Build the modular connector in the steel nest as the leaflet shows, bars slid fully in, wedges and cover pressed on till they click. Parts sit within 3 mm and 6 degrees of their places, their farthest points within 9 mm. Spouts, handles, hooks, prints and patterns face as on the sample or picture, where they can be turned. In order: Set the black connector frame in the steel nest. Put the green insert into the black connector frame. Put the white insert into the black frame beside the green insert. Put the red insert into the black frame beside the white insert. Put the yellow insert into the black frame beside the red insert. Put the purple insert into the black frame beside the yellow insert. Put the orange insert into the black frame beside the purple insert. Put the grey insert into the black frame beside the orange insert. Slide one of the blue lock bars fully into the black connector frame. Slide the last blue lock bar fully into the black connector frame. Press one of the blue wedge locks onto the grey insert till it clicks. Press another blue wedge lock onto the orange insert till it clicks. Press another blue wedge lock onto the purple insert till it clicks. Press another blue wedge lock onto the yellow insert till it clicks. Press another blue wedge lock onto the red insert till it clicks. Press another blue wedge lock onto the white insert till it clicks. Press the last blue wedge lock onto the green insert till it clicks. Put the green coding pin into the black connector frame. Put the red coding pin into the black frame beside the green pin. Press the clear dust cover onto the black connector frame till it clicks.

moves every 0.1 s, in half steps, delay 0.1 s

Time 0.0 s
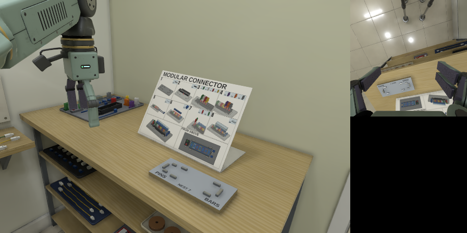C520 R449547371500600500443500582120e436517287

hold
B503502502
B511506507
B521513515
B532520522
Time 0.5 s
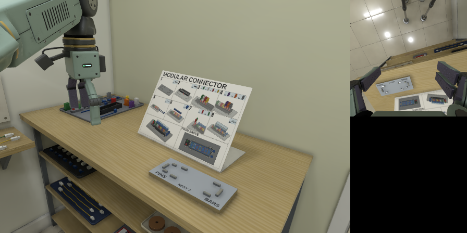C520 R450546377500600501441500581120e439517293

B542527529
B549532534
B554535538
B556537539
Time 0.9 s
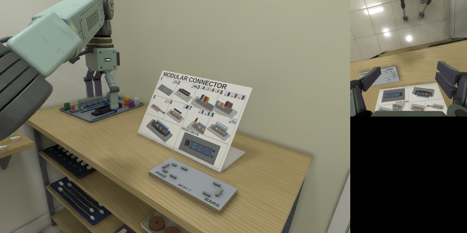C520 R451547409500600500434500575120e448517325

B557537540
B555536538
B551533536
B545530532
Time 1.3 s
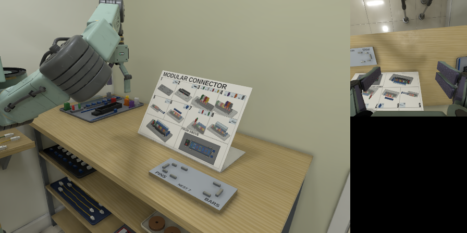C520 R449547448500600500426500567120e455517364

B538524527
B528518520
B518511513
hold
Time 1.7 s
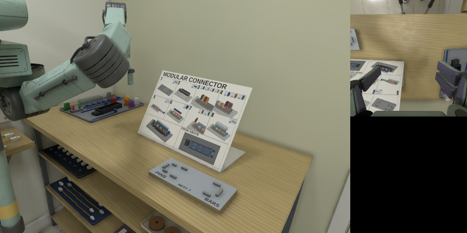C520 R446547470500600500422500562120e457517386

hold
hold
hold
hold
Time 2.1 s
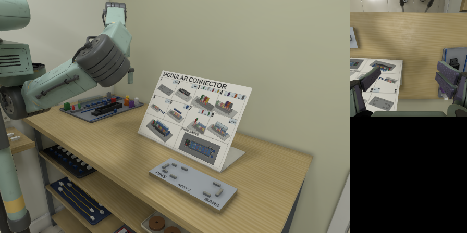C520 R446547470500600500422500562120e458517386

hold
hold
E491500
E467502
E435503
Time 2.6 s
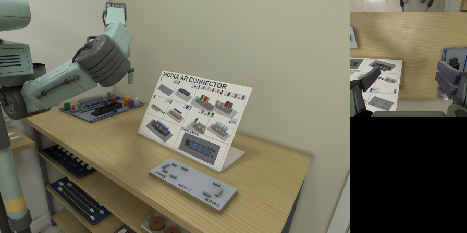C520 R446547470500600500422500562120e458517386

E409504
E401505
E416504
hold
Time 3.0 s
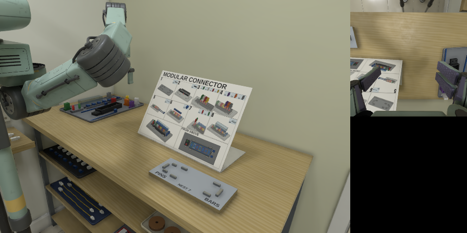C520 R446547470500600500422500562120e458517386

hold
hold
hold
hold
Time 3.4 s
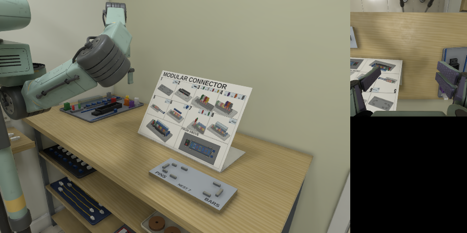C520 R446547470500600500422500562120e458517386

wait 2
R491508516500504500460
R483516535500514500460
R475526557500538500460e509478547
R470530569500562500460e509474560
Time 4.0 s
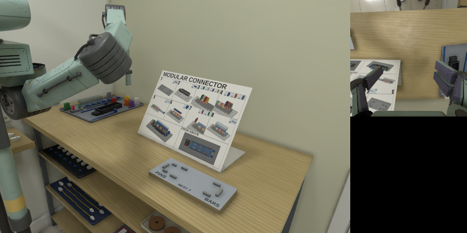C520 R443550476500600500430500572106e459514391

R466530571500576500460e514484570
R466530571501584498463e520496575
R469530571501586498500e529518583
R467532572503588500500e528524587
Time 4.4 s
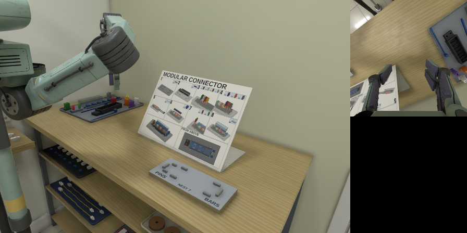C520 R436556491501600500480501598070e462513407

R467532572502586501500e516514582
R466530571500588500500e509508582
R466530571501588498500e509520584
R467530569501586498500e505518580
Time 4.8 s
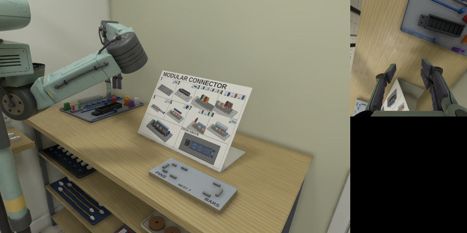C520 R430562504500600499533501594060e465515420

R467532569503588500500e502522581
R467532569503588500500e494510574
R468534568503588500500e492516574
R467536569501588498500e486508572
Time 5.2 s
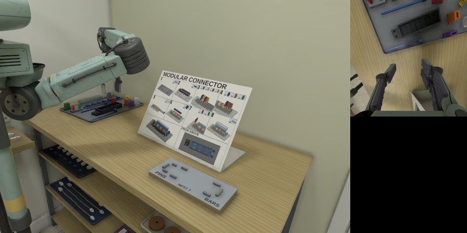C520 R422569520500600499586500551060e464519441

R470538566501586498500e487522573
R471538565503586500500e485520566
R471542565503586500500e481512560
R471546562503584500500
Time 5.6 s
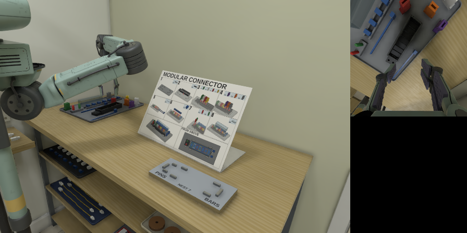C520 R417576532500600499600500499060e462522452

R473554556503574500500
R478560550502558501500
R486554532500534500500
R493542515
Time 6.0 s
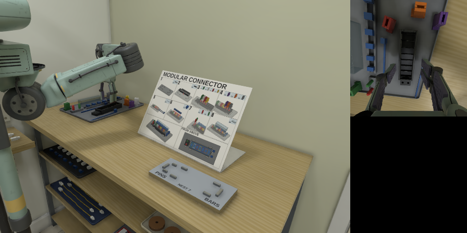C520 R412588543500600499589500454060e457524464

R496522505
R500508503503500500500
R500500500
hold
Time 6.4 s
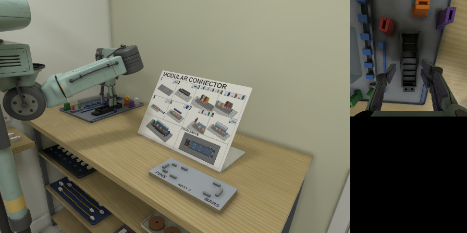C520 R411592544500600500587500451060e457526466

hold
R503502500
R504506498
R503512500
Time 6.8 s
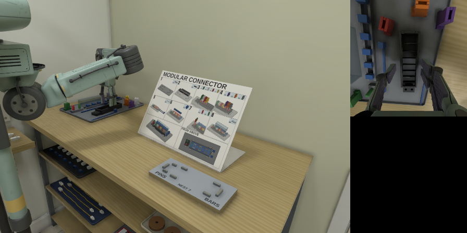C520 R411592544500600500587500451060e457526466

R500512500
R500512500
R501512498
R501512498
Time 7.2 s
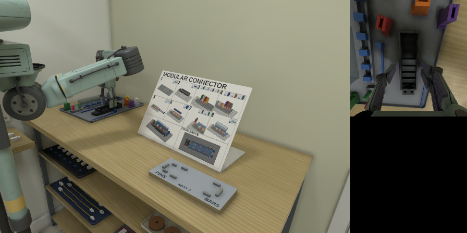C520 R412595544500600500587500451060e457527466

R500512500
R500512500500502500500
R500512500
R500508500
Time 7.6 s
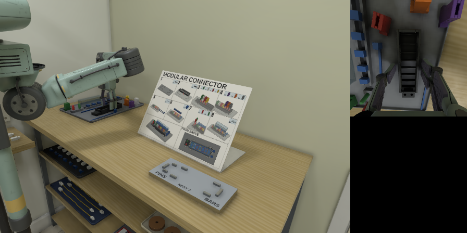C520 R412597544500600500587500450060e457528466

hold
hold
R500500500500500500460
R500500500500500500460
R500500500500500500460
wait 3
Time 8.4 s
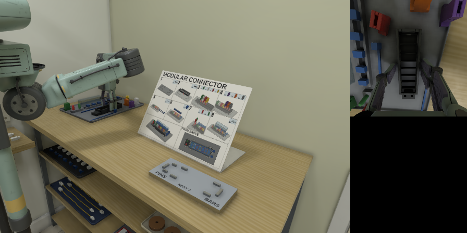C520 R412598544500600500587500450060e457528466

R500500500500500500460
R500500500500500500460
R500500500500500500490
R500500500500500500490
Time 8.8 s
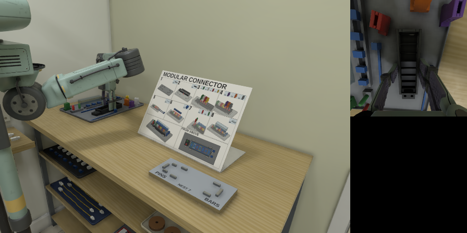C520 R412598544500600500587500450047e458528466

R500500500500500500490
R501484498
R502464494
R511438472500506500500
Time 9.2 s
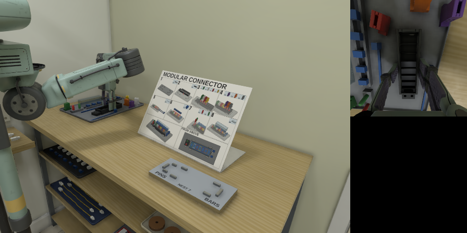C520 R412596544500600500587500450047e457527465

R521422444500512500500e524484444
R534426414500520500500e537492416
R544446393497526500500
R550466380497532500500
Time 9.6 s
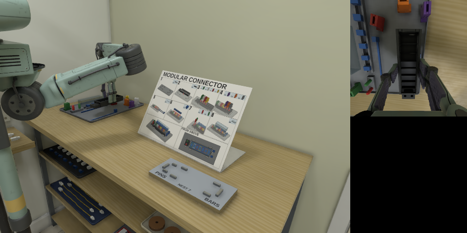C520 R416583534500600501583500444047e462524455

R550478374497536500500
R549490371499538502500
R551496370499538502500
R551500373497536500500e498510354
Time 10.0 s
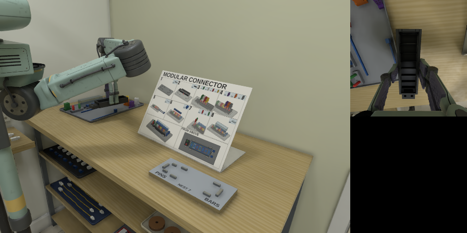C520 R426578508500600501566501425047e467520427

R551500373497536500500
R554500372497536500500
R557500375499536502500
R558500376499536502500
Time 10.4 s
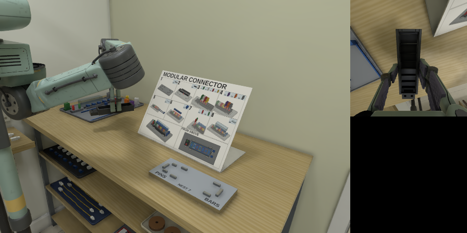C520 R438578479500600501543501409047e462523388

R561500376497536500500
R564500381497536500500e420512379
R569502383497536500500e415516390
R574500382497538500500
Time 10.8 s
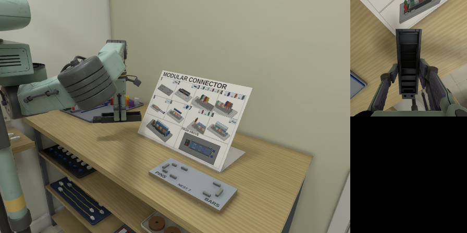C520 R451578454500600500518500402047e446528362

R576500386498536499500
R581500387498536499500
R584502390500536500500e435512450
R588500391500538500500e443502462
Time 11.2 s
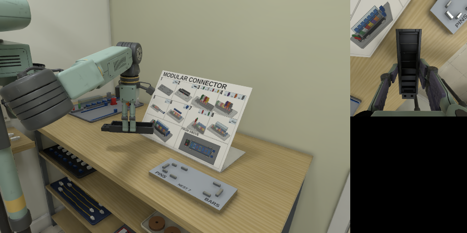C520 R464578434500600500496500400047e434532350

R590500395498536499500e460498476
R591500396497536497500
R594502396498536499500
R591502396498536499500
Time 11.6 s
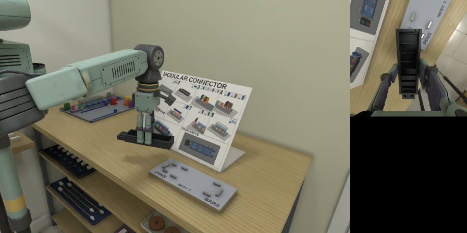C520 R485578410499600500467500406047e425533344

R594504396498538499500
R591506399498534499500
R593510398498530499500
R585516407498522499500
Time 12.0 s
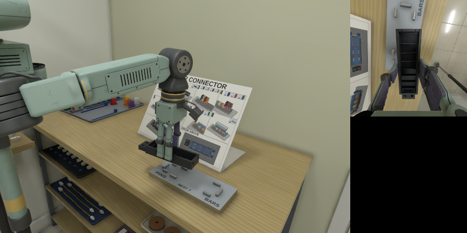C520 R501578392499600501447500415047e426533345

R572522422497512497500
R554528443497506497500
R530528468
R515520486
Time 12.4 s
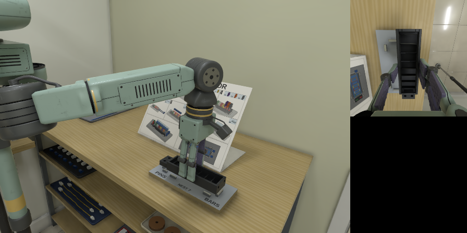C520 R516582375499600500438500422047e431535347

hold
hold
hold
R500504521
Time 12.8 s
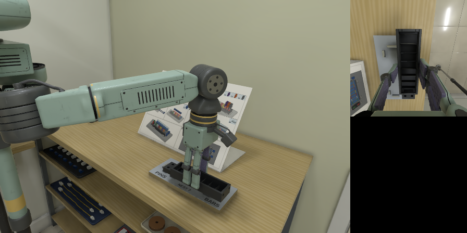C520 R517585373500600500438500422047e432537347

R499506544
R498510570
R498514577
R499520560
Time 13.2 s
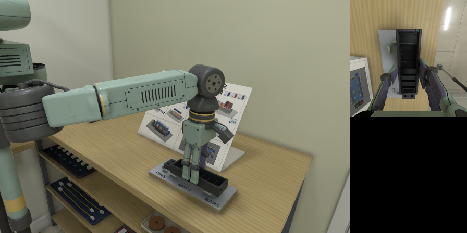C520 R517586383500600499438500422047e435537349

R500524534
R499524510
R500524503
R500524500
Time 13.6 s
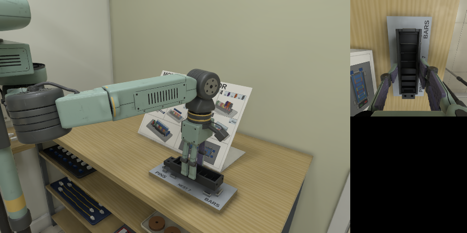C520 R517591390500600500438500422047e436539350

R500522500
R499514502
R502510501502500501500
hold
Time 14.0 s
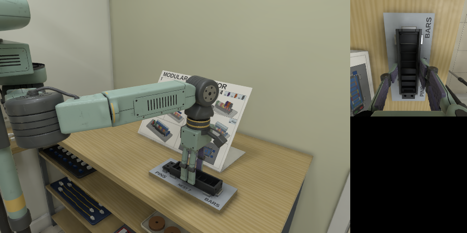C520 R517595390500600500437500422047e436541350

hold
R502502501500500500510
R502500501500500500509
R500500500
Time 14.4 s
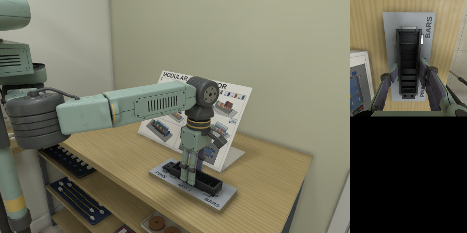C520 R517595390500600500437500422051e437541350

hold
R500496500
R496482505500498500500
R487464512500496500500e497488500
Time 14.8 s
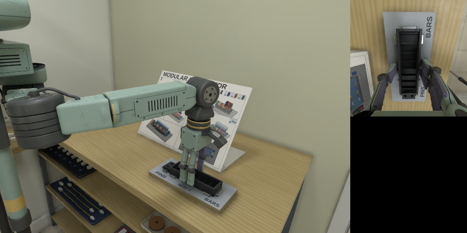C520 R517594390500600500437500422056e436540350

R463450534500488500500e488484495
R438446557498478499500
R418456577500464497500
R407470587500450497500
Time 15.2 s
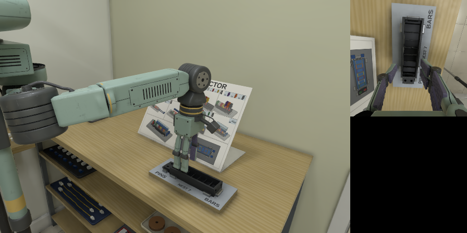C520 R508584398501600499447500415056e433536348

R401484591498440499500
R399492593498436499500
R398498595501434498500
R399500593501432498500
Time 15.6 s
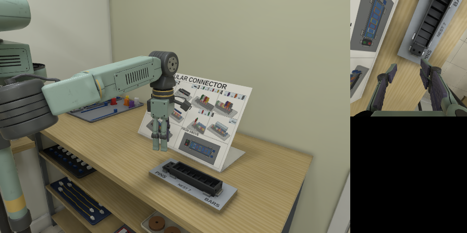C520 R490581415504600499480499402056e431534347

R402500593501432498500
R401500594501434498500
R400500596501434498500e546508529
R401500594504434498500
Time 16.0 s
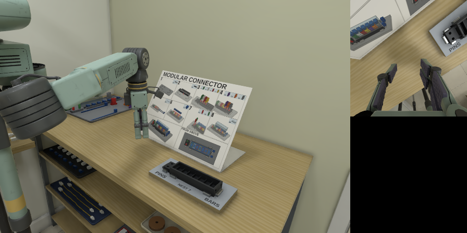C520 R467581436507600501532499405056e437535351

R400502596504432498500
R398502595504432498500
R398500595503434500500
R400500596504434501500
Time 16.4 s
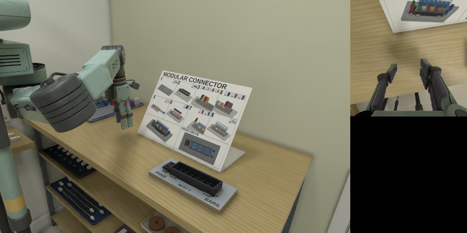C520 R447581455508600506572499431056e450533365

R401500594504434501500
R397500596506432500500
R397500596506434500500
R397500596506432502500
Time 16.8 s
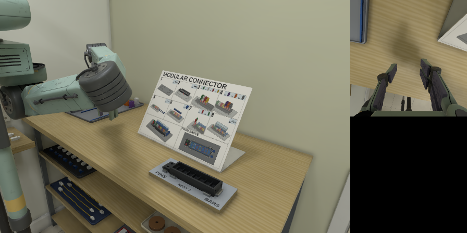C520 R426581474505599511596499471056e464528391

R400500596506432502500
R398500597506432502500
R397500596506434502500e509500665
R397500596506434502500
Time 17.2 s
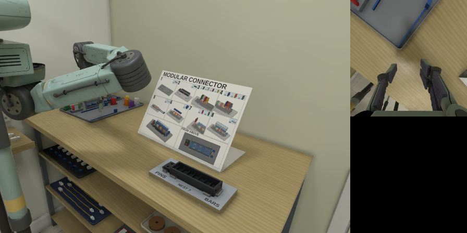C520 R406581493498599514598500517056e469526423

R396500598506432502500
R398500594505434504500
R397500593505434504500
R398504595505436504500
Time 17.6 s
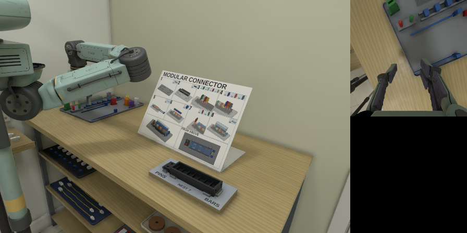C520 R387581510491599514583500556056e465527448

R398508595505442504500
R401512591505450504500
R409518585503464503500
R423522571503480503500
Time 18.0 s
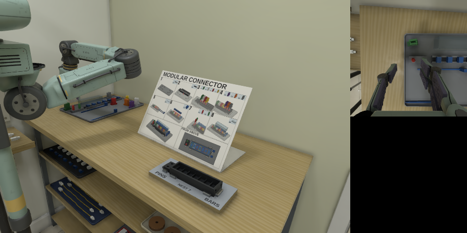C520 R365583531483598510551500586056e449531479

R447526550502492501500
R471526528
R488518514
hold
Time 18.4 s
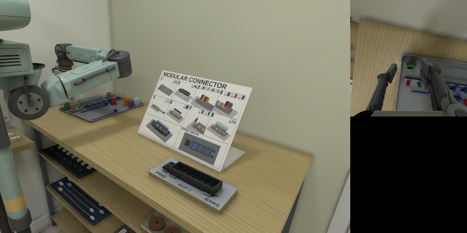C520 R355588539482598509546501589056e443533487

R500502500502500501500
hold
R500500500500500500476
hold
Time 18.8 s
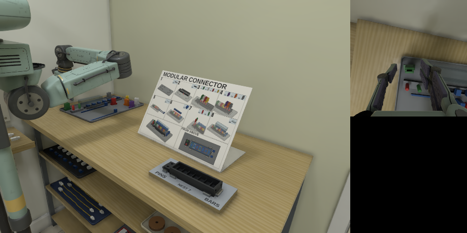C520 R355588540481598509546500589056e443534486

hold
hold
hold
hold
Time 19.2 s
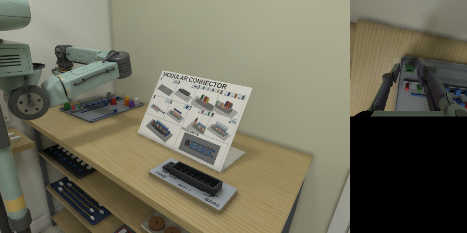C520 R355588540482598509546500589033e443534487

hold
R503504500500498500500
R504508501
R504512501
R502512501
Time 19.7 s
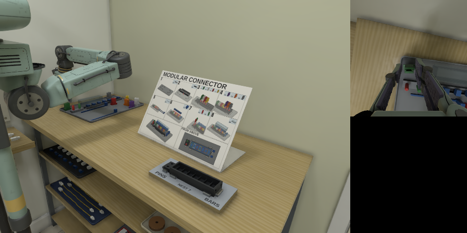C520 R356589540482598509545500589032e443534486

R500512500
R500512500
R500512500
R500512500
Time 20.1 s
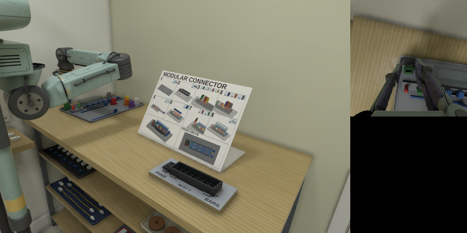C520 R356591540482598509545500589032e443535486

R500512500
R500510500
hold
hold
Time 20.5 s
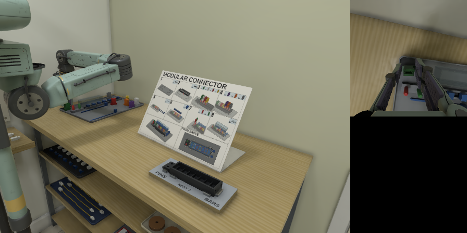C520 R356594540482598509545500589032e444536487

hold
R500500500500500500468
hold
hold
hold
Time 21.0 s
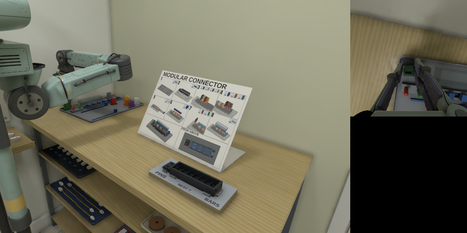C520 R356594540482598509545500589024e444536487

hold
hold
hold
hold
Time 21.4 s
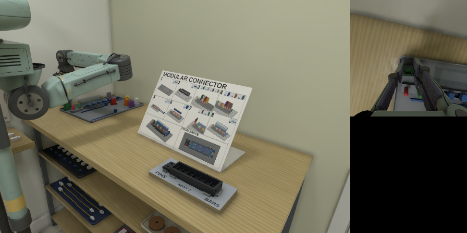C520 R356594540482598509545500589023e444536487

R501490498
R503472497
R515446486500506500500e513480482
R536424467500518500500
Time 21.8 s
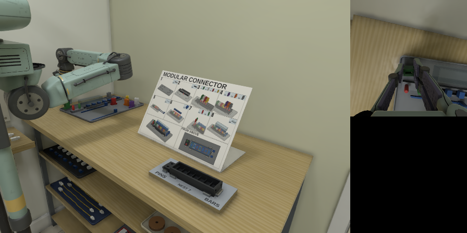C520 R357588539482598509546500589023e444534485

R560418446500532500500
R579430426500550500500
R593452413500562500500
R601472407497568500500
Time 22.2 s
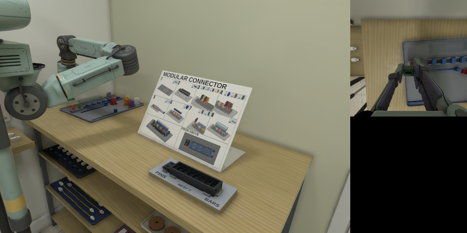C520 R372574525485598516572499570023e456525466

R602486405497570500500
R604494402497572500500e548488354
R603498404497570500500
R602500405497570500500
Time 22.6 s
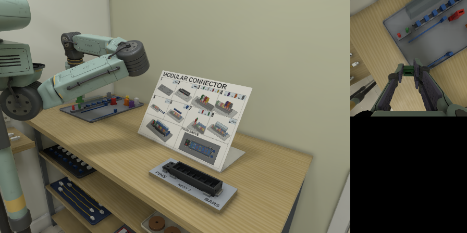C520 R393572506494598521596500527023e466522436

R603502404498570499500
R604502402498572499500
R604502402497572500500
R603500404497570500500
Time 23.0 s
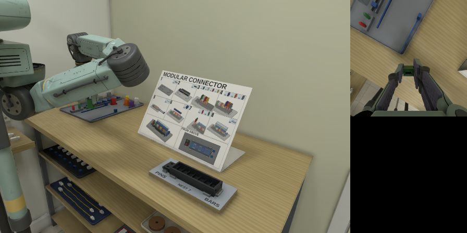C520 R414572486504598521597501477023e466523402

R603500404498570499500e456528349
R604500402498572499500
R606502401497572500500
R606500401497572500500
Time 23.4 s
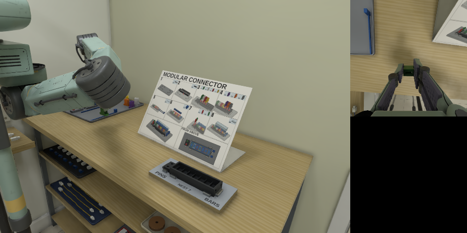C520 R435572466513598516575501434023e455529372

R606500401498572499500
R606500401498572499500
R604500402498572499500
R604500402498572499500
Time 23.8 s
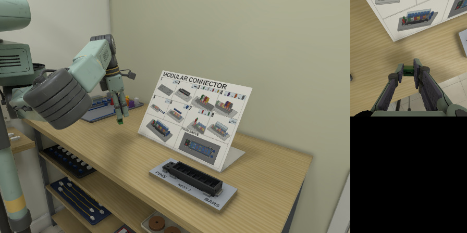C520 R456572446519598507534501406023e439533354

R606500401498572499500
R603502401498570499500e459502471
R603502401498572499500
R604502400498574499500
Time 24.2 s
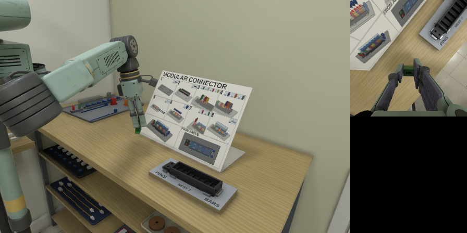C520 R477572427519598497485500401023e430533347

R606504401498570499500
R604508402497562497500
R598514407497548497500
R588520415498534496500
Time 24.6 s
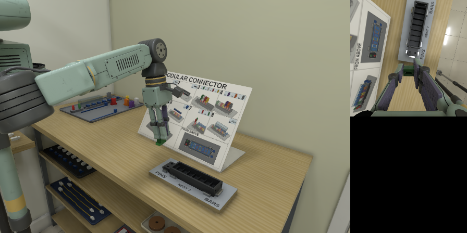C520 R497574407516598489445499417023e429531347

R570526434500520497500
R546530458
R525526480
hold
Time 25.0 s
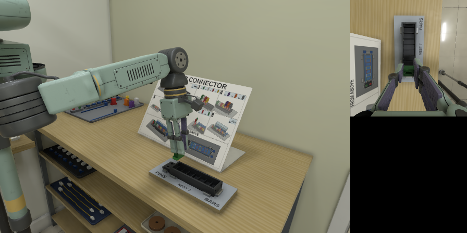C520 R508579397516598487438500422023e430534347

R503504497
hold
hold
hold
R499520502502500501500
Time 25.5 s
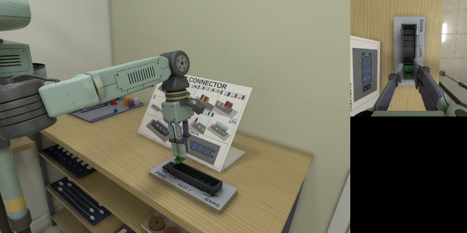C520 R508579397516598487438500422023e430534347

R499538502502500504500
R497544500
R499538502502500501500
R499530502
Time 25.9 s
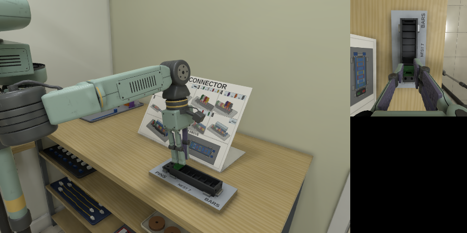C520 R508587397514598488438500422023e431538346

R500522500
R500512500
hold
hold
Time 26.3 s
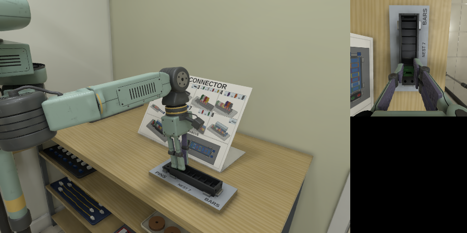C520 R508590397515598488438500422023e430540346

R500502500500500500510
R500502500500500500509
hold
hold
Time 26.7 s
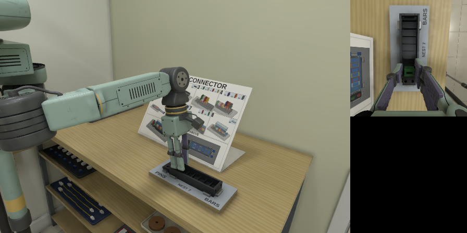C520 R508590397515598488438500422032e430540346

R500490500
R499470502
R483452523500492500500
R458452559502480501500e503484505
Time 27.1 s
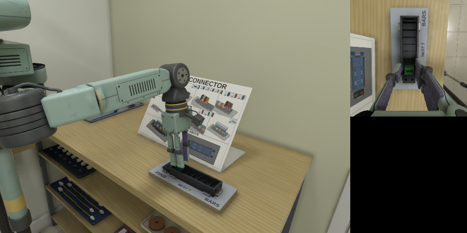C520 R507585398515598489439500421032e430537346

R436462590502458504500
R428478599503436505500
R427488601502418507500
R430494598502410507500
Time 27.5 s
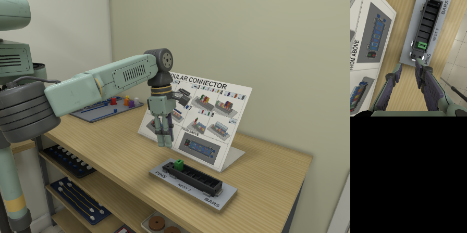C520 R493579418515599496475500403032e432536348

R431498596501408508500
R429500595501408508500
R431500593501410508500e540494534
R431500593498408509500e543482539
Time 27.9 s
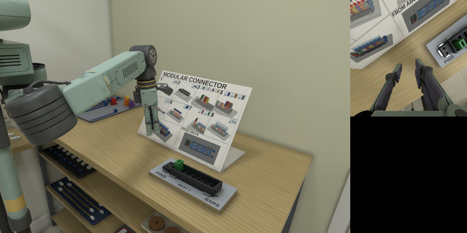C520 R478579437510599504539500408032e439537353

R434500593496408507500e554484554
R437500596496410507500e566500567
R440500601495410506500
R445500598495412503500
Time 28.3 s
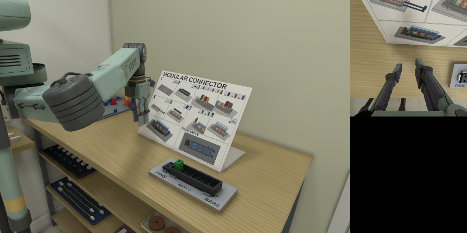C520 R465579457503600504587499451032e452536366

R450500599495410503500
R453500604495408503500e557474609
R459502607494410500500e547468617
R463500605496412499500e541480622
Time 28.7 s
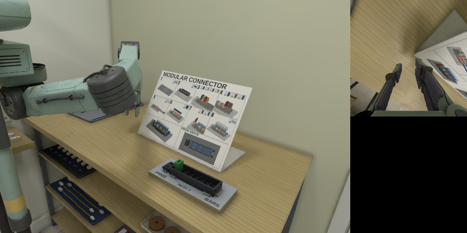C520 R455579478500600500599500513032e465531389

R467500606496412499500
R472500610494410498500
R476500611495410496500
R482500613497410495500
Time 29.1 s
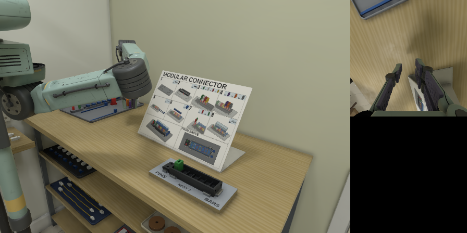C520 R449579500503600496572501570032e471531416

R486500615498410493500e492480614
R490500613498410493500e484478605
R495498614501408493500e481490599
R496500615502410494500
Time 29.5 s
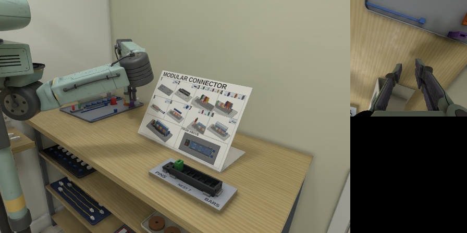C520 R446578521508600497523501597032e469529434

R496502615504410493500
R496502615504410493500
R495506620504410493500
R495512622505414494500
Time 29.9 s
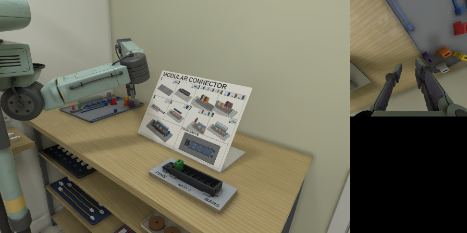C520 R445579547512599505454501589032e463532458

R494518624507424495500
R496526612507448495500
R498534585505472497500
R501534554504488498500
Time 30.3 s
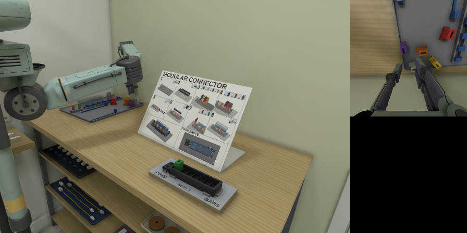C520 R443584570510599512422500563032e454537475

R505528525
R505514507
hold
hold
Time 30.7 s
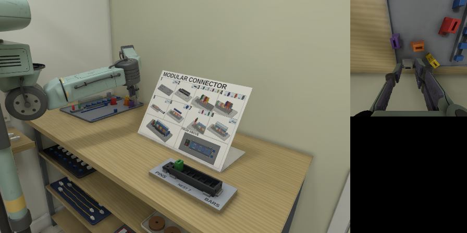C520 R443588573510599513421500562032e453539477

R503500500
hold
hold
R503500500
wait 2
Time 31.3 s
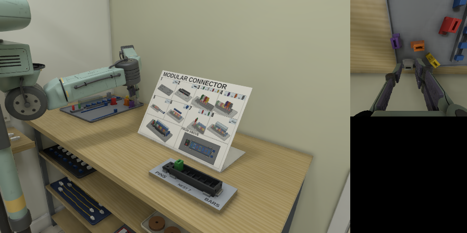C520 R443588573510598514421500562032e454539476

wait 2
R500504500
R500510500
R500514500
R500512500
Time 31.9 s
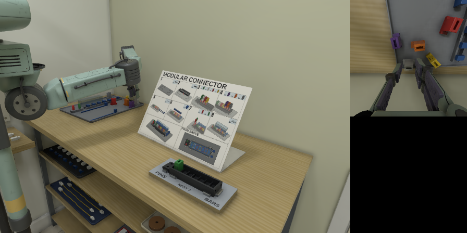C520 R444589573510598514421500562032e454540476

R498512499500498500500
R500512500
R500512500
R500512500
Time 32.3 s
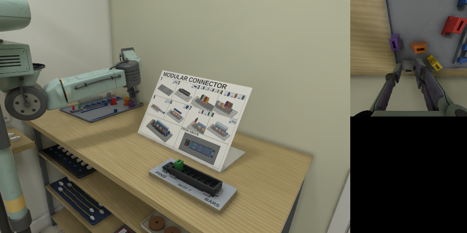C520 R444591573510598514421500561032e454541476

R500512500
R500510500
hold
hold
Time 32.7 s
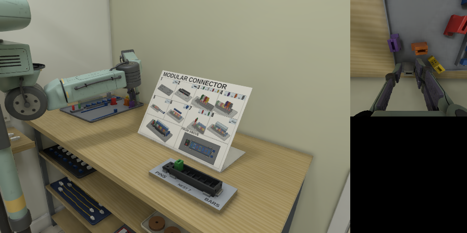C520 R443594573510598514421500561032e454542476

hold
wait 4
R499500502500500500468
hold
hold
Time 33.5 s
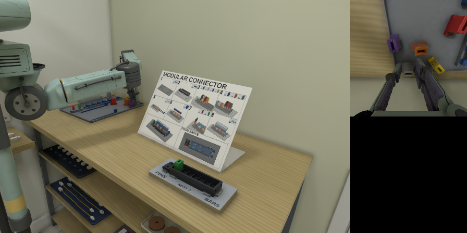C520 R443594573510598514421500561029e454542476

hold
hold
hold
hold
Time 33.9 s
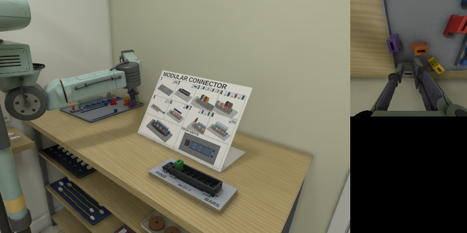C520 R443594573510598514421500561023e454542476

hold
R500490497
R500470494500502500500
R503444479500510500500
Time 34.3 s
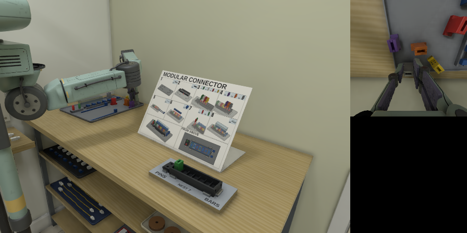C520 R443591573510598514421499562023e454540476

R505422451498528499500
R509418421500548500500
R510434398499568502500
R514458383499584502500
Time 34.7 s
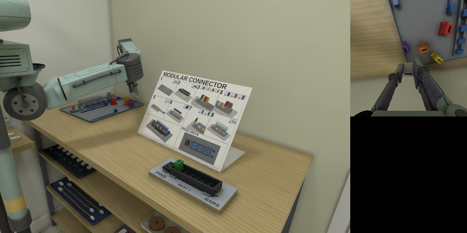C520 R445576559514598511443499582023e459531466

R512474376497592500500
R512484376497592500500
R512492376499592502500e525482419
R513498377499592502500
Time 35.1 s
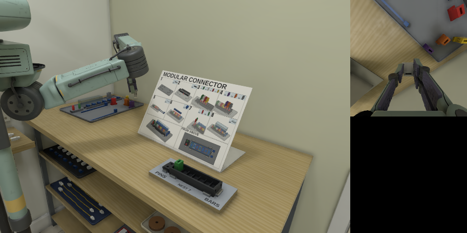C520 R447572537518598502496499600023e463526453

R513500374499592502500
R513500377497590503500
R513500377497592503500
R517500375499594502500
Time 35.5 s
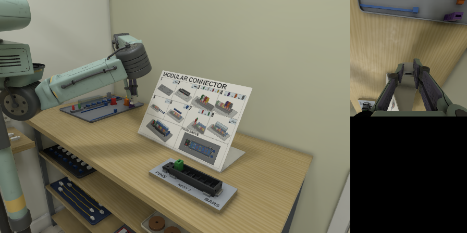C520 R450572508514599490563499578023e467521428

R522500376497592500500
R527500379497592500500
R532502380499592502500
R538502382499592502500
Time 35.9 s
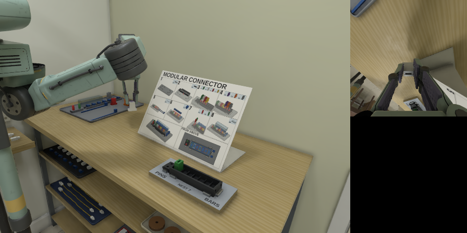C520 R455572484505599484597499525023e464518404

R542500383499592502500
R546498387499592502500e460510390
R550500390499592502500e463528395
R557502393498590499500e456522404
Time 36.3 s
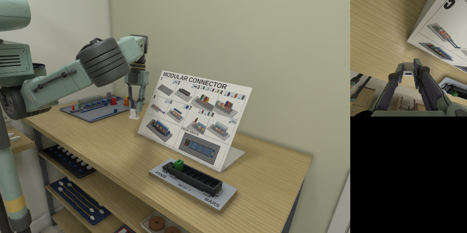C520 R464572460493599485592501460023e456520381

R561500394498590499500e447506415
R563500399498588499500e443494431
R568500403500588500500
R573500402500590500500
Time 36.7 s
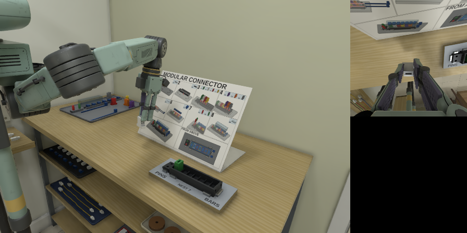C520 R478572439485598492549500413023e445520365

R572500406498588499500
R573500405497590500500
R575502403498590499500e478524468
R576504402498586499500e483532470
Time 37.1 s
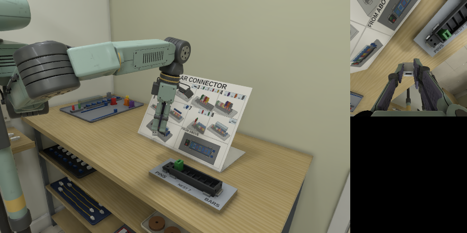C520 R493572420482598502487500401023e437521357

R579510399498584499500
R577512400498570499500
R570518409498548499500
R558524426498526499500
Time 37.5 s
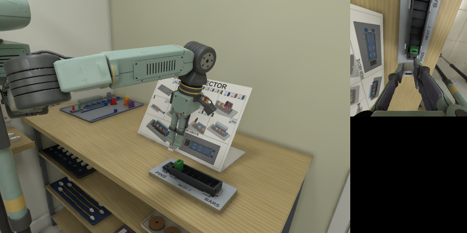C520 R508574399485598511441500419023e436525354

R539530454498510499500e507506504
R520524480
R507512495
hold
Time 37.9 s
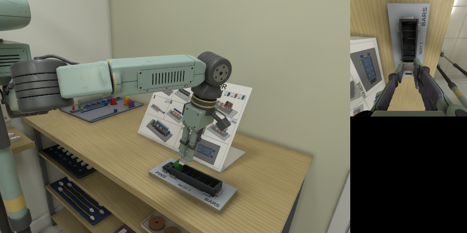C520 R513579392486598511437500422023e437526355

hold
hold
R499520502
R497538500502500501500
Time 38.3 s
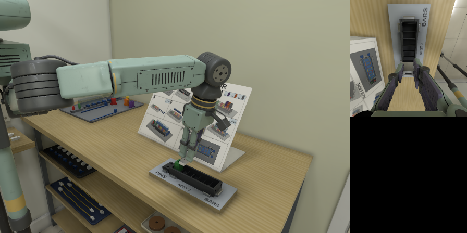C520 R513580393486598511438500422023e437526355

R498546499
R500540500
R500532500
R499524502
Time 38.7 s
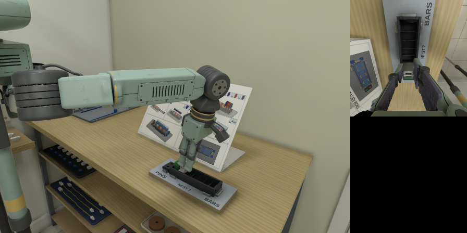C520 R513588393485598511438500422023e438530354

hold
R500504500
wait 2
R500502500500500500511
hold
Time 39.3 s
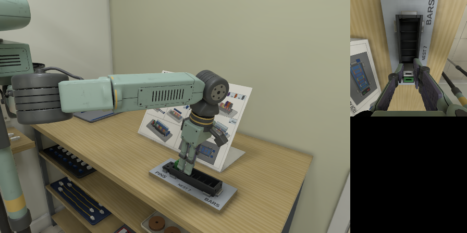C520 R513590393485598512438500422023e438531353

hold
hold
hold
hold
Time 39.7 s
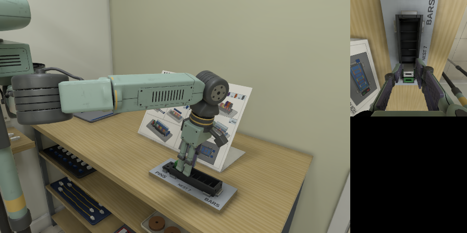C520 R513590393486598512438500422034e438531353

R500488500
R500470500
R487456518
R466452552
R444460584
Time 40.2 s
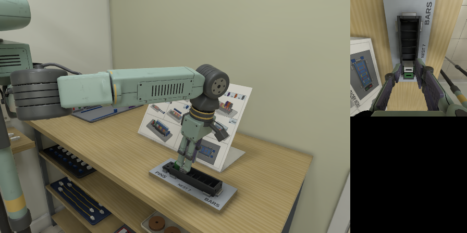C520 R512585394486598512438500422034e437529353

R431474602498500499500
R425488609498500499500
R422494612498500499500e503500503
R422496612500500497500e515510507
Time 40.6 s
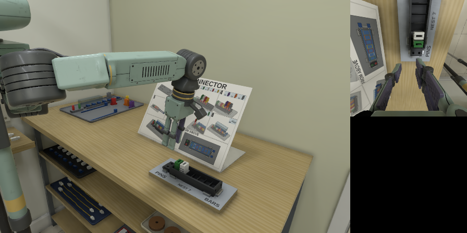C520 R497579416487599510438500422034e434522354

R424498611500500497500e521504515
R424500614498498499500e536510526
R425502612498498499500e544508535
R427502614498500499500e549502544
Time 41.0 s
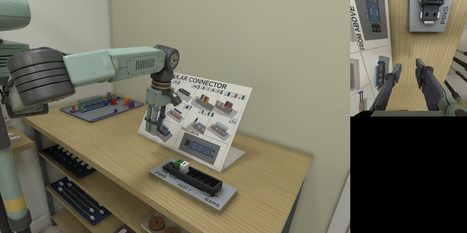C520 R481578439489599508438500421034e440523359

R425500615498500496500e558504558
R429500613e561502568
R430500616500500497500e565502581
R431500617498500499500e566502596
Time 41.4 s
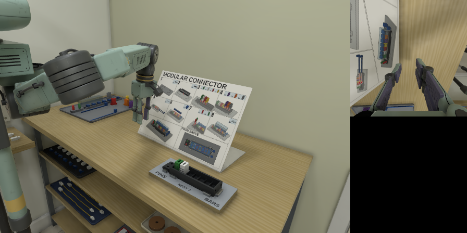C520 R466578462492599506438500421034e453523373

R431500617498500499500e560494609
R436500619500500497500e557504617
R438500618500500497500e550506627
R440500617500500497500e535496635
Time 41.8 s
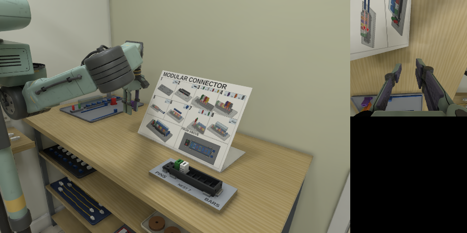C520 R452578487494600505438500421034e465523397

R440500620498500496500e519482638
R443500619
R444500624500498497500e505508641
R446500622500500497500e497520642
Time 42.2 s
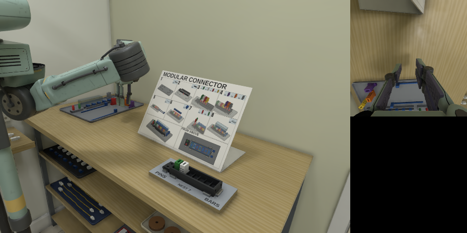C520 R440578511496600503438499421034e467521427

R446500622498500496500e481510639
R447500620e465498633
R446502625500498497500e455502633
R447508623500500497500e446508628
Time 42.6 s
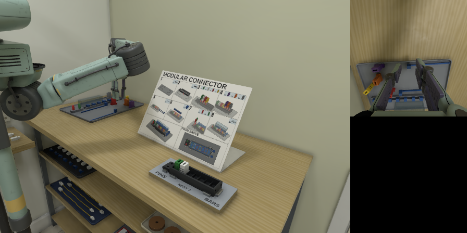C520 R428578536498600501438499421034e461522456

R447512620501500496500e437510620
R451520613501500496500e435518610
R459528597
R472534573
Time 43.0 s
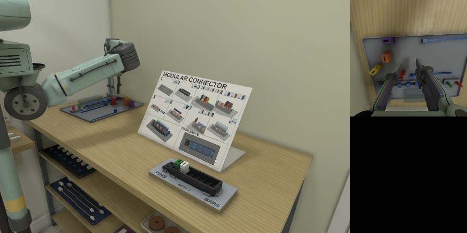C520 R417582560500600499439499421034e448526479

R486534544
R497526519
R502512507
R502504501
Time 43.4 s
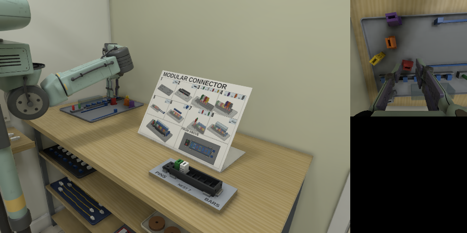C520 R414587568500600500439500421034e444529484

hold
hold
hold
R500500503500486500500
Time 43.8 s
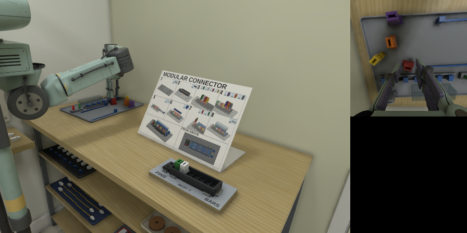C520 R414588568500600500439500421034e445529483

R497500503500470500500
R497500503500448500500
R497500503500430500500
R497500503500420500500
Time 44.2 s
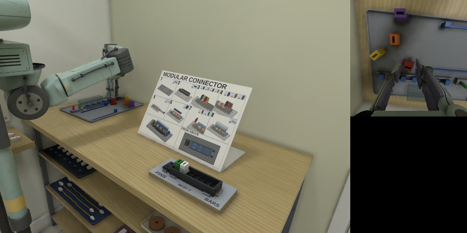C520 R413588569500600500462500408034e444530484

R496500505500412500500
R496500505500410500500
R495500503500412500500
R497500503500412500500
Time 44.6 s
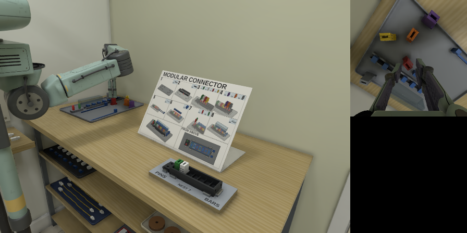C520 R413588570500600500522500402034e444533485

R497500503500410500500
R497500503498410499500
R496500505498412499500
R496502505500410500500
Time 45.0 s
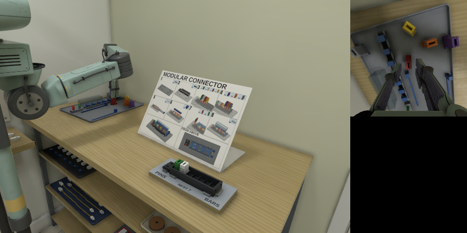C520 R412588570500600500575500434034e443534486

R497502503500410500500
R497502503500410500500
R496500505499410502500
R496502505499410502500
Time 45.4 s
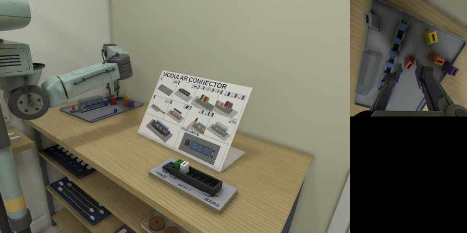C520 R411588571500600500600500492034e443536487

R497502503500412500500
R497502503500420500500
R497502503500430500500
R497504503500450500500
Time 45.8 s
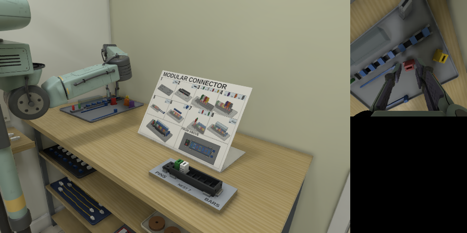C520 R411588572500600500587500550034e442538488

R499504502500468500500
R499502502500484500500
hold
hold
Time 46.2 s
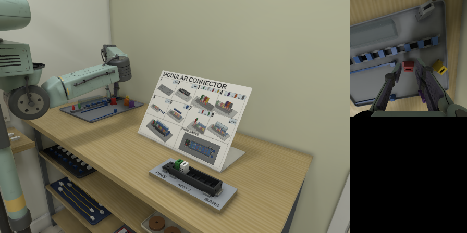C520 R410589572500600500575500567034e442538488

hold
R500502500
R500508500
R498512499
R500512497
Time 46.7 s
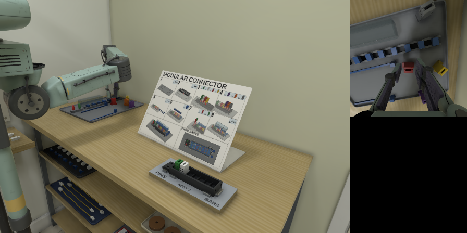C520 R410590572500600500575500566034e442538488

R501512498
R500512500
R500512500
R500512500
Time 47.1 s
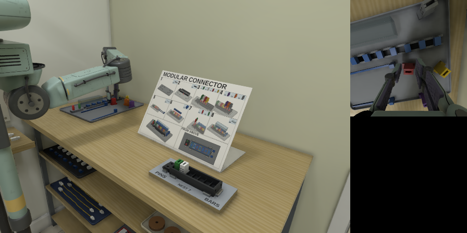C520 R410593572500600500575500566034e443540488

R500510500
hold
R500502500
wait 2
R500500500500500500466
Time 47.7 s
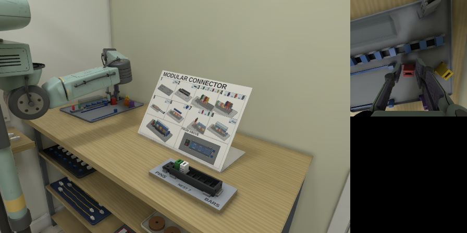C520 R410594572500600500575500566034e443541488

hold
hold
hold
hold
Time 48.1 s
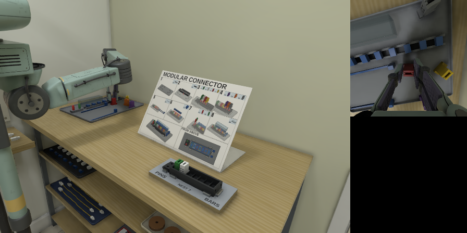C520 R410594572500600500575500566024e443541488

hold
hold
hold
R498492499
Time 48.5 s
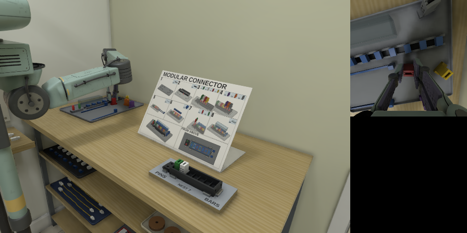C520 R410594572500600500575500566023e443541488

R501472496500502500500
R509448484500506500500
R519424459500514500500e526468467
R534416429500526500500
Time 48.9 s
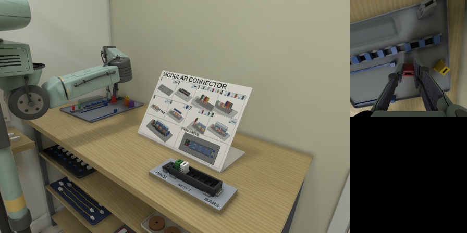C520 R411587570500600500577500564023e445536485

R548428401500542500500
R556452385499554502500
R561470373499562502500
R562484372496562502500
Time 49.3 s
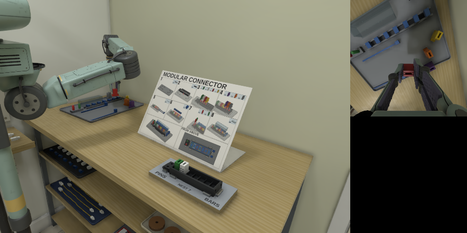C520 R421574549500600501593499537023e459529464

R561494373496562502500
R561498373497562500500
R562500369497564500500
R562500369499562502500e522500361
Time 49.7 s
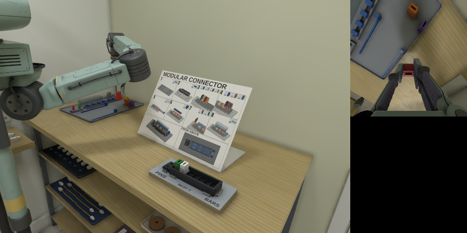C520 R432572527500600501600500500023e467527444

R564502370499564502500
R566502370499564502500
R565500374497562500500
R568500374497562500500
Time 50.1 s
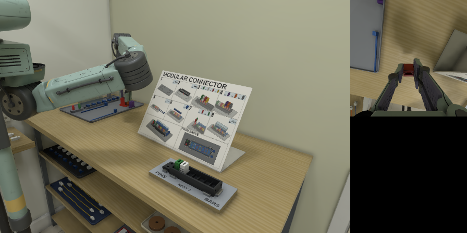C520 R447572497500600501588500452023e468527406

R568500377499562502500
R570502375499562502500
R574502376497564500500
R576500378497564500500e443512394
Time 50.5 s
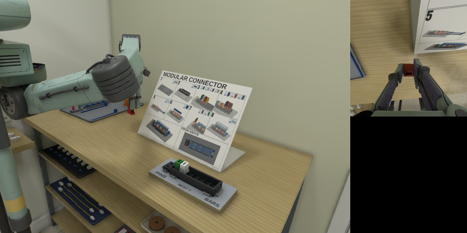C520 R461573472500600501559501419023e459528380

R578500378498564499500
R580500379500562500500
R581500380500562500500
R580500384498562499500
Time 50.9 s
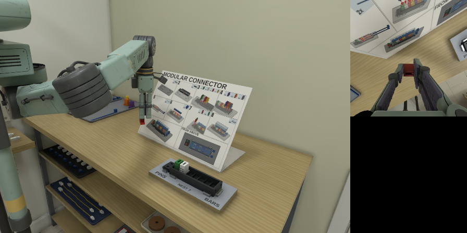C520 R477572447499600501518501402023e447531361

R582500383497562500500
R582500383497562500500
R583502381498562499500
R582504383498560499500
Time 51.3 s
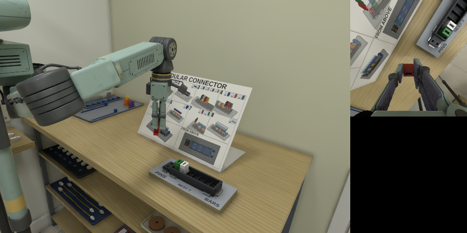C520 R491572426499600501480500402023e439531355

R582508383498556499500
R581512387498546499500
R572520401497530497500
R558524420497516497500e508520499
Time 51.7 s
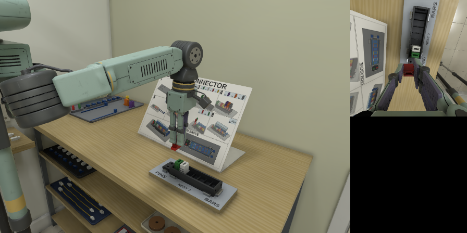C520 R508574402499600501444500417023e435531351

R540528447
R522526474498502499500
R508516494
hold
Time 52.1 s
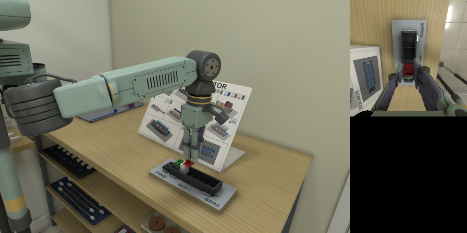C520 R516579390500600500437500422023e437535351

hold
R497518503
R496536505
R496544502
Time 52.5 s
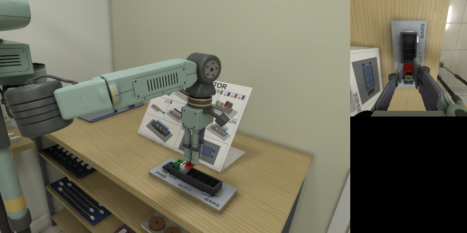C520 R516582390500600500437500422023e436537350

R498538499500502500500
R500530500
R502522501
R500514500
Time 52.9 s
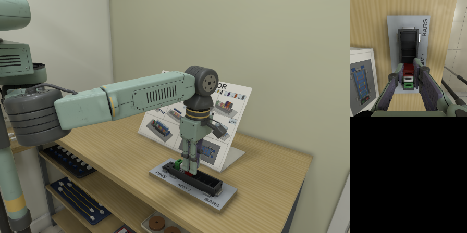C520 R516589390500600500437500422023e436540350

hold
hold
R500500500500500500510
R500500500500500500509
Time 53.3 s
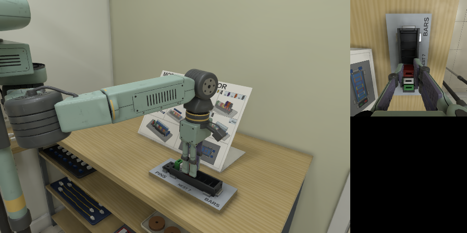C520 R516590390500600500437500422023e436540350

hold
hold
R500490500
R500470500
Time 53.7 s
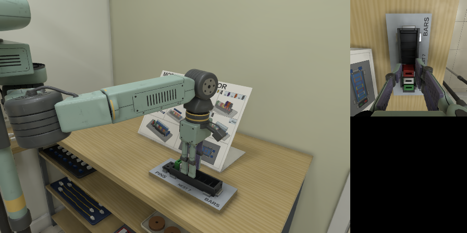C520 R516590390500600500437500422032e436540350

R484454518502496501500
R459452551502488501500
R435462579500474500500
R421474596502456501500
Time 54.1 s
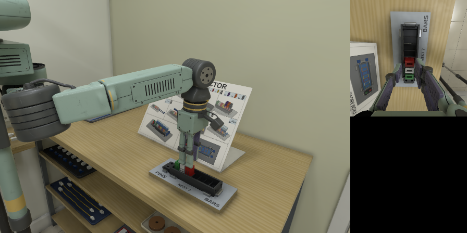C520 R511581397500600500441500419032e435535350

R413486605502440504500e495468506
R415494606502430504500e505472512
R413498605500424506500
R412500609502418507500
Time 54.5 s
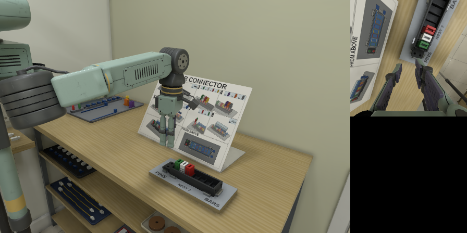C520 R496579415499600500473500404032e434531351

R415500606500420506500
R412500606500420506500
R413500608500420506500
R416500607500420506500
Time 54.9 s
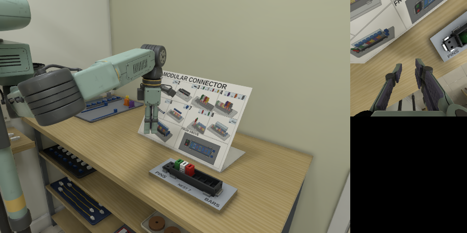C520 R477578437496600498530499405032e442531357

R422500607499422504500
R422500612499420504500
R428500618499420504500
R436500619497422503500
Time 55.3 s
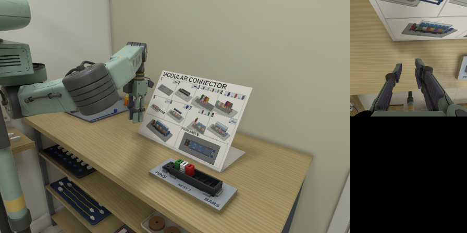C520 R459578462496600493582499442032e460530380

R440500620499424502500
R443500625499420502500
R452500624499422502500
R456500628499422502500
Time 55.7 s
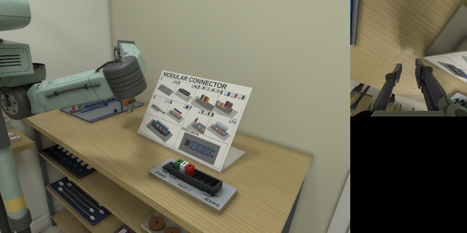C520 R446578487500599490600500495032e469529411

R461502632497422500500e497480648
R469500632498422499500e484478636
R474498635500420497500
R478500634500422497500
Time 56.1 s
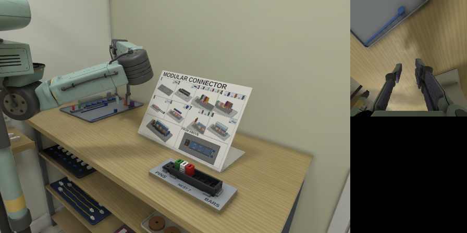C520 R438578514506599488587501549032e467526441

R478500636500422497500
R478500634500422497500
R479502635501420498500
R481506636503422497500
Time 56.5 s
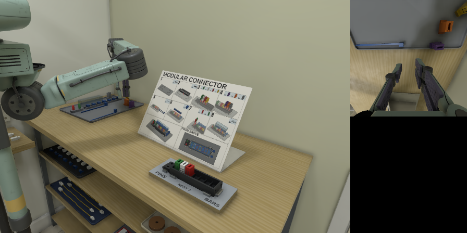C520 R433578542512599492547501588032e458529466

R481508636503426497500
R478512636502434494500
R481520623504450495500
R485530610503466497500
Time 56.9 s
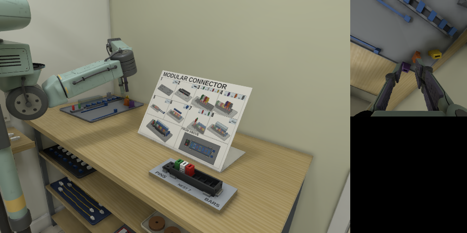C520 R428580569516599499499501600032e443532486

R494536581503482500500
R497536550504494498500
R503528521
hold
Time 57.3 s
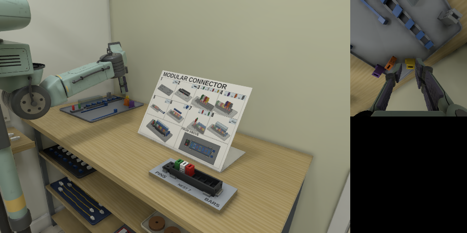C520 R425586583517599501487501599032e434536494

hold
hold
hold
hold
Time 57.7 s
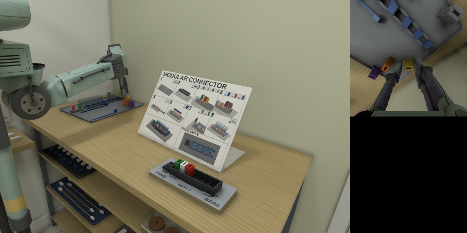C520 R426588584517598502488500599032e434537494

R502502501
R502504501500502500500
R502508501500504500500
R503510500
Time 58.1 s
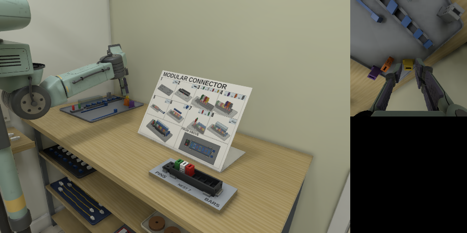C520 R426589584517598502489500599032e434537495

R503512500
R500514500
R499514502
R500512500
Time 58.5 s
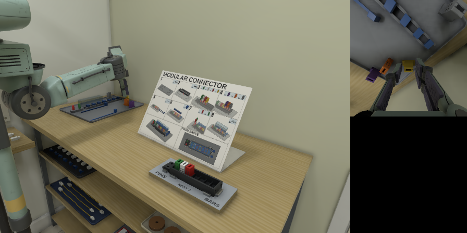C520 R426591584517598502489500599032e434539495

R500510500
R500512500
R500510500
hold
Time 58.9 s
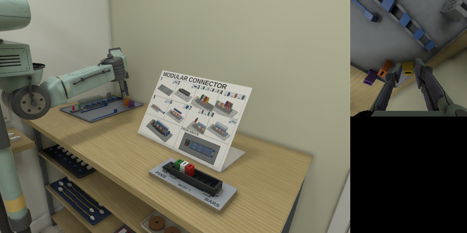C520 R426593584517598502489500599032e435539495

hold
hold
R500500500500500500468
hold
hold
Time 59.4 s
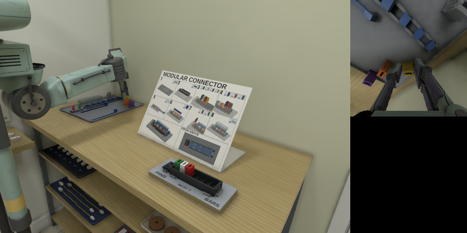C520 R426594584517598502489500599024e435540495

hold
hold
hold
R501490498
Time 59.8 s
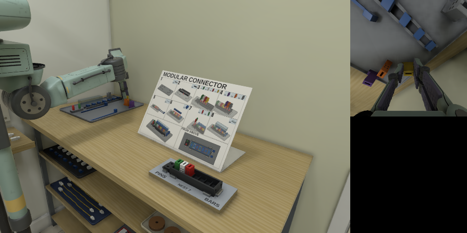C520 R426594584517598502489500599023e435540495

R501472496500502500500
R504446480500508500500
R509422452499518502500
R518416421499534502500
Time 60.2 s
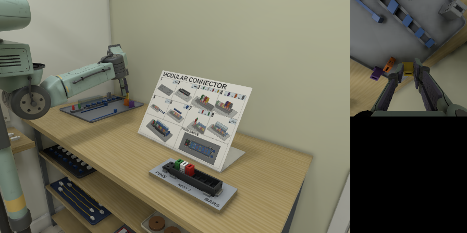C520 R427586581518598502493499600023e435537494

R524432392499550502500
R527456373499566502500
R528474366497574500500
R529486359497578500500
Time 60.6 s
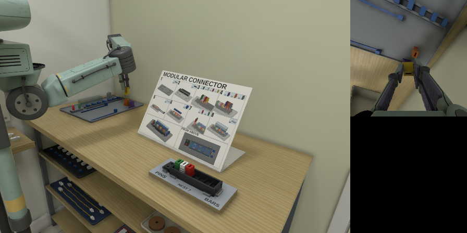C520 R432573555516598495537499593023e452527474

R527494360497576500500
R529498359497580503500
R529500359497580503500
R529500359499580502500
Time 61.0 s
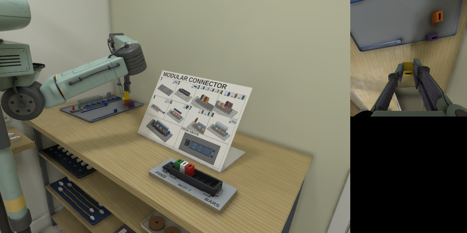C520 R438572527511599487580499561023e463523451

R530500357497580500500
R531500359497580503500e520494362
R536502362497578503500
R542502362499580502500
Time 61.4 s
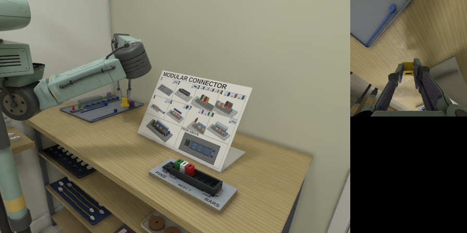C520 R445572498502599483600500509023e468521422

R548500367499578502500
R554500370499578502500
R559500372499578502500
R565500374497578500500
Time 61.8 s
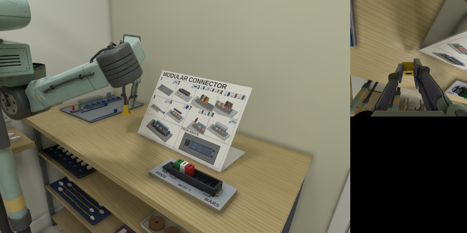C520 R455572472492599485590500456023e461521391

R570500375497580500500
R576500381497580500500
R582500383500578500500
R585500388500576500500
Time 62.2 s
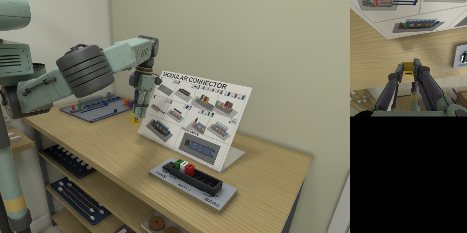C520 R470572447485598491553501415023e448521368

R588500391498576499500
R591502391498578499500
R591502394498576499500
R594502391498578499500
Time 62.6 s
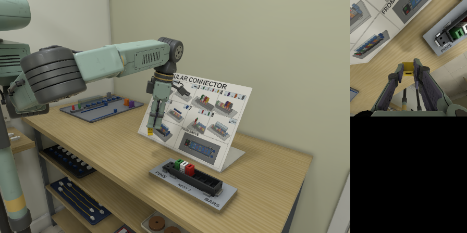C520 R486572427482598499507501400023e441522360

R591502394498576499500
R591504394498574499500
R590506395498564499500
R587512398498552499500
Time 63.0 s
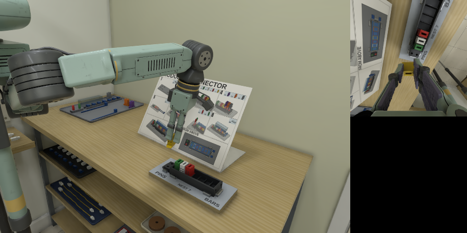C520 R507573402484598509451500413023e437523356

R578520409497534497500
R561526429497518497500
R541528456
R523524480
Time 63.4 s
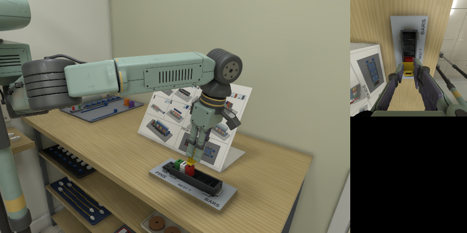C520 R520578387486598511436500423023e441527358

R510516495
hold
hold
hold
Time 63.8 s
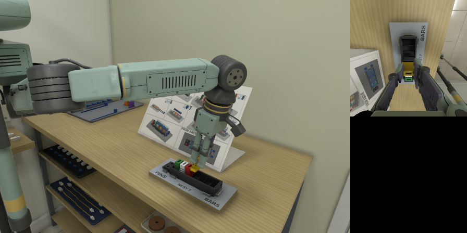C520 R521580386486599511437500422023e442528358

R499516502502500501500
R497534503503500503500
R497544503
R499538502
R500532500
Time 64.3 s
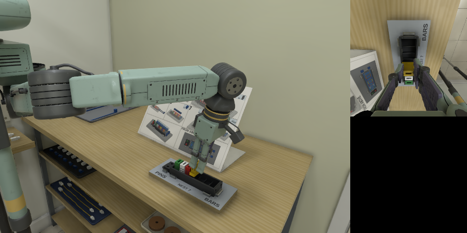C520 R521586387485598512437500422023e442531357

R502522501500500500500
R500512500
hold
hold
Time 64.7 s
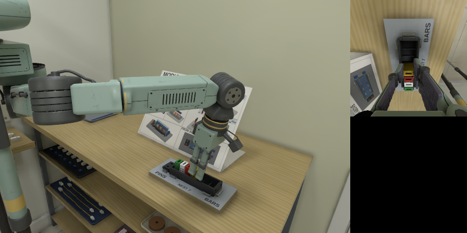C520 R521590387485598512437500422023e442533357

R500502500500500500511
hold
hold
hold
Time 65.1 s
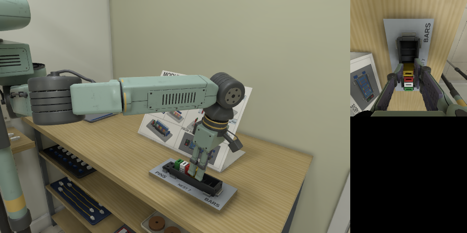C520 R521590387485598512437500422034e442533356

R502500501
hold
R499488502
R497470503
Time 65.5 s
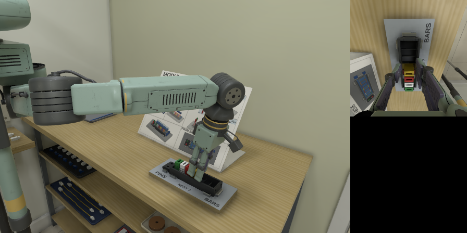C520 R521589387485598512437500422035e442533357

R486446517
R466426540
R444426565498498499500
R426440584497496497500
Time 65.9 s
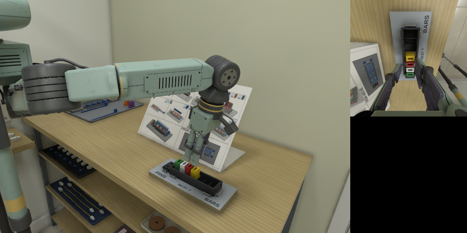C520 R516578392486598512437500422035e440528357

R417462594497496497500e467466490
R414478600498496499500e482498487
R410488605498496499500e491508489
R410494605e497500497
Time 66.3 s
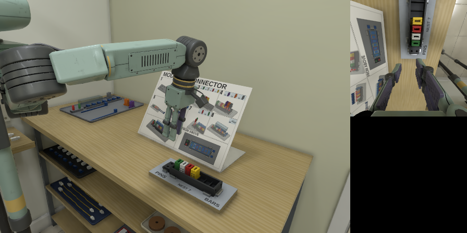C520 R499570412488599509439500420035e434521355

R410498605498498499500e503492505
R411500608500496497500e519508511
R416502607500496497500e530504523
R419500613498496499500e540490539
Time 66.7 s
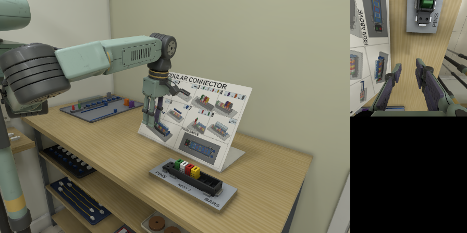C520 R481570433490599507441500419035e435521355

R425500615498496499500e558500552
R429500620500496497500e568504566
R436502621500498497500e577514582
R443500625500496497500e573500596
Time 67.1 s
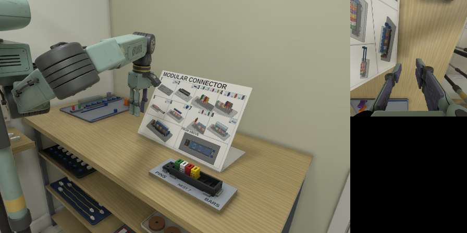C520 R464570460493600504443499418035e449520370

R451500629500496497500e574506613
R455500633500496497500e568504629
R462500633500496497500e553496635
R468500636500496497500e547506642
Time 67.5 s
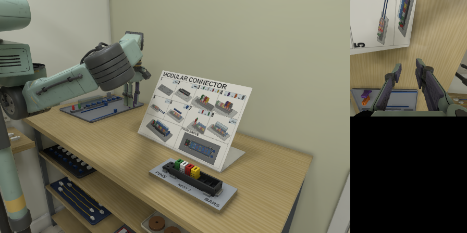C520 R455570487494600503446499416035e463520395

R474500635498498496500e536512646
R477502638498498496500e520506646
R481502636501496496500
R484500636501496496500
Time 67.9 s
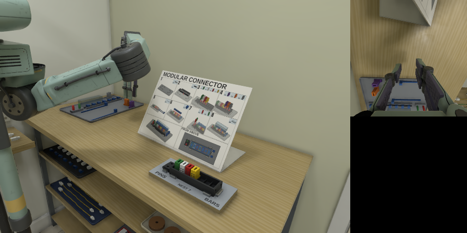C520 R449570514497600501448499415035e467520426

R484504639501496496500
R484508636500496494500
R484516636
R483526633
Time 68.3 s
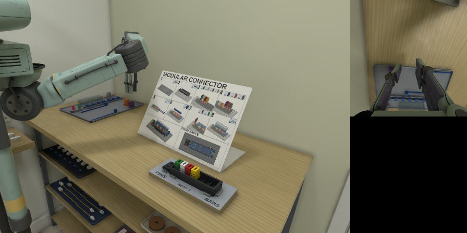C520 R446571539499600499450499414035e463520447

R488548606
R495574559
R502580520
R505564504
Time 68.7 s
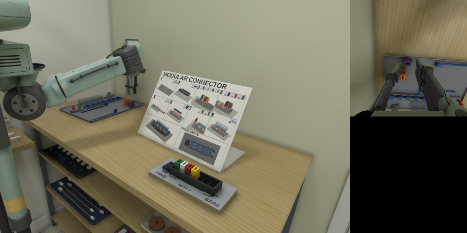C520 R443584557499600499450499413035e456528468

R504538501501500498500
hold
R500504500
hold
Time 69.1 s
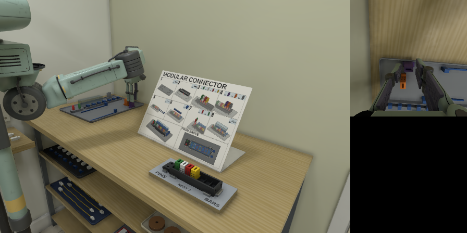C520 R443589557500600500450500413035e457530468

hold
R501502498
R501508498
R500512500
R500512500
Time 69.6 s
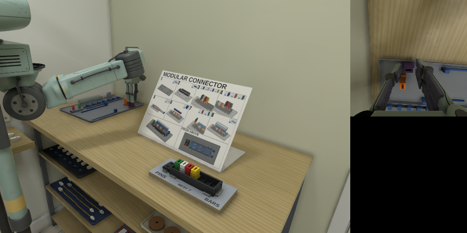C520 R444590557500600500450500413035e458531468

R500512500500498500500
R500512500
R500512500
R500512500
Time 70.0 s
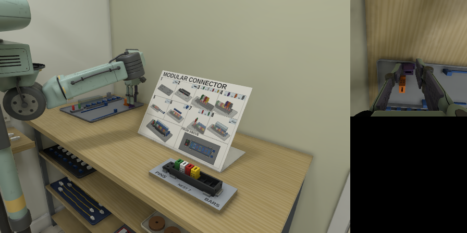C520 R444592557500600500451500413035e458532468

R500510500
hold
R500502500
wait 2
R500500500500500500466
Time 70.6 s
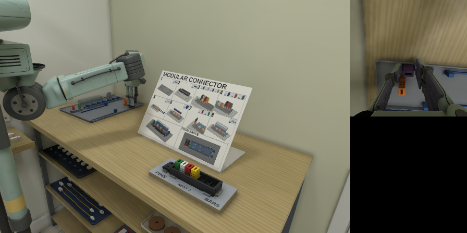C520 R444594557500600500451500413035e458532468

hold
hold
hold
hold
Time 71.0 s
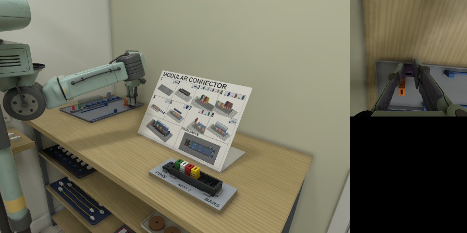C520 R444594557500600500451500413024e458532468

hold
hold
hold
R500492500
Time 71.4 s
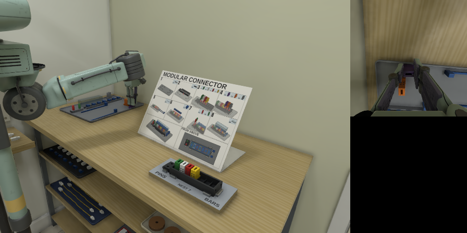C520 R444594557500600500451500413023e458532468

R500474500
R501448493
R505422470
R511412438e517458443
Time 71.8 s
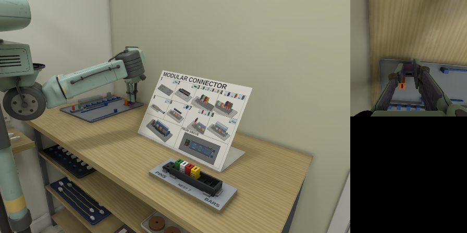C520 R444585555500600500451500413023e458527465

R518428402500502500500e532464407
R520454375499504502500
R523476359
R523486356497504503500
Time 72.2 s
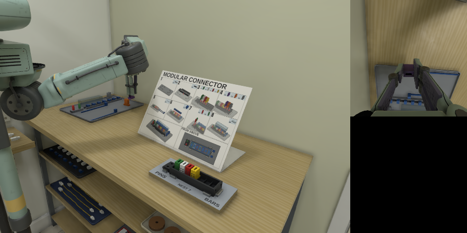C520 R448573531500600501449501414023e465521442

R523496356
R521498358497504500500
R523500359497504500500e499508360
R526502356e489516356
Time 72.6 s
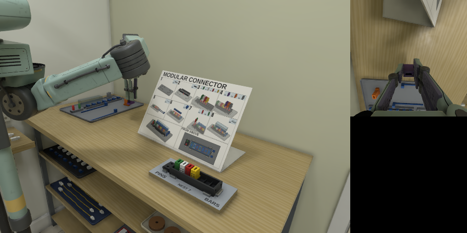C520 R452572503501600501447501415023e467520413

R531502356497504503500e479524356
R537502358
R543502363499504502500
R550502364497504500500
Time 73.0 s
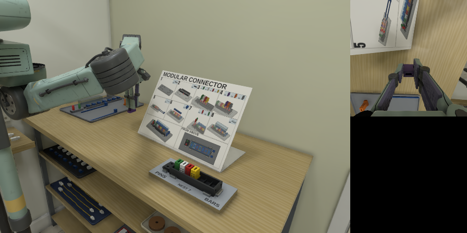C520 R460573474500600501445501417023e460525384

R558500365497504500500
R565500369499504502500e429514395
R571502374499504502500e426502411
R577502376498504499500e435512426
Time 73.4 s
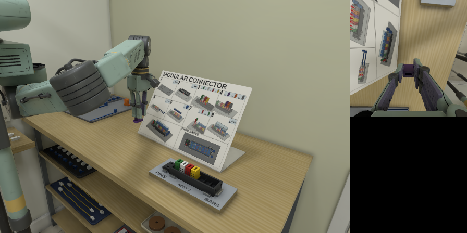C520 R472573447499600501443500418023e446529362

R583502381498504499500e443502446
R589500384e449490459
R593500388498504499500
R594502391498504499500
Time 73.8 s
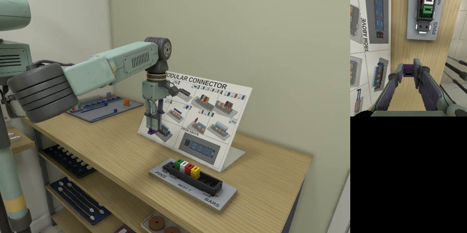C520 R490573424499600500441500420023e436529353

R596504390498504499500
R595504392498504499500
R598506389498504499500
R592512395
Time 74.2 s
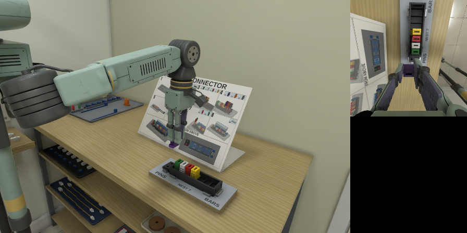C520 R509573401499600500438500421023e436531352

R585520404498502499500
R570526421
R547530448
R526528472
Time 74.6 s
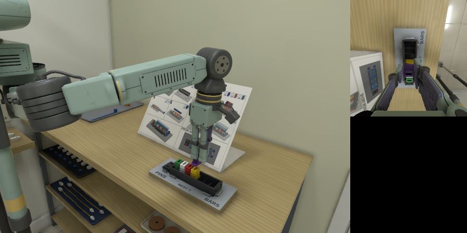C520 R523578385499600500438500422023e441534354

R511518491
hold
hold
R499520502
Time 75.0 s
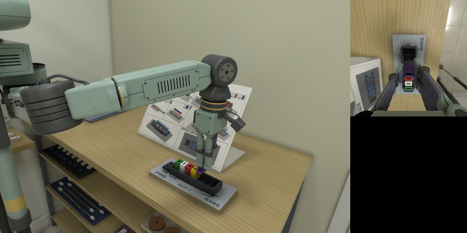C520 R524580384500600500438500422023e441535354

R499536502
R499542502
R499538502
R500532500
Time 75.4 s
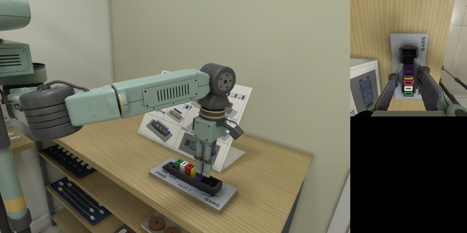C520 R524587384499600500438500422023e441539353

R500526500
hold
R500504500
hold
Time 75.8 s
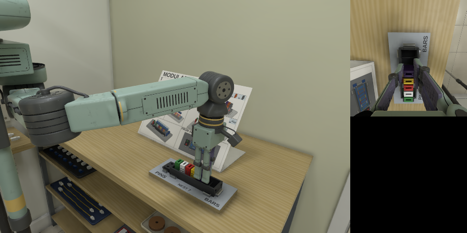C520 R524590384500600500438500422023e440540353

hold
R500502500501500498510
R500502500501500498509
hold
hold
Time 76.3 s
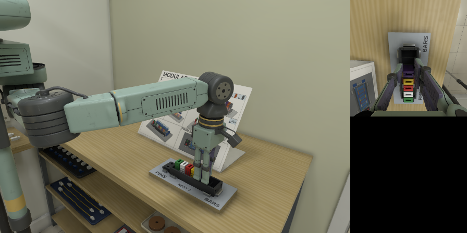C520 R524591384500600501438501422032e440541352

hold
hold
R500488500
R499468502
R483452520500498500500
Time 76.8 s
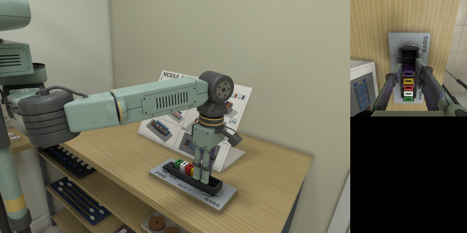C520 R524588384500600501438500422032e440539353

R455452553500494500500
R430462582500488500500e479484487
R417476597498480499500e481488489
R409488604498472499500e487496491
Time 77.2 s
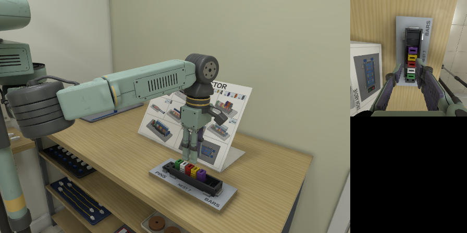C520 R511579399501600500445501417032e436535351

R408494605498466499500e493494496
R406496607500464497500e500494503
R409500606500464497500
R409500606500464497500
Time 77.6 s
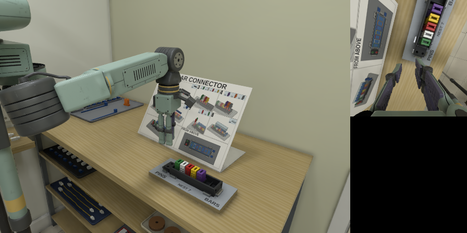C520 R495579418504600499463500407032e435534350

R409500606500464497500
R411500611500462497500
R413500615500462497500
R417500616501464498500
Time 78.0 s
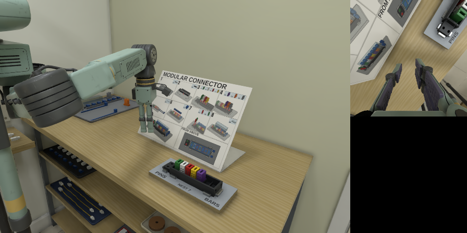C520 R474579443508600499492499400032e443530358

R424500617501464498500e565486574
R429500623503462497500
R432502629503462497500
R439502630503464497500
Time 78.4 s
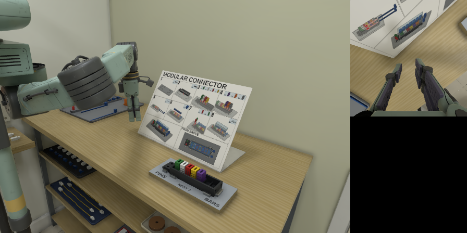C520 R461579464510599501515500401032e453527370

R446500630503464497500
R452498636504464495500
R458500635504464495500
R464500635504464495500
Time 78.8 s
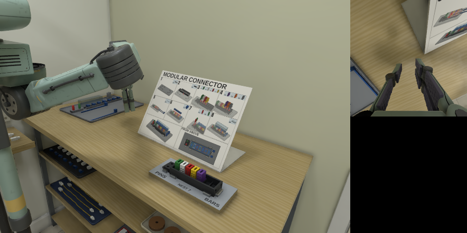C520 R449579494512599505542499409032e466521404

R470500637504464495500e516506635
R472500644505462497500
R473500640505464497500
R473500640505464497500
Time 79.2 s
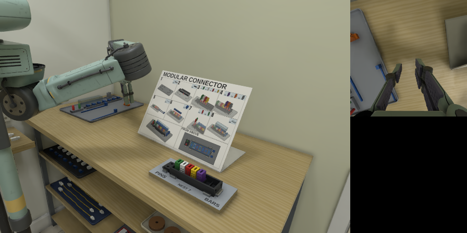C520 R442579522513599510564500423032e467522432

R473502643505464497500
R475508640505464497500
R477512638505468497500
R476518632505474497500
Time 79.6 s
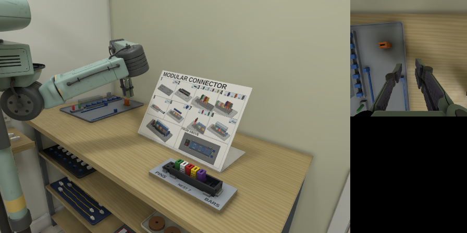C520 R437580551511598515581500441032e461526457

R478528615504484498500
R485536585504492498500
R493536552
R500528524
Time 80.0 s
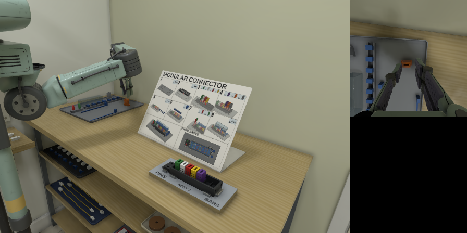C520 R433585568511598517585500448032e455530471

hold
R503504500
R501500498500500500500
hold
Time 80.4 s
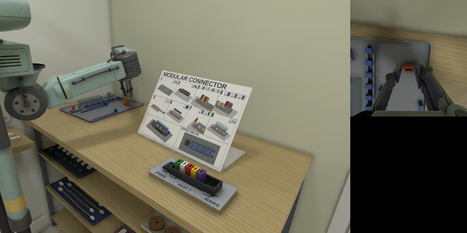C520 R433588570511598518585500448032e454532473

hold
R502504501
R502508501
R500512500
R500512500
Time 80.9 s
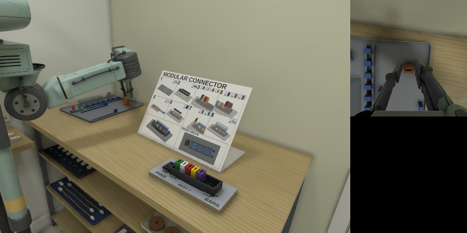C520 R433589570511598518585500448032e454532473

R500512500
R500512500
R500512500
R500512500
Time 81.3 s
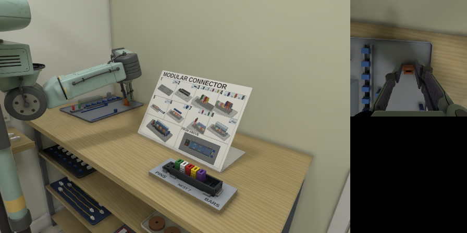C520 R433592570511598518585500447032e454533473

R500512500
R500512500
hold
hold
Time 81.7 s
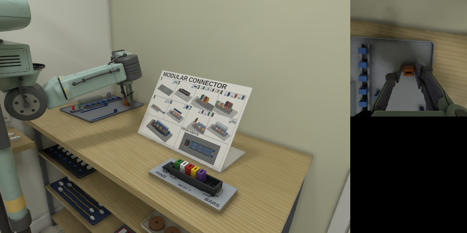C520 R433594570511598518585500448032e455534474

hold
R500500500500500500468
hold
hold
hold
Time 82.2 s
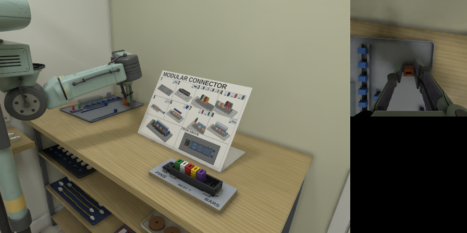C520 R433594570511598518585500448024e455534474

hold
hold
R500496500
R501478498
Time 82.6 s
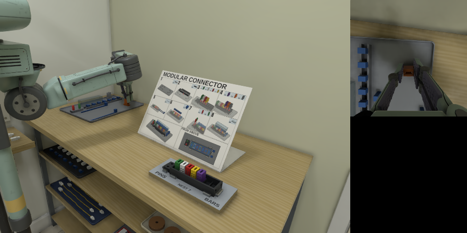C520 R433594570511598518585500447023e455534474

R503456490500502500500
R507430464500506500500
R513418435500512500500
R521426405500520500500
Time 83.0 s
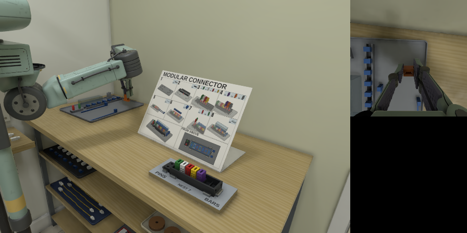C520 R434581563512598518583500444023e457527467

R525446385499526502500
R527468373499530502500e541488396
R528482369499532502500e543514397
R531492366497534500500e536514394
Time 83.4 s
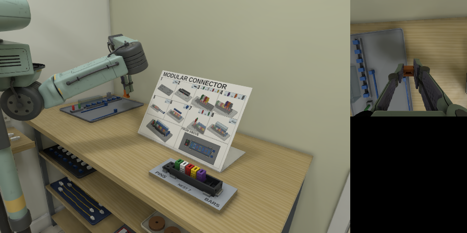C520 R439573542515598516572501431023e462522451

R529496367496534502500
R529500364496534502500
R528502366499534502500
R530502363499536502500
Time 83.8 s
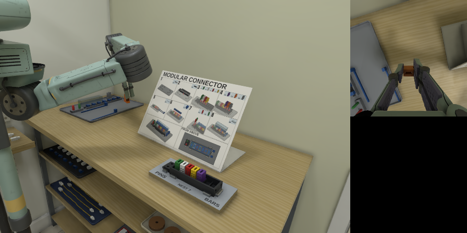C520 R446572511518598512551501414023e468523421

R532500364497534500500
R538502367497534500500
R541502369499534502500e462504365
R548502370499534502500e453508365
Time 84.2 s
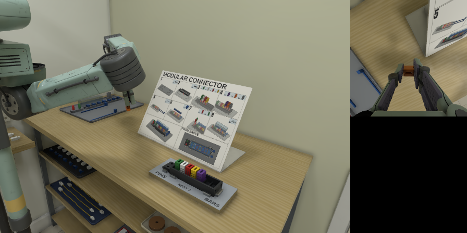C520 R453572484520598507529501404023e463524393

R551500373499534502500
R558500376497534500500
R564500379497534500500
R569502383497534500500
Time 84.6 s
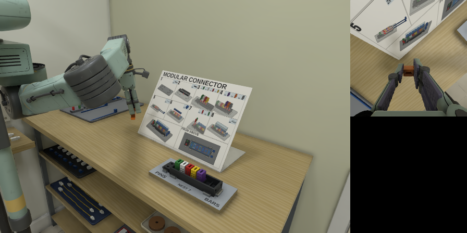C520 R463572461521598502509501400023e455527373

R574502382500534500500
R581500387500534500500e435508434
R584500390498534499500
R587500395498534499500
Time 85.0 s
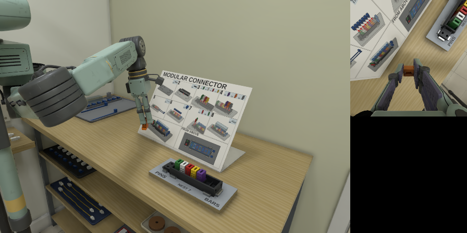C520 R481572435520598497482500402023e439531354

R591502394498534499500
R591500396498534499500
R592500395498534499500
R590502398498534499500
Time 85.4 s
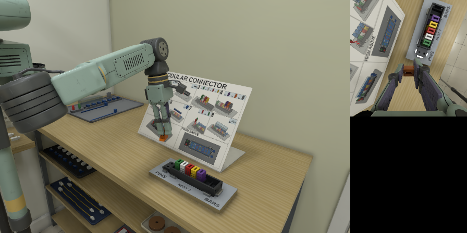C520 R499572414518598492459500409023e433532350

R591504396498534499500
R591508396498530499500
R587512401498524499500
R578518412500516497500
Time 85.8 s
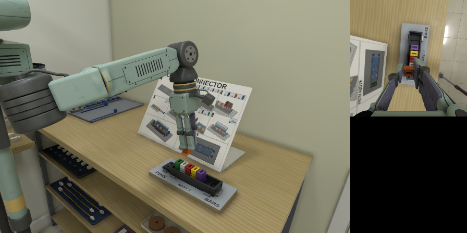C520 R517574393515598488441500419023e435533350

R566524425498510496500
R545528454
R526526475
R512516492
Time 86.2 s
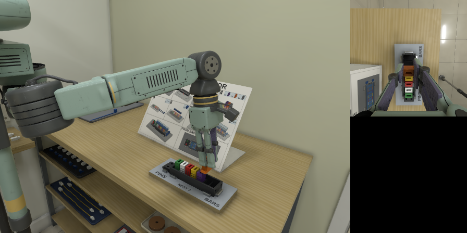C520 R527579382516598487437500422023e437536351

R504506498500500500500
hold
hold
R499518502502500501500
R497536500503500503500
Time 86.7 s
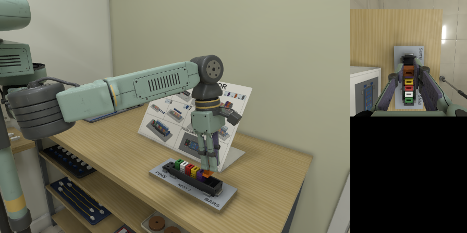C520 R528580381516598487437500422023e437536351

R498544499
R498538499
R499528502
R499520502
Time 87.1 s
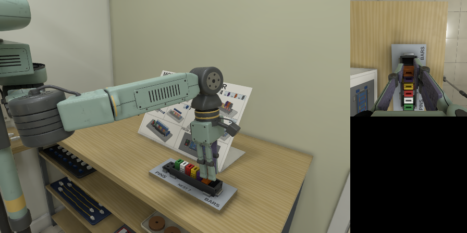C520 R527588381515598488437500422023e437541350

R500512500
Re504510501
hold
hold
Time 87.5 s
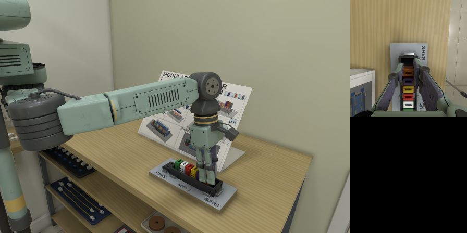C520 R527590381515598488437500422023e437542350

R500500500
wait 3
R500500500500500500510
R500500500500500500509
hold
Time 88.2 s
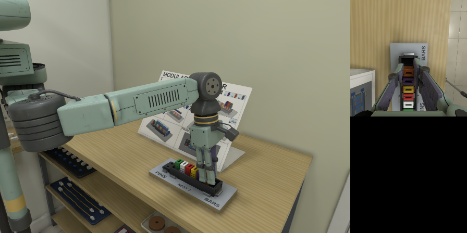C520 R527590381515598488437500422025e437542350

hold
hold
R500484500
R499464502
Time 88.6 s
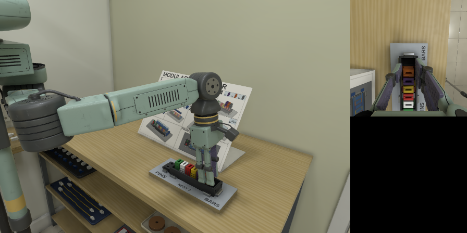C520 R527590381515598488437500422032e437541350

R482446524
R459440554
R436452584500498503500
R421472601502498504500
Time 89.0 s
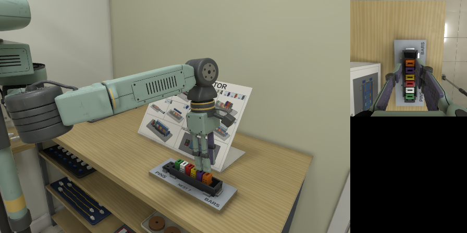C520 R523580386515598488437500422032e436537350

R412488612503496505500
R412494612503496505500
R411498613505494507500
R411500613505494507500
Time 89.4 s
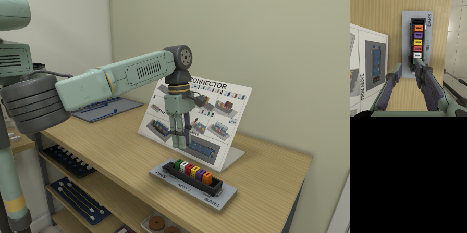C520 R504576411513599490440500420032e437532352

R412500612506494508500
R411500616506494508500e537492534
R411500616505494507500e545492543
R413500615505494507500
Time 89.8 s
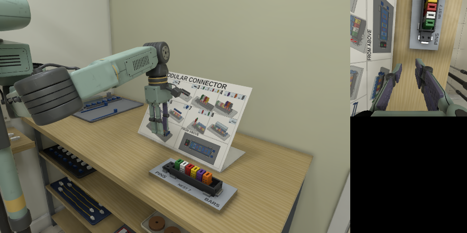C520 R488576431510599493443500418032e441530356

R413500615505494507500
R413502615505496507500
R416500617505496507500
R418500617506494508500
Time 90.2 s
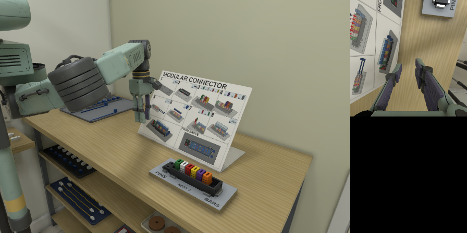C520 R468576457506600496446500416032e454524373

R420500621506494508500e554484604
R423500624505494507500
R426500626505494507500
R428500628505494507500e543512634
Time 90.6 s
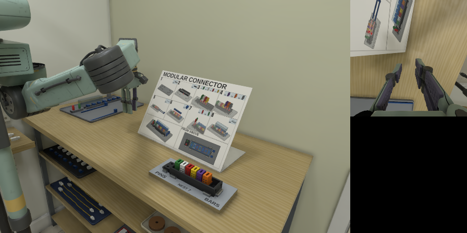C520 R452576482502600498450499413032e463520396

R432500629505494507500e539528636
R435502631505494507500e524518639
R438500631505496507500e505500636
R439500632506496505500e493500631
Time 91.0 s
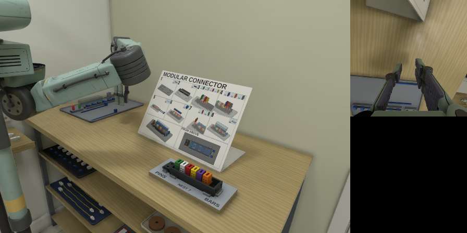C520 R438576507497600500454499411032e468523425

R442500635506494505500
R447500633506494505500
R447500636505494507500
R448500632506494505500
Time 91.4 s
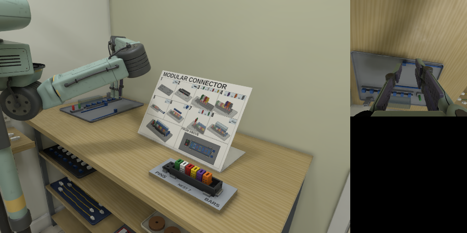C520 R428576531493600502457499410032e465523446

R448500632506494505500
R448500632506496505500
R448502632506496505500
R447504633506494505500
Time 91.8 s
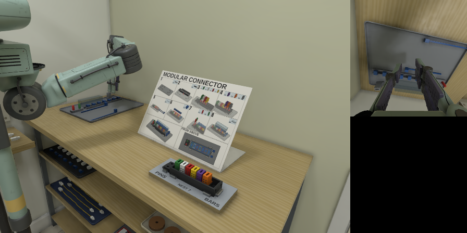C520 R415576562488599504461499408032e449527477

R448510632505494504500
R450516629505496504500
R455528614
R466536595
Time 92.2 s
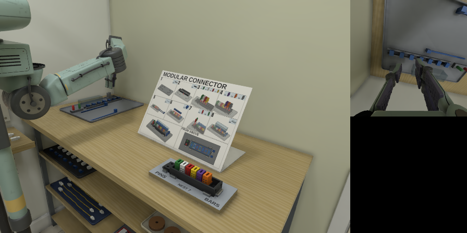C520 R404578588483598505464498407032e425533499

R478540568504500498500
R488540542
R499532520
R502516507
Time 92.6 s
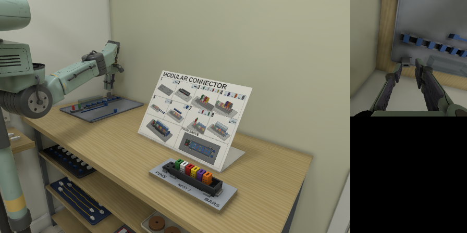C520 R399586600484598505464499407032e409539507

hold
hold
hold
hold
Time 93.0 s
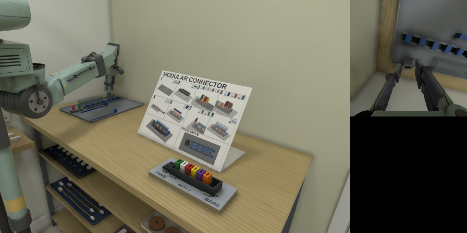C520 R400588600484598506464500407032e410539507

hold
R502504501
R503508503
R503512503
R502512501
R500512500
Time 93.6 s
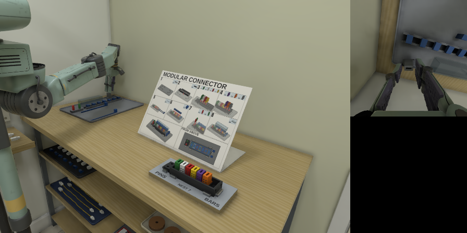C520 R400589601484598506464500407032e410540507

R500512500
R500512500
R500512500
R500512500
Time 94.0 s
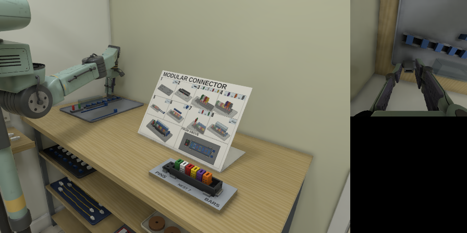C520 R400592601484598506464500407032e411541507

R502512501
hold
hold
hold
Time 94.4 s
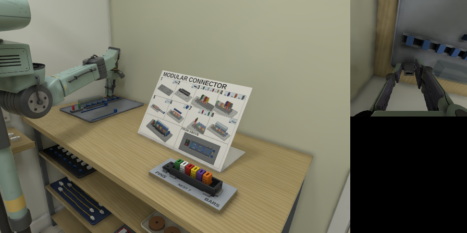C520 R400594601484598506464500407032e411542507

R500500500500500500468
hold
hold
hold
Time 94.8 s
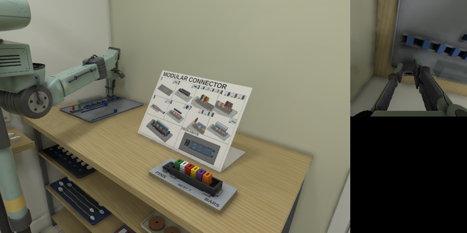C520 R400594601484598506464500407024e411542507

hold
hold
R500496500
R500478497
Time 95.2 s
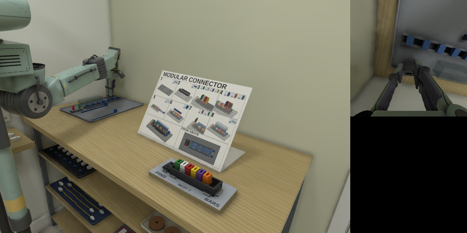C520 R400593601484598506464500407023e411542507

R502456494
R511430472
R524418444499502502500
R537426416
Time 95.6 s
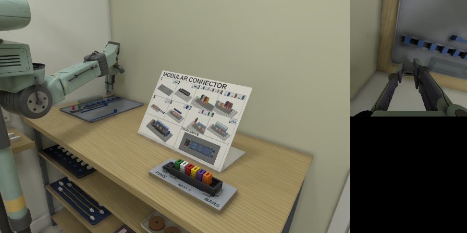C520 R401583597484599507464501407023e414538505

R546446397499504502500
R549468384499504502500
R553480374499504502500e616480392
R554490370497504503500e603490388
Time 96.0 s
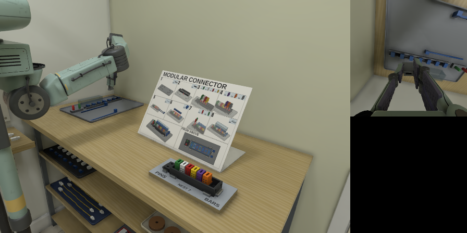C520 R412573573485598508461502408023e445527482

R555496368496504502500
R554498370496506502500
R554500370
R555502371499504502500
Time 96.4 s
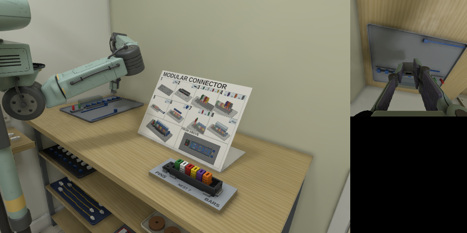C520 R423572547485598508458501409023e461525457

R556502369499504502500e546506369
R554500370496506502500e535510370
R555502368496506502500e525512366
R555502374497504500500e515514365
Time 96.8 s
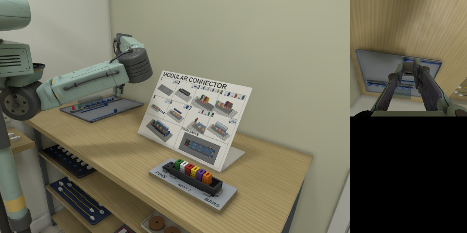C520 R434572520485598509454501411023e469526429

R558500373499504502500e505520365
R560500375499506502500
R563502375
R565502374497504500500
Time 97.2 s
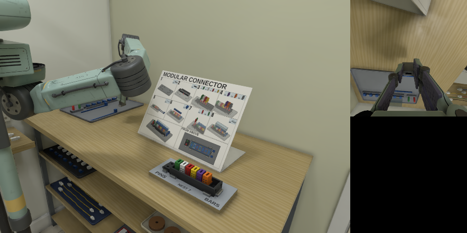C520 R446572495485598510451501413023e468531401

R570500375497504500500e468532378
R573500378497506500500
R574500382499506502500e448508392
R577502382499506502500e440492401
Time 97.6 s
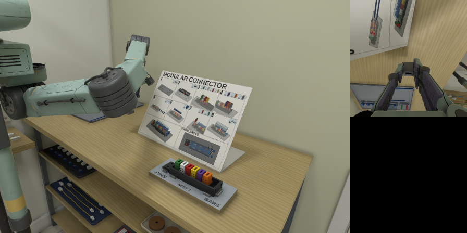C520 R461572470485598510448500415023e460535377

R579500386e435476416
R583502387498504499500e439480430
R585500388498506499500e444484442
R584500390498506499500e450480454
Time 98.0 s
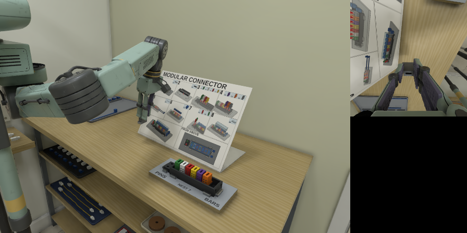C520 R478572447485598510445500416023e447532362

R585500391498506499500e462486468
R588500388
R587502392500504500500e479490485
R588502391498506499500e482478493
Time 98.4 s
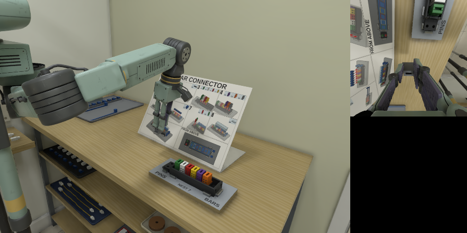C520 R495573424485598511442500418023e441531356

R587500392498506499500e497492500
R585500391498506499500e507506504
R585504394
R585506394498504499500
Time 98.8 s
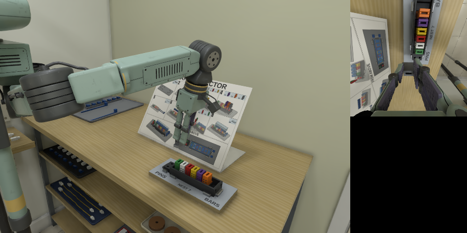C520 R513572402485598511439500421023e442530357

R585512394497504497500
R579518404
R569524417
R549528442498500499500
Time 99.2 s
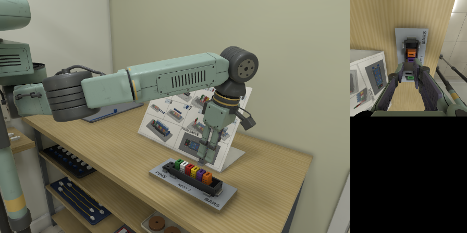C520 R529576381485598511438500422023e450533364

R530528468
R515522486
hold
hold
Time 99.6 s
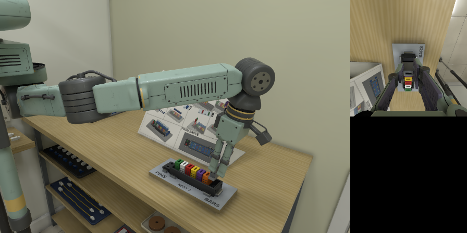C520 R533580377486598511438500422023e452535366

hold
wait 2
R502500501
hold
hold
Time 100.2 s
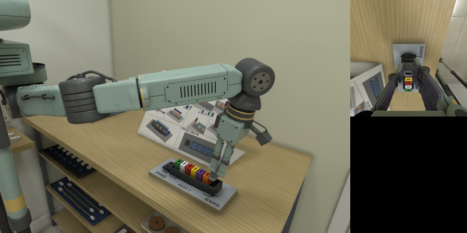C520 R533580377486598511438500422023e452535366

hold
R497518503502500501500
R496534502503502503500
R497542500
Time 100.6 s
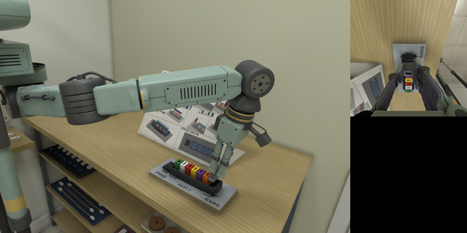C520 R533583377485598512437500422023e452537366

R499536502
R499530502
R500522500
R500516500
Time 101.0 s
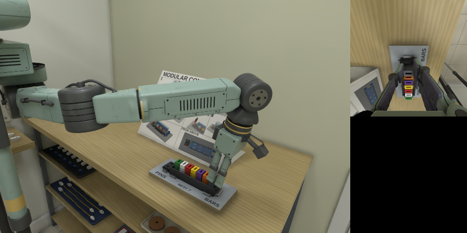C520 R532589377485598512437500422023e452540364

hold
hold
R499502502500500500510
R499502502500500500508
hold
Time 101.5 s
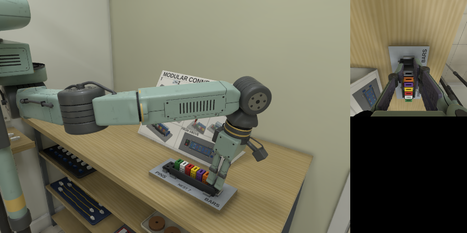C520 R532590377485598512437500422024e452540364

hold
R500488500
R502470501
R484454518500498500500
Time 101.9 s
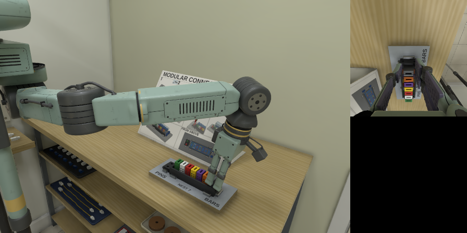C520 R532589377485598512437500422031e452539365

R457450547500496500500e468462476
R429458574498490499500e447452460
R413476589498484499500
R407488597500478500500
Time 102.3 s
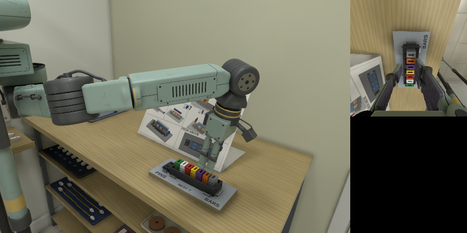C520 R525580386486598511440500420031e446533360

R404494603500472500500
R406496601500470500500
R407498599501468498500
R406500598501468498500
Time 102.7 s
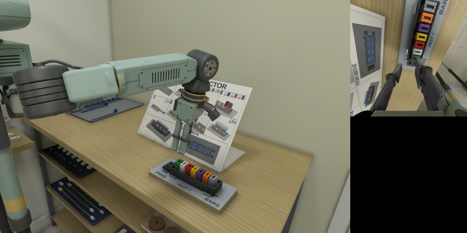C520 R505578406486599507455499411031e438528355

R404500603500468497500
R407500599500470497500
R407500599501470498500e523506517
R407498602501468498500e536512526
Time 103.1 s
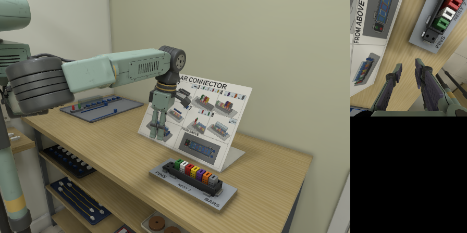C520 R484578429488599502478499402031e438525356

R409500606501468498500e543500539
R413500608501468498500
R414500610501468498500
R417498613501468498500
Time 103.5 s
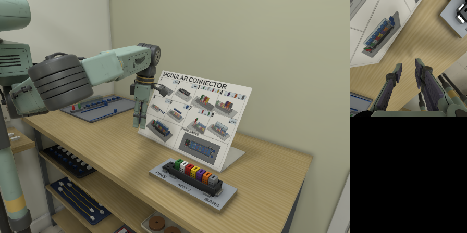C520 R466578450489599499501499400031e447523366

R420500616503468497500e561484594
R424500617503468497500e567496607
R427500616503468497500e563502620
R429500620503468497500e565520637
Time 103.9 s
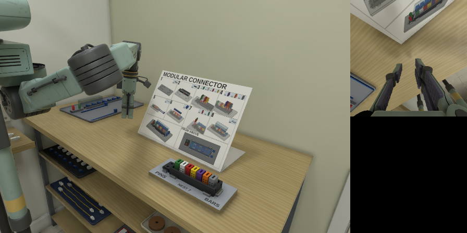C520 R450578473492600497523499403031e460521388

R433500619503470497500e551520641
R434500623503470500500
R441500621503470497500
R440498625503468497500
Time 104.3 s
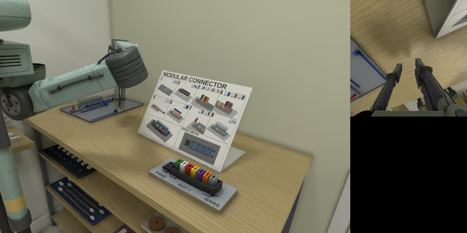C520 R436578498494600497544500410031e468522418

R442500624504470498500
R440500625504470498500
R442500627505468497500
R442502624505468497500
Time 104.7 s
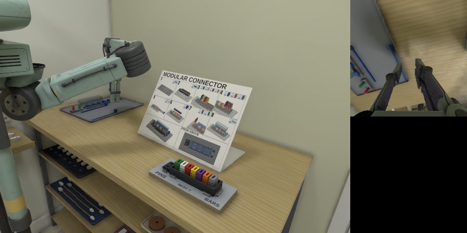C520 R423578523497600497562499422031e463521447

R443506622505470497500
R443516622505472497500
R445524619505476497500
R450538607504480498500
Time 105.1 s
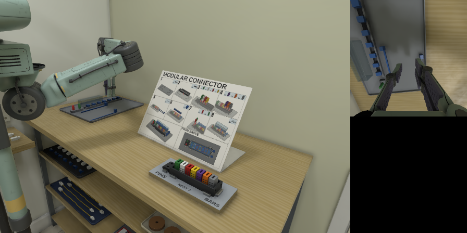C520 R411580548499600498577500437031e452524472

R462552588503488500500
R475556560503494500500
R488548532
R500532513
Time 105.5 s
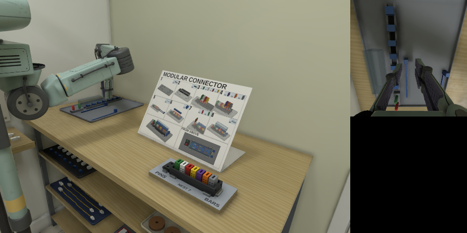C520 R403590564500600499582500443031e444531484

R503516503
hold
hold
hold
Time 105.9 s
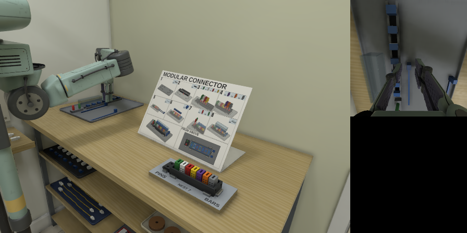C520 R403593565500600500582500443031e444532484

R500500500500500500489
hold
hold
hold
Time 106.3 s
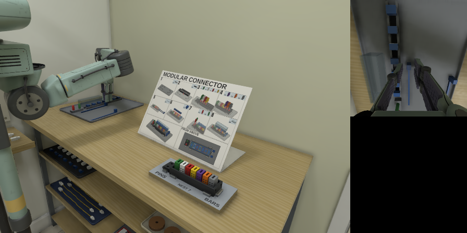C520 R403593565500600500582500443020e444532484

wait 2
R500502500
R502506501
R502510501
R502512501
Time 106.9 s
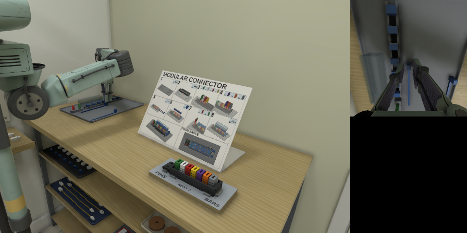C520 R403594565500600500582500443020e444532485

R500514500
R501512498
hold
R500502500
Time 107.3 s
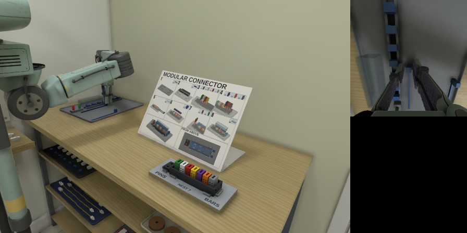C520 R404596565500600500582500443020e445533485

hold
hold
R500500500500500500480
hold
hold
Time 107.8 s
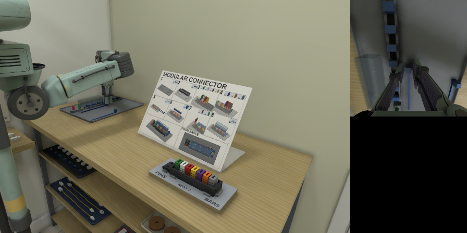C520 R404597565500600500582500443016e445533485

hold
hold
hold
R500496500
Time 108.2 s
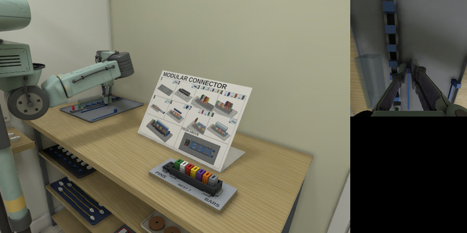C520 R404597565500600500582500443011e445533485

R501478498
R504454493500502500500
R516424475500506500500e515468473
R530406452500510500500
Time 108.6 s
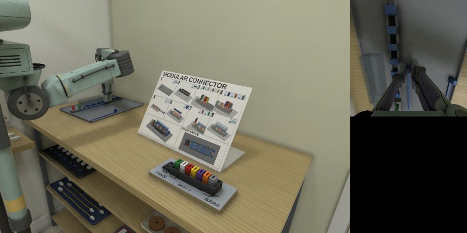C520 R404590564500600500582500442011e446529482

R548412425500516500500
R561432404498522499500
R572454388497528500500
R576470381499530502500
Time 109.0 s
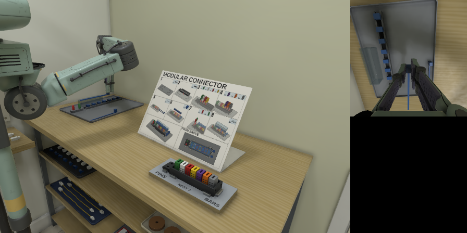C520 R414574548500600501574500433011e456520464

R577486376499530502500e552490371
R576496378497530500500e551524378
R574500379496530502500e543530376
R578502378497532500500e532524364
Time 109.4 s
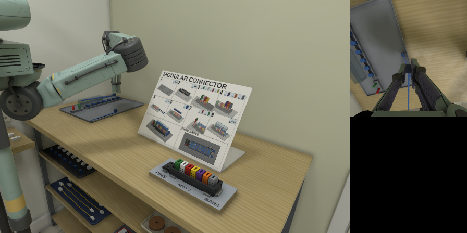C520 R430571523500600501558501419011e466522437

R577500376497532500500
R576502378497532500500
R576502381499530502500
R580502379499530502500e476504359
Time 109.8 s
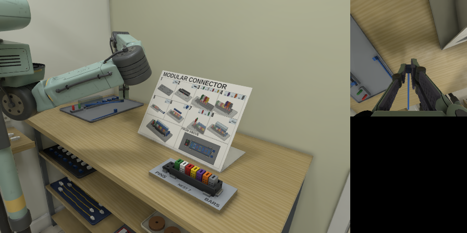C520 R443571501500600501541501409011e468524415

R580500379499530502500
R583500379497532500500
R583502381497530500500
R583502384498530499500
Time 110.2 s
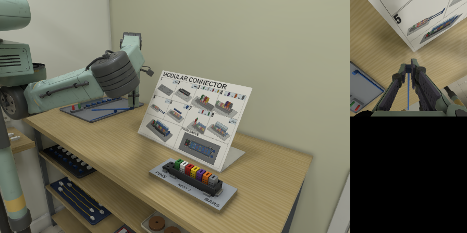C520 R462571474499600501518501402011e460527382

R586502384498530499500
R585500388498530499500
R589500387499530502500e449504433
R589500389498530499500
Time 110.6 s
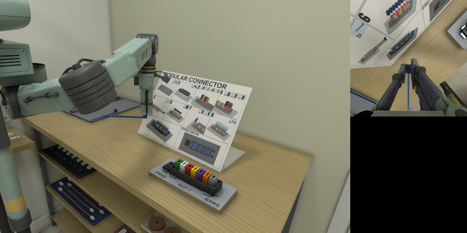C520 R479571450500600501496501400011e449530365

R589500389498530499500
R592502389498532499500e462482470
R594502391498530499500e469474481
R594500393498530499500
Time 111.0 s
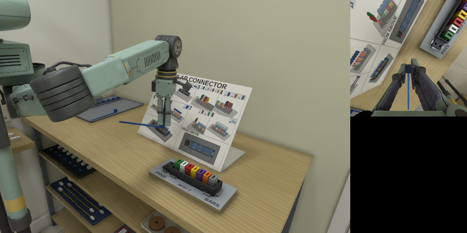C520 R498571427499600500474500403011e442527358

R592500395498530499500
R595502392498530499500
R595502392500530497500
R595504392498530499500
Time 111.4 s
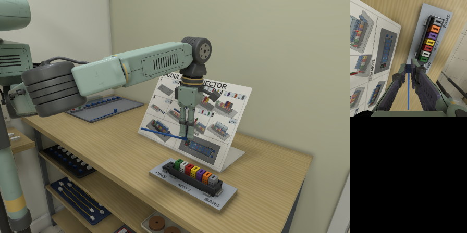C520 R517571405499600501455500411011e443528359

R595506392498526499500
R594510393497522497500
R582518407497516497500
R572524419497510497500
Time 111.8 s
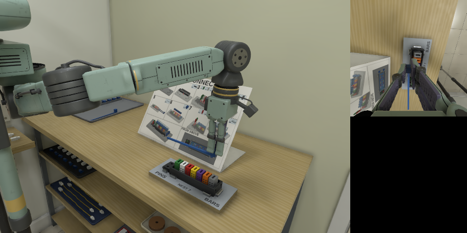C520 R536573382499600501440500420011e451531367

R551528446
R532528469
R515518489
hold
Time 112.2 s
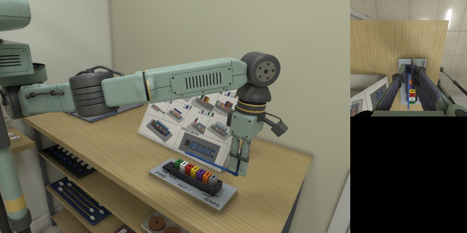C520 R544577372499600500437500422011e456533372

hold
hold
B500498500
B500492500
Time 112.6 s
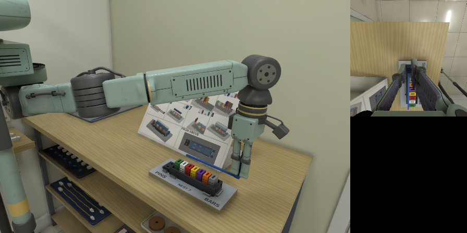C520 R545578372500600500438500422011e456534372

B500484500
B500475500
B500468500
B500463500
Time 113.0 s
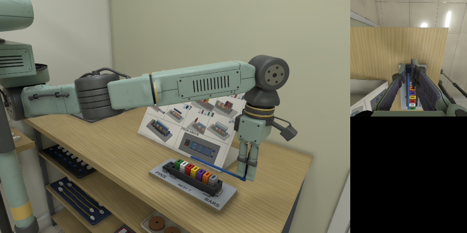C520 R550578368500600500438500422011e463534366

B500461500
B500461500
B500464500
B500469500
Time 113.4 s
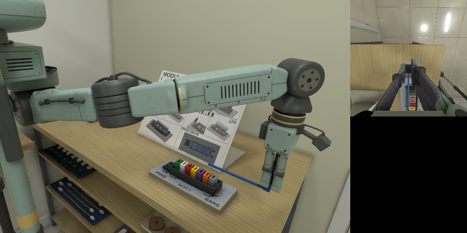C520 R563578358500600500438500422011e476534357

B500476500
B500484500
hold
R500500500
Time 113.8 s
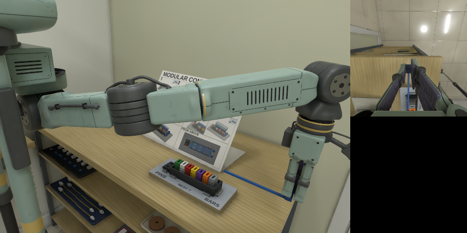C520 R570578352499600500438500422011e482534352

hold
hold
hold
hold
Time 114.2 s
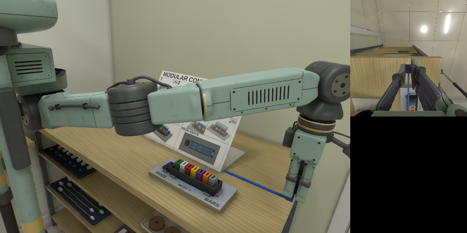C520 R570578352500600500438500422011e481534352

hold
hold
R501526498
R500550497
R500562497
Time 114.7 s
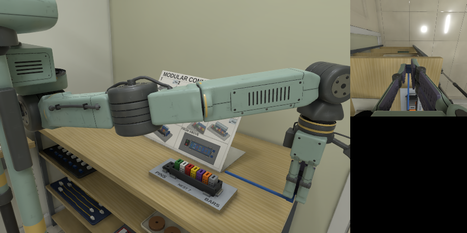C520 R570581352500600500437500422011e481536351

R500550500
R502528501
hold
hold
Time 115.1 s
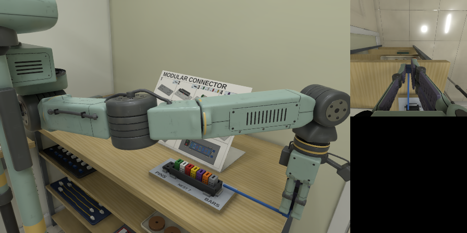C520 R570590352500600500438500422011e481539349

hold
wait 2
R497500500
R496500502501498498500
R493500505
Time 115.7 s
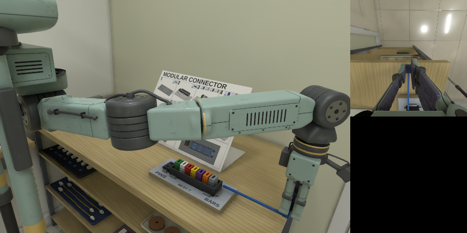C520 R570590352500600500438500422011e480539348

R492500506
R491500508
R491500508
R491500508
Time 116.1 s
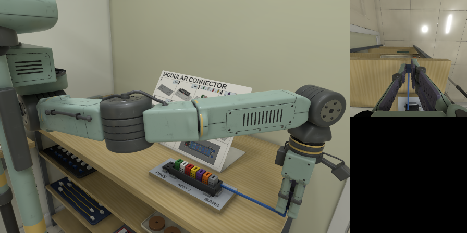C520 R568590353501600500438501422011e478539346

R489500509
R488500511
R489500509
hold
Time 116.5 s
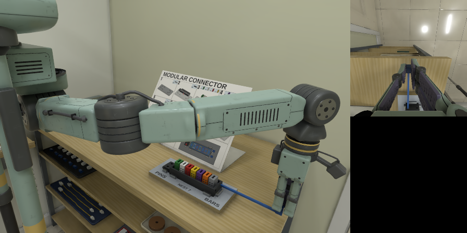C520 R566590354501600500438501422011e477539344

hold
hold
R483500517
R466502531
R448502542
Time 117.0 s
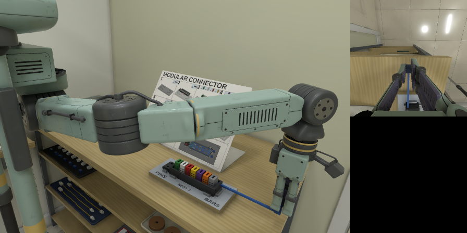C520 R565590356501600500438501422011e474538341

R439502550
R435502555
R435502555
R435502555
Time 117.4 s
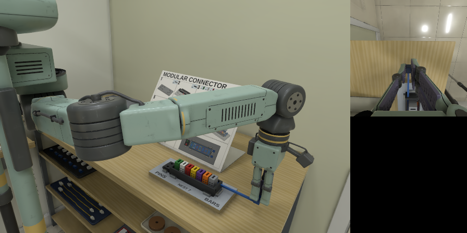C520 R553590365502600499438501422011e467537334

R432502555
R440500549
R452500541
R467502530
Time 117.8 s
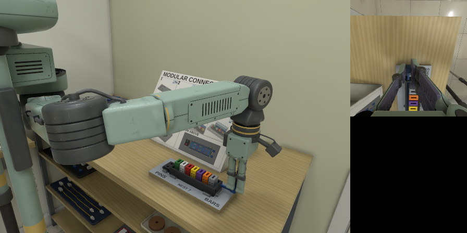C520 R542590374502600499438501422011e461535331

R476502522
R484500513
R492500506
R499500502
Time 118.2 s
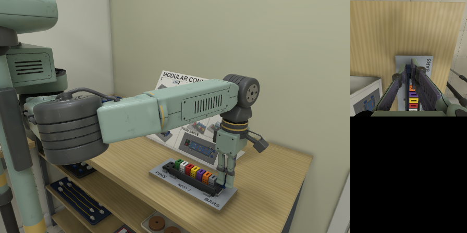C520 R538590377501600500438501422011e460535330

R503500500500500503500
hold
hold
hold
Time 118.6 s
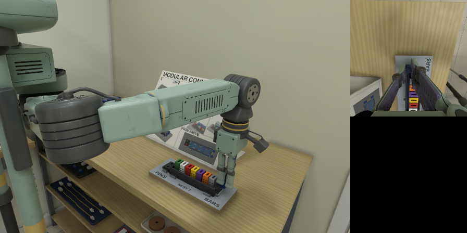C520 R538590377500600500438500421011e461535330

hold
hold
R501500498
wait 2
R500500500500500500510
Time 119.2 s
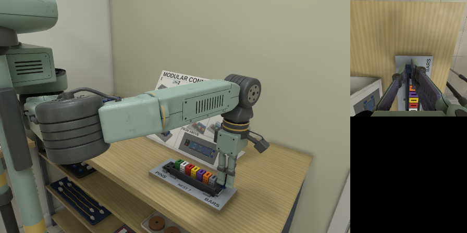C520 R538590377500600500438500421011e461535330

R500500500500500500509
hold
hold
R500496500
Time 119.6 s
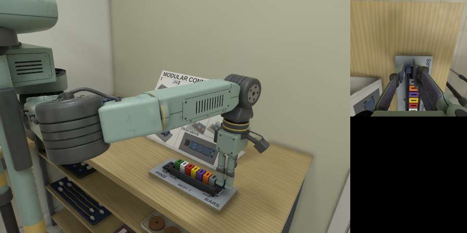C520 R538590377500600500438500421020e461535330

R500480500
R496460502
R475444523500498500500
R450442549500494500500
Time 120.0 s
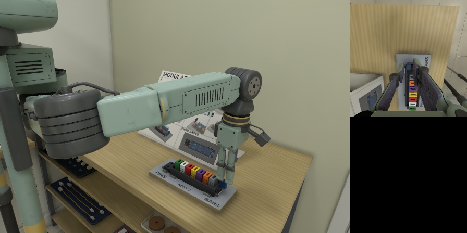C520 R536583379500600500438500421020e460531331

R426454574500486500500e484476497
R410474586500478500500e487486497
R405490593502472501500e494490500
R403494596502468501500e503492505
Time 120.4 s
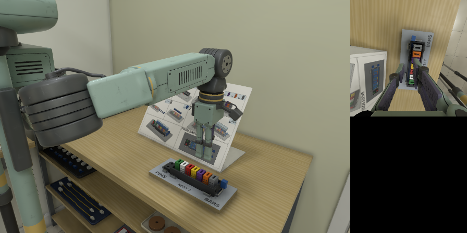C520 R520576395501600500450500413020e457527330

R401498597502464501500
R403500596500464503500
R401500600500464503500
R403500598502464501500
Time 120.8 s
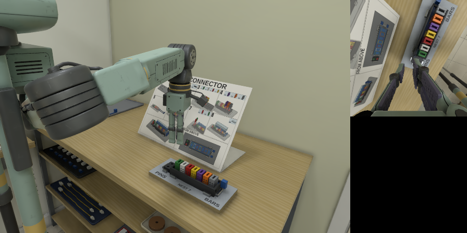C520 R502576412501600499470500405020e459526332

R403502601502462501500
R406502604502462501500
R411500608500464503500
R412500609502464504500e578500593
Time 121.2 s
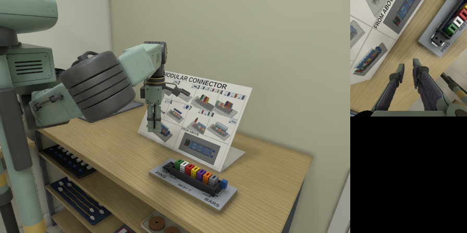C520 R480576436501600499498499400020e471520346

R415500612502464501500e587516611
R419502613502464501500e577506626
R424500614502464501500e563498638
R426500618502464501500e560514651
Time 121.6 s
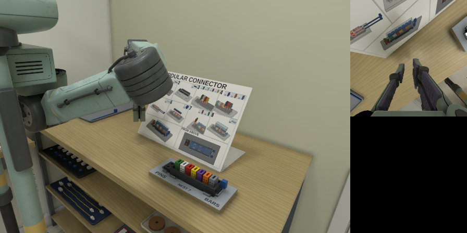C520 R464576458501600499524499403020e487520372

R431500620502466501500e543512655
R434502623502464501500e522498653
R439500621502464501500e503492647
R437500625502464501500e492496648
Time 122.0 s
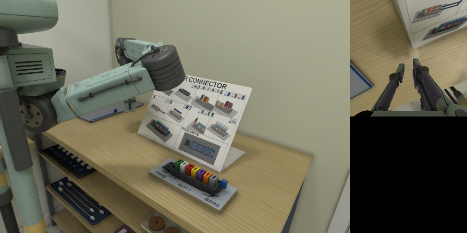C520 R450576483500600499547499412020e492520404

R442500627503464500500e482502645
R443502625503464500500
R443506622503466500500
R443514622503466500500
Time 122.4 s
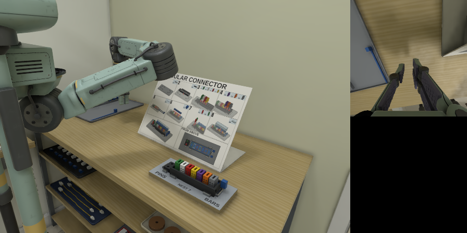C520 R439576505500600499566499425020e489521426

R446526622503468500500
R446540619502470501500
R458556596503480500500
R470564569503488500500
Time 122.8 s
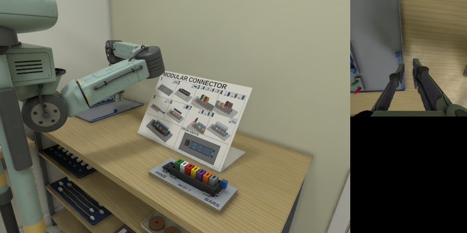C520 R426584531500600499581499442020e475527456

R486560541
R496546520
R500524506
hold
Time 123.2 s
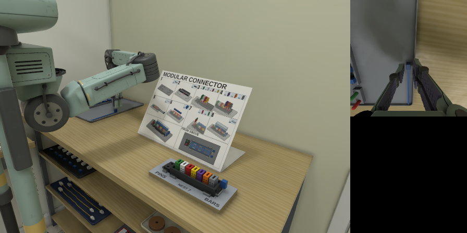C520 R424593537500600500582500443020e473532461

R500502500
hold
hold
hold
R500502500
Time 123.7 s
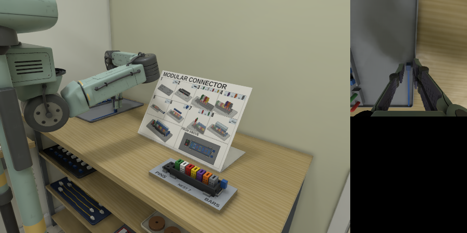C520 R424593537500600500582500443020e473532461

R500506500
R500510500
R500512500
R500514500
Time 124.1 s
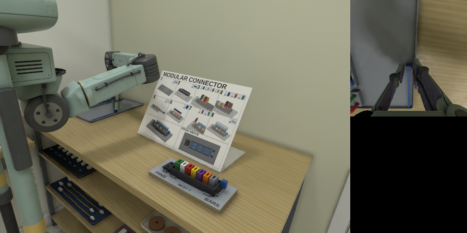C520 R424595537500600500582500443020e473533461

R502512501
hold
R500502500
hold
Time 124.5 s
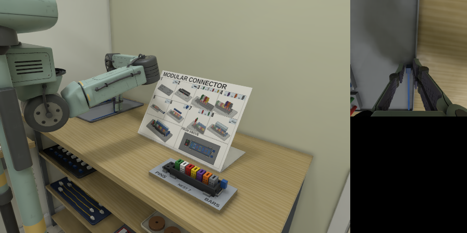C520 R424597537500600500582500443020e474533461

R500500500
R500500500500498500480
hold
R500500500500500500500
hold
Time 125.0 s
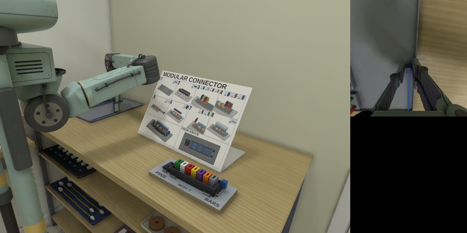C520 R424597537500600500583500444012e474533461

hold
hold
R500494500
R500476500
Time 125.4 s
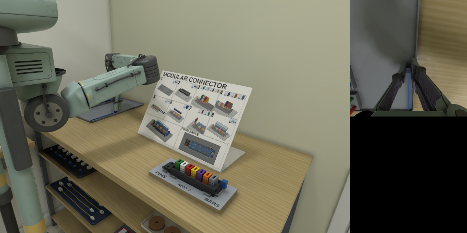C520 R424597537500600500583500444011e474533461

R500450497
R500418487500504500500
R502396470500508500500
R506402434500514500500e520450449
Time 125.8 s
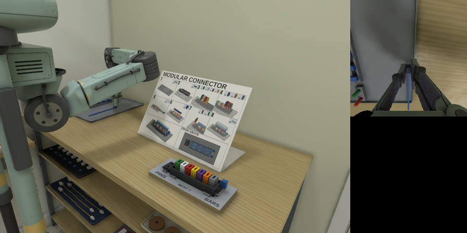C520 R424584535500600500582500442011e473525458

R509426403500518500500e537458426
R519460379497524500500
R531486368496528502500e559502400
R545502370496528502500e564526391
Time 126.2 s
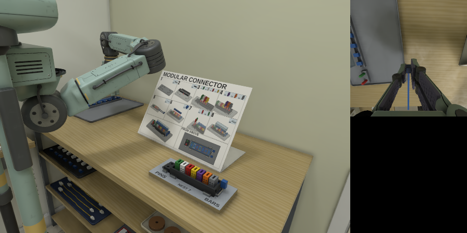C520 R427571514501600501573500431011e483519439

R558504373499528502500e559528379
R567500376497530500500
R572500375497530500500
R574502382497528500500e518504347
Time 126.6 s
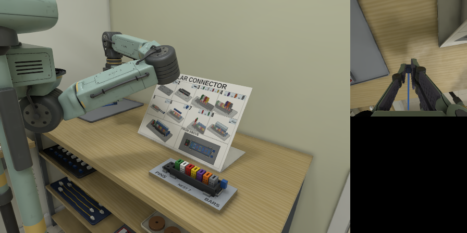C520 R439571489500600501557501418011e493523412

R580502382497530500500e505508341
R580500384497530500500
R582502389499528502500
R583502387499528502500e464524348
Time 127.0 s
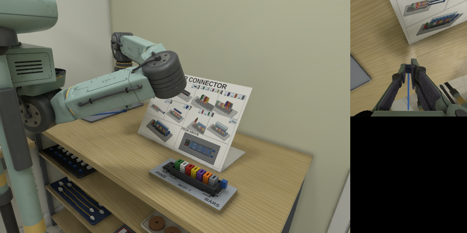C520 R455571465501600501539501408011e492527380

R586502384499530502500e444512347
R584500383497530500500e425494354
R583502387498530499500e420504371
R583502387498528499500e410494386
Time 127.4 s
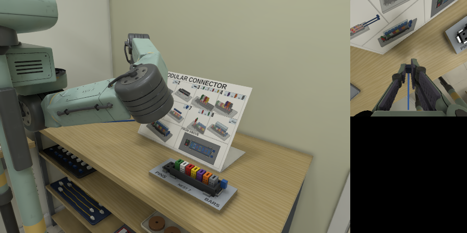C520 R472571442500600501520501402011e478529350

R586502384498530499500e410498399
R585498386498530499500e417500419
R585500386500530500500e417492434
R585502386500528500500e425490449
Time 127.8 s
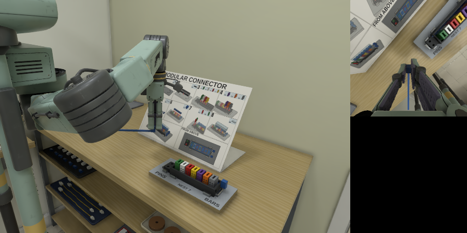C520 R487571421500600501501501400011e465529336

R585502386498528499500
R586502384498530499500
R585502386498530499500
R585500388498530499500
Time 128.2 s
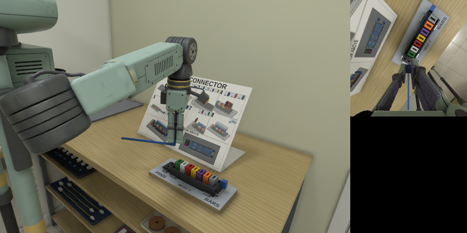C520 R505571398500600501481501402011e452529327

R588502388498530499500e485488495
R592502389498530499500e493476505
R594502393498528499500e509484511
R598500397498528499500
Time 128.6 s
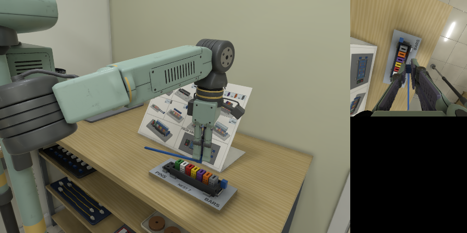C520 R525571373499600501458500409011e450527326

R603502404498528499500
R612502415497526497500
R618506430497520497500
R617518443497514497500
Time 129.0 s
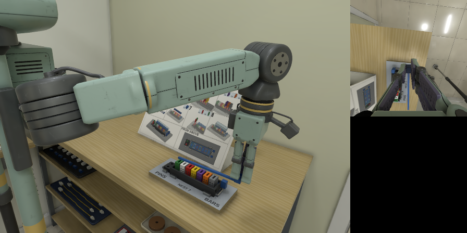C520 R546571354499600501442500418011e463528334

R610536454497510497500
R576564470
R536586489
R510580498
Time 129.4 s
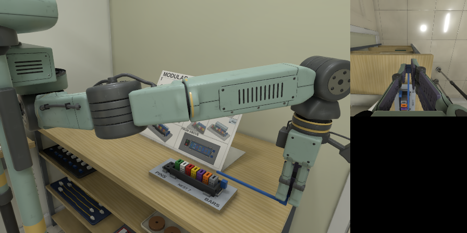C520 R565580346499600500437500422011e476535344

R503558500
R500530500
R500512500
hold
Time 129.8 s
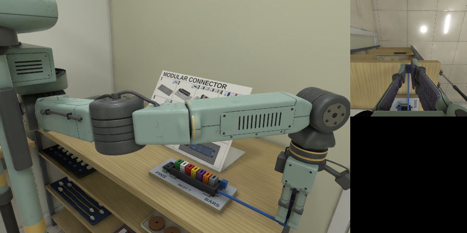C520 R565590346500600500438500422011e475538343

hold
R499500502
R496500505
R492500506
R492500506
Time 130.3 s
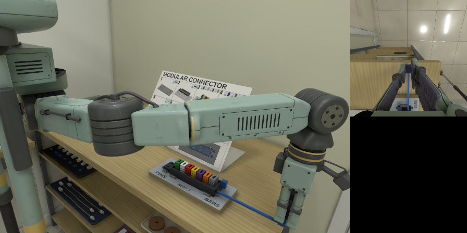C520 R564590346500600500437500422011e474538342

R491500508
R491500508
R491500508
R489500509
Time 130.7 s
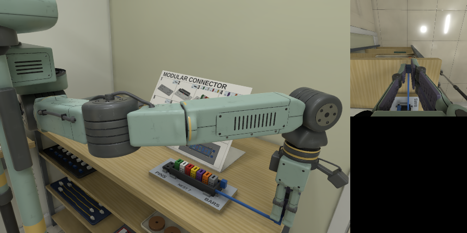C520 R563590347501600499437500422011e473538340

R488500511
R491500511
R494502508
hold
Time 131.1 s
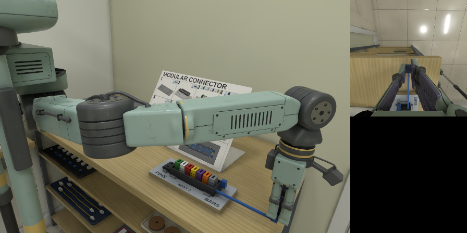C520 R561590349501600499438500422011e472538339

hold
R496502505
R484502515
R467502530
R451502542
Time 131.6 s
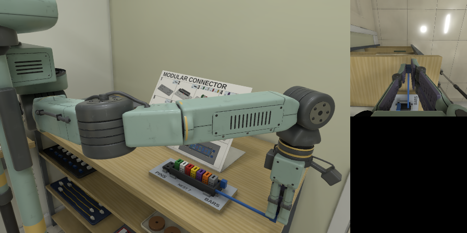C520 R560590350501600499437500422011e469537337

R442502550
R435502555
R433502556
R433502556
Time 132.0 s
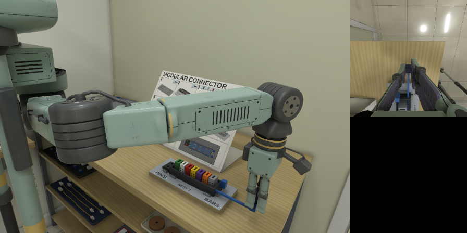C520 R548590359501600499438500422011e461535330

R435502555
R442502550e475500484
R452502541e482504487
R466504531
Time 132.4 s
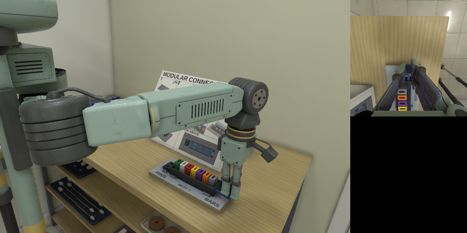C520 R537590368501600499438500422011e456535327

R476502522
R485502514502500501500
hold
R500502503
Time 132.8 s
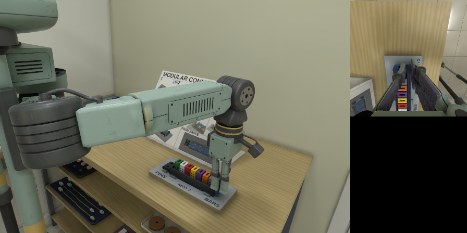C520 R533590371501600499438500422011e455535326

R503502500
hold
hold
hold
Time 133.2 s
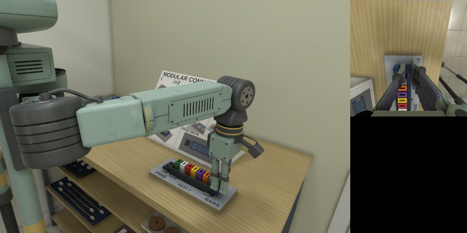C520 R533590371500600499438500422011e455535326

R502500501500500500510
R503500500500500500509
hold
R500500500
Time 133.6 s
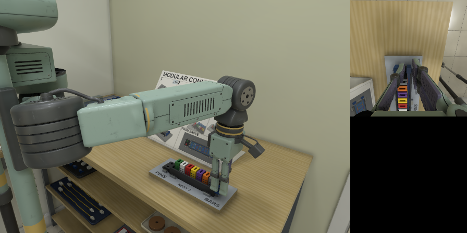C520 R533590371500600499438500422020e455535326

R499490502
R499470502
R484454518500494500500
R457452550500484500500
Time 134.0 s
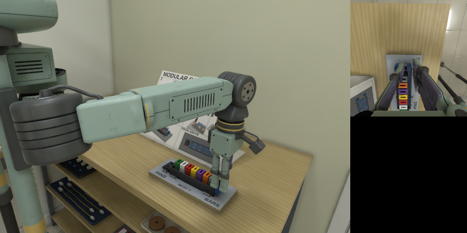C520 R532585373500600499439500421020e455532327

R435462579500466500500
R425476594502442501500
R422488594502426501500
R422494594502416501500
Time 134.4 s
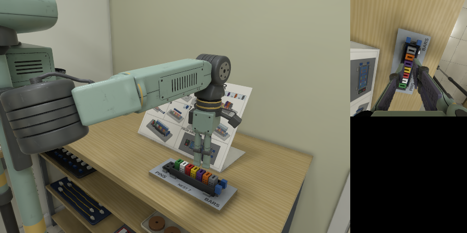C520 R518579390501600500471500404020e454529327

R425496591502412501500
R428498591500412503500
R429500589500414503500e541520522
R428502591502412501500
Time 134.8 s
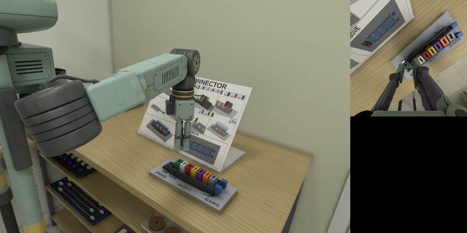C520 R503579409501600500532499405020e460531330

R426502589502412501500
R427500588502414501500
R427500588500414500500
R429500589500414500500
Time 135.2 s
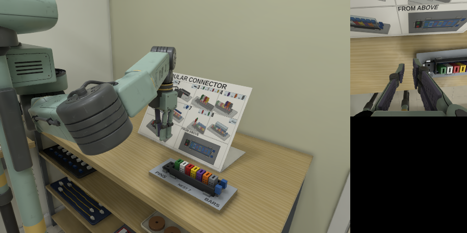C520 R487579427501600500582499442020e471534339

R430500588500414503500
R429500589500414503500
R426500589502414501500
R426500589502414501500
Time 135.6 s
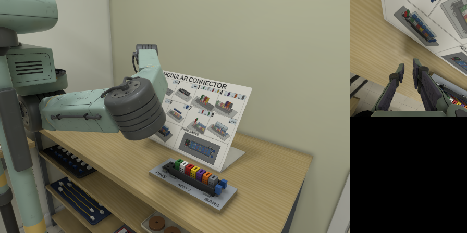C520 R473579445501600500600499500020e485534357

R427500588502414501500
R430500588500416500500
R428502591500412500500e531474621
R428500591500414500500e520472625
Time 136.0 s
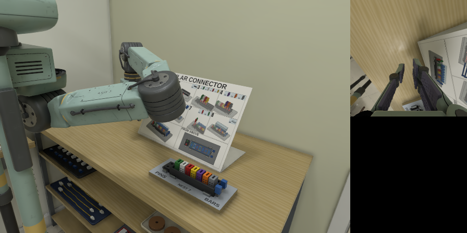C520 R460579461501600500585499552020e493534376

R427500588502414501500e513486627
R427500588502414501500e508504633
R429500589502414501500
R430500588502416501500
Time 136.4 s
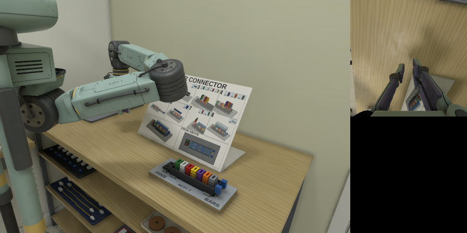C520 R442579482500600500532500595020e496531410

R430500588500414500500
R427502588500414500500
R426504589502412501500
R430506588502414501500e453502604
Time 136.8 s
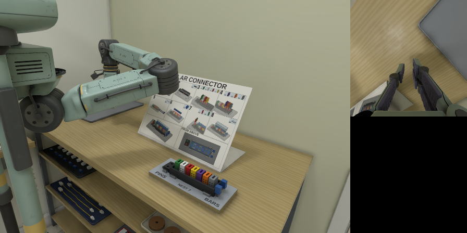C520 R427579500500600499471501596020e489534436

R428510591502416501500e442484598
R424518595503420500500
R429530589503436500500
R439546577503456500500
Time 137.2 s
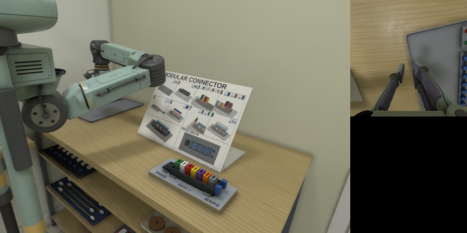C520 R414582516500600500428500569020e480532452

R459550557503476500500
R478544531
R494530513502500501500
R500516503
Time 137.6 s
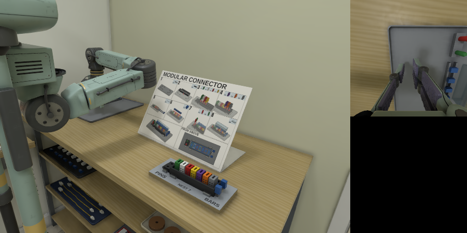C520 R406591526501600500418501557020e471538465

hold
hold
hold
B500502500
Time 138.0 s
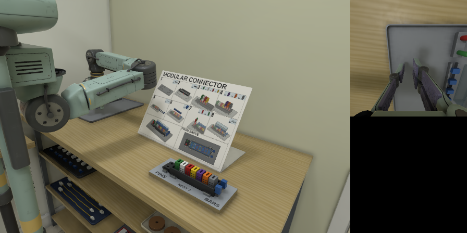C520 R406592526500600500418500557020e471539465

B500508500
B500517500
B500526500
B500532500
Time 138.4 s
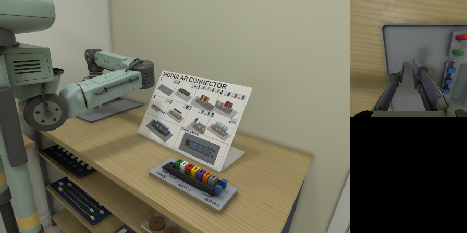C520 R403592529500600500418500558020e469539466

B500537500
B500538500
B500538500
B500536500
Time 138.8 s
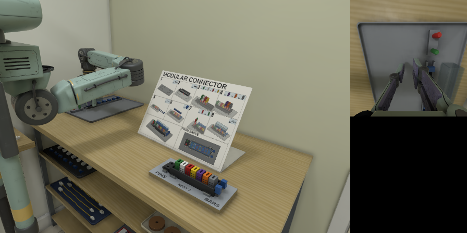C520 R389592540500600500418500558020e455539478

B500532500
B500526499
B500517499
B500508500
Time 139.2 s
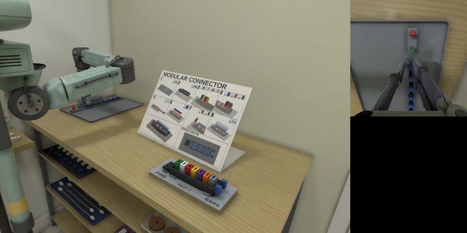C520 R381592547500600500418500558020e446539485

hold
hold
hold
hold
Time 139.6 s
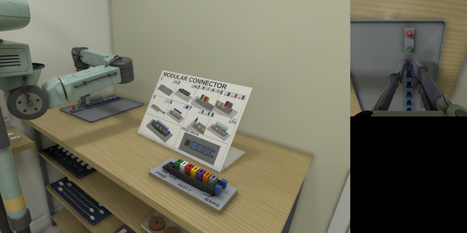C520 R380592547500600500418500558020e446539485

hold
R500500500500500500510
hold
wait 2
R500502500
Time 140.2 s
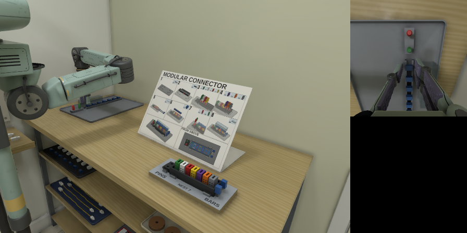C520 R380592547500600500418500558030e446539485

R499506502500502500500
R496508502
R496510502
R499512502
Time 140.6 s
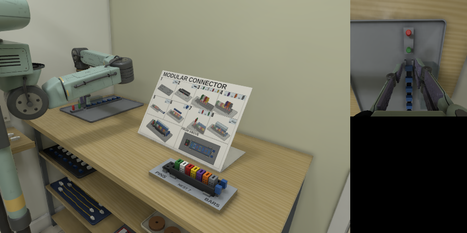C520 R380593547500600500419500558030e445539486

R500514500
R500512500
R500512500
R500512500
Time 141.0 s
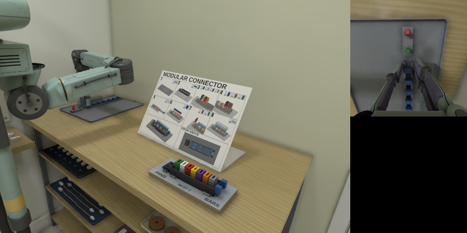C520 R380596548500600500419500558030e446541486

hold
hold
hold
R500500500500500500470
hold
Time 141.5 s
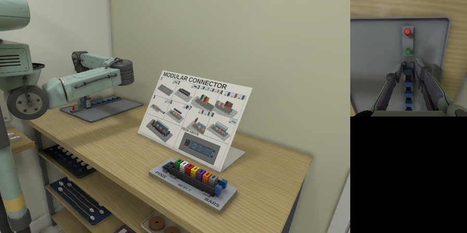C520 R380597547500600500419500558030e446541486

hold
hold
hold
hold
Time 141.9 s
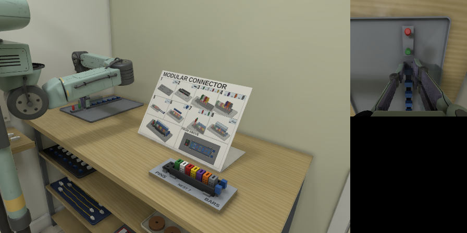C520 R380597547500600500419500558020e446541486

hold
hold
R500488500
R501468498
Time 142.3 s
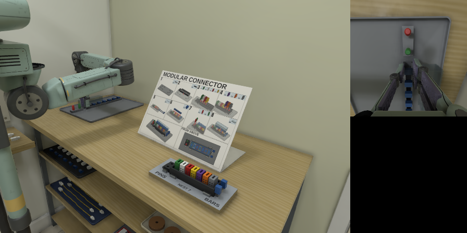C520 R380597547500600500419500558019e446541486

R512440486500504500500
R531420466500508500500
R553416440500512500500
R574434416499520502500
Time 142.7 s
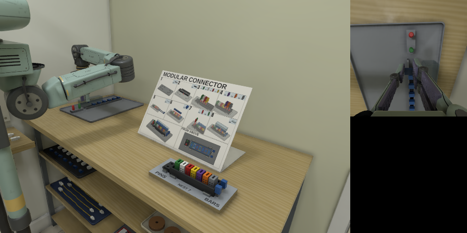C520 R384584543500600501421499561019e450534479

R586456402497526500500
R591476396497530500500
R594488393497532500500
R595496392497532500500
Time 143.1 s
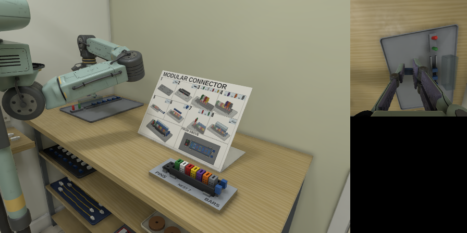C520 R401576523500600501433499575019e464531455

R595498392497532500500e539490349
R595500392498534499500e524480339
R595500392497534500500e511490339
R594502393497532500500e502514347
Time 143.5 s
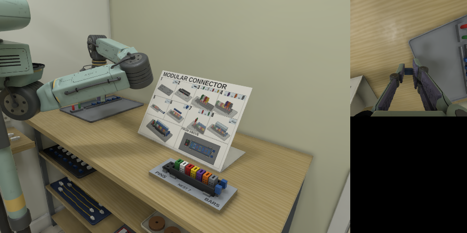C520 R420575502500600501452499588019e470530423

R594502393497532500500e483500341
R592500395498532499500e466492345
R594500393498534499500e457502353
R594502393500534500500e445506361
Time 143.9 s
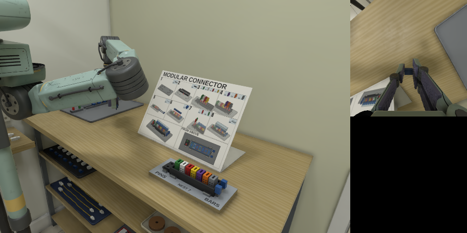C520 R439575480500600501474499596019e464531391

R592502395499532502500e433492375
R592500395497532500500e433498390
R595500395498532499500e433502406
R595502395498532499500e427484419
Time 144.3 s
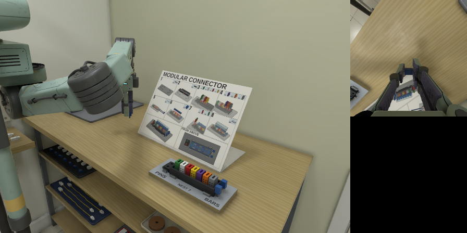C520 R458575458499600501497499600019e451531367

R594500393498532499500e432488432
R594500393498532499500e446504446
R595502395498532499500e460516458
R594502396498532499500e468510470
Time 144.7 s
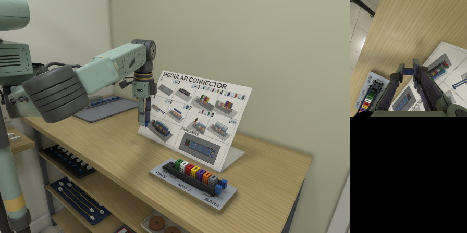C520 R478575436499600501519499598019e439531355

R595500395498534499500
R595500395498532499500
R595502395498532499500
R594504396498532499500
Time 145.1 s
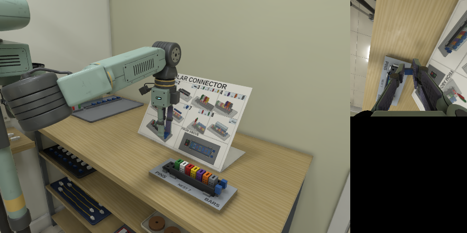C520 R495575417499600501539500592019e435533352

R597506393497532497500
R595508395497528497500
R587514404498520499500
R581520411500512497500
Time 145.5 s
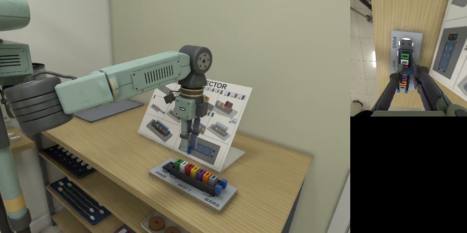C520 R516576393499600500559500581019e438534353

R563528433500506497500
R538530462497502497500
R521526484
R510512498498500499500
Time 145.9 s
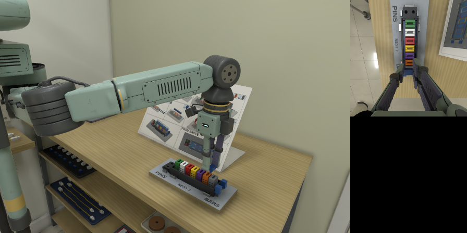C520 R526582381499600500563500578019e442537356

R503504500
hold
hold
hold
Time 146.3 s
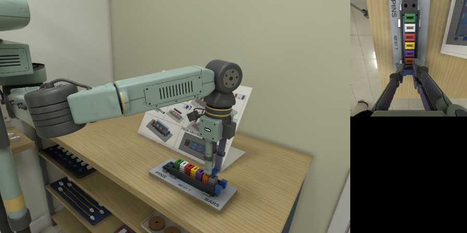C520 R527583380500600500563500578019e442538356

R502506504
R503512505
R502512504
hold
hold
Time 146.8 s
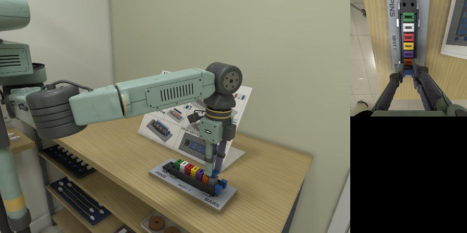C520 R527584381500600500563500578019e442538356

hold
hold
R500508500
R500518500
R500524500
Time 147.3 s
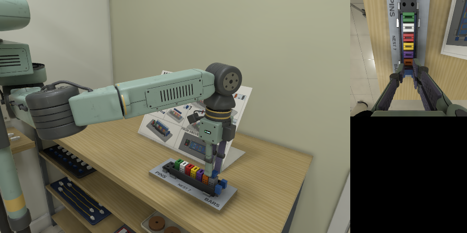C520 R527585381500600500563500578019e442539355

R499524502
R500526500
R500522500
R500512500
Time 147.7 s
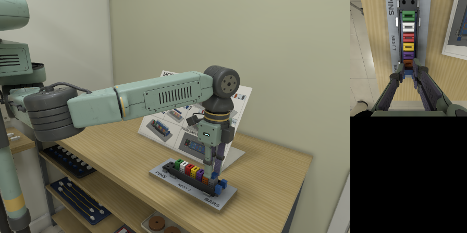C520 R527586381501600500563500578019e442539355

R500502500
R500500500
R500500500500500500500
hold
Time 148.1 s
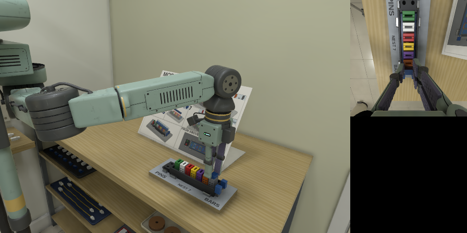C520 R527586381500600500563500578019e442539355

hold
R500500500500500500511
hold
hold
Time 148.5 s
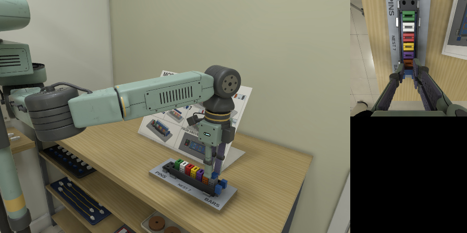C520 R527586381500600500563500578026e442539355

hold
R497490503
R494472508
R477460527500498500500
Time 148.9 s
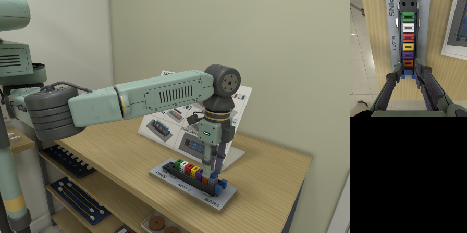C520 R527584382500600500563500578030e442538355

R451460561500494500500
R429470589500488500500
R417482603500480500500
R411490611500474503500
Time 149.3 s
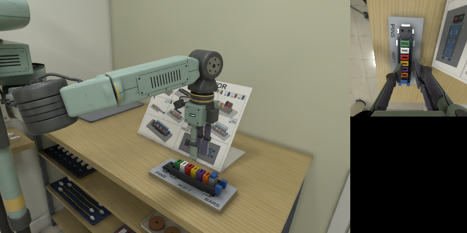C520 R514577398501600499556500583030e437534353

R410494612500470503500
R412498609502468501500
R411500608502466501500
R409500609503466503500
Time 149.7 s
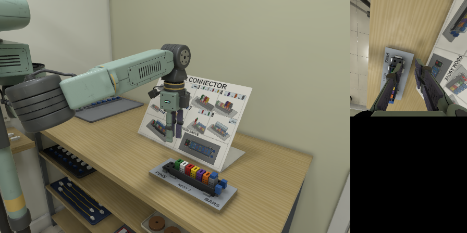C520 R495576420501600499537500593030e437533353

R410500612500468503500
R414500610500468503500e535486536
R411500613502466501500e540480545
R412500609502468501500
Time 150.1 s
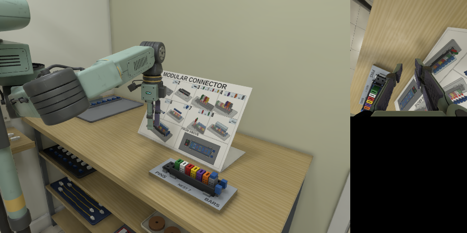C520 R479576440501600499517501599030e442531358

R411500611502468501500
R411502611503468503500
R412500609503468503500
R412500609502468501500
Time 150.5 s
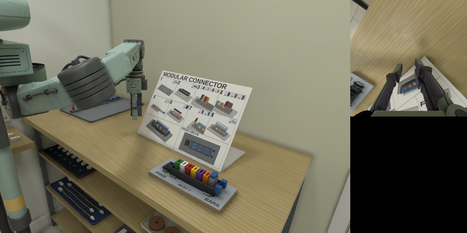C520 R461577462501600500494500600030e452527371

R412500612502468501500e549474615
R412500609502468501500e541474622
R411500611502466501500e535476632
R411500613502466501500e537504645
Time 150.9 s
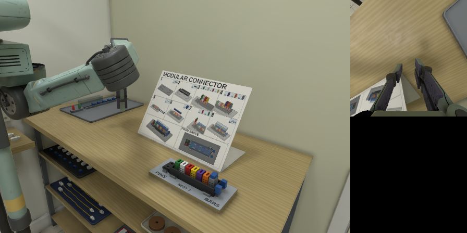C520 R440576488501600499468501595030e464521401

R414500610502468501500e529522651
R411500611502468501500
R411500611502468501500
R411500611502468501500
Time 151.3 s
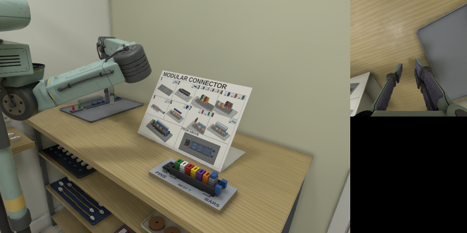C520 R422576510500600499448501585030e467522432

R411500611503468500500
R412504609503468500500
R411508611503468500500
R412518612502468501500
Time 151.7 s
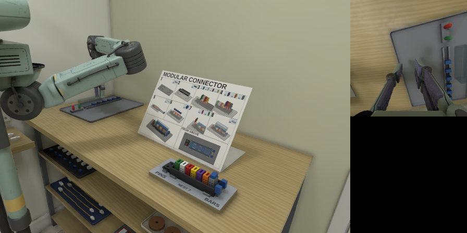C520 R403577532500600499430501571030e458523461

R416530607502472501500
R425546597503478500500
R439562577503486500500
R460566553
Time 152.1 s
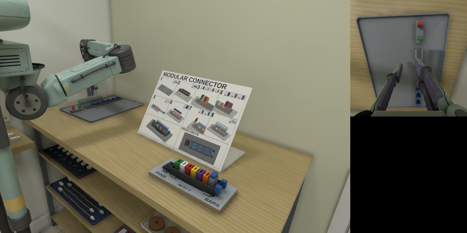C520 R388586551500600499419501559030e445529482

R482554527
R497534510
hold
R503504500
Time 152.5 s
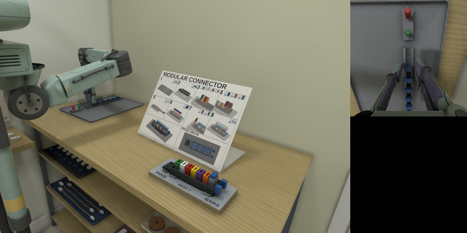C520 R385594555500600499419500558030e443532486

hold
hold
R500504500500498500500
R500508500
R500512500500496500500
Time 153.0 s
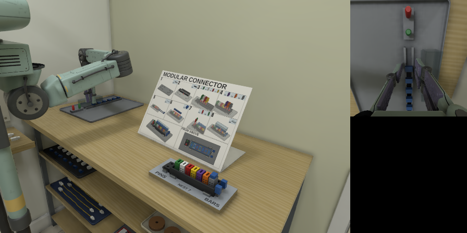C520 R385594555500600500418500558030e443533486

R502512501500496500500
R502512501500496500500
R500510500
hold
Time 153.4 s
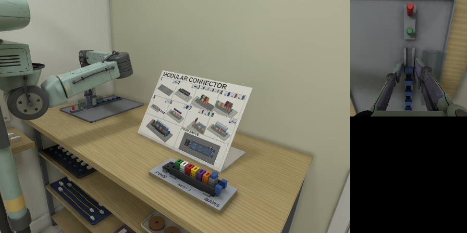C520 R385597555500600500417500556030e444534486

hold
R500500500
hold
R500500500500500500470
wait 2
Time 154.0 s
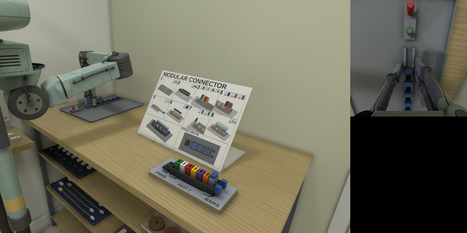C520 R385597555500600500417500556029e444534486

hold
hold
hold
hold
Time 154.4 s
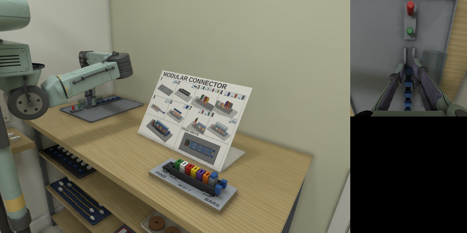C520 R385597555500600500417500556019e444534486

hold
R500494500
R501476498
R506452492
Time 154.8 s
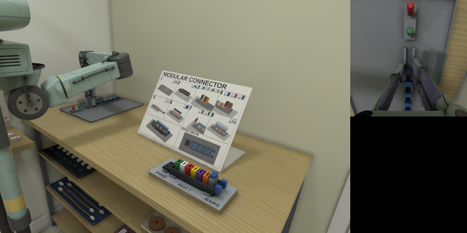C520 R385596555500600500417500556019e444533486

R523426473500504500500
R541414449500510500500
R563428423500518500500
R578450406498526499500
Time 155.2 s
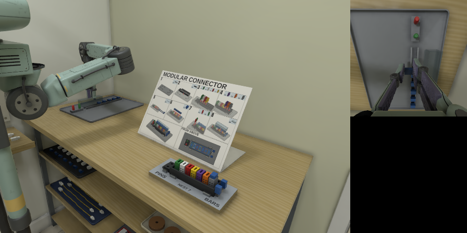C520 R391581548500600501420499559019e450525475

R587470395497530500500e563472383
R588482391497532500500
R588492391497534500500
R588498391497534500500
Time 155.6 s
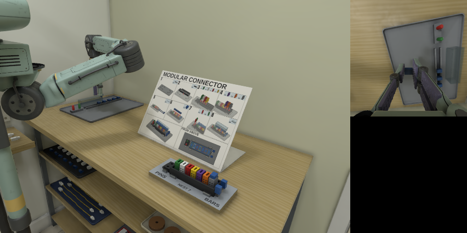C520 R409575526500600501434499575019e462521449

R587500392497534500500
R589502389499534502500
R589502389499534502500
R589502389497534500500
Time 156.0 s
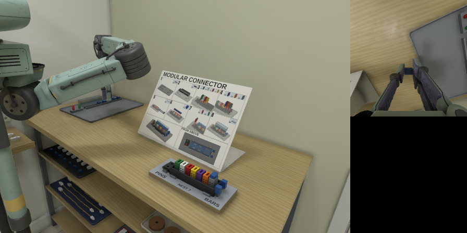C520 R426575504500600501453499588019e468524420

R589500389497534500500e486512356
R588500391498534499500
R589502389498534499500
R587502392498532499500
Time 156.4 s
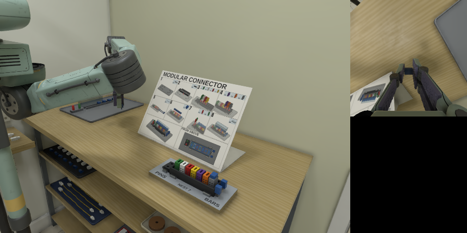C520 R444575482500600501475499597019e463527391

R589502389497534500500
R589500389497534500500
R588500391498534499500e434498404
R588500391500532500500e426482414
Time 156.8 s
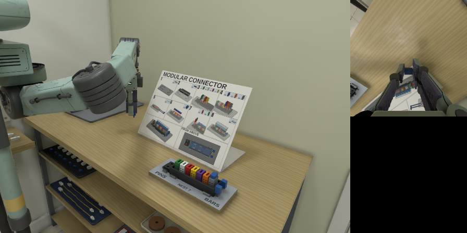C520 R462575460500600500499500600019e452531369

R588500391498532499500e433486430
R591500391498534499500e446502443
R589502392498534499500
R588500394498532499500
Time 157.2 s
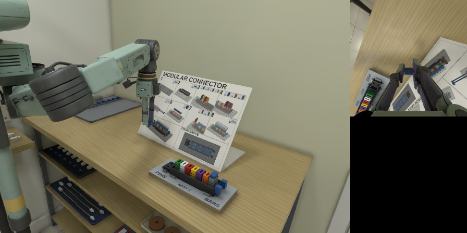C520 R481575437499600500522500597019e441531357

R588502391498532499500
R587502395498532499500
R589502392498534499500
R588504394498532499500
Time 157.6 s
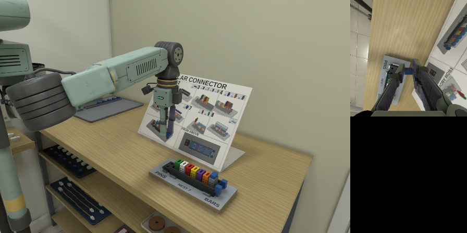C520 R498575415499600500544500590019e436533352

R587508392498530499500
R585512397498524499500
R578518409498516499500
R564524425500508497500
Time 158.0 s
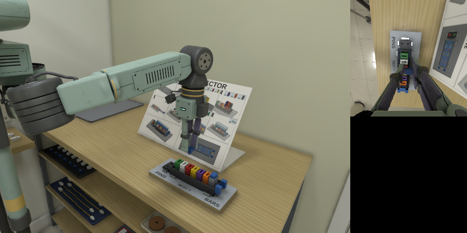C520 R516577393499600501561500579019e438535353

R540528453
R524526475
R511516493
R503506500498500499500
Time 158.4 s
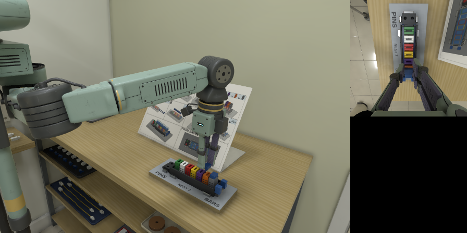C520 R523582384500600501562500578019e440538354

hold
hold
R502510501
R502518501
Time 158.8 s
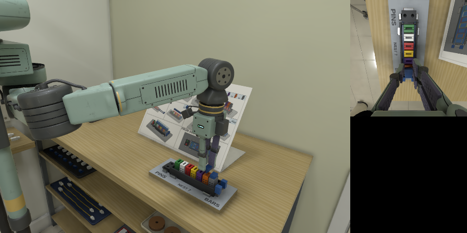C520 R523582384500600500562500578019e440538354

R500524500
R500524500
R500528500
R500526500
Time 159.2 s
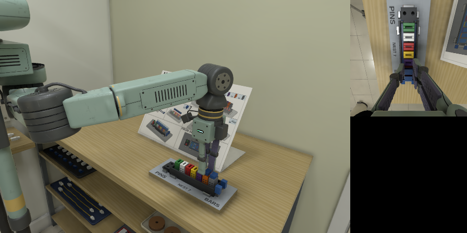C520 R524586384500600500563500578019e440540353

R502526501
R502524501
R502514501
R502504501
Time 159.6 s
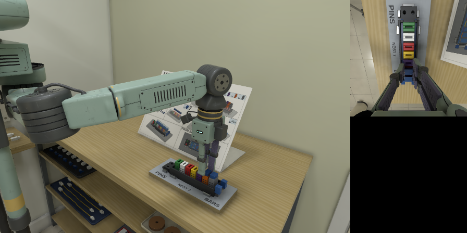C520 R523586384501600500563500578019e440540353

R500502500
R500502500
hold
hold
R502502501500500500511
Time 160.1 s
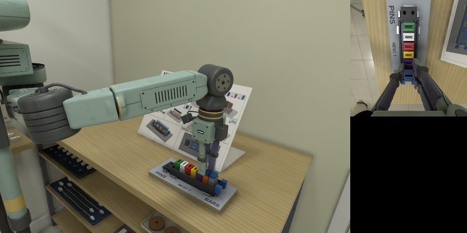C520 R524586384500600500562500578019e440539353

hold
hold
hold
hold
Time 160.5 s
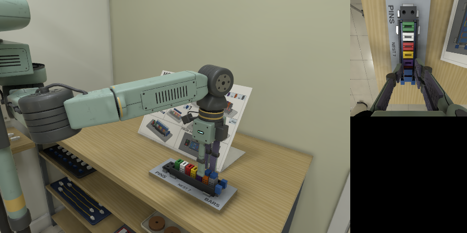C520 R524586384500600500562500578030e440540354

hold
R497490503
R494472508
R478458529500498500500
R454460560500494500500
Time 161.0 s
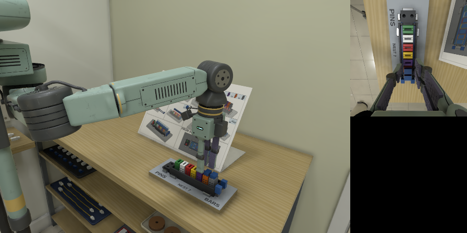C520 R523583386500600500562500578030e440538354

R433470590499488502500
R423482605499480502500
R418490611502474501500
R415496612502470501500
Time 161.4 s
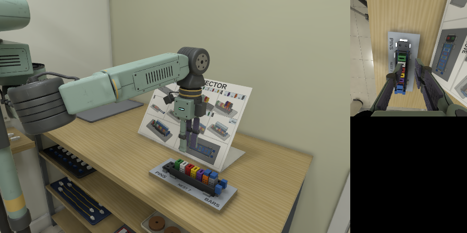C520 R507577407501600499552500586030e437534353

R414498613502468501500
R415500615502466501500
R418500614502466501500
R417500616500466503500e535486536
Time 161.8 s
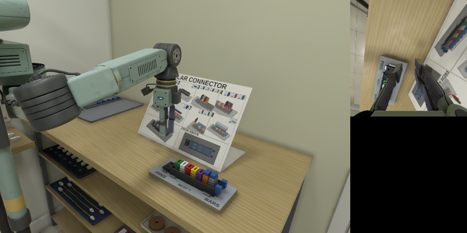C520 R492576427501600499533500594030e439533354

R417500613500468503500
R414500616502468501500
R418500611502468501500
R418502611502468501500
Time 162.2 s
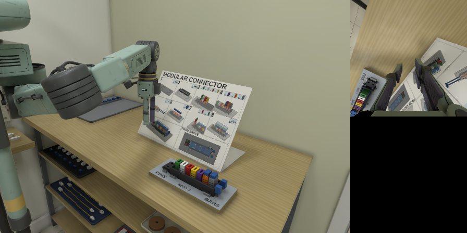C520 R472576453501600499508501600030e450529367

R415502615502466501500
R415500615502466501500e553480598
R415498615502468501500e548476607
R415500615502468501500e543478616
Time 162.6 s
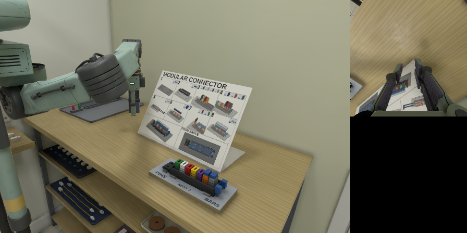C520 R455576476501600499485501599030e461525387

R415500615502468501500e537482626
R420500613502468501500e527486631
R417500613502468501500e518488636
R415500615502466501500e507490640
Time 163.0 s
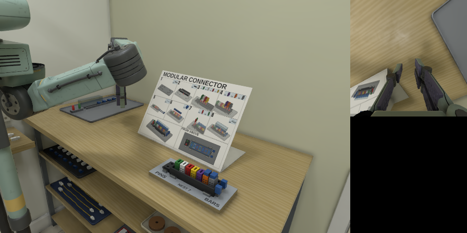C520 R438577499500600499463501593030e467521414

R417500613502468501500e500504642
R420500613503468500500e496528644
R418502614503468500500e483528643
R419502610502468501500e467516635
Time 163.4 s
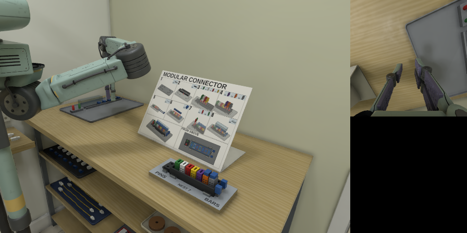C520 R420577522500600499442501582030e465524445

R418504611502468501500
R417508613503468500500
R420518613503470500500
R422530610503472500500
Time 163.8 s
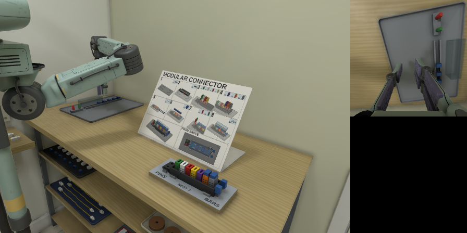C520 R405578542500600499427501569030e457525465

R430546598503478500500
R445562577503488500500
R466564552503494500500
R484556528
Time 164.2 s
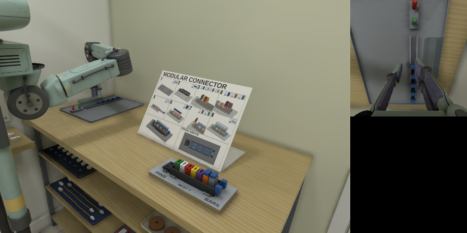C520 R392588560500600499419501558030e444531485

R498536512
R504514501
R503504500
hold
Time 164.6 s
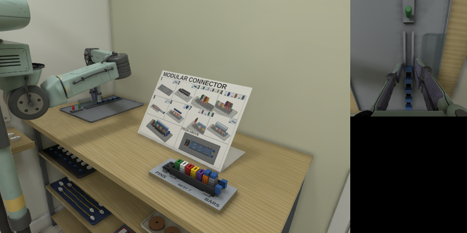C520 R390594562500600500418500558030e442535488

hold
R502502501
R502506501
R500512500
R500514500
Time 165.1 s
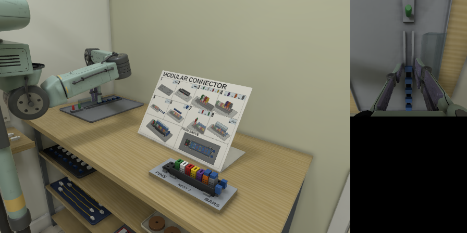C520 R390595563500600500418500558030e442536488

R500512500
R500508500500498500500
R500504500
hold
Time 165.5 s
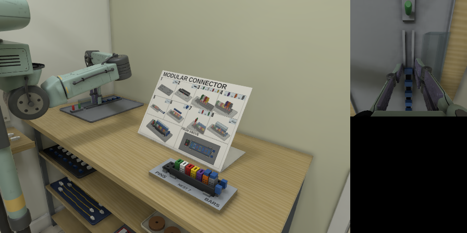C520 R390597563500600500418500557030e442537488

hold
R500500500499500502470
hold
hold
hold
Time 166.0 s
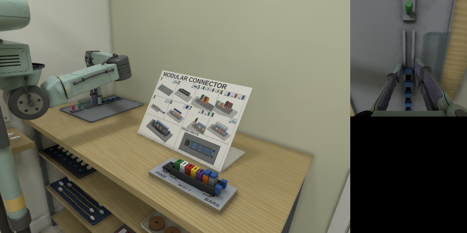C520 R390597563500600500418500557023e442537488

hold
hold
hold
hold
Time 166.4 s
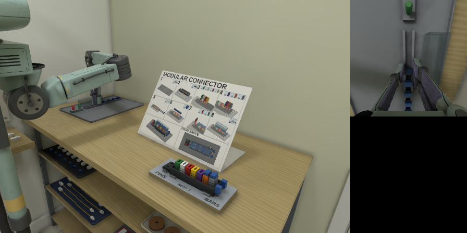C520 R390597563500600500418500557019e442537488

R501488498
R501468498
R510444488501504498500
R526422467500508500500
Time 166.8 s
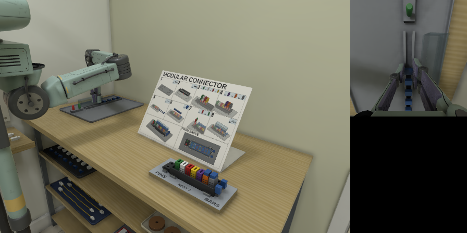C520 R391594562500600500418500557019e442536488

R545420438500512500500
R564432413500520500500
R576456399497526500500
R581472393497530500500
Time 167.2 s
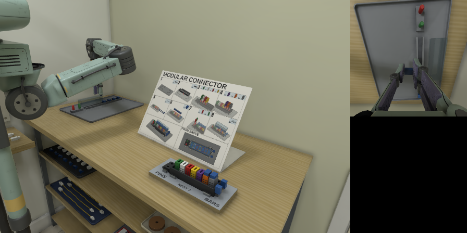C520 R401578549500600501425499566019e453526471

R582486389497532500500
R580494387497532500500
R582498389497532500500
R582500389497534500500
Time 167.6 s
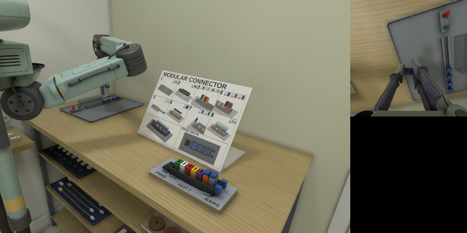C520 R418575526500600501441500581019e465524445

R581502390499534502500
R582502389499532502500e513504359
R582500389497532500500
R581500390497532500500
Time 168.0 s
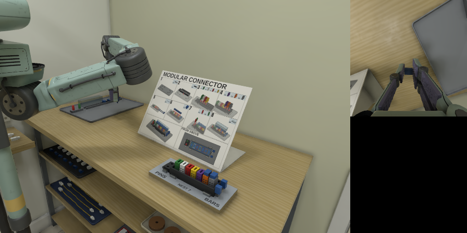C520 R435575503500600501462499592019e468525416

R582502389497532500500
R583502387499532502500
R583500387500534500500
R580500387498534499500
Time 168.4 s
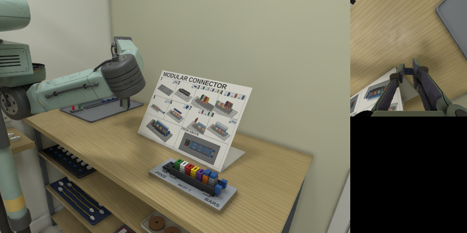C520 R451575481499600501484499599019e463530389

R582500389498534499500
R583500387497534500500e435488400
R582502389497532500500e429476411
R582500389498532499500e436490424
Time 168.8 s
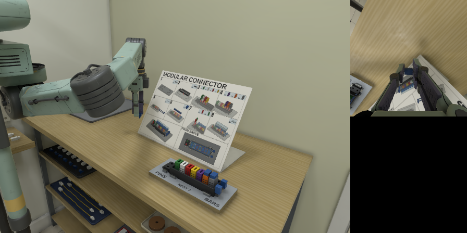C520 R468575457499600500508500600019e451529368

R582500391501532498500e447510436
R585500388500532500500
R582502389498532499500
R581502390498532499500
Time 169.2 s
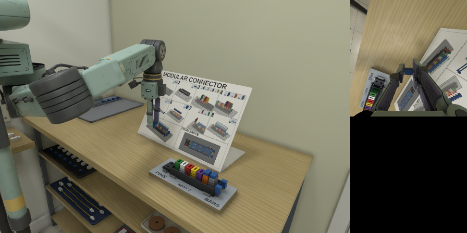C520 R485575435499600501530500595019e441532356

R582502389498532499500e464482477
R581502390498532499500e469470487
R582502389498532499500e481482492
R585508388498528499500
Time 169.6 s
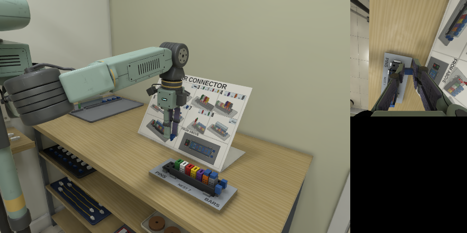C520 R500575415499600500548500588019e436530353

R579514399498520499500
R568522411498514499500
R553526432
R534528458
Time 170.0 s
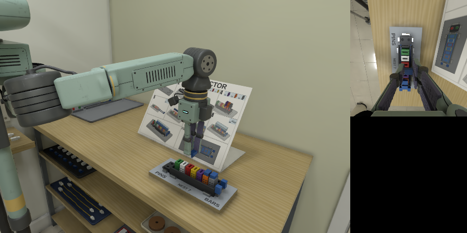C520 R517579391499600501563500578019e437533353

R517522480
hold
hold
hold
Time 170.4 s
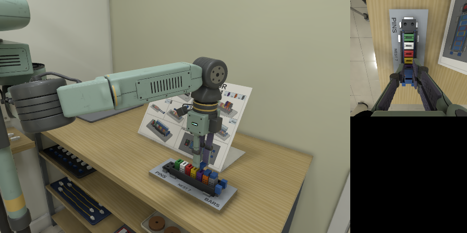C520 R520582387500600500562500578019e437534353

hold
hold
R502510501
R500520500
R500526500
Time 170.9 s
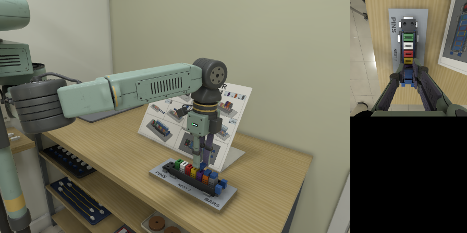C520 R520584388500600500562500578019e438535353

R499526502
R499530502500500500500
R500526500
R500526500
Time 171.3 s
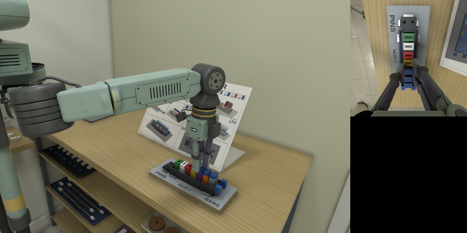C520 R520586388501600499562500578019e437536352

R502524501
R502514501
R502504501
R500502500
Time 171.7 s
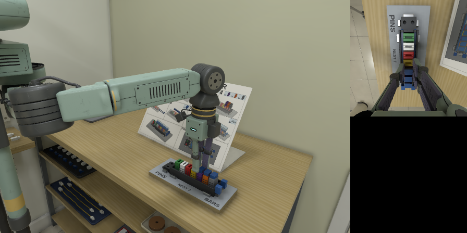C520 R520586388500600500562500578019e437536352

R500502500
hold
hold
R500502500500500500511
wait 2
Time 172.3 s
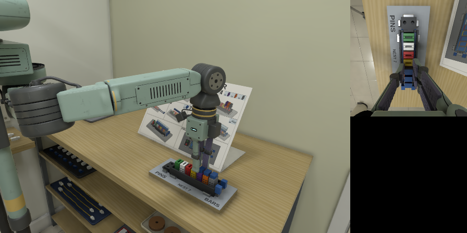C520 R520586387500600500562500578021e437536352

hold
hold
hold
R502488501
R500468503
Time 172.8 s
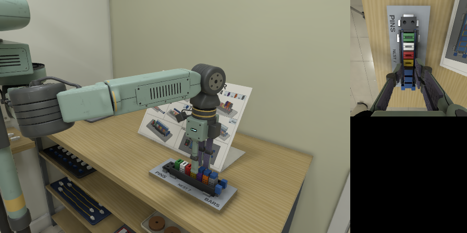C520 R520586387500600500562500578030e437536352

R485454524500498500500
R461452558500494500500
R439464590500490500500
R428476606500482500500
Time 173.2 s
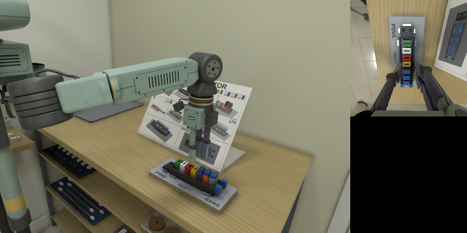C520 R515577395501600500560500580030e436531353

R421488614500476503500
R421494617500470503500
R421498617502468501500
R421498617502468501500
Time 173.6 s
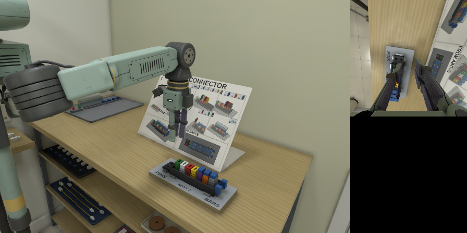C520 R499575418500600499545501589030e437528355

R420500618502468501500e531488532
R421500617502468501500e537484542
R420500618502466501500e544482553
R423500618502466501500
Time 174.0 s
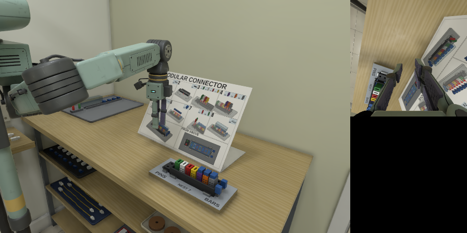C520 R482575442501600499524500597030e445525363

R422502620502466501500
R423502615502468501500
R421500617502468501500
R421500617502468501500
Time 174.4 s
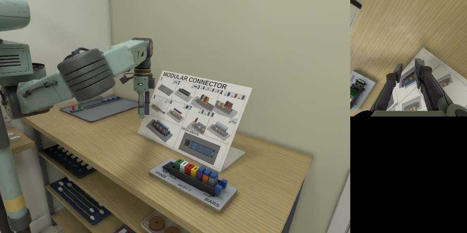C520 R466575466501600499500501600030e456522380

R423500615502468501500
R420500618502468501500e551514625
R421500617502468501500e543518631
R423502615502468501500
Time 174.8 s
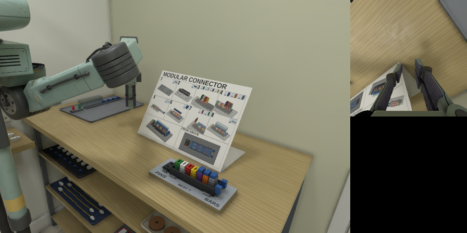C520 R450575491500600499477501597030e466522406

R424500614501468498500
R423500615501468498500
R423500615502468501500
R423500615502468501500
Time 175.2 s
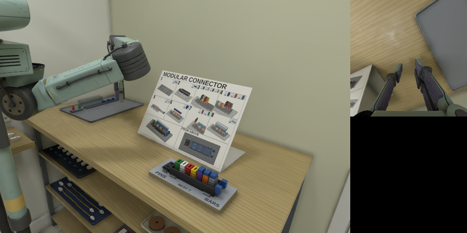C520 R433575514500600499456501590030e466521435

R421500617502468501500
R424502614503468500500
R424506617503468500500
R423510618503466500500
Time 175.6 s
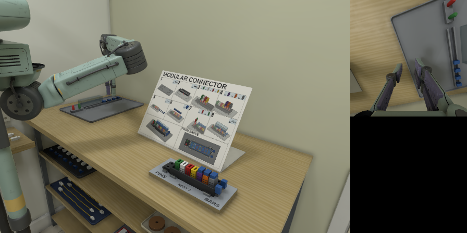C520 R417575538500600499436501577030e458523462

R423522618503468500500
R428536612503474500500
R438552597503480500500
R454568576503486500500
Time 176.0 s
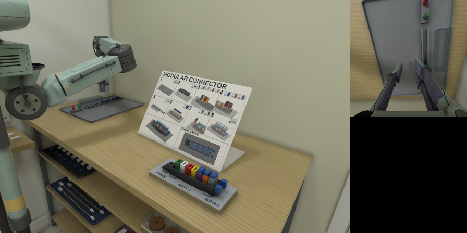C520 R403579559500600499423501564030e446527480

R471570549503492500500
R489558525
R501536508
R503516503
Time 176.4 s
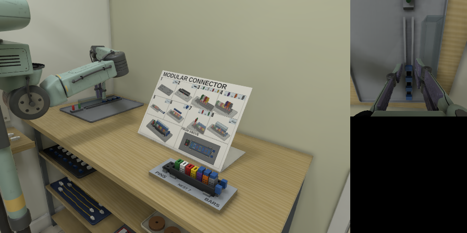C520 R395593570500600499419500558030e438535491

hold
hold
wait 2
R502502501500498500500
R502506501500496500500
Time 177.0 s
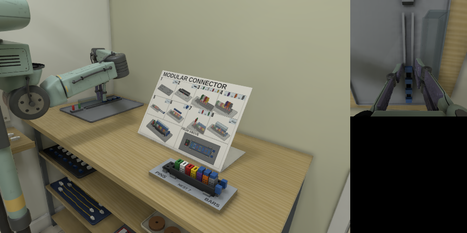C520 R396594570500600500419500558030e439535491

R503510500500496500500
R503512500
R500512500
R500510500
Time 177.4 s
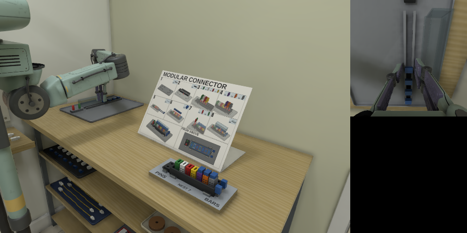C520 R396596570500600500418500557030e439536491

R500506500
hold
hold
R500500500500500500470
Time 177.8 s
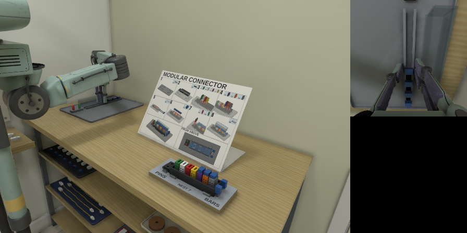C520 R396597570500600500418500557030e439537491

hold
hold
hold
hold
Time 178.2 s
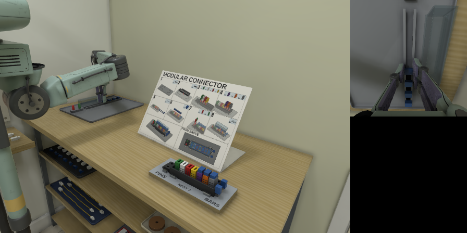C520 R396597570500600500418500557020e439537491

hold
R500498500
R500484500
R501464498
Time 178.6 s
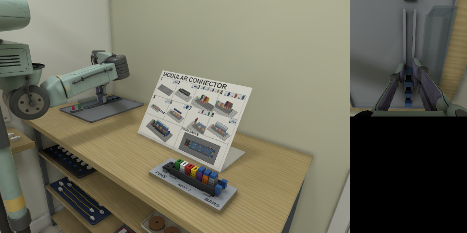C520 R396596570500600500418500557019e439537491

R513438482500502500500
R527418460500506500500
R546420431500514500500e546446437
R558440410497522500500
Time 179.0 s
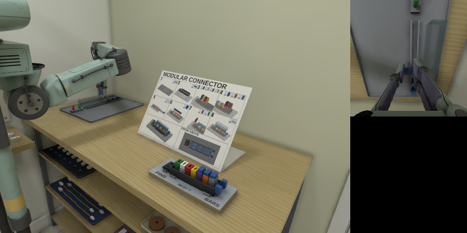C520 R401582563500600501420500560019e444528483

R571460395497528500500
R574476389499530502500
R577486385499534502500
R576494386497534500500
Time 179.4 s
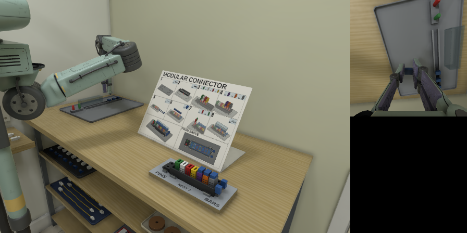C520 R416575540500600501434499575019e458522460

R577500385497534500500
R577502385497532500500
R576500386497532500500
R576500386497534500500
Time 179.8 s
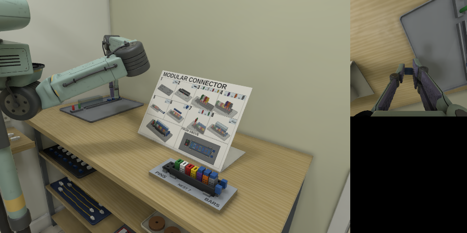C520 R432575517501600501454500589019e466521433

R576500386499534502500e503498364
R576502386499532502500e495504364
R577502385499532502500
R575500388499532502500
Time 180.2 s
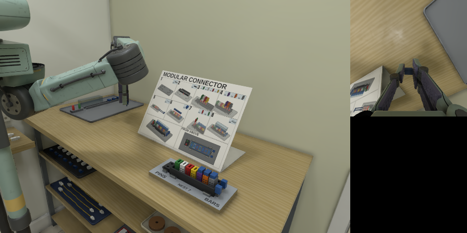C520 R447575493500600501476499597019e466523405

R576500386498534499500
R576500386498534499500
R577502385498534499500
R575502388497532500500
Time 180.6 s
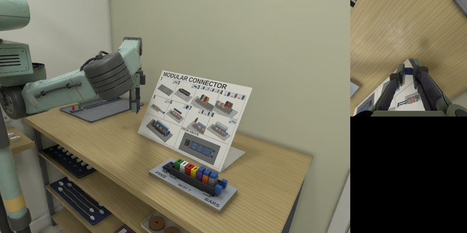C520 R461575473500600501497499600019e460526386

R576500386499532502500e446512412
R576500386500532500500
R576500386498532499500
R576502386498534499500
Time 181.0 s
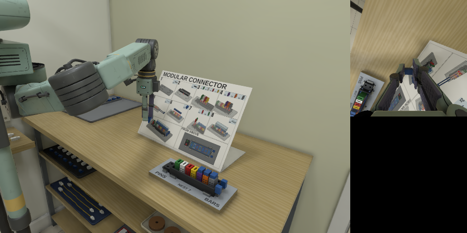C520 R478575447500600501522499598019e447530363

R578500387498534499500
R577500385498532499500
R575500388498532499500
R578502387498532499500
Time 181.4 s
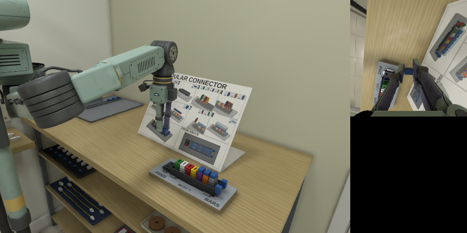C520 R494575423500600501544500590019e438533354

R578506387498530499500
R575510391498526499500
R570516397498520499500
R560520412498512499500
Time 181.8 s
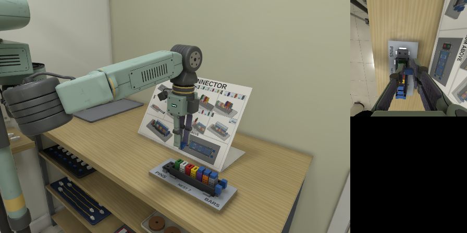C520 R509577400500600500560500580019e436535351

R545526435
R527528465
R515522486
hold
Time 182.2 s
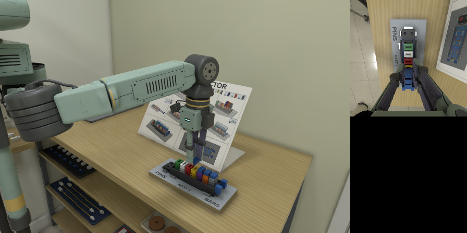C520 R516582391500600500562500578019e436538351

hold
hold
hold
R499510502
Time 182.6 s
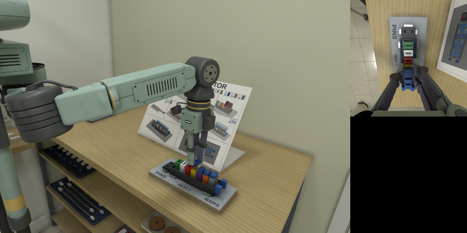C520 R516582391500600500562500578019e436538351

R497520500
R498526499
R500524500
R500522500
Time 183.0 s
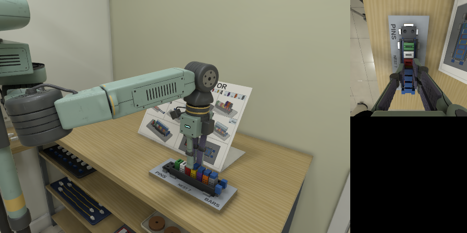C520 R516586391500600500562500578019e436540350

R500526500
R500528500
R500524500
R500512500
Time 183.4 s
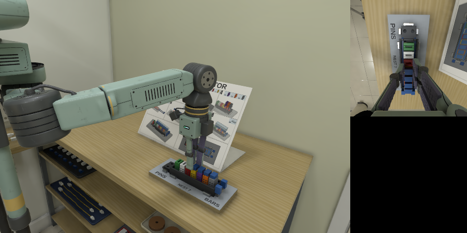C520 R516586391501600499562500578019e436540350

R500502500
R500500500
hold
hold
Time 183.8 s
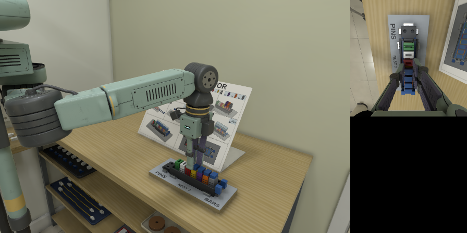C520 R516586391500600500562500578019e436540350

R500502500500500500511
hold
hold
hold
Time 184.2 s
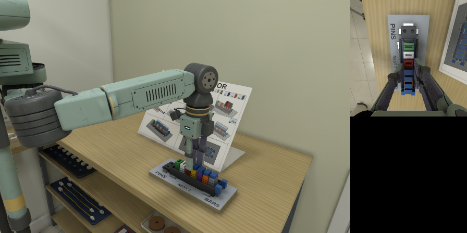C520 R516586391500600500562500578030e436540350

R500488500
R500468500
R494444510
R481426531e492440512
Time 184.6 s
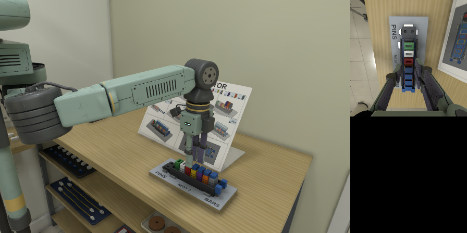C520 R516582391500600500562500578030e436538351

R464430561500494500500e490428515
R446454588500488500500e492448512
R433478609502482501500e501472511
R428490618502476501500
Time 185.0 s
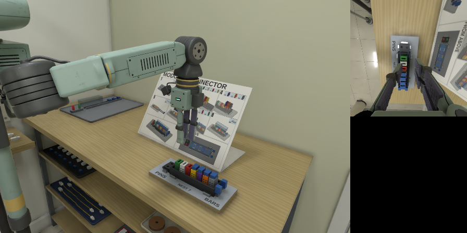C520 R505570407501600500556500583030e435526354

R427494619502472501500
R430498616502470501500
R428500618502468501500
R428500618502468501500
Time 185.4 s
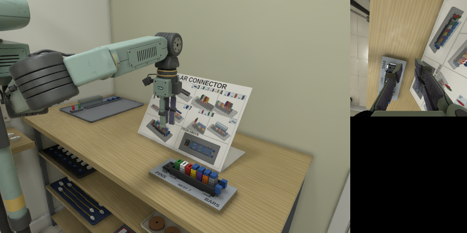C520 R491569431501600500538500593030e439524359

R427500619502468501500e551500551
R427502619502468501500e556500561
R427502619500468500500
R430500616500470500500
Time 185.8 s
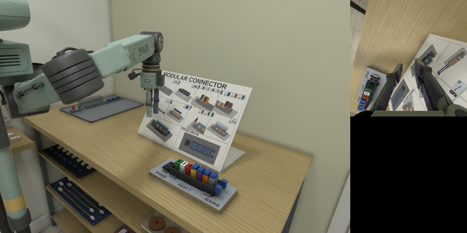C520 R476569456501600499516500599030e450522370

R428500618502468501500
R427500619502468501500
R430500616502470501500
R430500616502470501500
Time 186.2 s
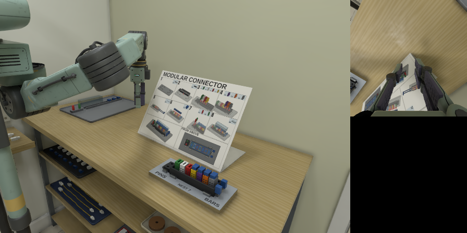C520 R461569480501600499494501600030e460519391

R430500616502468501500e535500622
R429502621502468501500
R429502621502468501500
R428500618503470500500
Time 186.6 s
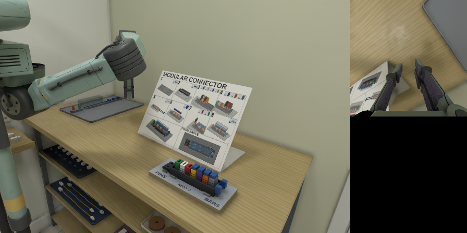C520 R446569504500600499471501596030e466518417

R428500615503470500500
R430500616501468498500
R433500616501468498500
R430500619503468500500
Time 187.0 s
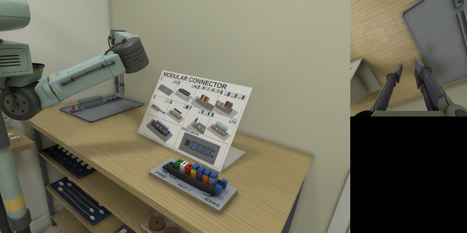C520 R431569528500600499451501587030e463518444

R428502618502470501500
R430504616502470501500
R430510619503468500500
R433522616503468500500
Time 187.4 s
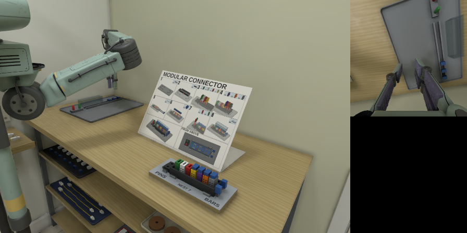C520 R416570552500600499433501574030e452521470

R434538612503470500500
R439558606503474500500
R454574584501482498500
R468586559501488498500
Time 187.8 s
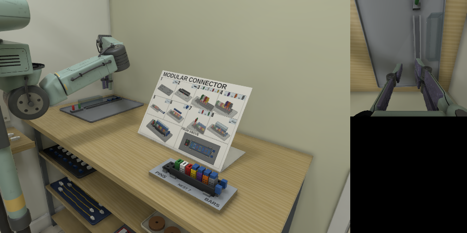C520 R403581573500600499420501561030e437530491

R484578534503494500500
R495562515
R503538505
hold
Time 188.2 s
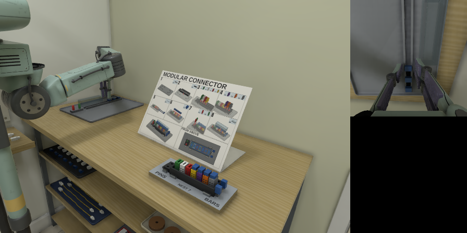C520 R401593577500600499419501558030e434535494

hold
hold
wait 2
R500502500
R503504500
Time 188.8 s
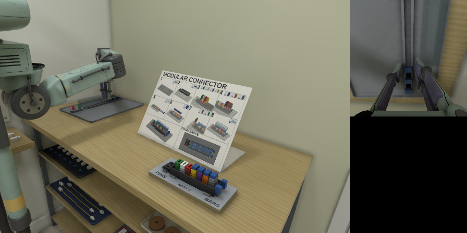C520 R401594578500600500419500559030e435536494

R503508500500498500500
R503510500
R502512501
R502512501
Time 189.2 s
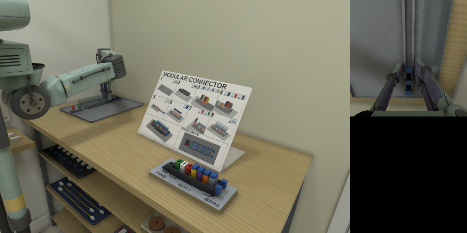C520 R401596577500600500418500558030e435537494

R500510500
hold
hold
hold
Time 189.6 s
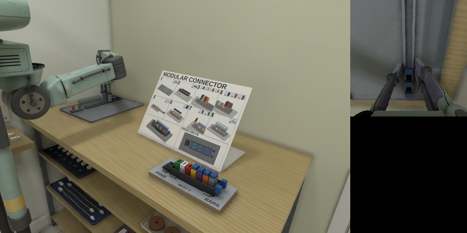C520 R401597578500600500418500558030e435538494

R500500500500500500470
hold
hold
hold
hold
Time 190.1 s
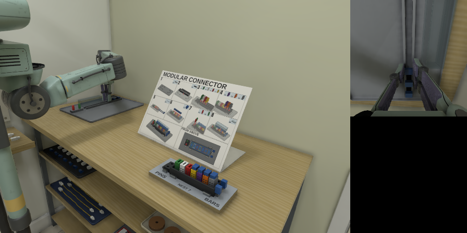C520 R401597578500600500418500558020e435538494

hold
hold
hold
R500494500
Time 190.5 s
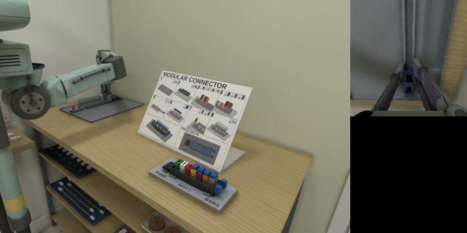C520 R401597578500600500418500558019e435538494

R500476500
R504450493
R516420475500504500500
R530410449500512500500e533442455
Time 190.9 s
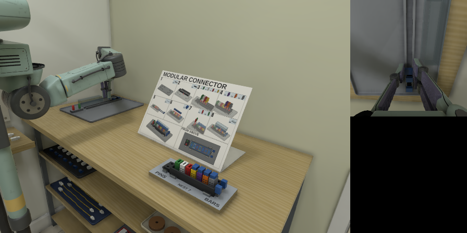C520 R402588576500600500419500559019e436533492

R548418422500520500500
R559440400499524502500
R568462390497528500500
R570478384497532500500
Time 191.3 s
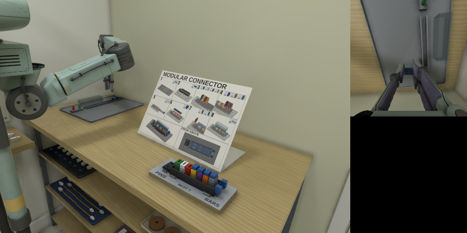C520 R414574557500600501429499571019e450523474

R570490381497534500500
R571496379499534502500
R572500382499532502500
R573500378496534502500e546514376
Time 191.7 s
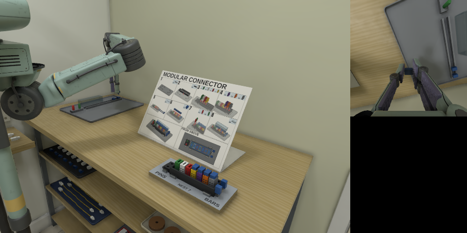C520 R429573532501600501448499585019e462520448

R570500381496532502500e539528381
R572502382497532500500
R573502381498534499500
R570500381499534502500
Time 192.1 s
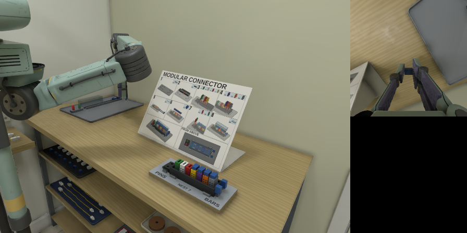C520 R443573508501600501469500595019e468524422

R571500379499534502500
R574502379499534502500e475502366
R574502379497532500500e464496369
R571500379497532500500e456500379
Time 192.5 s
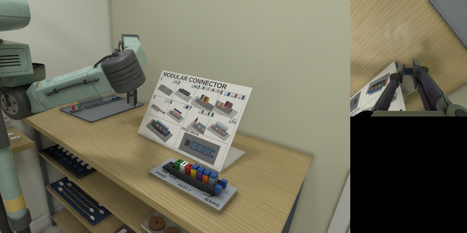C520 R458573484500600501492499600019e464525394

R571500379498534499500
R573500381500534500500
R573500381500532500500
R570500384497532500500
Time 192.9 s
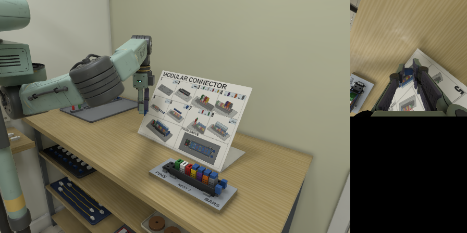C520 R472573459500600501516499599019e453528372

R573500381497534500500
R573500378498534499500
R570502381498532499500e447504445
R572502382498532499500e448488456
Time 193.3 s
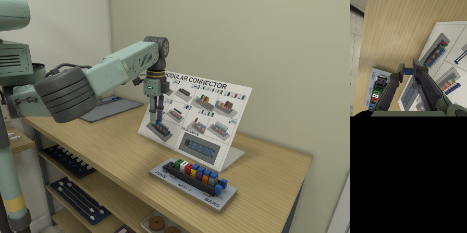C520 R487573435500600500538500592019e443531358

R572502382498532499500
R570504384498530499500
R570508384498526499500
R569514388498520499500
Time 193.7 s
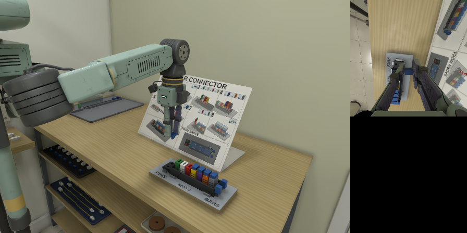C520 R502573410500600500557500582019e435531352

R560524402498512499500
R548534425498506499500
R528538458
R512534486
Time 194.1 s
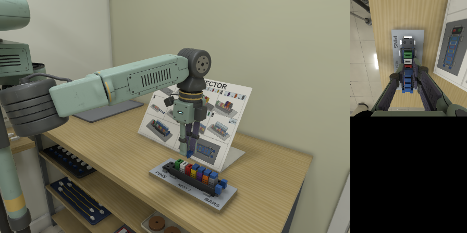C520 R512579394500600500562500578019e434536350

R503522500
R500508503
hold
hold
R499508502
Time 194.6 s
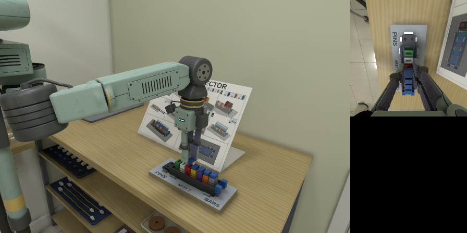C520 R512582394500600500562500578019e434537350

R499518502
R499526502
R500524500
R500524500
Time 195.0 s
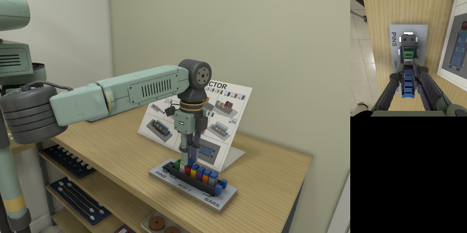C520 R512585394500600500562500578019e434538349

R500526500
R500528500
R500524500
R500512500
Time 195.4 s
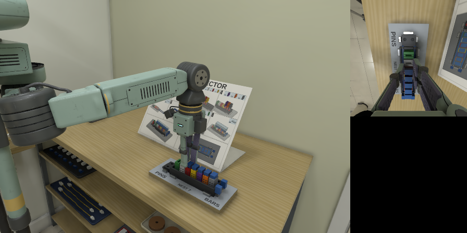C520 R512586394502600499562500578019e434539349

R500502500
R500500500
hold
hold
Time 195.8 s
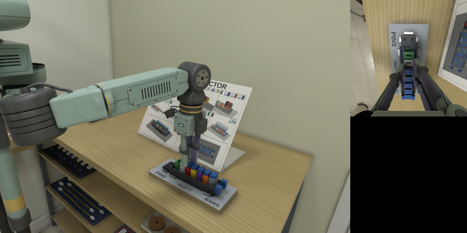C520 R512586394500600500562500578019e434539349

R500500500500500500511
hold
hold
hold
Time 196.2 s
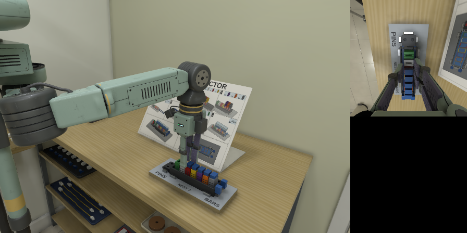C520 R512586394500600500562500578030e434539349

hold
hold
R499490502
R496474507
R482462530500498500500
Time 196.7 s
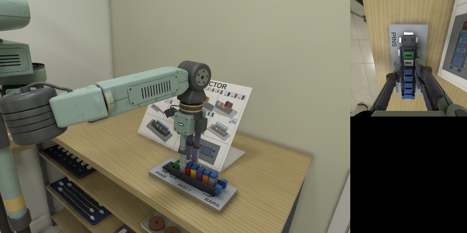C520 R511584394500600500562500578030e434538350

R458460564500494500500
R438470594500488500500
R428480609500480500500
R425490612500474500500
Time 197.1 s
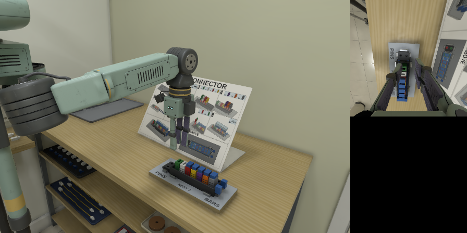C520 R500577411501600499555500583030e435533351

R425494615502470501500
R423498618500468503500
R424500617500468503500e540486539
R424502614502468501500e542482546
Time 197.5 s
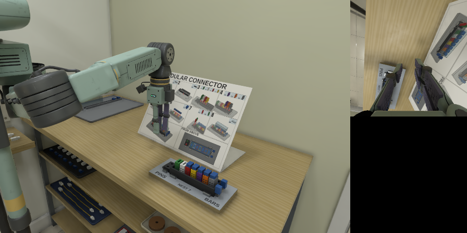C520 R485576434501600499536501593030e441531357

R424500617502466501500
R424500617502466501500
R427500616502468501500
R427500619502468501500
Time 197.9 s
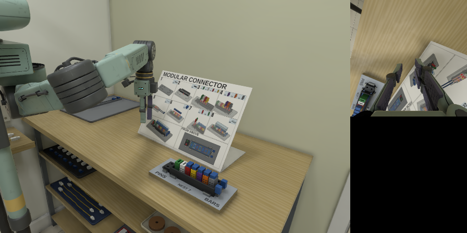C520 R469577458501600499513501599030e452527371

R430500619502468501500
R431502618502468501500
R433500619502466501500
R433500622502468501500
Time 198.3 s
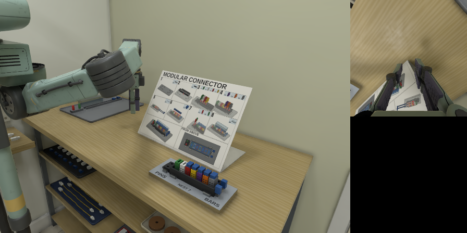C520 R455577483501600499490501599030e463524394

R436500621502468501500e526484630
R436500624502468501500
R440500620503468500500
R442500624503468500500
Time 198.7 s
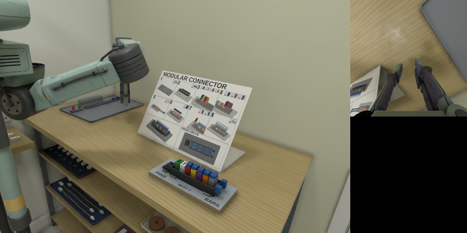C520 R441577508500600499467501595030e467522422

R442502627503466500500
R445500626503466500500
R443500628503466500500
R445500626500468500500
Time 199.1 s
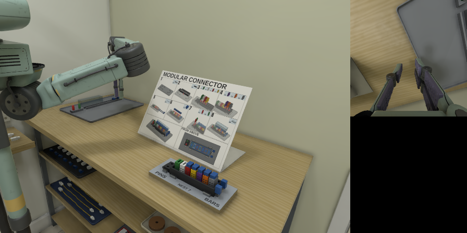C520 R429576533500600500446500584030e463523450

R446502628500468500500
R449506625503468500500
R446510625503468500500
R446518625503470500500
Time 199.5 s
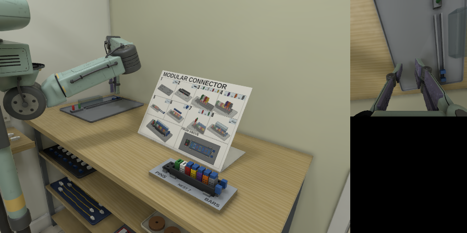C520 R418577560500600499428500569030e450527476

R449530622503474500500
R456546607504480498500
R467562585503486497500
R480564557
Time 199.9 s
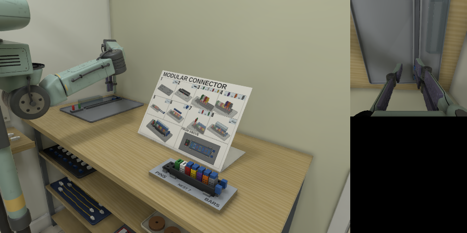C520 R408584580500600499419500559030e436532492

R494552529503498500500
R502536510
hold
hold
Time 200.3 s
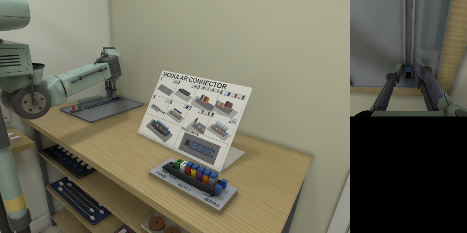C520 R406594585500600500418500557030e429538498

hold
hold
R500506500
R500510500500502500500
R500514500500504500500
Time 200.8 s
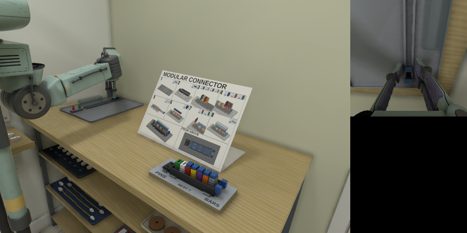C520 R406594585500600500418500557030e430539498

R502512501500504500500
R500510500
R500506500500502500500
hold
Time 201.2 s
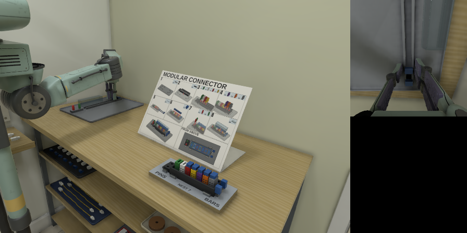C520 R406597585500600500419500559030e430540498

hold
R500500500500500500470
hold
hold
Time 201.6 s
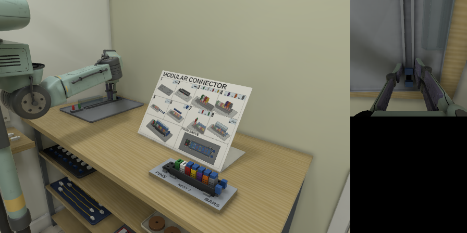C520 R406597585500600500419500559026e430540498

hold
hold
hold
hold
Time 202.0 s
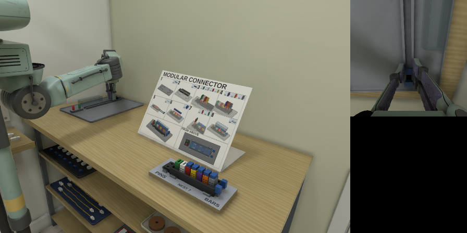C520 R406597585500600500419500559019e430540498

R501488498
R501468498
R509440484500502500500
R518420460500506500500
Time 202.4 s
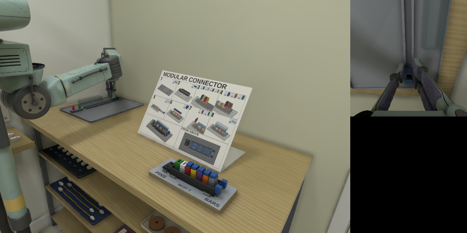C520 R407593585500600500419500559019e430538498

R531420429500514500500
R543436403499520502500
R551458385499526502500
R554472378497530500500e583464390
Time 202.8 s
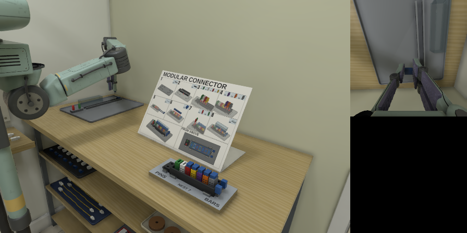C520 R415577566500600501428499569019e446528481

R554484375497532500500e573468386
R554494375496532502500
R555500374497534503500
R554500375497532503500
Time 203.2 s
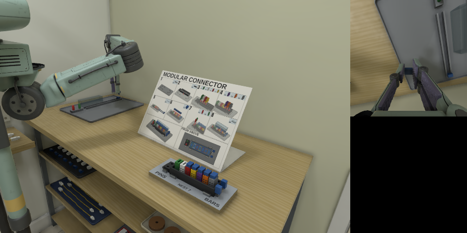C520 R426575541500600501445499584019e460522457

R557500372497532500500
R555500374497532500500
R557502372497534500500
R558500376499534502500
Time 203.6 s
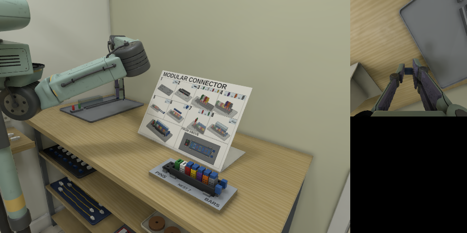C520 R437575515501600501466500594019e466521429

R560500378499532502500
R561500379499532502500
R564502376497534500500e476504361
R564500379499532502500
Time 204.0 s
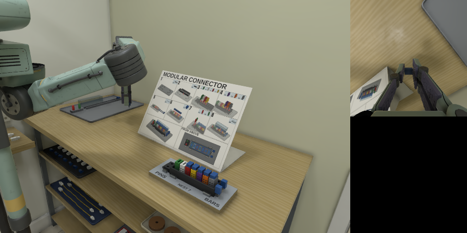C520 R450575490500600501489499599019e465522401

R567500378499532502500
R569500380499532502500
R570502381498534499500
R572500382498534499500
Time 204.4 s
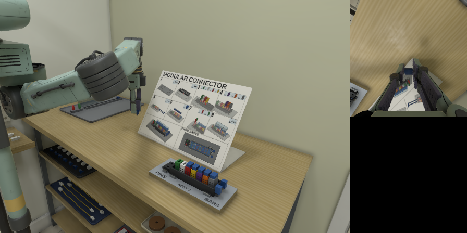C520 R462575468499600501508499600019e458525381

R573500384498532499500
R573500386497532500500e443510428
R575500385497532500500e445508438
R576500386498532499500e449510446
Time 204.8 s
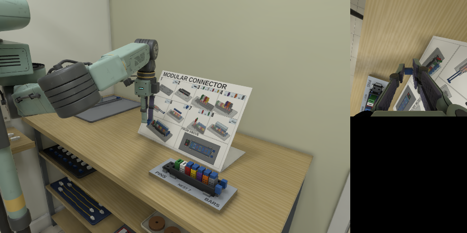C520 R479575442500600500534500594019e444529360

R577502385500532500500e452514451
R575502385498532499500
R572504388498530499500
R575508385498526499500
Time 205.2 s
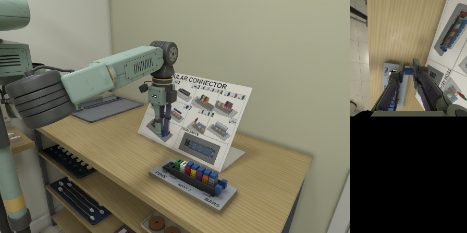C520 R494575418500600500554500584019e435532352

R570516394498520499500
R561522407498512499500
R546526434498506499500
R528526461
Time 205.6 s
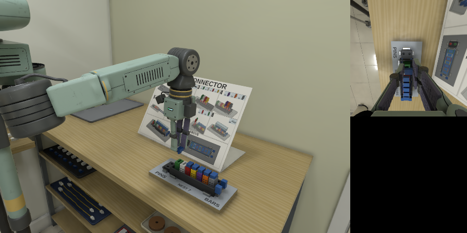C520 R505579400499600501562500578019e433535349

R514522483
hold
hold
R500500500
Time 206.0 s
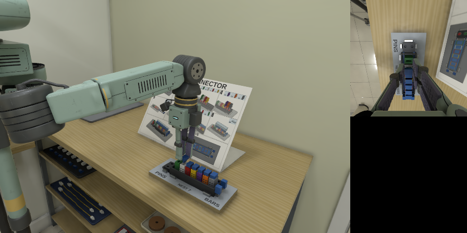C520 R508582397500600500563500578019e433537349

R500500500
R500506500
R499516502
R500522500
R500524500
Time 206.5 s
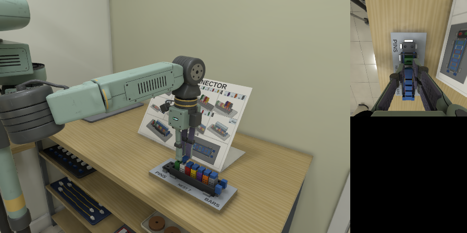C520 R508583397500600500562500578019e433538349

R500522500
R500526500
R500528500
hold
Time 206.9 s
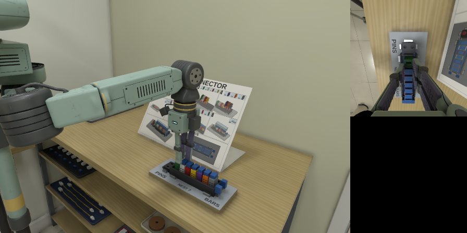C520 R508586397501600499563500578019e433539348

R500518500
R500506500
R500502500
R500502500
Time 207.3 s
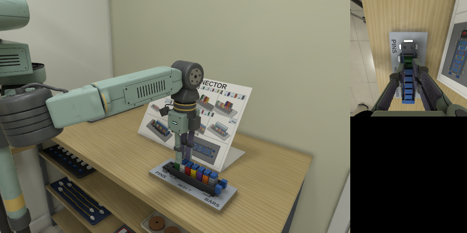C520 R508586397501600500562500578019e433539348

hold
hold
R500502500500500500511
hold
hold
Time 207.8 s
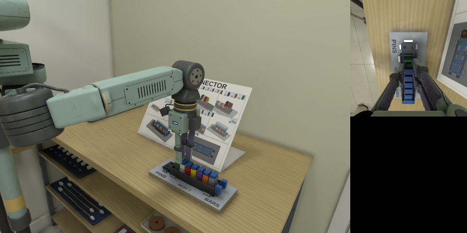C520 R508586397500600500562500578021e433539348

hold
R500494500
R500476500
R496456507
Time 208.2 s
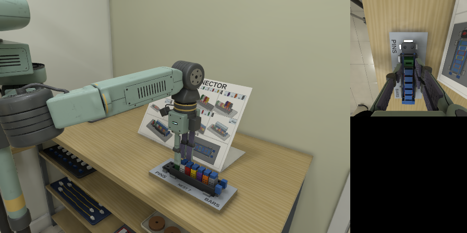C520 R508586397500600500562500578030e433539348

R479442537500498500500
R459442570500494500500
R443460598500486500500
R434478614500480500500
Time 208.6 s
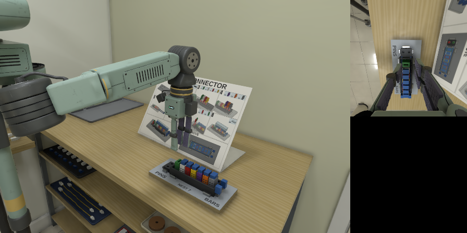C520 R502574406501600500560500580030e434532351

R429492621500474503500
R426494624500468503500
R426498624502466501500
R429500623502466501500e547482550
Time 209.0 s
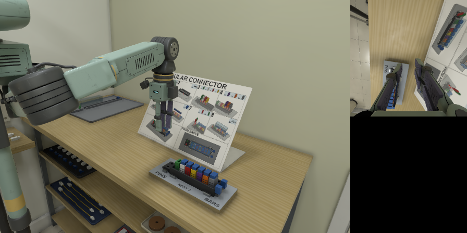C520 R489572428500600499546500589030e439530356

R429502623502466501500
R429500623502466501500
R429500623502468501500
R428500628502466501500
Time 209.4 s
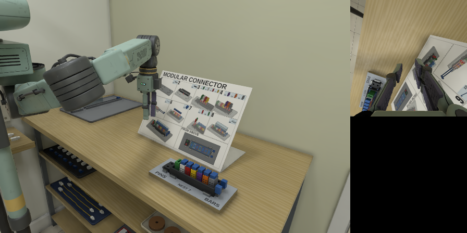C520 R473572456500600499521500598030e453525373

R432502623502468501500
R435500623502468501500
R435500626502466501500e541480622
R437500630502466501500
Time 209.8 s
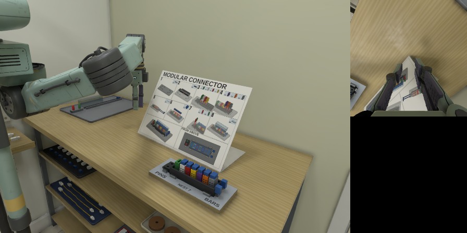C520 R459572482500600499498501600030e463521396

R439500627501468498500
R441500628503468500500
R441500631503466500500
R444502631502466501500
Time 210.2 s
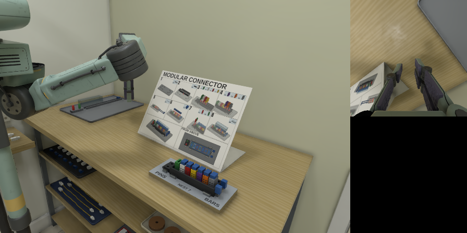C520 R446572508500600499474501597030e466520425

R449502630503468500500
R448502632503468500500
R451500632501468498500
R451500632501466498500
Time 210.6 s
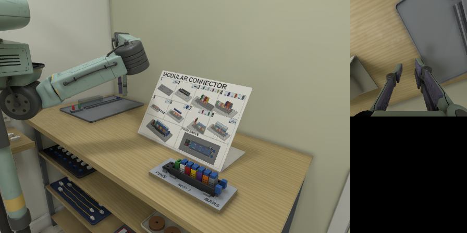C520 R434572535500600499452501588030e461522454

R451502632503466500500
R451506634503466500500
R452512630501468498500
R453520629503468500500
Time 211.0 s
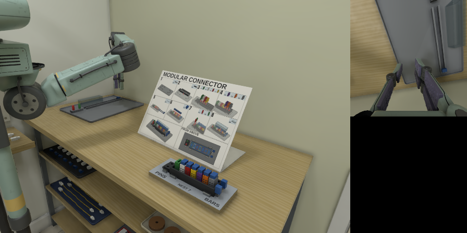C520 R423572562500600499432501574030e446526480

R454538624503472500500
R458556617503476500500
R468574593503482497500
R481582563503490497500
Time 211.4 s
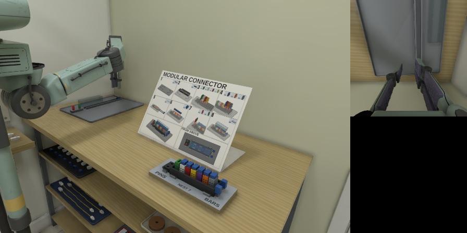C520 R413581587499600499420500560030e424534500

R496570533
R502548513503498500500
R505526504
hold
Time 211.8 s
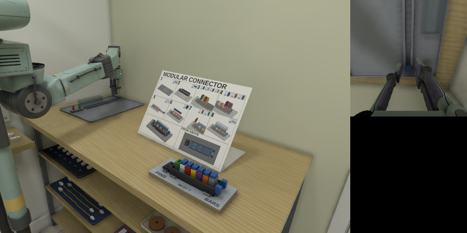C520 R411593593500600499418500557030e420540503

hold
hold
hold
hold
R502506501
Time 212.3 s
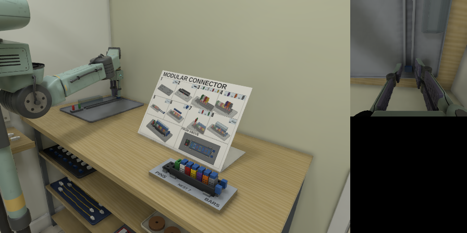C520 R412594593500600500418500557030e421540503

R502510501
R500514500500502500500
R500512500
R501512498
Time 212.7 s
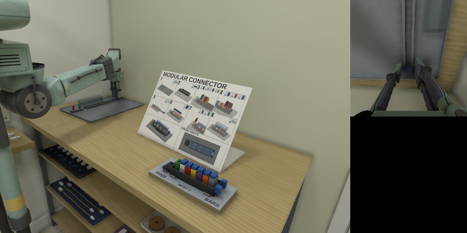C520 R412596593500600500418500557030e421541503

hold
hold
hold
R500500500500500500470
hold
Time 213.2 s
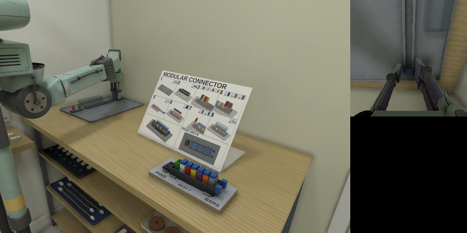C520 R412597593500600500418500557030e421542503

hold
hold
hold
hold
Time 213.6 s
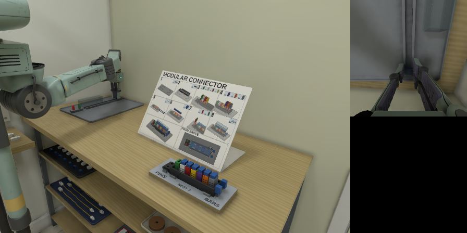C520 R412597593500600500418500558019e421542503

hold
hold
R500496500
R500480500
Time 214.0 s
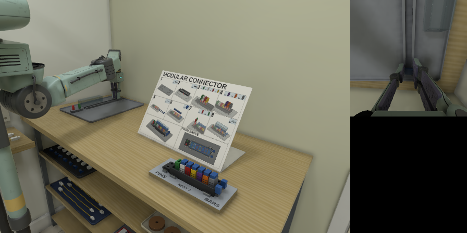C520 R412597593500600500418500558019e421542503

R501458496
R509430474500504500500
R521418447500510500500
R535424416500516500500
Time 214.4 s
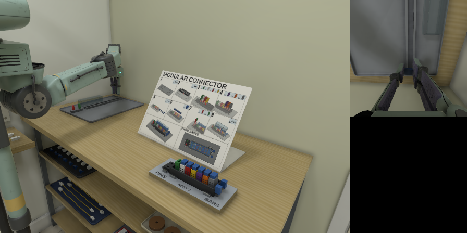C520 R414585588500600501420500560019e427535499

R543442392499524502500
R546466379497528500500
R548480373496532502500e593468390
R549490371497532503500e583470384
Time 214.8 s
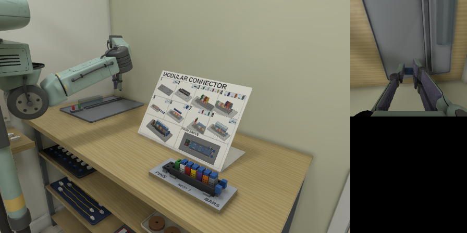C520 R423576565501600501432500574019e448527478

R551494370499534502500
R549498368497534500500
R548500370497534500500
R551502370497534503500
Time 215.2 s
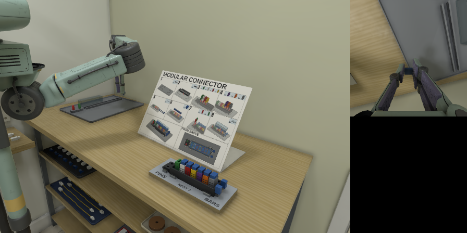C520 R433575538501600501451500587019e462522453

R551500373497532503500
R552500371499532502500
R552500371497534500500
R554502372497534500500
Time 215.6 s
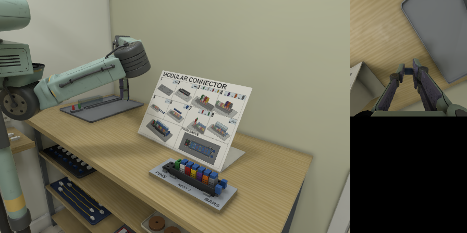C520 R443575512500600501473499596019e467521425

R558502373497534500500
R558500376499532502500
R560500375499534502500
R560500378499532502500e462508375
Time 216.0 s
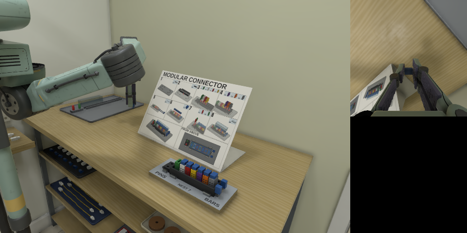C520 R455575487500600501496499600019e464522397

R564500376498534499500
R566500380498532499500
R566500383497532500500
R567502381499532502500
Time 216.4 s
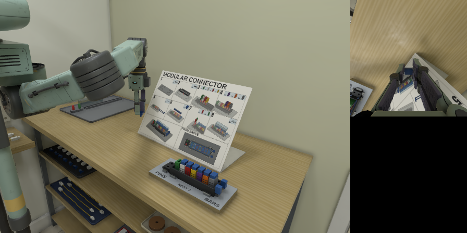C520 R466575465500600501516499599019e456524378

R569500380500534500500
R569500383500532500500
R569500385498532499500e446506443
R569502385497532500500
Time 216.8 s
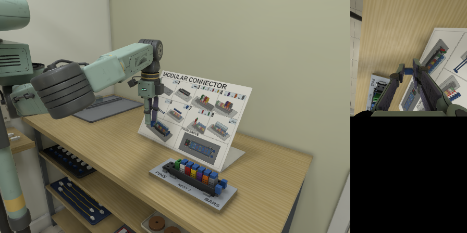C520 R482575438500600501541499591019e442529358

R570504381498532499500
R570508381498530499500
R565510387498524499500
R560516396498516499500
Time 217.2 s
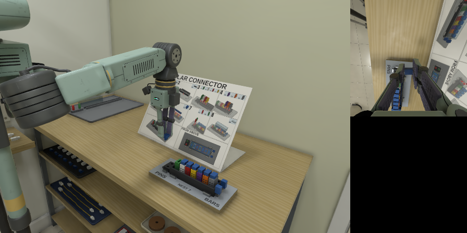C520 R496576414500600501559500581019e434532351

R550522414498510499500
R534526445
R520526470
R509518489
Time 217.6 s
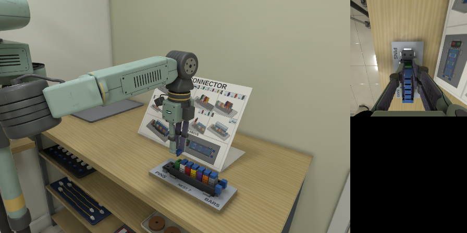C520 R504581400500600500563500578019e432536348

hold
hold
hold
R499510502
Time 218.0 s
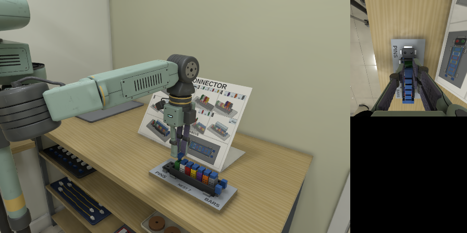C520 R504582400500600500563500578019e432536348

R497520500
R498524499
R500524500
R500522500
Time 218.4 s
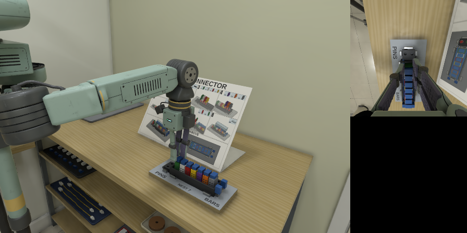C520 R504586400500600500563500578019e431538348

R500528500
hold
hold
R500514500
R500504500
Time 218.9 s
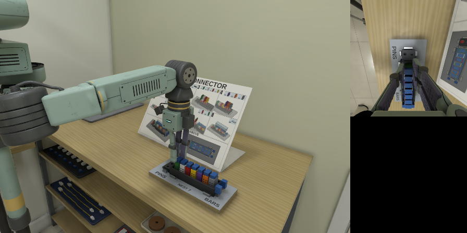C520 R504586400501600500563499578019e431538347

R500502500
hold
hold
R500502500500500500510
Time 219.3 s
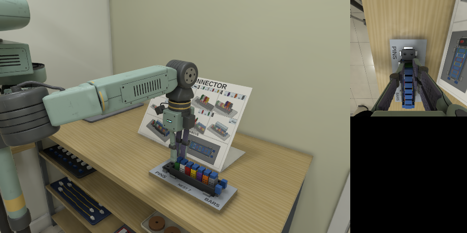C520 R504586400501600500563500578019e431538348

R500502500500500500505
hold
hold
R495492506
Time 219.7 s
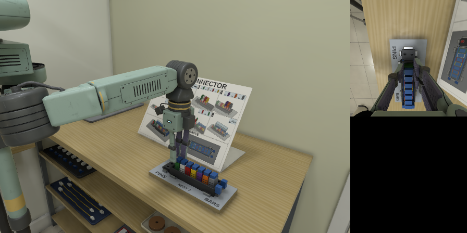C520 R504586400501600500563500578024e431538347

R484480515
R463470540
R437472567
R418478590500498500500
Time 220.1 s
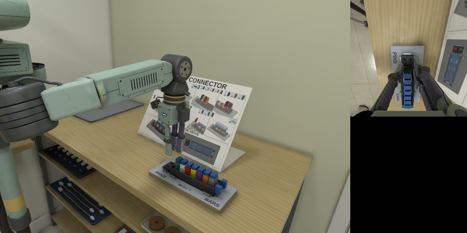C520 R497581408501600500563500578024e430535348

R407486600
R406492601500498503500e513474516
R403498604500498503500e522472524
R401498607e531472532
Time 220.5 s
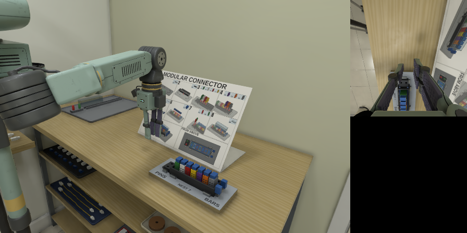C520 R478579428501600499562500579024e433529351

R401500607502498501500e537470540
R401500607
R403500604502498501500
R402500606e571492577
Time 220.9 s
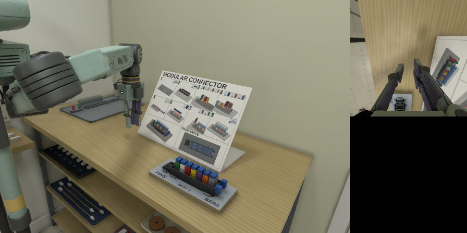C520 R457579450501600499560500580024e442522362

R403500604502498501500e578498590
R402502606503498503500e584508608
R401500607e577496629
R402500606502498501500e571504645
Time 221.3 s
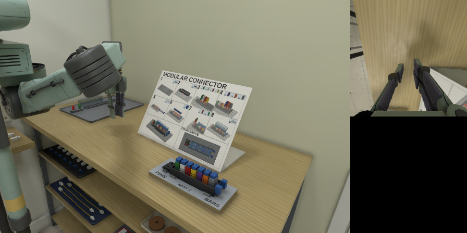C520 R437579471501600499560500580024e458521384

R403500607502496501500e561508660
R402502608e546510671
R399500609e528508677
R402500606e508510672
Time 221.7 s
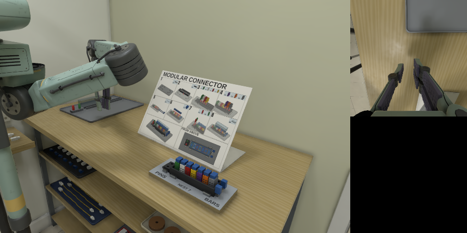C520 R417579493501600499558500581024e467522418

R402500606502498501500e486498664
R403502607e473508661
R403502607503498500500e460516658
R403508604502498501500e448514645
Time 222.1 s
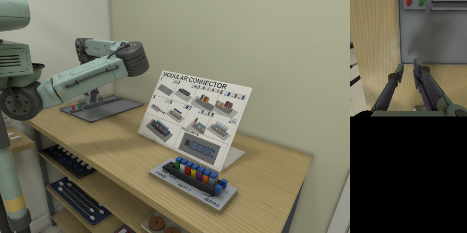C520 R397579514500600499557501582024e462523453

R403512604
R407522602503498500500
R422534588
R441540566
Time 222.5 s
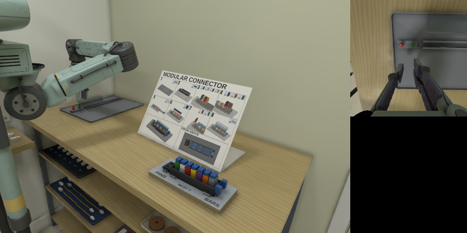C520 R378584533501600499556501583024e448524477

R466540540
R487530518
hold
R500504503502500501500
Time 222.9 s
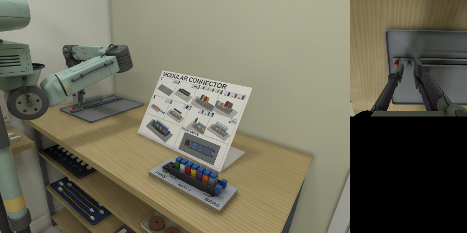C520 R373590539501600499556500583024e444527483

hold
hold
hold
R501500498500500500497
R503504500
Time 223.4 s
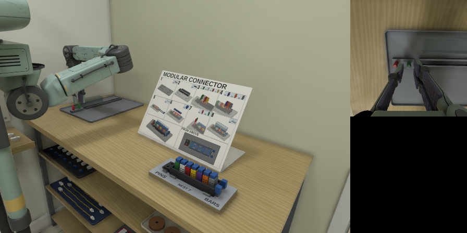C520 R374590539500600500556500583024e444527483

R503508500
R503512500
R501512498
R500512500
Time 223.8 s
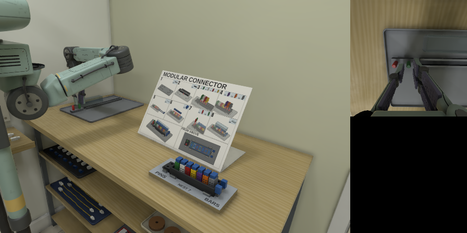C520 R374592539500600500556500583021e445528482

R500512500
R498512499
R498510499
hold
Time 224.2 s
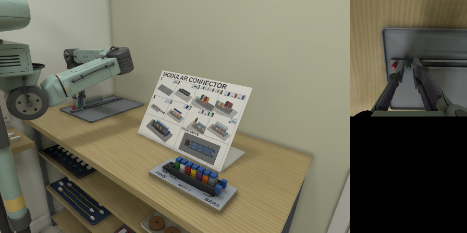C520 R374594539500600500556500583021e445529483

hold
hold
R502500501500500500479
hold
hold
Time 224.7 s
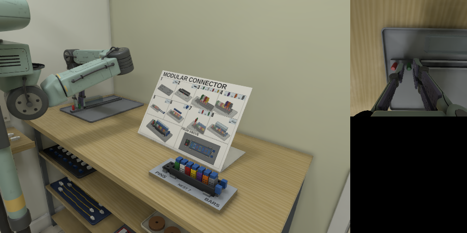C520 R374594539500600500556500583017e445529483

hold
hold
hold
hold
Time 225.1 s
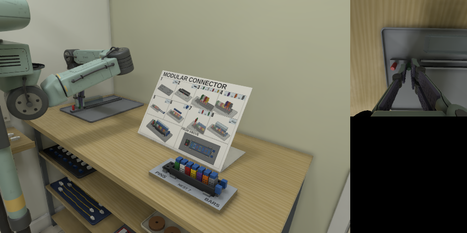C520 R374594539500600500556500583010e445529483

hold
R500496500
R500484500
R501466498
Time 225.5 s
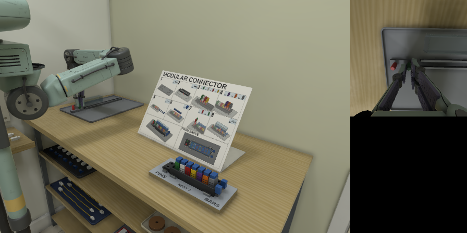C520 R374594539500600500556500583010e445529483

R506448492
R521442476
R551450446
R576464420
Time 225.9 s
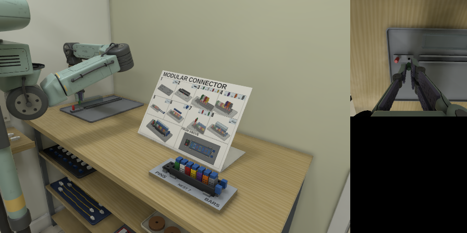C520 R377584535500600500556500583010e449524476

R593476403499502502500
R596486400
R596494400497502500500
R594498399e552524368
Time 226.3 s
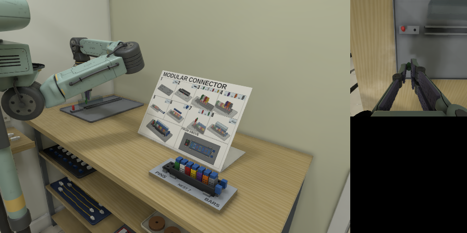C520 R396579516499600501557499582010e463524450

R595500397498502499500e543534363
R597502399498502499500e532536354
R597502399497502500500
R597500399497502500500e500524340
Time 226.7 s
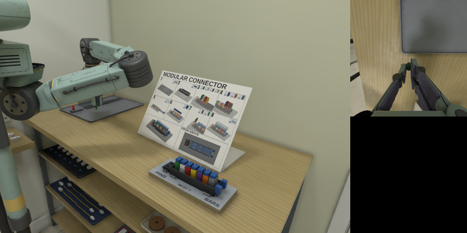C520 R415579496500600501558499581010e470531420

R596500400e479508340
R597500399498502499500e460498337
R594500399e447500347
R595500397498502499500e435500358
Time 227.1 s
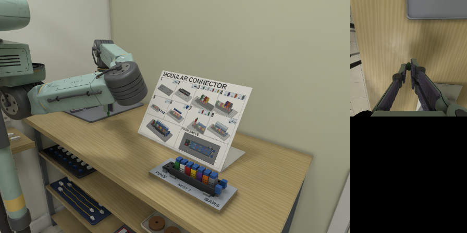C520 R435579475500600501559499581010e463533387

R597500399498502499500e427500372
R596502400e423496390
R594502402497502500500e425492409
R596500400e430500422
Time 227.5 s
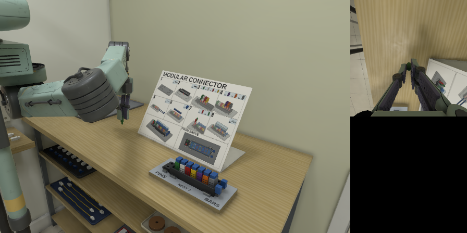C520 R452579457500600501560500580010e452533368

R596500400498502499500e430486437
R596500400e439492448
R594500402500502497500e456508462
R596506403e469518471
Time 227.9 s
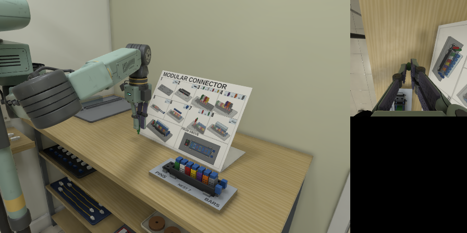C520 R474579434499600500561500579010e436533352

R598510400498504499500e469490481
R593512403e478486489
R580518416e491504492
R564524434e501516496
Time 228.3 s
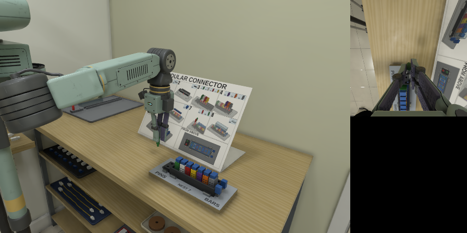C520 R493580414499600500562500578010e431533349

R544530458
R524524481
R510514495
hold
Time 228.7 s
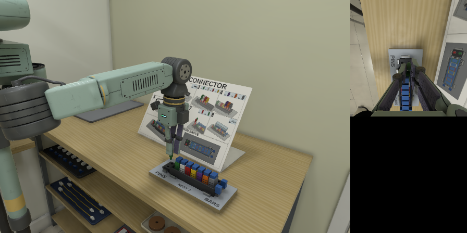C520 R500585406500600500562500578010e432536348

R502502501
hold
hold
hold
R500500500
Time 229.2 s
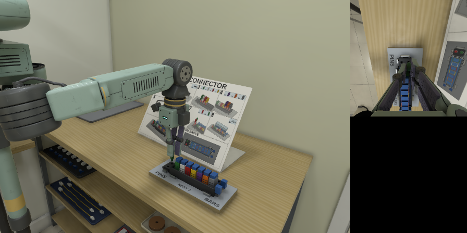C520 R501586406500600500562500578010e432536348

R501504498498500499500
R501508498
R500510500
R500512500
R498512499
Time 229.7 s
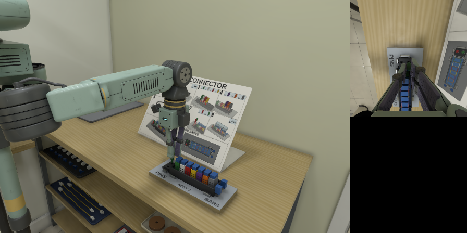C520 R501587406501600499562500578010e432537348

R498512499
R500512500
R500514500
R500514500
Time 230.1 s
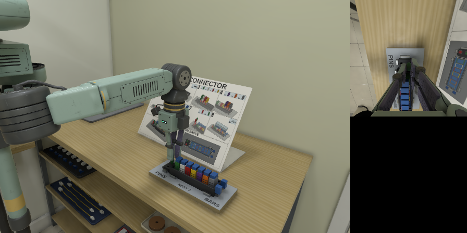C520 R501589406501600499562500578010e432537348

R500516500
R500518500
R500518500
R500522500
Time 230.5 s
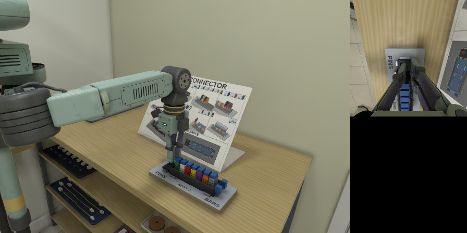C520 R501591406501600499563500578010e432538348

R502502501
hold
hold
R500500500501500498500
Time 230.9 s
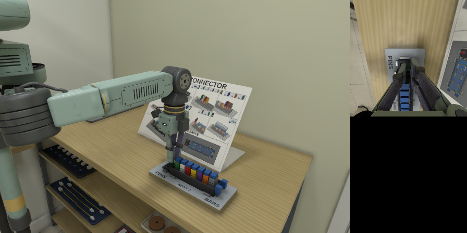C520 R501591406500600499563501578009e432538348

hold
hold
R502500501500500500512
hold
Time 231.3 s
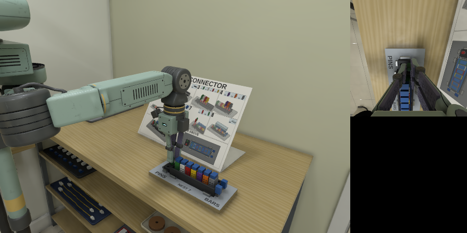C520 R501591405501600499563500578009e432538348

hold
hold
hold
R496488502
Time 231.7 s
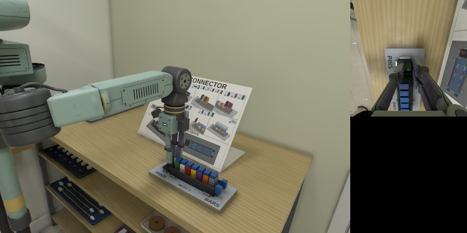C520 R501591406501600499563500578021e432538348

R492470506
R470460529500502500500
R439462559500504500500
R414474582500508500500
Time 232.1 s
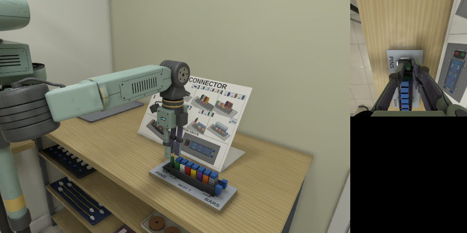C520 R498586408501600499563500578021e431536348

R404482591500512500500
R401490594502514501500
R398494597502514501500
R400500596502516501500
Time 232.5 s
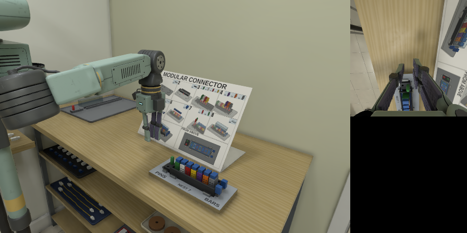C520 R477581428502600499569499572021e432528351

R400500596500516503500e533460541
R398500597500516503500e548470552
R398500597502516501500e563488562
R401502597503514503500e574502574
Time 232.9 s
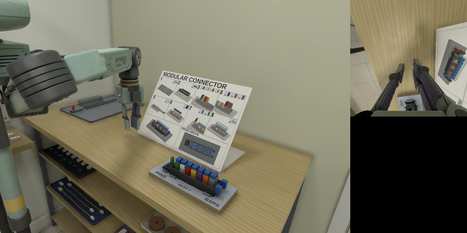C520 R457581448501600498577500564021e442522361

R397500599503514503500e580500594
R398500597502516501500e584506614
R398500597502516501500e578500630
R400502599502516501500e570500646
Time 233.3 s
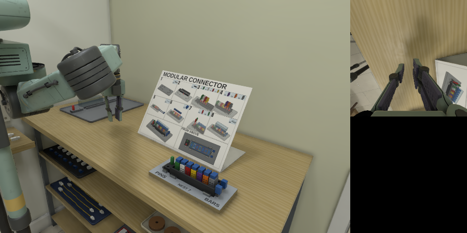C520 R436581467501600499583500555021e458522384

R401500597502516501500e557502659
R400500596502516501500e542502667
R397500599502514501500e527508681
R397500599502514501500e510512679
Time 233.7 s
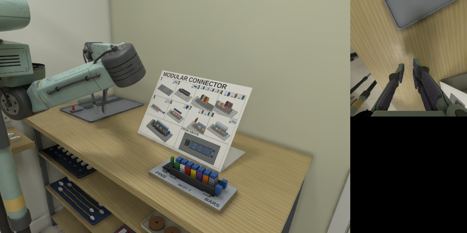C520 R418581484501600499588500547021e466521409

R399500600503516503500e491514674
R401502597502516501500e470500658
R403504596503516500500e458512654
R398506597503514500500e444512649
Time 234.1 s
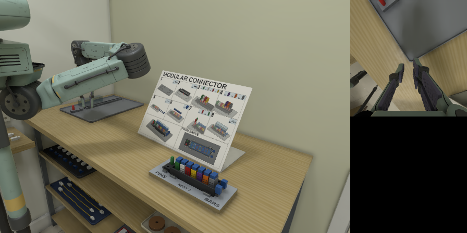C520 R397582504500600499593500537021e465522445

R398510597502514501500e433506634
R409518588502510501500
R421526577503506500500
R445530555
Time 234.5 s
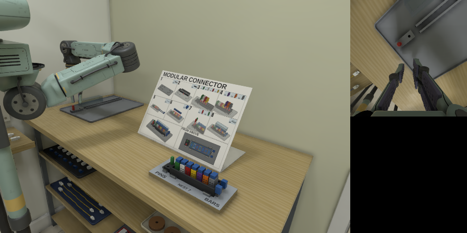C520 R375584525500600499596500528021e448524477

R469530534
R489522517
hold
hold
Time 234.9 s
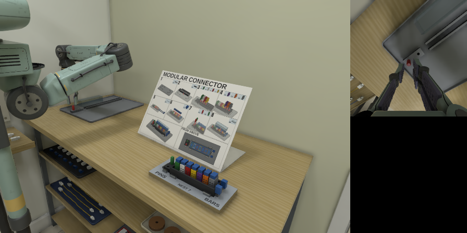C520 R369590531501600499596500528021e444526482

hold
R500502500
R500506500
R500510500
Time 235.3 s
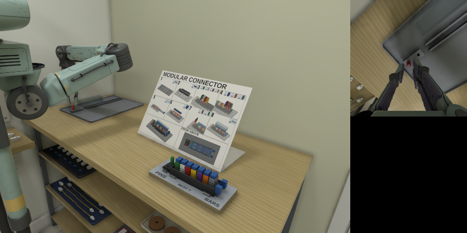C520 R369590532500600500596500528021e444526482

R501512498
R501512498
R500512500
R500512500
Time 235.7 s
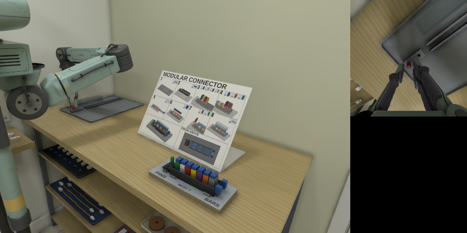C520 R369592531500600500596500528021e444527482

R500512500
R500508500
hold
hold
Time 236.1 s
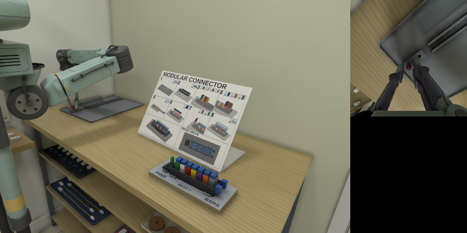C520 R369594531500600500596500528021e444528483

R500500500502502501479
hold
R500500500500500500500
hold
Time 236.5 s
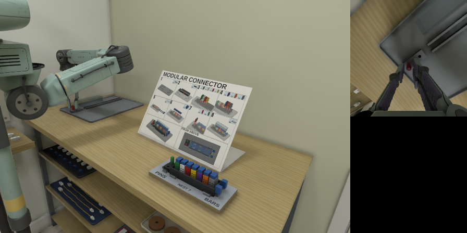C520 R369594531500600500596500527015e445528482

hold
hold
hold
hold
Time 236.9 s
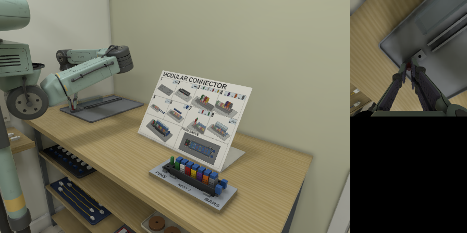C520 R369594531500600500596500527010e445528483

R500498500
R500490500
R500476500
R505458497
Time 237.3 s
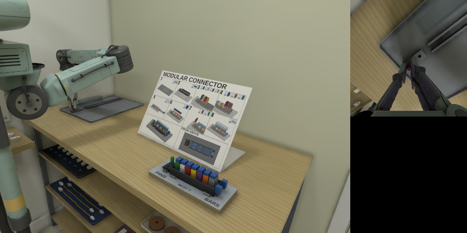C520 R369593531500600500596500527010e444527482

R512444489
R537446463500504500500
R566454432500510500500
R588468409499518502500
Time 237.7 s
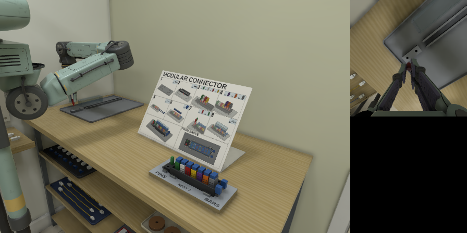C520 R374583526500600501597500526010e450521472

R593482403497524500500e571500379
R594492402497526500500e565510371
R594496402498528499500e554512362
R596498400497528500500
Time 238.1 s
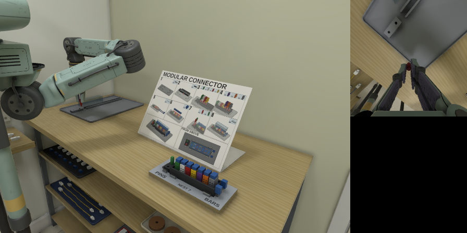C520 R390579509500600501599500512010e461522453

R596502400497528500500
R596502400497528500500
R598502397498530499500
R597500399498530499500
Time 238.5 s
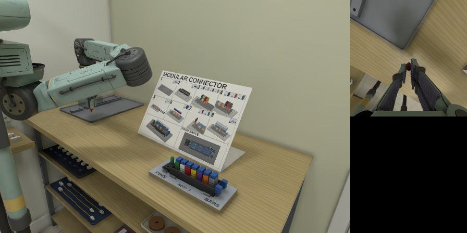C520 R412579487499600501599501489010e469528411

R598502400497528500500
R598502400497528500500e447522337
R594500402498528499500e425500347
R596500400497528497500e411486358
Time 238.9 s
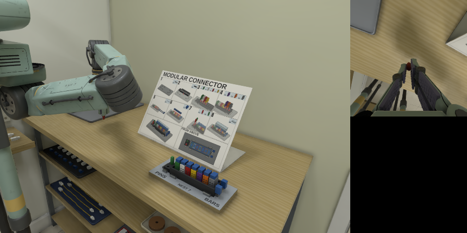C520 R430579469499600501596501472010e463534386

R598500400498528499500e410502378
R597502402498528499500e405490398
R597500402498530499500e411494413
R596500400498530499500e422498434
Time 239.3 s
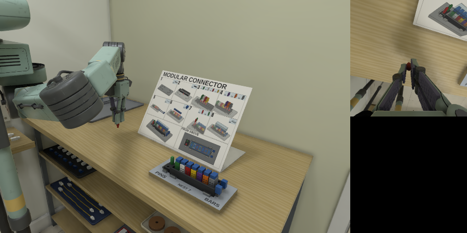C520 R452579446500600500587501451010e440533355

R597502402498528499500e426486448
R597502402498528499500e439486461
R598502400498528499500e455496472
R597506402498526499500
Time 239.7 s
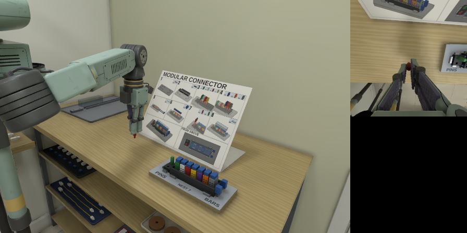C520 R471579426499600500575501434010e428532347

R597512402498524499500
R588518409500520497500
R573522423500512497500
R554526446498506499500
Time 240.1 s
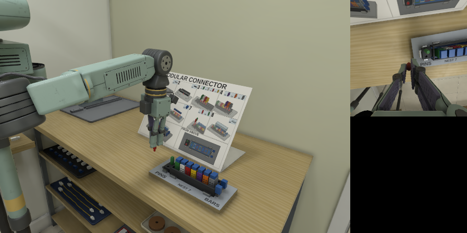C520 R490581407499600501564501423010e425535345

R533530468
R516522487
R507510495
hold
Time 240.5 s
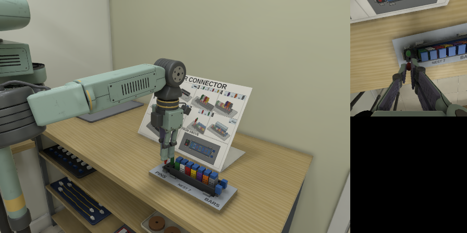C520 R496586401499600500563501423010e426537344

hold
hold
R503500503
R508502506501500498500
R509502508
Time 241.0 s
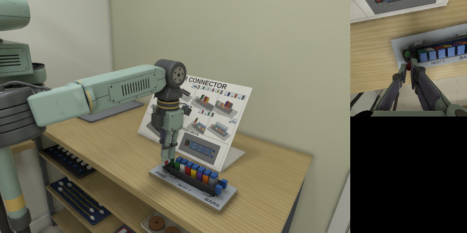C520 R496586401500600500563500423010e427538345

R508504506
R505508504
R502512501
R500512500
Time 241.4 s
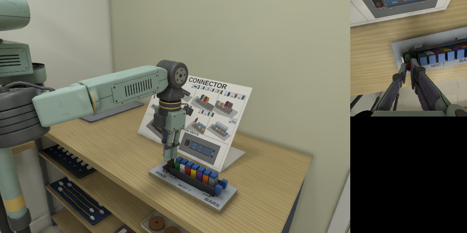C520 R498587402500600501563500423010e428538345

R500512500
R500512500
R500514500
R500514500
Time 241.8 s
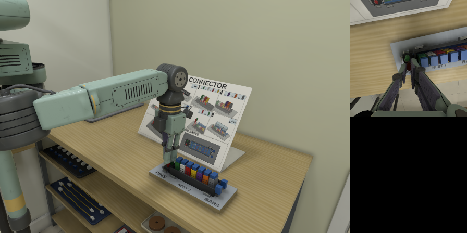C520 R498589402500600501563500423010e428539345

R500516500
R500516500
R500518500
R500520500
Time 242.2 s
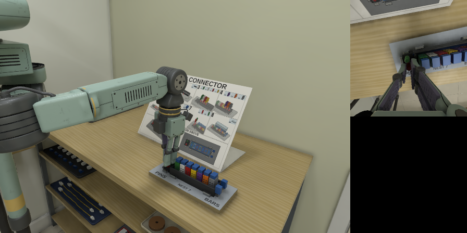C520 R497591402501600501563500422009e427540345

R500524500
R502502501
hold
hold
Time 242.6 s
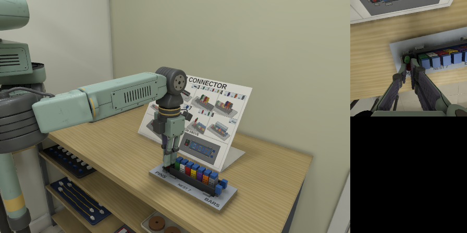C520 R498591402500600501563500423009e428540345

hold
hold
hold
R500502500500500500510
R500502500500500500508
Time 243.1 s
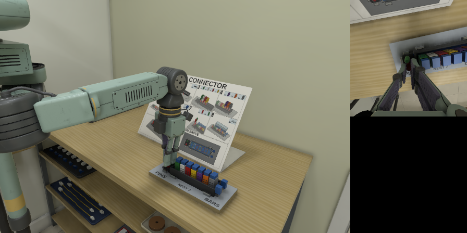C520 R498591402500600501563500423009e428540345

hold
hold
R501496498
R500476500
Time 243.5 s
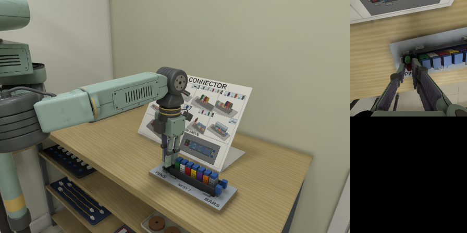C520 R498591402500600501563500423017e428540345

R496454505
R482432524
R466426550
R444444581500498500500
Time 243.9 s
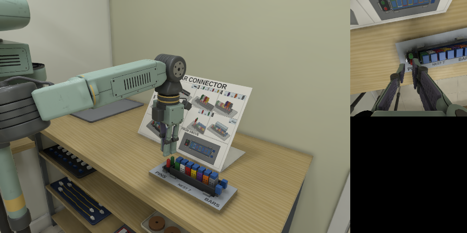C520 R494579407501600501563500423017e428533347

R429470602500496500500
R420488613500494500500
R418494617
R418498617502494501500
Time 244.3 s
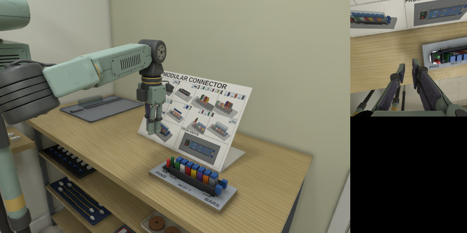C520 R480574426501600500565499424017e431528350

R418500617502494501500
R417500619502494501500
R416502617502494501500e563474574
R414502619502494501500e578496587
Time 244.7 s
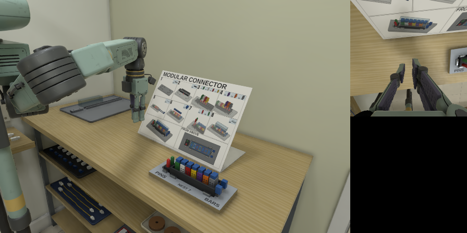C520 R461574453501600500569499427017e443520364

R418500617502494501500e580504600
R417500619502494501500e582510617
R417500619502494501500e567494628
R420502616502494501500e561506638
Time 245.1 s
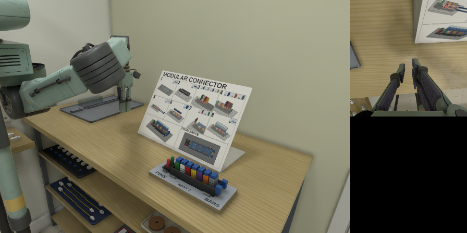C520 R444574476501600500572499430017e459520388

R418500617502494501500e548502647
R418502617502494501500e536508652
R420500616502496501500e521508654
R418502617502496501500e504504653
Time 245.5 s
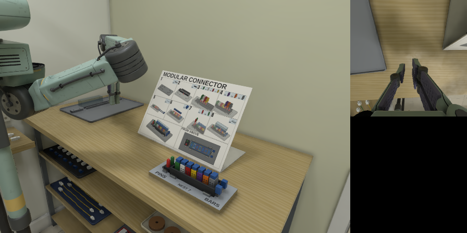C520 R427574500500600499574499433017e467521420

R420500616502494501500e486492646
R418500617503494500500e478512649
R420500616503494500500e469522644
R420502616503494500500e454514637
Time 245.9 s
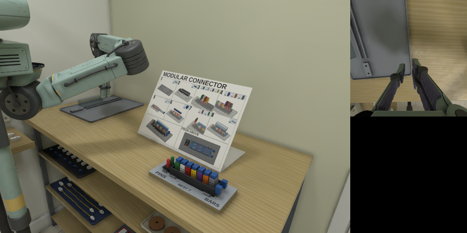C520 R412574521500600499577499436017e464521443

R420502616503494500500
R420506616503494500500
R421512617502494501500
R423520615502496501500
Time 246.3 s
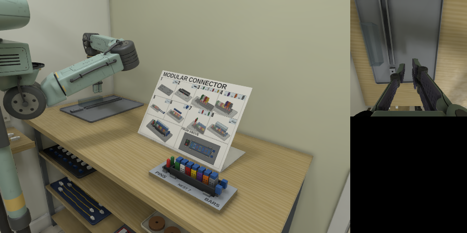C520 R394575547500600499580499440017e448523476

R425532609503496500500
R435548595
R455558572503498500500
R475558545
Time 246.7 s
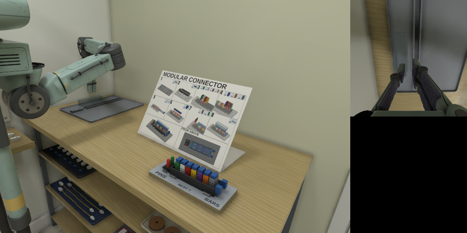C520 R380583566500600499581499441017e432528493

R492546522
R500524506
hold
hold
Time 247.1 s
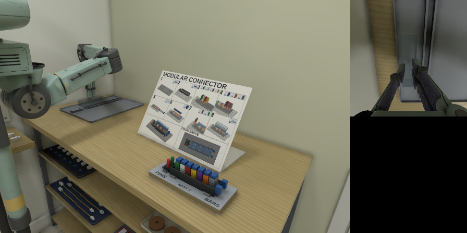C520 R378589569500600500581500442017e431531495

R502500501
R502500501500500500533
hold
hold
hold
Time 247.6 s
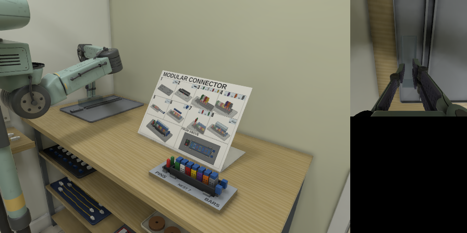C520 R379589569500600500581500442024e431531495

hold
hold
hold
hold
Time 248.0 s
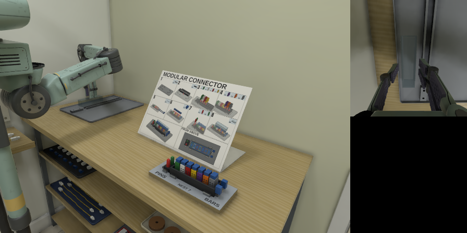C520 R379589569500600500581500442050e431531495

hold
R502504501
R502508504500502500500
R502512504
R500512500
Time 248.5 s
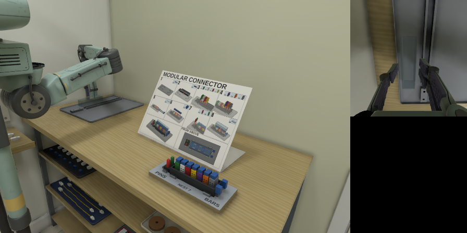C520 R379591570500600500581500441050e431532496

R500512500
R500512500
R500512500
R500512500
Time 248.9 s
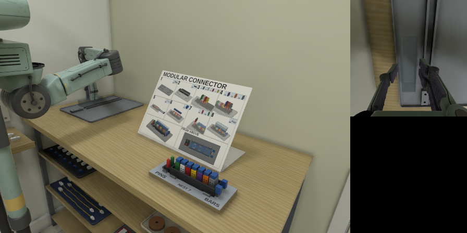C520 R379593570500600500581500441050e431533496

R500510500
R500512500
R500512500
R500508500
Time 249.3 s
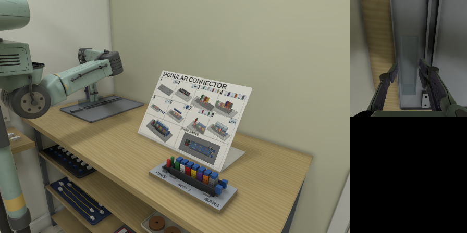C520 R379596570500600500581500441050e431534496

R500504500
hold
hold
R500500500500500500483
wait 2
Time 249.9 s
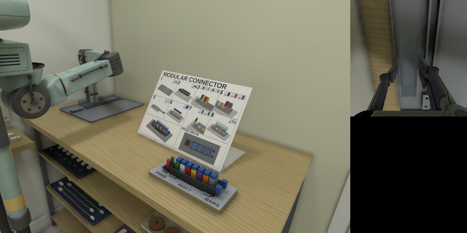C520 R379596570500600500581500441050e431535496

hold
hold
hold
hold
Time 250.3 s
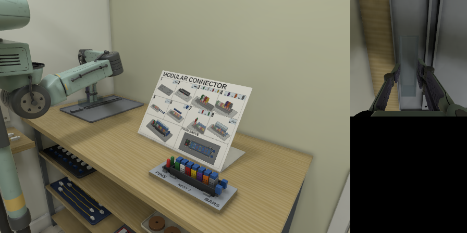C520 R379596570500600500581500441037e431535496

R501484498500500500495
R503462497
R510430488500504500500
R521404473500508500500
R539398449500516500500
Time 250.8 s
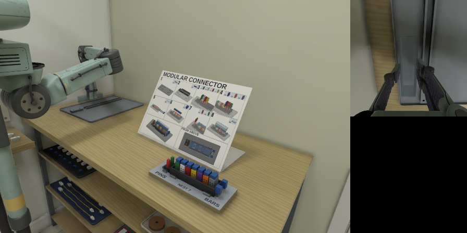C520 R380586568500600500580500439037e433528493

R556408425500522500500e557452433
R572432406500526500500
R581452396497530500500
R585474391497530500500
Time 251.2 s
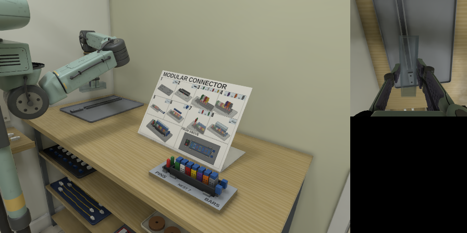C520 R392569552500600502569501428037e447519475

R586488390497530500500
R586496387497530500500
R585498388497530500500e554500375
R586500387497530500500e546506369
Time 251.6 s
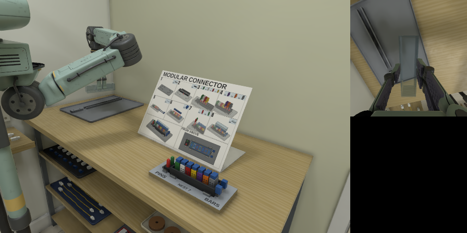C520 R410566529500600501552501415037e460516450

R588502388497532500500e537508364
R587502385499532502500e527510357
R587500385499530502500e517518357
R586500387497530500500
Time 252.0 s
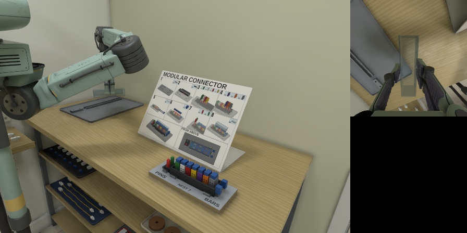C520 R428566506500600501532501405037e466519421

R586502387497530500500
R586502387497532500500
R587500385499532502500
R588500388499530502500e466532379
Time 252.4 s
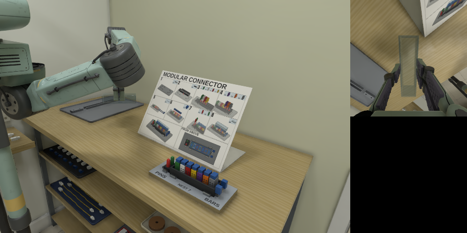C520 R445567483500600500511500401037e462523393

R588500388498530499500e456524386
R589502387498530499500e436498390
R586502387498530499500e433496403
R587500385498532499500
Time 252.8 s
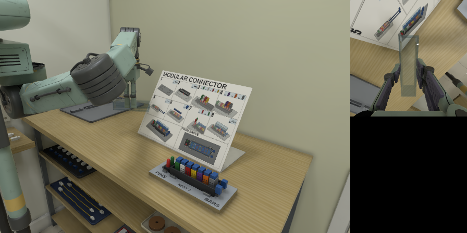C520 R463567460500600500489500401037e451525370

R586500387500530500500e445510432
R589500387500530500500e437488441
R588500388498530499500e444484455
R586500390498532499500
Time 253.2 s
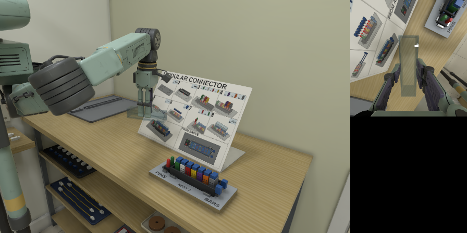C520 R481567437499600501468501405037e439525358

R588500388498532499500
R586502387498530499500
R588504388498528499500
R588510388498526499500
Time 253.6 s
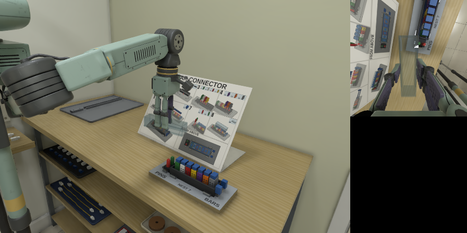C520 R498567414499600500449500414037e435527353

R588514388498520499500
R576528402498514499500
R563544420
R542552451
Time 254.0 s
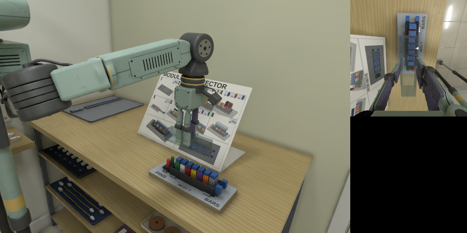C520 R514571393499600501438500422037e436530353

R518546482
R506530500
R500514503
hold
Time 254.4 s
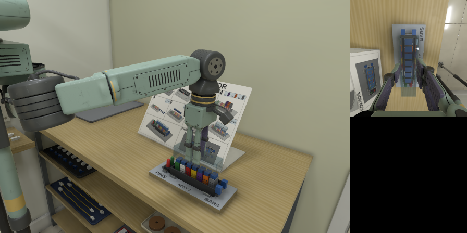C520 R518578389500600500438500422037e437534353

hold
hold
R500502500
R500506500
R500510500
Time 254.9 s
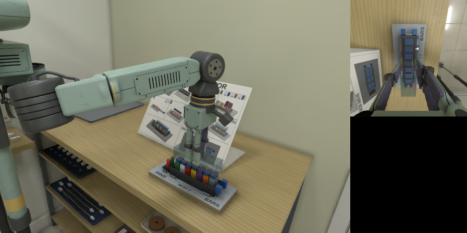C520 R518579389500600500438500422037e437534353

R500512500
R500512500
R500512500
R500512500
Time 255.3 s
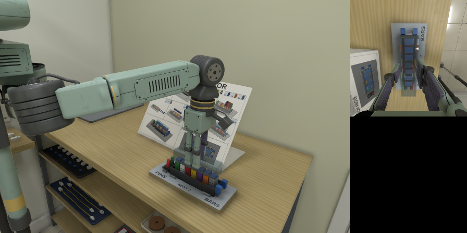C520 R518582389500600500438500422037e437535352

R500512500
R500510500
R500512500
R500512500
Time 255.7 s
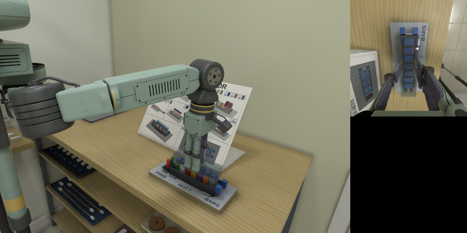C520 R518584389500600500438500422037e437536352

R500512500
R500512500
R500512500
R500512500
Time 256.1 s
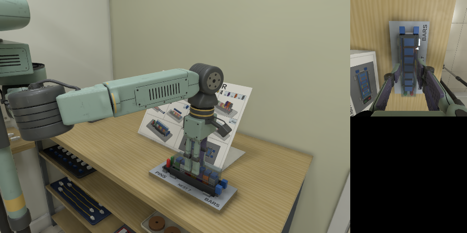C520 R518587389500600500438500422037e437538352

R500510500
R500508500
hold
hold
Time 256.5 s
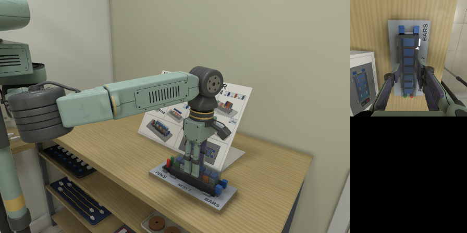C520 R518588388500600500438500422037e437538351

R502514501
R502524501
R502534501
R502540501
hold
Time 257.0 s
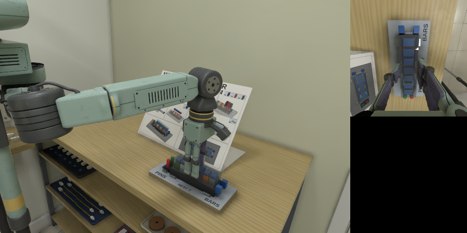C520 R518589388500600500438500422037e437539351

hold
R502512501
R502498501
R502494501
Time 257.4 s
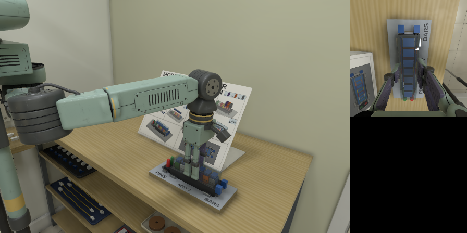C520 R518590388500600499438500422037e437539351

hold
hold
hold
R499496502501500498515
hold
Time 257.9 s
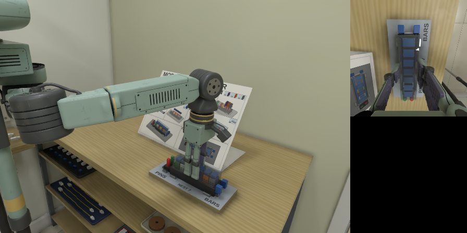C520 R518590388499600500438499422037e437539351

hold
hold
hold
R500502500
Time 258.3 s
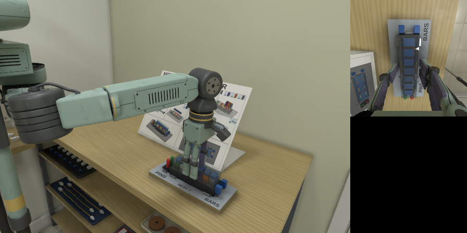C520 R518589389500600500438500422052e437539351

R500498500
R500486500
R500466500
R500442500e502478507
R500424500e504470511
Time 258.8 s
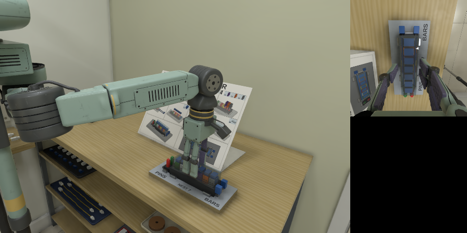C520 R518584389500600500438500422052e437536352

R500422500
R501424498
R500444500
R502462501
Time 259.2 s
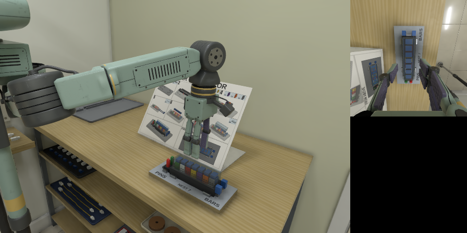C520 R518569388500600500438500422052e437529355

R502482501
hold
hold
hold
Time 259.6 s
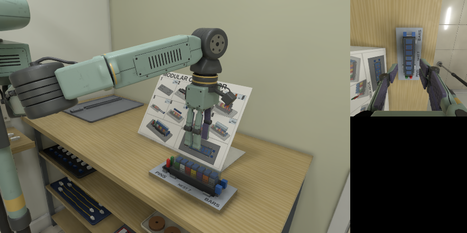C520 R518565389500600500438500422052e438528355

hold
hold
R498502499
hold
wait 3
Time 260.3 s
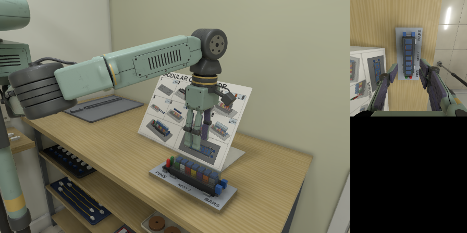C520 R518566389500600500438500422052e437528355

hold
hold
hold
hold
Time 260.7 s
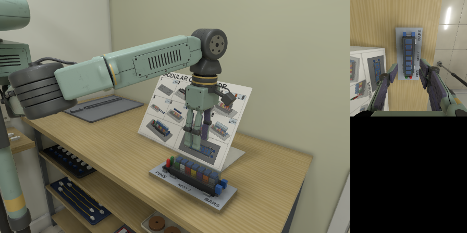C520 R518566389500600500438500422052e437528355

hold
hold
hold
hold
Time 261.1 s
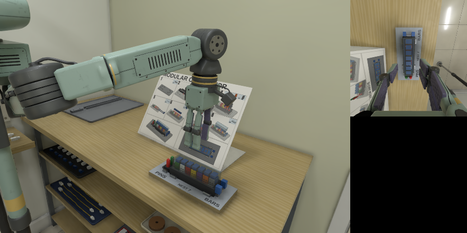C520 R518566389500600500438500422052e437528355

done
